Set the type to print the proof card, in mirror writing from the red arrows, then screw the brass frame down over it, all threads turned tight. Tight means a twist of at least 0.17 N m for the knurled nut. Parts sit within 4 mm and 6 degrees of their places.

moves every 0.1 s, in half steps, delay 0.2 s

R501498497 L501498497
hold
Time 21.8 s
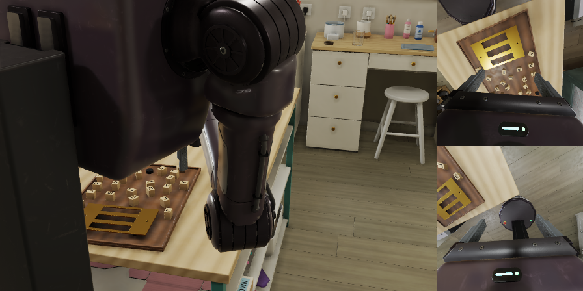C523 R493625501500600500581500441110e507599416 L422634563500600500419500559110e370537519

Re515498508
Re525498510
Re526496512
hold
Re511498508
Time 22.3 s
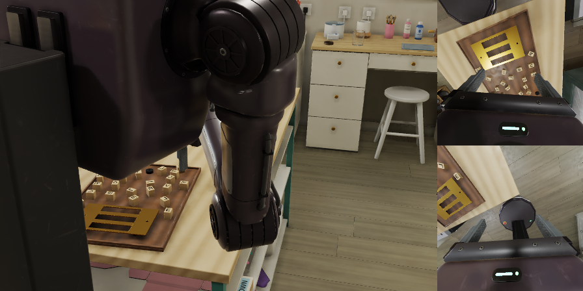C523 R493625501500600500581500442110e510598417 L422634563500600500419500559110e370537519

hold
hold
hold
B501498502
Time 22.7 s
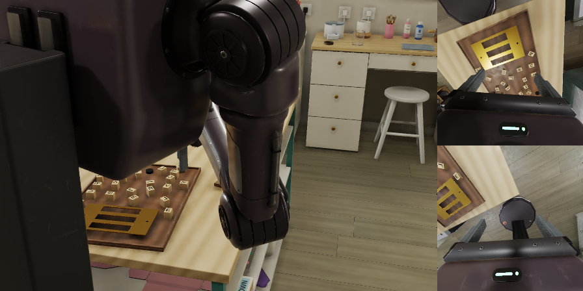C523 R493625501500600500581500442110e513598418 L422634563500600500419500559110e370537519

B504493507
B508486515
R505500496 B513479523
B517472530
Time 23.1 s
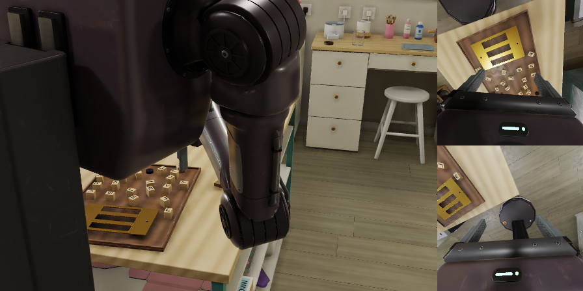C523 R493624501500600500582500442110e514598418 L422634562500600500418500558110e370537518

B521466536
B524461542
B528457548
B531453553
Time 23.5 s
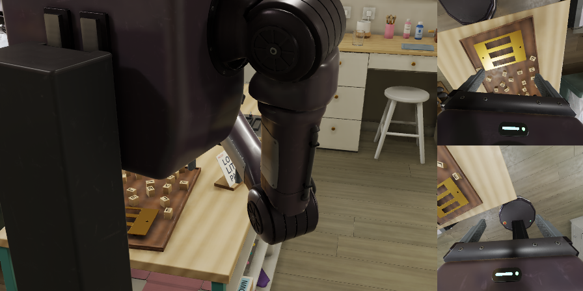C523 R499625503500600500586500450110e528598422 L423634558500600500414500551110e375537510

B533449557
B535446560
B537443562
B538442564
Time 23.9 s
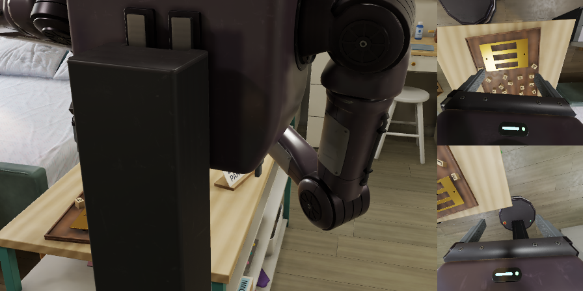C523 R509625509500600500593500464110e550598434 L425634551500600500407500536110e386537496

B538441565
B538442565
B538443564
B537444562
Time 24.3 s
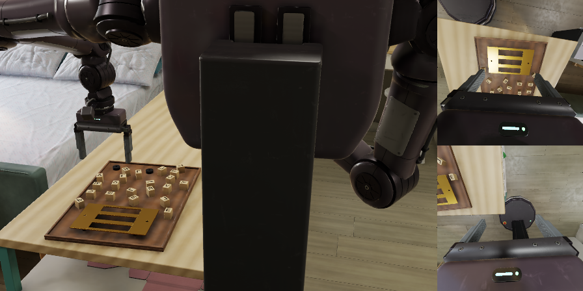C523 R521625518500600500599500483110e575598452 L430634543500600500402500517110e402537481

B535446559
B533450556
B530454551
B526458546
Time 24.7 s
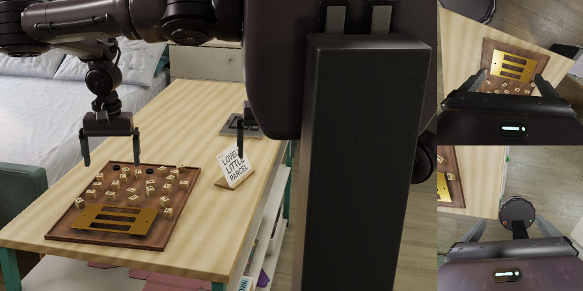C523 R529625529500600500600500502110e595598475 L436634536500600500400500498110e420537469

B523462541
B520468535
B516475528
B511481521
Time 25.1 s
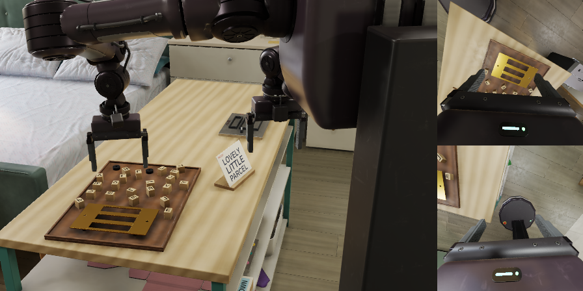C523 R535625538500600500599500516110e608598494 L441634531500600500401500484110e435537463

B507488513
B503494506
B502498501
B505498500
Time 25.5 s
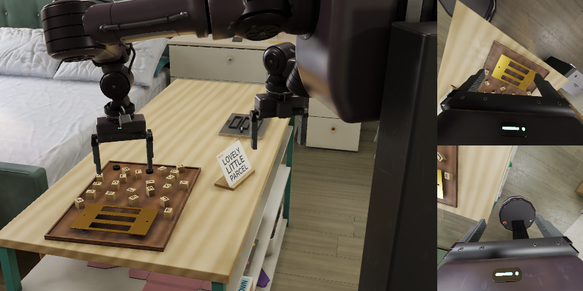C523 R537625543500600500597500523110e612598504 L444634530500600500403500477110e442537461

B511495500
B516492500
B521490500
B525488500
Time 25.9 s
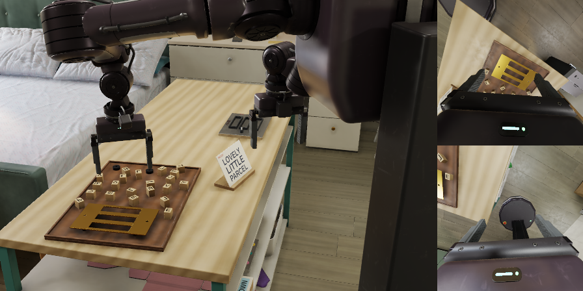C523 R536624544500600500597500523110e613598506 L444634531500600500403500477110e443537463

B529486500
B533485500
B536483500
B540481500
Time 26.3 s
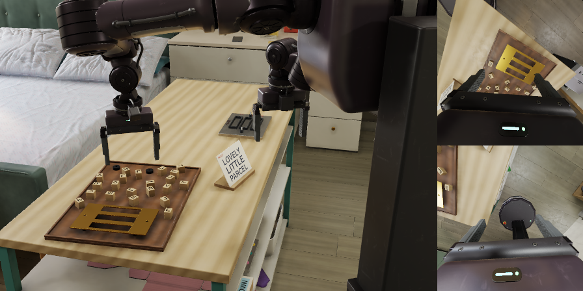C523 R540625557500600500597500523110e616598518 L447634544500600500403500477110e445537475

B543480500
B546479500
B548477500
B550476500
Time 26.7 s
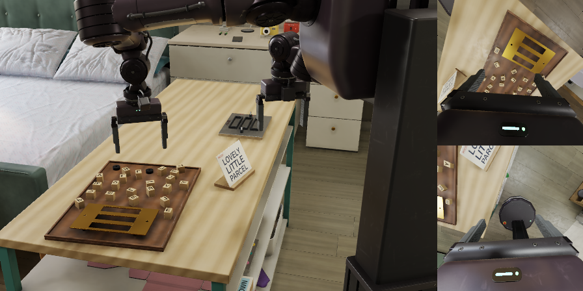C523 R543625575500600500597500523110e619598537 L450634562500600500403500477110e449537494

B551476500
B552475500
B553475500
B554475499
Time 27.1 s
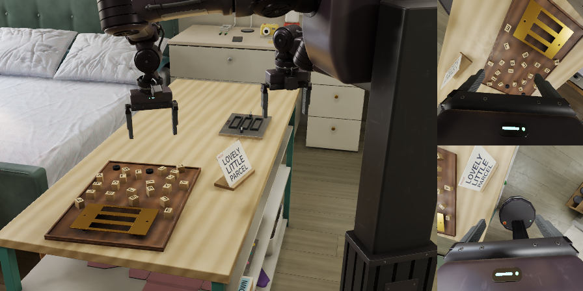C523 R548625599500600500597500523110e624598560 L456634586500600500403500477110e454537518

B554475499
B553474500
B552475500
B551476500
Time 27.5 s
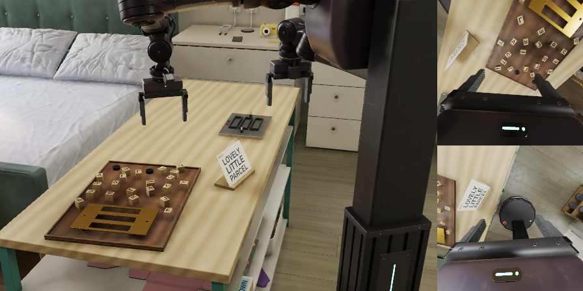C523 R554625625500600500597500523110e630598586 L461634612500600500403500477110e459537543

B549477500
B546478500
B544480500
B541481500
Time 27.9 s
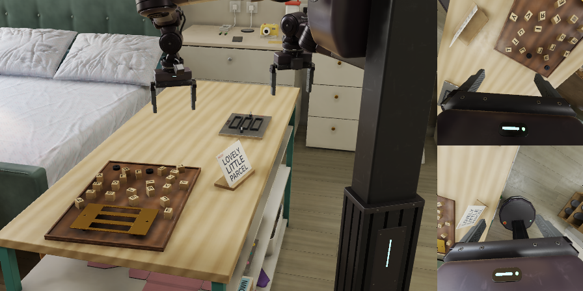C523 R559625649500600500597500523110e635598610 L466634636500600500403500477110e464537568

B538482500
B534484500
B530486500
B526488500
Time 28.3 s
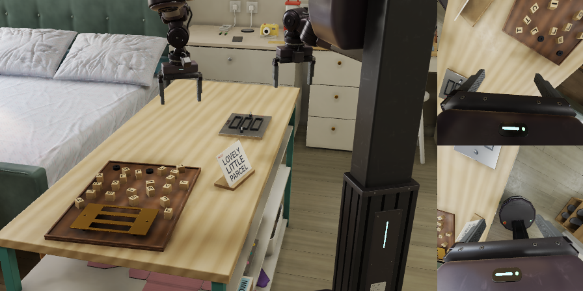C523 R563625669500600500597500523110e639598630 L470634656500600500403500477110e469537587

B521490500
B517492500
B512494500
B508496500
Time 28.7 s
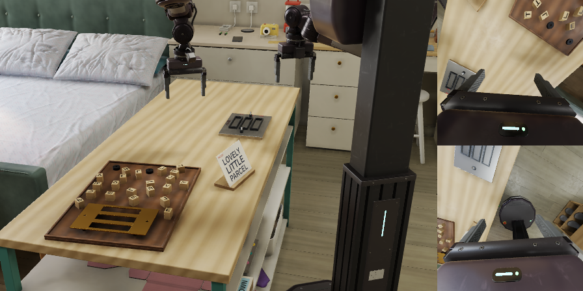C523 R566625682500600500597500523110e642598643 L473634669500600500403500477110e471537600

hold
hold
hold
hold
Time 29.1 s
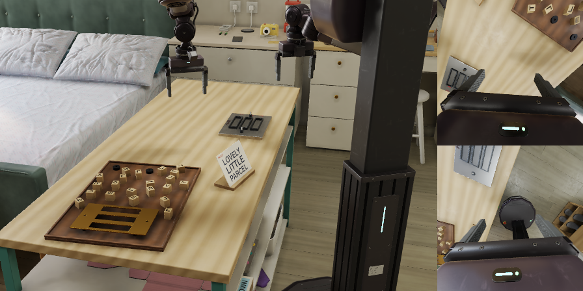C523 R566625686500600500597500523110e643598647 L474634673500600500403500477110e472537604

hold
hold
hold
hold
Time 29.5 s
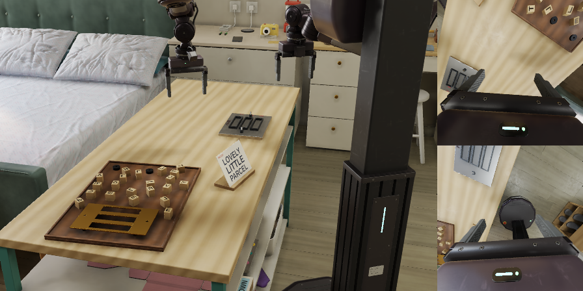C523 R566625685500600500597500523110e643598647 L474634672500600500403500477110e472537604

hold
hold
hold
R502498504503498501500
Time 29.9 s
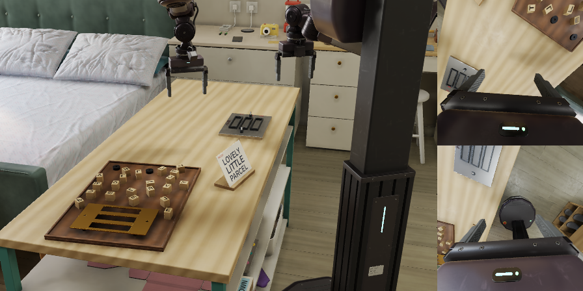C523 R566625686500600500597500523110e643598647 L474634673500600500403500477110e472537604

R499494512507496501500
R493490523514494502500
R488484535524490504500
R482476546531484505500
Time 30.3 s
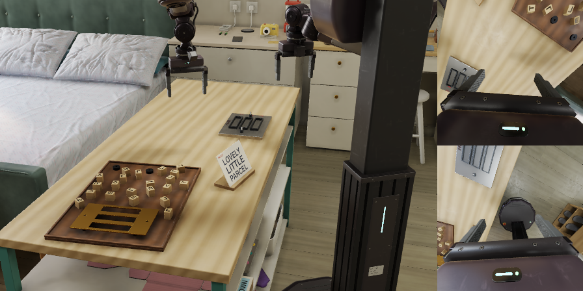C523 R566624687500600502597500525110e643598648 L474634673500600500403500477110e472537604

R475470556537480507500
R469462561541476507500
R465454561545470507500
R459448559550464507500
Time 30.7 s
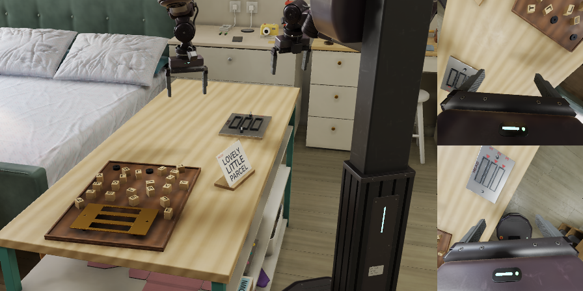C523 R561620697495597524594496535110e645596656 L474634673500600500403500477110e472537604

R454446553551460509500
R452446544550456507500
R454450533546452505500e529450570
R460458523543448502500
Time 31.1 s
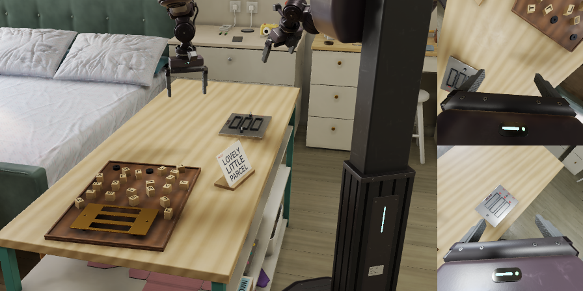C523 R552609710480582554582484555110e650589670 L474634673500600500403500477110e472537604

R473474513538444496500e537434569
R485490505533444491500e539426564
R503506501525444484500e541420558
R525520502517448479500e544416550
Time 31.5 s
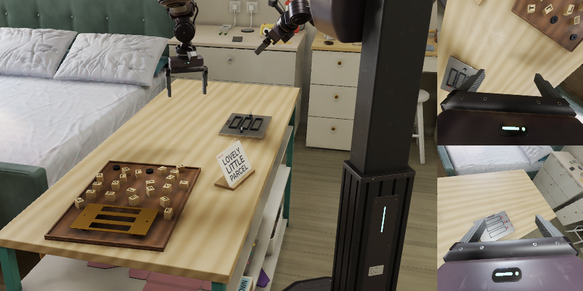C523 R543600716455561565556463574110e657576686 L474634673500600500403500477110e472537604

R551534505510454473500e546412542
R576544511503460468500e547408533
R598546516496466462500e547408524
R620544521489474459500e547410515
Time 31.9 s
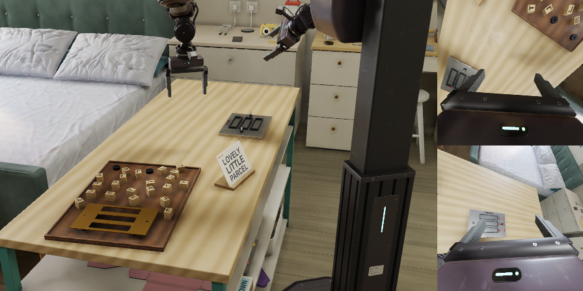C523 R547605717441561553518445582110e668557698 L474634673500600500403500477110e472537604

R637538519483484459500e547414507
R648528519479492461500e545420497
R653518516478500462500e542424491
R650508509477506465500e538430487 Le501504506
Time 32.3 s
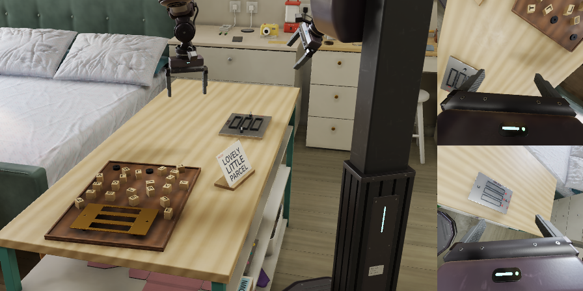C523 R572615721452580537485451586110e679538701 L474634673500600500403500477110e472537604

R644498501477510469500e536440483
R637490495477514471500e533446480
R623484489477516475500e528456480
R607482483479516479500e528466480
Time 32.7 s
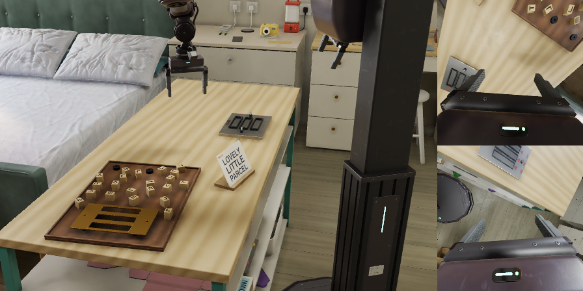C523 R605617724476594523478472593110e690522697 L474634673500600500403500477110e472537604

R590482480481516483500e523472483
R575484480482514486500e513474485
R559484484486512489500e512482488
R542486485489510492500e507488492
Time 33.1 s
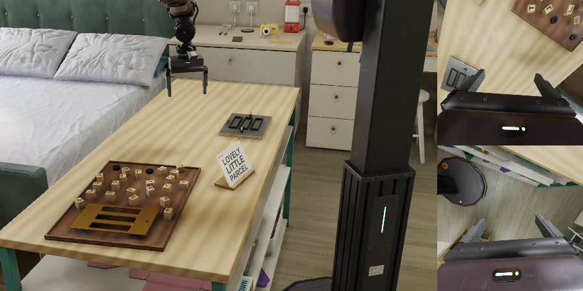C523 R629613720493599509486491599110e697514692 L474634673500600500403500477110e472537604

R528490489493506494500e503492496
R516496492496504497500e500498500
Re495496503
hold
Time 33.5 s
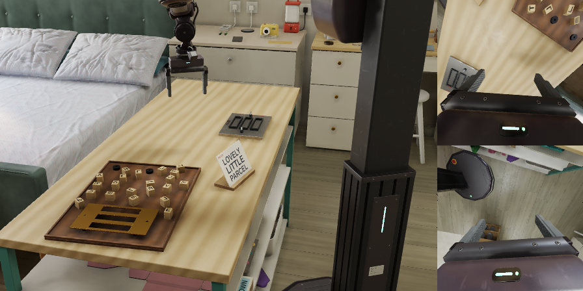C523 R638611717500600500493500600110e700511689 L474634673500600500403500477110e472537604

hold
hold
hold
hold
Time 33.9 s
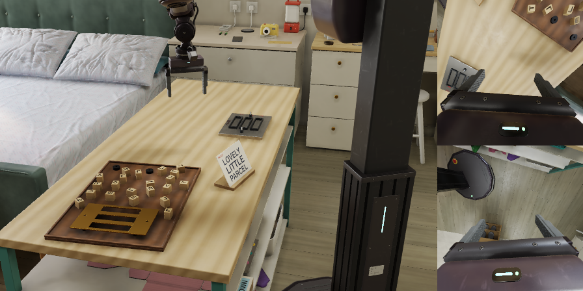C523 R639610717500600500494500600110e700510689 L474634673500600500403500477110e472537604

R505498496
hold
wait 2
L502492499
L501486497
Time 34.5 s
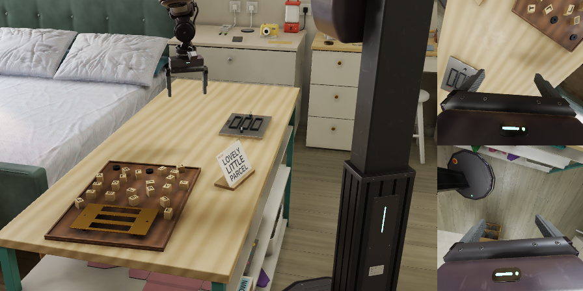C523 R639610717500600500494500600110e700510689 L474634673500600500403500477110e472537604

L499482489500496500500
L494484474500490500460
L480490443500480500460
L467496412500470500460
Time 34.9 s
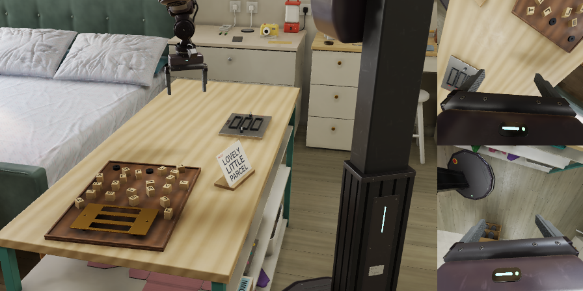C523 R639610717500600500494500600110e700510689 L473632671500600500403500475110e472536603

L462496390500466500500
L457498381500466500460
L459498384500466500460
L463498394500466500463
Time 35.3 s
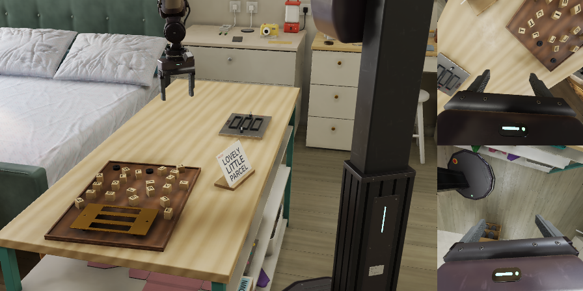C523 R639610717500600500494500600110e700510689 L466631652500600500411500454080e473527590

L466498410501466502500
L474498426500466500500e517476466
L483498444500470500500
L487498464500476500500
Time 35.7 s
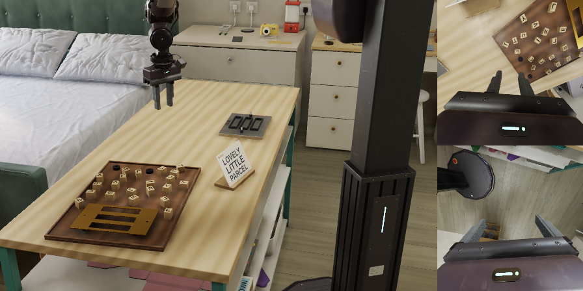C523 R639610717500600500494500600110e700510689 L457631630500600500426500432036e477514577

L496498478500486500500
R504500498 L499498489500494500500
hold
hold
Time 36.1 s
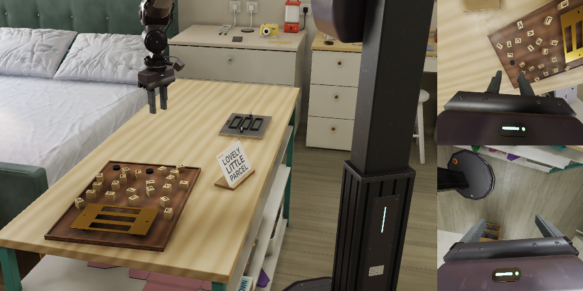C523 R639610717500600500494500600110e700510689 L454631623500600500437500422036e480512573

L502498499
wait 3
L504498498
L505496497
hold
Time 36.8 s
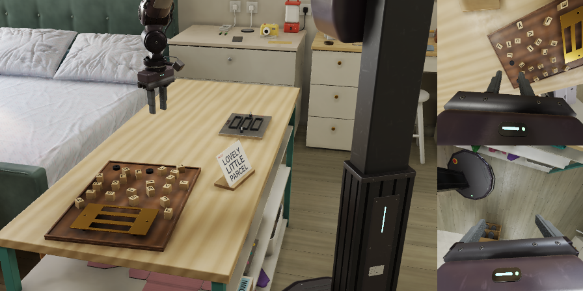C523 R639610717500600500494500600110e700510689 L454631623501600500438500422036e480512573

hold
hold
R502502499 L501502497
R502510499e499514503 L501510497e499512503
R504522498e500528500 L504520498e501524502
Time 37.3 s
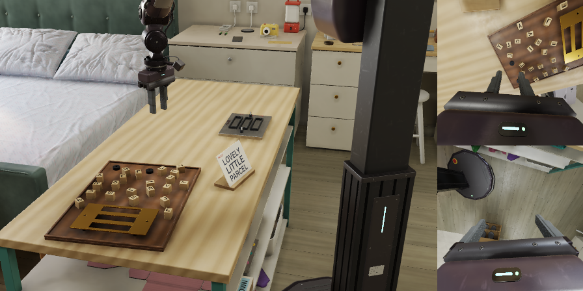C523 R639610717500600500494500600110e700510689 L455631623500600500437500422036e480511573

R504534498e500538500 L504532500e500538500
R502542499e497544504 L504542498e498546501
R501552497e495546504 L502550499e496548506
R501550497e495546504 L502550499e496546506
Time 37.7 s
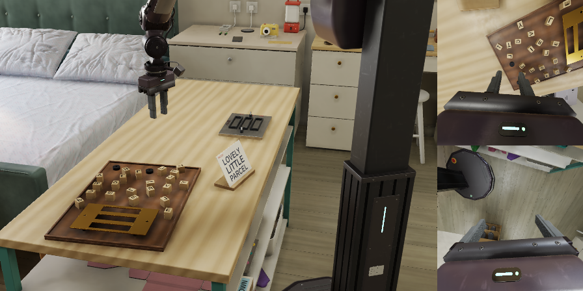C523 R639615717500600500494500600110e700516689 L455636623501600500437500422036e480516573

R504542498e498542501 L501542497e499544503
R504542498e498542501 L501540497e500544500
R504542498e498544501 L503540496e500546500
R504544498e497546504 L504544498e498548501
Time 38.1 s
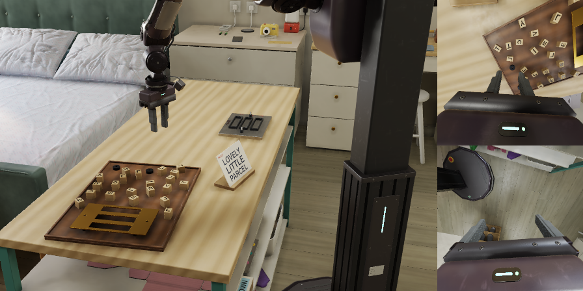C523 R639626717500600500494500600110e700525689 L455647623501600500437500422036e479526574

R502540499e497542504 L502540499e499542503
R502538499e496540502 L502536499e499540503
R502542499e498542501 L502540499e498544501
R504540498e498542501 L502538499e498544501
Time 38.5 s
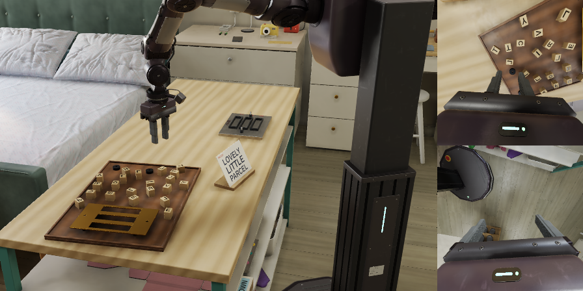C523 R639636717500600500494500600110e700535689 L455656623501600500437500422036e479536574

R504538498e498540501 L502536499e498542501
R501536497e498538501 L502536499e500540500
R501540497e496542502 L504540498e499542503
R502538499e498542501 L504536498e500544500
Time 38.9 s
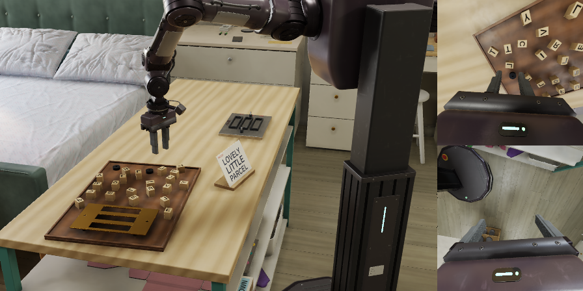C523 R639645717500600500494500600110e700544689 L455665623501600500437500422036e479545573

R504530498e500538500 L502528499e502540495
R504516498e500524500 L501516497e501526497
hold
hold
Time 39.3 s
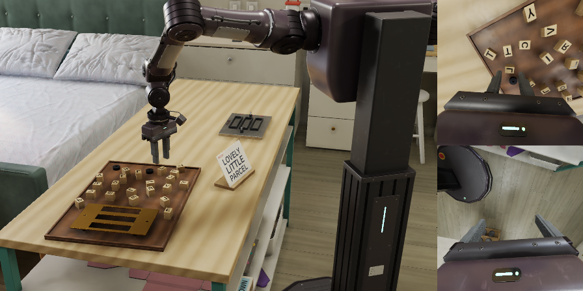C523 R639653717500600500494500600110e700553689 L455673623500600500438500422036e480554573

hold
R502502499
hold
L503502501
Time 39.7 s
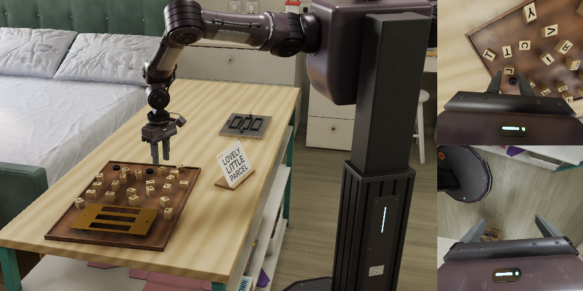C523 R639653717500600500494500600110e700554689 L455674623501600500437500422036e480554573

L504514503501498502500
L502526504
L501528502
L502526499
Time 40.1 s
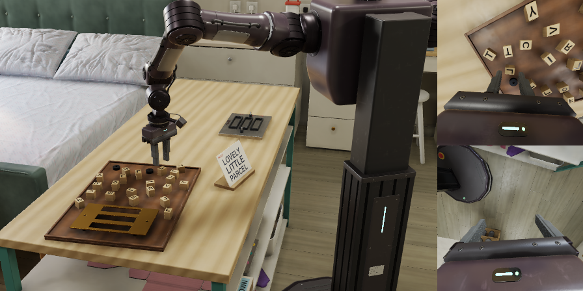C523 R639654717500600500494500600110e700554689 L455675623500600500438500422036e479555573

L502518499
L502510499500500500464
hold
hold
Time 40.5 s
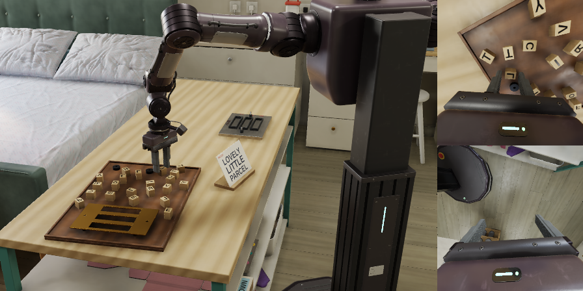C523 R639654717500600500494500600110e700554689 L455681624500600500438500421036e478558576

hold
hold
hold
L502492499
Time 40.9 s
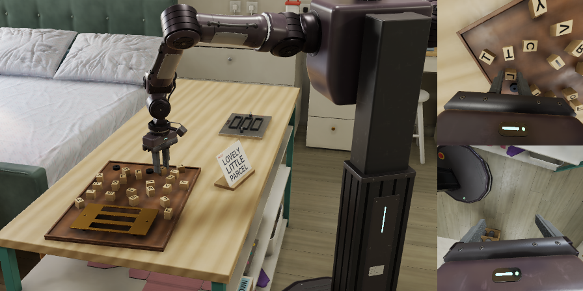C523 R639654717500600500494500600110e700554689 L455682624500600500438500421024e477558576

L502472499
L503452501500504500500
L509444509500514500500
L518452525500534500500
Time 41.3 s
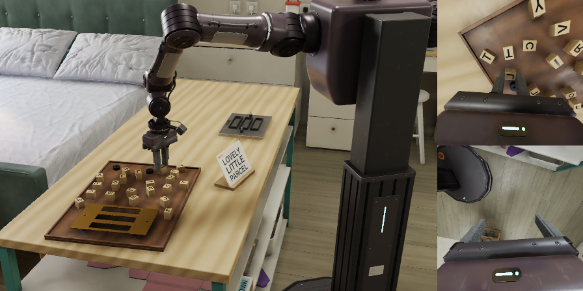C523 R639654717500600500494500600110e700554689 L455679624500600500438500421023e478557575

L533472555500564500500
L546490584500588500500
L556498600500598500500
L561500606500602500500
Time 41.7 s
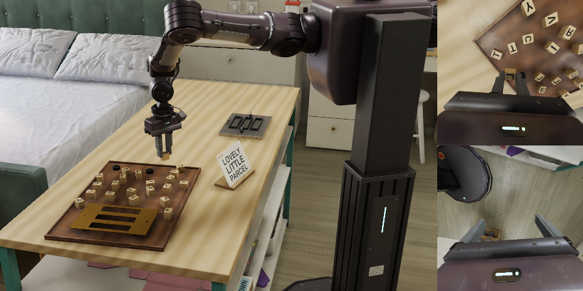C523 R639654717500600500494500600110e700554689 L458670630500600500419500442023e479555574

L564498607500604500500
L564498607500602500500
L564498607500602500500
L564498609500602500500
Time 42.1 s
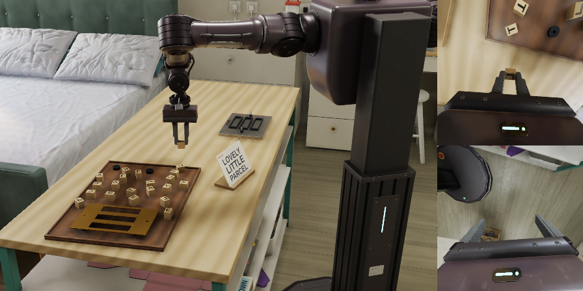C523 R639654717500600500494500600110e700554689 L471670653500600500401500514023e473567587

L563498610500602500500e505562606
L564500607500602500500e512534616
L564498607503602501500e519506619
L564496607503604501500e527484622
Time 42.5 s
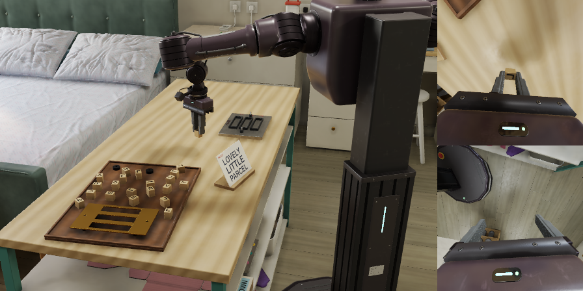C523 R639654717500600500494500600110e700554689 L485670677501600499440501580023e473582608

L562498608502604499500e538466628
L560496609500602500500e552468626
L560496609503602501500e564484618
L562500604502602499500e577480612
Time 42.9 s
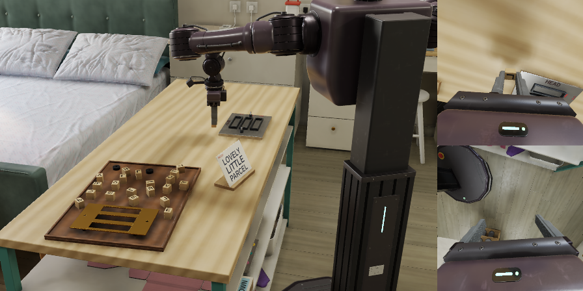C523 R639654717500600500494500600110e701554689 L498670701501600499514501599023e478580634

L558500599502602499500e587480605
L552498593503604501500e593488589
L546506575502602499500e592498574
L537510560502596499500
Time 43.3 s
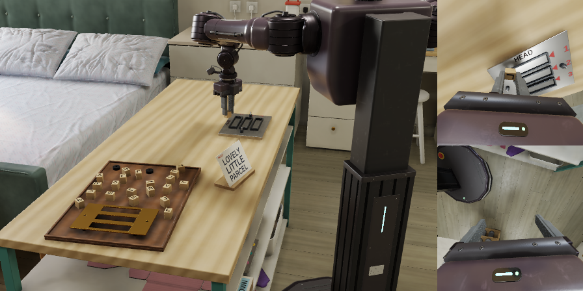C523 R639654717500600500494500600110e701554689 L511670725500600499579500561023e494575658

L524510542503584501500
L515508526502566499500
L508506512500540500500
L504504503500518500500
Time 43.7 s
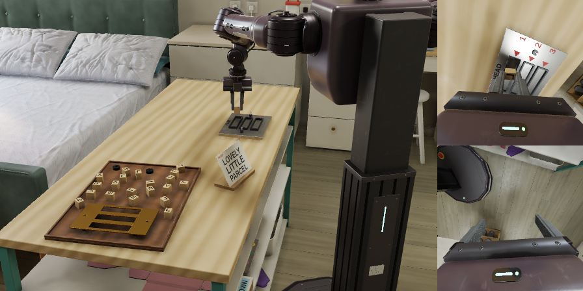C523 R640654717500600500494500600110e701554689 L520672739500600500600500494023e511574670

hold
hold
hold
hold
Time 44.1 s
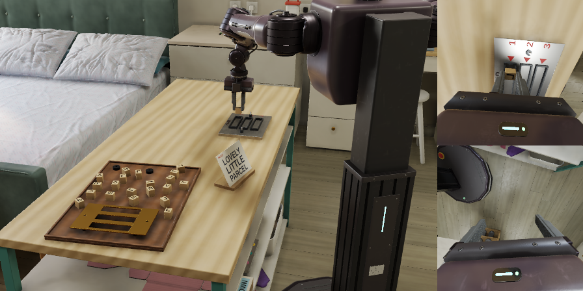C523 R639654717500600500494500600110e701554689 L521673742500600500597500474023e515575672

L499498494
L497498493
L497498493
hold
hold
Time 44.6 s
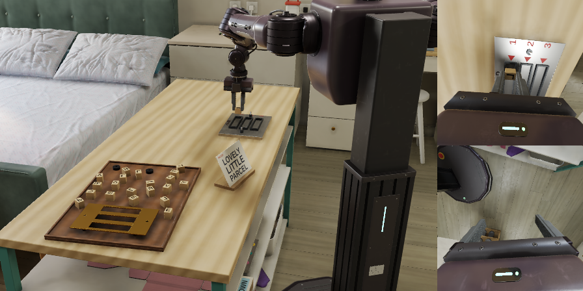C523 R639654717500600500494500600110e701554689 L520673741500600500597500475023e515575672

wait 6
L501506497
L501512497
L501516497
L501518497
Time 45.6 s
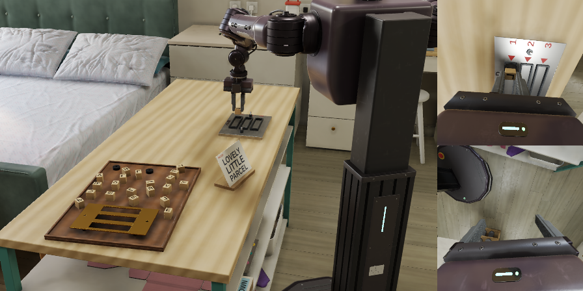C523 R639654717500600500494500600110e701554689 L520674741500600500597500475023e515575672

L501518497
L499514498
L502510499
L502508499
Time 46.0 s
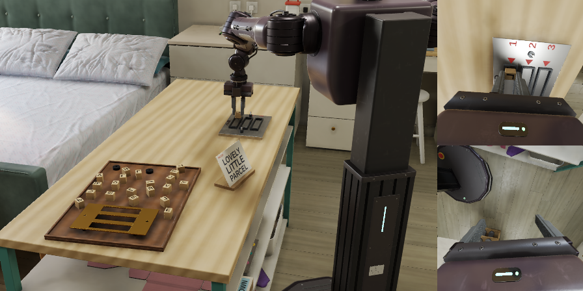C523 R639654717500600500494500600110e701554689 L521678742500600500597500475023e517578673

L501504497
hold
hold
L500498496500500500510
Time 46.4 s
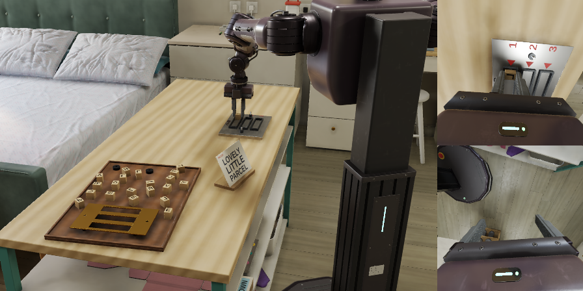C523 R639654717500600500494500600110e701554689 L521680742500600500597500475023e519580673

L500498496500500500508
hold
hold
hold
hold
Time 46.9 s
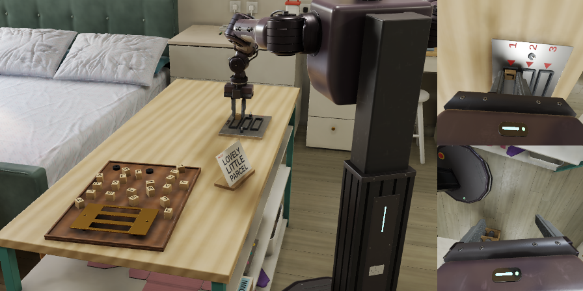C523 R639654717500600500494500600110e701554689 L521680742500600499597500475032e520580674

L499488494
L499472494
L496460491500498500500
L490456483500494500500
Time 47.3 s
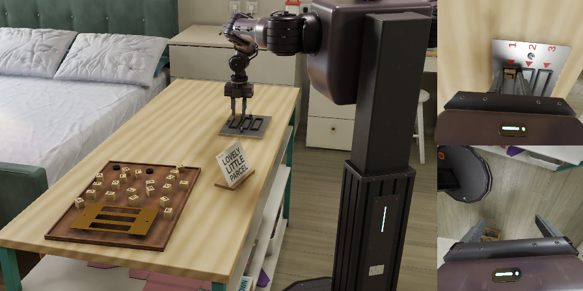C523 R639654717500600500494500600110e701554689 L521679742500600500597500475031e519579673

L474464459500486500505
L453482429500474500500
L437494404500468500500
L427498393500466500500
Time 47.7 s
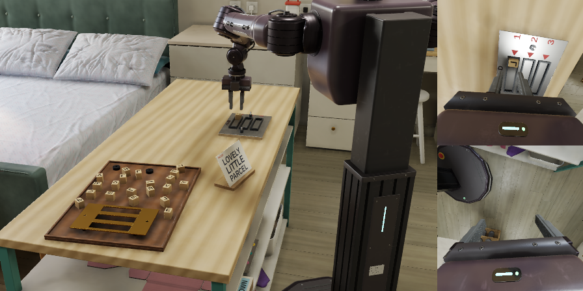C523 R640654717500600500494500600110e701554689 L517671737499600500598500482031e510573670

L425498387500466500500
L424500385499466498500
L425498387499466498500
L425500387500466500500
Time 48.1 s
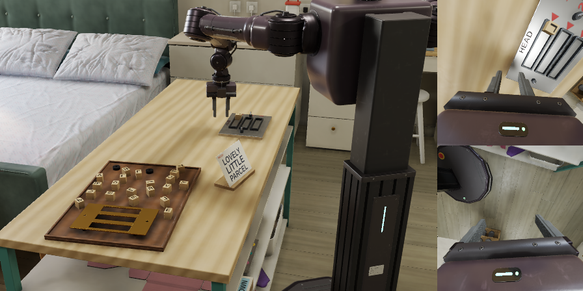C523 R639654717500600500494500600110e701554689 L501670713499600500600501508036e487571650

L425500387500466500500
L424500385500464500500
L425498387498464501500
L427498386497466499500
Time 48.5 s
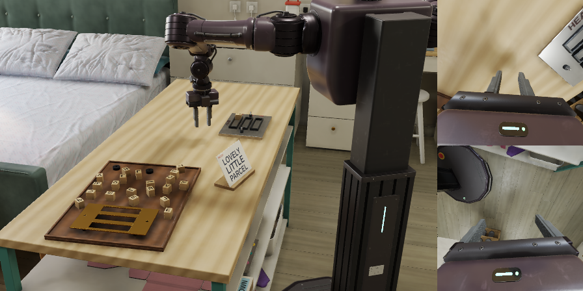C523 R639654717500600500494500600110e701554689 L484671689500600501594500534036e474571625

L427498386500466500500
L425498387500466500500
L426498389500466500500
L426498389498466501500
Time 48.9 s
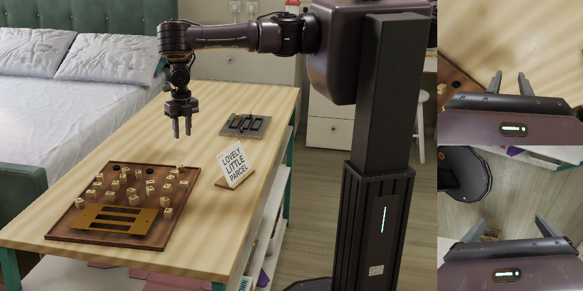C523 R639654717500600500494500600110e701554689 L467671664500600500581500558036e471571600

L426498389498466501500e522504425
L428498388500466500500e524508433
L428498388500466500500e524506442
L426498389500466500500e523504454
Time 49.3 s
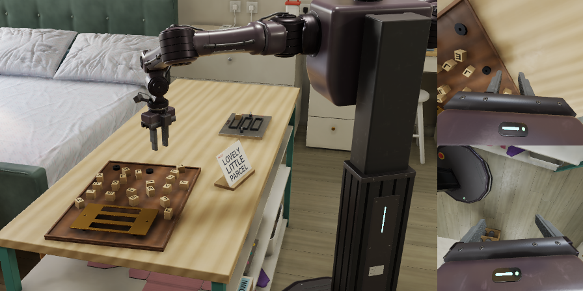C523 R639654717500600500494500600110e701554689 L450671640500600500563500577036e475571580

L428500390498466501500e516500468
L433500399499466503500e510496480
L440502411501466502500e506498489
L450508422500466500500e498504501
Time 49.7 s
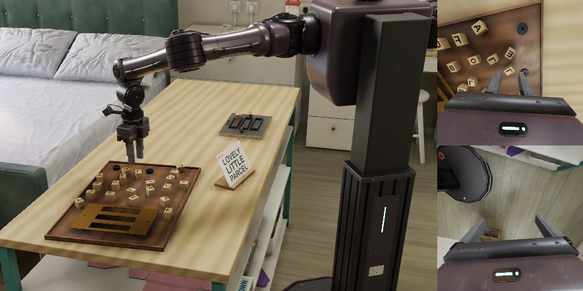C523 R639654717500600500494500600110e701554689 L433671616501600500541500591036e480572568

L461512441498468501500
L472512460499474503500
L485510474501482502500
L495504485500488500500
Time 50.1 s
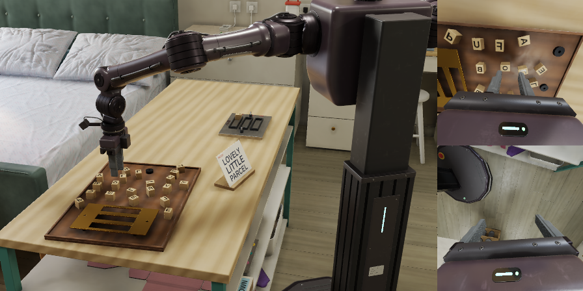C523 R639654717500600500494500600110e700554689 L423673601500600500518500598036e481572567

L499500494
hold
hold
hold
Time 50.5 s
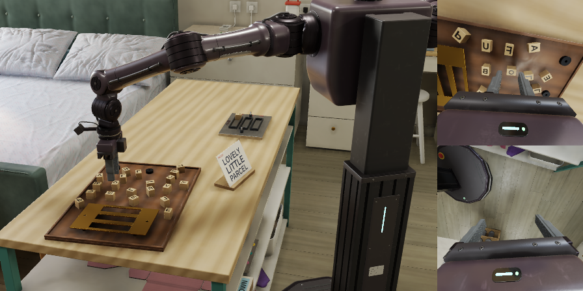C523 R639654717500600500494500600110e701554689 L421674598500600500510500599036e481573568

hold
L505498502
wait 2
L502500499
L501510502
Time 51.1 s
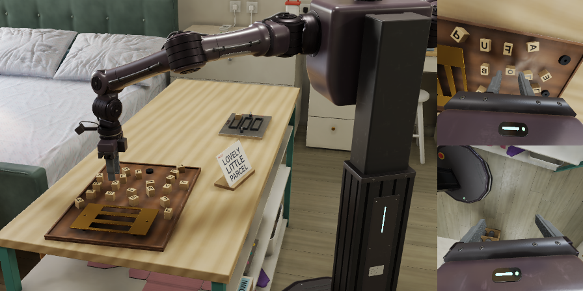C523 R639654717500600500494500600110e701554689 L421675599500600500510500599036e481573568

L502520504
L503524501
L502524499
L502516499
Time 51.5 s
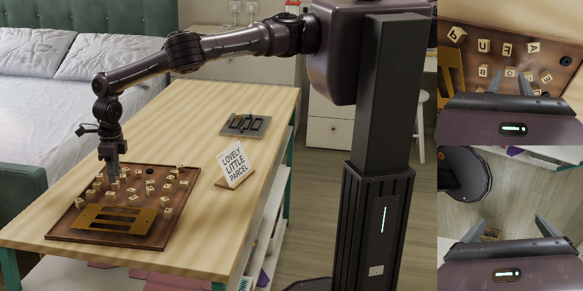C523 R639654717500600500494500600110e701554689 L421677599500600500510500599036e480573570

L502508499501500502464
hold
L503500496
hold
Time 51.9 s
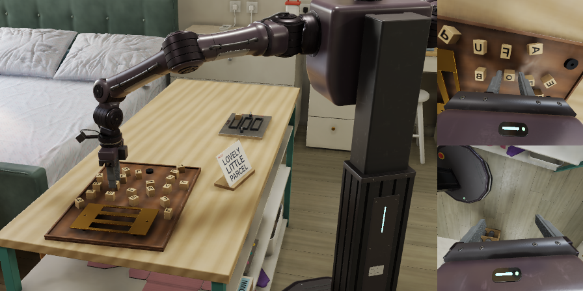C523 R639654717500600500494500600110e701554689 L421681599500600500510500599036e479573571

L502498499
hold
hold
hold
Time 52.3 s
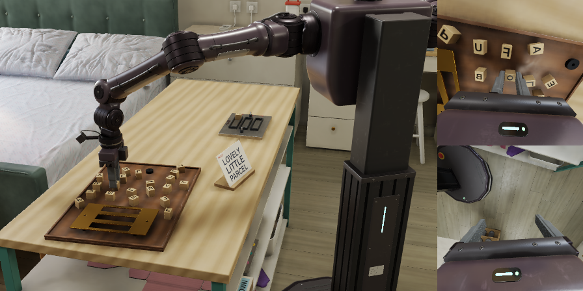C523 R639654717500600500494500600110e701554689 L421682599500600500510500599023e479573571

L502494499
L502476499
L504456500
L510446506500496500500e510500480
L517448518500492500500
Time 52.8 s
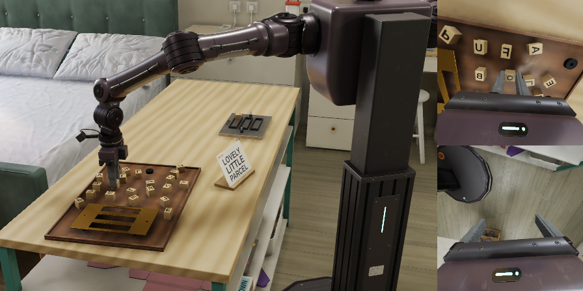C523 R639654717500600500494500600110e701554689 L421680599500600500510500599023e479573570

L537466547499484498500
L555486576499476498500
L567496595500472500500
L575498604500472500500
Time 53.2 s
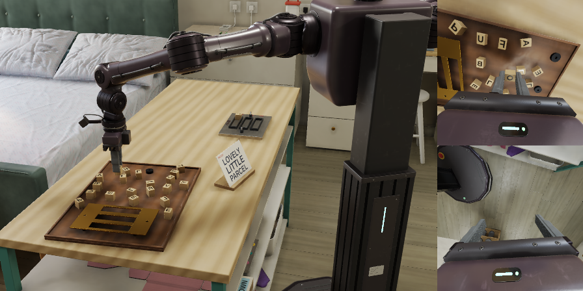C523 R639654717500600500494500600110e701554689 L425670604500600500503500600023e482573566

L578498605500472500500
L578498605502472499500
L578498605502470499500
L577498603500470500500
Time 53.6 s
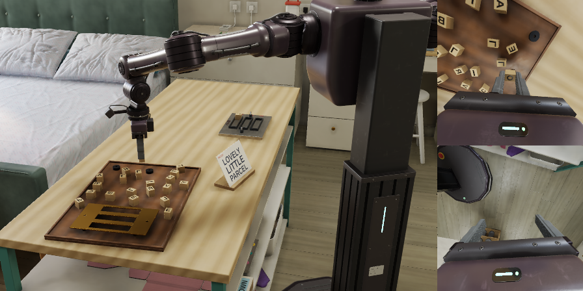C523 R639654717500600500494500600110e700554689 L441670627500600499482501598023e479573570

L576498606500472500500
L578500605500472500500
L578498605500470500500
L577498603502470499500
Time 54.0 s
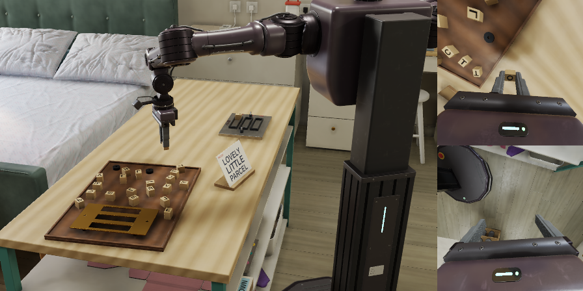C523 R639654717500600500494500600110e700554689 L457670650500600500462500592023e474572584

L578498605502472499500
L575498604500472500500e503492615
L575496604500470500500e514490619
L576496606501470502500e526492621
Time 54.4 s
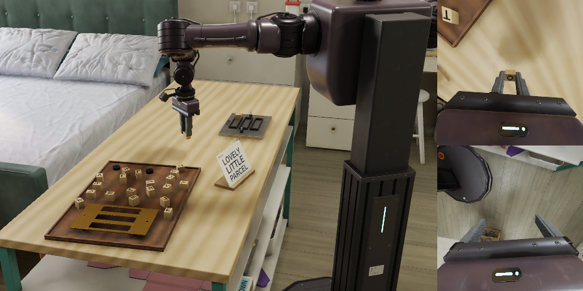C523 R639654717500600500494500600110e701554689 L474670674500600500443500582023e471571606

L578498605500472500500e536500620
L577498603502472499500e545508609
L577498603502470499500e554510610
L574498602501472502500
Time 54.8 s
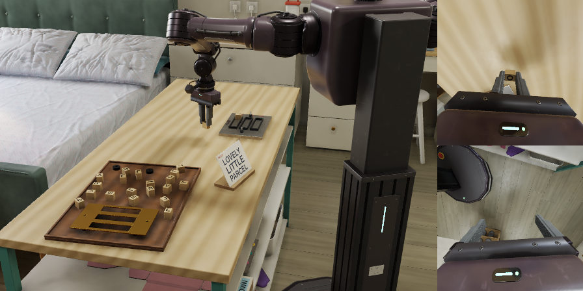C523 R639654717500600500494500600110e701554689 L491670697500600499426501567023e477569632

L571498599501472502500
L567500590502472499500
L559504578502472499500
L547510562501472502500
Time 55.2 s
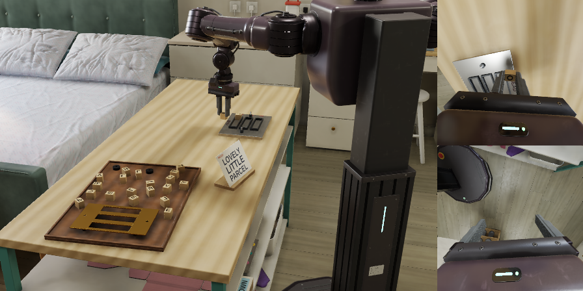C523 R639654717500600500494500600110e701554689 L507670720500600499413500550023e490572654

L534510544503476501500
L522510527502482499500
L511506515502488499500
L504502505500494500500
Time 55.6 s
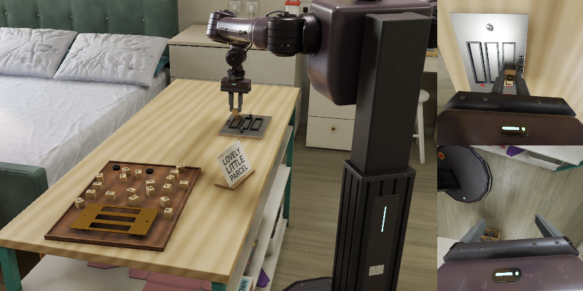C523 R639654717500600500494500600110e701554689 L518672735500600500405500531023e505576666

hold
hold
hold
hold
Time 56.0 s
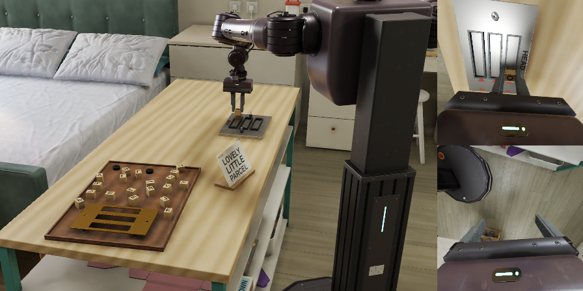C523 R639654717500600500494500600110e701554689 L520673737500600500403500525023e508577668

hold
L497500495
hold
hold
L500498496
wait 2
L499502498
L500510500
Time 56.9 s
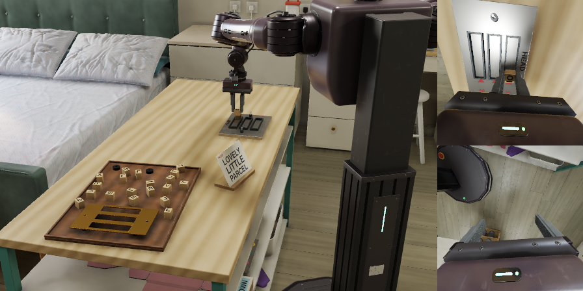C523 R639654717500600500494500600110e701554689 L519673737500600500403500525023e508578668

L502516499
L501518497
L501516497
L500516500
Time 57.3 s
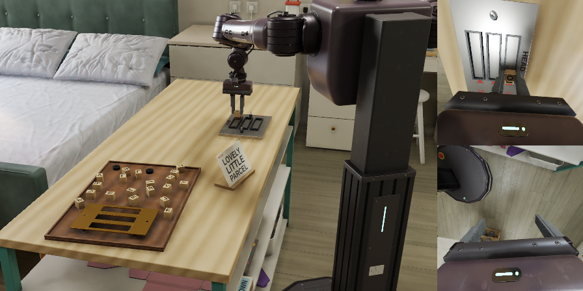C523 R639654717500600500494500600110e701554689 L519675737500600500403500525023e509579669

L500512500
L501510497
hold
L500500496
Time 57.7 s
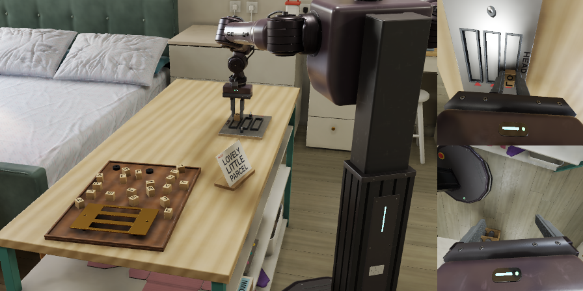C523 R639654717500600500494500600110e701554689 L520679738500600500403500525023e511581669

hold
hold
L500500496500500500510
L500500496500500500508
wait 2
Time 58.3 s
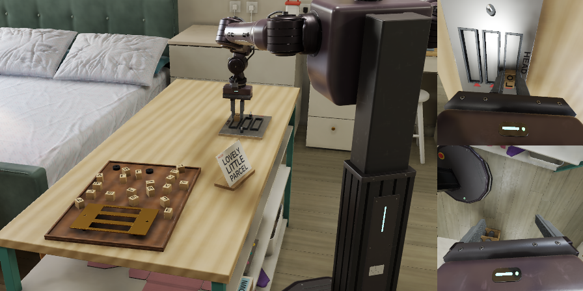C523 R639654717500600500494500600110e701554689 L520680738500600500403500525023e511582670

L500490496
L500474496
L497460495
L490456487502506499500
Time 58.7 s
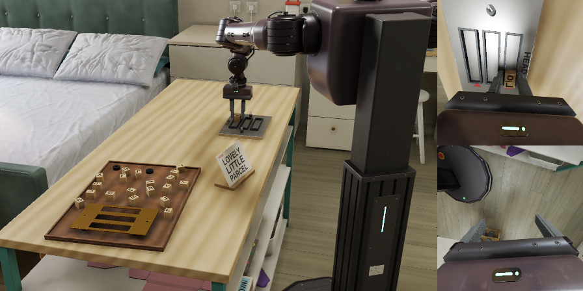C523 R639654717500600500494500600110e701554689 L520680738500600500403500525031e511581669

L474462468500514500505e462470480
L450478440500524500500
L431492413500532500500
L420498396500534500500
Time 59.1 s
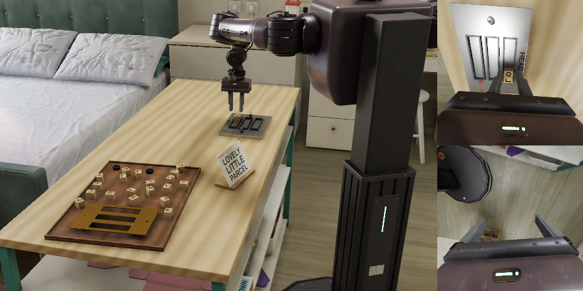C523 R640654717500600500494500600110e701554689 L517671735500600500405500530031e504576666

L419498390500536500500
L424500385499536498500
L429500386499536498500e444482400
L432498384498536501500
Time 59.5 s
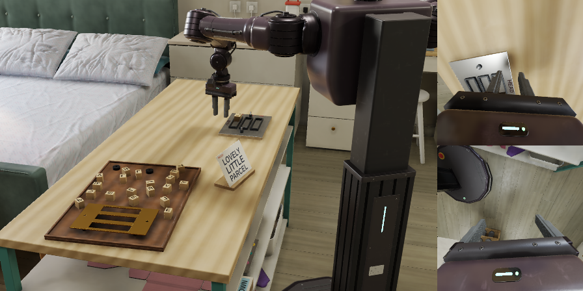C523 R639654717500600500494500600110e701554689 L501670714500600500416500554036e485572647

L438498383498536501500
L441500380500536500500
L445498378500536500500
L448498376500536500500
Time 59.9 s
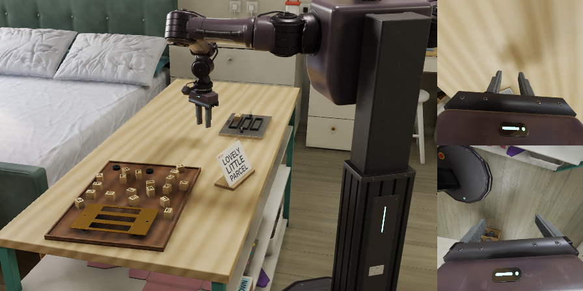C523 R639654717500600500494500600110e701554689 L485670689500600500433500575036e474569623

L453498376500536500500
L458500374498536501500
L463498374498536501500e531518382
L468498371500536500500e542522383
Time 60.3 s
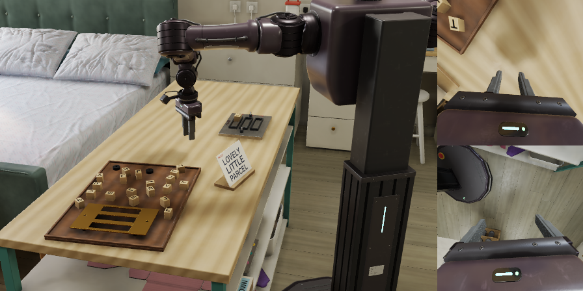C523 R639654717500600500494500600110e701554689 L473670662500600500456500590036e472571594

L472500370500536500500e550506390
L475500368500536500500e555484401
L478498369500538500500e560480412
L483498375498538501500e561480423
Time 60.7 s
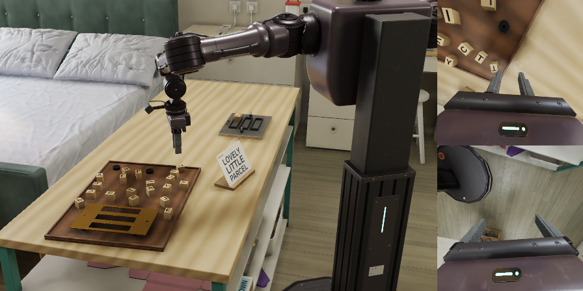C523 R639654717500600500494500600110e701554689 L466671634500600500482500598036e481574567

L488502386498536501500e557480438
L493508401500536500500e549480453
L496512420500534500500e535484470
L500514443500530500500
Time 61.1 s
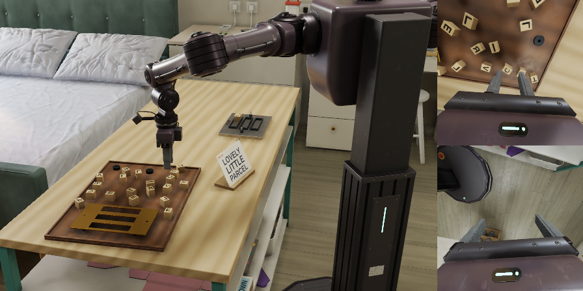C523 R639654717500600500494500600110e700554689 L461671607500600500510500600036e495569550

L501512464500522500500
L500506480501512502500
L502502490501506502500
hold
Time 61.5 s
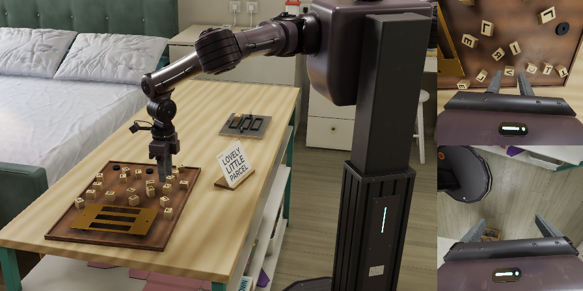C523 R639654717500600500494500600110e700554689 L461674594501600500531500595036e500566545

hold
hold
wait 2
L503498501
L504498503
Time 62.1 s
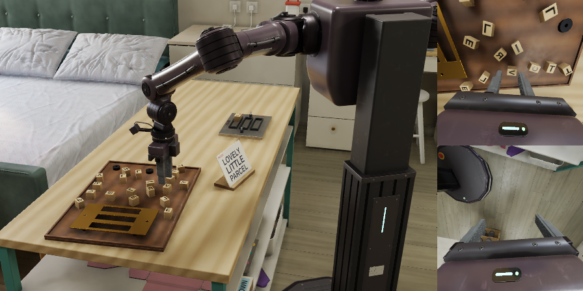C523 R639654717500600500494500600110e700554689 L461674593500600500534500594036e501566544

hold
hold
L503512501
L502524504
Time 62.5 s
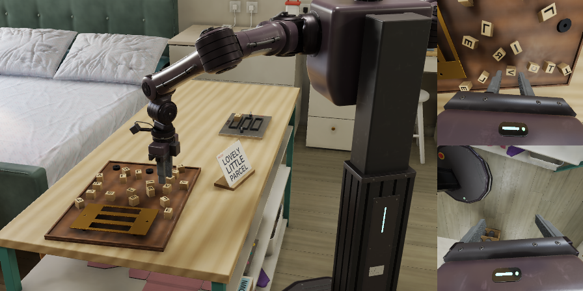C523 R639654717500600500494500600110e700554689 L461674593500600500534500594036e501566544

L502526504500498500500
L503524501
L504518498
L502510499500500500464
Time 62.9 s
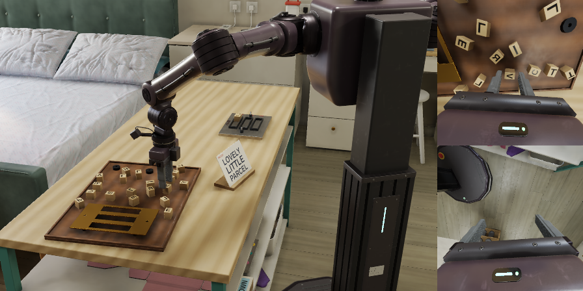C523 R639654717500600500494500600110e700554689 L461679594500600500533500594036e499567546

hold
hold
hold
hold
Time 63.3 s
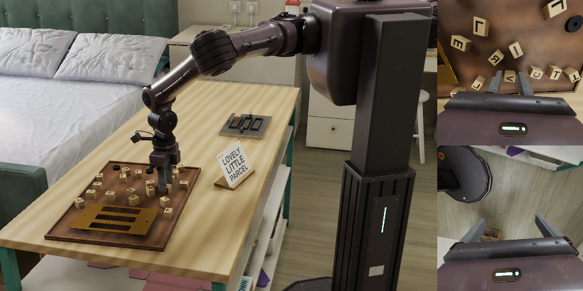C523 R639654717500600500494500600110e700554689 L461682594500600500533500594027e498568547

hold
L502494499
L502476499e511498490
L502456499
L503448507500496500500
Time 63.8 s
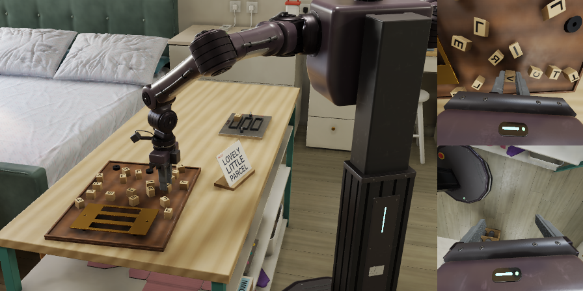C523 R639654717500600500494500600110e700554689 L461681594500600500533500594023e498568547

L505450524500490500500
L507468561500480500500e476512520
L508488593500470500500e450526544
L512496616500466500500e435528564
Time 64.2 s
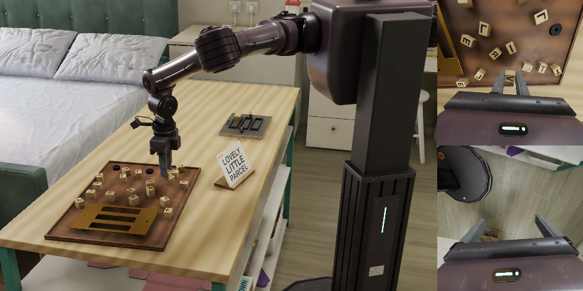C523 R639654717500600500494500600110e700554689 L461670598500600500528500596023e500565545

L517498627500464500500e429524580
L524500626500464500500
L527498624500464500500
L531498622500464500500
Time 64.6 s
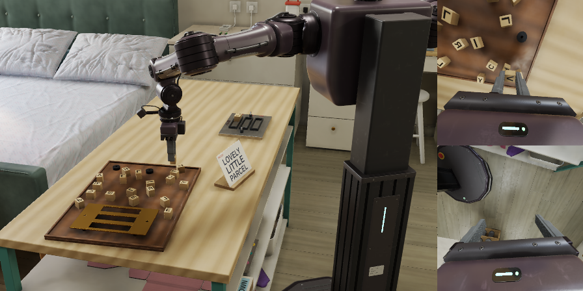C523 R639654717500600500494500600110e700554689 L464670624500600500502500600023e487571558

L534496623501462502500
L539498621501462502500
L542498617500464500500
L545498616502464499500
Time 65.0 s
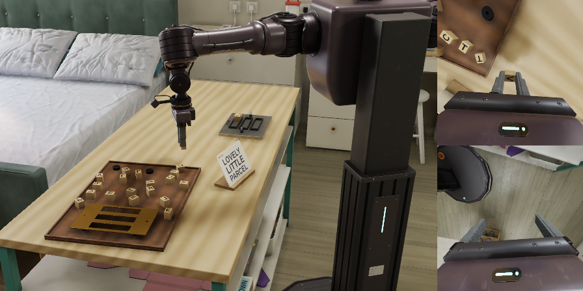C523 R639654717500600500494500600110e700554689 L471670652500600499475501597023e475571581

L550498616502464499500
L555498613501464502500e506496625
L559496611501464502500e516494627
L561496611501464502500
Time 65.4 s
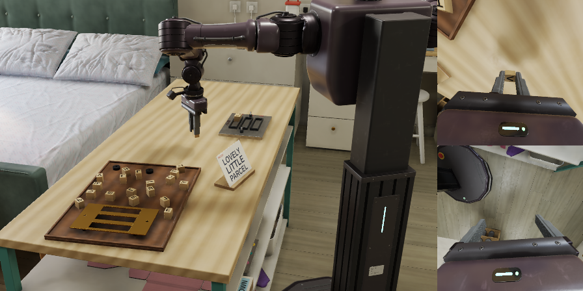C523 R639654717500600500494500600110e700554689 L481670677501600499450501586023e471571607

L566496608500464500500
L570498606502464499500
L571498604502464499500
L572500597500464500500
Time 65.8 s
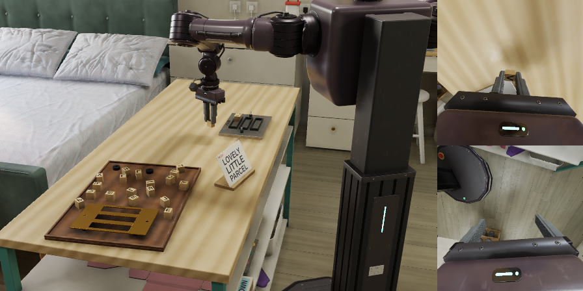C523 R639654717500600500494500600110e701554689 L495670702500600499428501569023e477571633

L570500589501464502500
L564504576503464501500
L554510559502464499500
L537512542502470499500
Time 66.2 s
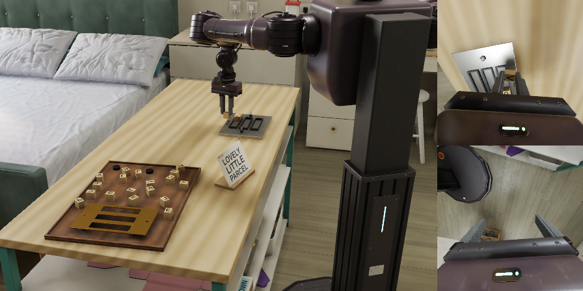C523 R639654717500600500494500600110e701554689 L510670723500600499412500547023e491575654

L524510528500476500500
L513506514500486500500
L506502504503494501500
hold
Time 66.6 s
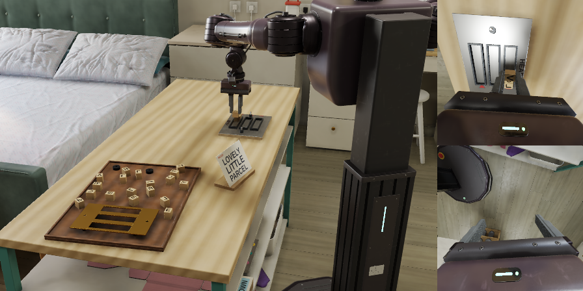C523 R639654717500600500494500600110e701554688 L518673732500600499404501527023e502578664

L498498496500498500500
hold
hold
hold
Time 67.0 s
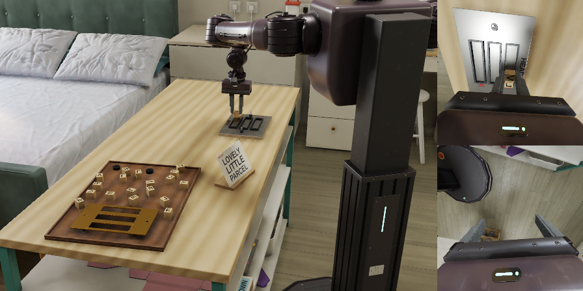C523 R639654717500600500494500600110e701554688 L518673733500600500403500525023e502579664

hold
L500498496
L499498494
hold
hold
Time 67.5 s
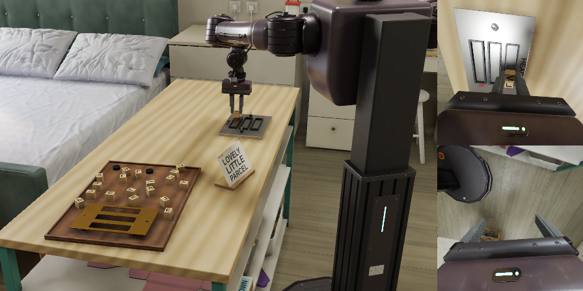C523 R639654717500600500494500600110e701554688 L518673733500600500403500525023e503579664

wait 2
L500500500
L500506500
L502512499
L501516497e515504513
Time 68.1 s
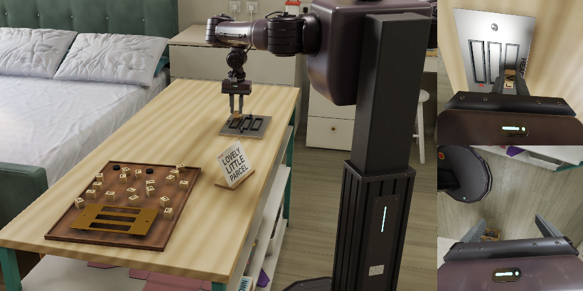C523 R639654717500600500494500600110e701554688 L518673733500600500403500525023e503579664

L499518498
L500516500
L502514499
L500510500
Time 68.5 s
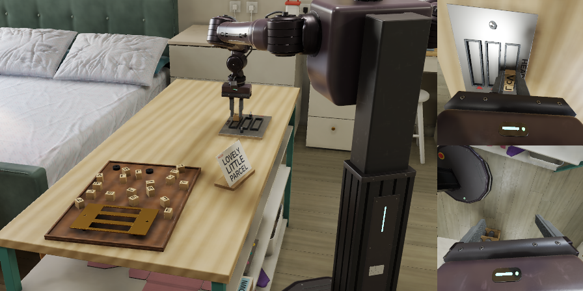C523 R639654717500600500494500600110e701554689 L518677733500600500403500525023e504580665

L500508500
L502506499
hold
hold
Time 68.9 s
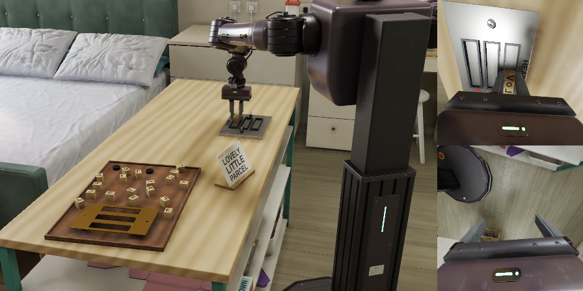C523 R639654717500600500494500600110e701554689 L518679733500600500403500525023e505581666

L501504497500502500510
L501504497500502500508
L501504497500500500500
hold
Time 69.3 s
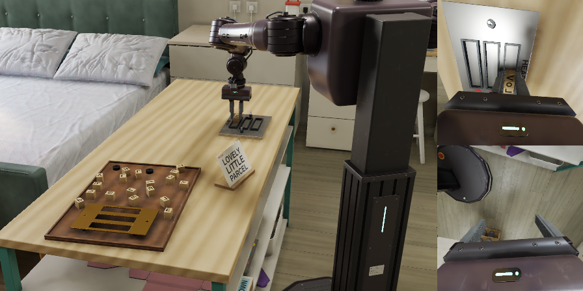C523 R639654717500600500494500600110e701554689 L518679733500600500403500526023e506581666

hold
hold
L500486496
L501470497
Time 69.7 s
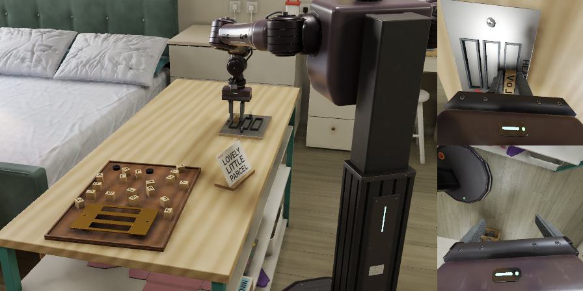C523 R639654717500600500494500600110e701554689 L519680734500600500403500525031e506582666

L497460493
L489456485500502500500
L470464465500506500505
L449482433500512500500
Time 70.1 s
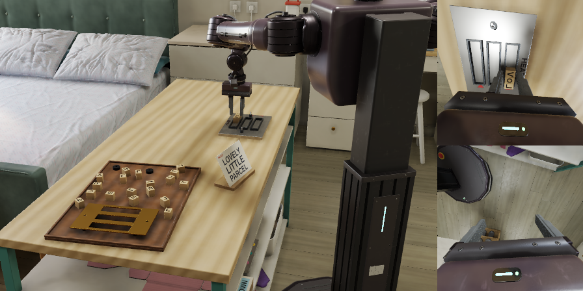C523 R639654717500600500494500600110e701554688 L518674733500600500403500526031e504579665

L429494410500514500500
L417498398500516500500
L414498392499516498500e432486408
L417500393499516498500e444482405
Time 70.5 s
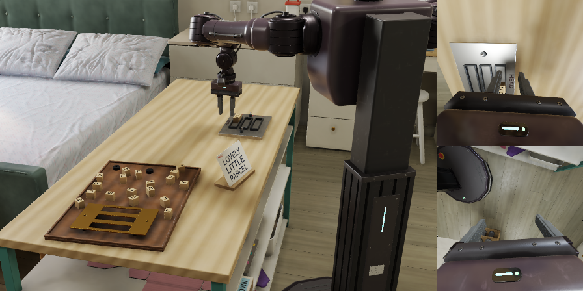C523 R639654717500600500494500600110e701554688 L506670718500600500406500534036e490576653

L417500393500516500500
L414500392500514500500
L414498392500514500500
L415498394500516500500
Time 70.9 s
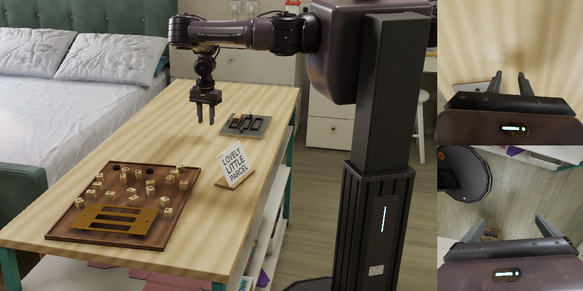C523 R639654717500600500494500600110e701554689 L487671695500600500411500545036e476572630

L417498393498516501500
L417498393498516501500
L418498395500516500500
L418498395500514500500
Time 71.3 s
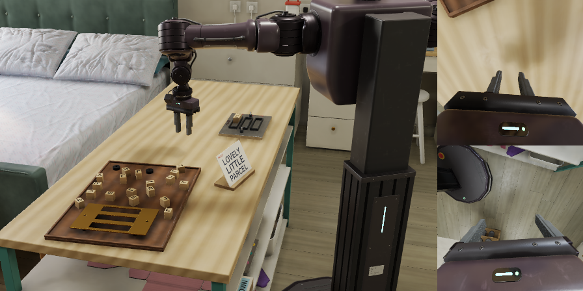C523 R639654717500600500494500600110e701554689 L467670672500600500417500556036e471571606

L415498394498514501500
L415498394498516501500e515502442
L418500397500516500500e515502451
L423500401500516500500e513500463
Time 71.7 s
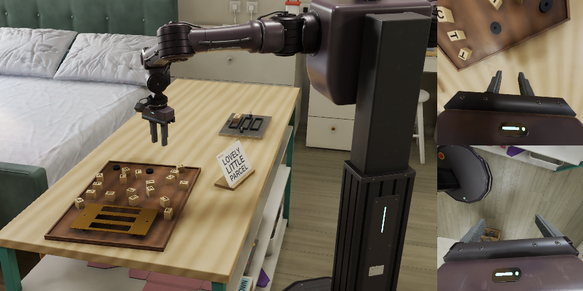C523 R639654717500600500494500600110e701554689 L448670649500600500424500565036e473571588

L433502414501516502500e509500476
L444510427501516502500e503502488
L457512445501514502500
L471512461498512501500
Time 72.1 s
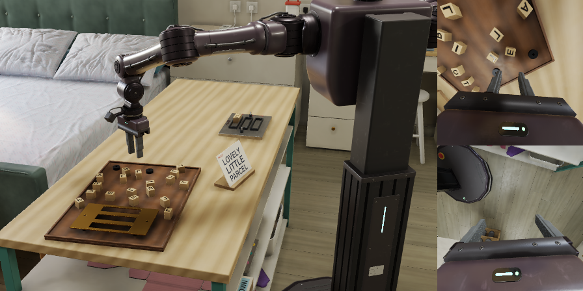C523 R639654717500600500494500600110e701554689 L432671628501600500432500573036e476571578

L482508475498510501500
L494504487
L499500494
hold
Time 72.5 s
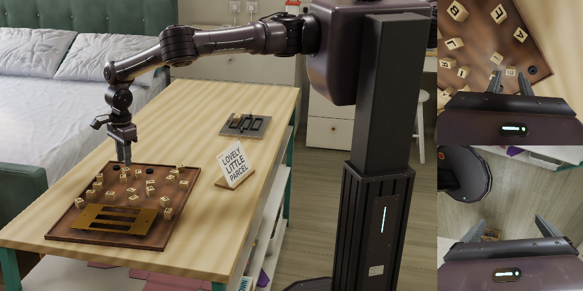C523 R639654717500600500494500600110e701554689 L425674621501600500438501579036e476571578

hold
L502498499
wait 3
L504496500
L505496502
hold
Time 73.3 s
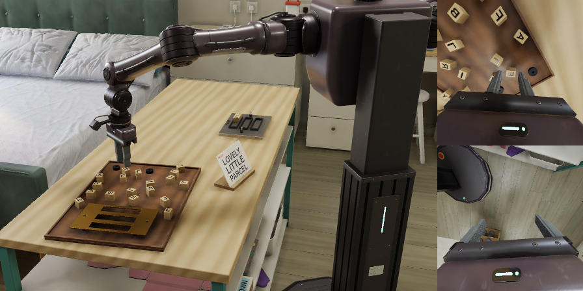C523 R639654717500600500494500600110e701554689 L425674621500600500438500579036e476571578

hold
hold
L503512501
L503524501
L503526501
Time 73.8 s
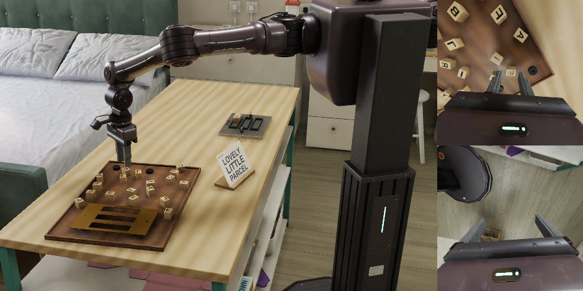C523 R639654717500600500494500600110e701554689 L426674621500600500438500579036e476571578

L502522499
L501516497
L502510499500500500464
hold
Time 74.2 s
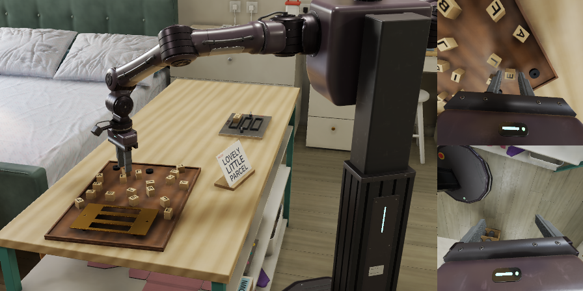C523 R639654717500600500494500600110e701554689 L426680621500600499438501579036e475571581

hold
hold
hold
hold
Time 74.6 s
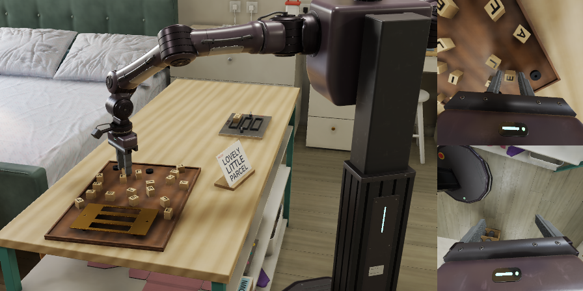C523 R639654717500600500494500600110e701554689 L426682622501600499438501579032e474571583

L502494499
L504476498
L504456500
L510446506
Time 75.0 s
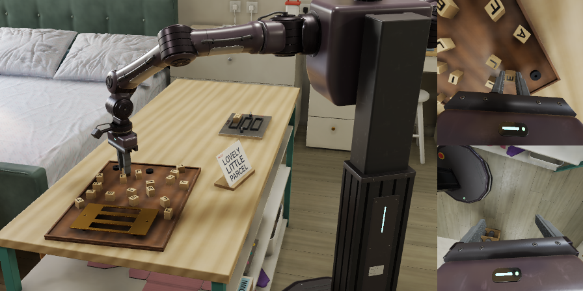C523 R639654717500600500494500600110e701554689 L425681622500600499438501579023e475571582

L519448517500496500500
L540466543500490500500
L562486570500486500500
L577496590500486500500
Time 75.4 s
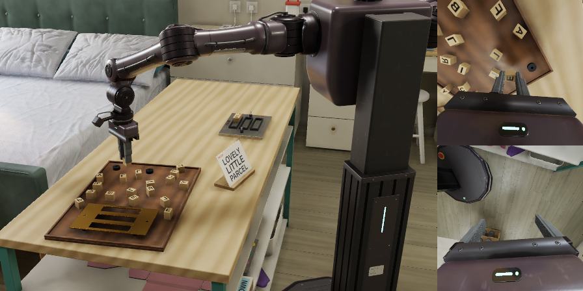C523 R639654717500600500494500600110e701554689 L427671623500600500437500578023e476570577

L584498598500486500500
L586498599500484500500
L587498596502484499500
L587498596502484499500
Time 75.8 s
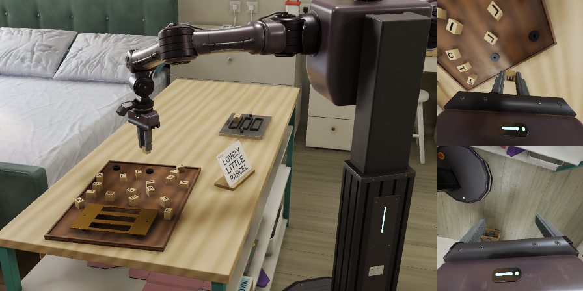C523 R639654717500600500494500600110e701554689 L443670642500600499430500571023e475570582

L586498599500484500500
L586500599500484500500e491500593
L588498598500484500500e496498599
L586498599502484499500e504500602
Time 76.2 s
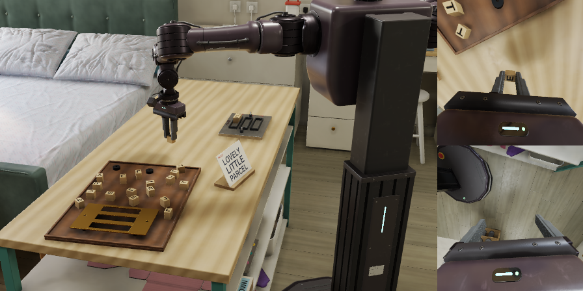C523 R639654717500600500494500600110e701554689 L461670663500600500421500562023e472572596

L585498597502486499500e512504605
L587496596500484500500
L587496596500484500500
L586498599500484500500
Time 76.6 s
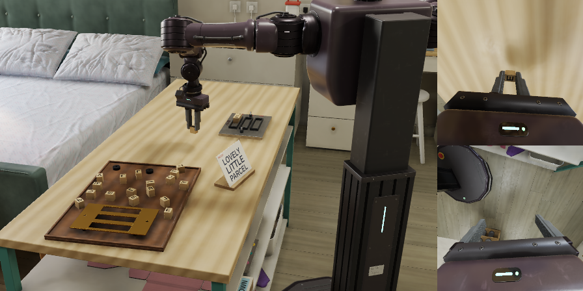C523 R639654717500600500494500600110e701554689 L480670685500600500415500552023e473571618

L585500597500484500500
L581498592503486501500
L575500584503486501500e562508590
L564504571502484499500e562508581
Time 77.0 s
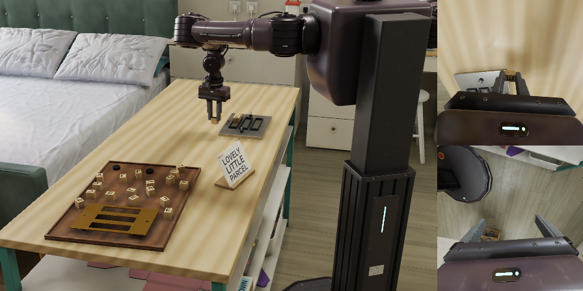C523 R639654717500600500494500600110e701554689 L499670707500600499409501541023e481574641

L554508559502484499500
L537512540500488500500
L524510527500490500500
L512508512
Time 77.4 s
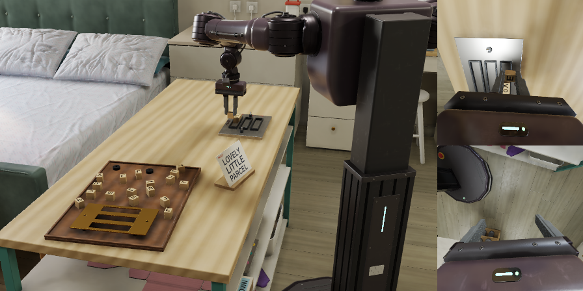C523 R639654717500600500494500600110e701555688 L514671724500600500405501530023e494576657

L506502504503498501500
hold
L499498498500498500500
hold
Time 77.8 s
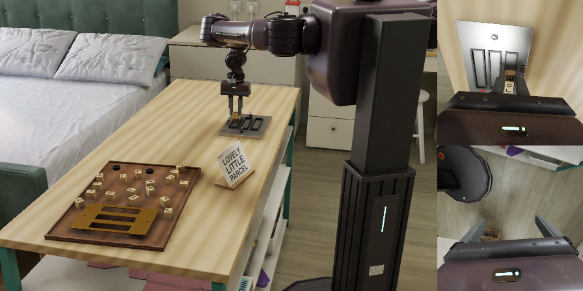C523 R639654717500600500494500600110e701555688 L518673728500600500403500526023e498578661

hold
hold
hold
L497498495
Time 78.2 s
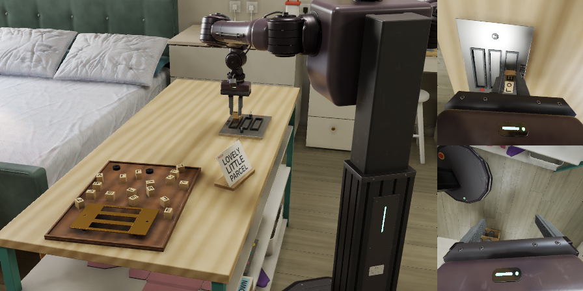C523 R639654717500600500494500600110e701555688 L517673728500600500403500525023e498578661

hold
L498498496
hold
hold
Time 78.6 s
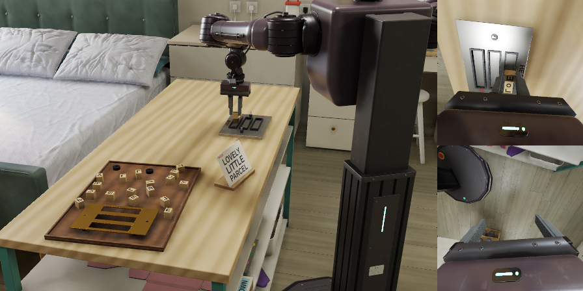C523 R639654717500600500494500600110e701555688 L517673728500600500403500525023e498578661

L501506497
L501514497
L500518500
L500518500
L502516499
L502514499
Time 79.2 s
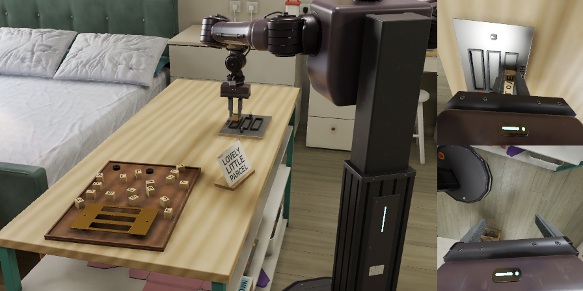C523 R639654717500600500494500600110e701555688 L517676728500600500403500525023e499579662

L500512500
L500510500
hold
L501500497
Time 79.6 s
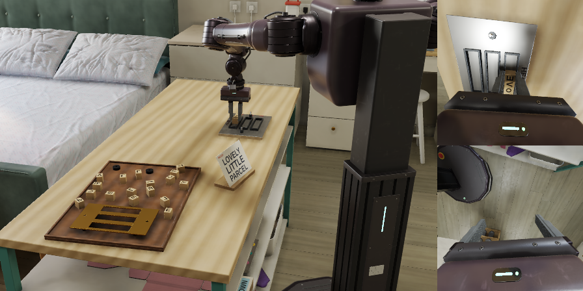C523 R639654717500600500494500600110e701555688 L517679729500600500403500525023e500581662

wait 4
L501500497
hold
hold
L502500499500502500510
L502500499500502500508
hold
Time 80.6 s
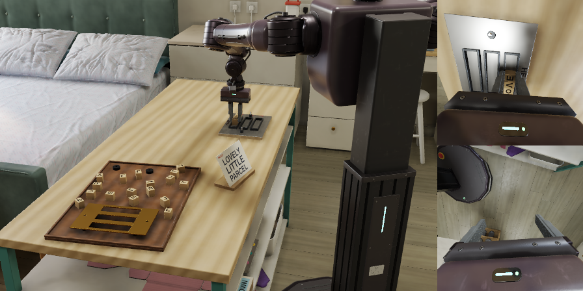C523 R639654717500600500494500600110e701555688 L517680729500600500403500525023e501581663

L501500497
L500488496
L500470496
L497458493
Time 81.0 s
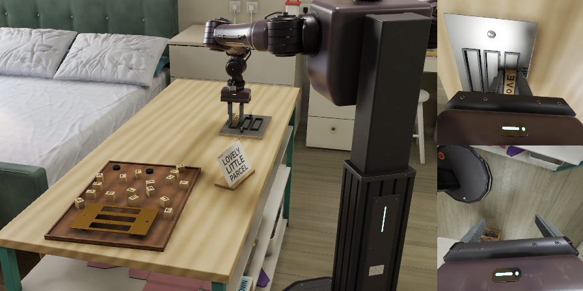C523 R639654717500600500494500600110e701555688 L518680729500600500403500526031e501582663

L491456485500504500500
L477466465500512500505
L457482436500520500500
L439494414500524500500e436482430
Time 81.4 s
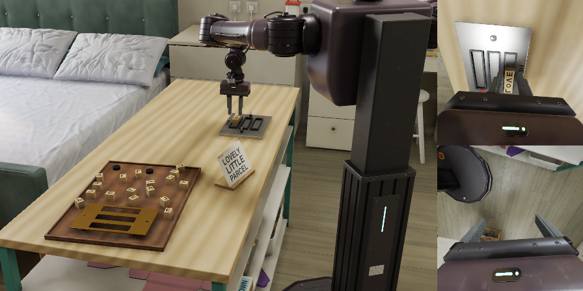C523 R639654717500600500494500600110e701555688 L516672727500600500404500528031e498578661

L428498399500526500500
L426498394499526498500
L427500393499526498500
L427500393500526500500
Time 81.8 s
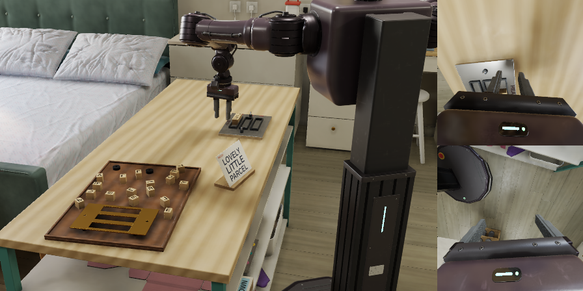C523 R639654717500600500494500600110e701554689 L502670708500600500411500545036e483574645

L427498393500526500500
L428498394498526501500
L427498395498526501500
L428498394500528500500
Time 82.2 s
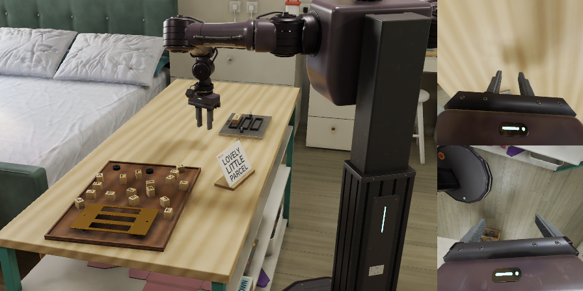C523 R639654717500600500494500600110e701554689 L486670685500600500422500562036e473572620

L428498394500528500500
L428500394500526500500
L428500394500526500500
L428498394498526501500
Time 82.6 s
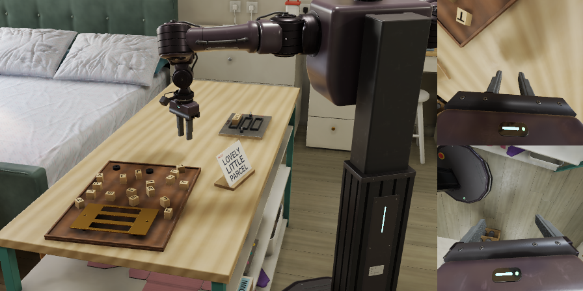C523 R639654717500600500494500600110e701554689 L469670662500600500436500577036e472571597

Re497500504 L428498394498528501500e523502427
L430498398500528500500
L435500404500526500500
L443504412499526503500
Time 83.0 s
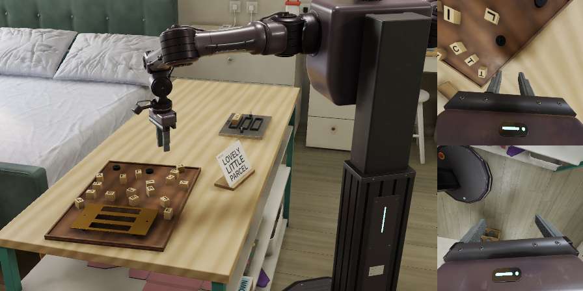C523 R639654717500600500494500600110e701554689 L453671639501600500453500588036e476571578

L453508427501528502500
L463512445500526500500
L475512461500520500500
L484510476501514502500
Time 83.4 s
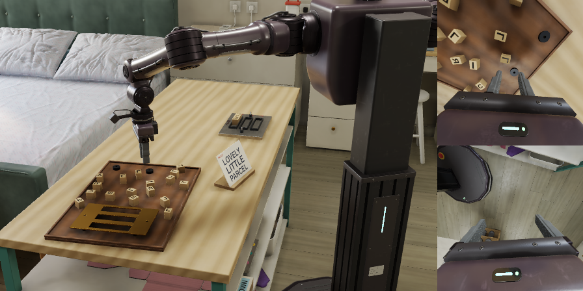C523 R639654717500600500494500600110e701554689 L441672621500600500472500596036e480570568

L493506486498508501500
hold
hold
L502498499
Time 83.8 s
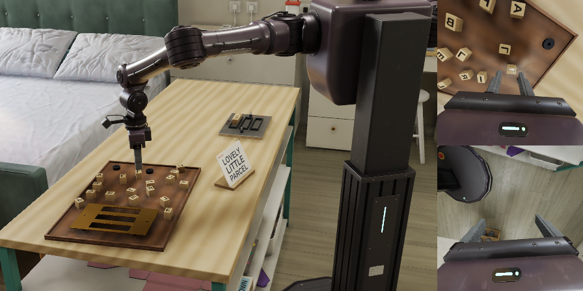C523 R639654717500600500494500600110e701554689 L437675617500600499481501598036e480569568

hold
L502504499
L503516501
L503524501501498502500
L500526500
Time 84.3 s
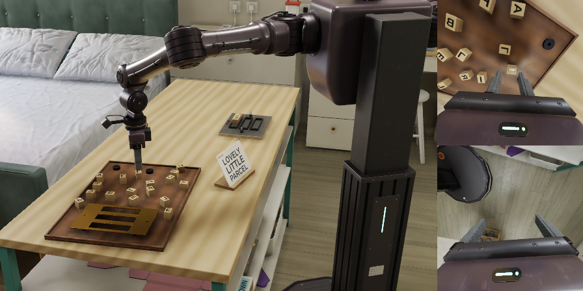C523 R639654717500600500494500600110e701554689 L437675617500600499480501598036e480569569

L502520499
L504512498
L502506499502500499464
hold
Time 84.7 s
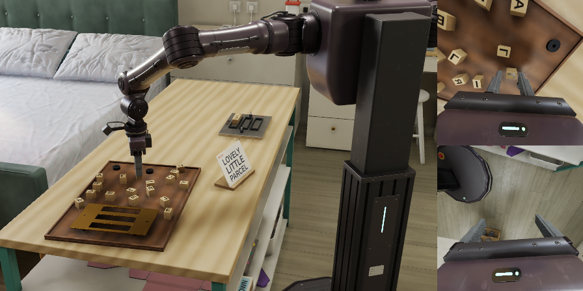C523 R639654717500600500494500600110e701554689 L437681617500600499480500598036e479570571

L502498499500500500500
hold
hold
hold
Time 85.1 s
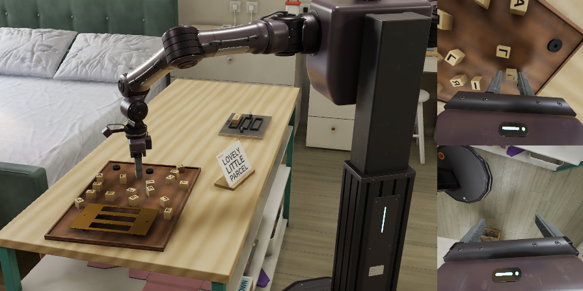C523 R639654717500600500494500600110e701554689 L437682617500600500480500598027e479570572

L502486499
L502464499e510504484
L505450502500504500500
L514446511500510500500
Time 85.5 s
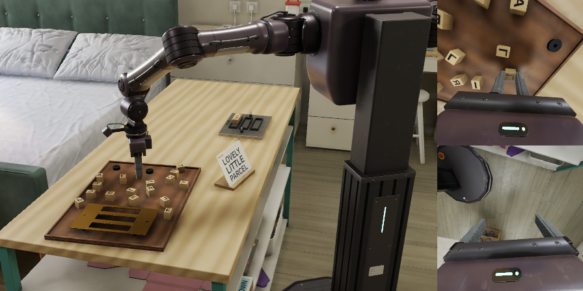C523 R639654717500600500494500600110e701554689 L437681617500600500480500598023e479570571

L529456533500522500500
L550478565500538500500
L567492590500548500500
L578498605500552500500
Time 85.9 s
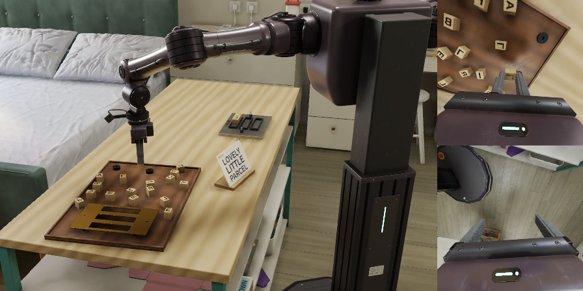C523 R639654717500600500494500600110e701555689 L440670620500600500488500599023e481569567

L582498609500554500500
L582498609500554500500
L584498609500552500500
L584498609500552500500
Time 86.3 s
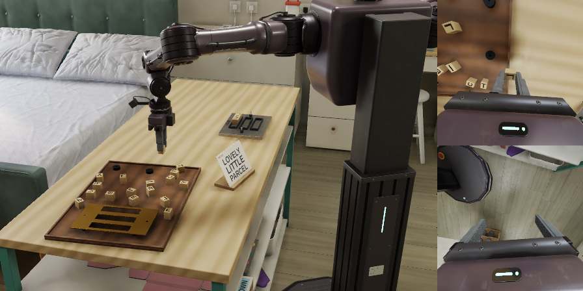C523 R639654717500600500494500600110e701555689 L456670643500600500527500596023e476570578

L582498609502552499500
L582498609502552499500e493506616
L582498609500552500500e504504626
L581496610500552500500e515502626
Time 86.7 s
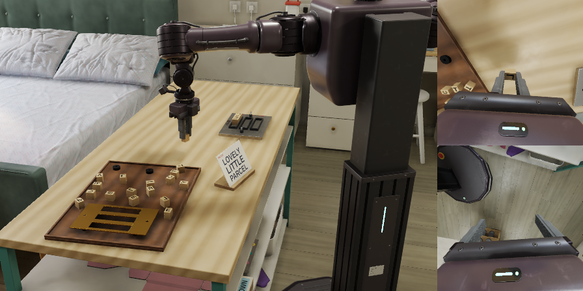C523 R639654717500600500494500600110e701555689 L474670667500600500563500578023e471572599

L583498607500554500500
L583498607502554499500
L581498606502552499500
L575500599500552500500
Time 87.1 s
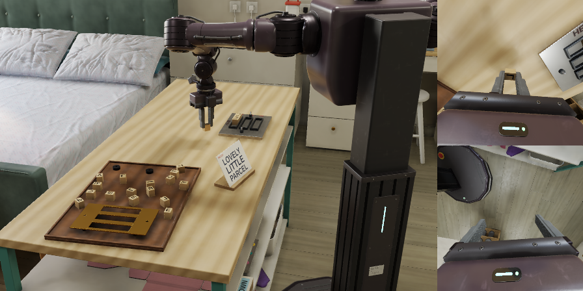C523 R639654717500600500494500600110e701555689 L492670691500600499588500547023e474573626

L568502588501552502500
L557508575503552501500
L544510557502548499500
L529510537502540499500
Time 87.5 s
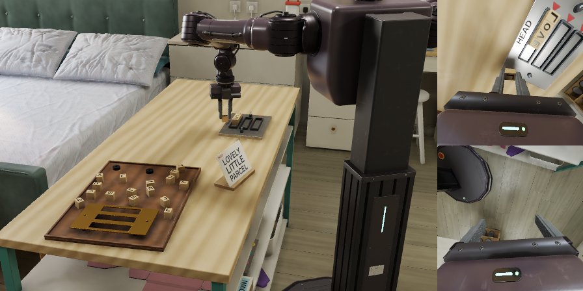C523 R639654717500600500494500600110e701555689 L508670713500600499600501508023e486574649

L517508523502528499500
L509504509500516500500
L503502501500508500500
hold
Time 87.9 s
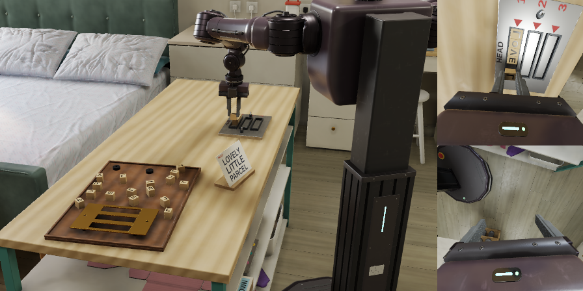C523 R639654717500600500494500600110e701555689 L516673723500600500598500478023e494574658

hold
L501498497
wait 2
L500498500
L501502502
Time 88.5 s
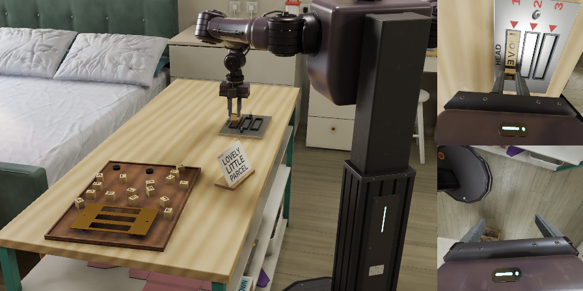C523 R639654717500600500494500600110e701555689 L516673724500600500597500474023e495575659

L502508499e511498508
L501514497
L500516500
L500518500
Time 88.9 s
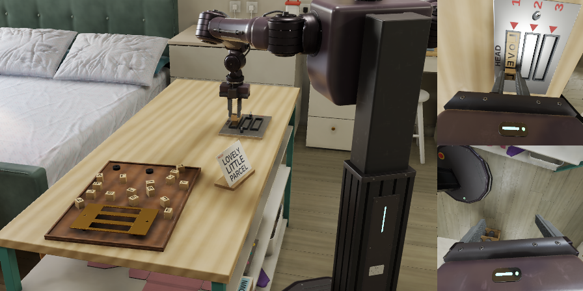C523 R639654717500600500494500600110e701555689 L516674724500600500597500475023e496574659

L500516500
L502514499
L502512499
L501506497
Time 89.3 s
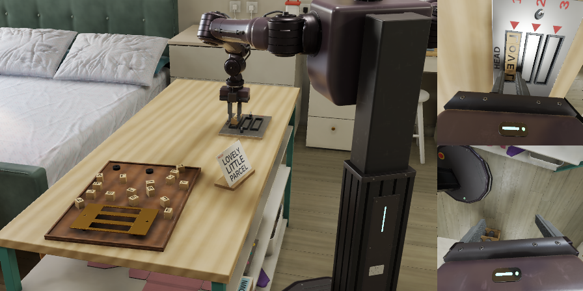C523 R639654717500600500494500600110e701555689 L516678725500600500597500474023e497576661

hold
hold
L501500497500500500510
L501500497500500500508
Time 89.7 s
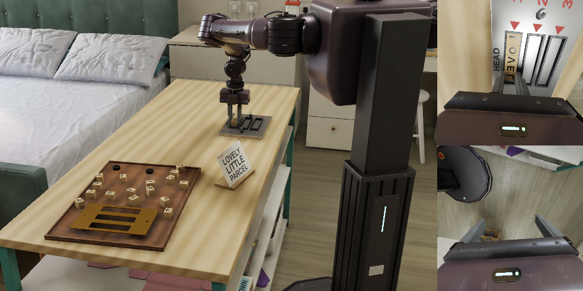C523 R639654717500600500494500600110e701555689 L516680725500600500597500475023e498577661

L501498497
hold
hold
hold
L499488498
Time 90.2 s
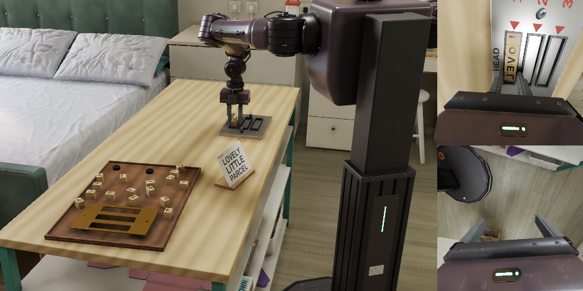C523 R639654717500600500494500600110e701555689 L516680725500600500597500474031e498577661

L499472498
L497460493
L491456485
L478466462500500500505
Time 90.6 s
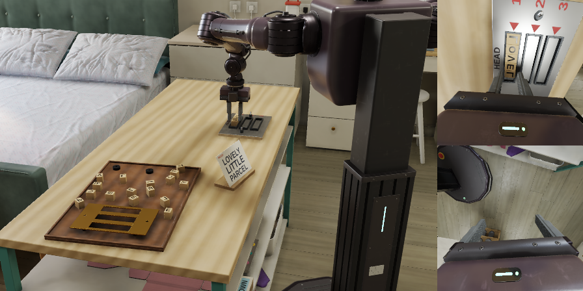C523 R639654717500600500494500600110e701555689 L516676725500600500597500474031e497576661

L460482435
L445494407
L438498392
L438498388499498498500
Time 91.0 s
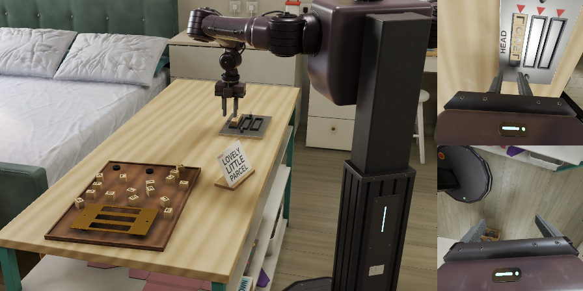C523 R639654717500600500494500600110e701555689 L510671715499600500597501474031e489572653

L444500385
L448500385
L450500384
L454498383
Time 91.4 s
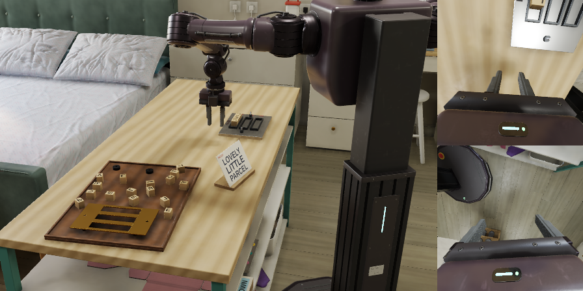C523 R639654717500600500494500600110e701555689 L497671690500600500597500475036e476571629

L457498381
L462498381500498500500
L464500380
L467498378
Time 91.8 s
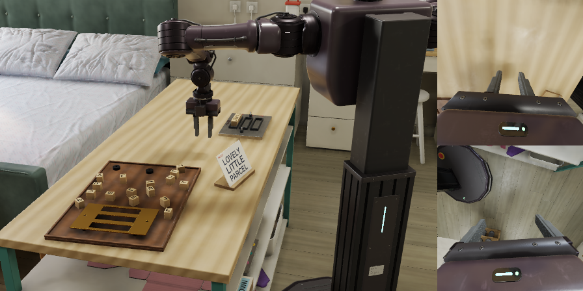C523 R639654717500600500494500600110e701555689 L486670664500600500597500475036e471571602

L471498377e544504378
L474498375e557508381
L479500375e566500387
L482500378498498501500e569490403
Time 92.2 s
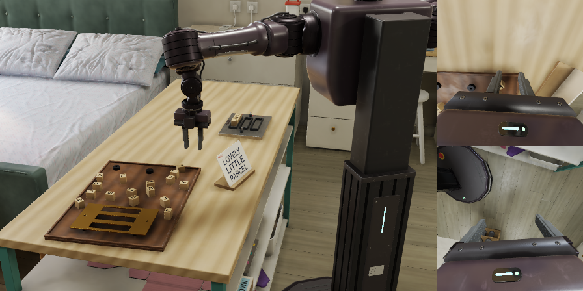C523 R639654717500600500494500600110e701555689 L479670638500600500597500476036e478572573

L485500383e572486418
L490504394e566484434
L494510412e553486453
L496512431e538490469
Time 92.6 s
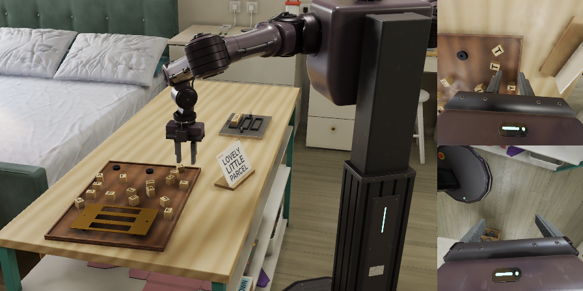C523 R639654717500600500494500600110e701555689 L475671612500600500597500477036e494570550

L497512451
L499510470
L501506484
L501502493
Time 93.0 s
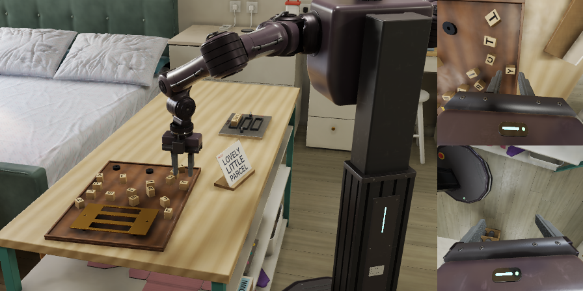C523 R639654717500600500494500600110e700554689 L474674598500600500597500477036e504568542

hold
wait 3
L503498501
hold
hold
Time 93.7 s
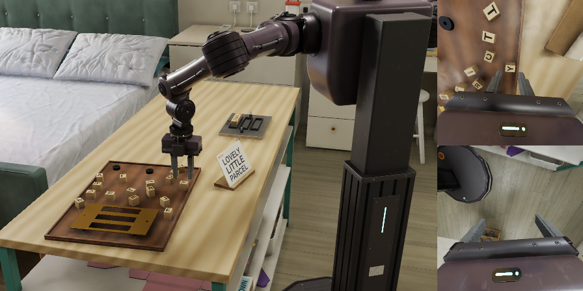C523 R639654717500600500494500600110e700554689 L473674597500600500597500477036e505567542

L502498499
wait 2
L503512501500498500500
L503524501500496500500e482498513
L503526501e482494513
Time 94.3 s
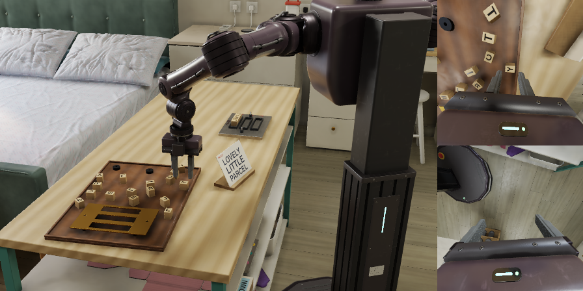C523 R639654717500600500494500600110e700554689 L474675597500600500597500477036e505567542

L502524499e484496512
L502518499e485496511
L502510499501500502464e492500506
L501504497
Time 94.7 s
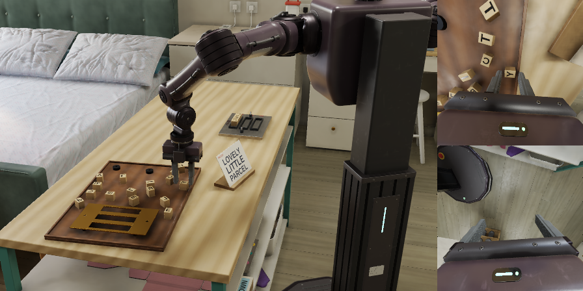C523 R639654717500600500494500600110e700554689 L474680598500600500598500479036e501567544

hold
hold
L502498499
hold
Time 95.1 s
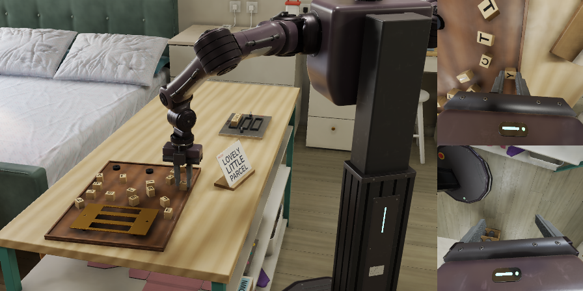C523 R639654717500600500494500600110e700555689 L474682598500600500598500479023e500567545

L502494499
L502476499
L503456501
L504448509e512490492
L505450524e502500499
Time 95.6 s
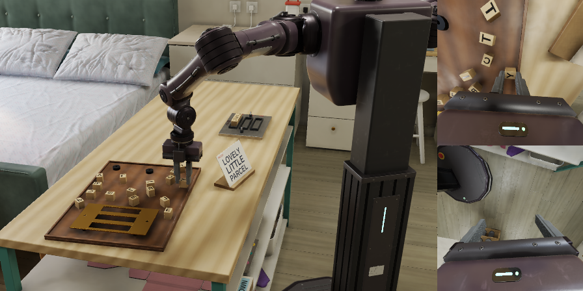C523 R639654717500600500494500600110e700555689 L474678598499600500598500479023e501566544

L507468561
L510488597
L515498621499502498500e412528581
L519500630e413530596
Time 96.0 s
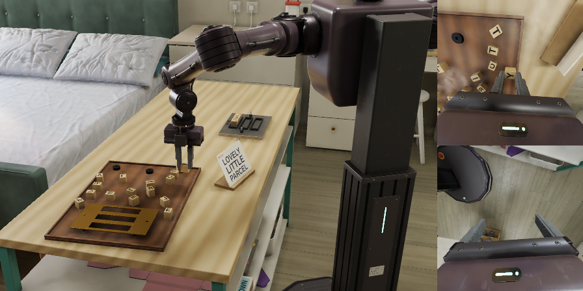C523 R639654717500600500494500600110e700555689 L475670608499600500598501479023e500565545

L524498630e420520613
L530498630e429512622
L535496627503502501500
L538496628
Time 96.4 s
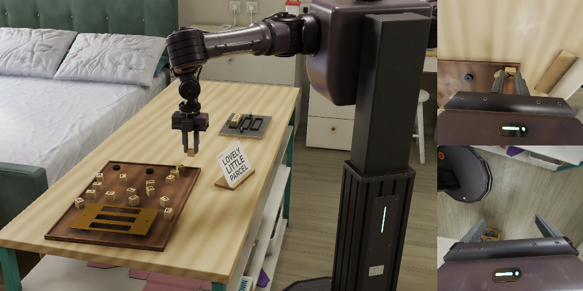C523 R639654717500600500494500600110e700555689 L479670636500600499598499478023e482570566

L540498627
L543500625500502500500
L549498623e497502640
L553498621e513500640
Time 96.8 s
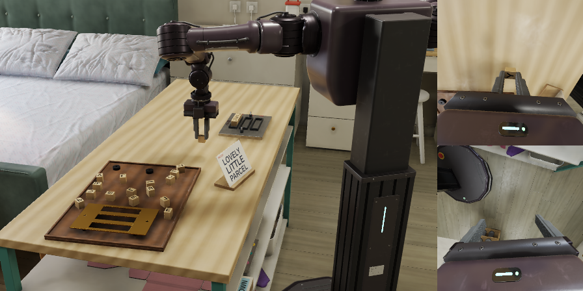C523 R639654717500600500494500600110e701555689 L487670665500600500597500477023e472571595

L557496621e525498634
L560498618
L559498611501502502500
L559500603
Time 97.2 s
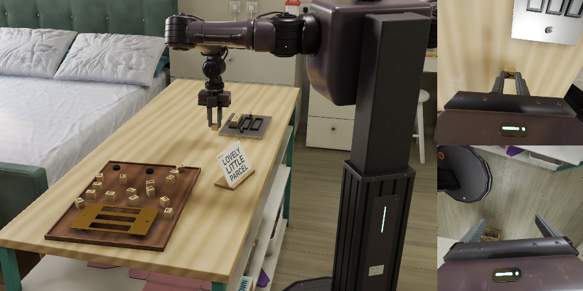C523 R639654717500600500494500600110e701555689 L499670692500600499597500477023e474572625

L553506585502502499500
L544510570502502499500
L532510549
L522508532
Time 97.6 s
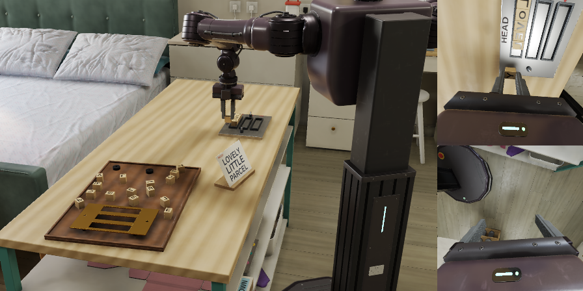C523 R639654717500600500494500600110e701555689 L511671713500600499597500475023e485573647

L512506516
L505502506
L502500499
hold
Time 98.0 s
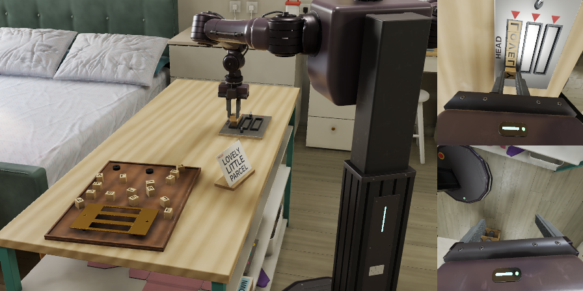C523 R639654717500600500494500600110e701555689 L515673720500600500597500475023e492575655

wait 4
L498498496
hold
hold
hold
L498506496
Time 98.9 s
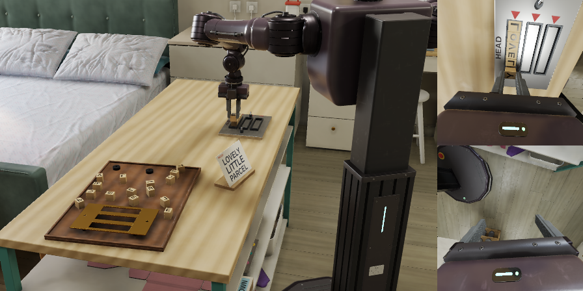C523 R639654717500600500494500600110e701555689 L515673720500600500597500475023e492575655

L498512496
L501518497
L503518501
L502518499
L502514499
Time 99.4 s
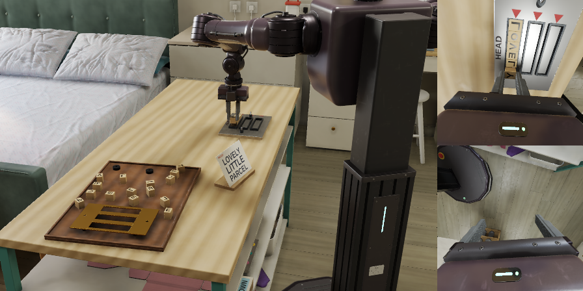C523 R639654717500600500494500600110e701555689 L515675720500600500597500475023e492577656

L500512500
L500508500
L501504497
hold
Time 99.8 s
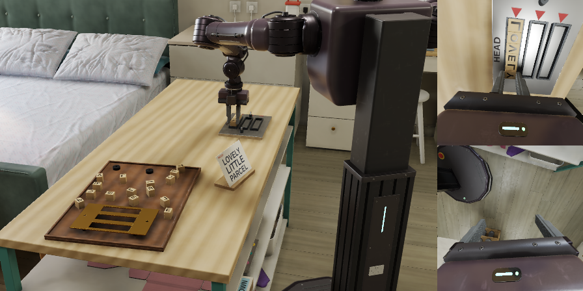C523 R639654717500600500494500600110e701555689 L515679720500600500597500475023e493578656

hold
hold
L499498498500500500510
L499498498500500500508
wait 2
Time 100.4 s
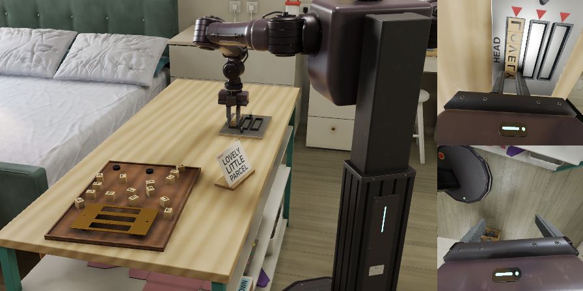C523 R639654717500600500494500600110e701555689 L515680720500600500597500475023e493579657

hold
hold
L501490497
L501472497
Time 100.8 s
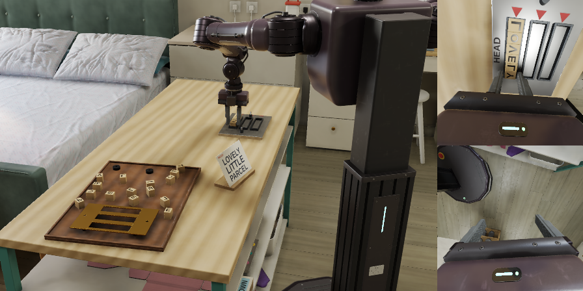C523 R639654717500600500494500600110e701555689 L515680720500600500597500475031e493579657

L497460493500498500500
L491456486500492500500
L475464465500480500505
L451482437500468500500
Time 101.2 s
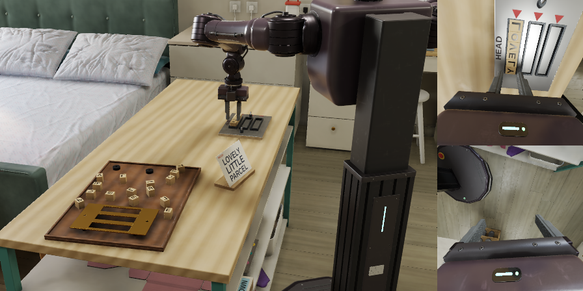C523 R639654717500600500494500600110e701555689 L514674719500600500597500476031e492576655

L433494414500458500500
L422498400500454500500
L418500395500454500500e452494397
L419500394500456500500e461492394
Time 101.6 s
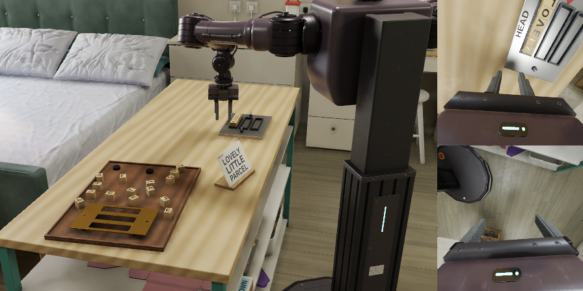C523 R639654717500600500494500600110e701555689 L503670705500600500600500502036e482575643

L420498396500456500500e471492396
L420500396500454500500
L420500396500454500500
L420498396498454501500
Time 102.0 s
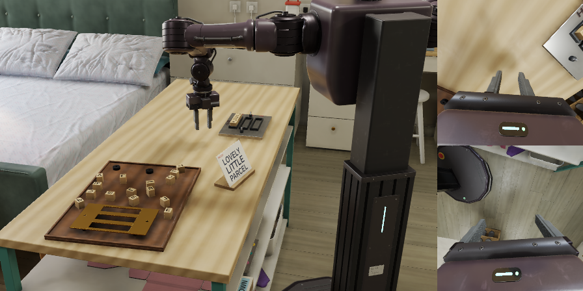C523 R639654717500600500494500600110e701554689 L484670682500600500593500536036e473573618

L420498396498454501500
L420498396500454500500
L420498396500456500500
L421498398500456500500
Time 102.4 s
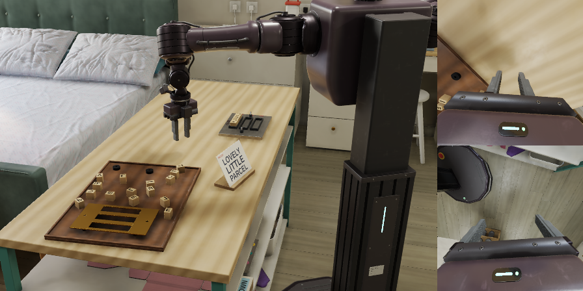C523 R639654717500600500494500600110e701555689 L466670660500600500575500567036e472571595

L421498398500454500500e517496443
L421498398498454501500e517500452
L424498399498454501500e515500462
L428500403500454500500e512498470
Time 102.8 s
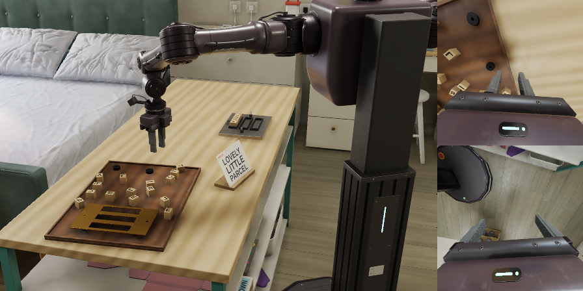C523 R639654717500600500494500600110e701555689 L448670637500600500547500588036e476569578

L436504415501456502500e509500481
L446508428499456503500
L459512446500460500500
L471512463500466500500
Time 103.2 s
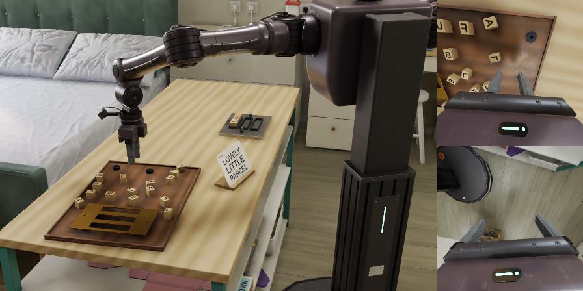C523 R639654717500600500494500600110e701555689 L432671617500600500514500599036e479569570

L482508475499474503500
L492504488499486503500
L499502494500494500500
hold
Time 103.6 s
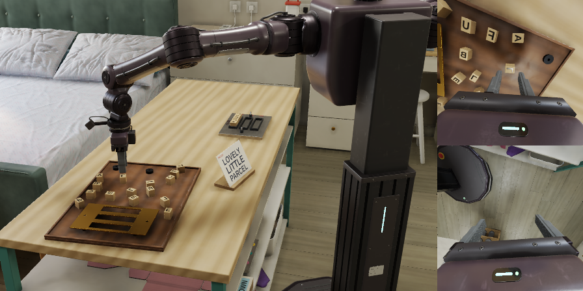C523 R639654717500600500494500600110e701555689 L426674610500600500491500600036e479570571

hold
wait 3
L504496500
L505496502
hold
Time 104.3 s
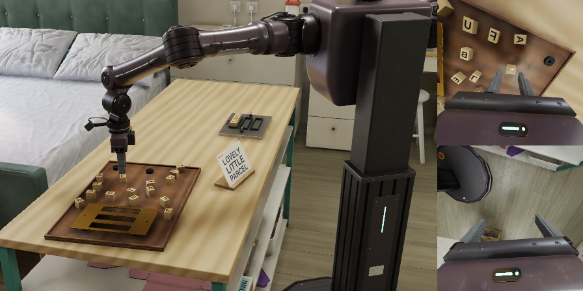C523 R639654717500600500494500600110e701555689 L426674610500600500489500599036e479570571

hold
hold
L504510498
L504522498
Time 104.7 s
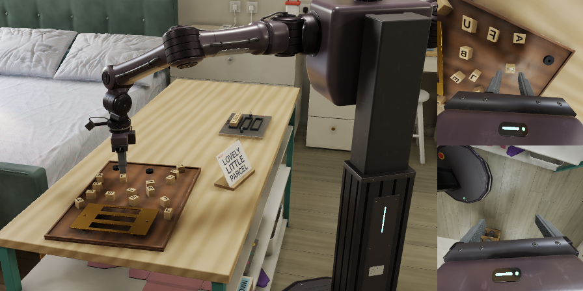C523 R639654717500600500494500600110e701555689 L427674610500600500489500599036e479570571

L502526499
L501524497
L501518497
L502510499500498500464
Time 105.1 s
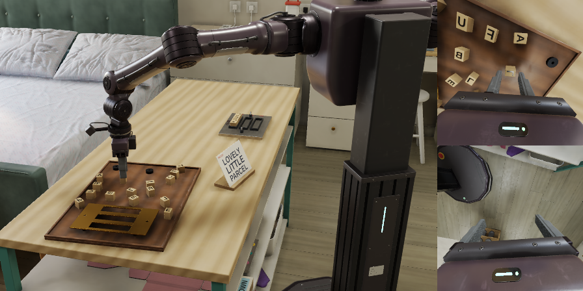C523 R639654717500600500494500600110e701555689 L427679610501600500489500599036e478570573

hold
L502498499501500502500
hold
L504498498
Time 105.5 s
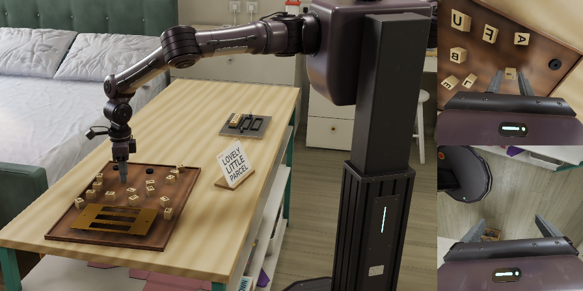C523 R639654717500600500494500600110e701555689 L426681610501600500489500599036e477570575

hold
L502494499
L502476499
L504456498
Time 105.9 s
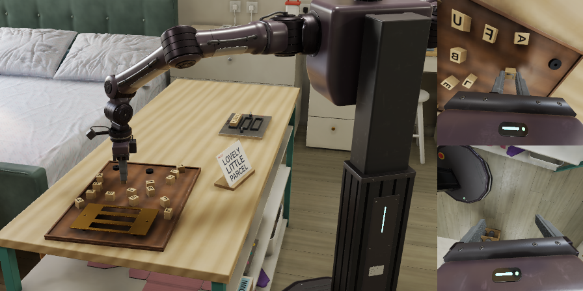C523 R639654717500600500494500600110e701555689 L427681610500600500489500599023e478570574

L511446504500506500500
L519448517500512500500e508502483
L536468545500522500500
L558486572499532498500
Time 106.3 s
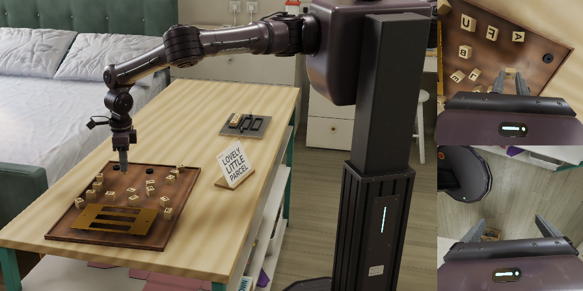C523 R639654717500600500494500600110e701555689 L428672611500600500492500600023e479569570

L573496589499538498500
L578498596500538500500
L582498599500538500500
L584498598500538500500
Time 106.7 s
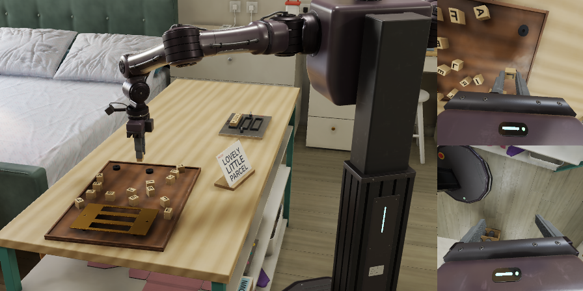C523 R639654717500600500494500600110e701554689 L440670628500600500516500599023e479569571

L583498596502538499500
L584498598502540499500
L582500599500540500500
L582498599500538500500
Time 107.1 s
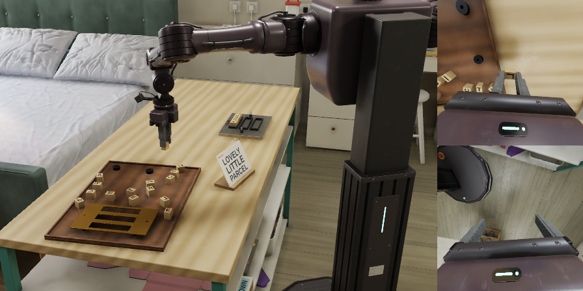C523 R639654717500600500494500600110e701554689 L458669649500600500544500590023e475570582

L581498597502538499500
L581498597502538499500e496506604
L582498599500538500500e504502613
L581496597501538502500
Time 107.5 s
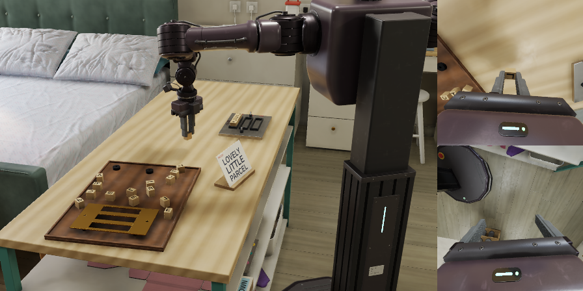C523 R639654717500600500494500600110e701554689 L476670671500600500569500572023e471572600

L583496596500538500500
L581498597500538500500
L582498599502540499500
L581498597502540499500
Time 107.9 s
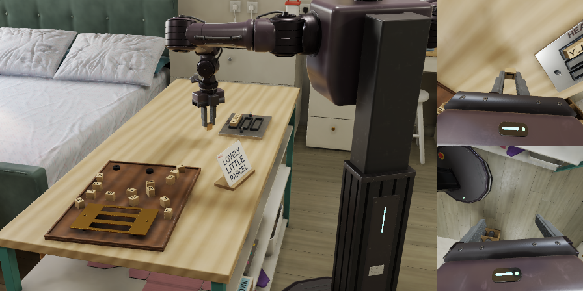C523 R639654717500600500494500600110e701555689 L494670693500600499587500549023e474573624

L581498597500538500500e567502610
L581498597500538500500e578500605
L576498592503538501500e583500596
L570500584503538501500
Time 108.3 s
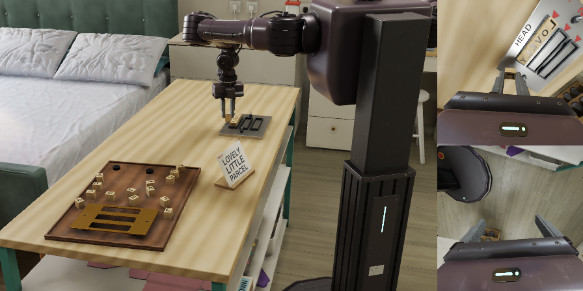C523 R639654717500600500494500600110e701555689 L512670715500600499598500521023e486574648

L560504571502538499500
L550508558502538499500
L535512541502534499500
L524510527502526499500
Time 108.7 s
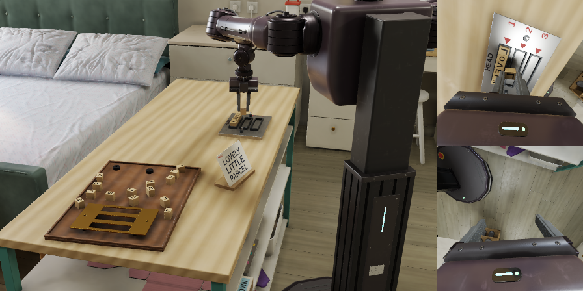C523 R639654717500600500494500600110e701555689 L526671733500600499600500492023e503574666

L512506512500516500500
L504502505500508500500
hold
L498500496
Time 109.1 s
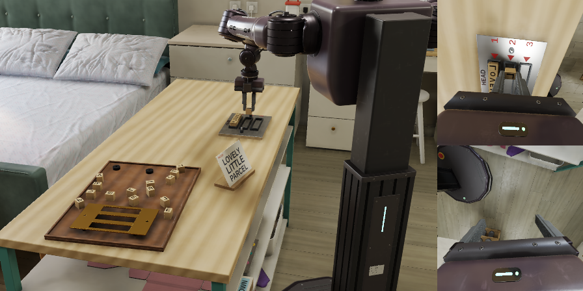C523 R639654717500600500494500600110e701555689 L531673739500600500597500475023e514576671

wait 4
L497498495
L497500493
hold
hold
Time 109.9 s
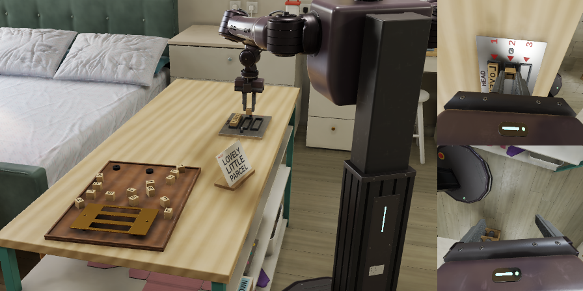C523 R639654717500600500494500600110e701555689 L531673739500600500597500475023e514576672

L500504496
L500512496
L501516497
L499516498
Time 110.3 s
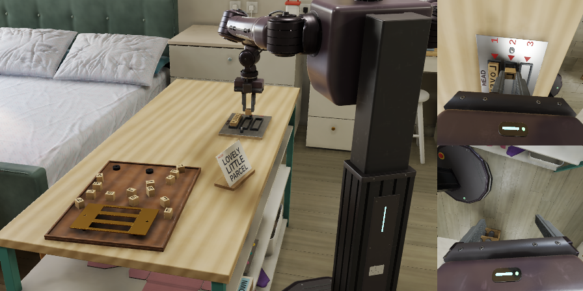C523 R639654717500600500494500600110e701555689 L531674738500600500597500475023e514576671

L499516498
L500516500
L500512500
L502508499
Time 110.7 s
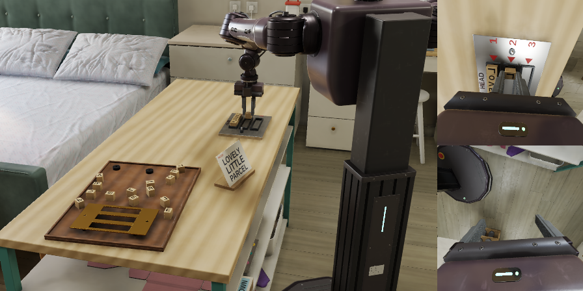C523 R639654717500600500494500600110e701555689 L531678739500600500597500475023e515578672

hold
hold
L500500496
hold
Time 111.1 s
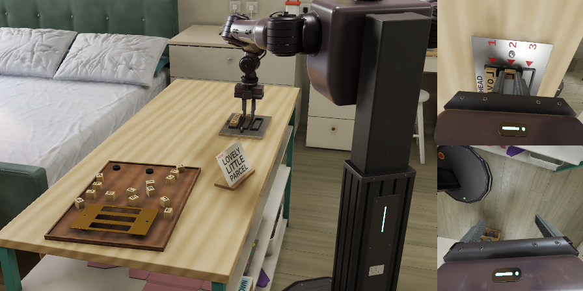C523 R639654717500600500494500600110e701555689 L531680739500600500597500475023e517580672

L500500496500500500510
L500500496500500500508
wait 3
L498498496
L498494496
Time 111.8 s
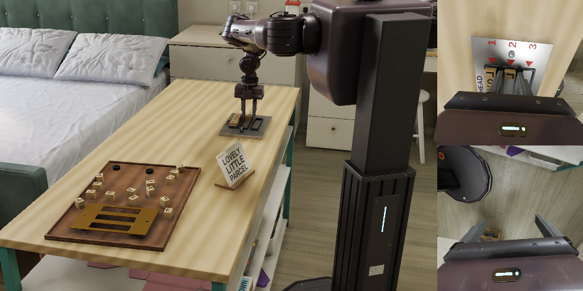C523 R639654717500600500494500600110e701555689 L531680739500600500597500475033e517580672

L498480496
L497464495
L490456489500498500500
L483458477500496500505
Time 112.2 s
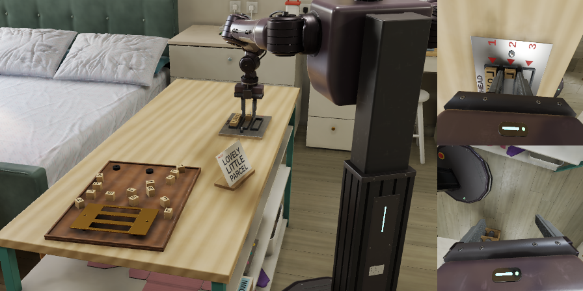C523 R639654717500600500494500600110e701555689 L531679739500600500597500475031e516579672

L456472450500494500500
L432490421500492500500
L416498400500490500500
L413498391500488500500
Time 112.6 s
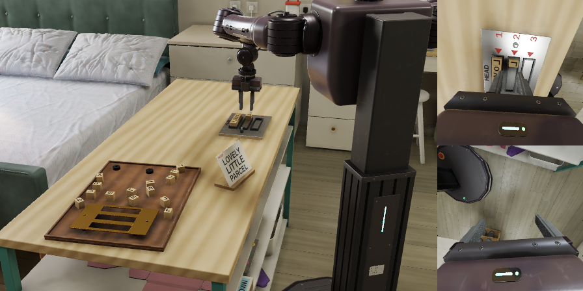C523 R640654717500600500494500600110e701555688 L526671734500600500597500477031e506574668

L414498388500488500500
L418500386499490498500
L420500387499490498500e442488395
L422498386500488500500
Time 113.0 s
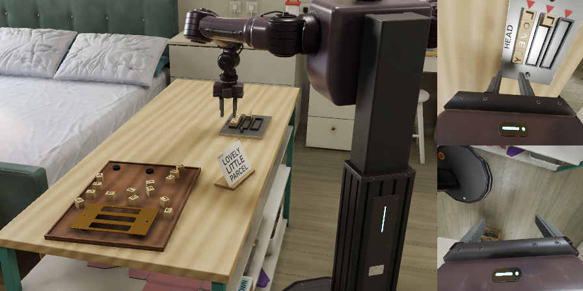C523 R639654717500600500494500600110e701555688 L507670712499600500599501485036e485572647

L425498383498488501500
L426500380498490501500
L429498381500490500500
L432498379500488500500
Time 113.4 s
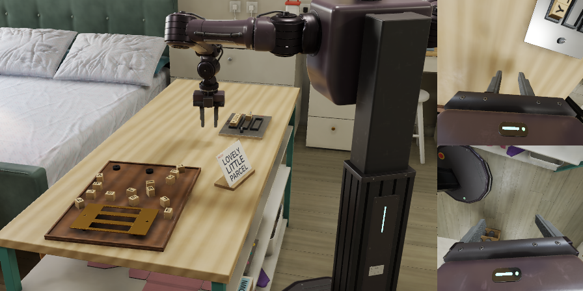C523 R639654717500600500494500600110e701554689 L490670687500600500600500494036e473570621

L436498378498488501500
L440500376498488501500
L440500376500490500500
L441498375500490500500e540510393
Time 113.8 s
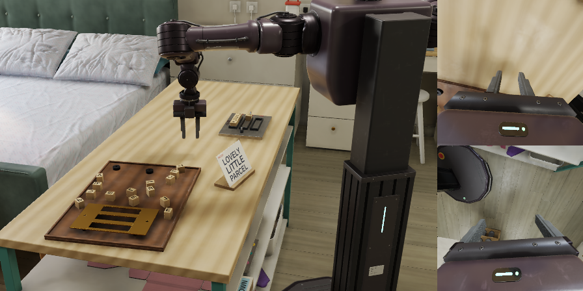C523 R639654717500600500494500600110e701554689 L475670660500600500600500502036e472571593

L446498371498488501500
L449498372500488500500
L453500376500490500500
L460502386500490500500e543494442
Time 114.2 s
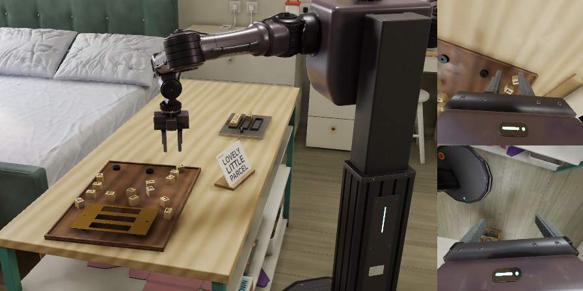C523 R639654717500600500494500600110e701555689 L461670633500600500599500511036e481572568

L467506401498488501500e537500456
Re496494502 L472510418498488501500e526500470
L481512440500490500500
L488512461500494500500
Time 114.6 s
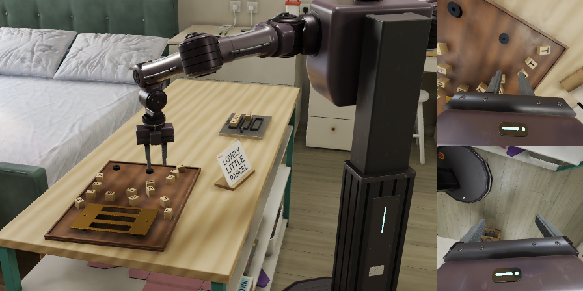C523 R639654717500600500494500600110e701555689 L452671608500600500598500519036e491571554

L496508478498496501500
L499504489
L502500495
hold
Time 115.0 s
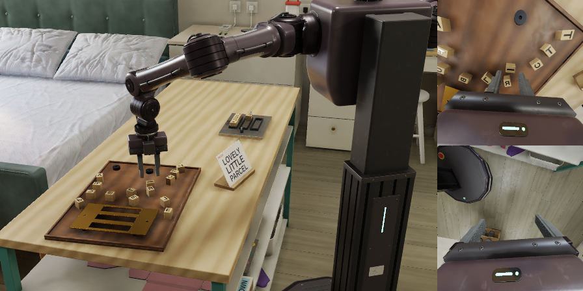C523 R639654717500600500494500600110e700554689 L448674599500600500597500524036e493571551

hold
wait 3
L504498500
L505498502
hold
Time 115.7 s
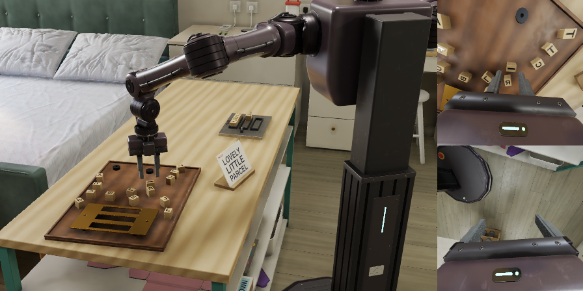C523 R639654717500600500494500600110e700554689 L448674598500600499597500525036e493571551

hold
hold
L501510502
L502524504501502502500
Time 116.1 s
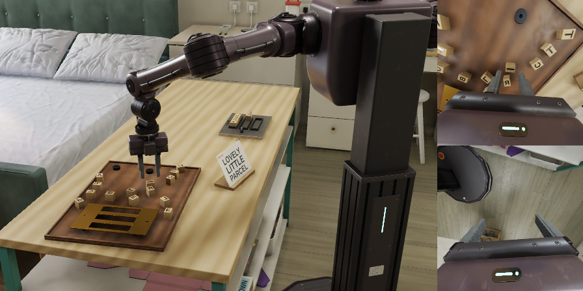C523 R639654717500600500494500600110e700554689 L449674598500600499597500525036e493570551

L501526502
L502524499e493512508
L502518499
L502510499502500499464
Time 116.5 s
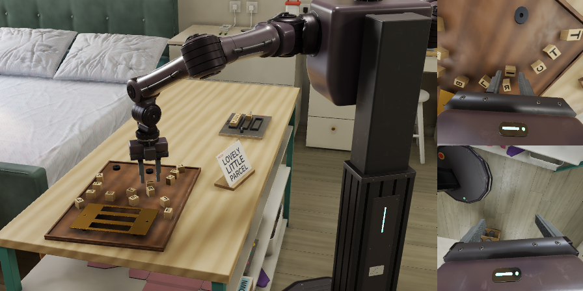C523 R639654717500600500494500600110e700554689 L448679599500600500597501524036e492571552

hold
hold
hold
hold
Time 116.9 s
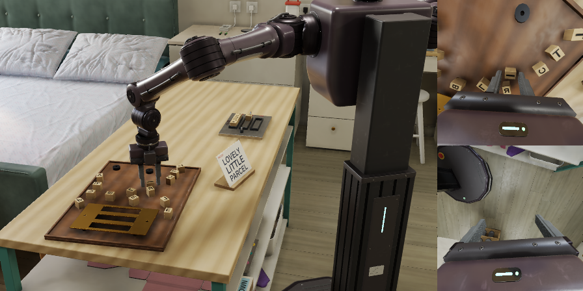C523 R639654717500600500494500600110e700554689 L448682599500600500597500524036e491572553

hold
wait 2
L502494499
L502476499
L504456500
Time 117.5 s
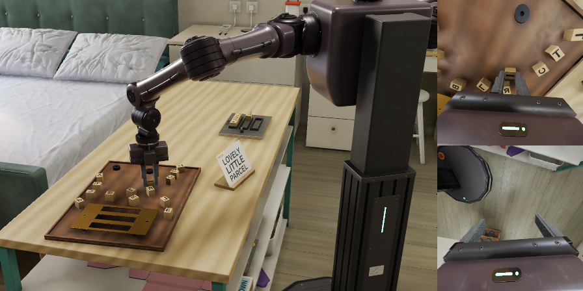C523 R639654717500600500494500600110e700554689 L448682599500600500597500524023e491572553

L506448508500502500500
L511450524500504500500e499496498
L522466556500506500500e483506517
L534486590500508500500e465512539
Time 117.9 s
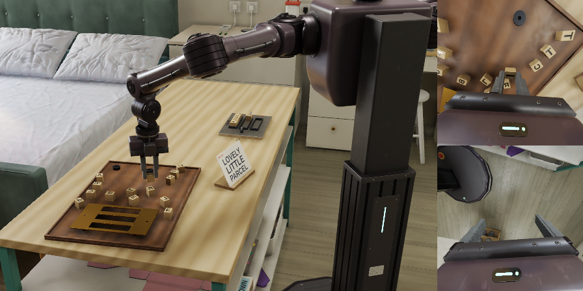C523 R639654717500600500494500600110e700554689 L449674600500600500597500523023e493570551

L542498613500510500500e450508559
L547500624500512500500e445506572
L553498623500512500500e446506583
L556496619500510500500
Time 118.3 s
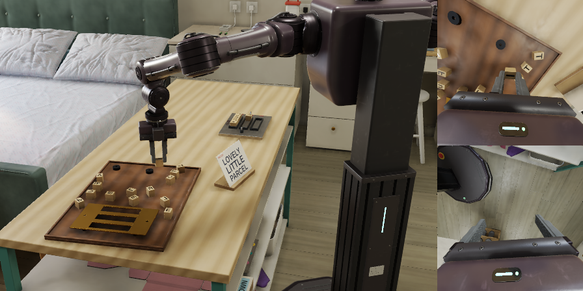C523 R639654717500600500494500600110e700554689 L455670618500600500598500517023e487572558

L560496618500510500500
L561498620502510499500
L562498617502510499500
L565498615500512500500
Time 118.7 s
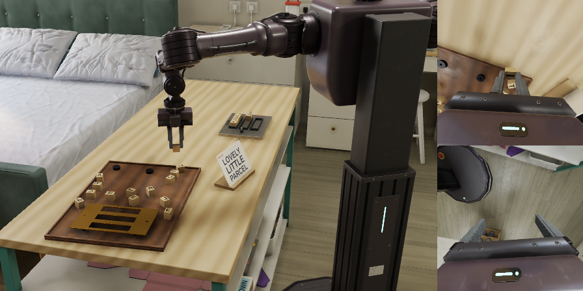C523 R639654717500600500494500600110e700554689 L467670645500600499600500509023e476572578

L569498614501512502500
L571498613503510501500e500492628
L572498610502510499500e511494632
L573496609500510500500e525496629
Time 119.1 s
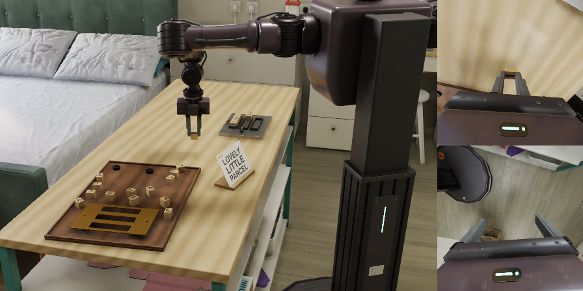C523 R639654717500600500494500600110e700554689 L481670671500600499600500501023e471571604

L577496607500512500500
L580496608502512499500
L582498605502510499500
L583498602501510502500
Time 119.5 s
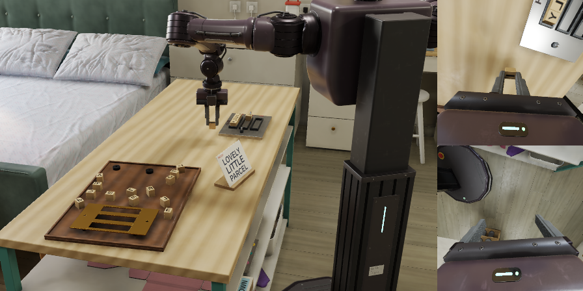C523 R639654717500600500494500600110e700554689 L497670695500600499600500492023e476570631

L582500594501512502500
L578500587502512499500
L568504574502510499500
L556510558502510499500
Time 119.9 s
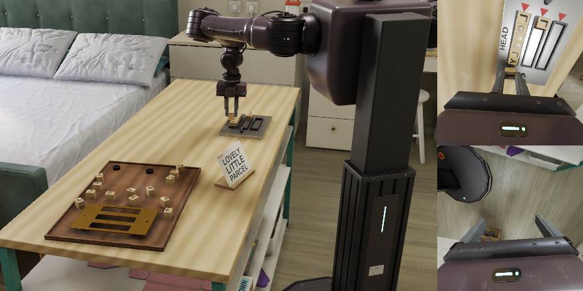C523 R639654717500600500494500600110e701554689 L515670718500600499599500484023e491572655

L541512540502510499500
L526510527503508501500
L513506514
L504502505500502500500
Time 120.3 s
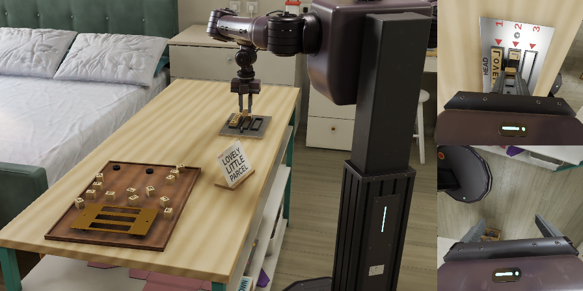C523 R640654717500600500494500600110e701554689 L528672732500600500597500477023e505575667

hold
L500500496
hold
hold
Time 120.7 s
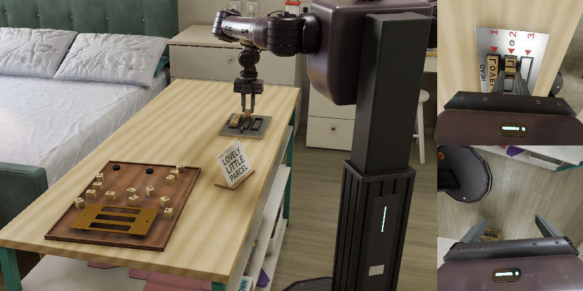C523 R639654717500600500494500600110e701554689 L530673734500600500597500474023e509575669

hold
hold
L498498496
L496498495
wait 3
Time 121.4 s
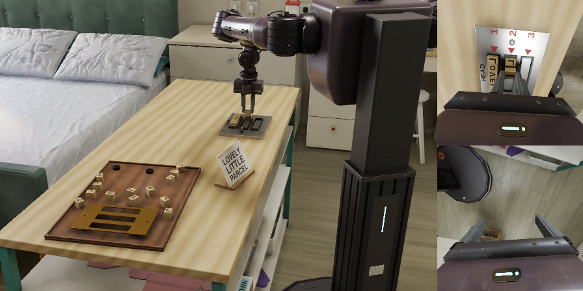C523 R639654717500600500494500600110e701554689 L530673734500600500597500474023e508575669

L500506496
L500512496
L499516498
L500518500
L502518499
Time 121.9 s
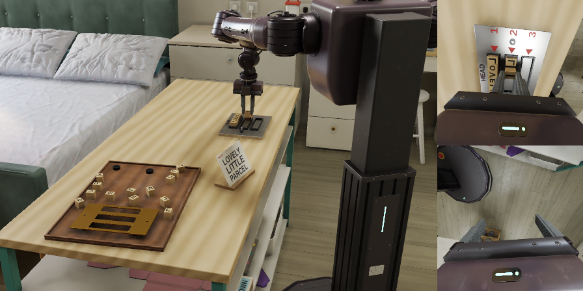C523 R639654717500600500494500600110e701554689 L530675734500600500597500474023e508576669

L502514499
L500510500
L500508500
L499504498
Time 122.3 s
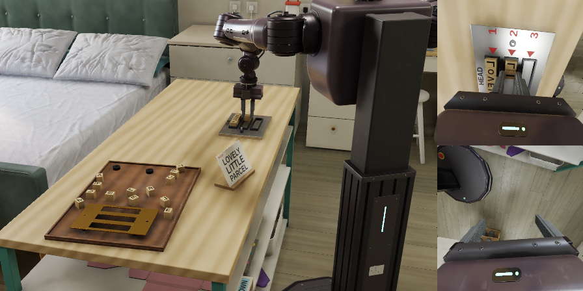C523 R639654717500600500494500600110e701554689 L530679734500600500597500474023e510578669

hold
hold
L500500496500500500510
L500500496500500500508
hold
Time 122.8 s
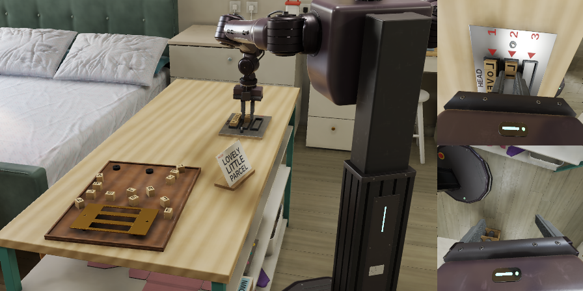C523 R639654717500600500494500600110e701554689 L530680735500600500597500475023e511579670

hold
hold
L499498498
L499488498
L498470496
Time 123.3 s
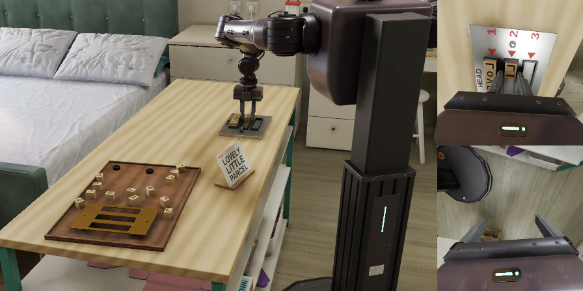C523 R639654717500600500494500600110e701554689 L530680735500600500597500474031e511579670

L497458493500498500500
L492456484500496500500
L481466460500492500505e460474477
L463482431500488500500
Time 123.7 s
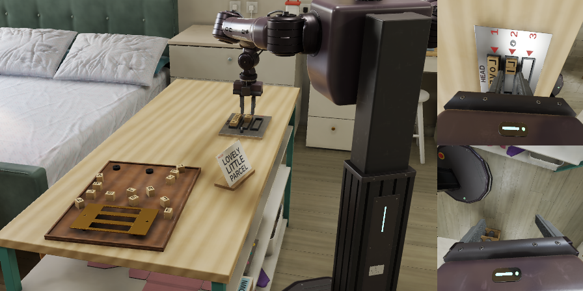C523 R639654717500600500494500600110e701554689 L529674734500600500597500475031e509576669

L447494406500486500500
L439498394500484500500
L437498388500482500500
L438500388499482498500
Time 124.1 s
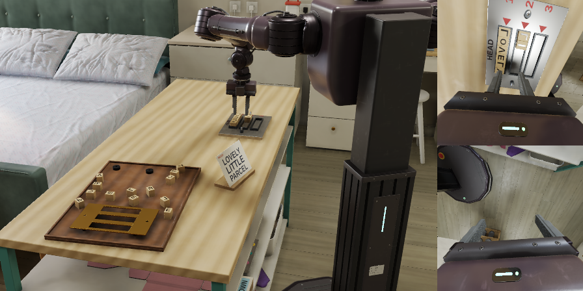C523 R639654717500600500494500600110e701554688 L520670718499600500599501484036e494572658

L440500387499484498500
L440500387498484501500
L438498388498484501500
L438498388500484500500
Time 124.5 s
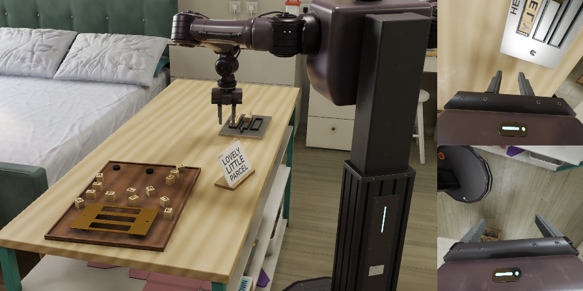C523 R639654717500600500494500600110e701554689 L507670694500600500600500497036e478572636

L438498388500484500500
L437500386500482500500
L440500387500482500500
L441498389498484501500
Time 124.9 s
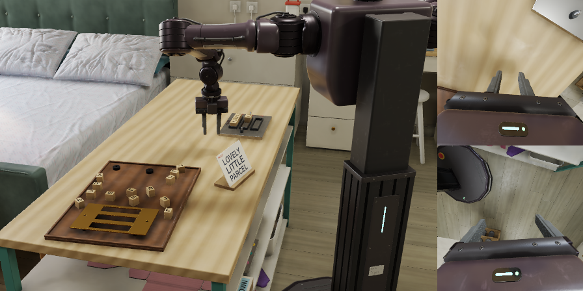C523 R639654717500600500494500600110e701554689 L493670669500600500599500510036e471572608

L442498390498484501500
L444500396500484500500e536500397
L450506408500482500500e537504419
L459510422498482501500
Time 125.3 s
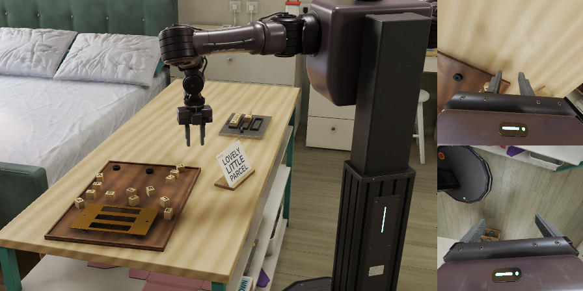C523 R639654717500600500494500600110e700554689 L479670645500600500597500523036e475571581

L467514440498484501500
L479514459500488500500
L488510475500492500500
L496504486500496500500
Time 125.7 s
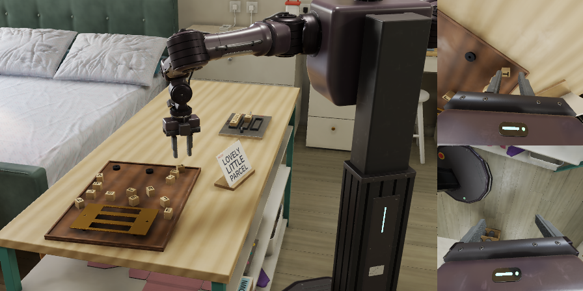C523 R639654717500600500494500600110e700554689 L470673630500600500594500535036e482571566

L499500494500498500500
hold
hold
hold
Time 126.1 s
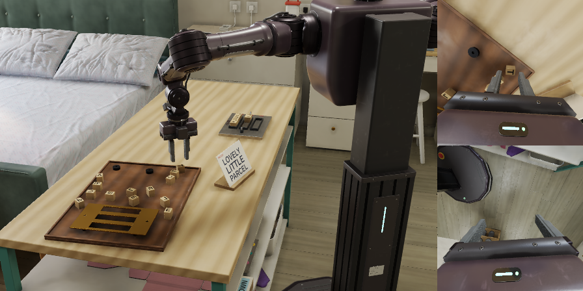C523 R639654717500600500494500600110e700554689 L469674628500600500593500538036e483571564

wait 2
L504498500
hold
L504498500
hold
L502498499
L502500499
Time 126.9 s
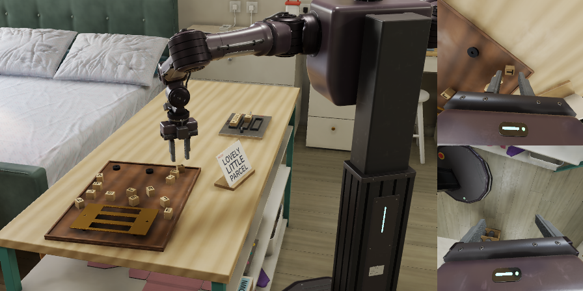C523 R639654717500600500494500600110e700554689 L469674628500600500593500538036e483571564

L502510499
L501522497
L499526498
L501524497
L502518499
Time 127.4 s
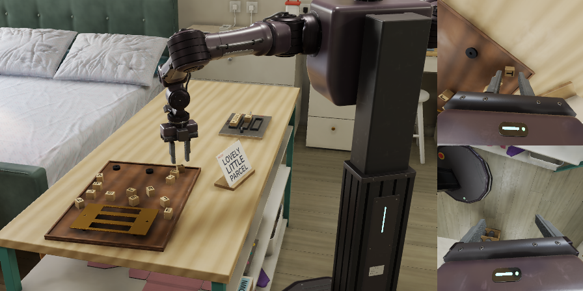C523 R639654717500600500494500600110e700554689 L469677628500600500593500538036e482570565

L502510499501498502464
L502504499
L504500498500500500500
hold
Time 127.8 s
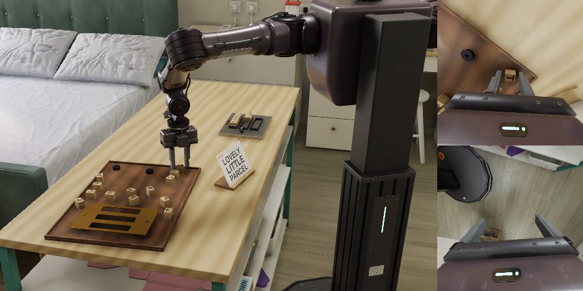C523 R639654717500600500494500600110e700554689 L469681628500600500592500538036e481570567

hold
hold
L502494499e501504497
L502476499e506504489
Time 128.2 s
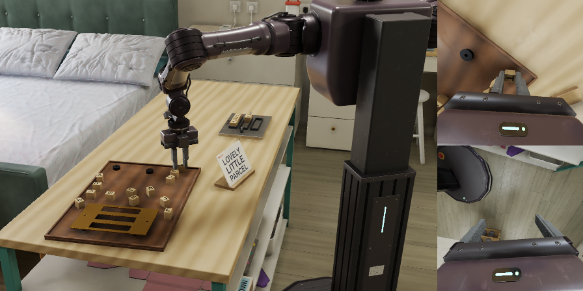C523 R639654717500600500494500600110e700554689 L469682628500600500592500538023e481570567

L502456499500498500500e511506481
L506446508500490500500e506504490
L514448524500480500500
L527468558500460500500
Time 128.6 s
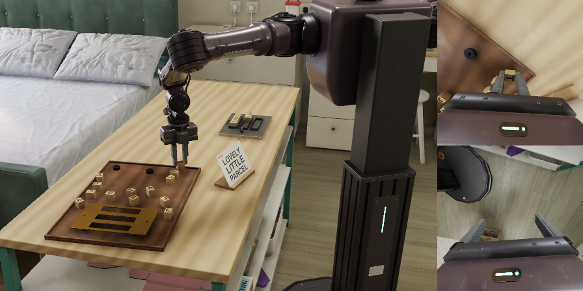C523 R639654717500600500494500600110e700554689 L469677628500600500592500539023e483571564

L541488591500440500500
L553496612498430501500
L559498620500428500500
L562498623500428500500
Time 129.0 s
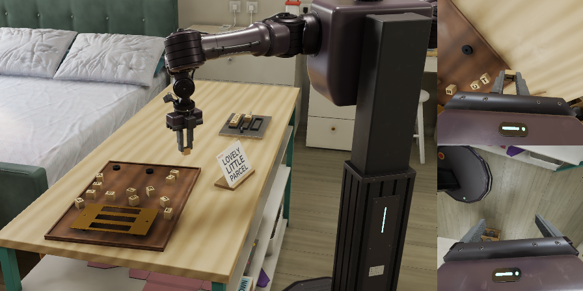C523 R639654717500600500494500600110e700554689 L475670640500600500577500564023e478572573

L565498620500426500500
L567498619503426501500e497492643
L569498618503426501500e511492641
L571496619500426500500
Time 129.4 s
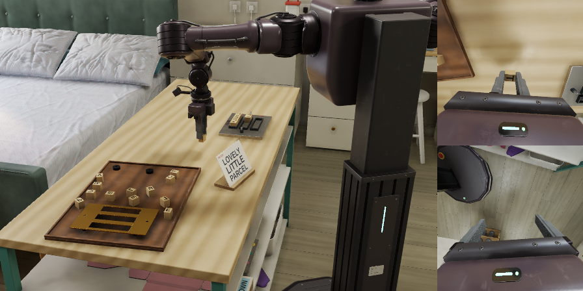C523 R639654717500600500494500600110e700554689 L488670667500600499533501594023e471571602

L574498615500426500500
L576498615501426502500
L575498613503426501500
L574498606502428499500
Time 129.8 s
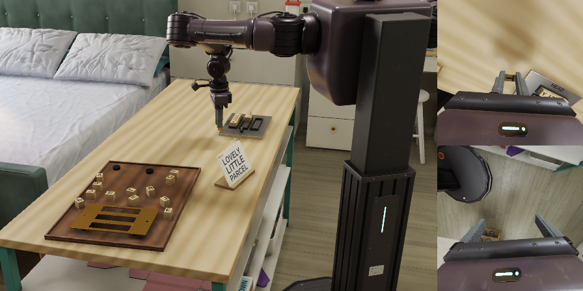C523 R639654717500600500494500600110e700554689 L503670693500600499478501597023e476571631

L572500597502428499500e575516599
L562506581500428500500e577504583
L549508567503430501500e569510567
L536510547503438501500e554518545
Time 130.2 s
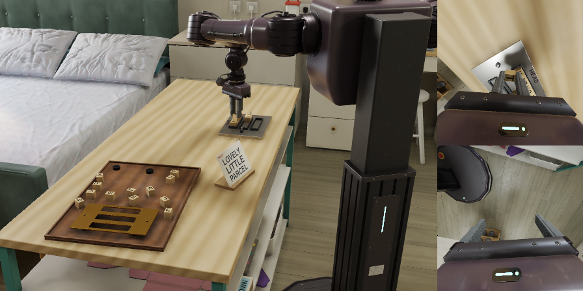C523 R639654717500600500494500600110e701554689 L519670717500600499430501571023e491575654

L524512528500450500500
L514506516502468499500
L504502505502486499500
L500500500500496500500
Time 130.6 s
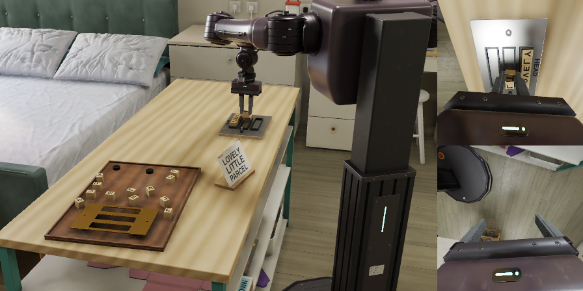C523 R640654717500600500494500600110e701554689 L528672729500600499405500532023e503577665

L499500498500498500500
hold
hold
L500498496
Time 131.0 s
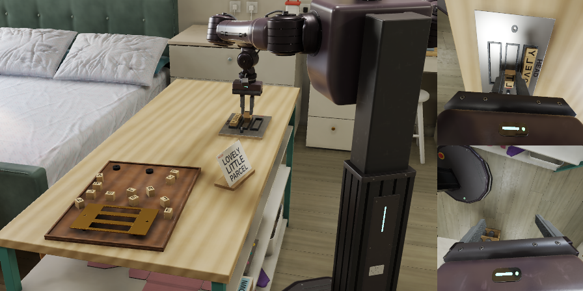C523 R639654717500600500494500600110e701554689 L529673730500600500403500525023e504578665

hold
L499504498
L499512498
L499518498
L499518498
L500516500
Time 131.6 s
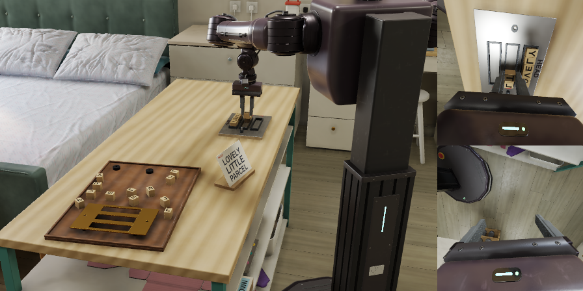C523 R639654717500600500494500600110e701554689 L529674730500600500403500525023e504579665

L500514500
L502512499
L502510499
hold
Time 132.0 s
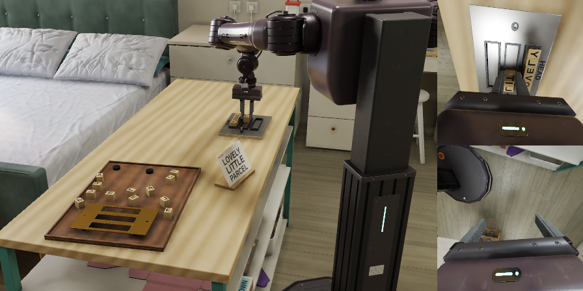C523 R639654717500600500494500600110e701554689 L529678731500600500403500525023e505581666

hold
hold
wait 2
L499498498
hold
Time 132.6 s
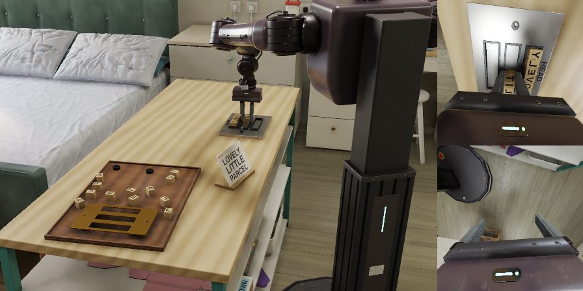C523 R639654717500600500494500600110e701554689 L529680731500600500403500525023e506582666

hold
L498498496500500500510
L499498498500500500508
hold
L501498497
hold
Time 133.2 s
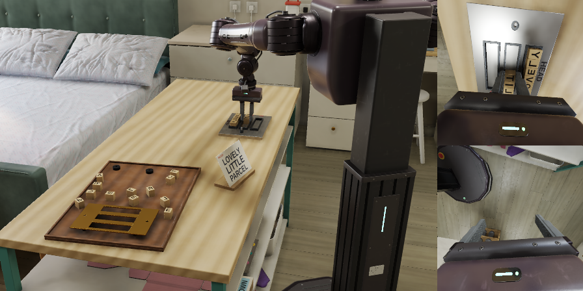C523 R639654717500600500494500600110e701554689 L529680731500600500403500525023e506582666

hold
L498490496
L498472496
L497458493
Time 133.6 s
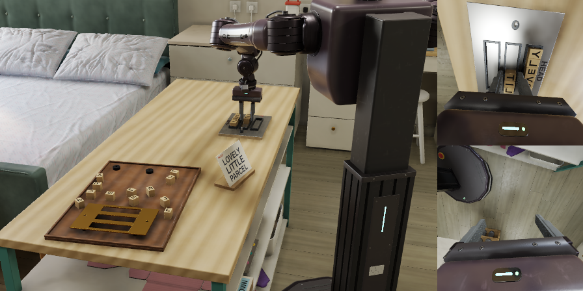C523 R639654717500600500494500600110e701554689 L529680731500600500403500525031e506582666

L491456485e483472492
L470466463500502500505e463472478
L445482435500504500500e438480447
L426494409500504500500e422488428
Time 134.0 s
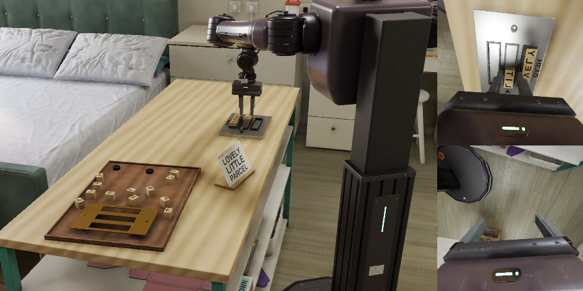C523 R639654717500600500494500600110e701554689 L528673730500600500403500525031e503577665

L418498395500504500500e422492413
L419500388499504498500e428494403
L421498389499504498500
L424502385500504500500
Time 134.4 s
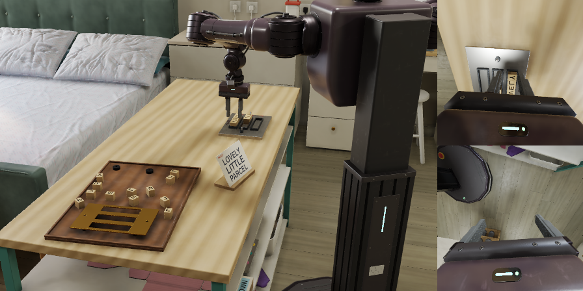C523 R639654717500600500494500600110e701554688 L513671712500600500404500528036e486574649

L429498386500504500500
L431498382498504501500
L434498378498504501500
L438500377500504500500
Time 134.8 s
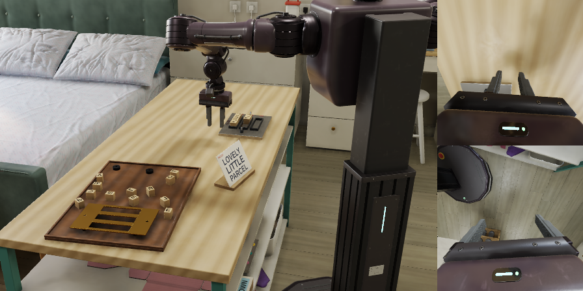C523 R639654717500600500494500600110e701554689 L496670688500600501405500531036e474572623

L440500378500504500500
L445498378
L448498374498504501500
L453500376
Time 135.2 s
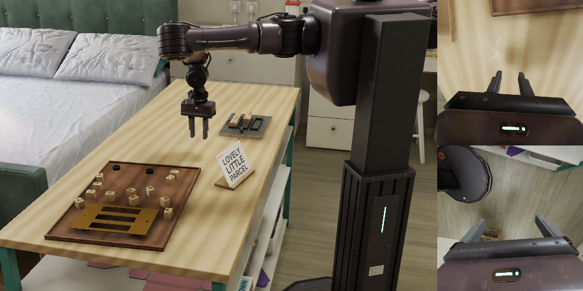C523 R639654717500600500494500600110e701554689 L482670661500600500406500534036e472572594

Re497500504 L457500381500504500500e545494399
L465504393500504500500e547498416
L473510409500504500500
L480512430498504501500
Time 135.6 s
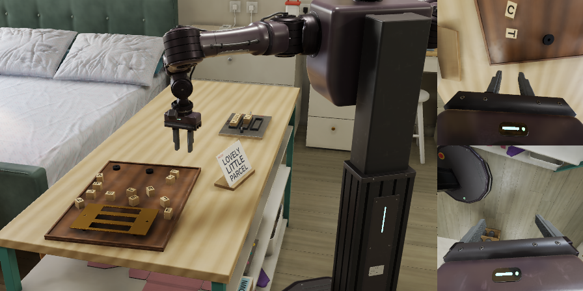C523 R639654717500600500494500600110e700554689 L471670634500600500407500537036e481570568

L486512451
L492510468500502500500
L499506483
L501502493
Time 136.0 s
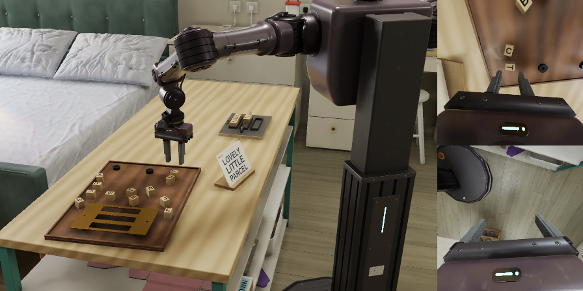C523 R639654717500600500494500600110e700554689 L466673619500600500408500539036e487568558

hold
hold
hold
hold
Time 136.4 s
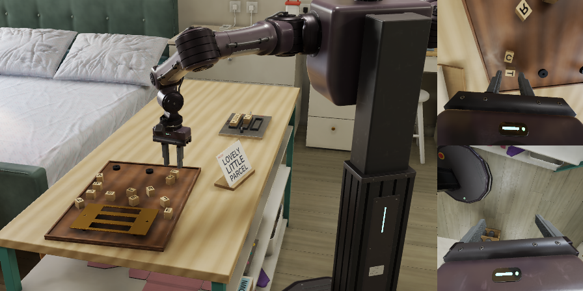C523 R639654717500600500494500600110e700554689 L465674616501600500408501540036e488568557

hold
L504498500
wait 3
L502510499
L501522497
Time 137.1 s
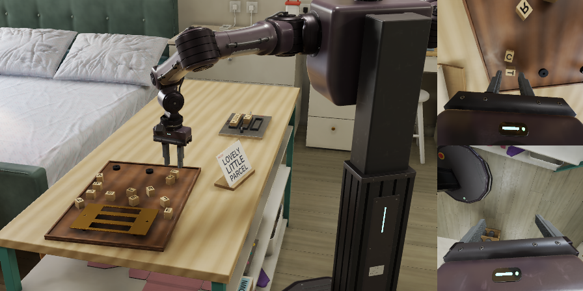C523 R639654717500600500494500600110e700554689 L465674616500600500408500540036e488568557

L501526497
L501524497
L503518496
L502510499501500502464
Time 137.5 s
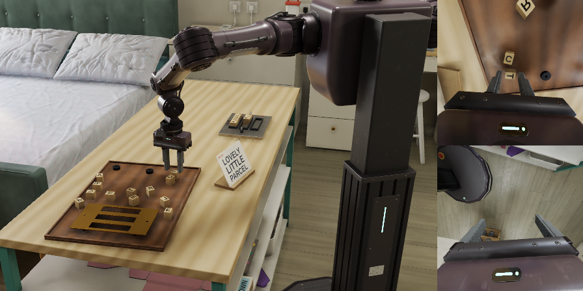C523 R639654717500600500494500600110e700554689 L465679616501600500408501540036e487568558

L502504499
L502500499500500500500
hold
hold
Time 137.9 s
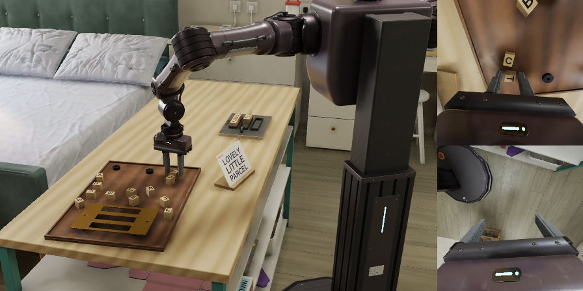C523 R639654717500600500494500600110e700554689 L465682616500600500408500540029e486568560

hold
L502494499e501506497
L502476499e508506489
L502456499
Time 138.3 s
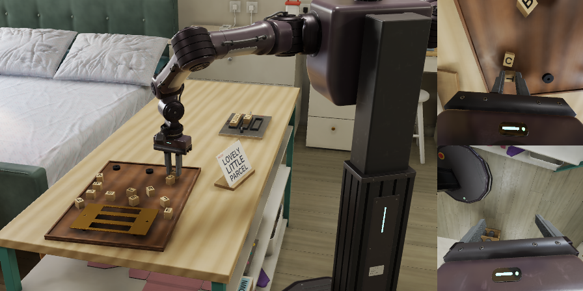C523 R639654717500600500494500600110e700554689 L465681616500600500408500540023e486568560

L506446508
L511450524
L520468557500498500500
L531486589500496500500
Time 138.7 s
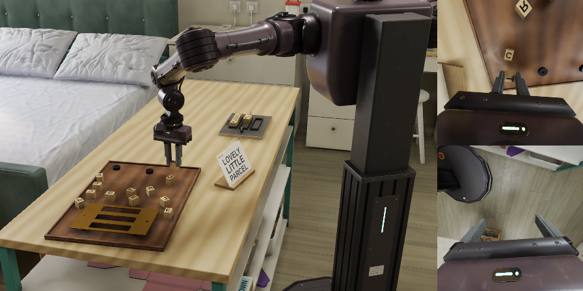C523 R639654717500600500494500600110e700554689 L466672618500600500408500540023e488568557

L539496612500496500500
L545498620500496500500
L550498620500496500500
L553498619500496500500
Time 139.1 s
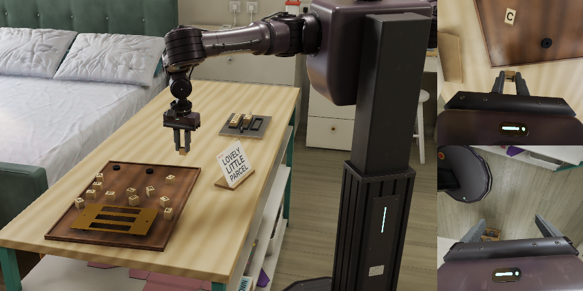C523 R639654717500600500494500600110e700554689 L472670638500600500407500537023e480569569

L559498616
L561498615502496499500
L563498612502496499500e497502630
L565498611501496502500e509498633
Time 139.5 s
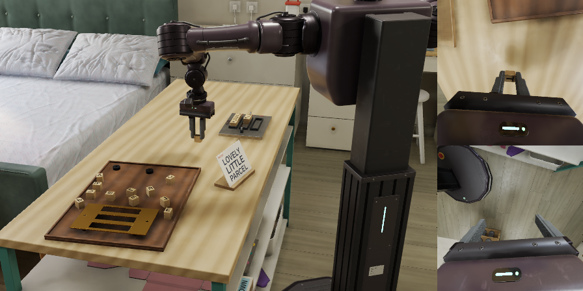C523 R639654717500600500494500600110e700554689 L484670665500600500406500535023e472571595

L567496610501496502500e522500631
L573498607500496500500
L576498606502496499500
L578498600502496499500
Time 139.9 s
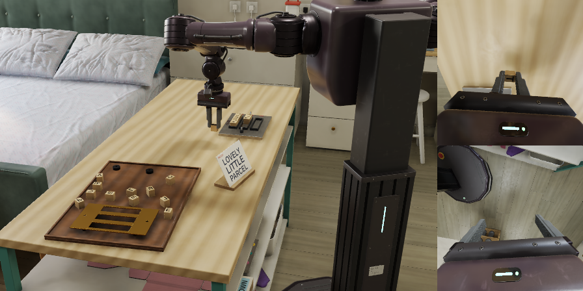C523 R639654717500600500494500600110e701554689 L499670690500600499405500532023e474572623

L576498597503496501500
L573500589500496500500
L565506573500496500500e567508581
L554510559e560506562
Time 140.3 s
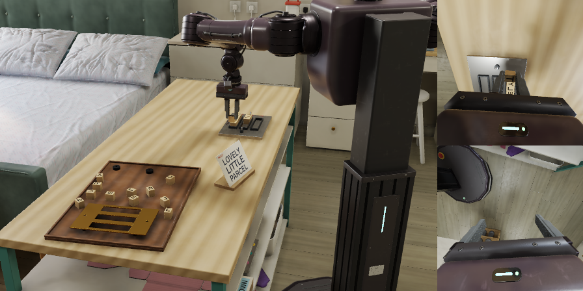C523 R639654717500600500494500600110e701554689 L515670712500600500404500528023e485574647

L537510542503498501500
L525510526502496499500
L513506514
L506502504
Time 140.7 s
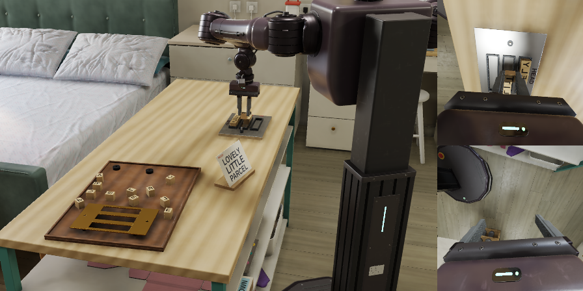C523 R639654717500600500494500600110e701554689 L526672724500600500403500526023e497576660

L502500499
hold
hold
hold
hold
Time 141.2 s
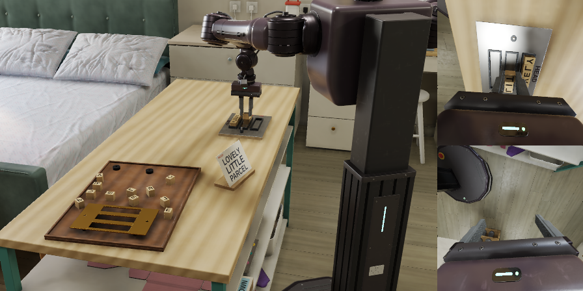C523 R639654717500600500494500600110e701554688 L528673726500600500403500525023e499577662

L498498496
L497498495
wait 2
L499500498
hold
L499502498
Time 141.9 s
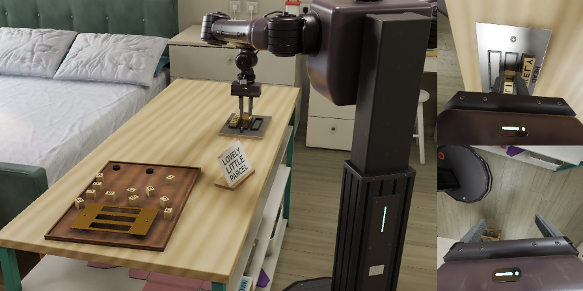C523 R639654717500600500494500600110e701554689 L527673725500600500403500525023e499577662

L501508497
L501514497
L501518497
L499518498
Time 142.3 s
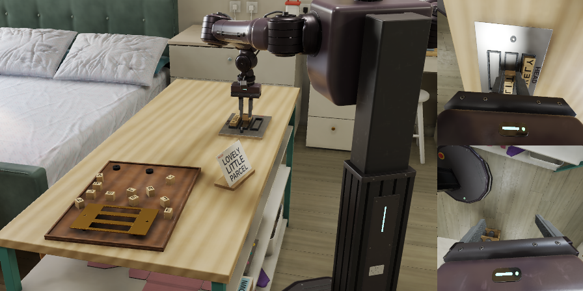C523 R639654717500600500494500600110e701554689 L527675725501600500403501525023e499577662

L500516500
L501514502
L500510500
L500506500
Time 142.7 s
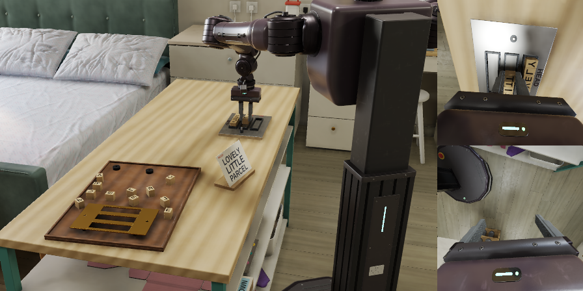C523 R639654717500600500494500600110e701554689 L527679726501600500403501525023e500579663

hold
hold
hold
hold
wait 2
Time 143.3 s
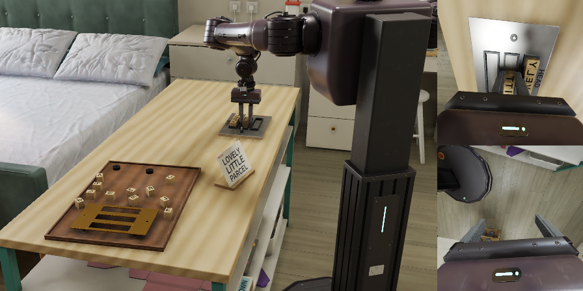C523 R639654717500600500494500600110e701554689 L527680726500600500403500525023e501580663

hold
L502498499500500500510
L502498499500500500508
hold
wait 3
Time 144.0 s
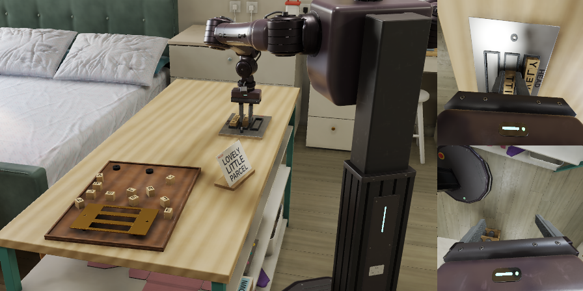C523 R639654717500600500494500600110e701554689 L527680726500600500403500525023e502581664

L498490496
L498472496
L495458494
L490456487
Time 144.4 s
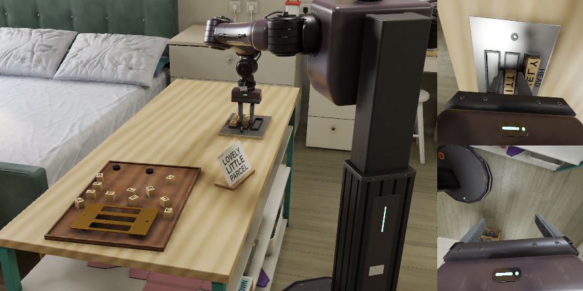C523 R639654717500600500494500600110e701554689 L528679726500600500403500525031e501580663

L473466466500502500505
L450482440500504500500e447484452
L428494417500504500500e434488429
L419498403500504500500e432490417
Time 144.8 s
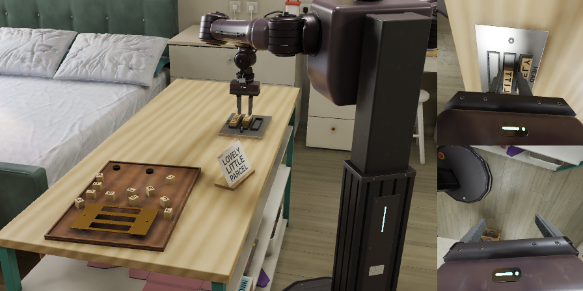C523 R640654717500600500494500600110e701554688 L525671723500600500403500526031e496576660

L419500399500506500500e439490407
L421500398e446494404
Re495500503 L421498398500504500500e455492400
L423500397497506499500
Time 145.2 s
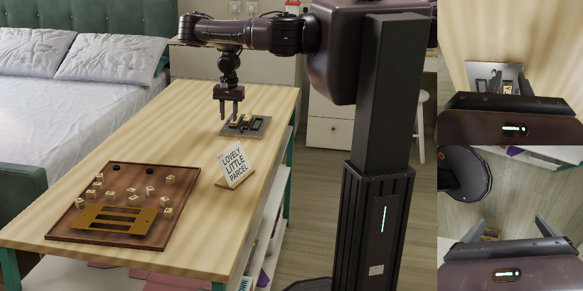C523 R639654717500600500494500600110e701554689 L508670704500600500404500530036e481573640

L426498398500506500500
L426500394500504500500
L427498393500504500500
L430498394498504501500
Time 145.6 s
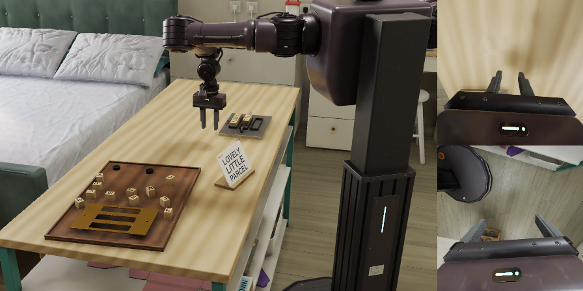C523 R639654717500600500494500600110e701554689 L491670682500600500406500533036e472572616

L432498393498504501500
L432498393500506500500
L433498390
L435498389500504500500
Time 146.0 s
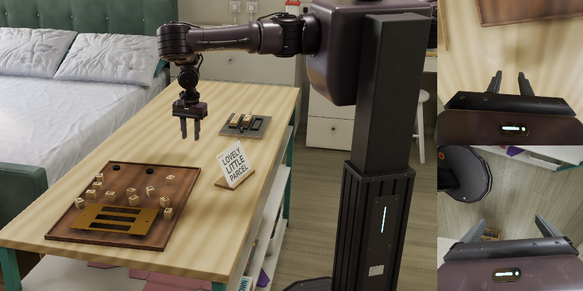C523 R639654717500600500494500600110e700554689 L475670658500600500407500536036e473571591

Re497500504 L438500388498506501500e534498422
L439500389
L441498389500504500500
L442498386500506500500
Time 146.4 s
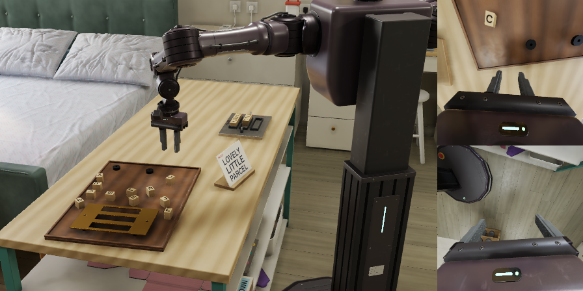C523 R639654717500600500494500600110e700554689 L460670634501600500408501540036e480570570

L445498389501506502500e533492453
L450500393e528492465
L457504403498504501500e517490479
L464508420498506501500e508492489
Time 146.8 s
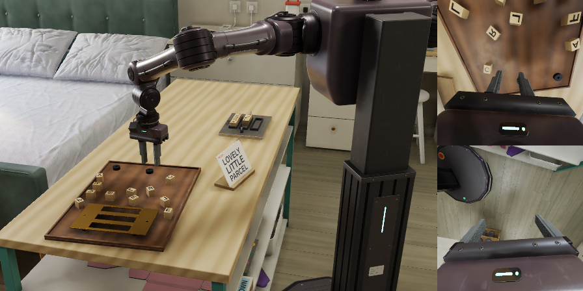C523 R639654717500600500494500600110e700554689 L446671610501600500410500543036e487568558

L474512439e505500496
L481514456500504500500
L489510472
L496504486
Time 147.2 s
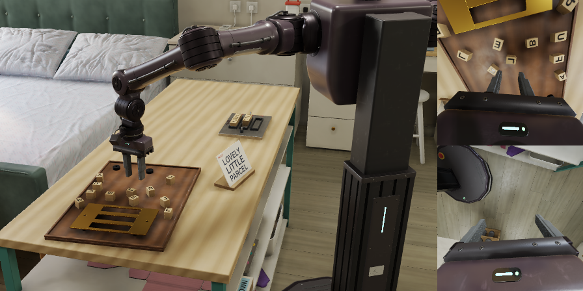C523 R639654717500600500494500600110e700554689 L438673592500600500411500546036e490567554

hold
hold
L502498499
hold
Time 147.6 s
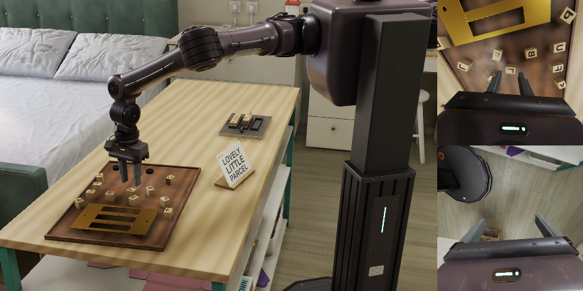C523 R639654717500600500494500600110e700554689 L436674588501600500412501547036e490567554

hold
L501510497
L501522497
L499526498
L500524500
L502518499
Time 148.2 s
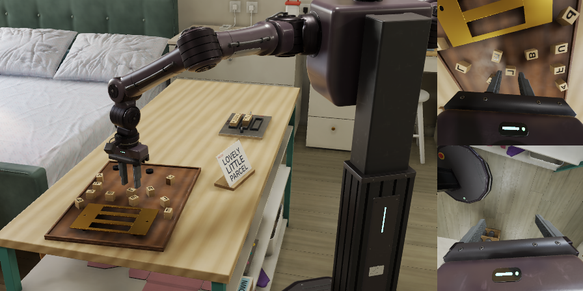C523 R639654717500600500494500600110e700554689 L436677588501600500412501547036e489568555

L504510498501500502464
hold
hold
L502498499
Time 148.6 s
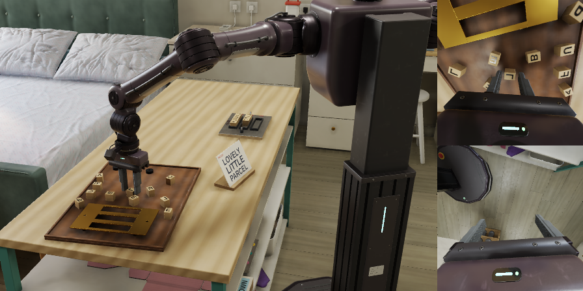C523 R639654717500600500494500600110e700554689 L436681588500600500412500547036e488569557

hold
hold
L502496499
L502476499
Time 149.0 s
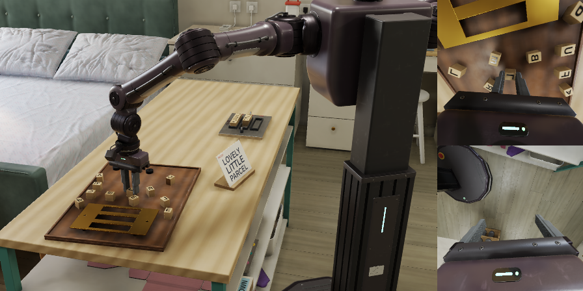C523 R639654717500600500494500600110e700554689 L436681588500600500412500547023e488569557

L504456500500502500500
L508446507500508500500
L513448523500518500500e507488492
L527468553500536500500e497494504
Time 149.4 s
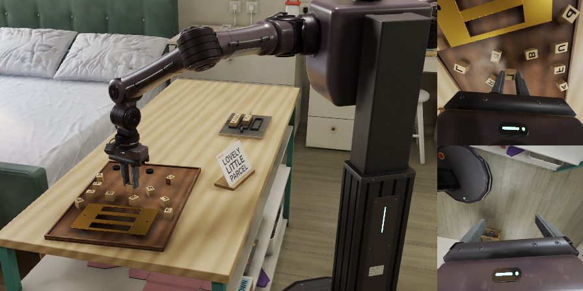C523 R639654717500600500494500600110e700554689 L436675588500600500412500548023e490567555

L542488589500552500500e484500518
L554496610499560498500
L561498620499562498500
L565498620500562500500
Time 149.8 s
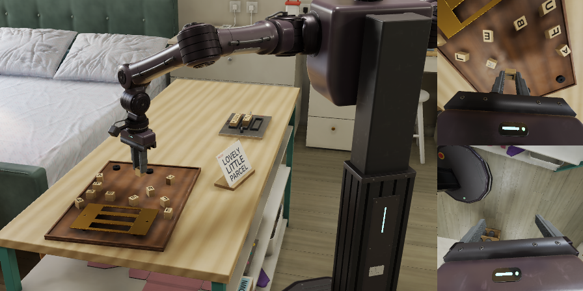C523 R639654717500600500494500600110e700554689 L443670603500600500431500573023e489565555

L567498619502564499500
L568498616502564499500
L570500615500562500500
L571500614500562500500
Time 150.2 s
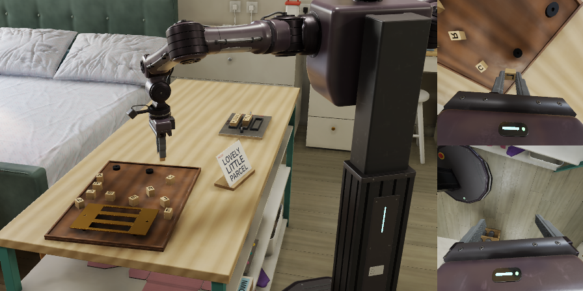C523 R639654717500600500494500600110e700554689 L457670629501600500474501596023e481566566

L573498614502562499500
L577496612502562499500
L579498611501562502500e480522613
L579498611501562502500e489516622
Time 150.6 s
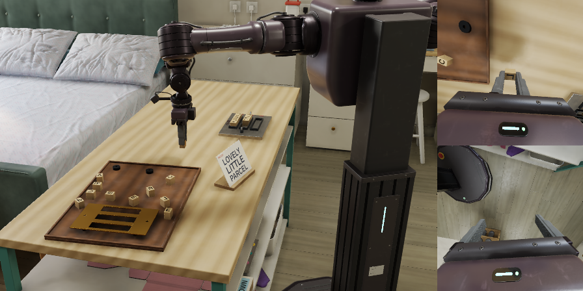C523 R639654717500600500494500600110e700554689 L472670655501600500521500598023e474570585

L580498608500562500500
L583496607502562499500
L587498605502564499500
L587498605500564500500
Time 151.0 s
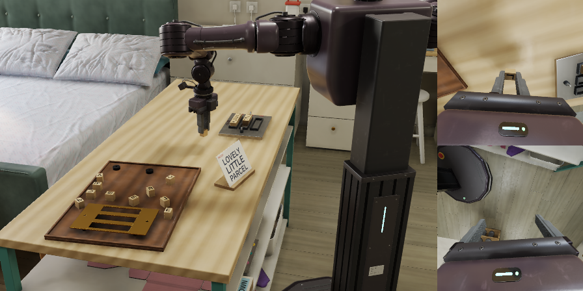C523 R639654717500600500494500600110e700554689 L490670679500600499564500577023e472574610

L588498602500562500500
L585498597502562499500
L581500588502562499500e561498602
L570504573502562499500e561496588
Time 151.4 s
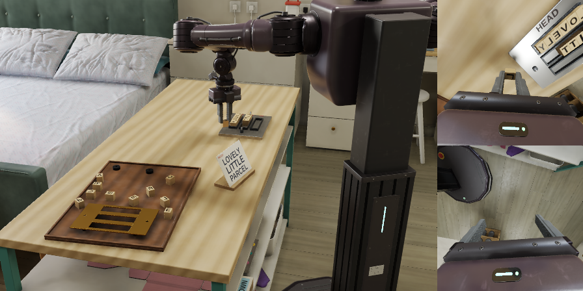C523 R639654717500600500494500600110e701554689 L509670702500600499592500538023e479577636

L559510559503562501500
L542512542503554501500
L528510527500542500500
L515506513500526500500
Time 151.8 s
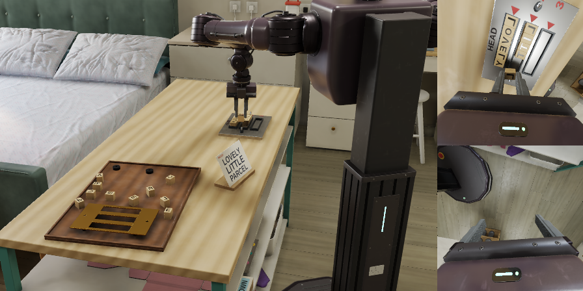C523 R639654717500600500494500600110e701554689 L523672718500600500600500492023e491576655

L506502504500514500500
L500500500
hold
hold
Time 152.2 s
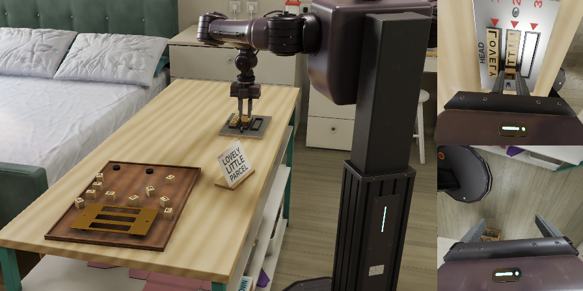C523 R639654717500600500494500600110e701554689 L526673721499600500597500474023e496576659

hold
L501498497
L501500497
L502506499
L500512500
L500516500
L500516500
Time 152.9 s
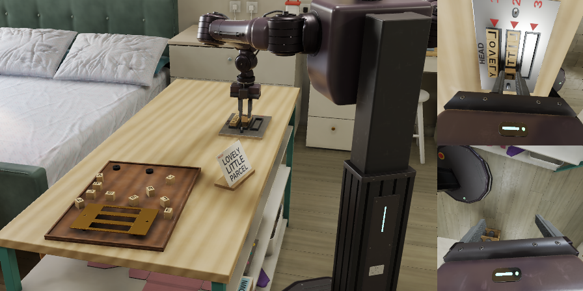C523 R639654717500600500494500600110e701554689 L526674721500600500597500475023e497577660

L499516498
L500516500
L500512500502500499500
L502508499
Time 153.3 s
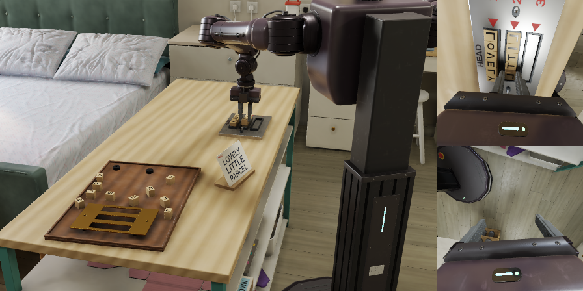C523 R639654717500600500494500600110e701554689 L526678722500600499597500475023e498579660

L502504499
hold
hold
hold
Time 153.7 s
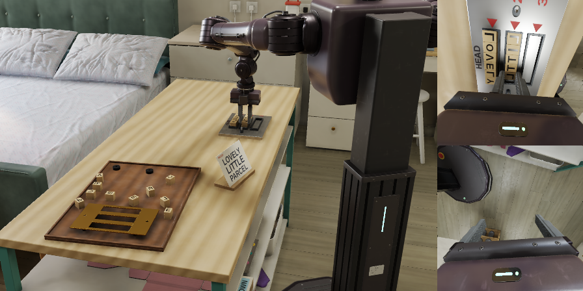C523 R639654717500600500494500600110e701554689 L526679722500600500597500475023e498580661

L499502498500500500510
L499502498500500500508
hold
hold
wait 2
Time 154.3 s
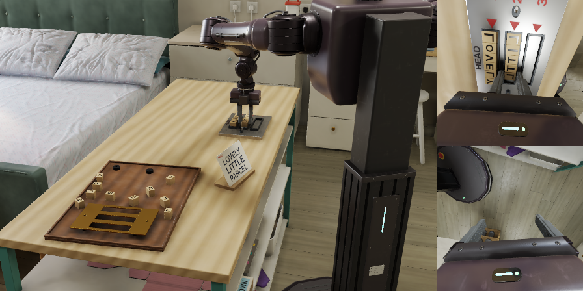C523 R639654717500600500494500600110e701554689 L527680722500600500597500475032e498580661

L500488496
L501472497
L496460495500498500500
L490456487500496500500
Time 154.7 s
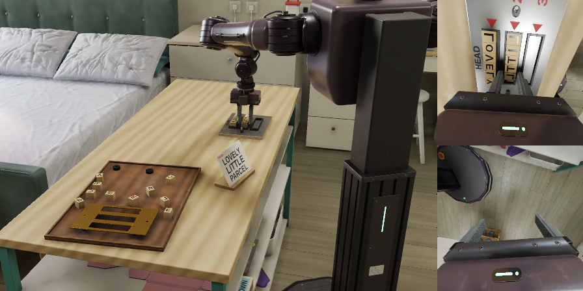C523 R639654717500600500494500600110e701554689 L527679722500600500597500475031e498580661

L469464466500490500505
L443482440500484500500
L421494418500480500500
L411498405500478500500
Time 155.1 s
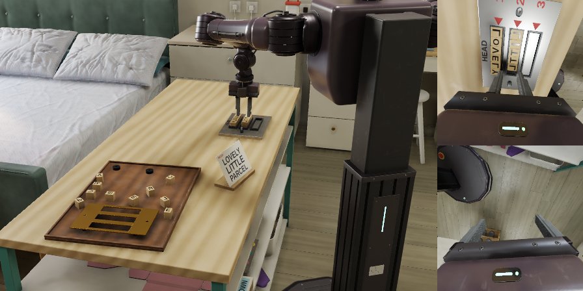C523 R640654717500600500494500600110e701554689 L523671719500600500598500478031e493576657

L410500398500478500500
L414500397499478498500e452488397
L418500395499478498500
L419498394500478500500
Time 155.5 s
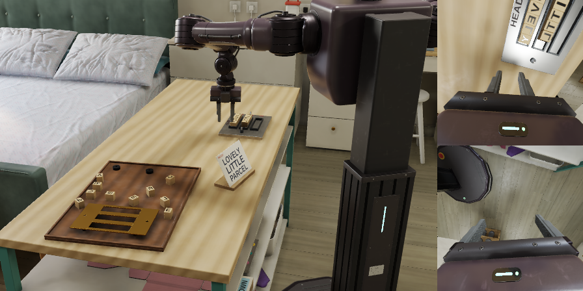C523 R639654717500600500494500600110e701554689 L505670700500600500600500495036e478575636

L422498391498478501500
L424498390498478501500
L428500388500480500500
L431500386500478500500
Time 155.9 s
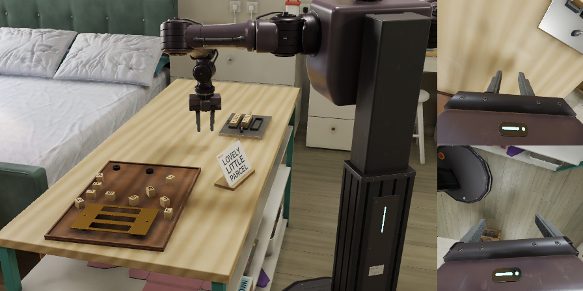C523 R639654717500600500494500600110e701554689 L487670677500600500599500512036e472572610

L435498385498478501500
L437498386498478501500
L439498385500478500500e532492408
L442498381500478500500e536494412
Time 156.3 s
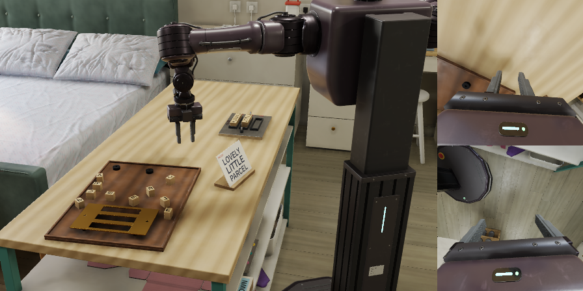C523 R639654717500600500494500600110e701554689 L471670652500600500596500528036e474571585

L446498380500478500500e542492421
L449498378500478500500e543490431
L452498374498478501500e543488440
L455498375499478503500e543490446
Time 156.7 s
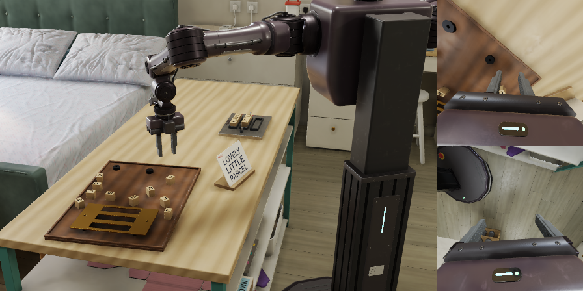C523 R639654717500600500494500600110e700554689 L457670626500600500590499543036e482569565

L458500378501478502500e540490454
L463500383500478500500e534490464
L469502395500478500500e523492478
L475510410500478500500e516500486
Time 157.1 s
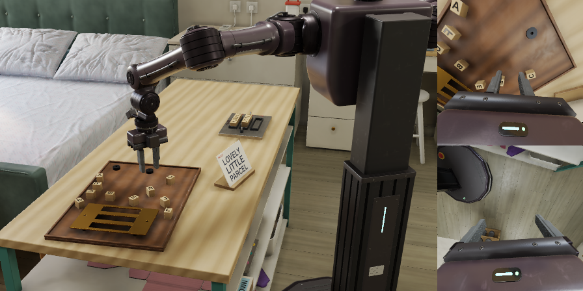C523 R639654717500600500494500600110e700554689 L447671599500600500581500558036e492566552

L483514431498480501500e509504491
L489512452498484501500
L494508469500488500500
L499504483
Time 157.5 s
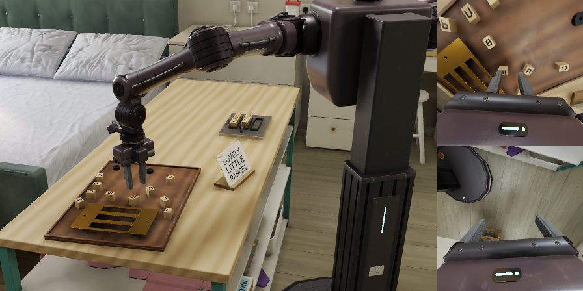C523 R639654717500600500494500600110e700554689 L440673579500600500571500571036e496566548

L501502493
hold
hold
L502498499500498500500
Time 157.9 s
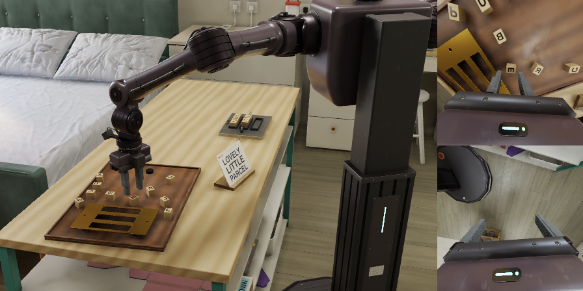C523 R639654717500600500494500600110e700554689 L439674575500600500567500574036e497566548

hold
hold
L502510499
L503522501501498502500
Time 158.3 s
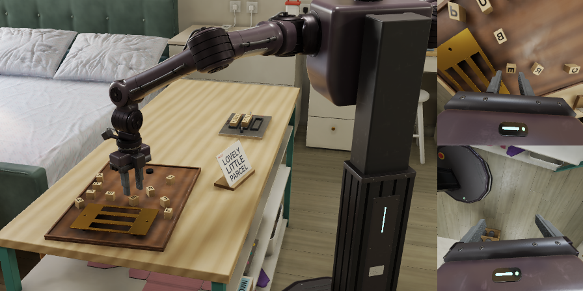C523 R639654717500600500494500600110e700554689 L439674575501600500566500575036e497566548

L503526501
L502524499
L502518499
L502510499500500500464
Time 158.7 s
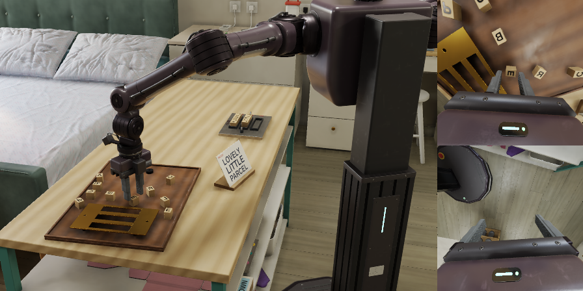C523 R639654717500600500494500600110e700554689 L440679575500600500566500575036e496568549

hold
hold
hold
hold
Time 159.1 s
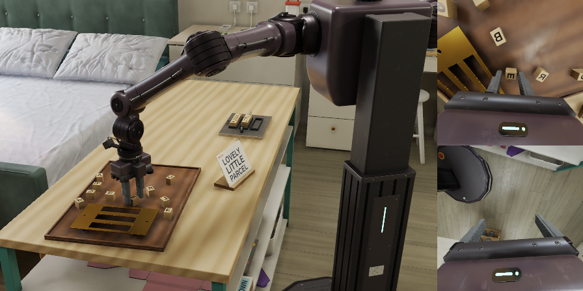C523 R639654717500600500494500600110e700554689 L439681575500600500566500575036e495569550

L501500497
L501496497
L502478499e506496495
L503456501e513490490
L506446508500502500500e513484490
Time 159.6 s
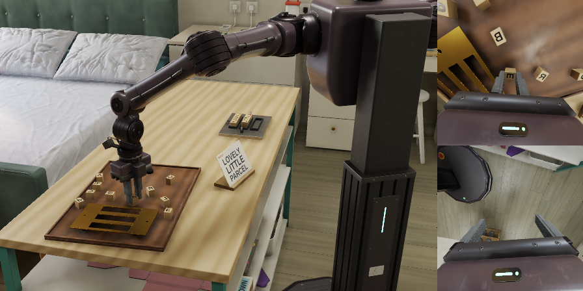C523 R639654717500600500494500600110e700554689 L439681575500600500566500575023e495569550

L511448524500506500500
L518466558500514500500
L525486592500520500500
L533498613500522500500e469508528
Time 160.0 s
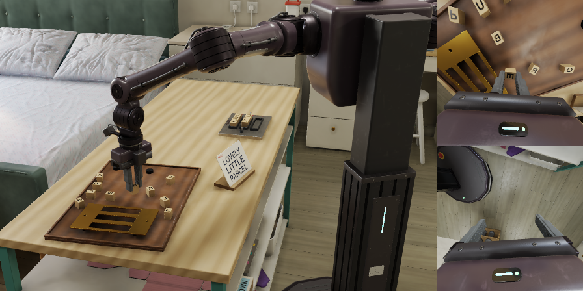C523 R639654717500600500494500600110e700554689 L440671578500600500567500574023e497565547

L539500621500522500500e462516538
L544500623500522500500e459514544
L549498618500522500500e457516554
L551498618502522499500e456516561
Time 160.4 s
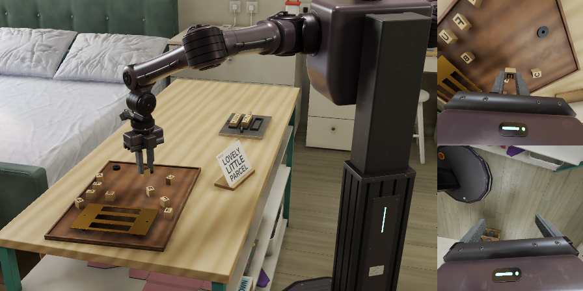C523 R639654717500600500494500600110e700554689 L447670601500600500578500562023e492566553

L553498617502522499500e455512568
L554498616500522500500e454508577
L558498614500522500500e457510587
L563498612502522499500
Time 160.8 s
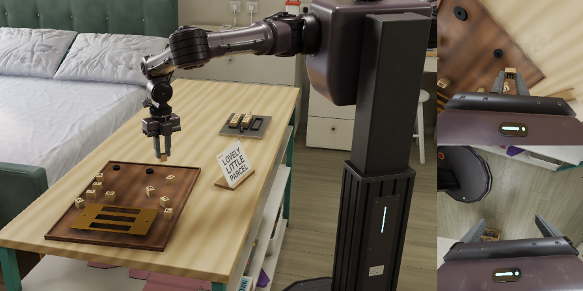C523 R639654717500600500494500600110e700554689 L458670628500600500588500548023e482569565

L564498609502522499500
L568498607500522500500
L570498606500522500500
L573498603501522502500
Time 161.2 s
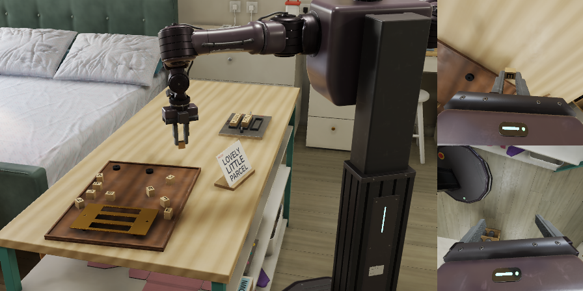C523 R639654717500600500494500600110e700554689 L471670652500600500594500533023e474571585

L576498601503522501500
L580498599502522499500e510502619
L582496599500522500500
L584496598500522500500
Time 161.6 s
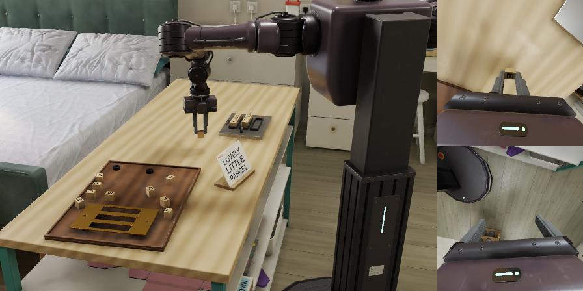C523 R639654717500600500494500600110e700554689 L487670676500600500599500516023e472573609

L588500593500522500500
L586498588500522500500
L581500579502522499500
L571504566502522499500
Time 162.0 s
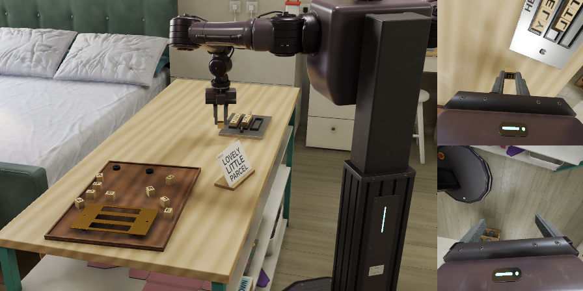C523 R639654717500600500494500600110e701554689 L505670698500600499600500499023e478574635

L559510554503522501500
L545512539501518502500
L529510524500514500500
L515506513502510499500
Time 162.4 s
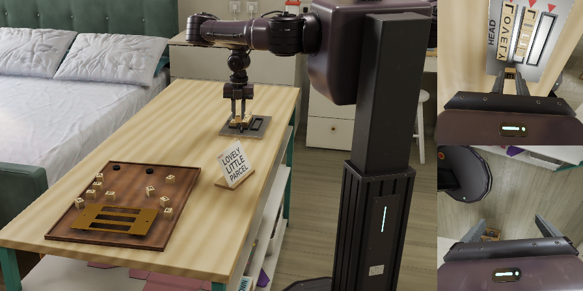C523 R639654717500600500494500600110e701554689 L521671713500600500598500483023e489576652

L506502504502506499500
hold
hold
hold
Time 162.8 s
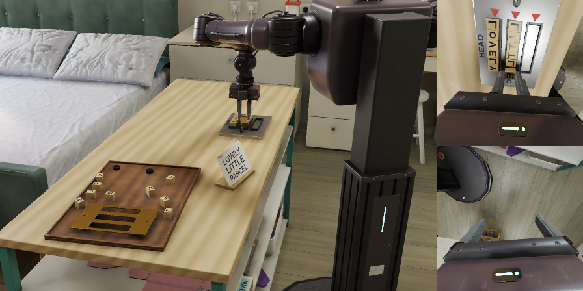C523 R639654717500600500494500600110e701554689 L525673717500600500597500475023e493577656

L499506498e505498506
L499514498
L501516497
L500516500
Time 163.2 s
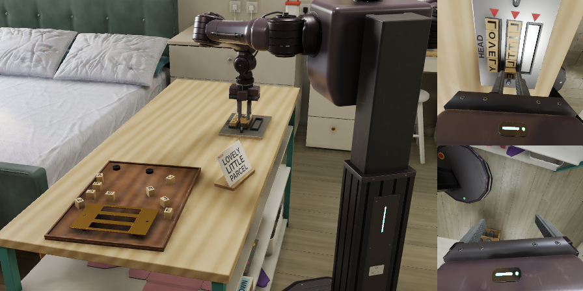C523 R639654717500600500494500600110e701555689 L525674717500600500597500475023e493576657

L500518500
L500516500
L501512497
L499508498
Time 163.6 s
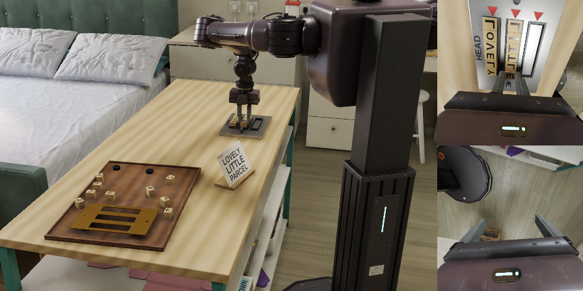C523 R639654717500600500494500600110e701555688 L525678718500600500597500475023e494578657

L500504500
hold
L501500497
hold
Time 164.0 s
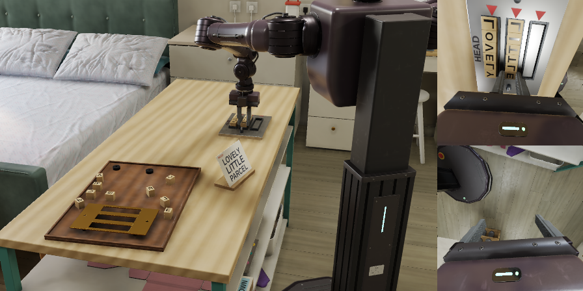C523 R639654717500600500494500600110e701555688 L525680718500600500597500475023e495579658

L501500497500500500510
L501500497500500500508
hold
hold
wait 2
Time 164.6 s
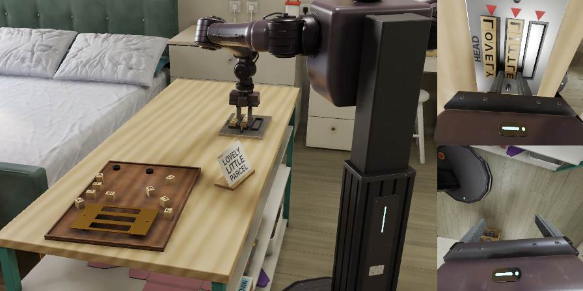C523 R639654717500600500494500600110e701555688 L525680718500600500597500475031e495579658

L499496498
L499480498
L498464496
L493456490500494500500
L484458476500486500500
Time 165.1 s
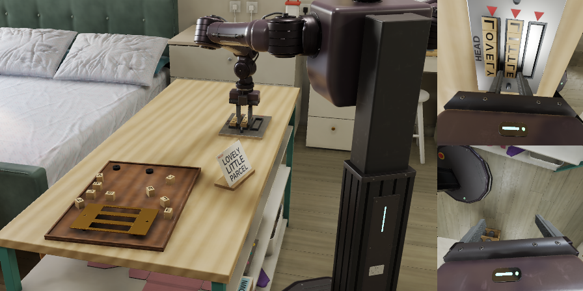C523 R639654717500600500494500600110e701555688 L525677718500600500597500475031e494579658

L459472451500472500500
L436490424500460500500
L420498405499456498500
L414500397500454500500
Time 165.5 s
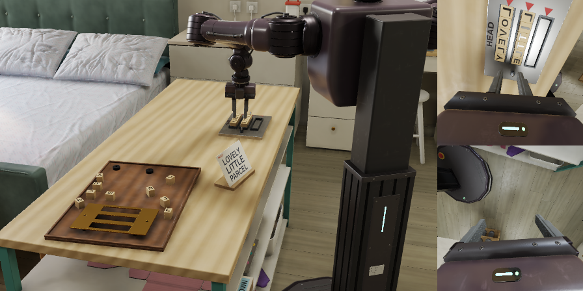C523 R640654717500600500494500600110e701555688 L519670711500600500599500490031e488575651

L412500393500452500500
L412498393498452501500
L413498395498454501500
L414500397500454500500
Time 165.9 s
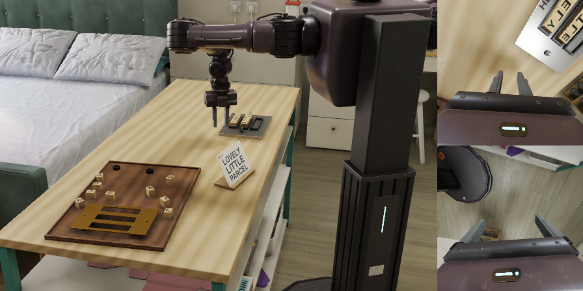C523 R639654717500600500494500600110e701555688 L500670688500600500597500525031e475575627

L413500395500452500500
L415498394500454500500
L415498394500454500500
L414498397498454501500
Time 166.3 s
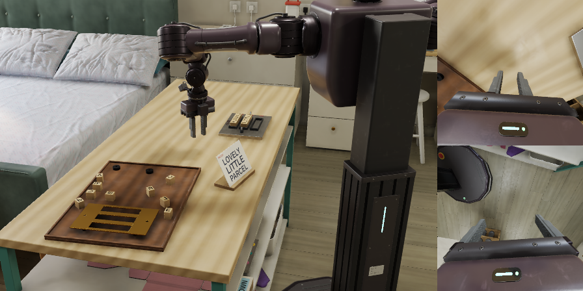C523 R639654717500600500494500600110e701555688 L480670665500600500581500558031e471573601

L414498397498452501500e523494421
Re499506503 L415498399500452500500e526498428
L414498397500454500500e526498437
L416498396500454500500e524494451
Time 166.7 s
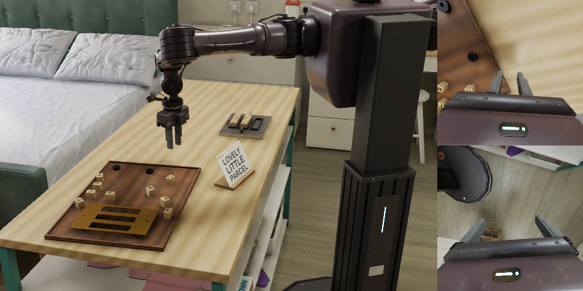C523 R639654717500600500494500600110e701555688 L461670643500600500555500583031e475571579

Re495494503 L416500391498454501500e520496462
L413498395499452503500e516498473
L414498397501452502500e510496484
L416498396500454500500e501498497
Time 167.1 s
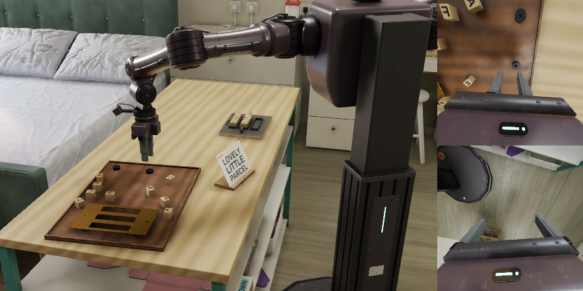C523 R639654717500600500494500600110e701555689 L442670620501600500523500597031e481570567

L414498397498454501500e492506511
L416498400498454501500
L421498402501454502500
L425502407501452502500
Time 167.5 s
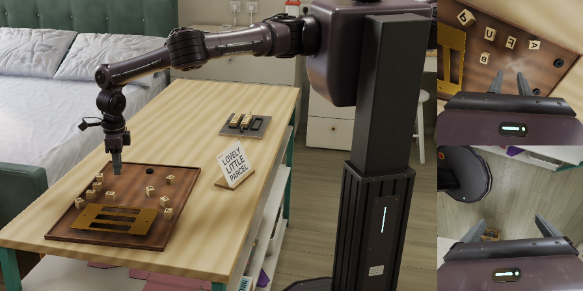C523 R639654717500600500494500600110e701555689 L422671597501600500487500599031e482570566

L436508420498452501500
L445510435499454503500
L458508453499462503500
L474508468499470503500
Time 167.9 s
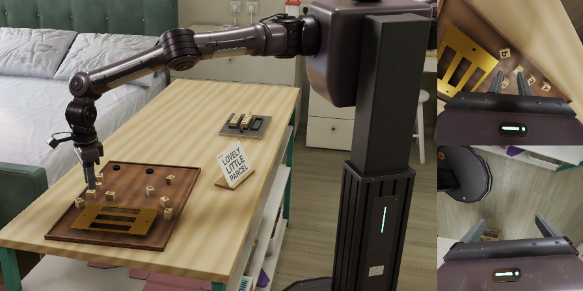C523 R639654717500600500494500600110e701555689 L406672579501600500453500588031e477572577

L489506481498480501500
L499502489500490500500
L501500497500496500500
hold
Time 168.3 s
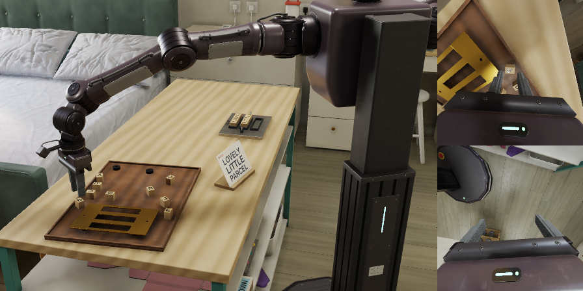C523 R639654717500600500494500600110e701555688 L401674573501600500436501577031e474574585

hold
hold
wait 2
L506496499
hold
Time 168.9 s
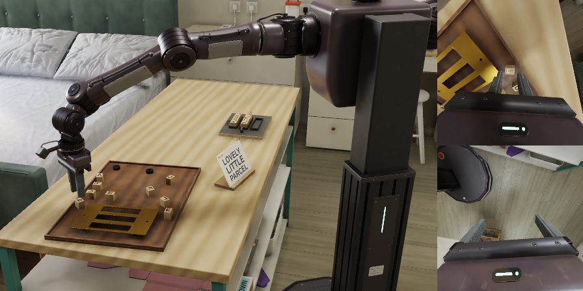C523 R639654717500600500494500600110e701555689 L401675573501600500435501576031e474574585

hold
hold
L504510500501498502500
L504522500501496502500
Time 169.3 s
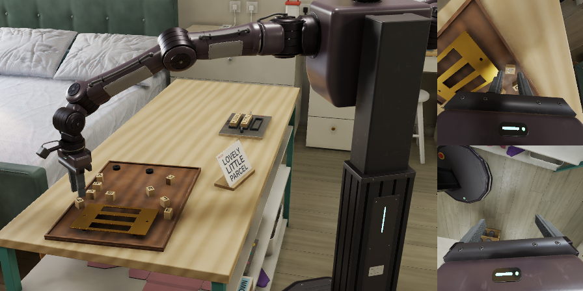C523 R639654717500600500494500600110e701555689 L401674573501600500435501576031e474574585

L504524498
L504522500
L504516500
L504510498500500500469
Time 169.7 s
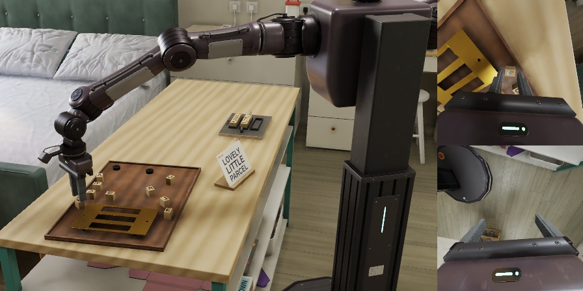C523 R639654717500600500494500600110e701555689 L401679573500600500434500575031e474574585

hold
hold
hold
hold
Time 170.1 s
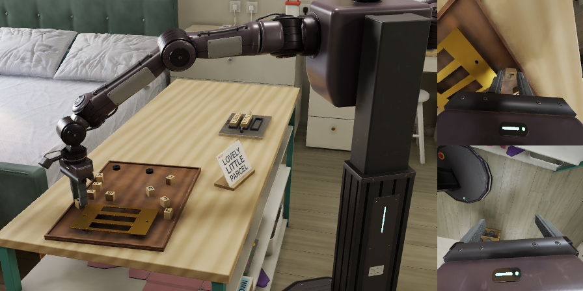C523 R639654717500600500494500600110e701555689 L402682573501600500434501575031e474575586

hold
L503494501
L502476499
L503454501
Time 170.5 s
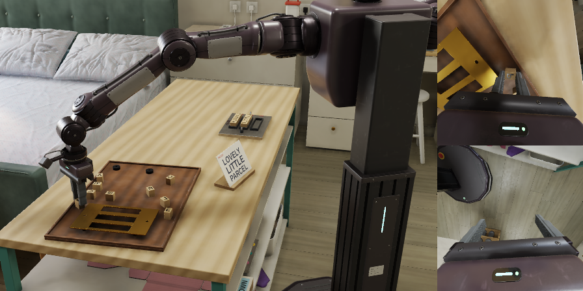C523 R639654717500600500494500600110e701555689 L402682573500600500434500575023e474575586

L511446506500504500500
L524448518500510500500e509474472
L547466544499524498500e516462455
L566484571499536498500
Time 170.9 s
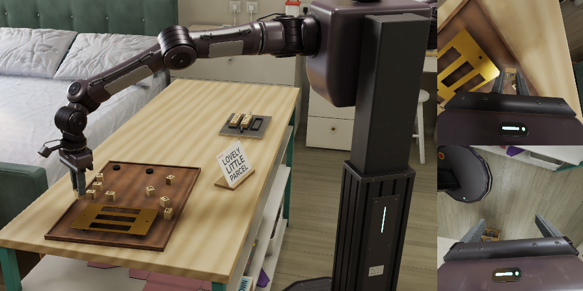C523 R639654717500600500494500600110e701555689 L402673574500600500436499576023e474573583

L578494591502540499500
L584496600502542499500
L588498602502542499500
L588500602502542499500
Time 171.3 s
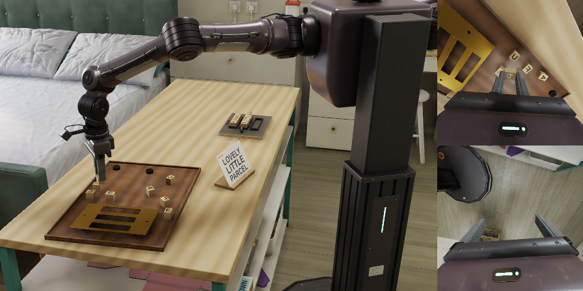C523 R639654717500600500494500600110e701555689 L417669590500600500458500591023e479564571

L587500601500542500500e501502497
L588500598500540500500
L587498601501540497500
L589498600501542497500
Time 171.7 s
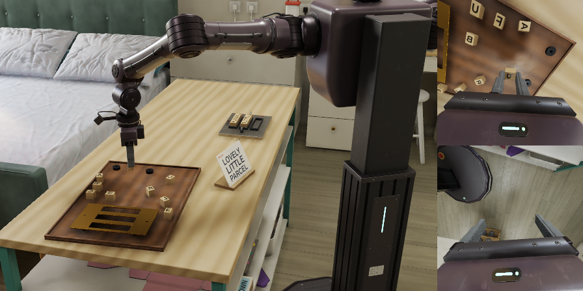C523 R639654717500600500494500600110e701555689 L435669613499600499489500599023e482562567

L589498600500542500500
L587500601500542500500
L587500601500542500500
L589498600502540499500
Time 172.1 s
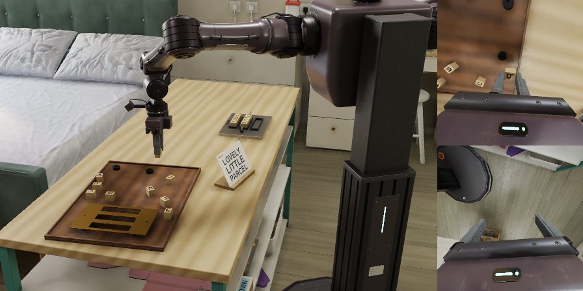C523 R639654717500600500494500600110e701555689 L454669635500600500521501598023e478564573

L588498598501540497500
L588498598499542498500
L586498599500542500500
L586498599500540500500e492532605
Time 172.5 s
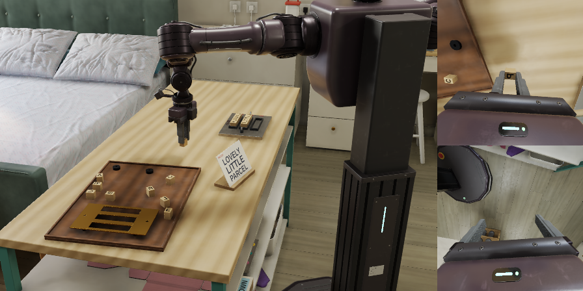C523 R639654717500600500494500600110e701555689 L473670657500600500550500587023e473570587

L586498599500540500500e502524616
L584496600503542501500
L588500598502542499500
L588500598500542500500e534502628
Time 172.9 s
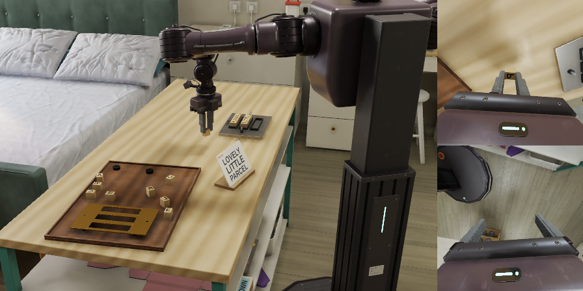C523 R639654717500600500494500600110e701555689 L492669679500600499575500566023e472577609

L588498598500542500500e544484627
L585494601503540501500e557484621
L588498598500540500500e570488615
L587500596500542500500e583476616
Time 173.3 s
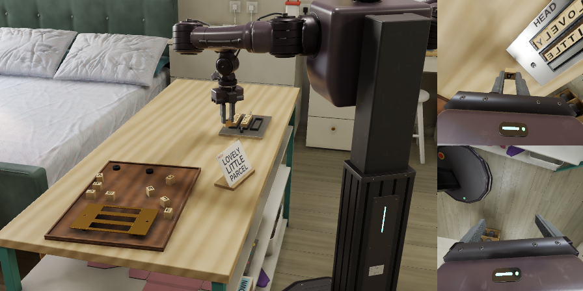C523 R639654717500600500494500600110e701555688 L511670701500600499592500539023e479578636

L581498592502542499500e589470600
L574496587503542501500e593484585
L565504573503540501500e590500568
L553514557502540499500
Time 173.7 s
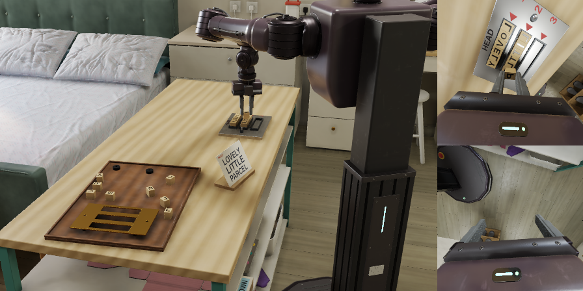C523 R639654717500600500494500600110e701555688 L529669723500600499600500509023e496573659

L537512542502534499500
L524510528500528500500
L513506514500518500500
L505502502502508499500
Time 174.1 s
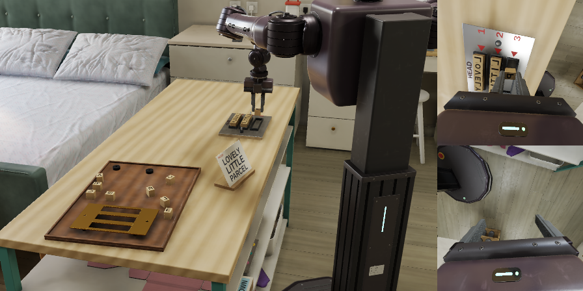C523 R640654717500600500494500600110e701555688 L540672735499600500598500481023e512573671

L501500497
hold
hold
hold
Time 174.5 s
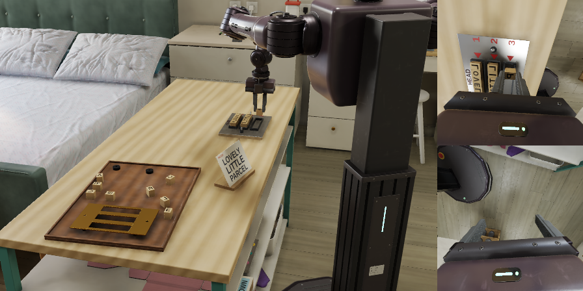C523 R639654717500600500494500600110e701555688 L541673736500600500597500475023e515574672

hold
hold
L496500495
hold
L496500495
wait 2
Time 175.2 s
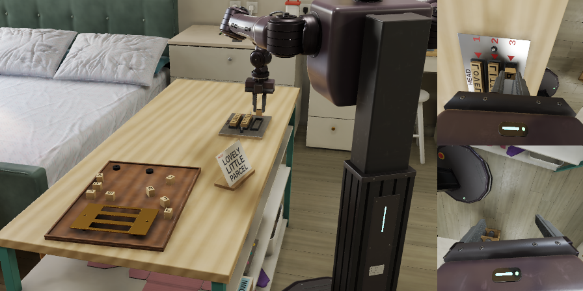C523 R639654717500600500494500600110e701555688 L541673736500600500597500475023e515574672

L501504497
L501512497
L499516498
L497516499
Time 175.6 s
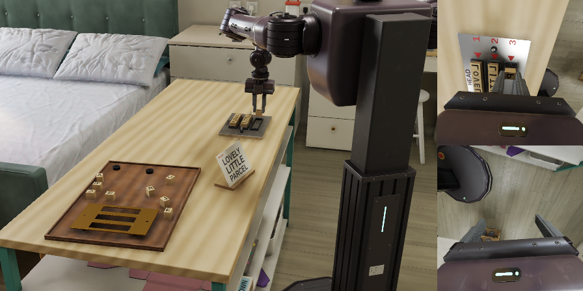C523 R639654717500600500494500600110e701555688 L541674736500600500597500475023e515574672

L499516498
L499516498
L500512500
L500508500
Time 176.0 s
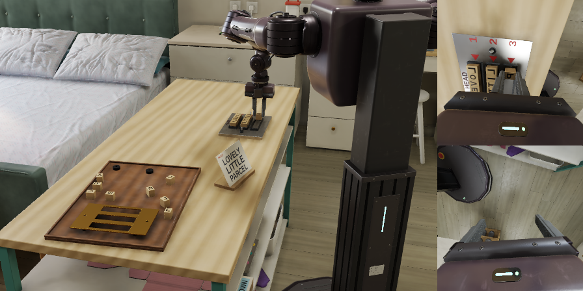C523 R639654717500600500494500600110e701555688 L541678736500600500597500475023e517577673

L499504498
hold
hold
L501500497500500500510
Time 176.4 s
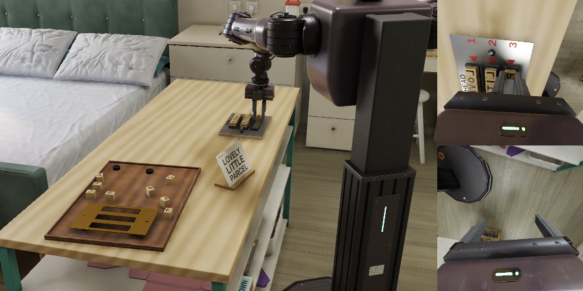C523 R639654717500600500494500600110e701555688 L541680737500600500597500475023e518578673

L501500497500500500508
hold
hold
hold
L498498496
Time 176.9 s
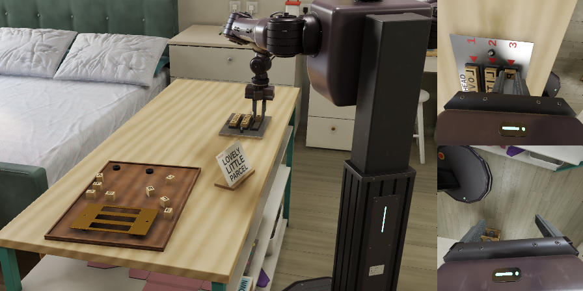C523 R639654717500600500494500600110e701555688 L541680737500600500597500475025e518578673

L498488496
L498470496
L495458494500498500500
L487456486500494500500
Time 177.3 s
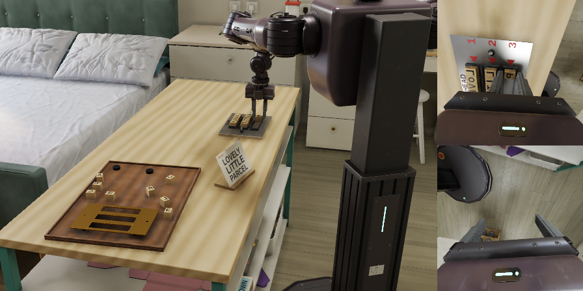C523 R639654717500600500494500600110e701555688 L541679737500600500597500475031e518578673

L467466467500484500505
L442482443500474500500
L422494424499468498500
L408498413499464498500
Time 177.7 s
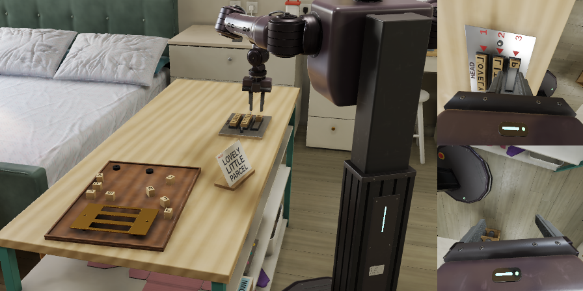C523 R640654717500600500494500600110e701555688 L536671732500600500599501483031e511573670

L404498408500464500500
L406500407500464500500e424494414
L406500407500464500500
L406498407498464501500
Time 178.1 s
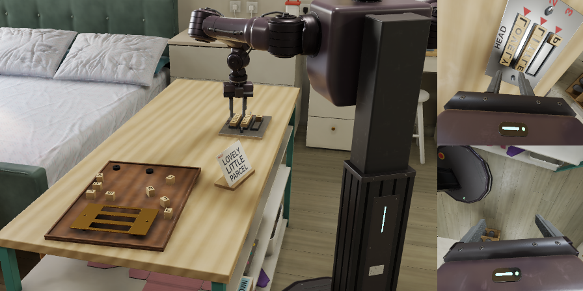C523 R639654717500600500494500600110e701555688 L516670714500600500599500510036e490572654

L406498407498462501500
L406500409500462500500
L406500407500464500500
L406498407500464500500
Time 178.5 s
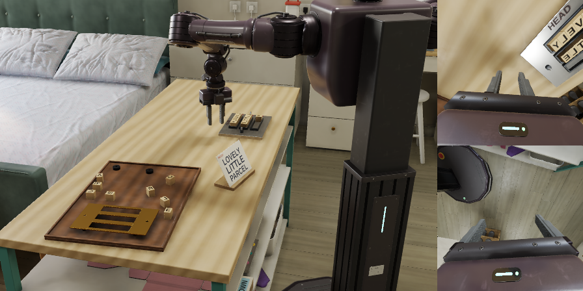C523 R639654717500600500494500600110e701555688 L495670694500600500593500538036e477571632

L406498409500464500500
L406500409498464501500
L406500409498464501500
L406498409500464500500
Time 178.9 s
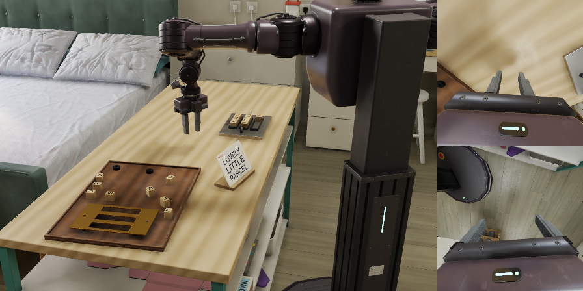C523 R639654717500600500494500600110e701555688 L474670674500600500578500562036e471572608

L406498409500464500500
L408498408500464500500
L406498409498464501500e511504457
L407498411498464501500e509506467
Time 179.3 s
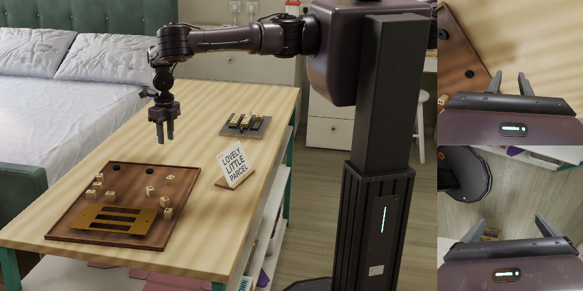C523 R639654717500600500494500600110e701555689 L453671654501600500558500581036e472572591

L407496411501464502500e507504477
L408496408501464502500e505502487
L412498411500464500500e499502503
L416500416498464501500
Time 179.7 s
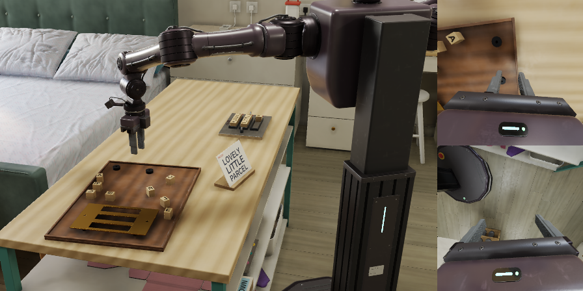C523 R639654717500600500494500600110e701555688 L432670634501600500534500594036e475573582

L425504425499464503500
L436510439499464503500
L451512452498466501500
L467510467501472502500
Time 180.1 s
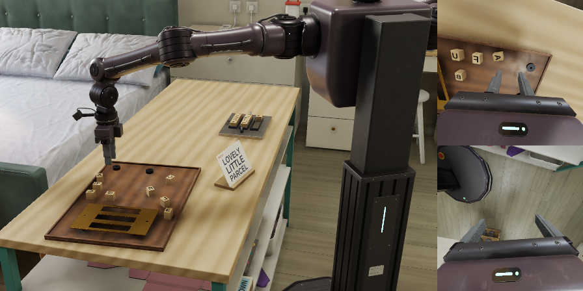C523 R639654717500600500494500600110e701555688 L414672617501600500506500600036e474573584

L481506478501480502500
L491504486500488500500
hold
hold
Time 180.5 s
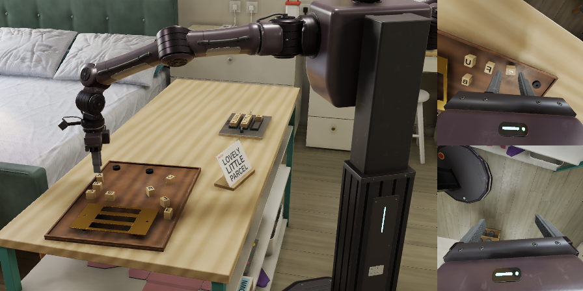C523 R639654717500600500494500600110e701555688 L407674611501600500487500599036e473573590

hold
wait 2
L506496499
hold
hold
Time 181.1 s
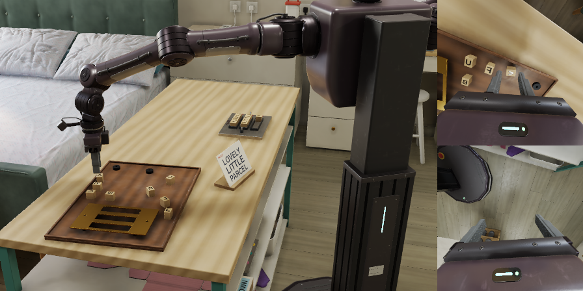C523 R639654717500600500494500600110e701555688 L406674611501600500487500599036e472574592

hold
L504510500
L504522500
L504526500
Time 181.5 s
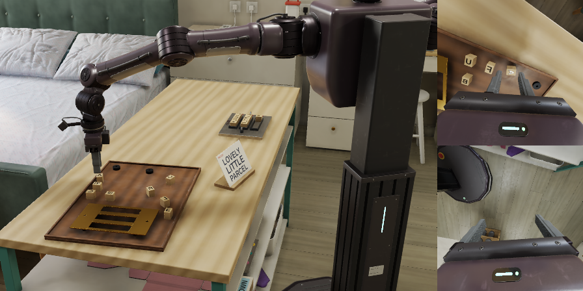C523 R639654717500600500494500600110e701555688 L407674611501600500487500599036e472574591

L502524499
L502516499
L502508499501500502464
L504502498
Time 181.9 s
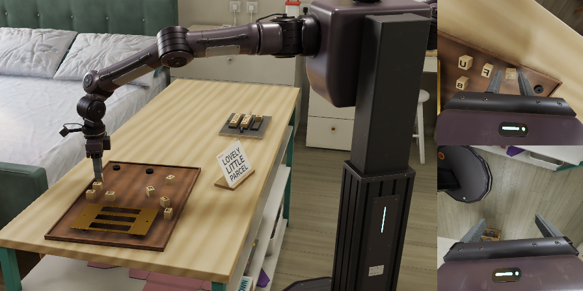C523 R639654717500600500494500600110e701555688 L407680611501600500487500599036e472575594

hold
hold
hold
L502498499
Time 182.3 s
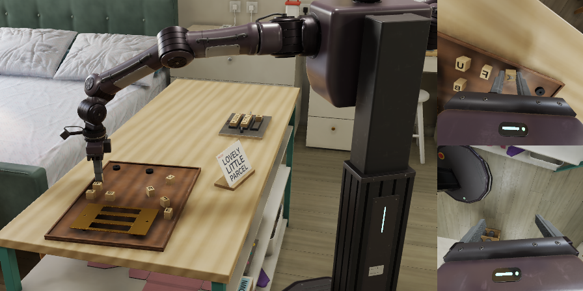C523 R639654717500600500494500600110e701555688 L407682611500600500487500599023e472575593

L502494499
L502474499
L504454500500498500500
L511446506500496500500
L523450516500494500500
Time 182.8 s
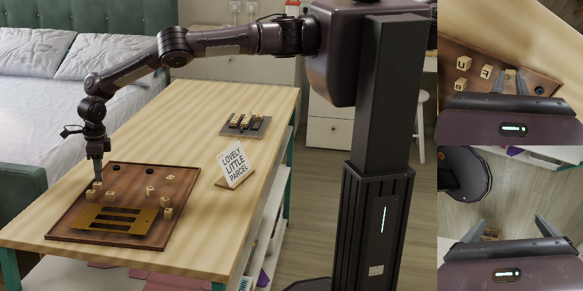C523 R639654717500600500494500600110e701555688 L407680611500600500487500599023e472574592

L550468541499488498500
L575486566499480498500
L592494583500476500500
L602496589500476500500
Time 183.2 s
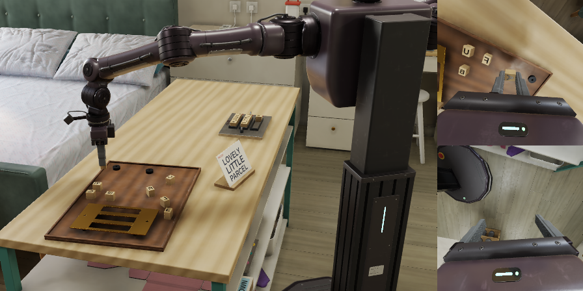C523 R639654717500600500494500600110e701555688 L412670616500600500481500598023e474572585

L605498592500478500500
L606500594502476499500
L605500592502476499500
L605498592499476498500
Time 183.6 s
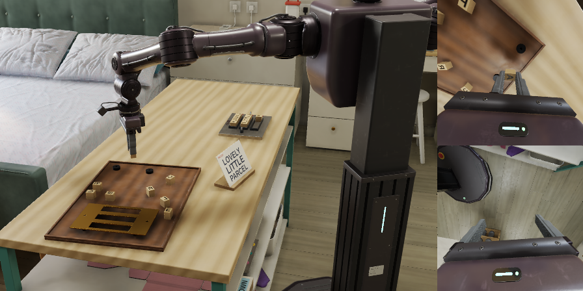C523 R639654717500600500494500600110e701555688 L433669635500600499464500593023e475572581

L605498592499476498500
L605498592500476500500
L602498591502476499500e489496580
Re495494503 L602498591502476499500e493492594
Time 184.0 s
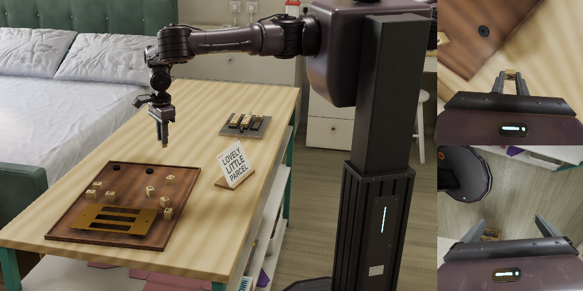C523 R639654717500600500494500600110e701555689 L456670656500600499448501585023e473572590

L605498592500476500500
L603496593501476502500
L604498590500476500500
L602498591502476499500
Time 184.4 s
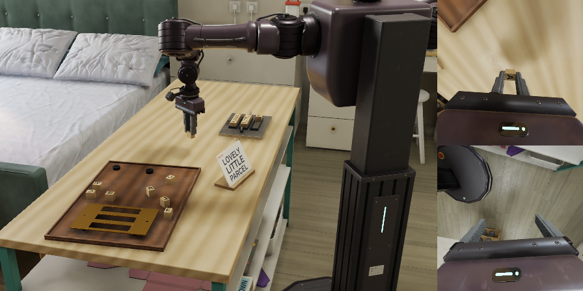C523 R639654717500600500494500600110e700554689 L479670676500600500433500575023e471571609

L603498593502476499500e538504619
L605498592500476500500
L603496593500476500500
L602498589502476499500
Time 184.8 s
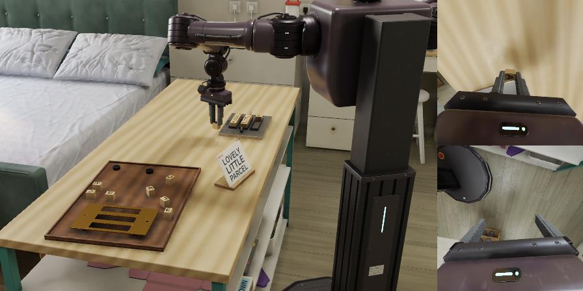C523 R639654717500600500494500600110e700554689 L501670697500600500421500561023e477572633

L597500585502476499500e577504594
Re499506503 L590500579502476499500e585496591
L576504568502476499500e581500574
L563510554500478500500e575514556
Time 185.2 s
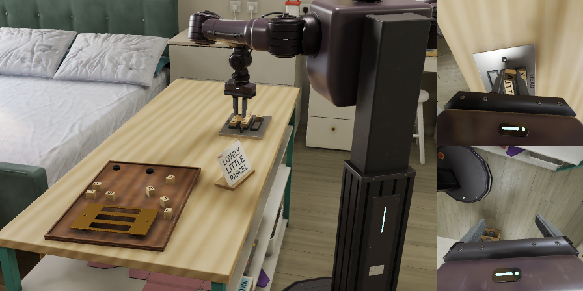C523 R639654717500600500494500600110e701554689 L524670717500600499411501546023e492574656

L545510539500482500500
L529510524503484501500
L515506513503490501500
L506502504500496500500
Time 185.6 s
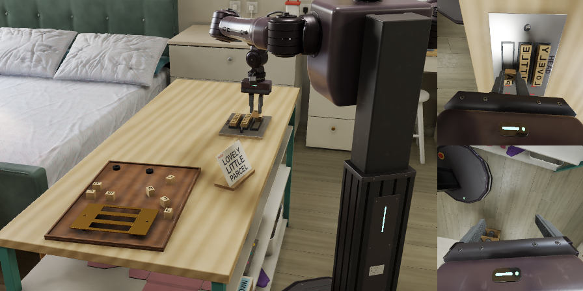C523 R640654717500600500494500600110e701555688 L538672730500600499405501531023e507576668

hold
L499500498
hold
hold
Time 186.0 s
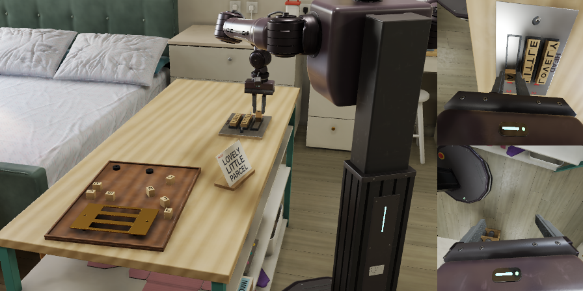C523 R639654717500600500494500600110e701555688 L540673732500600500403500526023e510577670

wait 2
L496498497
L494498496
L496498495
hold
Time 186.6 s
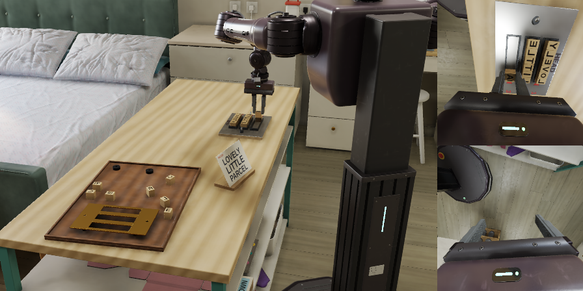C523 R639654717500600500494500600110e701555688 L540673732500600500403500526023e510577670

hold
L500498500
L501500502
L500506500
L499512498
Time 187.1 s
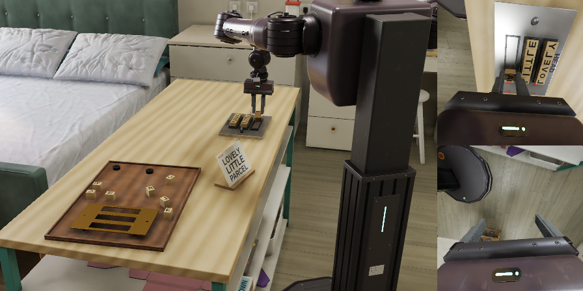C523 R639654717500600500494500600110e701555688 L540673732500600500403500526023e510577670

L499516498
L501518497
L501518497
L499514498
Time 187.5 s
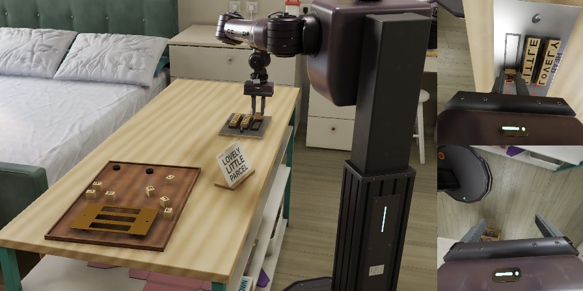C523 R639654717500600500494500600110e701555688 L540675732500600500403500526023e511578670

L499512498
L499510498
hold
L498502496
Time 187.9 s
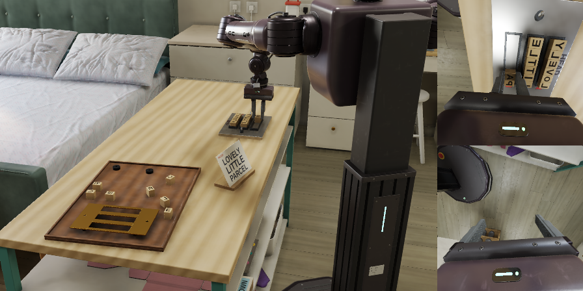C523 R639654717500600500494500600110e701555688 L540679733500600500403500526023e512580670

hold
hold
L498502496500498500510
L498502496500498500508
L498502496500500500500
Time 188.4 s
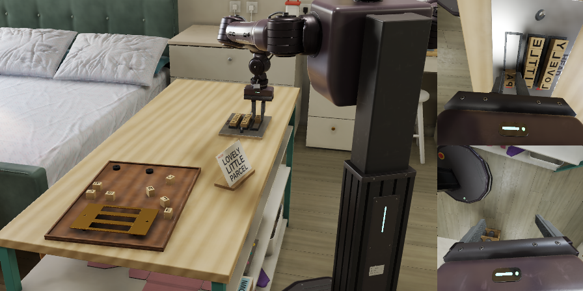C523 R639654717500600500494500600110e701555688 L540680733500600500403500526023e513581670

hold
hold
hold
L500488496
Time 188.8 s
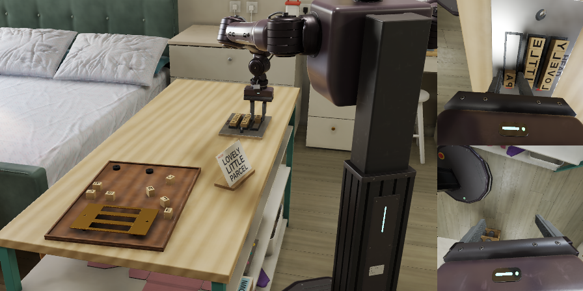C523 R639654717500600500494500600110e701555688 L540680733500600500403500526033e513581670

L501470497
L495458494
L485456487500504500500
L464466470500508500505
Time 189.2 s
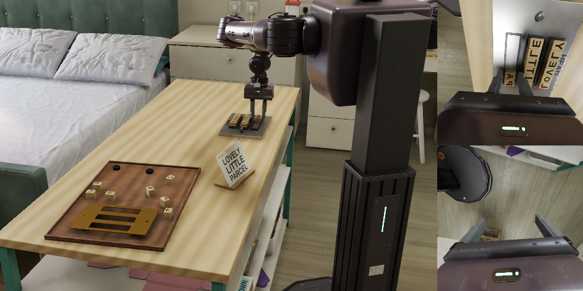C523 R639654717500600500494500600110e701555688 L540677733500600500403500525031e512579670

L435482447500512500500
L411494424500514500500e419484441
L401500412499516498500e416484425
L400498405499518498500e421488416
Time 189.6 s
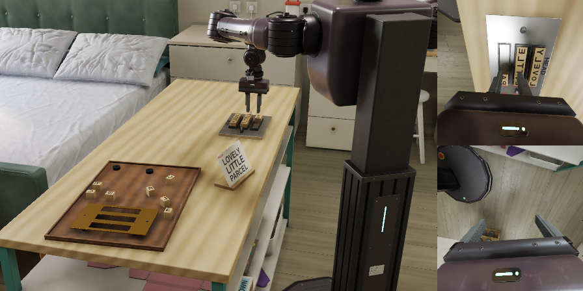C523 R640654717500600500494500600110e701555688 L532670727500600500405500531031e501575664

L403498402500518500500e429488410
L408500402500516500500
L411500400500516500500
L414498397500516500500
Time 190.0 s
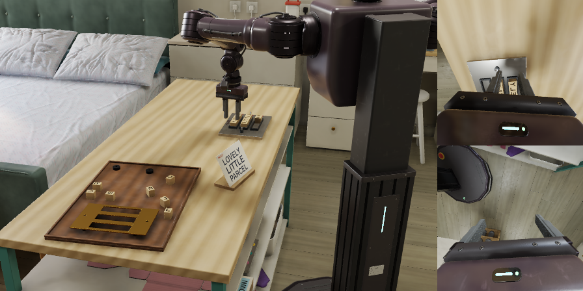C523 R639654717500600500494500600110e701555688 L510670707500600500410500543036e483571644

L419498394500516500500
L423500393498516501500
L427500391498516501500
L430498389500516500500
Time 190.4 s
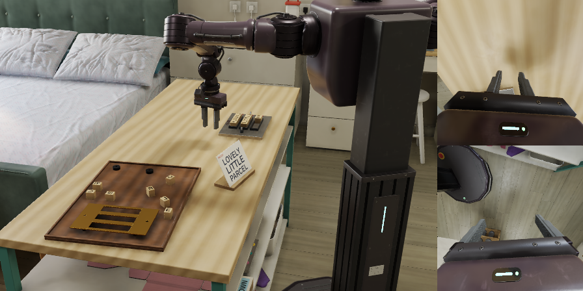C523 R639654717500600500494500600110e701555688 L491670685501600501416500554036e473571619

L433498386500518500500
L437498384500518500500
L442498381498516501500e531514393
L446498380498516501500
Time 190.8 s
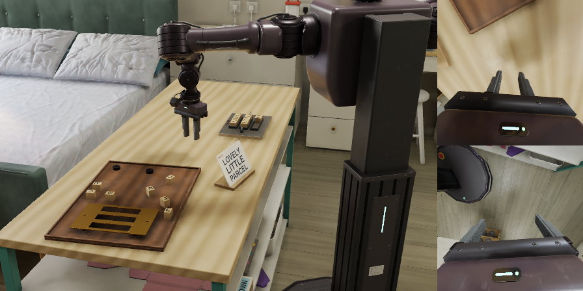C523 R639654717500600500494500600110e701555689 L475670660501600500423500564036e472572592

L450500380500518500500
L452498374500518500500
L456498373501516502500e553496420
L459498376499516503500e552492431
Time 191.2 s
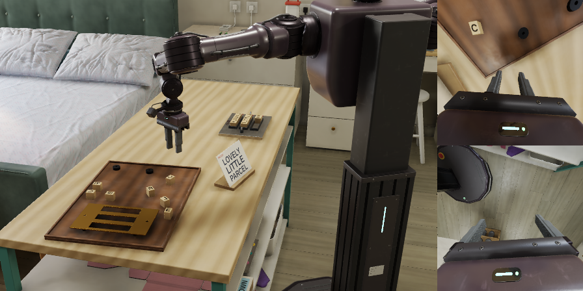C523 R639654717500600500494500600110e701555689 L463670634501600500432500573036e481574568

L465500379498518501500e549492444
L471504392500518500500
L479510408500516500500
L484512428498514501500
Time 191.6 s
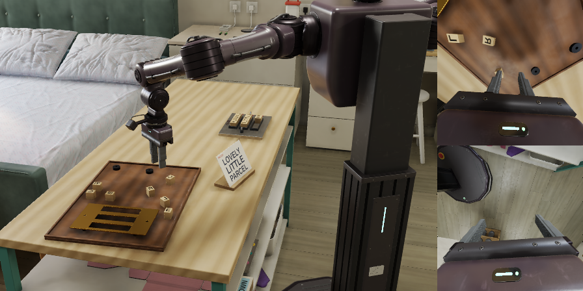C523 R639654717500600500494500600110e701555689 L453670607500600500442500581036e492573552

L490512450500514500500
L496510469500510500500
L499506483
L501502493501502502500e504504498
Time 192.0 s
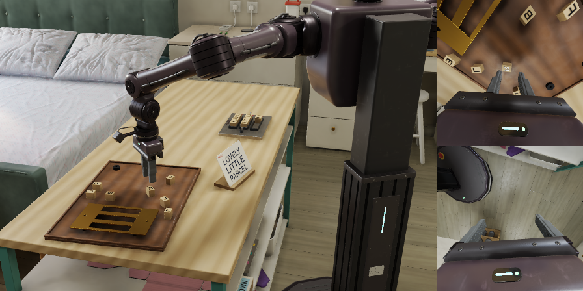C523 R639654717500600500494500600110e700555689 L449673591501600500452500588036e497570547

Le505510496
hold
hold
hold
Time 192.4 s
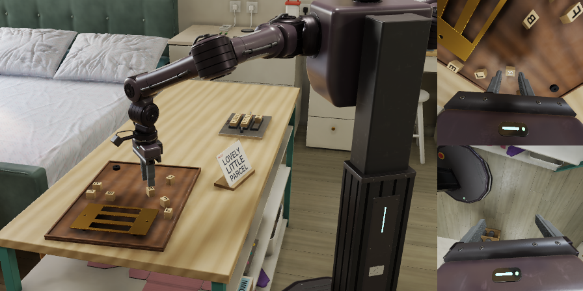C523 R639654717500600500494500600110e701555689 L449674589500600500454500589036e498570546

hold
hold
L505498502
hold
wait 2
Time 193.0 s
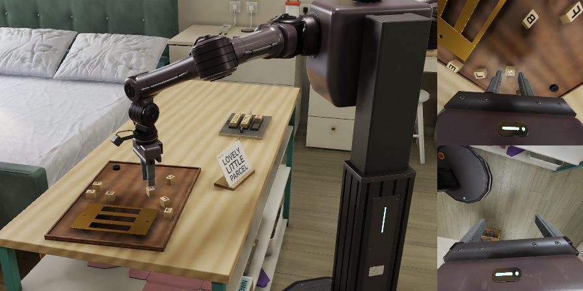C523 R639654717500600500494500600110e701555689 L449674589500600500454500589036e498571546

L504510498
L504522498
L502526499
L502524499
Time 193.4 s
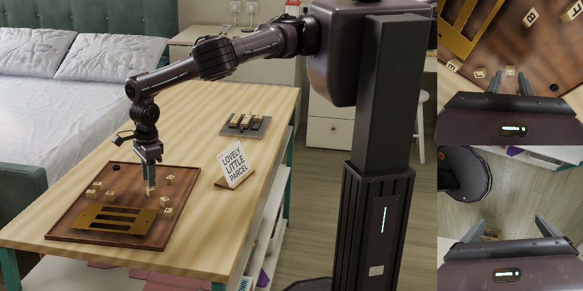C523 R639654717500600500494500600110e701555689 L449675589500600500454500589036e498571546

L501518497
L501510497500500500464
L502504499
hold
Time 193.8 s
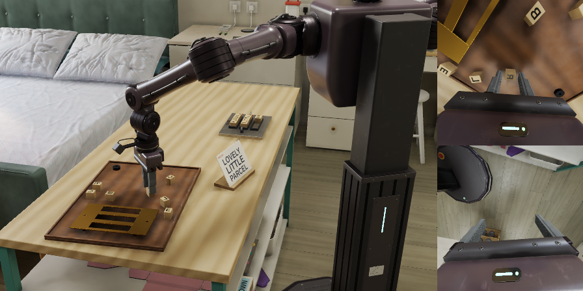C523 R639654717500600500494500600110e701555689 L449681589500600500454500589036e497572548

hold
hold
hold
L502494499
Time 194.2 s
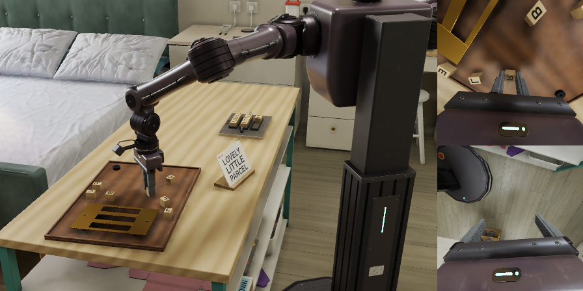C523 R639654717500600500494500600110e701555689 L449682589500600500454500589023e496572548

L502476499
L503456501
L504446509500498500500
L507448525500496500500e503496496
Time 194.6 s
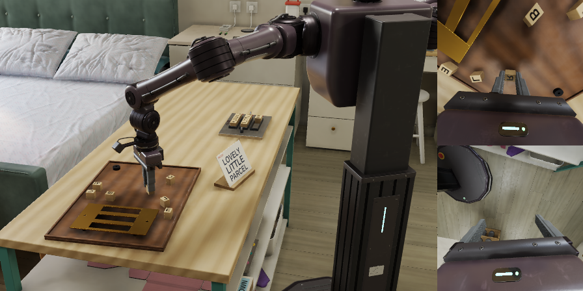C523 R639654717500600500494500600110e701555689 L449678589500600500454500589023e497572548

L515468559500490500500e484508512
L524488593500486500500e463516533
L529496614498484501500e447514551
L534498623500484500500e441500563
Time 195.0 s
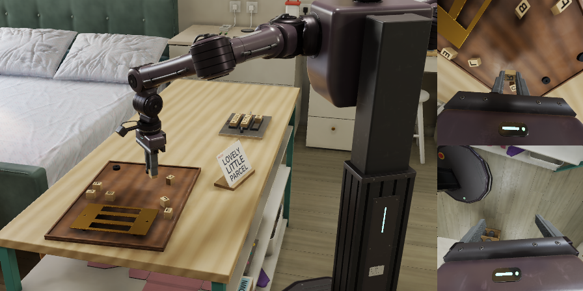C523 R639654717500600500494500600110e700555689 L451670599500600500449500586023e497570547

L541498624500484500500e438496575
L548498621500482500500e443504582
L552498619502482499500
L553498617502484499500
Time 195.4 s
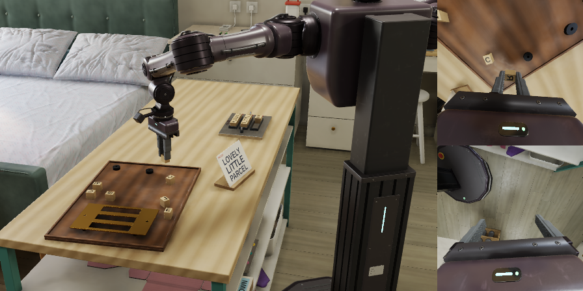C523 R639654717500600500494500600110e700555689 L459670626500600499439501579023e485571561

L555498613500484500500
L559498611500482500500
L563498610500482500500
L568498607502484499500
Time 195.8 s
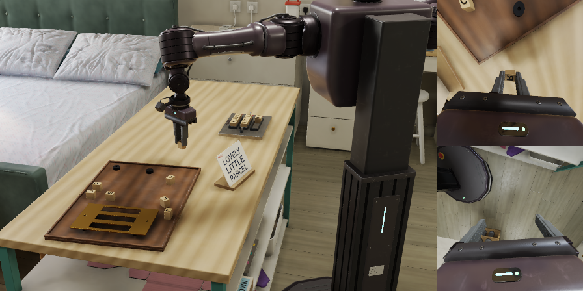C523 R639654717500600500494500600110e701555689 L471670652500600499429501571023e475572581

L571498604502484499500e494496618
L574496602501482502500e503494624
L576496601501482502500e515496621
L581498597500484500500e526500621
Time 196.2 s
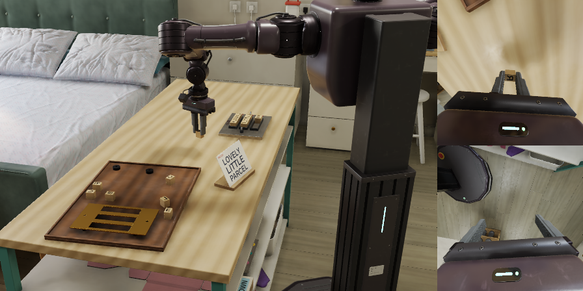C523 R639654717500600500494500600110e701555689 L486670676501600500421501561023e471572606

L586498594502484499500
L588498593502482499500
L593498589500482500500
L594498588500484500500
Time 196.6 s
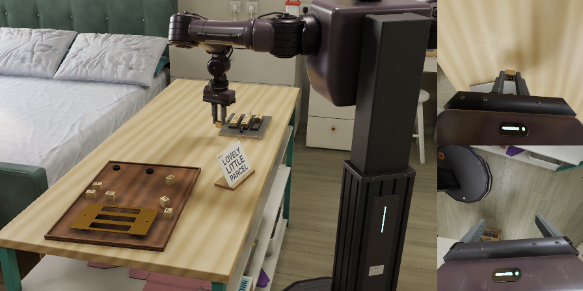C523 R639654717500600500494500600110e701555689 L504670697500600500414500550023e476572631

L594498582503484501500e570508597
L589500573503484501500
L579504560502484499500
L566510546500484500500
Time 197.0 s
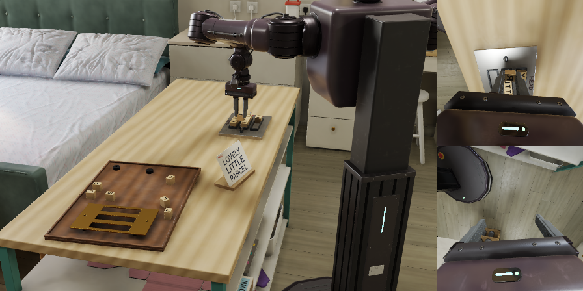C523 R639654717500600500494500600110e701555688 L524670716500600500408500539023e490574653

L546512532500486500500
L532510520502490499500
L516506510502494499500
L506502504502496499500
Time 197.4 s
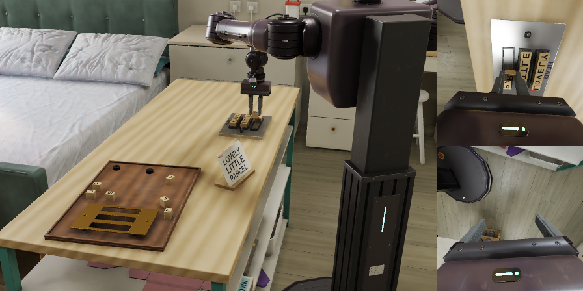C523 R640654717500600500494500600110e701555688 L537672726500600499404500528023e503577665

L502500499
hold
hold
hold
hold
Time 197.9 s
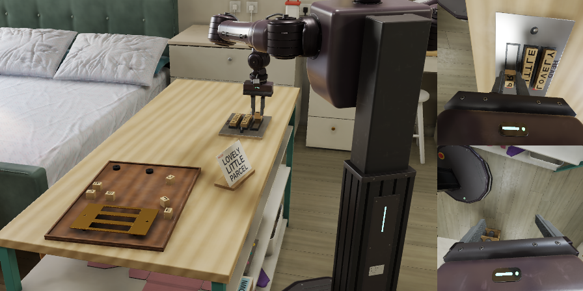C523 R639654717500600500494500600110e701555688 L539673727501600500403500525023e505578666

hold
L496498495
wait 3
L499506498
L500512500
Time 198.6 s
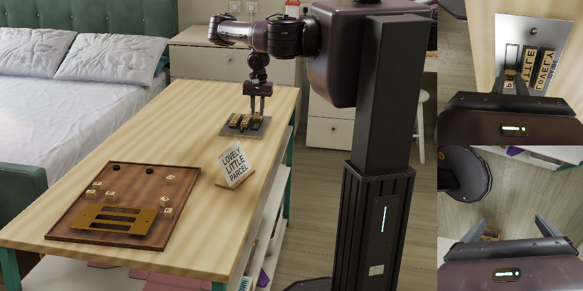C523 R639654717500600500494500600110e701555688 L539673727500600500403500526023e505578666

L500518500
L500518500
L500516500
L500514500
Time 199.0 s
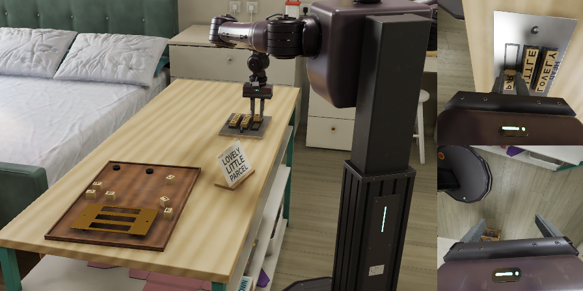C523 R639654717500600500494500600110e701555688 L539676728500600500403500525023e505580667

L499512498
L499510498
hold
hold
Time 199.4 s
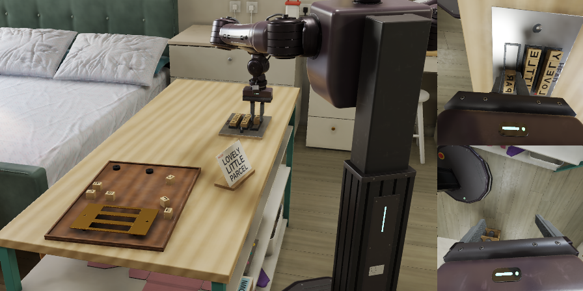C523 R639654717500600500494500600110e701555688 L539679728500600500403500526023e507581667

hold
hold
L501498497500500500510
L501498497500500500508
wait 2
L499500498
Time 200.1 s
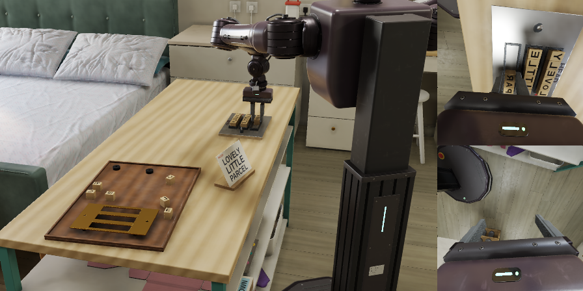C523 R639654717500600500494500600110e701555688 L539680728500600500403500525023e507582667

hold
L499496498
L499480498
L498464496e498478501
L490456489500506500500e489470496
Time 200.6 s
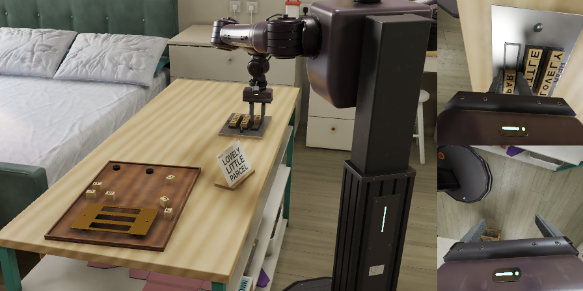C523 R639654717500600500494500600110e701555688 L539680728500600500403500525031e507582667

L477458480500514500505e478468491
L449474458500526500500e454470468
L420488434500536500500
L405496416500542500500
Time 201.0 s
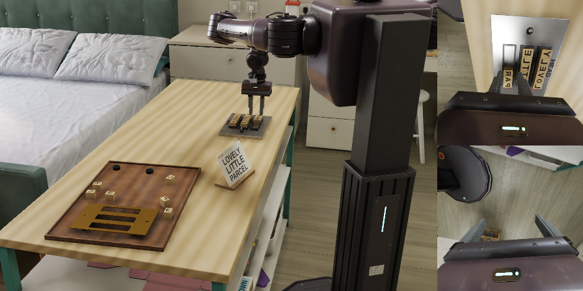C523 R640654717500600500494500600110e701555688 L537672727500600500405500530031e503576665

L400502405498544501500
L403498402500544500500
L408500398500544500500
L414500397498544501500e452488399
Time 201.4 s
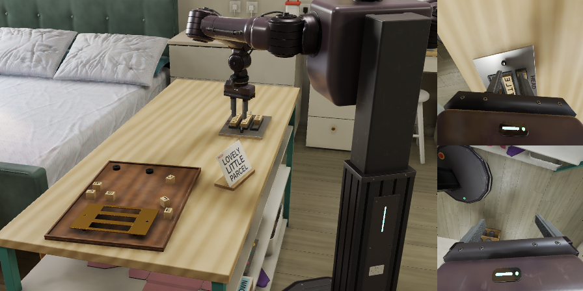C523 R639654717500600500494500600110e701555688 L517670710500600500418500558036e486571649

L418498395498544501500e463490398
L423498393500544500500e468498385
L426498389500546500500e481502379
L429500386498546501500
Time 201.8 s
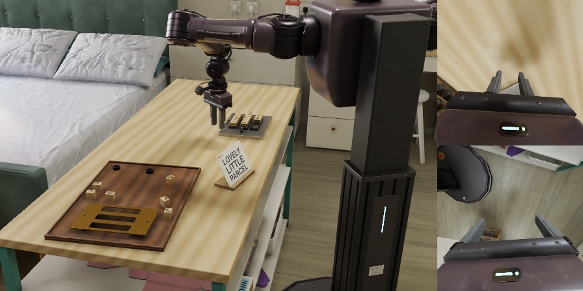C523 R639654717500600500494500600110e701555688 L498670688500600500442500581036e474569625

L434500383498544501500
L439498380500544500500
L445498378500546500500
L450498375500546500500
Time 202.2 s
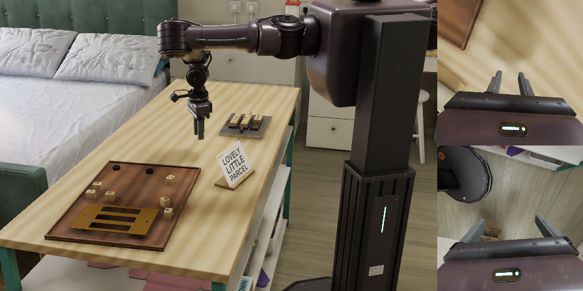C523 R639654717500600500494500600110e701555688 L482670663500600500472500596036e472571596

L454500374498544501500e547500389
L459500376498544501500e552494405
L467500383498546501500e554490417
L475506399500546500500e549490435
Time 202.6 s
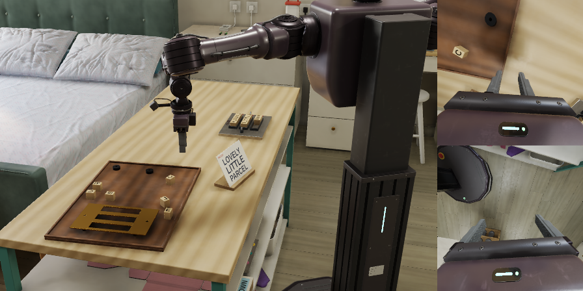C523 R639654717500600500494500600110e701555688 L470670636500600500506500600036e481575568

L481512416500544500500e537486456
L487514440500538500500e525490473
L492512460501530502500
L498508477501520502500
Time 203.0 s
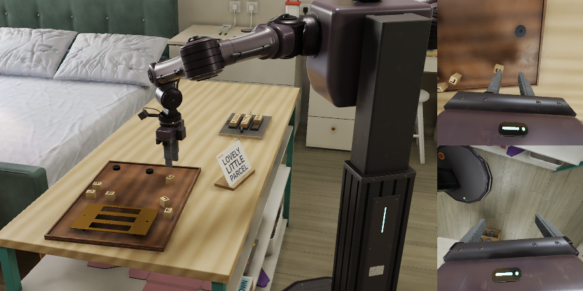C523 R639654717500600500494500600110e701555689 L463672614501600500539500592036e492572553

L500504487498510501500
hold
L502498499
hold
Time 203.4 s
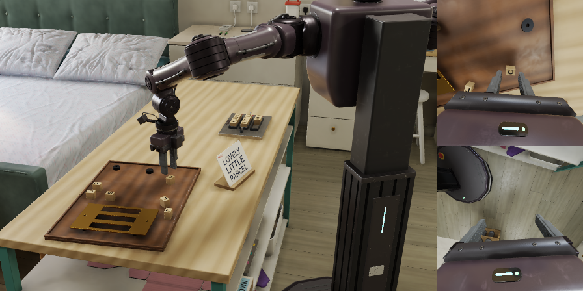C523 R639654717500600500494500600110e701555689 L462674608500600500553500585036e494571550

hold
hold
hold
L504498500
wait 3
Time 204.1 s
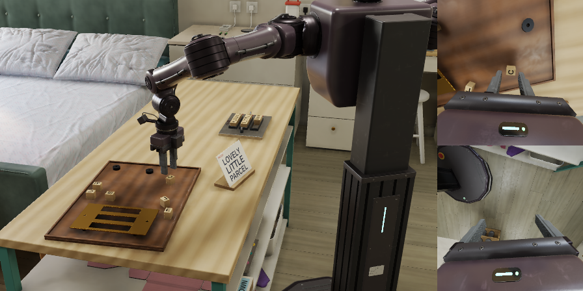C523 R639654717500600500494500600110e701555689 L462674608500600499553500585036e494571550

L502510499
L503524501
L503528501
L502524499
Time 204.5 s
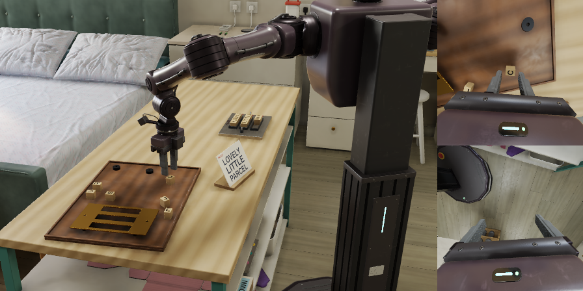C523 R639654717500600500494500600110e701555689 L462676608500600499553501585036e493571551

L501516497
L502508499500500500464
L502504499
hold
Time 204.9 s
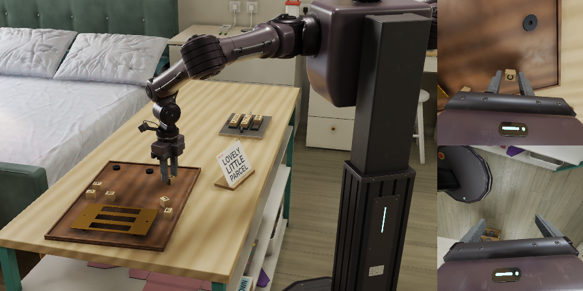C523 R639654717500600500494500600110e701555689 L462681608500600499553501585036e492572553

hold
hold
hold
L502494499
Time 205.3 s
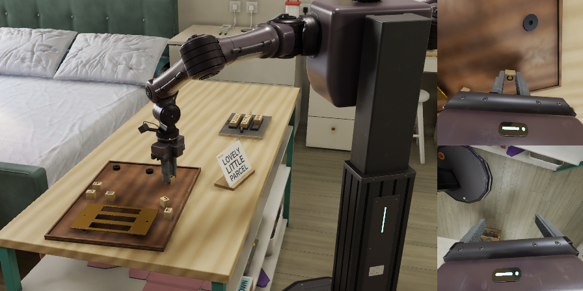C523 R639654717500600500494500600110e701555689 L462682608500600499553500585023e491572553

L502476499e509500487
L504456500e513498485
L506446508500494500500e510498489
L508450523500486500500
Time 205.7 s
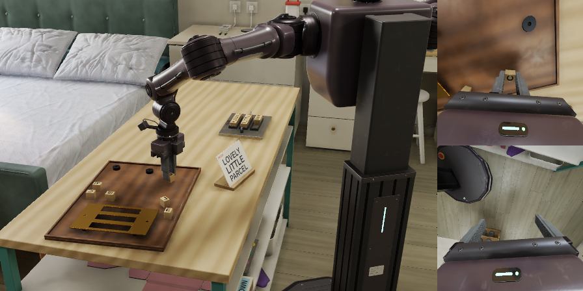C523 R639654717500600500494500600110e701555689 L462678608500600500553500585023e492572552

L515468559500474500500
L525486595500464500500e445498561
L532496615500458500500
L540500623500456500500
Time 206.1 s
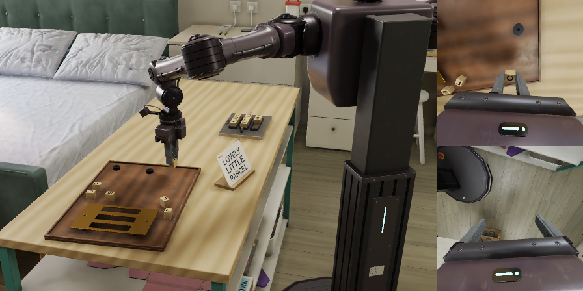C523 R639654717500600500494500600110e700555689 L465670617500600500540500592023e491572553

L546498622500456500500
L551498618500454500500
L555498613503454501500
L560498613503454501500
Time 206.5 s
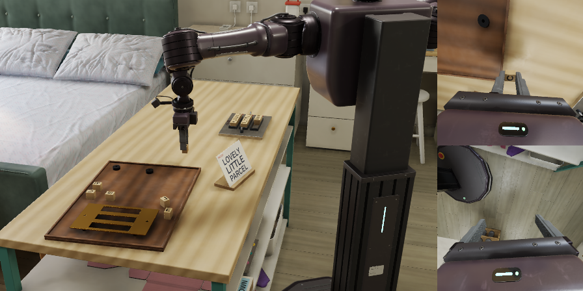C523 R639654717500600500494500600110e700555689 L473670644500600499508501600023e478572574

L563498612500454500500
L567498610500456500500
L572496606500456500500e505496628
L576496601500454500500e517492625
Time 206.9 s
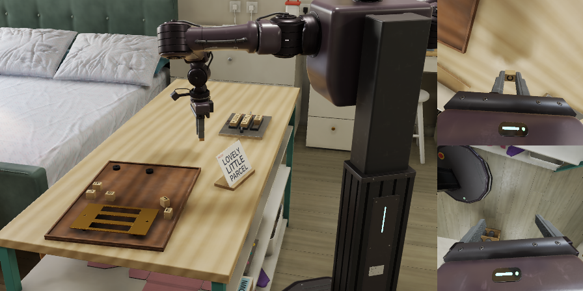C523 R639654717500600500494500600110e701555689 L487670669500600499474501597023e471572600

L580496599503454501500
L584498595503456501500
L590498593500456500500
L591498590500454500500
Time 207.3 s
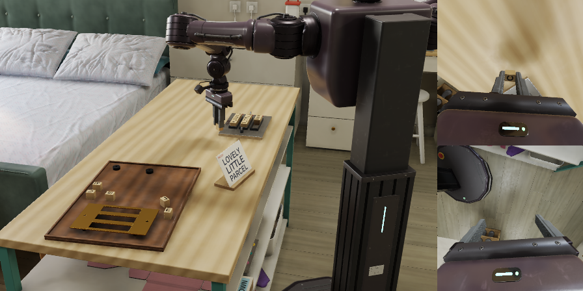C523 R639654717500600500494500600110e701555688 L503670692500600500443500582023e475571627

L591500585502454499500
L588502574502456499500
L577504561502456499500e566516575
L565510549500458500500e559514556
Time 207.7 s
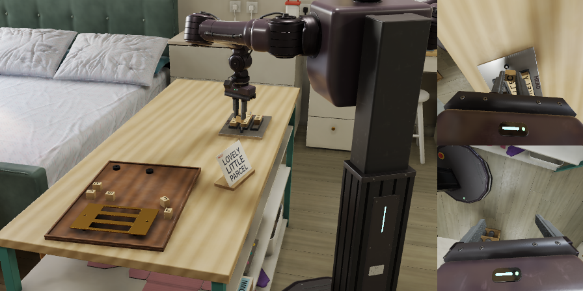C523 R639654717500600500494500600110e701555688 L523670712500600500419500559023e487575649

L547510535502462499500e546514540
L532510520502470499500
L517506512502482499500
L506504504500490500500
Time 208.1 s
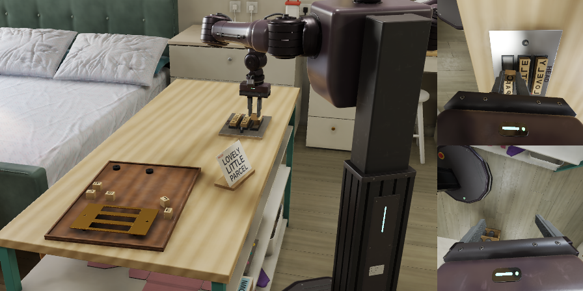C523 R640654717500600500494500600110e701555688 L536672722500600500405500532023e499578662

hold
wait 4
L498498496
hold
L498498496
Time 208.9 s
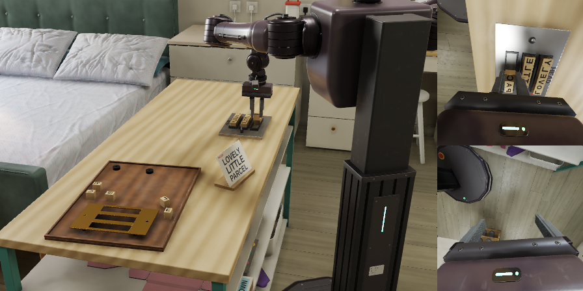C523 R639654717500600500494500600110e701555688 L538673723501600500403501525023e501579664

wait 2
L499506498
L499512498
L500518500
L500518500
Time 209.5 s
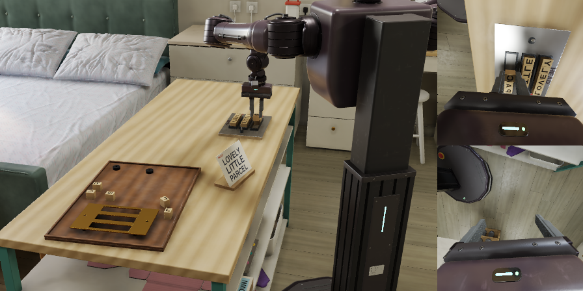C523 R639654717500600500494500600110e701555688 L537674723500600500403501525023e501579663

L499518498
L500514500
L501512502
L500510500
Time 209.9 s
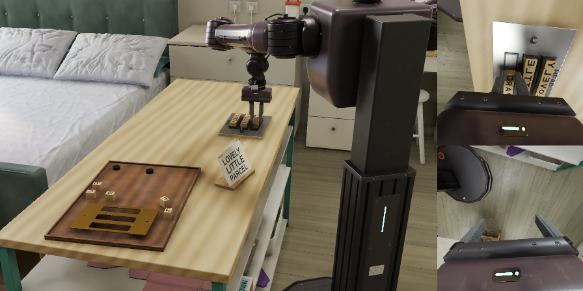C523 R639654717500600500494500600110e701555688 L537678723500600500403500526023e502581664

hold
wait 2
L501498497500500500510
L501498497500500500508
hold
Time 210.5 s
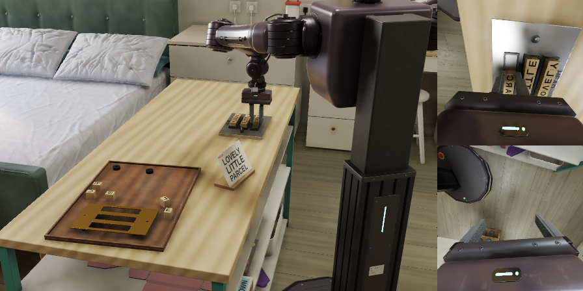C523 R639654717500600500494500600110e701555688 L538680724500600500403501525023e503583664

hold
hold
hold
L499490498
L499472498
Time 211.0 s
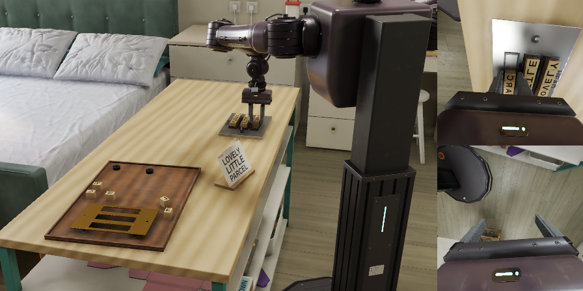C523 R639654717500600500494500600110e701555688 L538680724500600500403501525031e503583664

L493460494500498500500
L483456488501494502500
L459466473500488500505
L425482453500480500500
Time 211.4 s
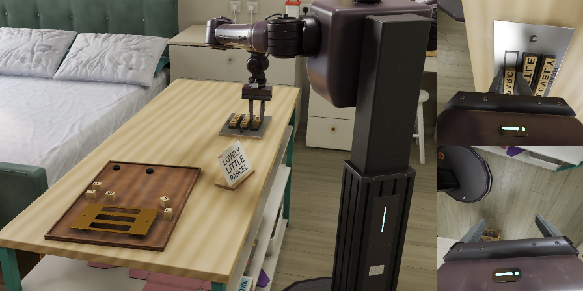C523 R639654717500600500494500600110e701555688 L537675724500600500403500525031e502580664

L399494435500474500500e433492432
L388498422500472500500e430490416
L389498415500472500500e435490409
L395500412500472500500
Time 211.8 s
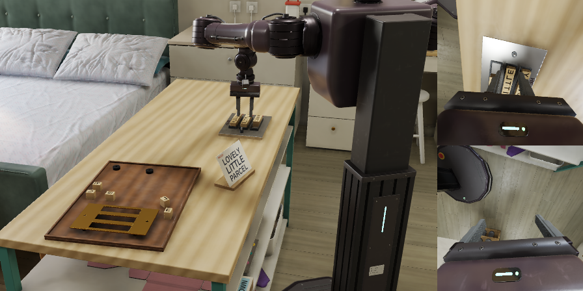C523 R639654717500600500494500600110e701555688 L523670715500600500401500511036e490578653

L403498411500472500500
L408500408500472500500
L414498406500472500500
L421498402500472500500
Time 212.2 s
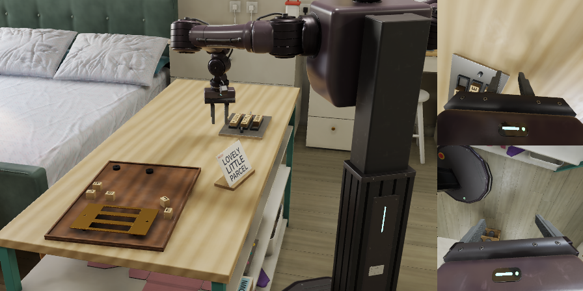C523 R639654717500600500494500600110e701555688 L499670696500600500401500490036e476576630

L428500399498472501500
L434500398498472501500
L440498396500472500500
L446498395500472500500
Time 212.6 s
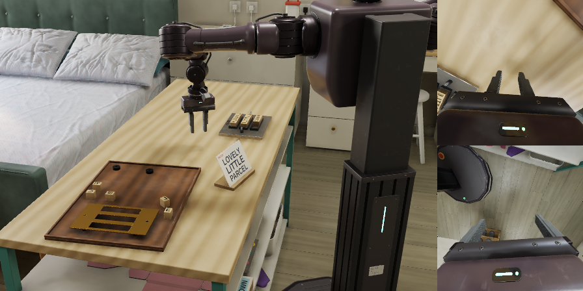C523 R639654717500600500494500600110e701555688 L481670675500600500405500468036e471574606

L453498390500472500500
L461498388500472500500
L466498386500472500500e533486410
L472498383500472500500e540490415
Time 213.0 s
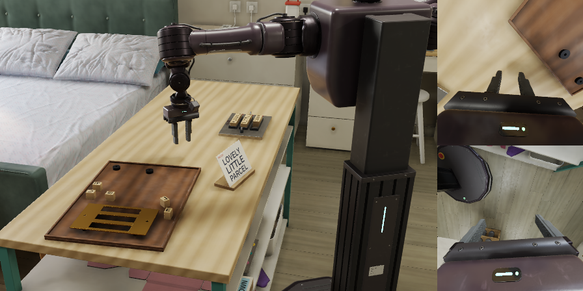C523 R639654717500600500494500600110e701555688 L468670652500600500414500449036e474571584

L479498380500470500500e547486416
L484498377498470501500e553484420
L490498374498472501500e558482426
L497498371500472500500e566482429
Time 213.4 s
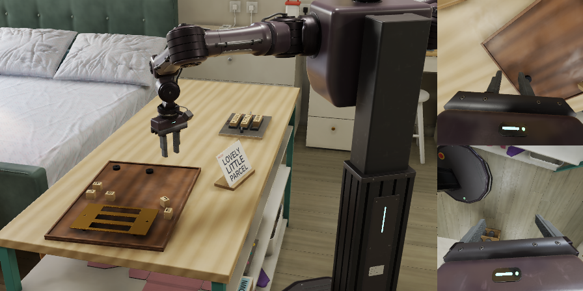C523 R639654717500600500494500600110e701555689 L461670626500600500428501431036e483567563

L502498369500472500500e571478434
L508498366500472500500e574480441
L514500370500472500500e574472450
L519502376500472500500e556448474
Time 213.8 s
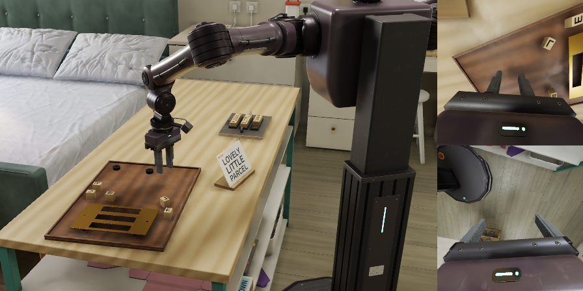C523 R639654717500600500494500600110e701555689 L460670598500600500444500417036e498563547

L522504386500472500500e532428498
L520508402498472501500e514434511
L517512423498474501500e503456512
L512514446500478500500e496474511
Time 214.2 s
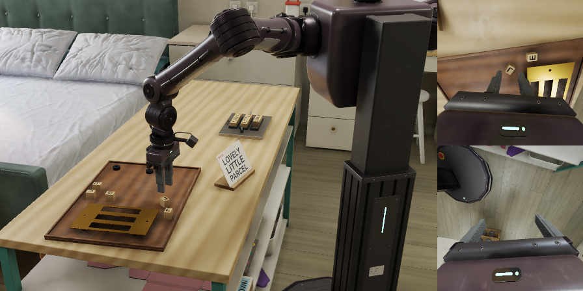C523 R639654717500600500494500600110e700555689 L463671571500600501463501407036e510552541

L510510464500484500500e494484510
L507506481500492500500e494486510
L504502494e494492507
Le495496504
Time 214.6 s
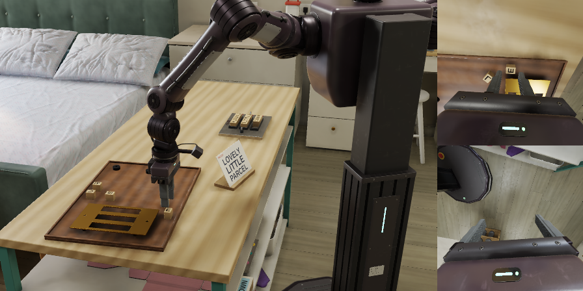C523 R639654717500600500494500600110e700555689 L465674558500600500480500402036e510545543

hold
hold
hold
hold
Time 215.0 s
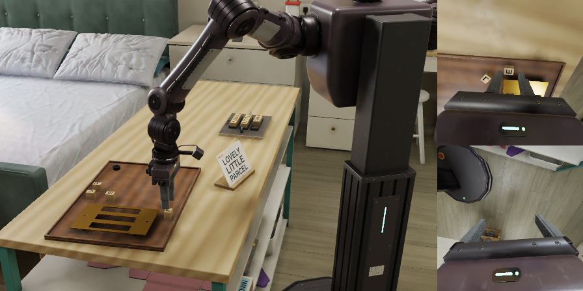C523 R639654717500600500494500600110e700555689 L466674557500600500480500402036e509544544

hold
L504498500
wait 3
L504512500e488498508
L507524501501498502500e476502516
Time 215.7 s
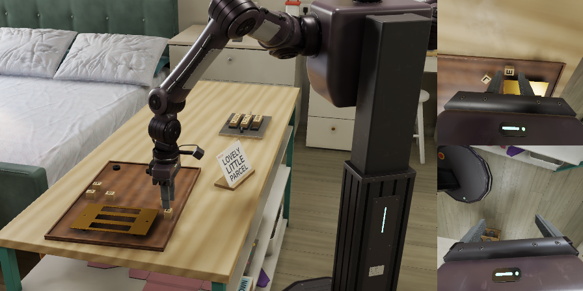C523 R639654717500600500494500600110e700555689 L466674558500600500480500402036e509544544

L504528500e474506515
L502524499500500500500e476508514
L502518499e479506512
L502510499500500500464e485502511
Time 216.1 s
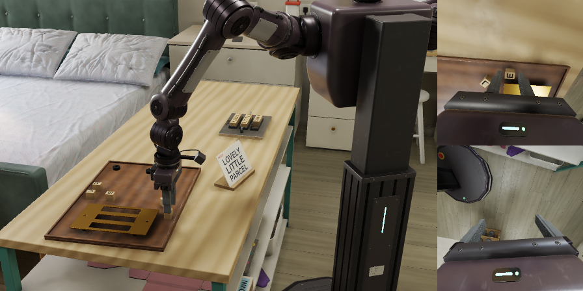C523 R639654717500600500494500600110e700555689 L467679558500600500481500402036e505545547

hold
hold
hold
hold
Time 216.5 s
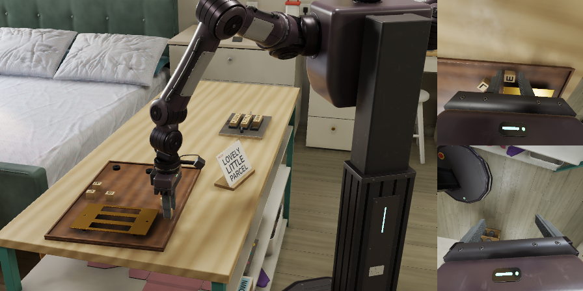C523 R639654717500600500494500600110e700555689 L467682558500600500481500402035e502546549

L502500499
L502496499
L502478499
L502456499e510460511
L500446509500504500500e504450522
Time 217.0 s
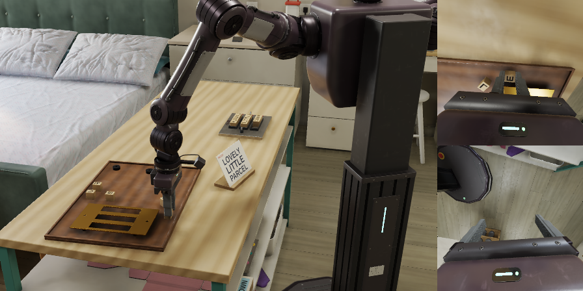C523 R639654717500600500494500600110e700555689 L467681558500600500481500402023e502545549

L496450529500508500500e502458523
L486468569500518500500
L477486606500526500500
L474498629500530500500
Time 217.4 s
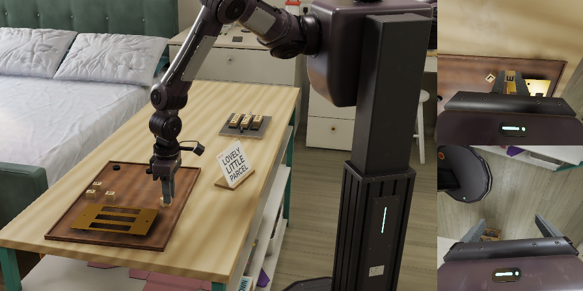C523 R639654717500600500494500600110e700555689 L466671561500600500478500402023e504536552

L477500639500530500500
L485500642500530500500
L494500638502530499500
L501498634503530501500
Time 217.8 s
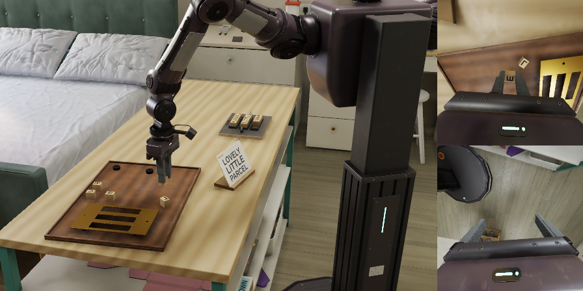C523 R639654717500600500494500600110e700555689 L461670588500600500458500409023e495539560

L508498631501530502500
L516498627500530500500
L521498625500530500500
L528498621501530502500
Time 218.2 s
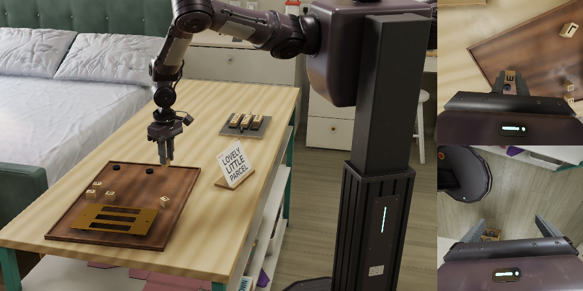C523 R639654717500600500494500600110e701555689 L460670618500600500438500422023e484548569

L536500618501530502500
L545498616500530500500
L551498613500530500500
L558498610500530500500
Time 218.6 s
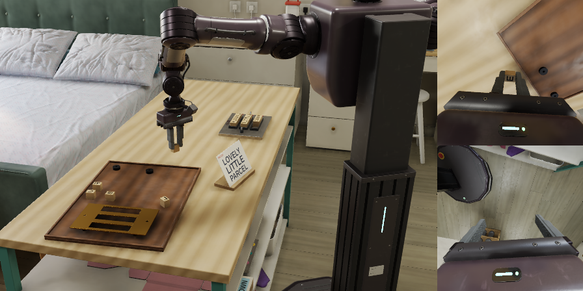C523 R639654717500600500494500600110e701555689 L466670645500600500422500438023e475562582

L565498606500532500500e494572596
L574498602501532502500e503562600
L581498601501530502500e510544606
L590500597500530500500e517520616
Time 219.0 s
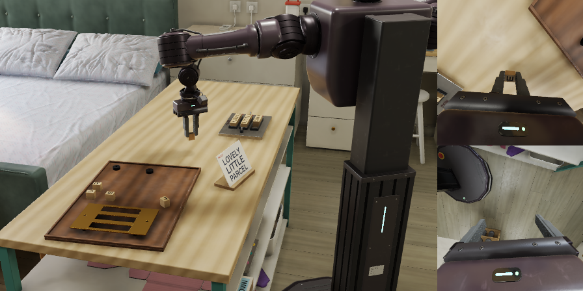C523 R639654717500600500494500600110e701555689 L479670670501600500409500458023e472579600

L595498594502530499500e524498621
L602498589502530499500e534490619
L607498587500530500500e545480620
L610498579500530500500e554462620
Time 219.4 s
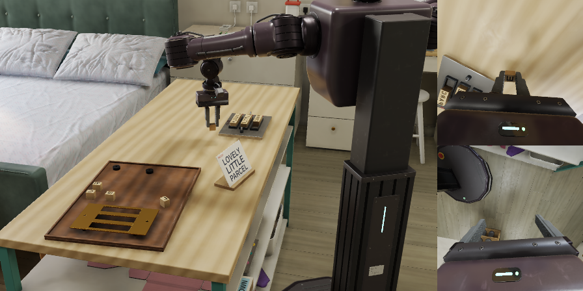C523 R639654717500600500494500600110e701555688 L498670692500600500402500480023e475584624

L607500571500530500500e562458608
L593504558502530499500e564478589
L581508546502530499500
L560512529502526499500
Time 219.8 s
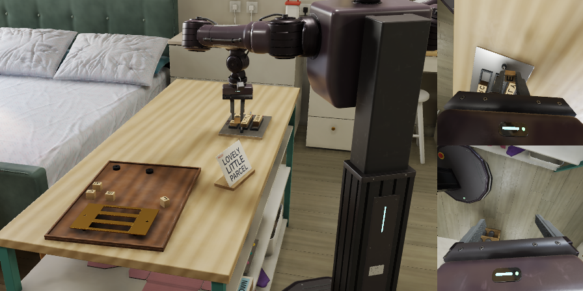C523 R639654717500600500494500600110e701556688 L521670710500600499400500503023e487577649

L542512520500520500500
L523508511500512500500
L510504502500506500500
hold
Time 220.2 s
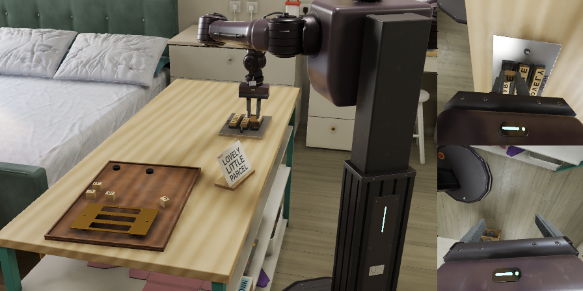C523 R639654717500600500494500600110e701555688 L535672718500600500403500523023e497577660

hold
L499498498
hold
hold
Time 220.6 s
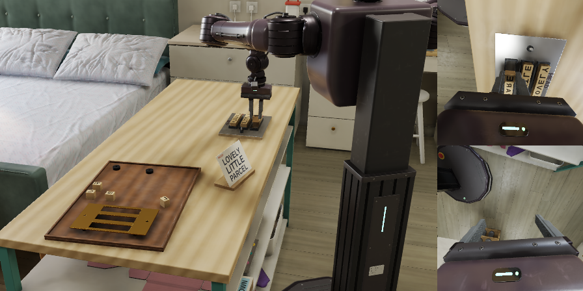C523 R639654717500600500494500600110e701555688 L536673718500600500403500525023e498578661

L498506496
L498512496
L499516498
L500518500
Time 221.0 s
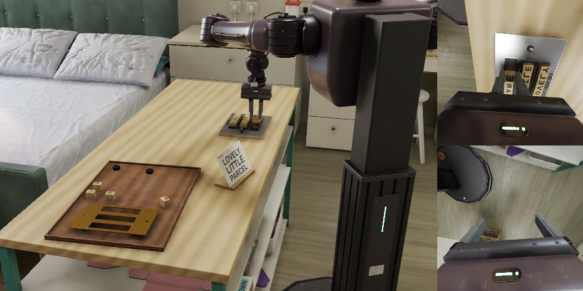C523 R639654717500600500494500600110e701555688 L536674718500600499403500525023e498578661

L500518500
L500514500
L500512500
L500510500
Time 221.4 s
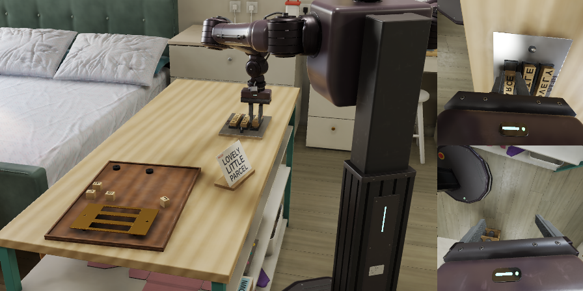C523 R639654717500600500494500600110e701555688 L536678719500600499403500525023e499580662

hold
hold
L502500499502500499510
L502500499502500499508
hold
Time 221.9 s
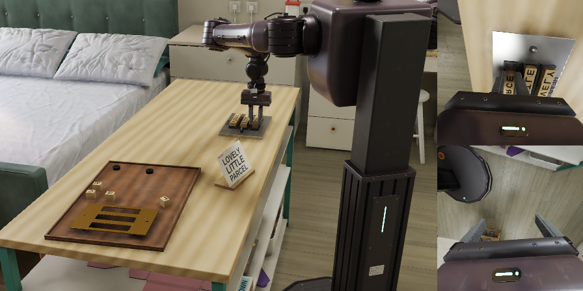C523 R639654717500600500494500600110e701555688 L536680719500600499403500525023e500581662

hold
L499496498
L499480498
L498464496
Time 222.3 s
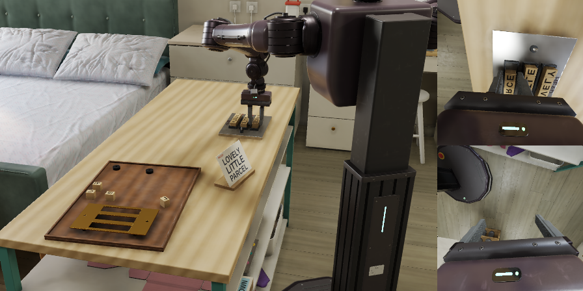C523 R639654717500600500494500600110e701555688 L537680719500600500403500525031e500581662

L489456490500502500500
L473458484500504500505
L441474464500508500500e459476464
L407490444500510500500
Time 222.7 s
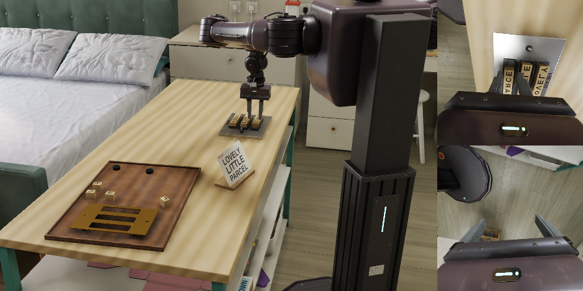C523 R639654717500600500494500600110e701555688 L535673718500600500404500526031e498578661

L388498427500512500500
L383500416500514500500
L390498412500514500500
L396498410500512500500e455488404
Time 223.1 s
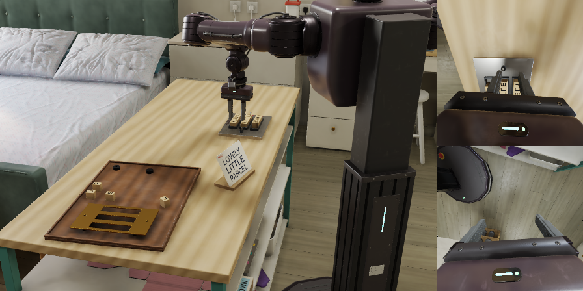C523 R639654717500600500494500600110e701555688 L514670706500600500406500534036e485574647

L403500406498512501500
L410498403498512501500
L417498400500512500500
L424500394500514500500
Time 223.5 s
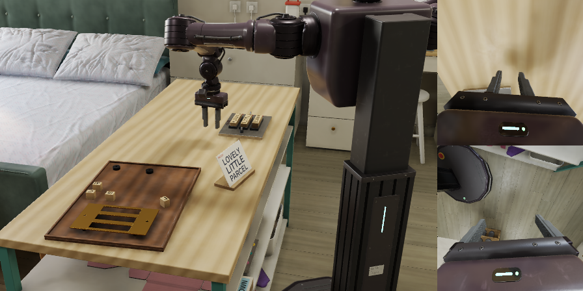C523 R639654717500600500494500600110e701555688 L492670686500600500410500543036e474572623

L431500391500514500500
L439498389500512500500
L445498387498512501500
L452498383498512501500
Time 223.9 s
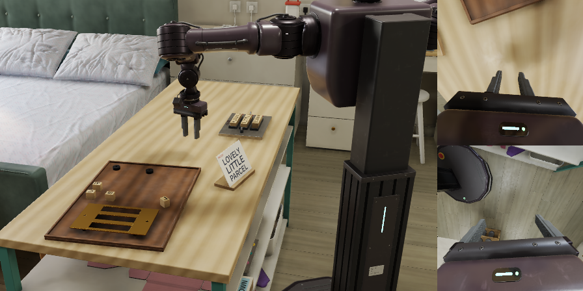C523 R639654717500600500494500600110e701555688 L475670663501600500415500552036e472572598

L459498380500514500500e538500398
L466498377500514500500e545500399
L474498373500512500500e554498404
L478498369498512501500e561492409
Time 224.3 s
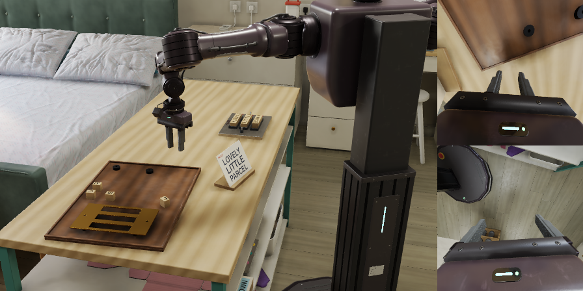C523 R639654717500600500494500600110e701555688 L464670637501600500420500560036e478572574

L485498365498514501500e567484418
L493500364500514500500e574476421
L500500368500512500500e571472436
L505502374500512500500e567474449
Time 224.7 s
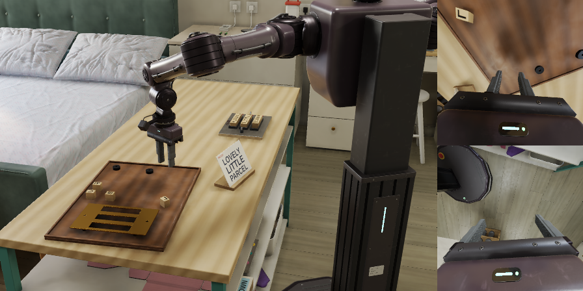C523 R639654717500600500494500600110e701555689 L460670608501600500426501568036e491570553

L508506390500514500500e560480459
L509512407501512502500e544470475
L508514432498510501500e515462495
L507512455498510501500e504466503
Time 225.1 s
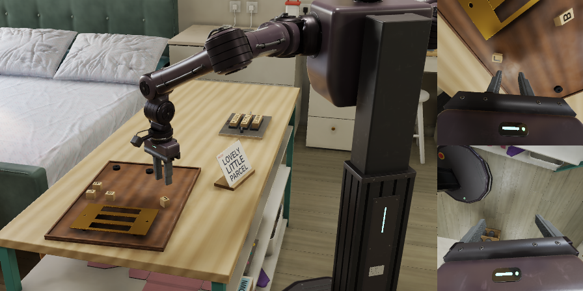C523 R639654717500600500494500600110e700555689 L460672582501600500433500575036e507565541

L504508476e498474505
L503502488500502500500e494482507
Le495490504
hold
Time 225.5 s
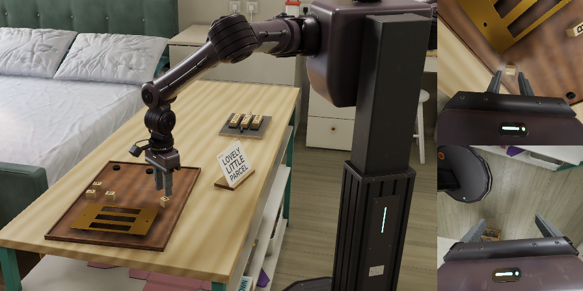C523 R639654717500600500494500600110e700555689 L461674574500600500438500578036e509558540

hold
L500512496e488496508
L497524495e478492515
L498528496e478498515
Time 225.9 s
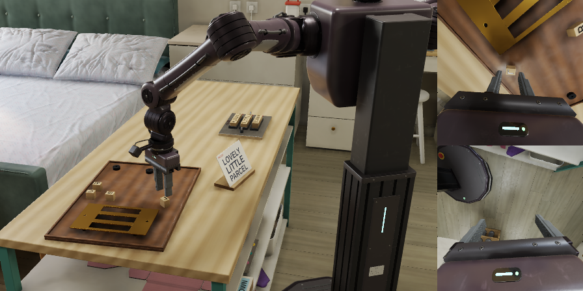C523 R639654717500600500494500600110e700555689 L461675573500600500438500578036e508557541

L501524497
L502516499
L504510498501500502464
hold
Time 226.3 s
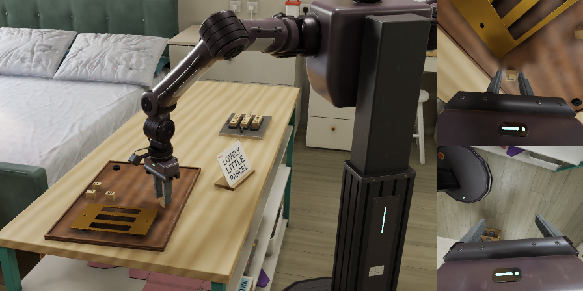C523 R639654717500600500494500600110e700555689 L461680573501600500438501578036e504557544

L502500499500500500500
hold
hold
hold
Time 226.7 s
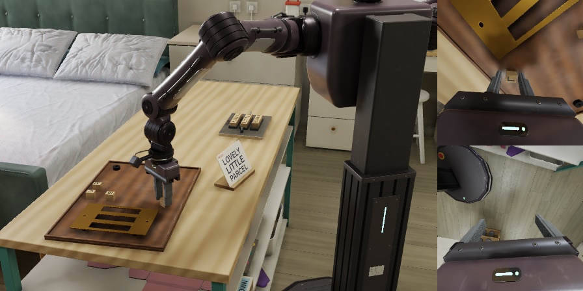C523 R639654717500600500494500600110e700555689 L461682573500600500438500578029e504558544

L503496496
L503476496
L503456501e508466503
L501446511500498500500e504456509
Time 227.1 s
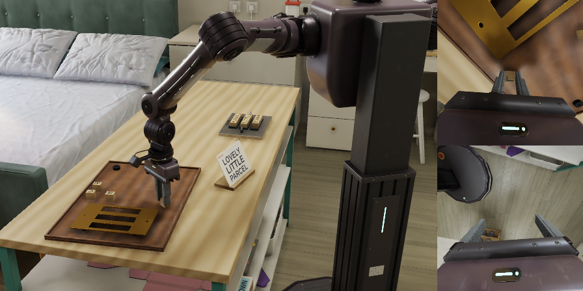C523 R639654717500600500494500600110e700555689 L461681573500600500438500578023e504557544

L498448529500496500500e502468508
L494468567500492500500
L491488604500490500500
L493498627500488500500
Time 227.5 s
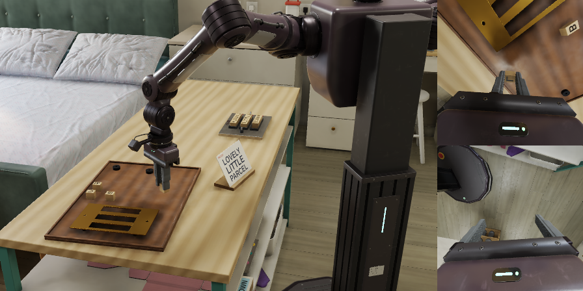C523 R639654717500600500494500600110e700555689 L460670577500600500436500577023e505550545

L498500636500488500500e434540548
L504498635500488500500e434546557
L512498634500488500500e436542566
L520498628502486499500e443540571
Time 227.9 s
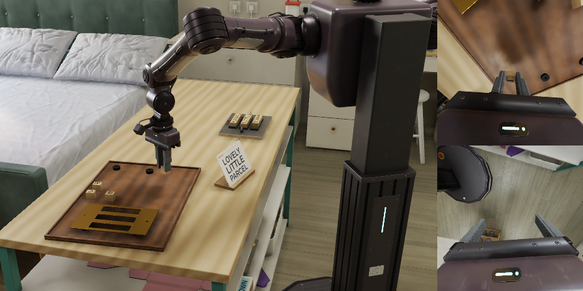C523 R639654717500600500494500600110e700555689 L459670606500600500429500571023e493556553

L526498625503486501500
L532498620501488502500
L538498619500488500500
L545498616500486500500
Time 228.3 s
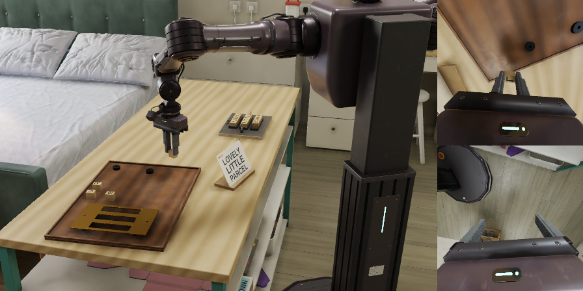C523 R639654717500600500494500600110e701555689 L464670634500600500423500563023e481565568

L553498612500486500500
L559498607500488500500
L566498604500488500500e487524603
L574498600501488502500e496518608
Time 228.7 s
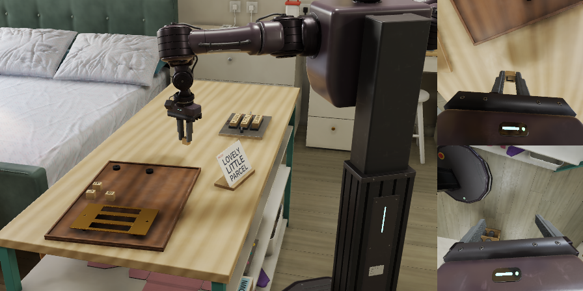C523 R639654717500600500494500600110e701555689 L474670660500600500417500555023e473572589

L579498598501488502500
L585498592500486500500
L592498587500486500500
L600498586502488499500e533510613
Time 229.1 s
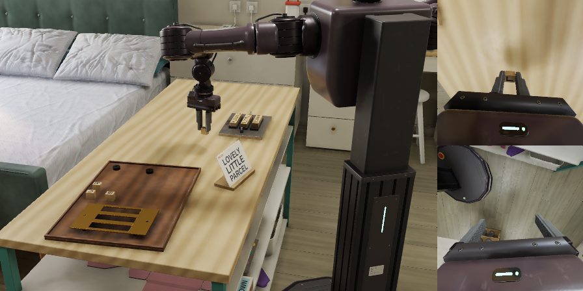C523 R639654717500600500494500600110e701555688 L490670682500600500412500547023e472576612

L606498580502488499500e542496613
L606498576502486499500e554486614
L602500567500486500500e560490604
L592506554500488500500e556500582
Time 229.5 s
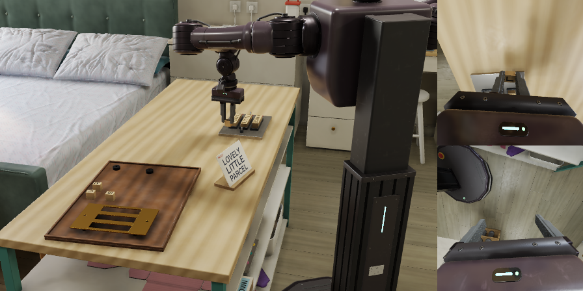C523 R639654717500600500494500600110e701555688 L512670701500600500408500538023e479578636

L577510541500488500500
L558510530502490499500
L539510517502492499500
L521506508502494499500
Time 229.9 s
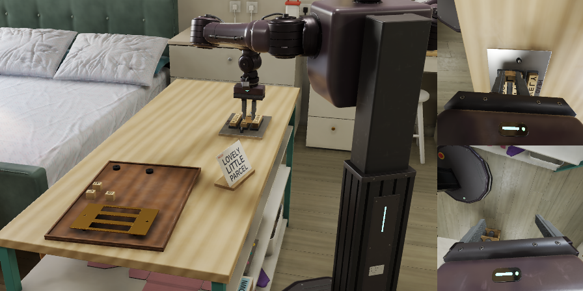C523 R639654717500600500494500600110e701555688 L531671712500600499404500529023e491578654

L510502502
L502502499
hold
hold
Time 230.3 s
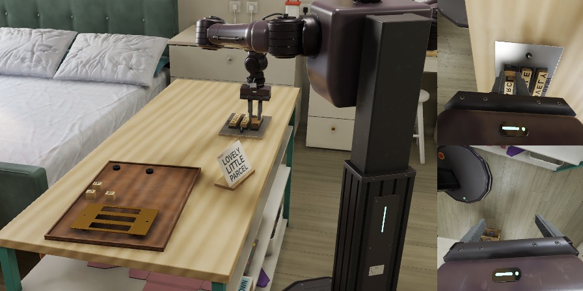C523 R639654717500600500494500600110e701555688 L535673714500600500403500526023e494579658

L499498498
hold
hold
hold
L498498496
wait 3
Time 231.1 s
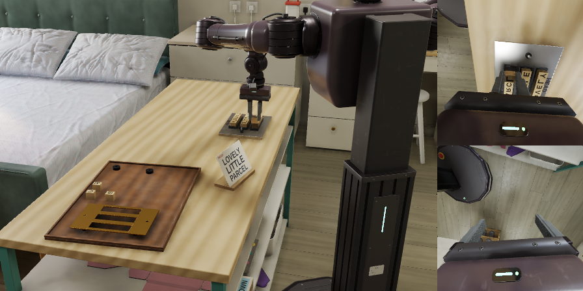C523 R639654717500600500494500600110e701555688 L535673714500600500403500526023e494580658

L501506497
L500512496
L499516498
L500518500
L502518499
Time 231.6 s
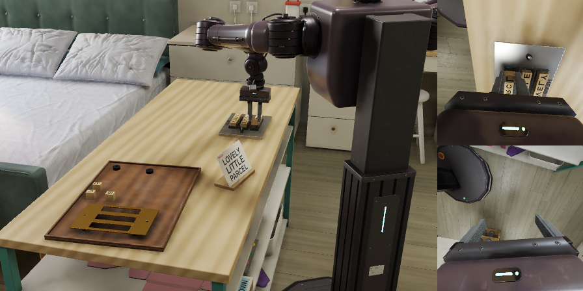C523 R639654717500600500494500600110e701555688 L535675714500600500403500526023e495580658

L500514500
L500512500
L500510500
hold
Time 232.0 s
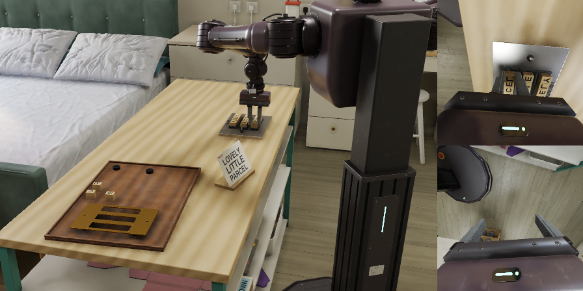C523 R639654717500600500494500600110e701555688 L535679714500600500403500526023e495582658

hold
hold
R493500503500498500500 L501500497500500500510
R480498514501496502500 L501496497500500500508
R456498534501492502500 L500482500
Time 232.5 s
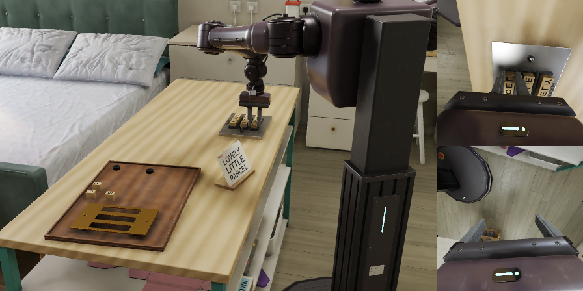C523 R639654717500600500494500600110e701555688 L535680715500600500403500526023e496583658

R432498554499488503500 L500468500
R412498568500486504500e406492549 L502462504500508500500
R406500573500486504500 L508462512502518499540
R405506576502488504500 L522474532504536498540
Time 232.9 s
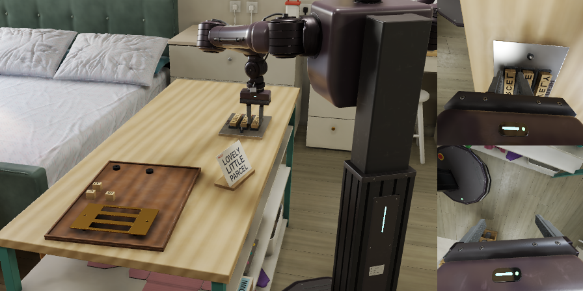C523 R631654725499600499488500599110e692555694 L535676715500600500403500526031e495581658

R407518575500488504500 L535490550504554498540
R409542574500486504500 L546498565504562498540
R415562569500486504500 L549498572504564498540e579486556
R432566554501488502500 L550498569504566498540
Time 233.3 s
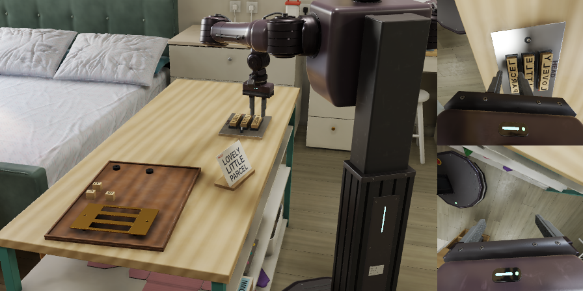C523 R609656742496600498479501598110e669556703 L540671722502600502414501550041e500578663

R451554541502492504500 L546496565505564496540
R471534523502496504500 L537496551503554496500
R489516510503498501500 L529496537504544498500
L518496520504528498500
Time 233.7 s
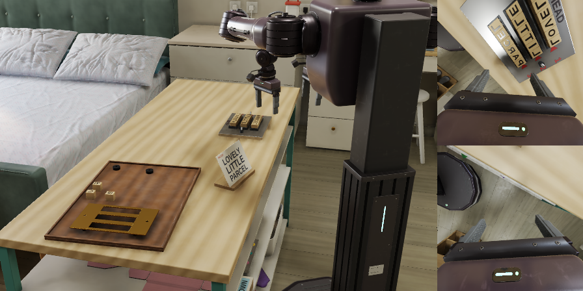C523 R594669755494600497470501595110e645568705 L550671738505600502448501585098e517576673

L508498507502514499500
hold
L501500497
hold
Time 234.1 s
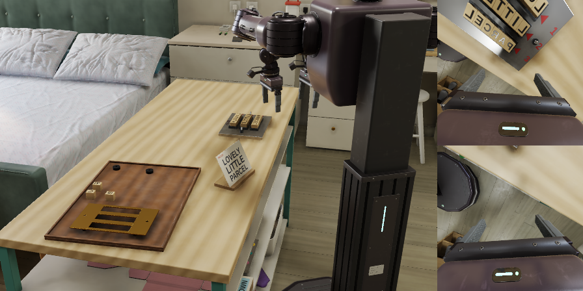C523 R592671756493600498469500595110e642571704 L554671744507600502469500595109e525576676

hold
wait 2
L499498494
hold
L499498494
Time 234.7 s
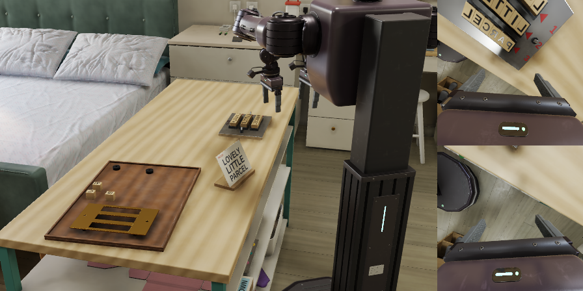C523 R592671756493600498469500595110e642571704 L555671744507600502469500595109e526576676

hold
hold
hold
B498501503
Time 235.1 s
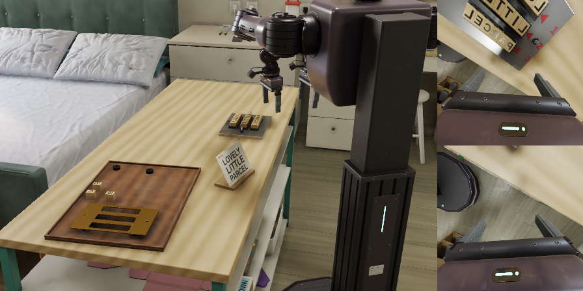C523 R592671756493600498469500595110e642571704 L554671743507600502469500595109e525576676

B493505513
B485509527
B477514542
B470517554
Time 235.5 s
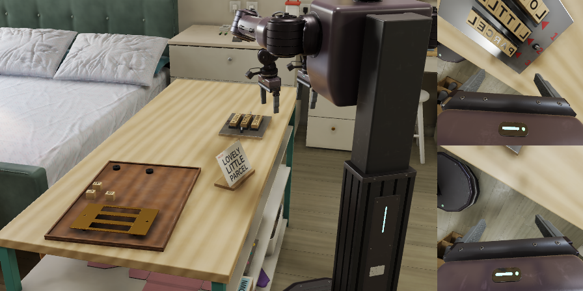C523 R588672754493600497467500594110e640570703 L551672741506600502466500594109e523576673

B465520562
B461522568
B459523572
B459522572
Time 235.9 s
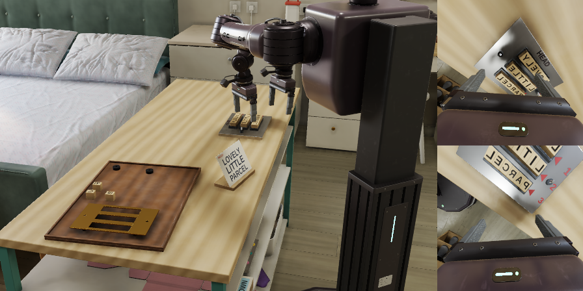C523 R557671733494600497451500587110e620570694 L523671713506600504451500587109e509575646

B461521570
B464519564
R504500500 B469517555
B476514544
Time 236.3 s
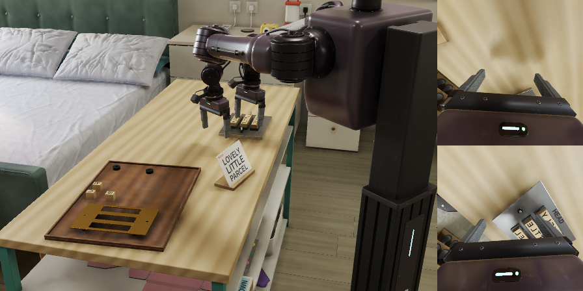C523 R525671699495600495433500574110e594570675 L496671673505600505433500574109e497576604

B483510532
B491506518
B497504508
B499507511
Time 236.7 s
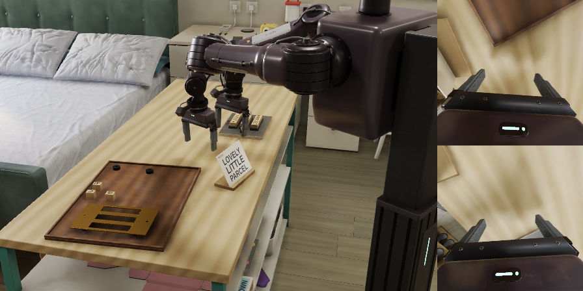C523 R510671678496600495425500566110e580571660 L485671648505600506424500565109e495576577

B498516525
B495526540
B493533552
B491539562
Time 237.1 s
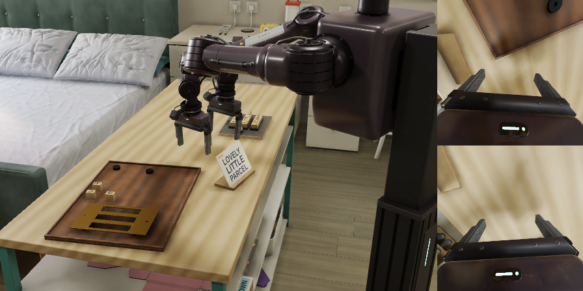C523 R502672671495600494421500562110e574571655 L478671639504600505421500561109e492576568

B490543569
B490545571
B490545571
B490543569
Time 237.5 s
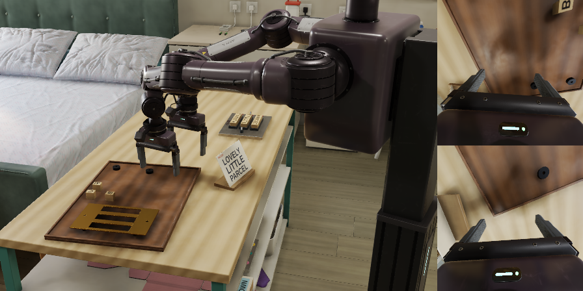C523 R470671631497600494411500545110e546570634 L453671596503600506410500545109e481576533

B491539564
B492534556
B494528545
B496520531
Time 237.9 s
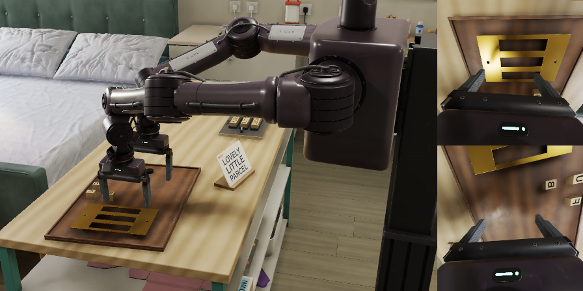C523 R447671587498600494403500526110e520570604 L437671548502600507403500525109e478576491

B498510517
hold
hold
hold
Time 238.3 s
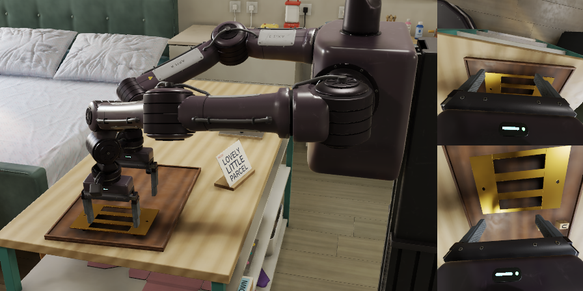C523 R441671567499600494402500518110e510571587 L434671528501600508402500517109e480576471

hold
hold
hold
hold
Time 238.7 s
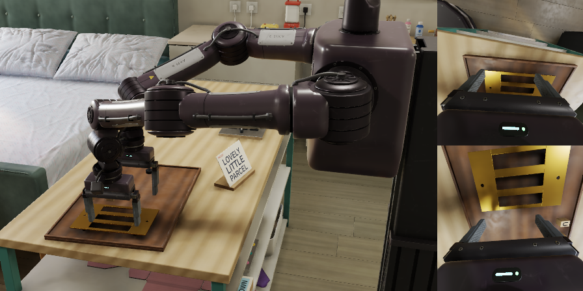C523 R441672569499600493402500518110e511571587 L434671530501600507402500518109e480576472

hold
hold
hold
R505512502 L504512503
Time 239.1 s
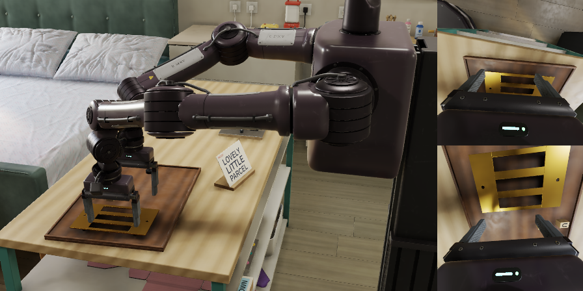C523 R441671568499600493402500518110e510571587 L434671529501600507402500518109e480576471

R507526506 L503528507
R507536506 L504536505
R504536503 L503536501
R504532500 L504534498
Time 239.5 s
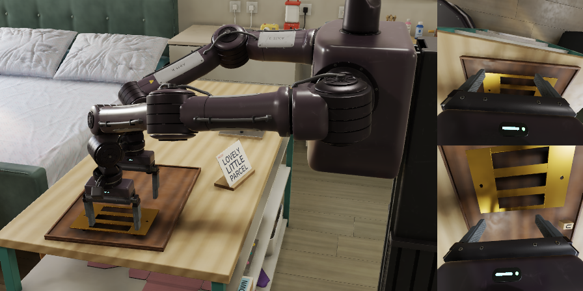C523 R441675569499600493402500518110e510573587 L434675530501600507402500518109e480578474

R504526498 L505528497
R504518498 L505520497
R505512497e499526483 L504510498
R505504496 L506504504
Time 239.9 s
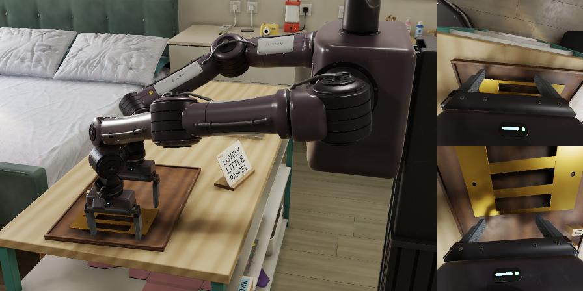C523 R441683569499600493402500518110e510578584 L434683531501600507402500517109e482583476

R505500491 L506500508
R502496486498500501500 L508498512502500499500
R501498484496500502500 L508498512504500500500
R500498480 L509498518
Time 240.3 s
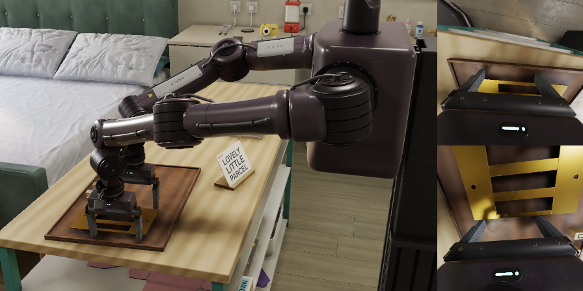C523 R441684568499600493402500518110e510580583 L435684532501600507402500518109e483584478

R499496474494500501500 L508496523506500499500
R499494474 L509494524
R501488473 L511488524
R502474472 L511474524
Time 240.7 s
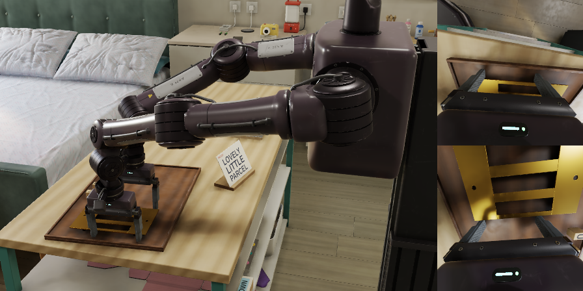C523 R441684568499600493402500518110e510581582 L434684532502600508402500518109e483584479

R502460472 L513460523
R502452472 L513450523
R502450472 L511448524
R501458473 L511456524
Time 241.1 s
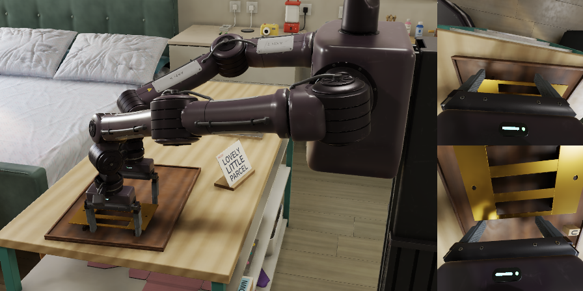C523 R441679568499600493402500518110e510578585 L434679532502600507402500518109e482582478

R501470473 L511466524
R501482473 L511480524
hold
hold
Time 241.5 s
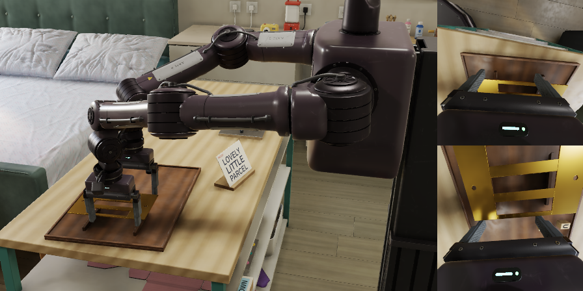C523 R441672568499600493402500518110e510573587 L434672532502600507402500518109e481578475

hold
B500494495
B501483485
B502471474
R502496486 B502461465
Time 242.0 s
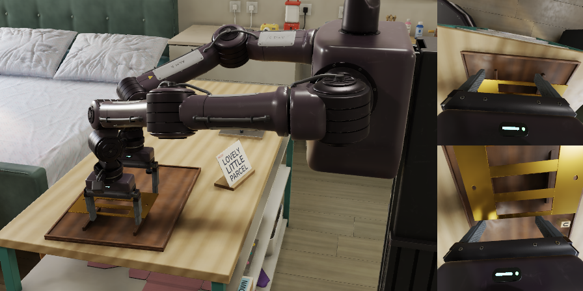C523 R442672570499600494402500519110e511573588 L435672534502600507402501519109e481577476

R502496486 B502452458
B502445452
B502442449
L514490520 B502441448
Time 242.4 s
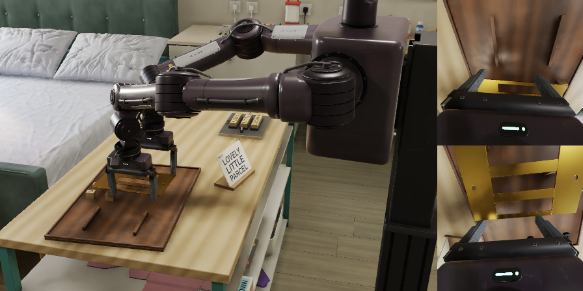C523 R454672605498600493404500529110e523573611 L443672570503600506404501530109e482577503

B502443449
B501446452
B501452456
B502460464
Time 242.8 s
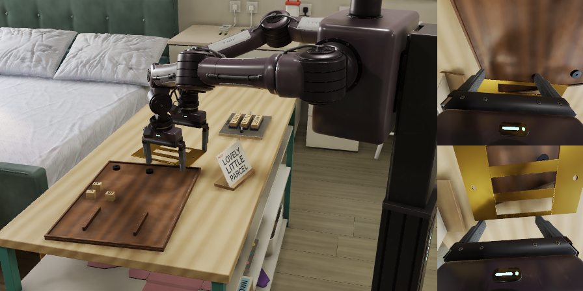C523 R478672649497600494410500544110e547572644 L462672617504600506410501544109e489577543

B502470473
B501481483
B501492493
B504495494
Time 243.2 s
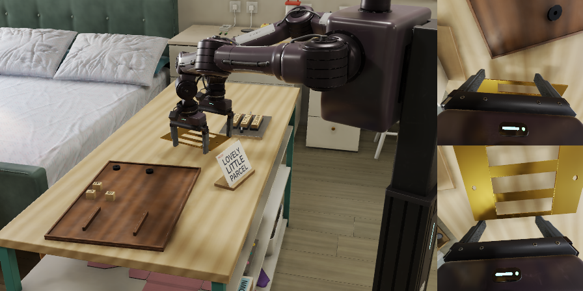C523 R498672676496600494415500553110e568572665 L478672645504600505415500553109e498577572

B511488485
B519476473
B527465463
B532457455
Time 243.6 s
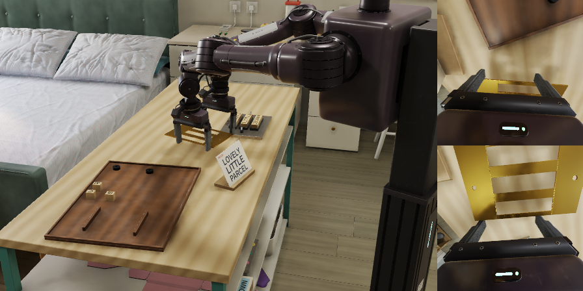C523 R501671682497600495417500556110e571573671 L480672652505600506417500556109e500577580

B536452448
B537450446
B537451446
B535453448
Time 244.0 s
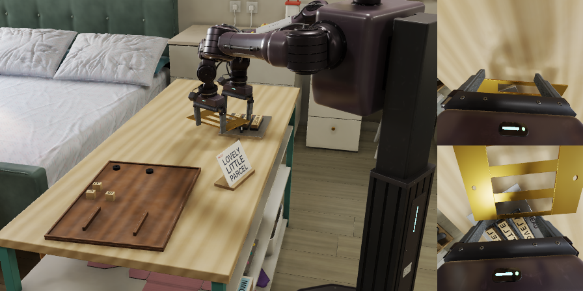C523 R521672723496600495426500568110e587573697 L496673696505600504426501568109e504578617

B532456452
B528462459
B523470467
B516480477
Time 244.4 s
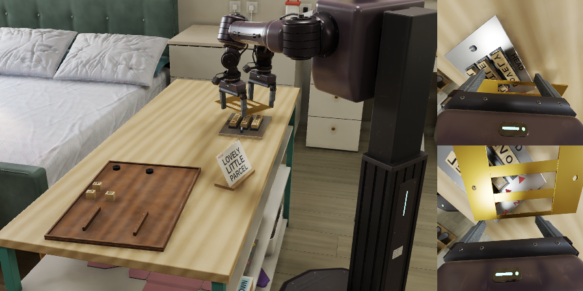C523 R547672759495600495437500578110e610572725 L518672736506600504438501578109e514577658

B508490489
hold
hold
hold
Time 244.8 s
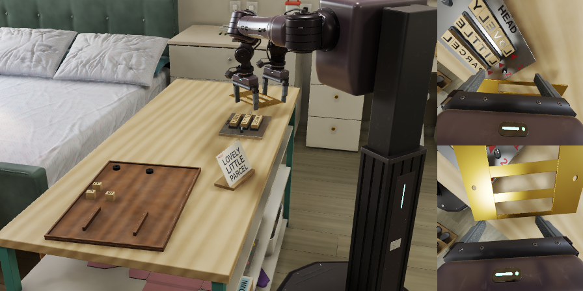C523 R559672772494600496442500582110e622572737 L529672751506600503442501582109e521577677

L526494512
hold
hold
hold
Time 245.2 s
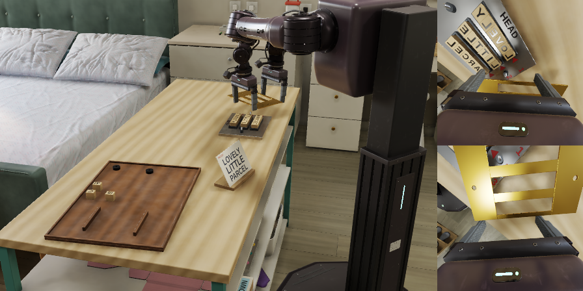C523 R558672771495600496442500581110e621572736 L528672750506600504442500581109e521577677

hold
hold
hold
hold
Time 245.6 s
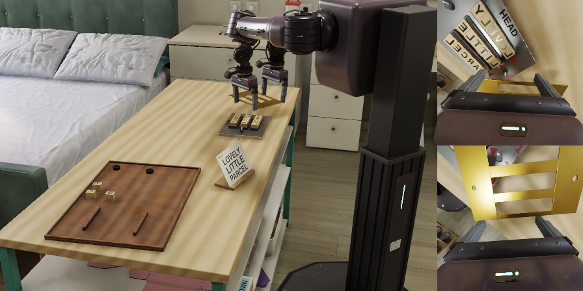C523 R558672771495600496442500581110e621573736 L528672750506600504442501581109e521577677

R481496474496504506500 L520492506505504496500
R479494461496510506500 L515492499505510496500
R475494441496518506500 L507492488506518495500
R469492424497526508500 L500492476506526493500
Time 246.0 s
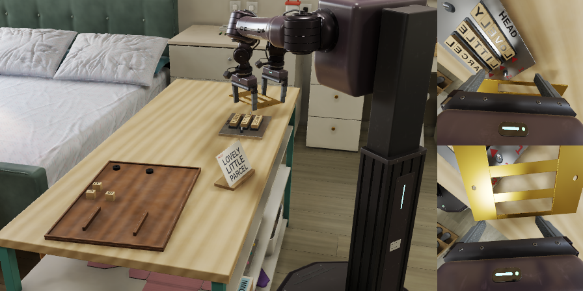C523 R558672770495600496444500583110e621573736 L528672750506600503444501583109e521577677

R465492417497532508500 L495492471506530493500
R464492418497532508500 L498494472504532494500
R462492419497532508500 L500494471504532494500
R461492421497534508500 L501494473504532494500
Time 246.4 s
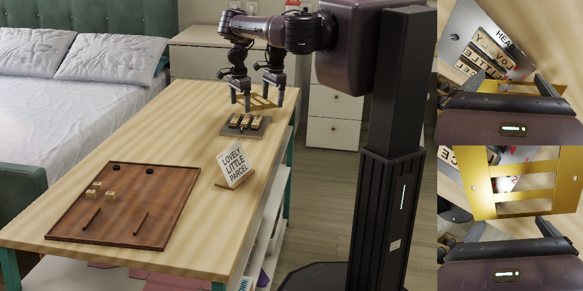C523 R556672757494600497461500592110e626573739 L522672743506600503461500592109e514575672

R461490421500534509500 L502496472503534492500
R460490424500534509500 L504496471501534493500
R456490426500534509500 L505496469501532493500
R455490428500534509500 L505498469501532493500
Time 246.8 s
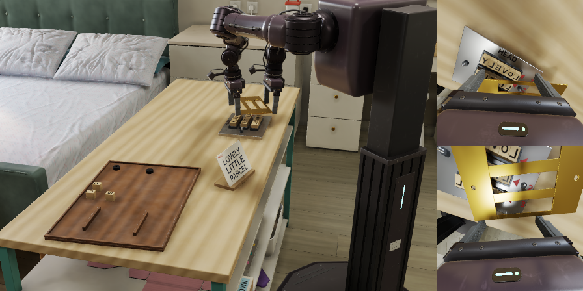C523 R552672742494600499484500599110e626576738 L516672736507600501484500599109e508572667

R454490431501534511500e475510485 L507500468500532491500
R454494435501534511500 L510502469498532492500
R455500442501532511500 L512510470499532494500
R458506449502528510500 L515516471498528492500
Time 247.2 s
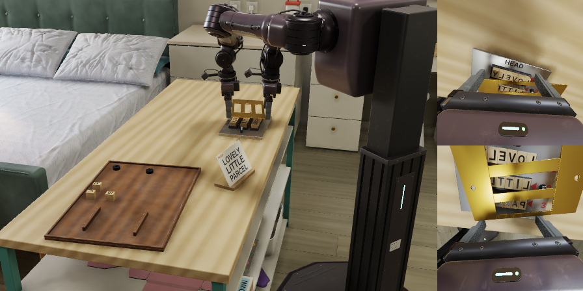C523 R547673727494600501508500600110e621579736 L511671730507600500507499600109e503570662

R464506466502520510500 L520518477498520492500
R471504485502512510500 L526518485497512493500
R477500498 L529512491
R479496503 L530506493
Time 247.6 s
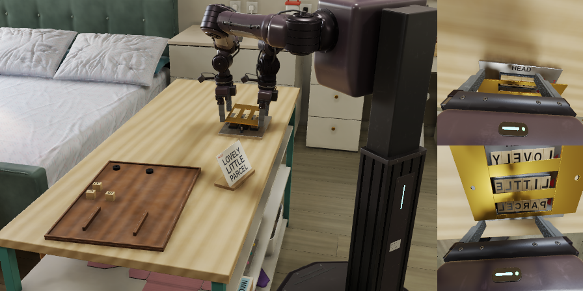C523 R543676717494600502524500597110e616583732 L508675726506600499524499597109e501570660

hold
hold
hold
R480488505503504505500 L532504494498502490500
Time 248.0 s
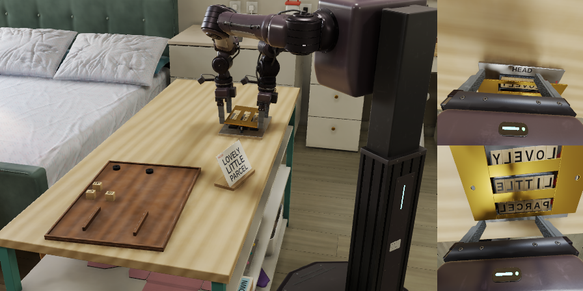C523 R543677717494600501525500597110e615584731 L508676726506600499525500597109e502570660

R481488507504504503500 L533508495496504486500
R481488507503504501500 L533510495497504484500
R481490507503504501500 L533508495
R481494507 L533508495497502488500
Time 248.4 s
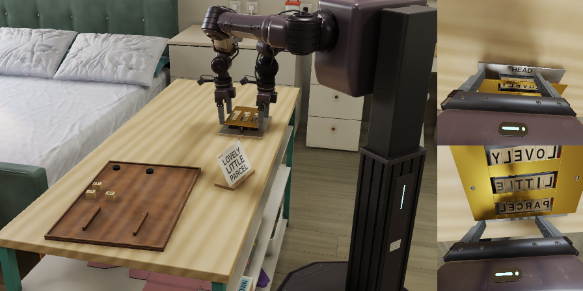C523 R543677717497600501525500597110e614584731 L508677726509600498525499597109e502571661

R481498507 L532510494
R481502507 L532512494
R480502505 L532510492
R478500506 L532510492
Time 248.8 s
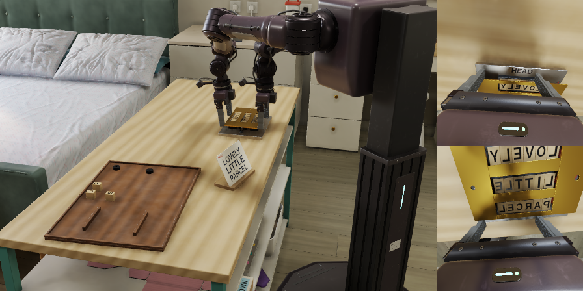C523 R544678717500600501526499597110e612584729 L508679726512599498526499597109e503573661

R478500506 L530508493
hold
L532502492
hold
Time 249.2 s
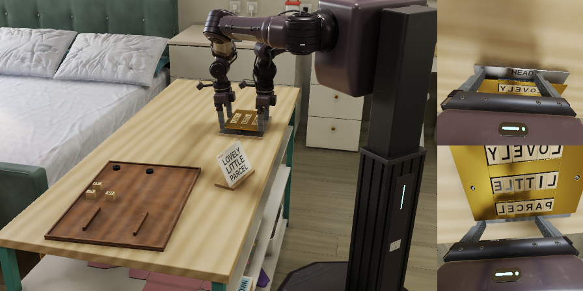C523 R544681717500600501526499597110e612586729 L508681726512599498526499597109e503574662

hold
R478494506 L532504492
R478498506 L532510494
R478500506 L532510494
L532506494
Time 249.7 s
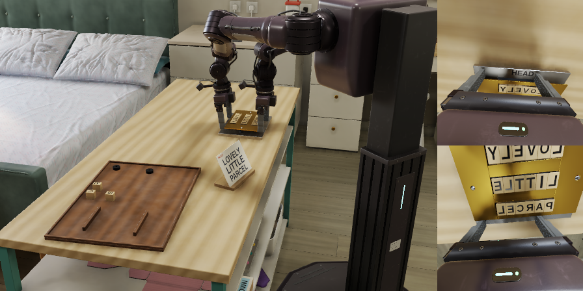C523 R544681717500600501526499597110e612586728 L508682726512599498526499597109e503575662

R478492506
hold
hold
R486490504 L522500496
R496490502 L514500498
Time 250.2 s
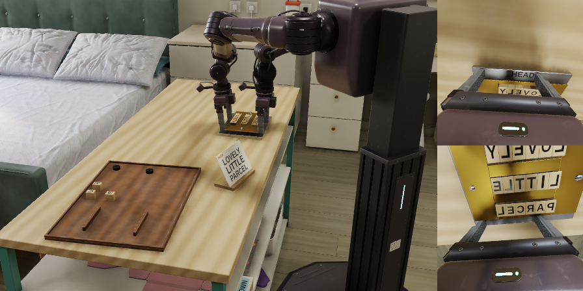C523 R544682717500600501526500597110e612587728 L508683726512599498526499597109e503576662

R504492500502502508500 L506498499
R510490498 L498494501
R512470497 L496472500
R509444500e506464513 L496448497e497466499
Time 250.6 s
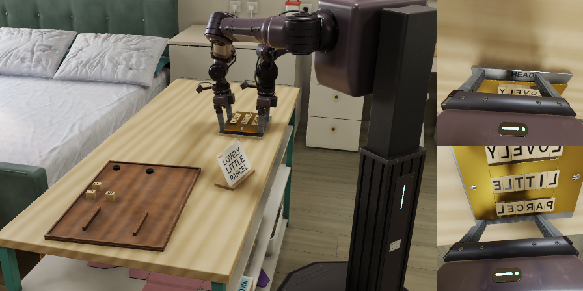C523 R544681717497600501526500596110e614587730 L509683727514599497526499596109e504576663

R511422504e505434515 L495438489500492500500
R523412511e511410519 L488442475498480501460
R550418527 L470462446499460503460
R578432543499500498500e562404528 L449484416500444504460
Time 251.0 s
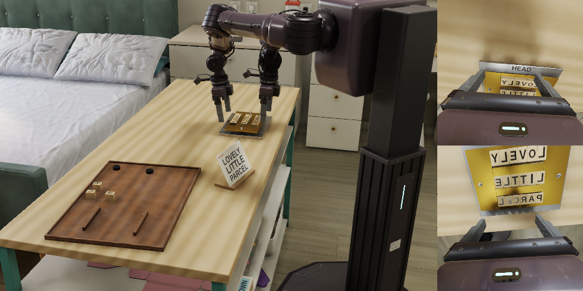C523 R546668717496600502527500596110e616578733 L507673726515599497522499598109e502570661

R596458554498500496500e581424531 L436496393500436504460
R603480560e591466530 L430496385500434504460
R609496562e599488527 L429498383499432503465
R609500564499500498500 L429498383497432504500
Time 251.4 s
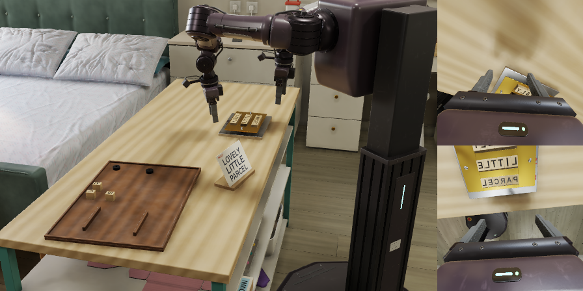C523 R563656727497600501527500596110e630560740 L494669706512599503480499598070e490568640

R609500562498500496500 L427498382495432504500
R606500561 L427498382495434504500
R601500559 L428500379496434502500
R596500554501500497500e578494492 L428500379496432502500
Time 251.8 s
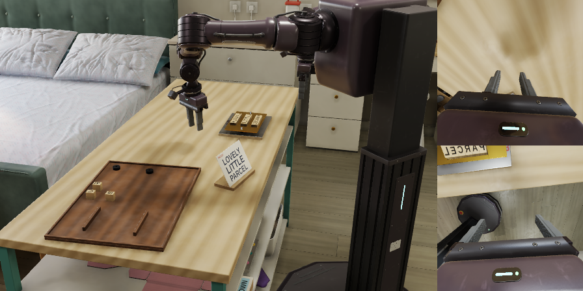C523 R587656741498600500527500596110e653558744 L478669681506600506433500575040e485569613

R579498545 L429498381495432503500
R558498535499500498500 L429498381495434503500
R536500521 L431502386495434503500
R518500509 L437504395494432501500
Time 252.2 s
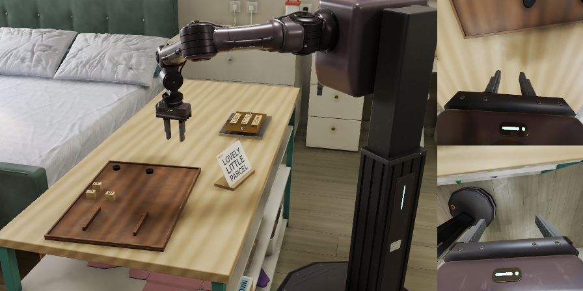C523 R605656752499600500527500596110e672557743 L462669655502600506405500532040e488571591

R508500503 L449512409496432500500
L459520427496436500500
L470522446496446500500
L480518463496456502500
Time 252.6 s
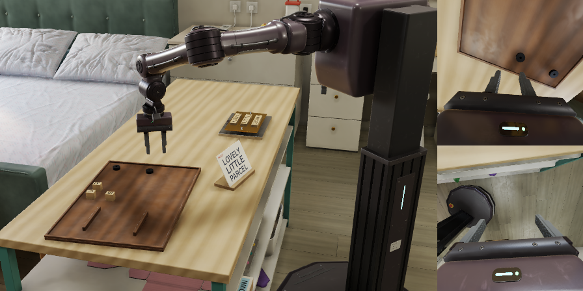C523 R608656754500600500527500596110e676558742 L448672633500600502402500481040e492572580

L491512480498472501500
L498506490500486500500
L501500497500494500500
L502498499
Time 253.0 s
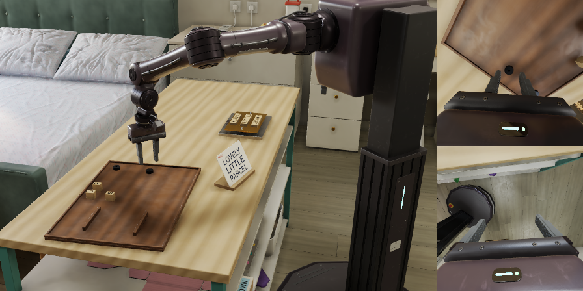C523 R609656754500600500527500596110e676558742 L444676626500600500411500454040e492572580

hold
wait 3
L504496503
L504496505
hold
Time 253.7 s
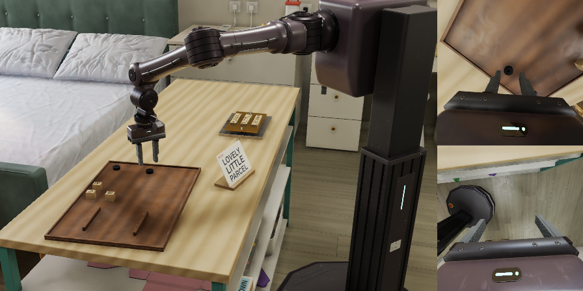C523 R608656754500600500527500596110e676558742 L444676626500600500412500452040e492572580

hold
hold
L503512501
L504526503
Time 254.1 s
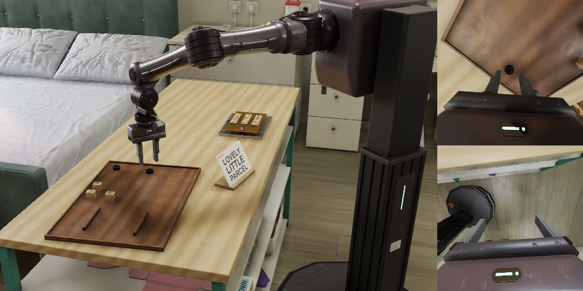C523 R608656754500600500527500596110e676558742 L444676626500600500412500452040e492572580

L504530503
L503528501
L503520501
L503512496
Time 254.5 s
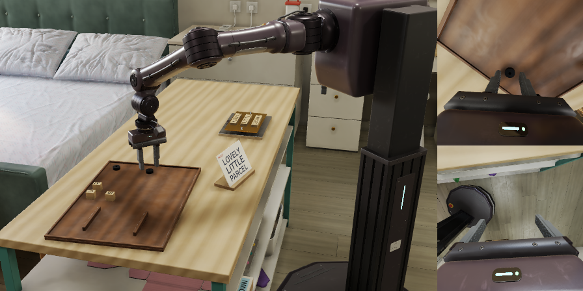C523 R608656754500600500527500596110e676558742 L444681627500600500412500452040e491573583

L502506499
L504502498500500500460
hold
L502498499
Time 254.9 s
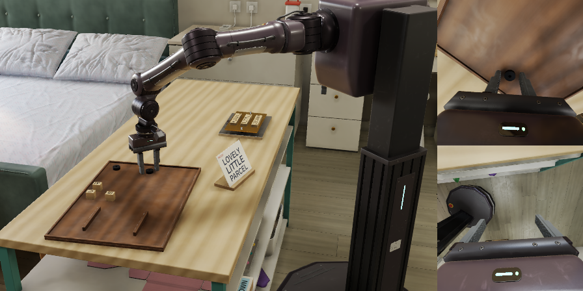C523 R609656754500600500527500596110e676558742 L444685627500600500412500452040e490574584

hold
hold
hold
L504494498
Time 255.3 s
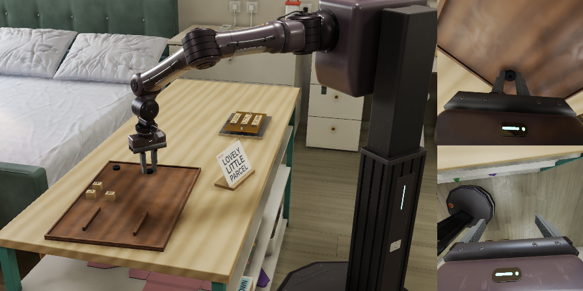C523 R608656754500600500527500596110e676558742 L444685627500600500412500452023e490574585

L504472498
L503446501
L508432507
L519434522
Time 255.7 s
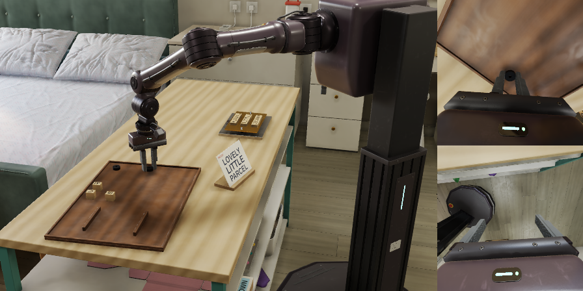C523 R608656754500600500527500596110e676558742 L444681627500600500412500452022e491573583

L539456550498498501500
L559480578498496501500
Re496500500 L571494599500496500500e479492545
R503500501 L578498605502496499500
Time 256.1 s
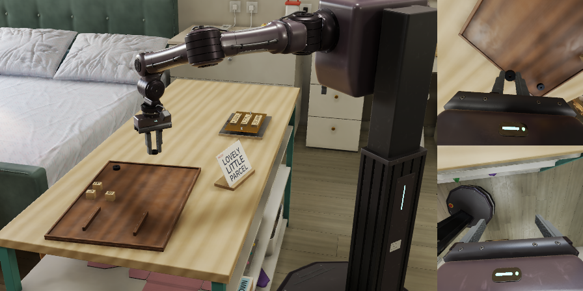C523 R609656754500600500527500596110e676558742 L450670635499600500413499451022e492572580

L578494609502496499500
L583498607499496498500
L582498609500496500500
L581498608e484496598
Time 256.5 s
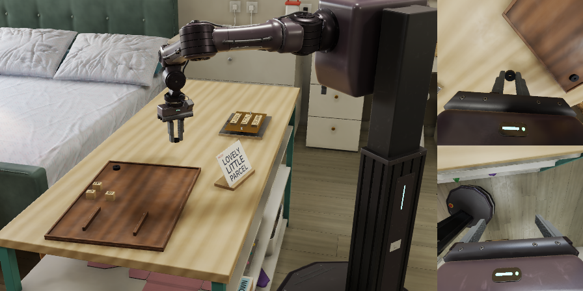C523 R609656754500600500527500596110e676557742 L467669658500600500414500449022e488571591

L581498608502496499500e491492604
L582498609502496499500
L580498608500496500500
L580498608500496500500
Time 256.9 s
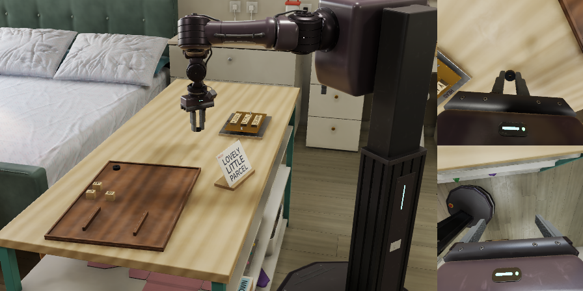C523 R609656754500600500527500596110e675557742 L484669682500600500416500446022e485570612

Re498500501 L580498608500496500500e528506617
L581498608502496499500e539506616
L581496606503496501500e548510612
L579498607501496502500e564510613
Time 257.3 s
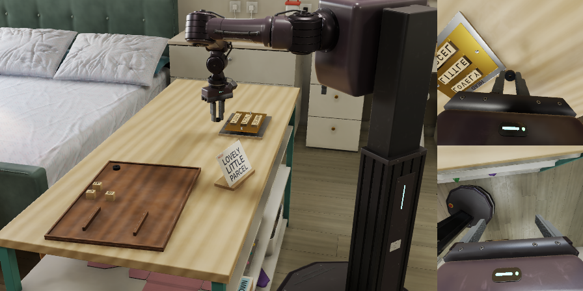C523 R609656754500600500527500596110e676557742 L502670706500600499417500444022e489571637

L579498607500496500500
L577498603502496499500
L569500591
L562502579501496502500
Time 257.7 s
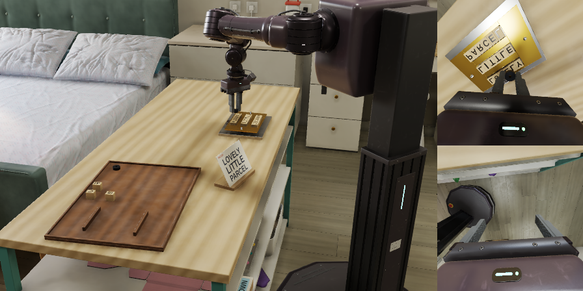C523 R609656754500600500527500596110e676557742 L519669730500600499419500441022e502573661

L548510564
L535522546502498499500
L520524528502498499500
L511520515
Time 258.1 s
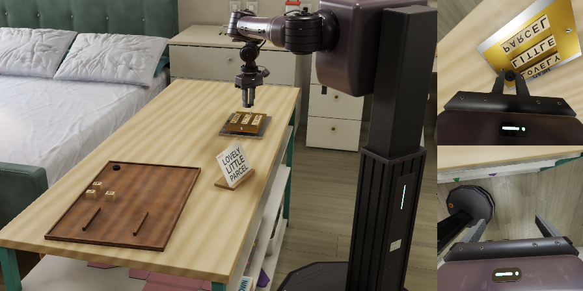C523 R609656754500600500527500596110e676557742 L532672747499600499421499439022e521577677

L504514505
L501506497
hold
L499498494500498500500
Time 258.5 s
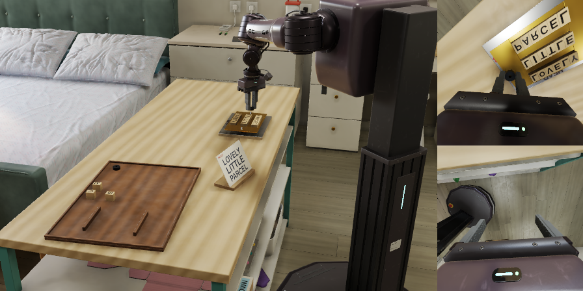C523 R609656754500600500527500596110e676557742 L534676751500600500421500438022e530581681

hold
L502498495
hold
hold
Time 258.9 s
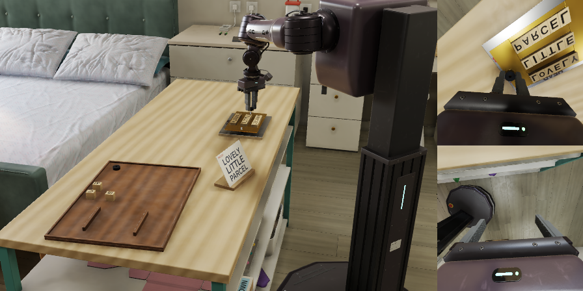C523 R609656754500600500527500596110e676557742 L534676751500600500422499438022e530581681

L498498492
L498498490
L498498490
hold
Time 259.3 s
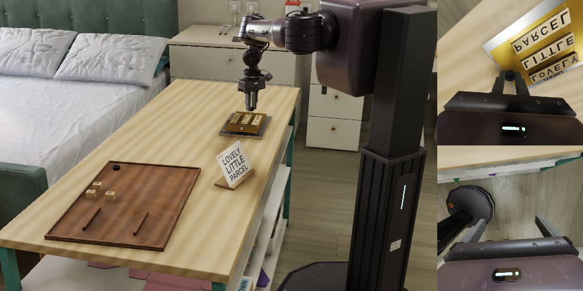C523 R609656754500600500527500596110e676557742 L534676751500600500422499438022e530581681

hold
hold
L500502496500492500500
L500504496500484500500
L500506496502484499500
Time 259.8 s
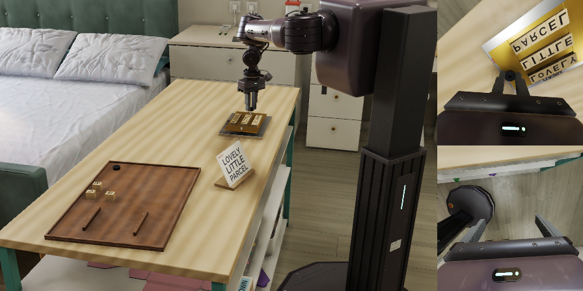C523 R609656754500600500527500596110e676557742 L534676750500600500422500438022e529581680

L500506496502488499500
L499508494500492500500
L499510494
hold
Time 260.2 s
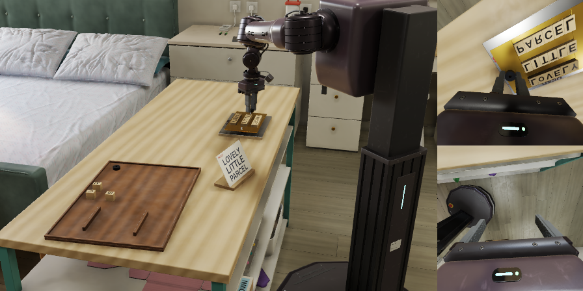C523 R609656754500600500527500596110e676557742 L534678750500600500429500430022e529583680

hold
hold
L500502496500548500500
L500502496500598500500e511482506
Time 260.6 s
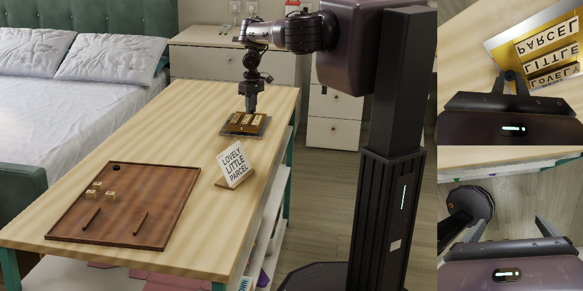C523 R609656754500600500527500596110e676557742 L534679750500600500430500429022e530584681

L500502496501614502500
L500502496501614502500
L500502496500616500500
L500502496500616500500
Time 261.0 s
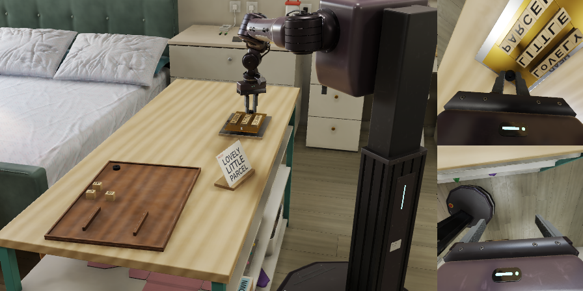C523 R609656754500600500527500596110e676557742 L534679750500600500403500478022e530580681

L500502496500614500500e509500505
L500502496500616500500
L502502495500616500500e506506499
L502502495500614500500e506510499
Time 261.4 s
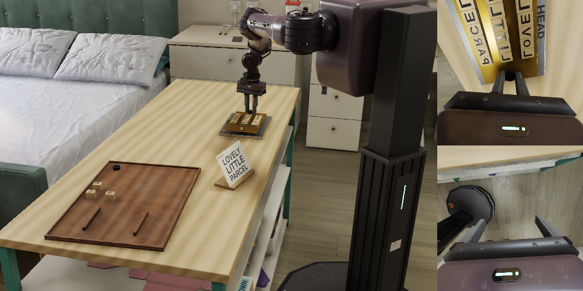C523 R609656754500600500527500596110e676557742 L534679750500600500420500559022e530576682

L502502495499614498500e509510500
L502502495500616500500e508508503
L502502495500614500500e508508503
L501502493500614500500e505508502
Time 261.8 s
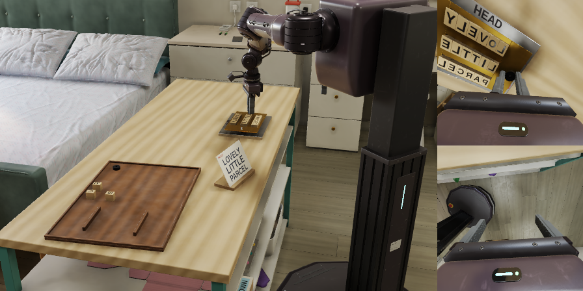C523 R609656754500600500527500596110e676557742 L534679750500600500493500600022e530576682

L501502493500616500500e505508502
L501502493500614500500e508506503
L501502493500614500500e508506503
L501502493498616501500e513508505
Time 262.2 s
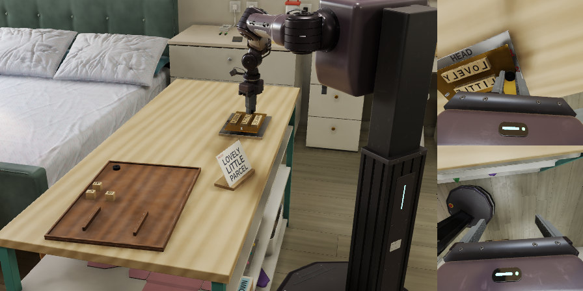C523 R609656754500600500527500596110e676557742 L534679750500600500572500570022e530576682

L501502493498614501500e512508503
L501502493500614500500e508508503
L499502494499616498500e510506502
L499502494498616501500e512508503
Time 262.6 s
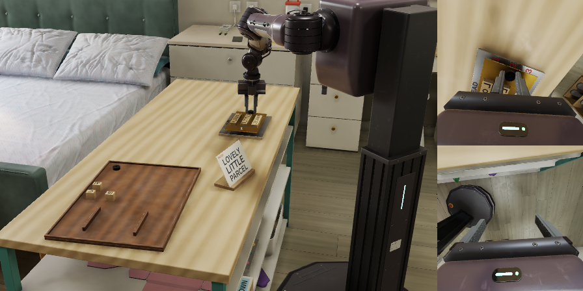C523 R609656754500600500527500596110e676557742 L534679750500600500600500491022e530576682

L499502494500614500500e506514504
L499502494500606500510e505510502
L499502494500566500500
L499502494498524501500
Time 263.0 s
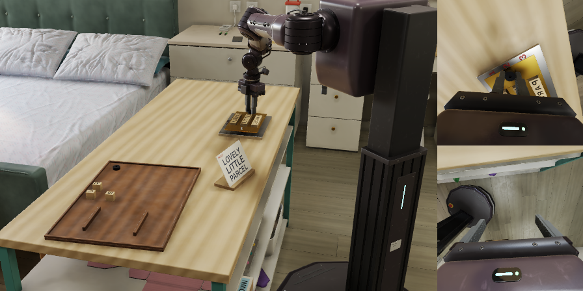C523 R609656754500600500527500596110e676557742 L534679750500600500558500418022e530576682

hold
L500498496500492500500
L500496496502452499500
L500498496502408499500
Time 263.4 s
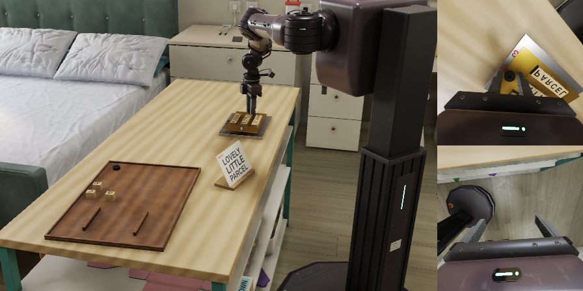C523 R609656754500600500527500596110e676557742 L534680750499600499531500405032e531577682

L499500494500390500500
L499498494500386500500
L500498496500386500500
L500498496500386500500
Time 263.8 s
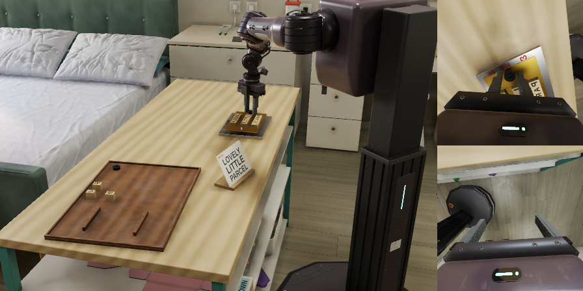C523 R609656754500600500527500596110e676557742 L534680750500600500578500437032e530580681

L502498495500388500500
L499500494500388500500
L499500494500386500500
L501498493500386500500
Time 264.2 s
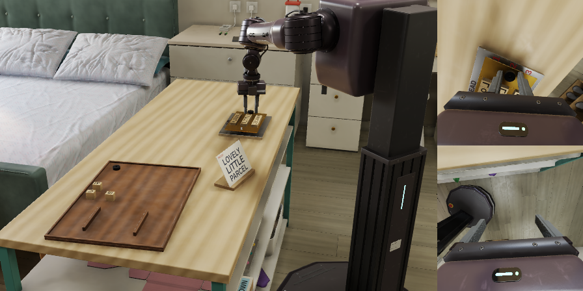C523 R609656754500600500527500596110e676557742 L534680750500600500598500518032e531585681

L499498494500386500500
L499498494500386500500
L502498495500386500500
L502498495500388500500
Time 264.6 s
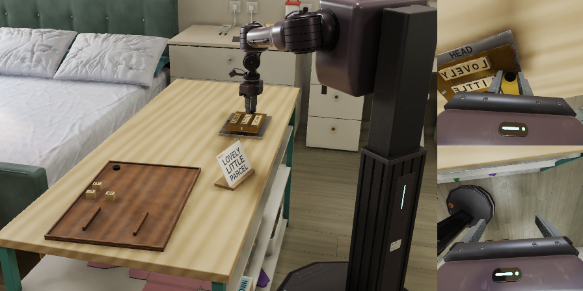C523 R609656754500600500527500596110e676557742 L534680750501600500550500587032e531588680

L499498494501388502500
L501498493500386500500
L499498494500386500500
L499498494500386500500
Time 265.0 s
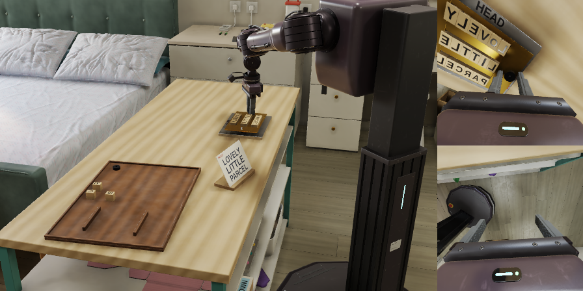C523 R609656754500600500527500596110e676557742 L534680750500600500467500594032e531591679

L502498495500386500500
L500498496500386500500
L501500493500388500500
L501498493500388500500
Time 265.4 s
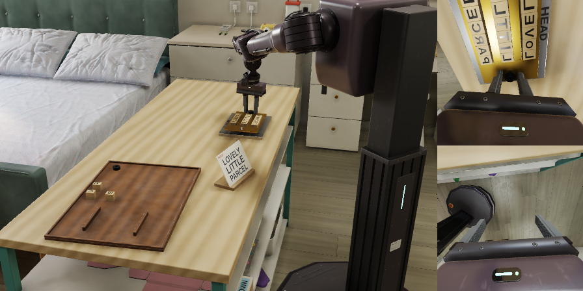C523 R609656754500600500527500596110e676557742 L534680750500600500407500536032e531594678

L500498496500386500500
L502498495500394500468
L501498493500434500500
hold
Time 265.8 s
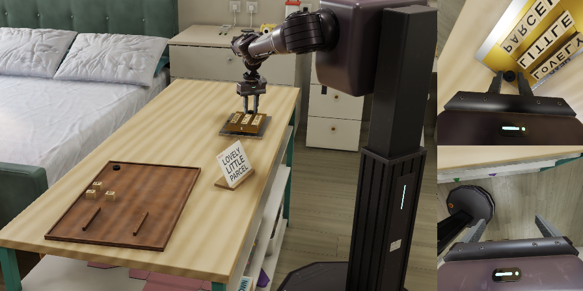C523 R609656754500600500527500596110e676557742 L534680750500600500412500453032e532596678

L500498496502496499500
L500498496
L499498494500500500500
L499498494500508500500
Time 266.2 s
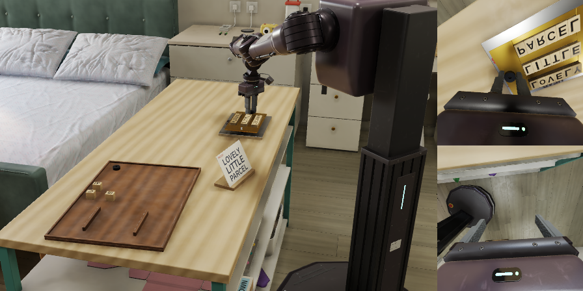C523 R609656754500600500527500596110e676557742 L534680750500600500430500429024e532597677

L500498496500548500500
L500498496500592500500
L500498496502610499500
L500498496500614500500
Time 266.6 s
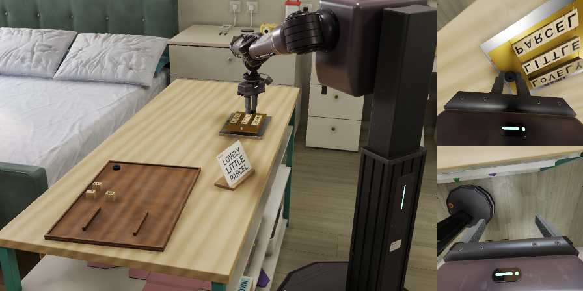C523 R609656754500600500527500596110e676557742 L534680750500600500420500440024e532596678

L500498496500614500500
L500498496502614499500
L500498496502614499500
L502498495500614500500
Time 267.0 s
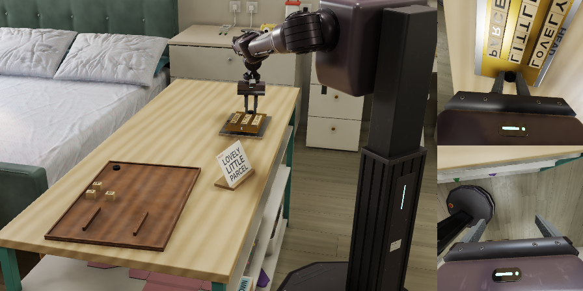C523 R609656754500600500527500596110e676557742 L534680750500600500402500521024e532594678

L502498495500614500500
L502498495500614500500
L502498495500612500500e507478510
L502498495499614498500
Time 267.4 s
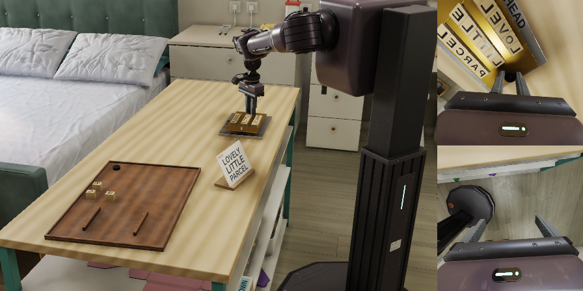C523 R609656754500600500527500596110e676557742 L534680750500600500453500588024e531592679

L502498495500614500500
L502498495500614500500
L501498493500614500500
L501498493500614500500
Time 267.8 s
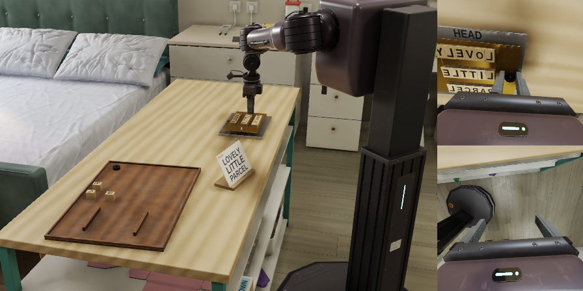C523 R609656754500600500527500596110e676557742 L534680750500600500536500593024e531588680

L501498493500614500500
L501498493500614500500
L501498493500614500500
L501498493500614500500
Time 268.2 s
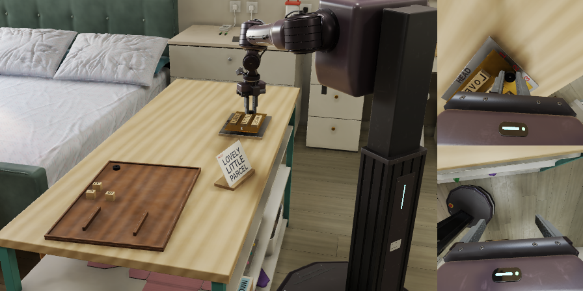C523 R609656754500600500527500596110e676557742 L534680750500600500594500533024e530585680

L501498493500614500500
L499498494500612500500
L499496494500614500500
L499496494500606500500
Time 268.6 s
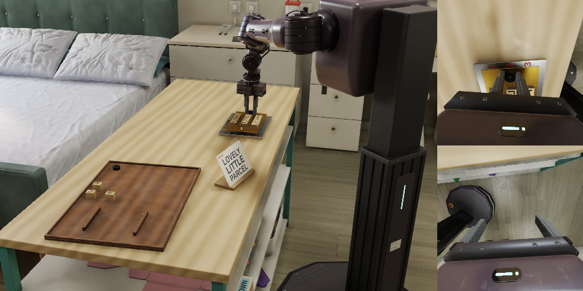C523 R609656754500600500527500596110e676557742 L534680750500600500586500450024e530581681

L499496494498566501500
hold
L499496494500502500500
hold
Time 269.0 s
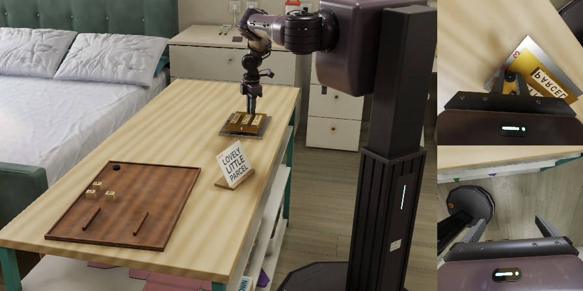C523 R609656754500600500527500596110e676557742 L534680750500600500532500405024e531577682

hold
L499496494500500500510
L499496494500500500508
hold
L499496494500498500500
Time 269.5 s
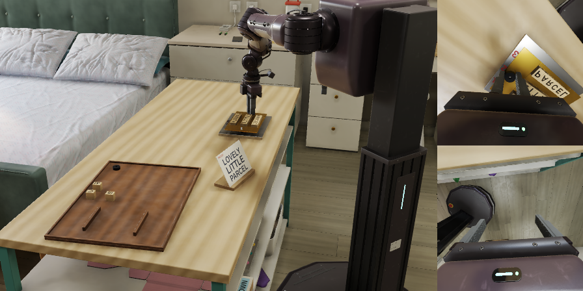C523 R609656754500600500527500596110e676557742 L534680750500600500531500405024e531576682

L498498496500490500500
L499500498500452500500
L500500496500410500500
L500500496500390500500
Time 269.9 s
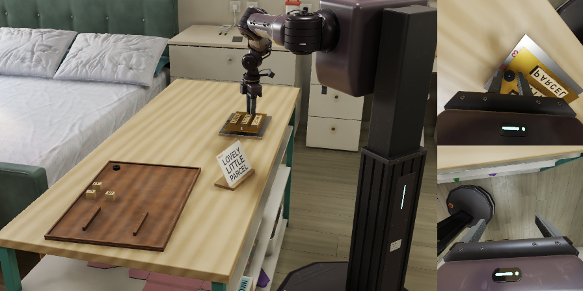C523 R609656754500600500527500596110e676557742 L534680750500600500534500406032e531576682

L497498495500386500500
L501498493500386500500
L499498494500386500500
L500498496500386500500
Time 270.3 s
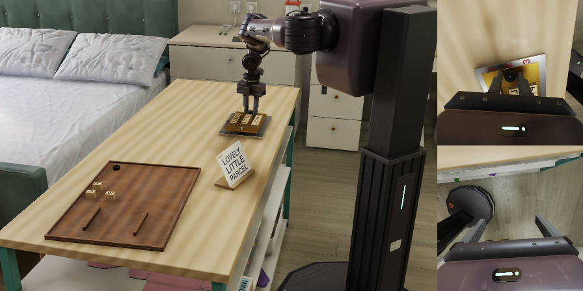C523 R609656754500600500527500596110e676557742 L534680750500600500589500455032e531581681

L501498493500386500500
L502498495501388502500
L499498494500388500500
L499498494500386500500
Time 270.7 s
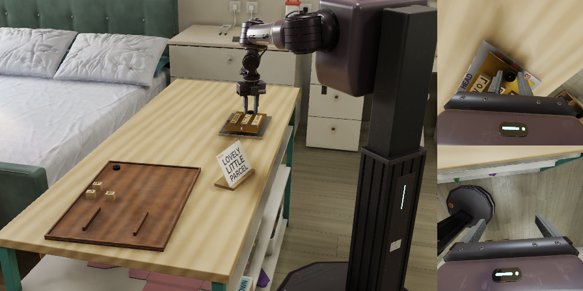C523 R609656754500600500527500596110e676557742 L534680750501600500592500539032e531586680

L499498494500386500500
L502498495500388500500
L501498493500386500500
L502498495500386500500
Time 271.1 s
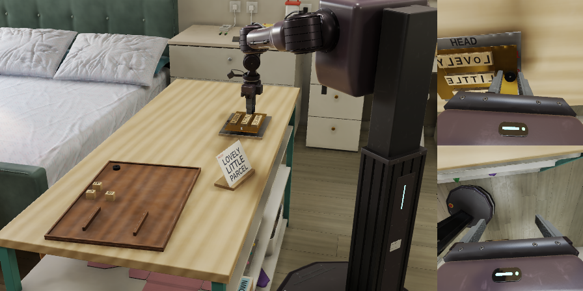C523 R609656754500600500527500596110e676557742 L534680750500600500531500595032e531589680

L499498494500386500500
L499498494500386500500
L499498494500386500500
L502498495500386500500
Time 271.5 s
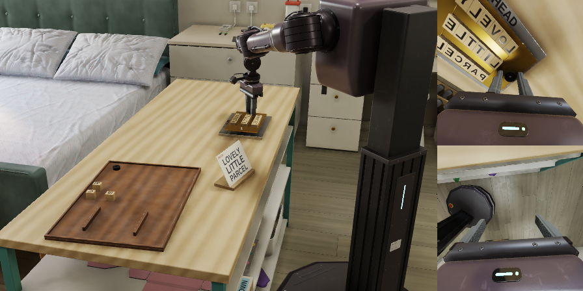C523 R609656754500600500527500596110e676557742 L534680750500600500447500585032e531592679

L502496495500388500500
L501498493500386500500
L499498494500386500500
L499498494500386500500
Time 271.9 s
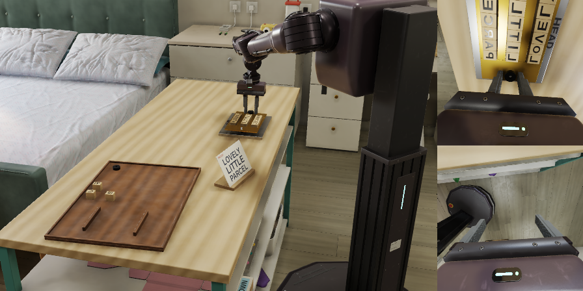C523 R609656754500600500527500596110e676557742 L534680750500600500401500515032e531594678

L502498495500396500468
L500498496500436500500
L500496496500476500500
hold
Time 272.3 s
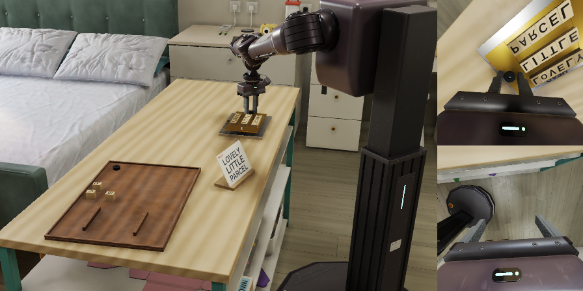C523 R609656754500600500527500596110e676557742 L534680750500600500423500437032e532597677

hold
hold
L499496494500508500500
L499496494500548500500
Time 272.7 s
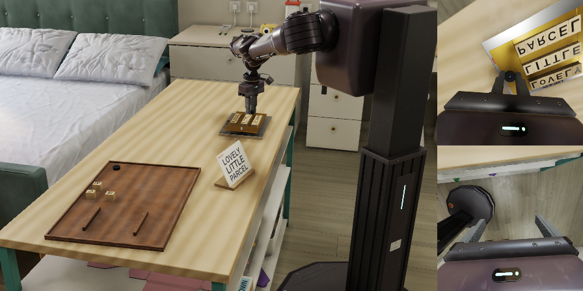C523 R609656754500600500527500596110e676557742 L534680750500600500430500429023e532597677

L499496494500592500500
L499496494502610499500
L500496496502614499500
L500496496500614500500
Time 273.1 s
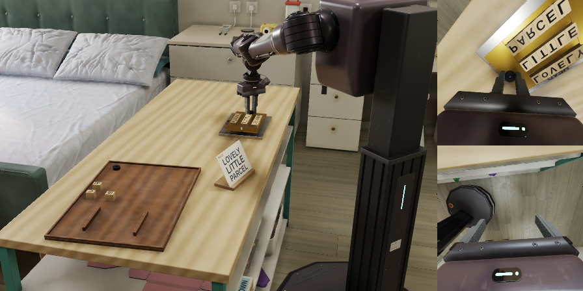C523 R609656754500600500527500596110e676557742 L534680750500600500409500458022e532596678

L500496496500614500500
L500496496500614500500
L502496495500614500500
L502496495500614500500
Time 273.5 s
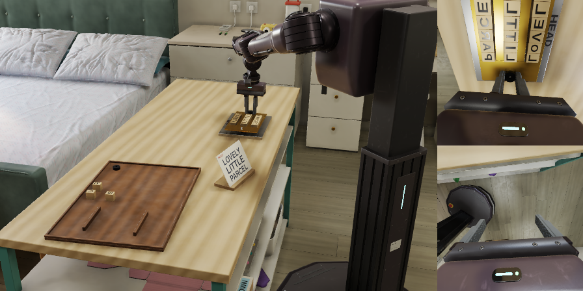C523 R609656754500600500527500596110e676557742 L534680750500600500409500542022e532594678

L502496495500614500500
L501496493500614500500e506482508
L501496493500614500500
L501496493500614500500
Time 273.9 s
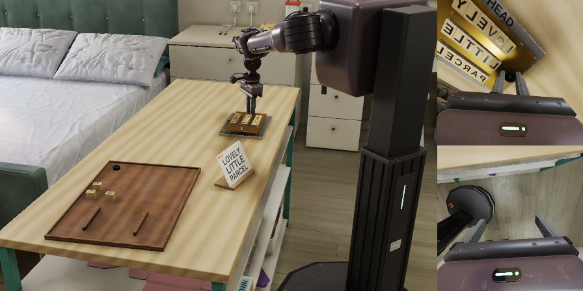C523 R609656754500600500527500596110e676557742 L534680750500600500473500596022e531592679

L501496493500614500500
L501496493499612498500
L501496493499612498500
L501496493500614500500
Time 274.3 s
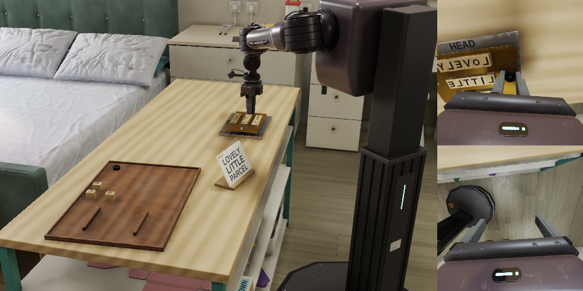C523 R609656754500600500527500596110e676557742 L534680750500600500556500583022e531589680

L501496493500614500500
L501496493500614500500
L501496493500614500500
L501496493500614500500
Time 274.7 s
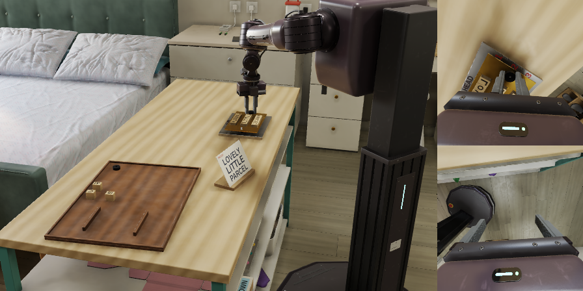C523 R609656754500600500527500596110e676557742 L534680750500600500599500512022e531585680

L499496494500614500500
L499496494500614500500
L499496494500606500510
L499496494500566500500
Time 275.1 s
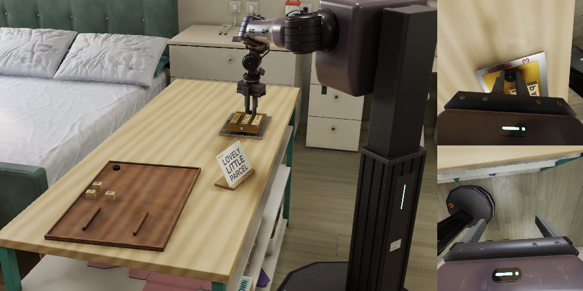C523 R609656754500600500527500596110e676557742 L534680750500600500574500432022e530581681

L499496494500522500500
hold
hold
hold
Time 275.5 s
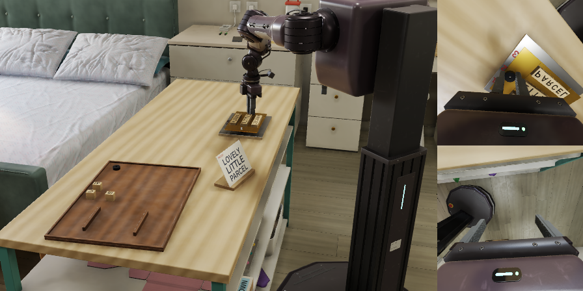C523 R609656754500600500527500596110e676557742 L534680750500600500531500405022e530578682

L500498496500492500500
L500500496500452500500
L498498496500408500500
L499498494500390500500
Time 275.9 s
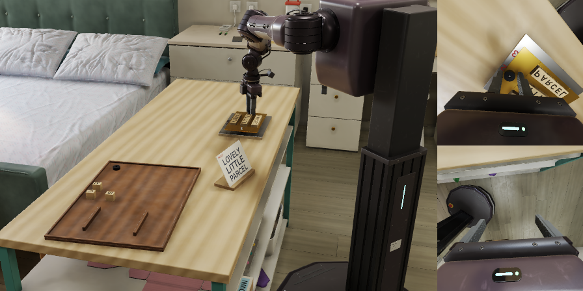C523 R609656754500600500527500596110e676557742 L534680750500600500533500406032e531578682

L499498494500388500500
L499500494500386500500
L502498495500386500500
L502498495500386500500
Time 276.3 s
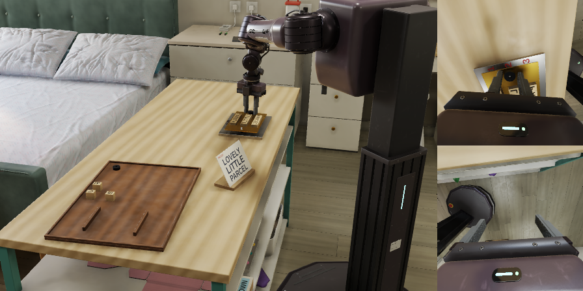C523 R609656754500600500527500596110e676557742 L534680750500600500589500455032e531583681

L500498496500386500500
L499498494500388500500
L501498493501388502500
L499498494501386502500
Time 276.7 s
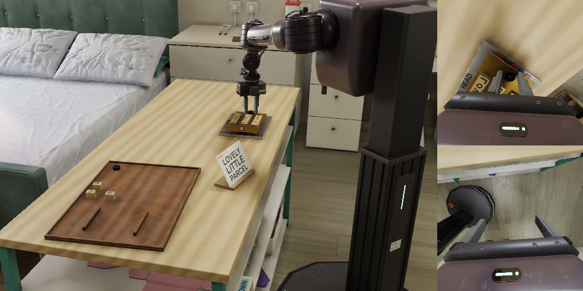C523 R609656754500600500527500596110e676557742 L534680750501600500592500539032e531587680

L500498496500386500500
L501498493500386500500
L502498495500386500500
L501498493500386500500
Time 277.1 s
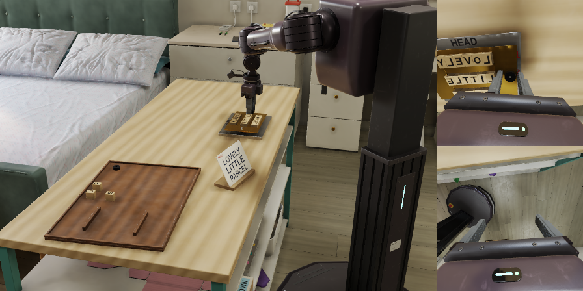C523 R609656754500600500527500596110e676557742 L534680750500600500531500595032e531590680

L501496493500386500500
L499498494500386500500
L499498494500388500500
L502498495501388502500
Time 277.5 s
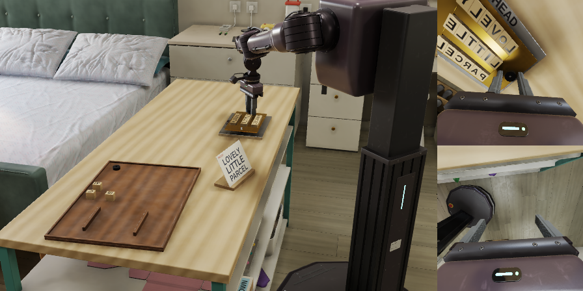C523 R609656754500600500527500596110e676557742 L534680750500600500447500585032e531592679

L502498495501386502500
L501498493500386500500
L499496494502388499500
L499498494502386499500
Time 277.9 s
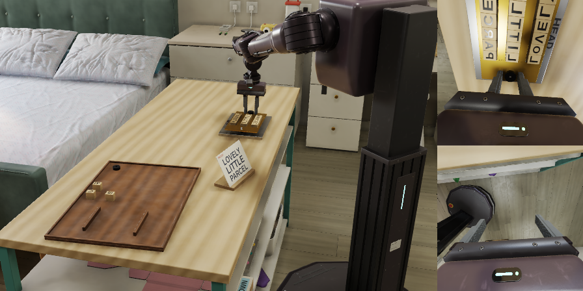C523 R609656754500600500527500596110e676557742 L534680750499600500401499515032e532595678

L499498494500394500500
L500498496500434500500
hold
hold
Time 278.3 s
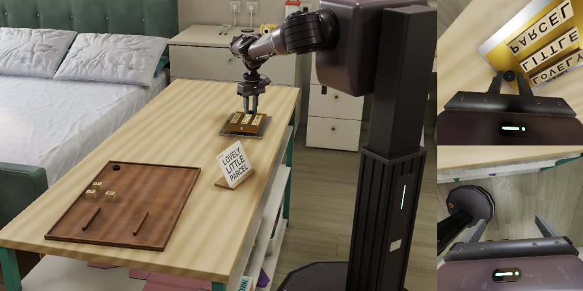C523 R609656754500600500527500596110e676557742 L533680750500600500423500437032e532597677

hold
L499498494500500500468
hold
L502496495
hold
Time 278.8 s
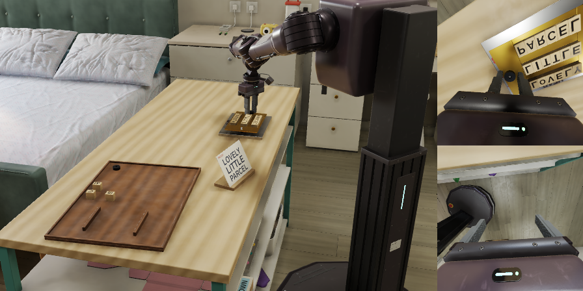C523 R609656754500600500527500596110e676557742 L534680750500600500430500429032e532597677

hold
hold
L499496494500526500500
L499496494500572500500
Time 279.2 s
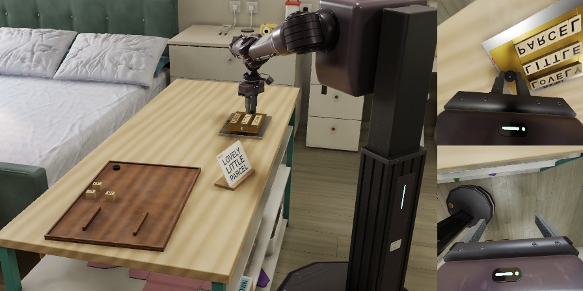C523 R609656754500600500527500596110e676557742 L534680750500600500430500429024e532597677

L499496494500602500500
L499496494500612500500
L500496496500614500500
L500496496500614500500
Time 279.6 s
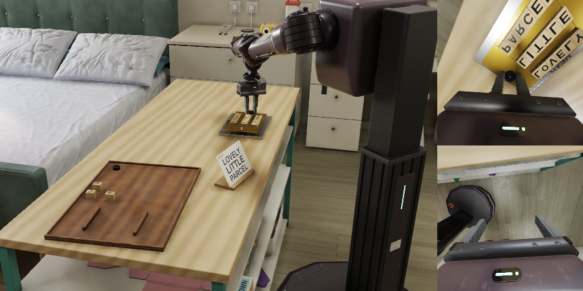C523 R609656754500600500527500596110e676557742 L534680750500600500402500478024e532596677

L502496495500614500500e508480512
L502496495500614500500
L501496493500614500500
L501496493500614500500
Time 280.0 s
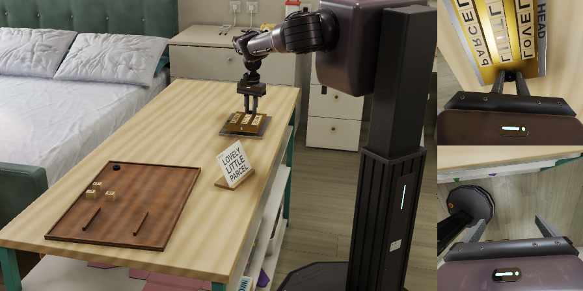C523 R609656754500600500527500596110e676557742 L534680750500600500420499560024e531594678

L501496493499614498500
L501496493500614500500
L501496493500614500500
L501496493500614500500
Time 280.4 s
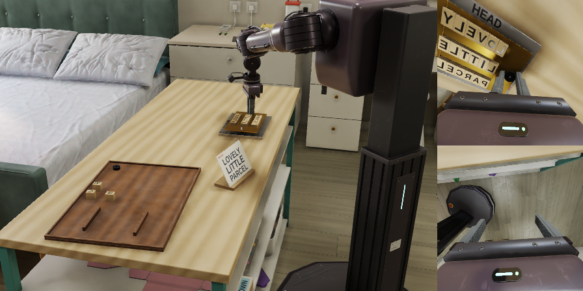C523 R609656754500600500527500596110e676557742 L534680750500600500494500600024e531591679

L501496493500612500500
L501496493500612500500
L501496493500614500500
L501496493500614500500
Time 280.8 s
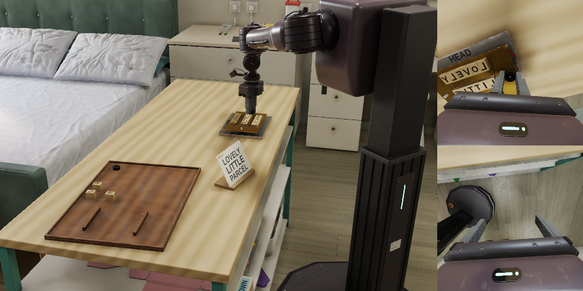C523 R609656754500600500527500596110e676557742 L534680750500600500572500570024e530589679

L501496493500614500500
L501496493500614500500
L501496493500614500500
L499496494500614500500
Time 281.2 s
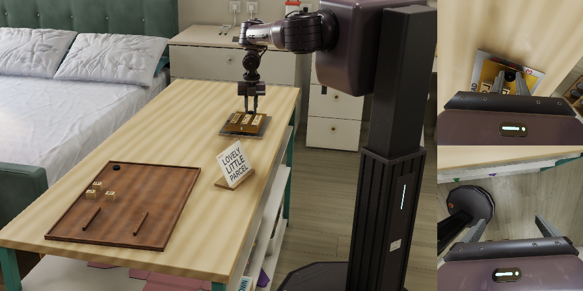C523 R609656754500600500527500596110e676557742 L534680750500600500600500490024e530585680

L499496494500614500500
L499496494500612500500
L499496494500588500510
L499496494500542500508
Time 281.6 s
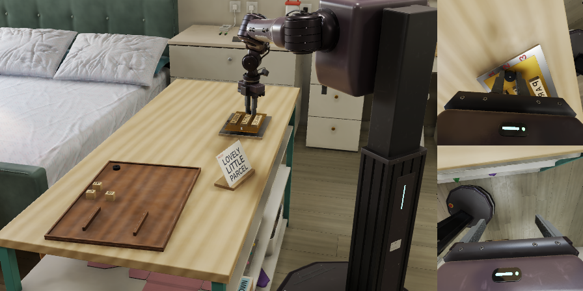C523 R609656754500600500527500596110e676557742 L534680750500600500557500418024e530581681

hold
hold
L500498496501474502500
L501498497501428502500
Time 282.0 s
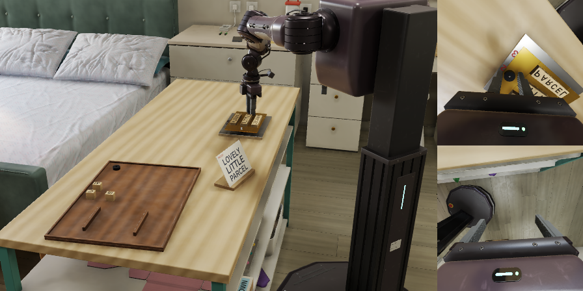C523 R609656754500600500527500596110e676557742 L534680750500600500531500405032e530578681

L500498496500396500500
L499500494500386500500
L499498494500386500500
L500498496500388500500
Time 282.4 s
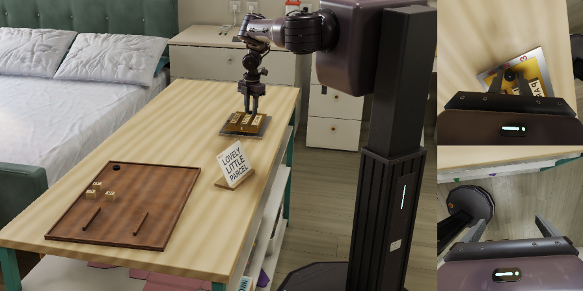C523 R609656754500600500527500596110e676557742 L534680750500600500578500437032e531581681

L499498494500386500500
L502498495500386500500
L499498494500388500500
L501498493500388500500
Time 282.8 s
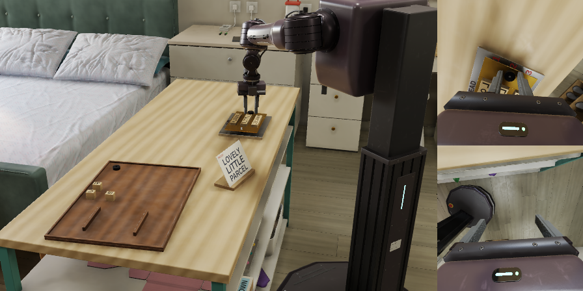C523 R609656754500600500527500596110e676557742 L534680750500600499598500518032e531586681

L499498494501386502500
L500498496501386502500
L501498493500386500500
L502498495500386500500
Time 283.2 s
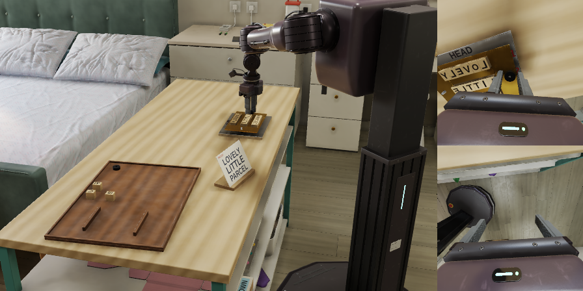C523 R609656754500600500527500596110e676557742 L534680750500600500550500586032e531589680

L499498494500386500500
L501498493500386500500
L499496494500386500500
L501498493500386500500
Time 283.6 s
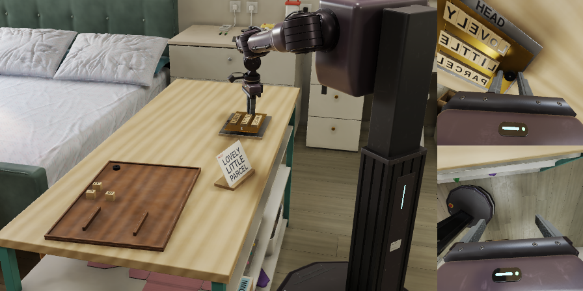C523 R609656754500600500527500596110e676557742 L534680750500600500467500594032e532591679

L502498495501386502500
L502498495501388502500
L501498493500388500500
L499496494502386499500
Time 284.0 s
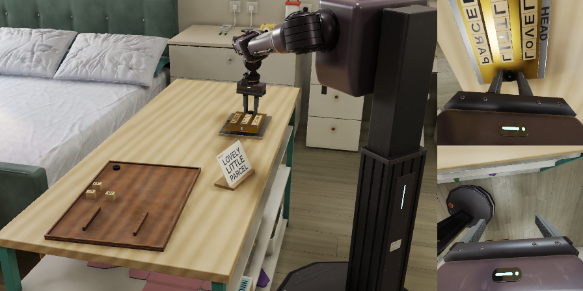C523 R609656754500600500527500596110e676557742 L534680750500600500407500536032e532594678

L499498494500386500500
L499498494500386500500
L502498495500412500468
L502498495500458500500
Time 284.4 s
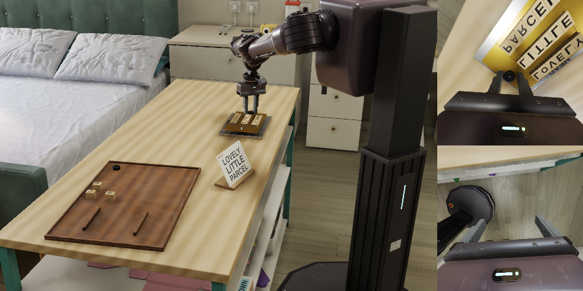C523 R609656754500600500527500596110e676557742 L533680750500600500412500452032e532596677

hold
hold
hold
hold
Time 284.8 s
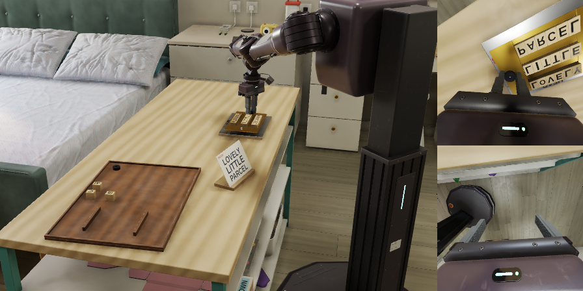C523 R609656754500600500527500596110e676557742 L534680750500600499430499429023e532597677

L500496496502526499500
L500498496502572499500
L500498496500602500500
L500498496500612500500e507478510
L500498496500614500500
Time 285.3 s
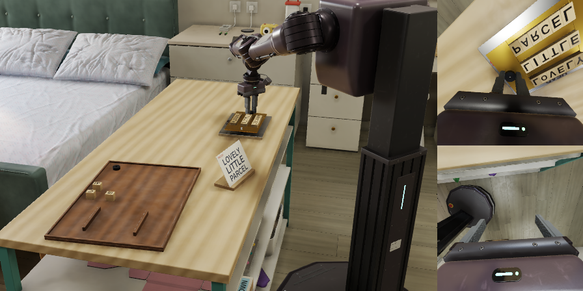C523 R609656754500600500527500596110e676557742 L534680750500600500414500449022e532597677

L500498496500614500500
L500498496500614500500
L500498496500614500500
L502496495500614500500
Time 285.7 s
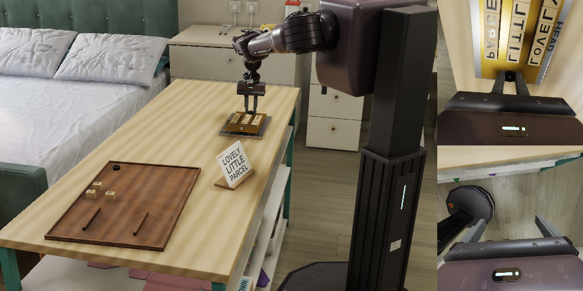C523 R609656754500600500527500596110e676557742 L534680750500600500405500531022e532594678

L502496495500614500500
L502496495500614500500
L502496495499614498500
L502496495499614498500
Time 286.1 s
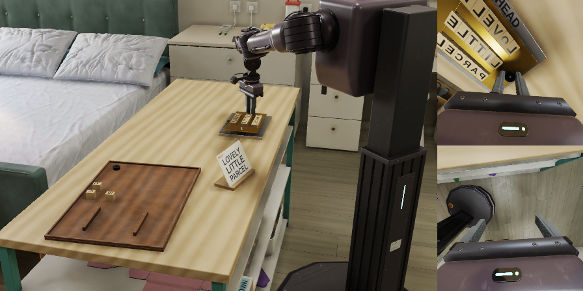C523 R609656754500600500527500596110e676557742 L533680750500600500462500593022e531592679

L502496495500614500500
L502496495500614500500
L501496493500614500500
L501496493500614500500
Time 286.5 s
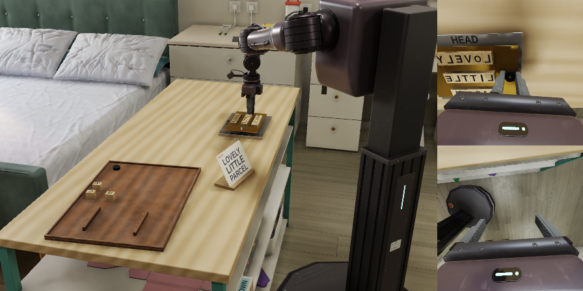C523 R609656754500600500527500596110e676557742 L534680750500600500546500589022e531589680

L501496493500614500500
L501496493500612500500
L501496493500614500500
L501496493500614500500
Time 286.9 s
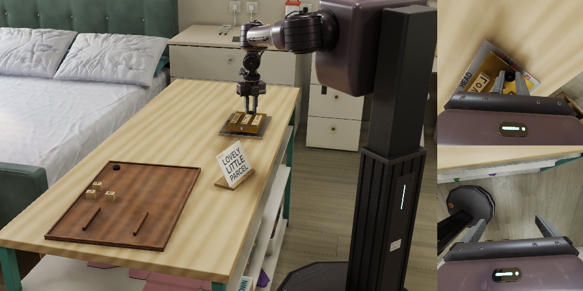C523 R609656754500600500527500596110e676557742 L534680750500600500597500523022e531586680

L501496493500614500500
L499496494500614500500
L499496494500614500500
L499496494498588501500
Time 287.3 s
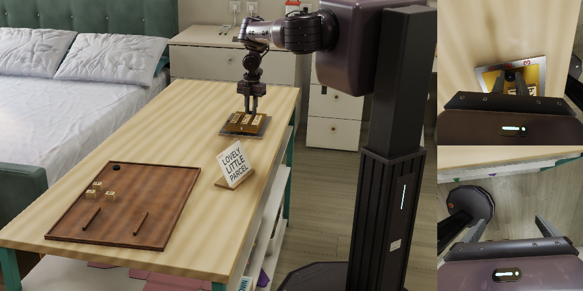C523 R609656754500600500527500596110e676557742 L534680750500600500580500441022e530582681

L499496494498544501500
hold
hold
hold
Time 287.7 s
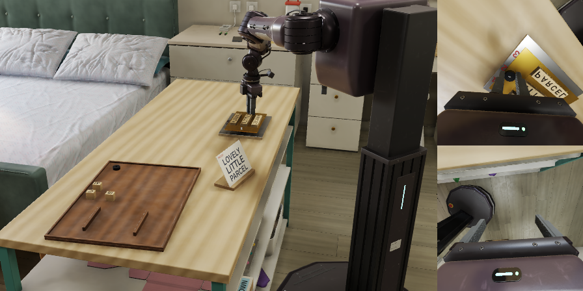C523 R609656754500600500527500596110e676557742 L534680750500600500533500406023e531579682

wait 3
L499494494
hold
hold
L499494494500532500500
L499494494500556500500
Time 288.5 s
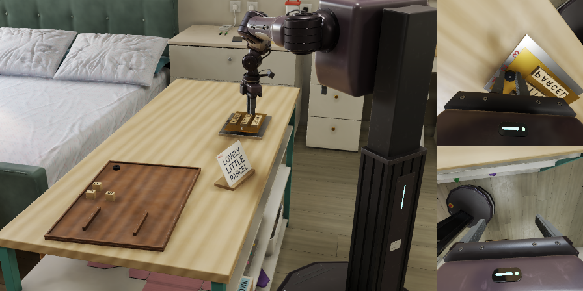C523 R609656754500600500527500596110e676557742 L534680750500600499532500405023e531579682

L500496496502542499500
L502496495
L499496494500504500500
hold
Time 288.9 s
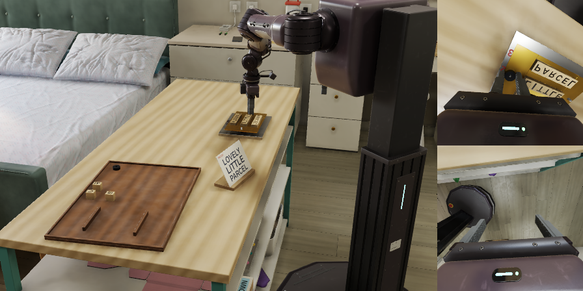C523 R609656754500600500527500596110e676557742 L534680750500600500507500400024e531577682

L499496494500502500510
hold
hold
hold
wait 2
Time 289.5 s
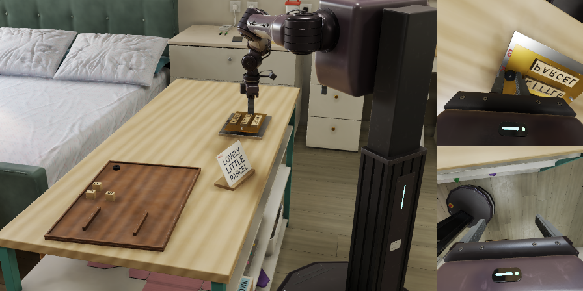C523 R609656754500600500527500596110e676557742 L534680750500600500506500400024e530577682

L500496496
L501480497
L500462496500498500500
L492454488500490500500e487466495
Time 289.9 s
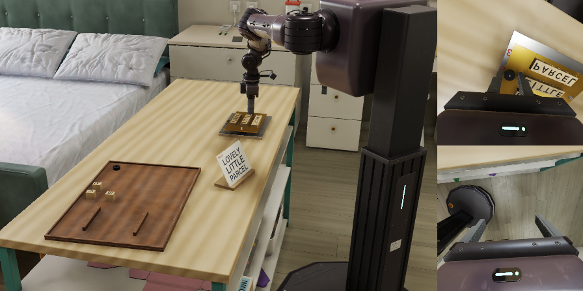C523 R609656754500600500527500596110e676557742 L534680750500600500505500400034e530577682

L482458475500480500506
L458474453500458500500
L435490431500438500500
L418496415499430498500
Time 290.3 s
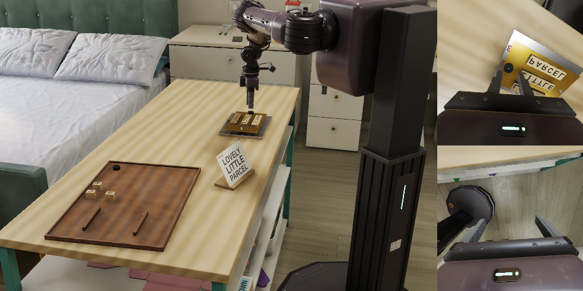C523 R609656754500600500527500596110e676557742 L532671748500600500513500401034e525569680

L412498407499428498500
L410500407500428500500
L411500405500426500500
L412498407500426500500
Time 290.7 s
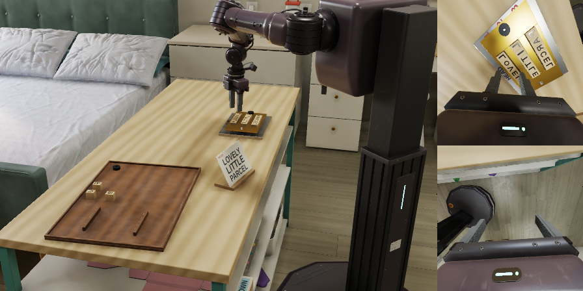C523 R609656754500600500527500596110e676557742 L515670732500600500560500420040e505568665

L410498407500428500500
L410500407500428500500
L412500407500428500500
L412498407498426501500
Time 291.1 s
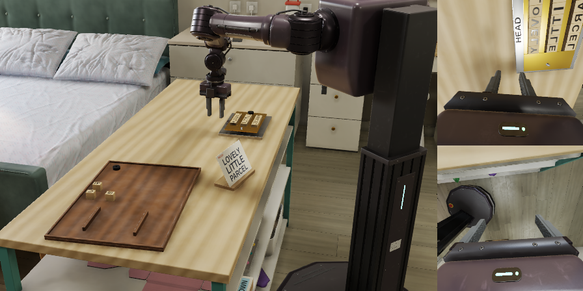C523 R609656754500600500527500596110e676557742 L495670712500600500593500464040e491569644

L410498407498426501500
L413498408500428500500
L413500408500428500500
L413498408500428500500e497498446
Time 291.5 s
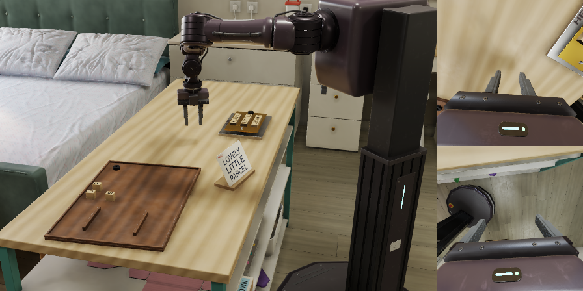C523 R609656754500600500527500596110e676557742 L475670691500600500598500520040e486571624

L411498409500428500500
L411498409500428500500
L412498407498428501500
L413498408498428501500
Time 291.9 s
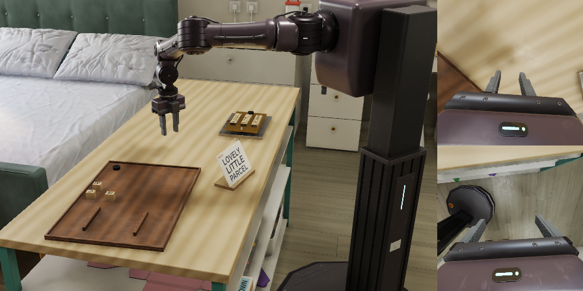C523 R609656754500600500527500596110e676557742 L455670672501600500573499568040e485571610

L414498410501426502500
L418498415501426502500
L425502420498428501500
L435510433498430501500
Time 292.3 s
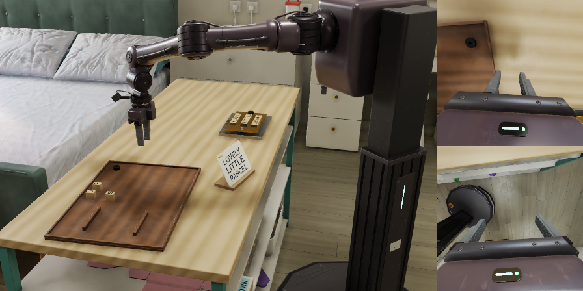C523 R608656754500600500527500596110e676557742 L435670652501600501525499597040e485573604

L448516445499432503500
L463518458499438503500
L476516473500450500500
L489510485500470500500e506522550
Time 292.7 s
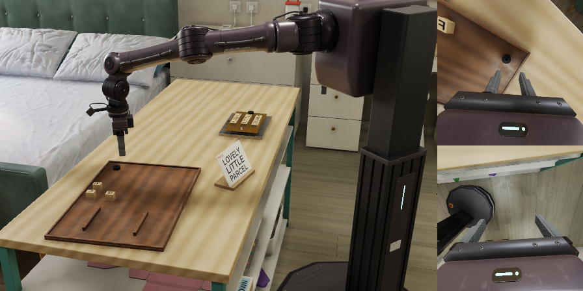C523 R608656754500600500527500596110e676557742 L420673636501600500471500596040e485578611

L497502493499486503500e504510518
hold
hold
hold
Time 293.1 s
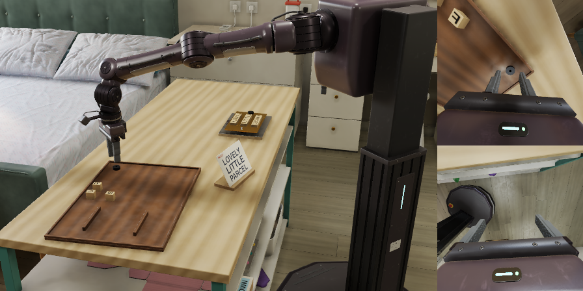C523 R608656754500600500527500596110e676557742 L415676633500600500447500585040e486583619

hold
L506498499
hold
L508498498
L512498501
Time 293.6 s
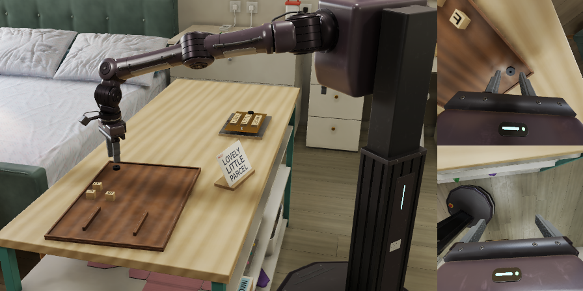C523 R608656754500600500527500596110e676557742 L415676632500600500447500585040e486583619

L512498503
hold
hold
hold
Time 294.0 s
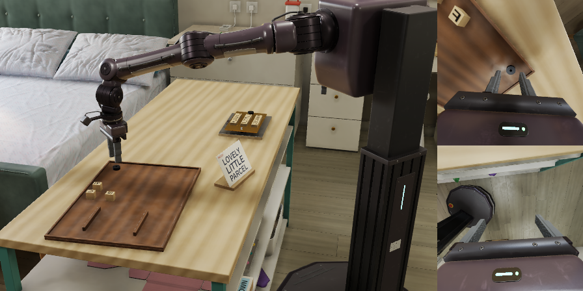C523 R609656754500600500527500596110e676557742 L416676633500600500447500585040e486582617

L505510502
L507524501
L507530501
L506526499
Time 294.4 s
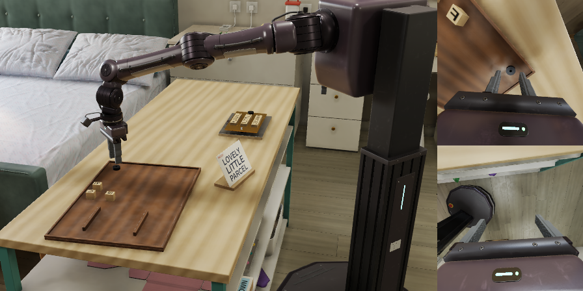C523 R609656754500600500527500596110e676557742 L416678633500600500447500585040e486583618

L504518500
L504512498
L505506497e503506505
L506502499500498500460e498496496
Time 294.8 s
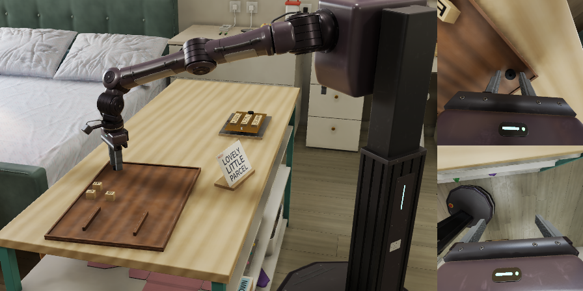C523 R608656754500600500527500596110e676557742 L416684634500600500447500585040e488588623

Le501496497
hold
hold
hold
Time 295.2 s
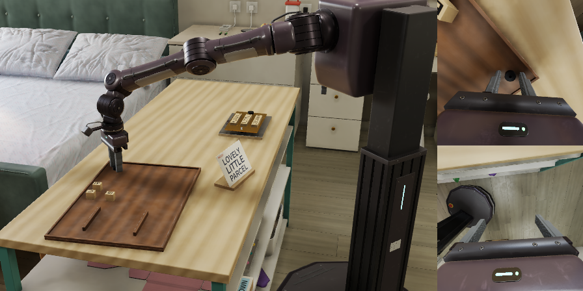C523 R609656754500600500527500596110e676557742 L416685633500600500446500584039e488588623

hold
L506492499
L506470499
L508446498
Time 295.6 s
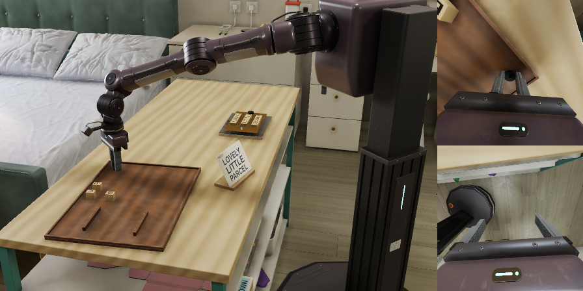C523 R609656754500600500527500596110e676557742 L416685634500600500446500584023e488588623

L516432501500496500500
L527434511500490500500
L555456532500480500500
L580478553500470500500
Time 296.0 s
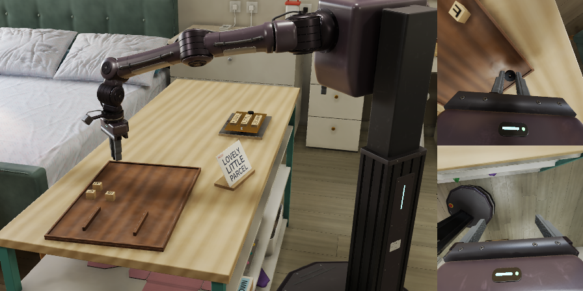C523 R608656754500600500527500596110e676557742 L418674634500600500444500583023e485580614

L595490566500464500500
L605496572502464499500
L608500575501464497500
L608500575501464497500
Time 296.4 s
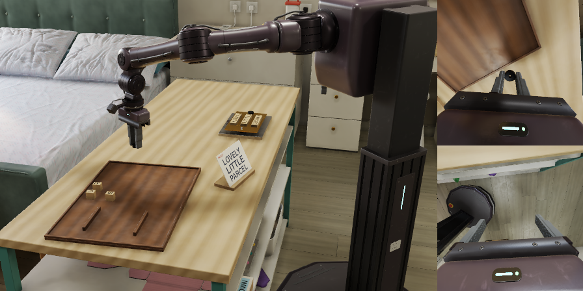C523 R609656754500600500527500596110e676557742 L435669646499600500427499568023e486575599

L607498573500462500500
L607498571500462500500
L607498573502462499500
L607498573502462499500
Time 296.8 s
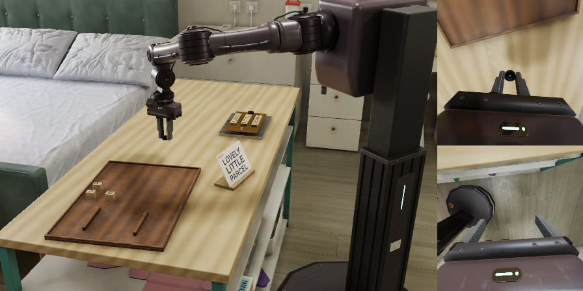C523 R609656754500600500527500596110e676557742 L458669662499600500411499545023e486576598

L607498573499462498500e494508558
L607498571499464498500
L605498572500464500500
L607500571500462500500e502498585
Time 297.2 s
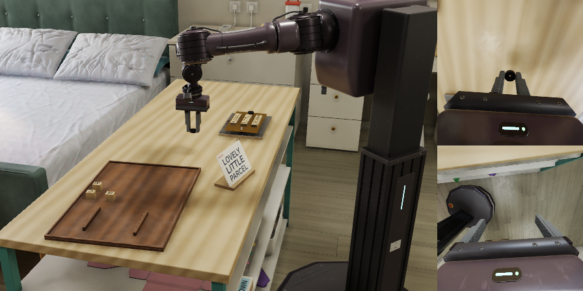C523 R609656754500600500527500596110e676557742 L481669678500600500402500519023e485578606

L605498572502462499500e507482594
L599496570500462500500e515480601
L591500561500462500500e521488596
L578504554500462500500e524502579
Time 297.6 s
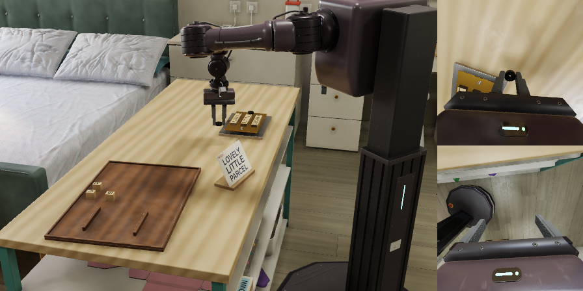C523 R609656754500600500527500596110e676557742 L504669694500600500400500491023e486577624

L563512541502464499500
L548522531502468499500
L531526519500476500500
L518522509500484500500
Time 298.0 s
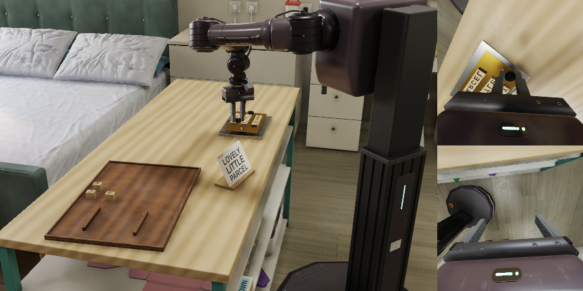C523 R609656754500600500527500596110e676557742 L520672705500600500407500464023e491577641

L508512503502492499500
L502506499
hold
hold
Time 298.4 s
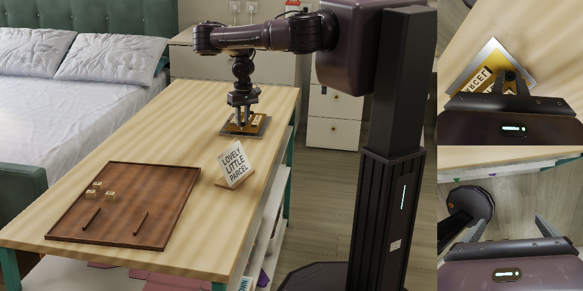C523 R609656754500600500527500596110e676557742 L523676708500600500411500455023e493581646

L502498499
hold
L501498497500498500500
L498500496500490500500
L496504497500484500500
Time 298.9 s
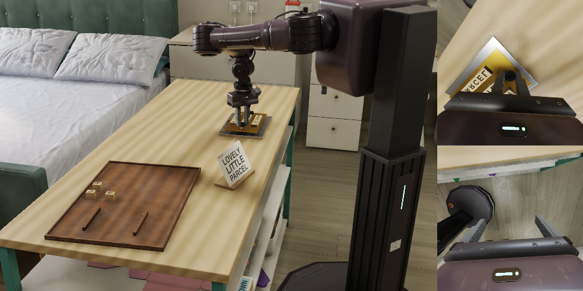C523 R609656754500600500527500596110e676557742 L523676708500600500411500455023e493581646

L499508498500484500500
L502508499500486500500
L501510497
L501510497
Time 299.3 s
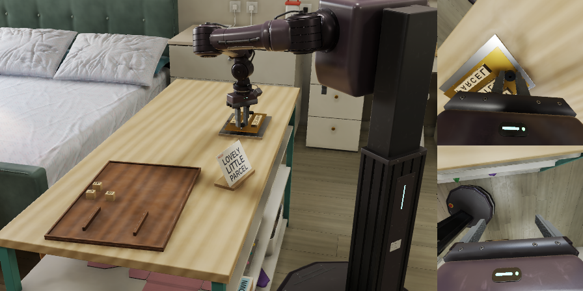C523 R609656754500600500527500596110e676557742 L523677708500600500416500446023e493582645

hold
L501510497500500500500
hold
hold
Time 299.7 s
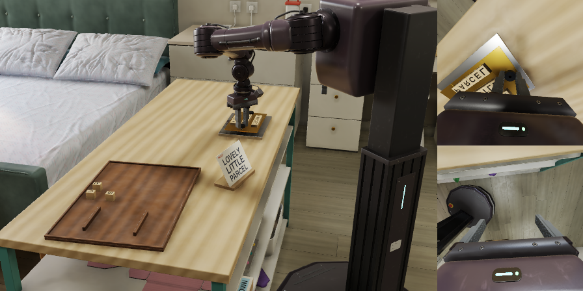C523 R609656754500600500527500596110e676557742 L523678708500600500418500443023e493583646

L501502497
L501488497
L502484499
L503492496
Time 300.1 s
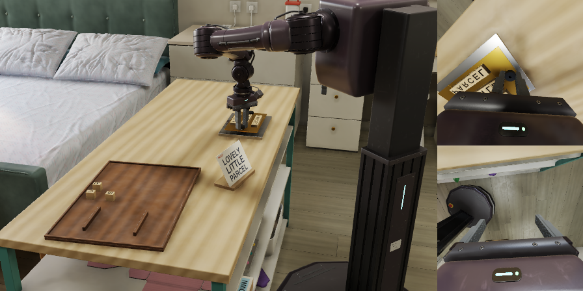C523 R609656754500600500527500596110e676557742 L523679708500600500418500443022e493583646

hold
hold
hold
hold
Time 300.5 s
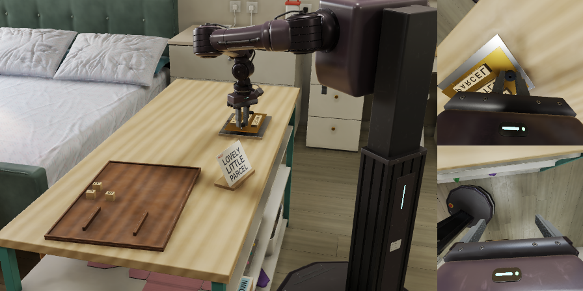C523 R609656754500600500527500596110e676557742 L523677708500600500417500444022e493583645

hold
R501498497 L496498497
hold
L496498497
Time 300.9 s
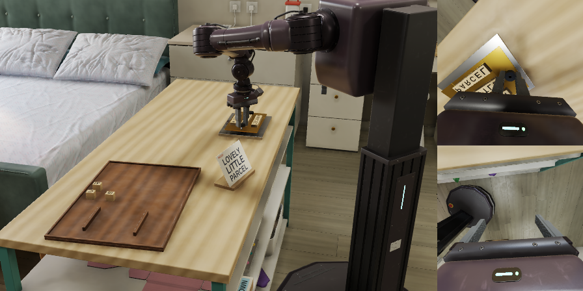C523 R609656754500600500527500596110e676557742 L523677708500600500417500444022e493583645

hold
hold
hold
L501500497500498500500
L503500496
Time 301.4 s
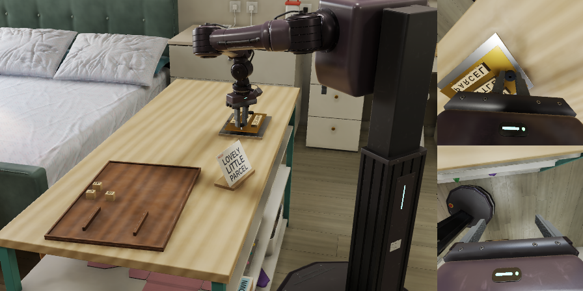C523 R609656754500600500527500596110e676557742 L522677708500600500417500444022e493582645

L503502496500498500500
L502506499500498500500
L500510500
L499510498
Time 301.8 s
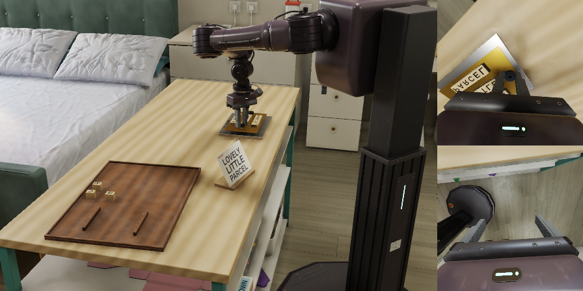C523 R609656754500600500527500596110e676557742 L522678708500600500418500442022e493583645

hold
hold
L498500496500548500500e502488508
L498500496501596502500
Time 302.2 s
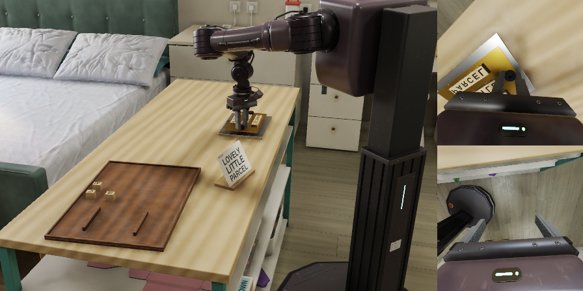C523 R609656754500600500527500596110e676557742 L522679708500600500418500442022e493584645

L498500496501612502500
L498500496500614500500e505478515
L498500496500616500500
L498500496500616500500
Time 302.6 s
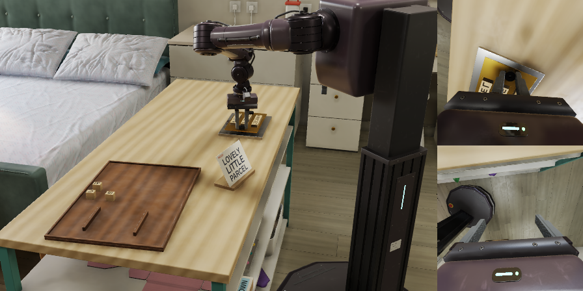C523 R609656754500600500527500596110e676557742 L523679708500600500400500505022e493581646

L496500497501614502500e505476515
L496500497501616502500
L496500497500616500500e508472516
L496500497501616502500
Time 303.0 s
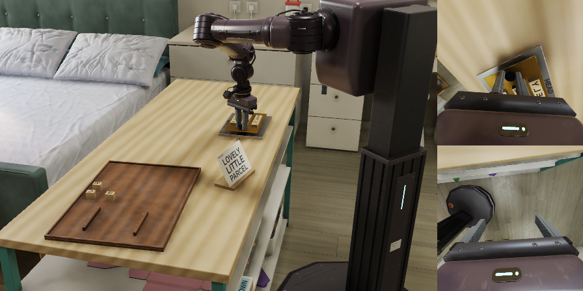C523 R609656754500600500527500596110e676557742 L523679708500600500439500579022e494575648

L496500497501614502500
L496500497501614502500e510470517
L497500499501616502500
L497500499501616502500e508488512
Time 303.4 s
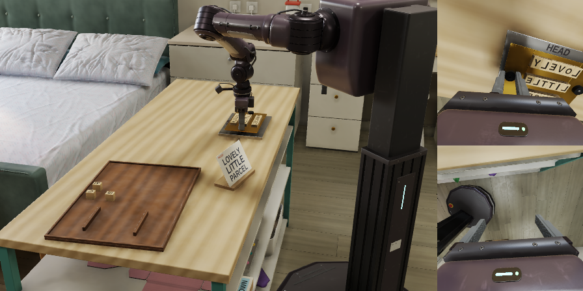C523 R609656754500600500527500596110e676557742 L523679708501600500520500598022e495570651

L497500499500614500500
L497500499500616500500e502502504
L497500499501616502500
L497500499500614500500e502500504
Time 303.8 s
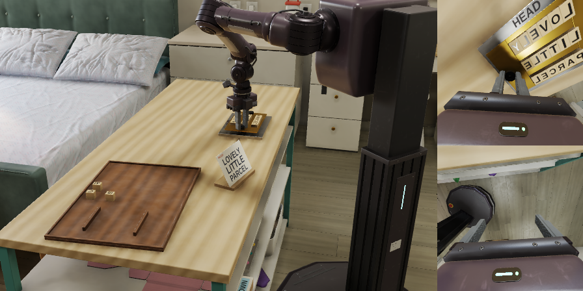C523 R609656754500600500527500596110e676557742 L523679708501600499588500548022e497565654

L497500499500614500500e501510502
L497500499502614499500
L497500499502614499500e501498502
L499500498500614500500e502506504
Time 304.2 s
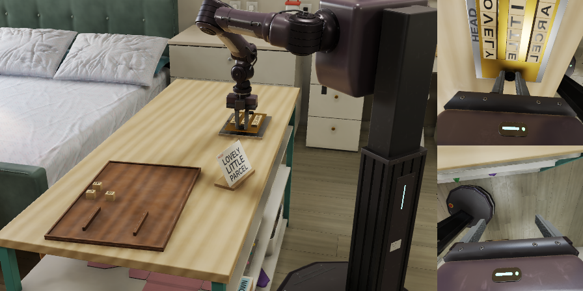C523 R609656754500600500527500596110e676557742 L522679708500600499593500464022e497566654

L499500498500616500500e502500504
L499500498500606500510e502504504
L499500498500566500500
L499500498500524500500
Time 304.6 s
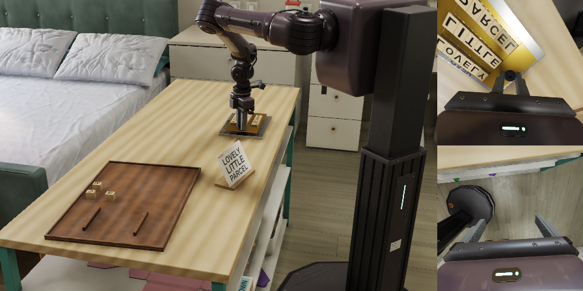C523 R609656754500600500527500596110e676557742 L522679708500600500534500406022e497565654

hold
L501498497500492500500
L501498497500452500500
L501498497500408500500
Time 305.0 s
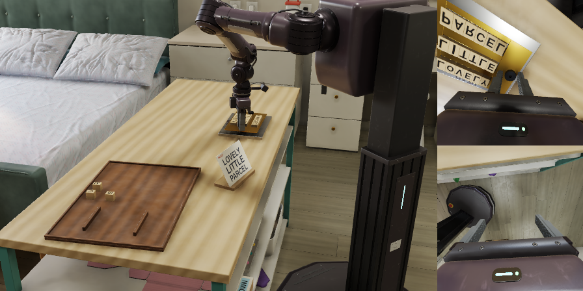C523 R609656754500600500527500596110e676557742 L522680708500600499515500401032e497565654

L501500497500390500500
L501500497500386500500
L499500498501386502500
L499498498501386502500
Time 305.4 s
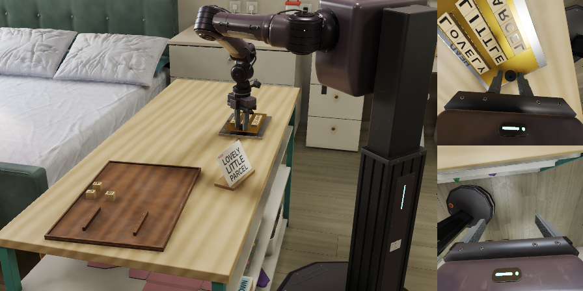C523 R609656754500600500527500596110e676557742 L522680708500600499573499432032e495570652

L501498497500386500500
L501500497500388500500
L501500497500388500500
L501500497501386502500
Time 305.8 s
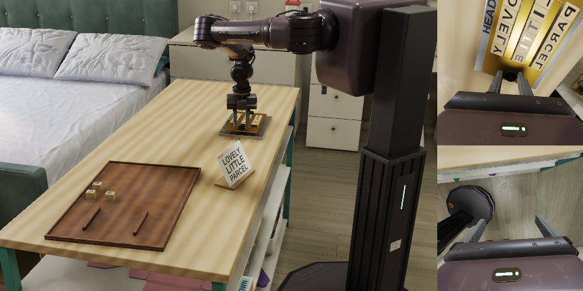C523 R609656754500600500527500596110e676557742 L522680708500600499599500512032e494576648

L502500499501386502500e500518496
L502498499500386500500
L501498497500386500500
L499500498500386500500
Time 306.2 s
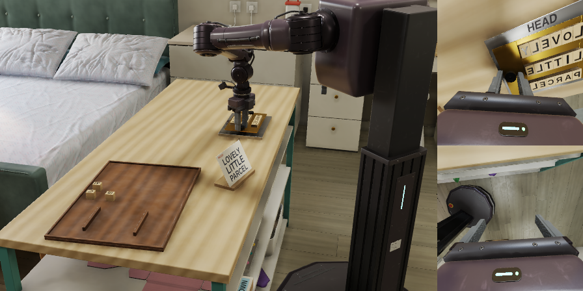C523 R609656754500600500527500596110e676557742 L522680708500600500556500583032e493581646

L501500497500386500500
L501498497500386500500e504508503
L501498497500386500500e503498505
L500498500501386502500e503498505
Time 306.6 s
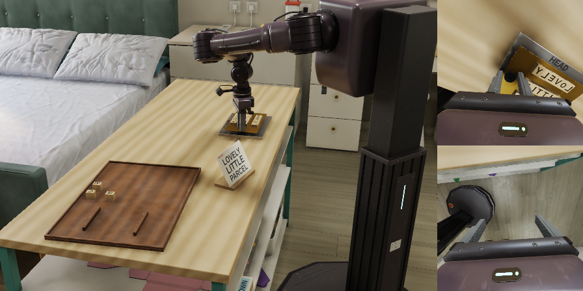C523 R609656754500600500527500596110e676557742 L522680708501600500473500596032e493586644

L501500497500386500500e503500507
L501500497500386500500
L499500498500386500500e502500504
L501500497500386500500e502494508
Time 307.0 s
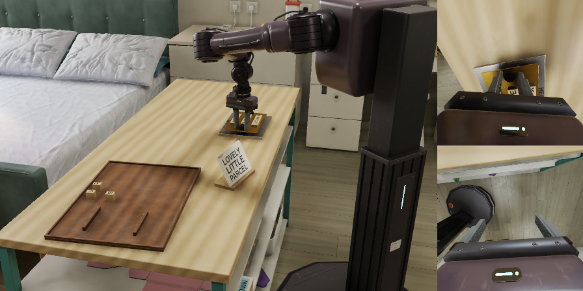C523 R609656754500600500527500596110e676557742 L522680708500600500409500542032e493586644

L502496499500386500500e502492508
L501498497500394500468
L500498500500434500500
Le503500505
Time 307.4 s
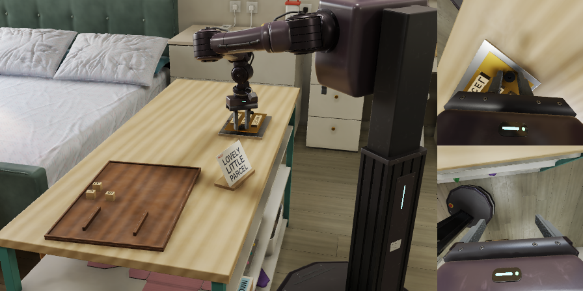C523 R609656754500600500527500596110e676557742 L522680708500600500409500459032e493586645

hold
L501498497500500500500
hold
L500498496500508500500
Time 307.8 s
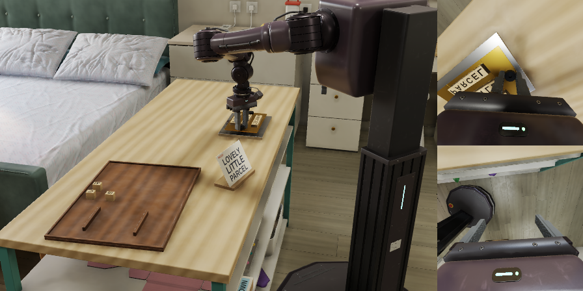C523 R609656754500600500527500596110e676557742 L522680708500600500419500442024e494586645

L500498496500548500500
L500498496500592500500
L500498496500610500500e501476511
L498498496500614500500
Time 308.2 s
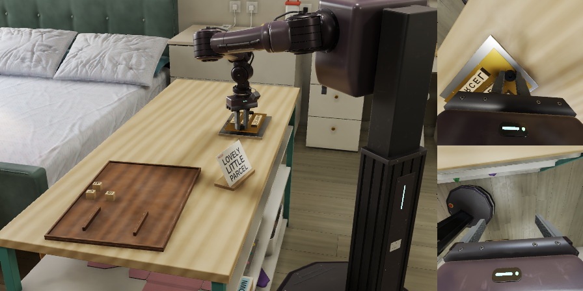C523 R609656754500600500527500596110e676557742 L522680708500600500407500463024e494585645

L498498496500616500500
L497498495500616500500
L497498495500616500500e503476512
L496498495500616500500
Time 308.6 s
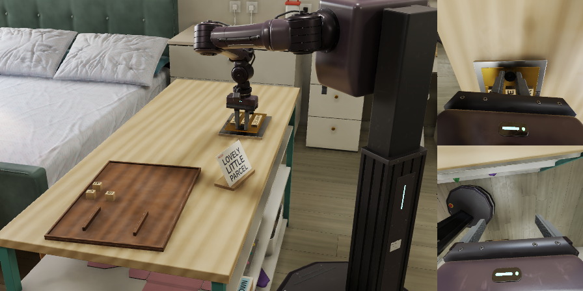C523 R609656754500600500527500596110e676557742 L523680708500600500411500546024e494581647

L496498495500616500500
L496498497500614500500e507474519
L496498497501616502500
L495498498501616502500
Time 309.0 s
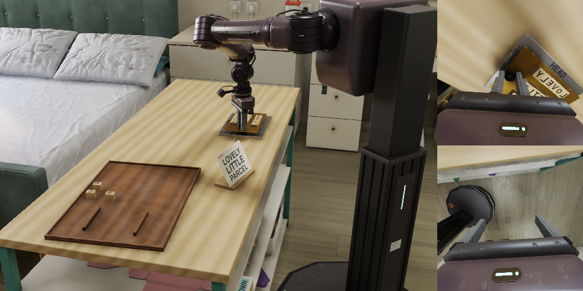C523 R609656754500600500527500596110e676557742 L523680708501600500478500597024e494576648

L495498498501614502500e510474517
L495498498501614502500
L496498500500616500500e515470522
L496498500500616500500e508486512
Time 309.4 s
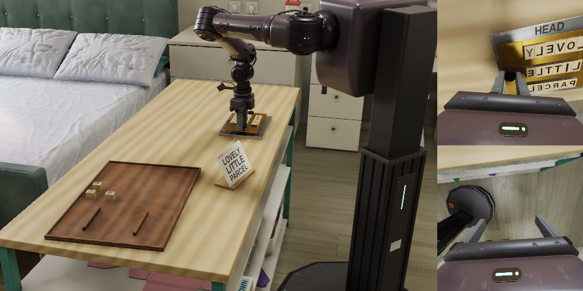C523 R609656754500600500527500596110e676557742 L523680707501600500559500580024e495570651

L496498500503616501500
L496498500502616499500e502494504
L498498501500616500500e502504504
L498498501502614499500
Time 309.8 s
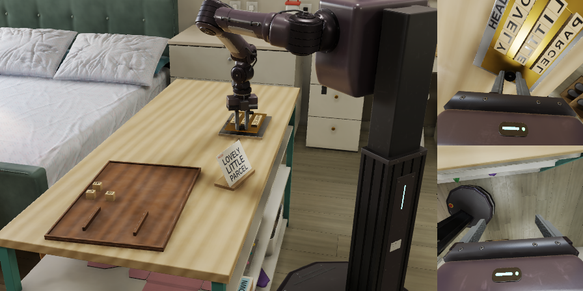C523 R609656754500600500527500596110e676557742 L523680707500600499600500507024e497566653

L498498501502614499500e500506500
L498498501500616500500
L500498500500616500500e502504504
L500498500500606500500
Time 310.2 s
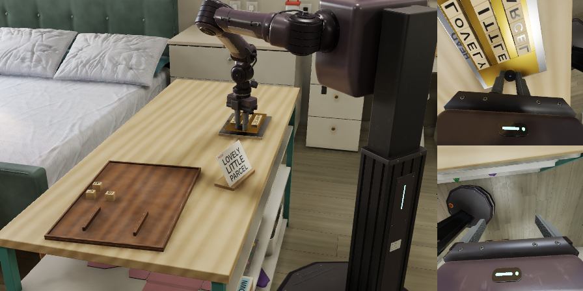C523 R609656754500600500527500596110e676557742 L522680707500600499570500428024e497566653

L500498500500566500500
hold
hold
hold
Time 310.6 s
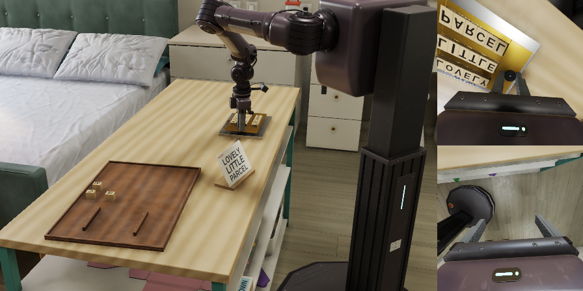C523 R609656754500600500527500596110e676557742 L522680708500600500515500401024e497565654

L499498498500500500510
L501498497500500500508
hold
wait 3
L501500497500474500500
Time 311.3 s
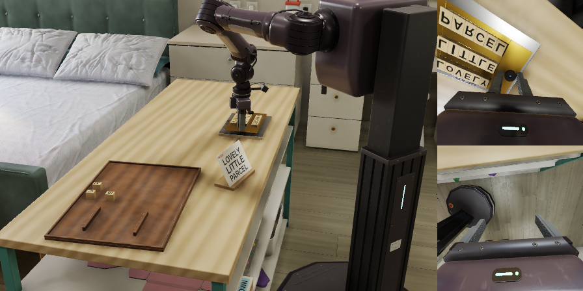C523 R609656754500600500527500596110e676557742 L522680708500600500515500401032e497565654

L499500498500428500500
L499500498500398500500
L501498497500388500500
Re496500502 L501498497500386500500e494524492
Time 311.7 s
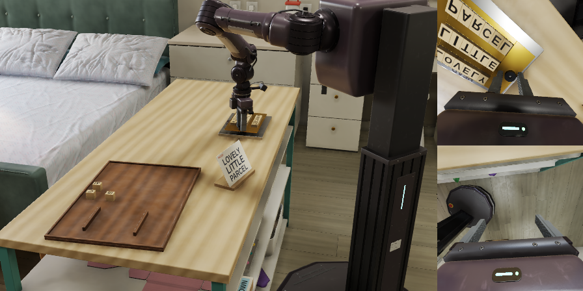C523 R609656754500600500527500596110e676557742 L522680708500600500539500408032e497567653

L499498498501386502500
L501498497501386502500
L501500497500386500500
L499500498500386500500
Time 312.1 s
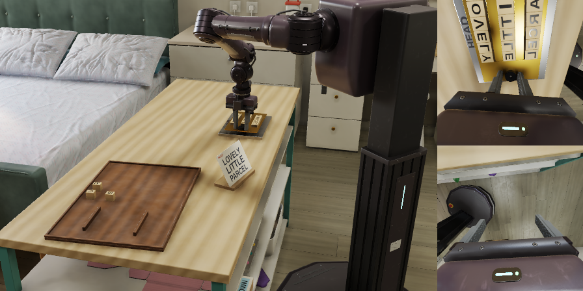C523 R609656754500600500527500596110e676557742 L522680708500600500595500469032e495572650

L501500497500388500500
L501498497500388500500e500520496
L501498497500386500500
L502498499501386502500
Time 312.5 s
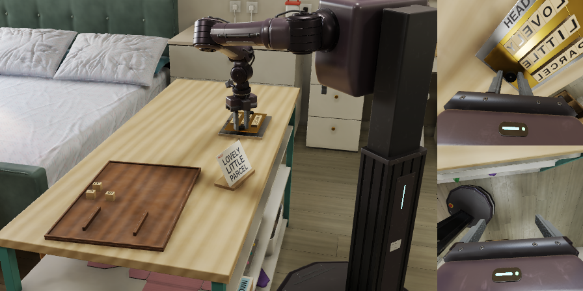C523 R609656754500600500527500596110e676557742 L522680708500600500585500552032e494579647

L501500497501386502500
L499498498500386500500
L499498498500386500500e502514499
L501500497500386500500
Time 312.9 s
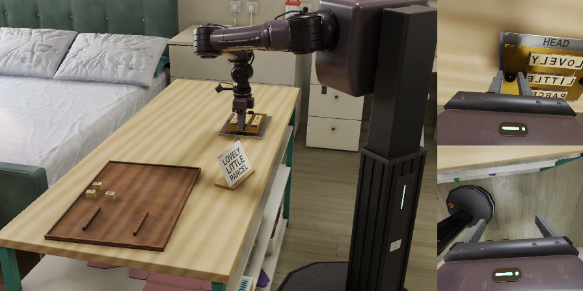C523 R609656754500600500527500596110e676557742 L522680708500600500515500599032e493583645

L502498499500386500500e503500505
L501498497500386500500
L502498499500386500500e503498507
L501500497500386500500
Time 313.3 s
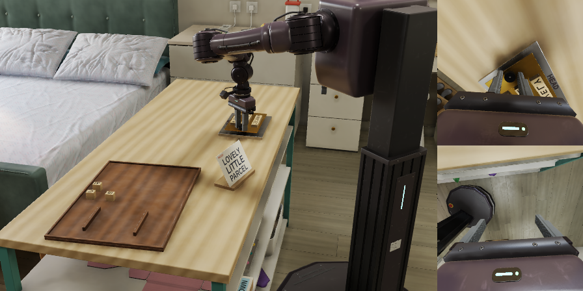C523 R609656754500600500527500596110e676557742 L522680708500600500435500576032e493586644

L499498498500386500500e503498505
L499500498500386500500e503498505
L500498500500386500500
L501498497500412500468
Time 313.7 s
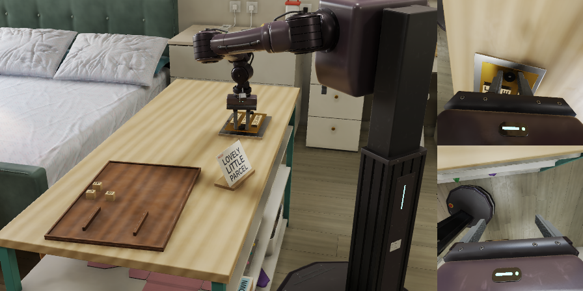C523 R609656754500600500527500596110e676557742 L522680708500600500400500500032e494586644

L500498496500458500500
hold
hold
hold
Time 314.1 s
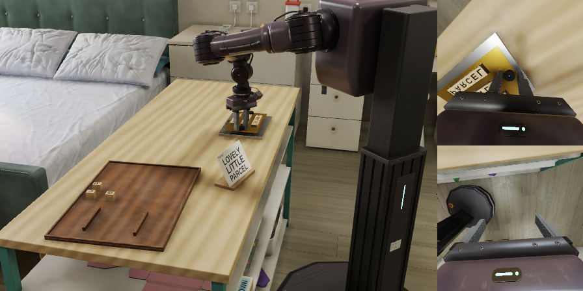C523 R609656754500600500527500596110e676557742 L522680708500600500419500442027e494588644

hold
L498498496500526500500
L498498496500572500500e501484513
L498498496501604502500
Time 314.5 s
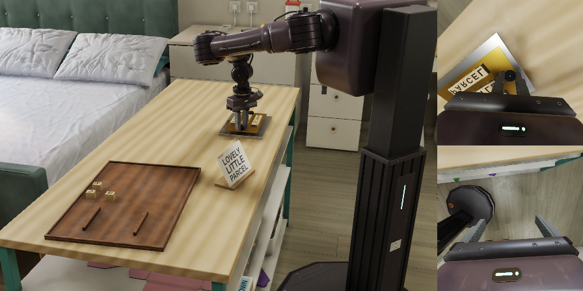C523 R609656754500600500527500596110e676557742 L522680708500600500417500444023e494588644

L498498496501614502500
L498498496500616500500e502478514
L498498496500616500500
L498498496500616500500
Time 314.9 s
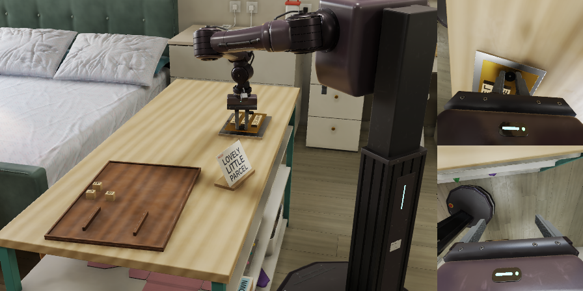C523 R609656754500600500527500596110e676557742 L523680708500600500401500516022e493585645

L498498496500616500500e504472518
L496498497501616502500
L496498497501616502500
L496498497501616502500
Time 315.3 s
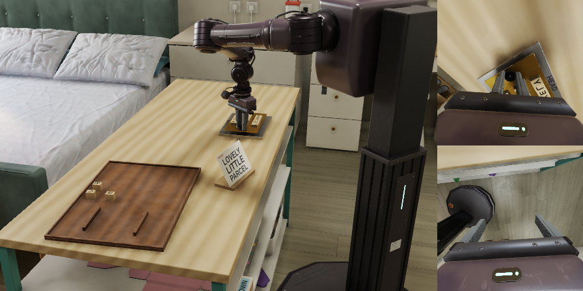C523 R609656754500600500527500596110e676557742 L523680708501600500448500585022e494579647

L496498497501616502500
L496498497500616500500e509474518
L496498497500616500500
L497498499501616502500e512468521
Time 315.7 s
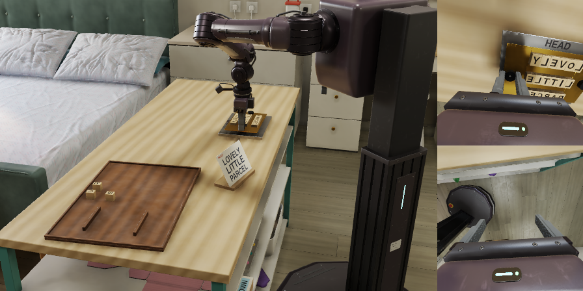C523 R609656754500600500527500596110e676557742 L523680708501600500531500595022e494574649

L497498499501616502500
L497498499502616499500
L497498499502616499500e506490508
L497498499500616500500
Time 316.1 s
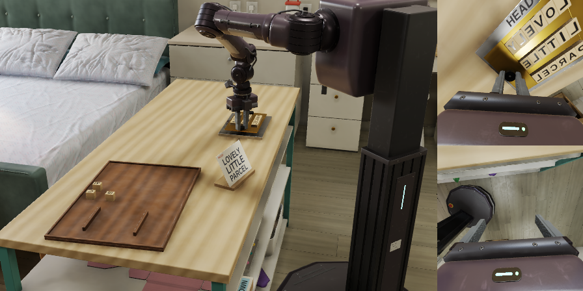C523 R609656754500600500527500596110e676557742 L523680707500600499592500538022e496568653

L497498499500614500500e502498504
L497498499502614499500e500506500
L497498499502614499500e501500502
L499498498500614500500e502500504
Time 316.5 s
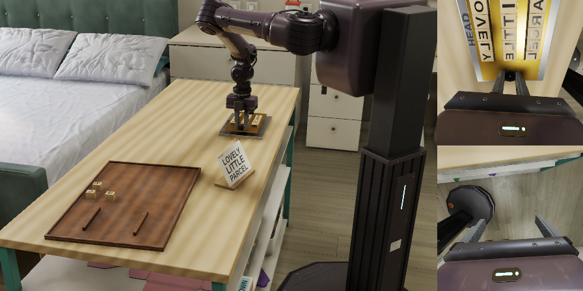C523 R609656754500600500527500596110e676557742 L522680707500600499589500454022e497566654

L499498498500614500500
L499498498500588500510e505498506
L499498498500542500500
hold
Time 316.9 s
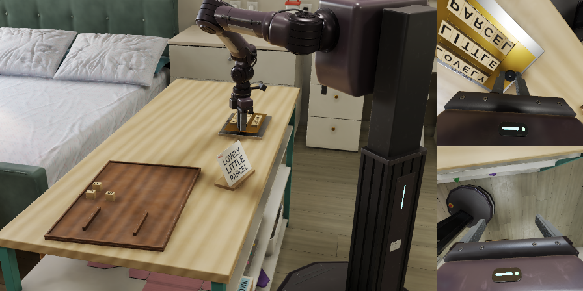C523 R609656754500600500527500596110e676557742 L522680708500600500525500403022e497565654

L499498498500502500500
hold
hold
L502500499500474500500
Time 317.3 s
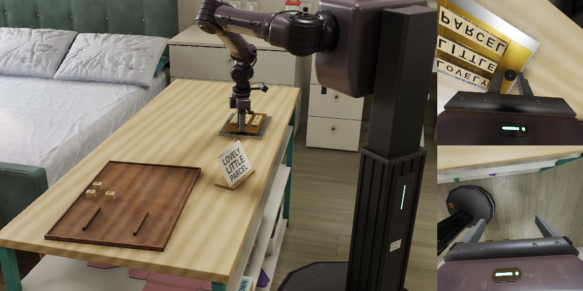C523 R609656754500600500527500596110e676558742 L522680708500600500514500401032e497565654

L501500497500428500500
L501498497500396500500
L499498498500388500500
L501500497501386502500
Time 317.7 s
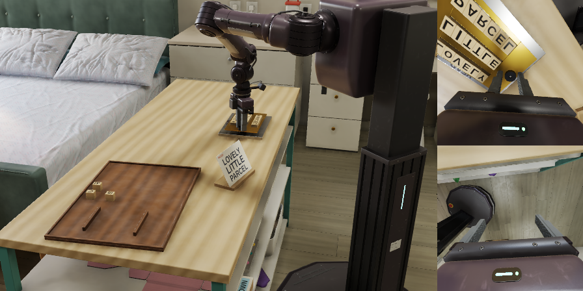C523 R609656754500600500527500596110e676558742 L522680708500600499548499412032e497567653

L501500497501386502500
L501498497500386500500
L501498497500386500500e498524490
L499498498500386500500
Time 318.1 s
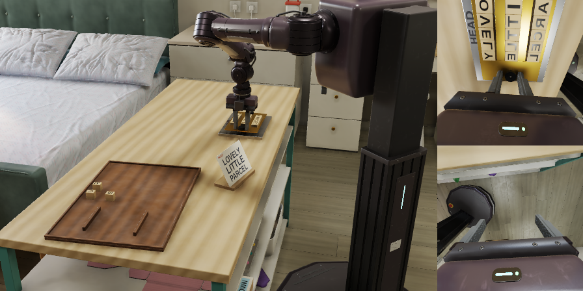C523 R609656754500600500527500596110e676558742 L522680708500600500598500480032e495574650

L501500497500386500500
L501500497501386502500e500524496
L500498500501386502500
L502498499500386500500
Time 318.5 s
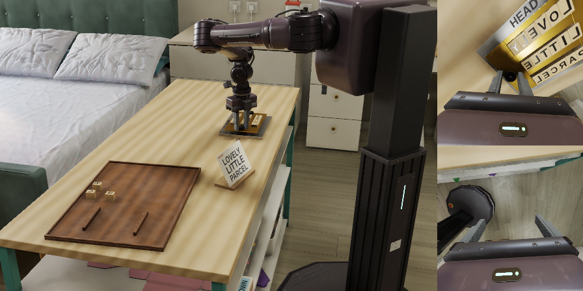C523 R609656754500600500527500596110e675557742 L522680707501600500579500561032e494579647

L501498497500386500500
L501498497500386500500e502514499
L501500497500388500500
L501500497500388500500e503510501
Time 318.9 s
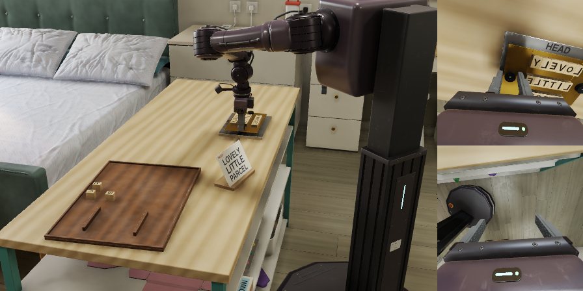C523 R609656754500600500527500596110e676557742 L522680708500600500504500600032e493584645

L499498498500386500500e504506503
L500498500500386500500e504506503
L501500497500386500500e503500505
L501498497500386500500
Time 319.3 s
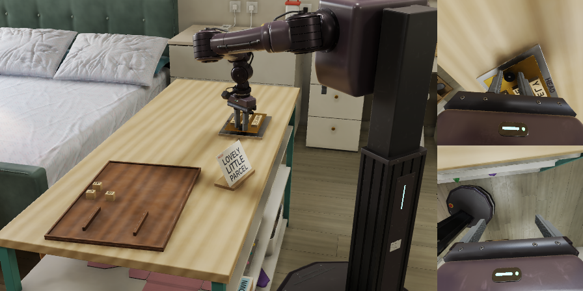C523 R609656754500600500527500596110e676557742 L522680708500600500427500569032e493586644

L502496499500386500500e502494508
L500500496500386500500
L499498498501386502500
L501500497500412500500e505514502
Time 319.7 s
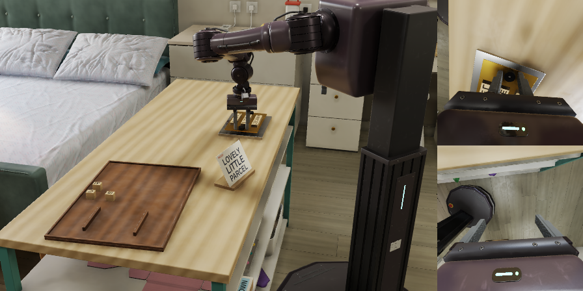C523 R609656754500600500527500596110e676557742 L522680708500600500401500489032e493586644

L501498497500458500500
hold
hold
L500498500500500500500
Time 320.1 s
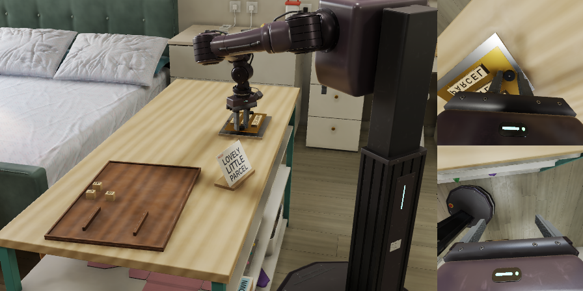C523 R609656754500600500527500596110e676557742 L522680708499600500419500442032e494588644

hold
hold
L501500497500500500468
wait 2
L501498497
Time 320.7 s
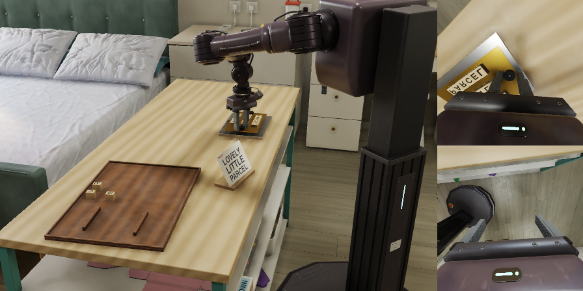C523 R609656754500600500527500596110e676557742 L522680708500600500419500442032e494588644

hold
hold
L500498496500526500500
L500498496500572500500
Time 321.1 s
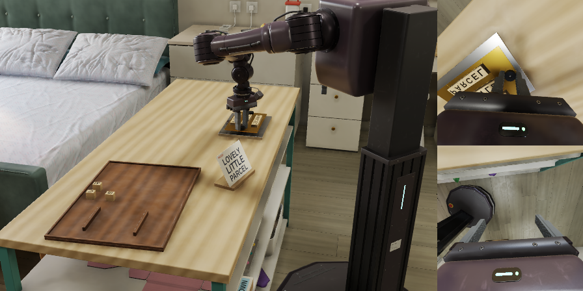C523 R609656754500600500527500596110e676557742 L522680708500600500419500442024e494588644

L498498496500604500500
L498498496500614500500e499474512
L498498496500616500500
L498498496500616500500
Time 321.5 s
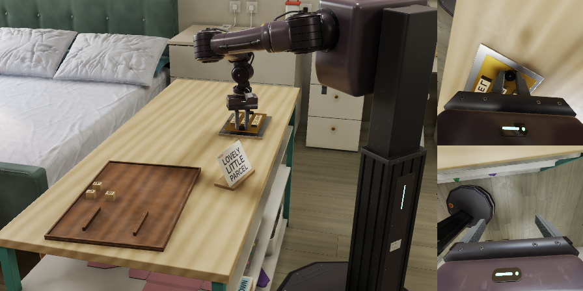C523 R609656754500600500527500596110e676557742 L522680708500600500400500494024e494586645

L498498496500614500500
L498498496500616500500e504478514
L496498497500616500500
L496498497500616500500
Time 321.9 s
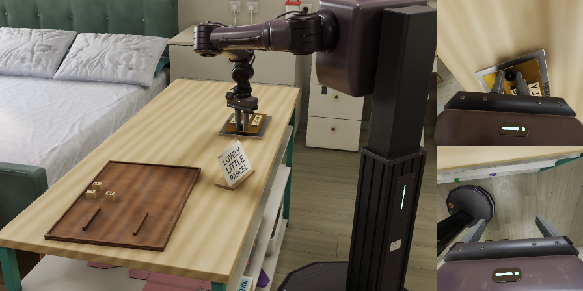C523 R609656754500600500527500596110e676557742 L523680708500600501430500572024e493581646

L496498497500614500500e505474515
L496498497500614500500
L496498497501616502500
L496498497501616502500e509472518
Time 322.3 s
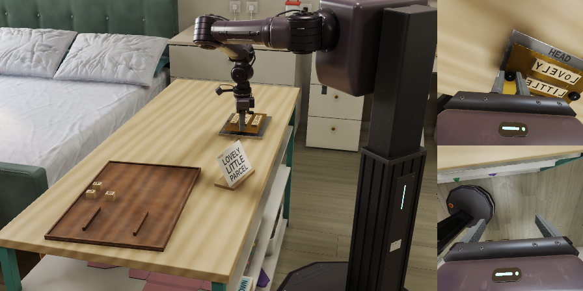C523 R609656754500600500527500596110e676557742 L523680708501600500510500600024e494576648

L497498499501616502500
L497498499501614502500
L497498499501614502500
L497498499500616500500
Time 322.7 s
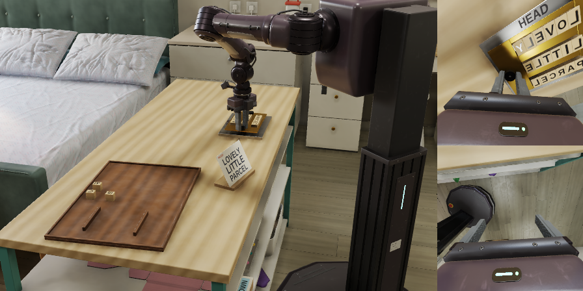C523 R609656754500600500527500596110e676557742 L523680707501600500582500557024e495570651

L497498499500614500500e508484512
L497498499502614499500e501498502
L498498501502614499500e501502502
L498498501500614500500e502502504
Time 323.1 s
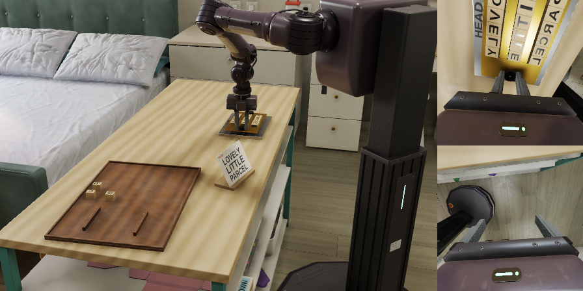C523 R609656754500600500527500596110e676557742 L522680707500600499597500474024e497566654

L500498500500614500500e502502504
L500498500500614500500e502496504
L499498498500588500510
L499498498500542500508
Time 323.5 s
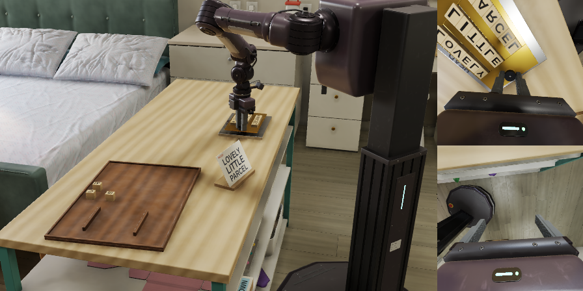C523 R609656754500600500527500596110e676557742 L522680708500600500543500410024e497566654

hold
hold
L501498497500500500500
hold
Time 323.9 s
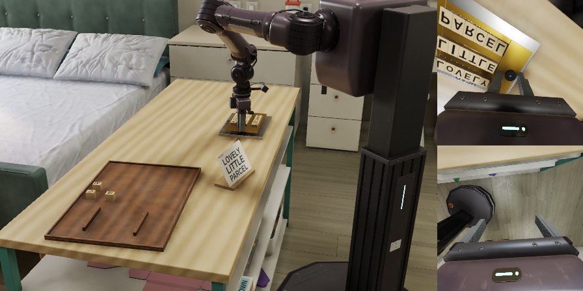C523 R609656754500600500527500596110e676557742 L522680708500600500515500401034e497565654

L501498497500474500500
L501500497500428500500
L501500497500396500500
L499500498500388500500
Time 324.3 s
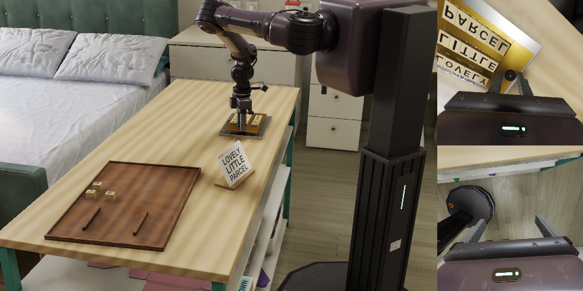C523 R609656754500600500527500596110e676557742 L522680708500600499530500405032e497565654

L499498498500388500500
L501498497501386502500
L501498497501386502500e497524493
L501498497500386500500
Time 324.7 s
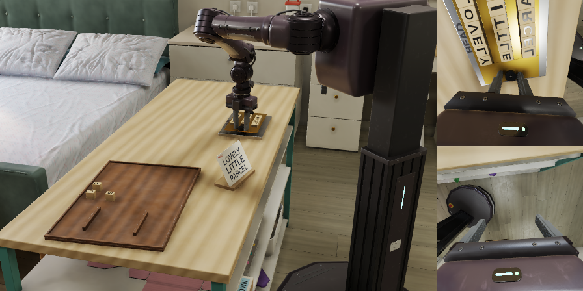C523 R609656754500600500527500596110e676557742 L522680708500600499591499459032e495572651

L499498498500386500500
L502500499500386500500
L502500499501386502500
L501498497501386502500e500516496
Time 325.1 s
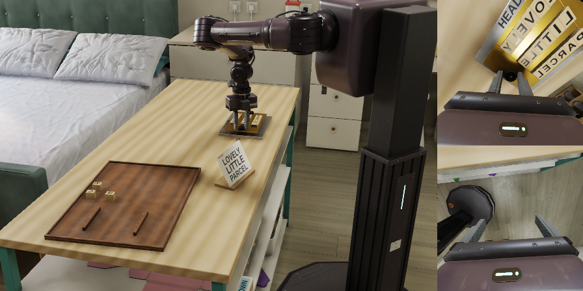C523 R609656754500600500527500596110e676557742 L522680708500600499590500543032e494577648

L501498497500386500500
L501498497500388500500
L501500497500388500500
L499500498500386500500
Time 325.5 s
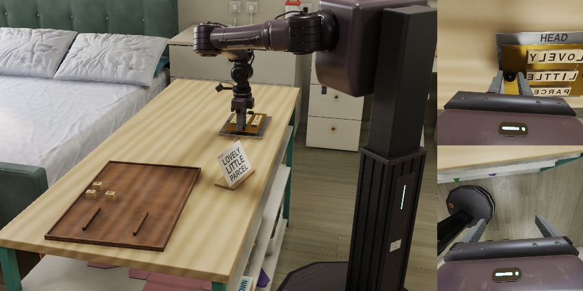C523 R609656754500600500527500596110e676557742 L522680708500600500526500597032e493582646

L499500498500386500500e504516498
L501498497500386500500e503498505
L501498497501386502500
L502498499501386502500e503500507
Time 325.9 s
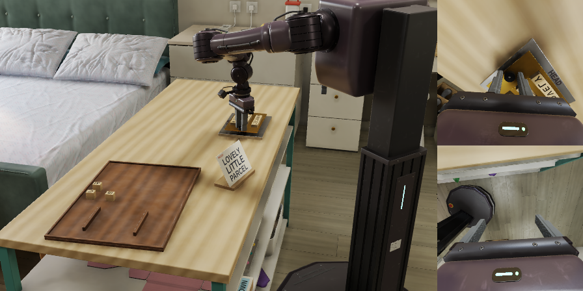C523 R609656754500600500527500596110e676557742 L522680708501600500444500583032e494586644

L501500497500386500500
L500498500500386500500e502494510
L500500496500386500500
L500496500500386500500e503508501
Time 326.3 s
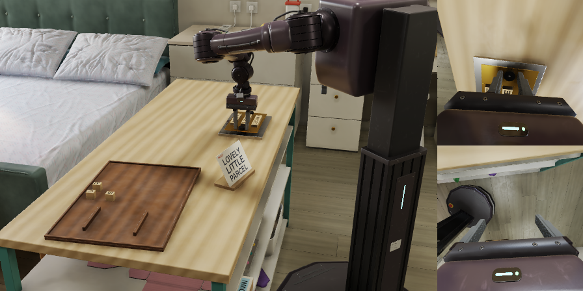C523 R609656754500600500527500596110e676557742 L522680708500600500401500511032e494586644

L501498497500412500468
L501498497500458500500
hold
hold
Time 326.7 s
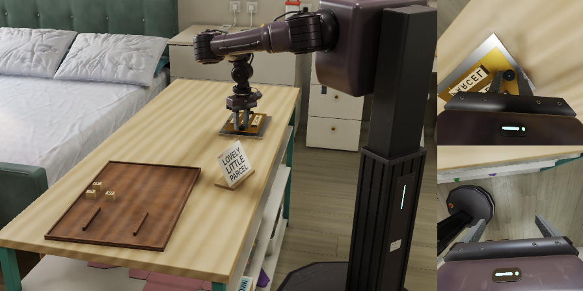C523 R609656754500600500527500596110e676557742 L522680708499600500418499443032e494587644

hold
hold
hold
hold
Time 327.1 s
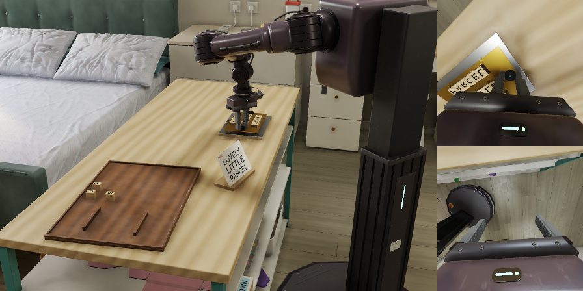C523 R609656754500600500527500596110e676557742 L522680708500600500418500442023e494588644

L498500496500524500500
L498500496500570500500
L500500496500604500500e501480511
L498500496500614500500
L498500496500614500500
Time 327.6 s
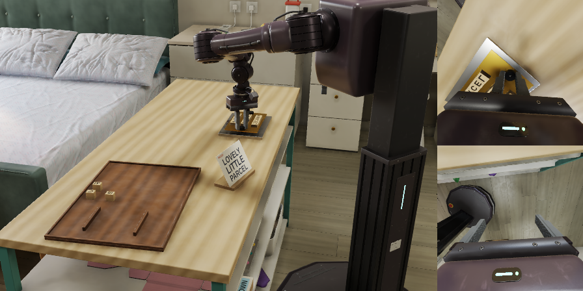C523 R609656754500600500527500596110e676557742 L522680708500600500404500473022e494587644

L498500496500614500500e501476511
L498500496500616500500
L498500496500616500500
L496500497500616500500
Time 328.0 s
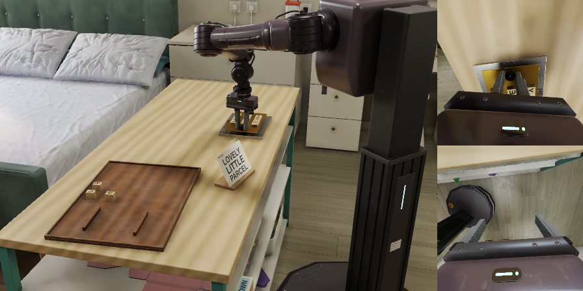C523 R609656754500600500527500596110e676557742 L523680708500600500417500555022e494582646

L496500497500616500500e505474515
L496500497500614500500
L496500497501614502500
L496500497501616502500
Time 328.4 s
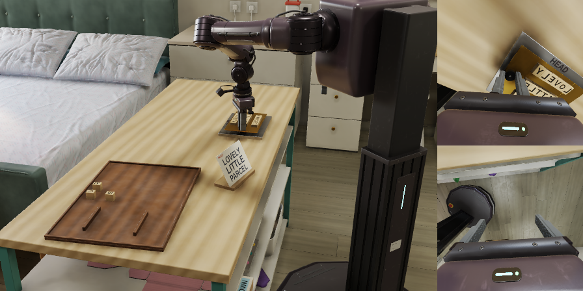C523 R609656754500600500527500596110e676557742 L523680708501600500489500599022e494577648

L495500498501616502500e508472521
L496500500500614500500
L496500500500614500500
L497498499503616501500
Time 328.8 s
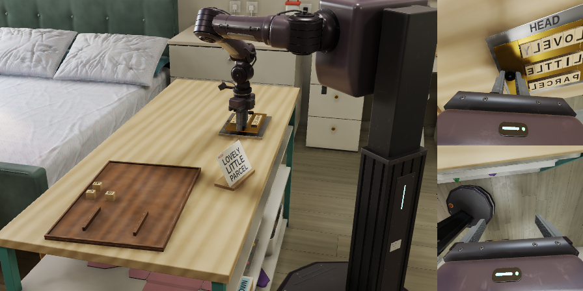C523 R609656754500600500527500596110e676557742 L523680707501600500568500573022e495571651

L497498499503616501500e507482510
L497498499500614500500e507490510
L497498499500614500500e502498504
L498500501502616499500e501502502
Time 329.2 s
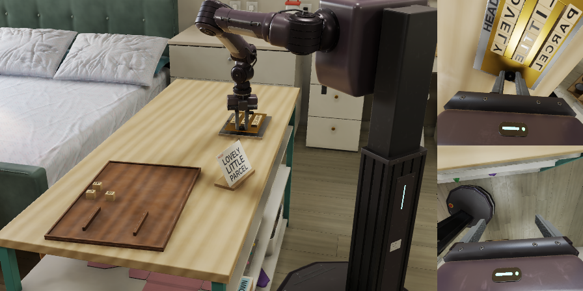C523 R609656754500600500527500596110e676557742 L523680707500600499600500496022e497566653

L498500501502614499500e502498504
L500500500500614500500e502504504
L500498500500614500500
L499498498500588500500
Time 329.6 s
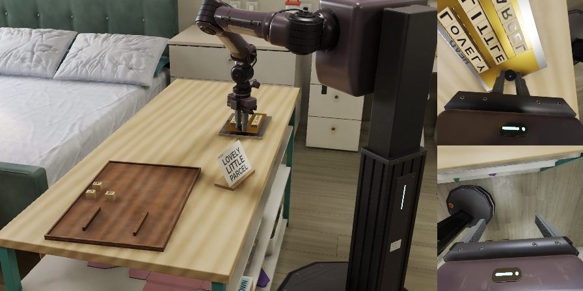C523 R609656754500600500527500596110e676557742 L522680707500600500561500421022e497565654

L499498498500544500500
L502498499500516500500
hold
hold
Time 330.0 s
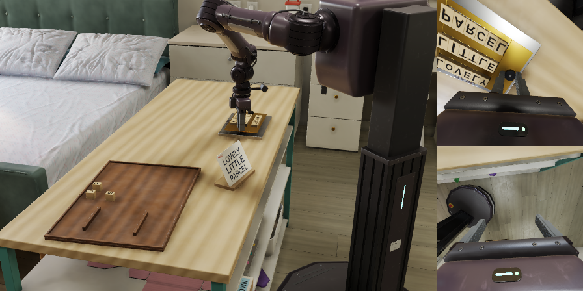C523 R609656754500600500527500596110e676557742 L522680708500600500517500401023e498564655

L502498499500532500500
L502498499500556500500
L499498498500542500500
hold
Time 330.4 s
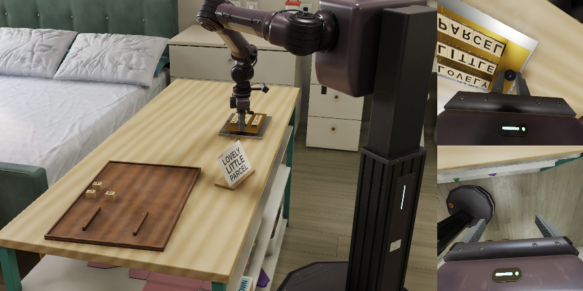C523 R609656754500600500527500596110e676557742 L522680708500600500501500400024e498563655

hold
L501498497500502500510
hold
hold
hold
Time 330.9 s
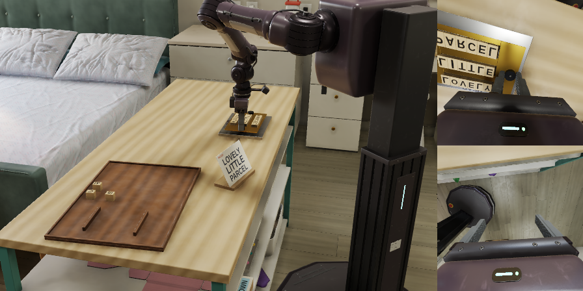C523 R609656754500600500527500596110e676557742 L522680708500600500489499401024e499562656

hold
hold
L499498498
L499486498
L501468497
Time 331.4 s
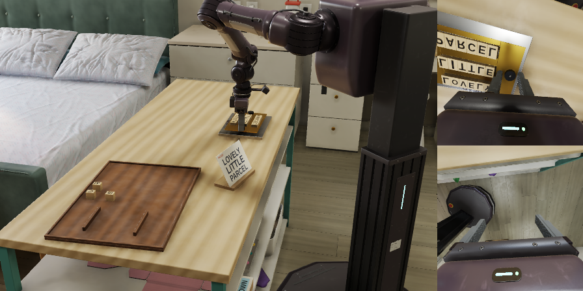C523 R609656754500600500527500596110e676557742 L522680708500600499489499401034e499562656

L501444497
L501428497
L501416497
L501412497
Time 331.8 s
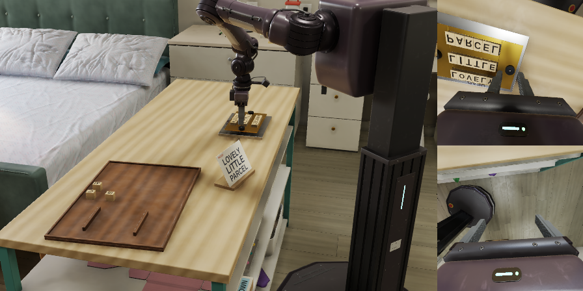C523 R609656754500600500527500596110e676557742 L522671708500600500489500401034e498558654

L499422498
L499440498
L501458497
L501472497
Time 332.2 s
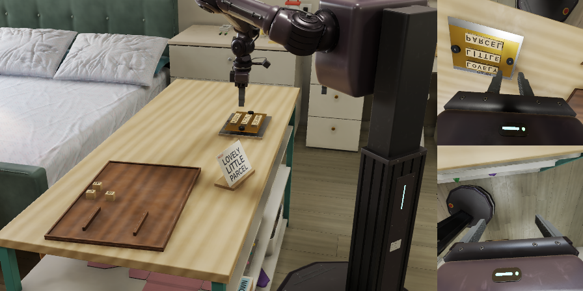C523 R609656754500600500527500596110e676557742 L522654708499600500489500401034e497548648

L501486497
hold
hold
hold
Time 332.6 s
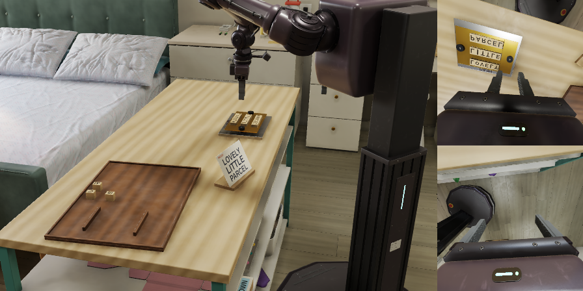C523 R609656754500600500527500596110e676557742 L522649708500600500489499401034e497545646

hold
hold
hold
hold
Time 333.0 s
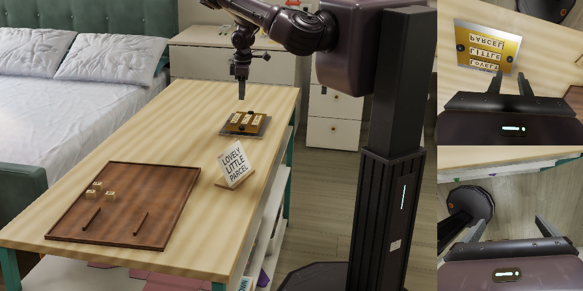C523 R609656754500600500527500596110e676557742 L522649708500600499489499401034e497545646

hold
hold
hold
hold
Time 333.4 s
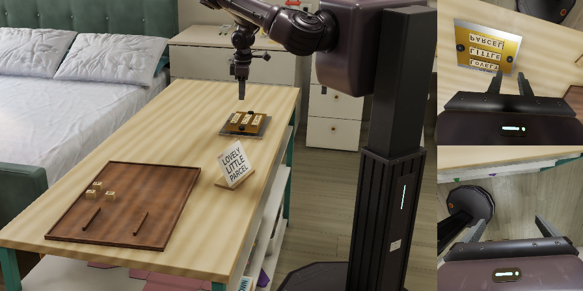C523 R609656754500600500527500596110e676557742 L522649708500600499489499401034e497545646

done
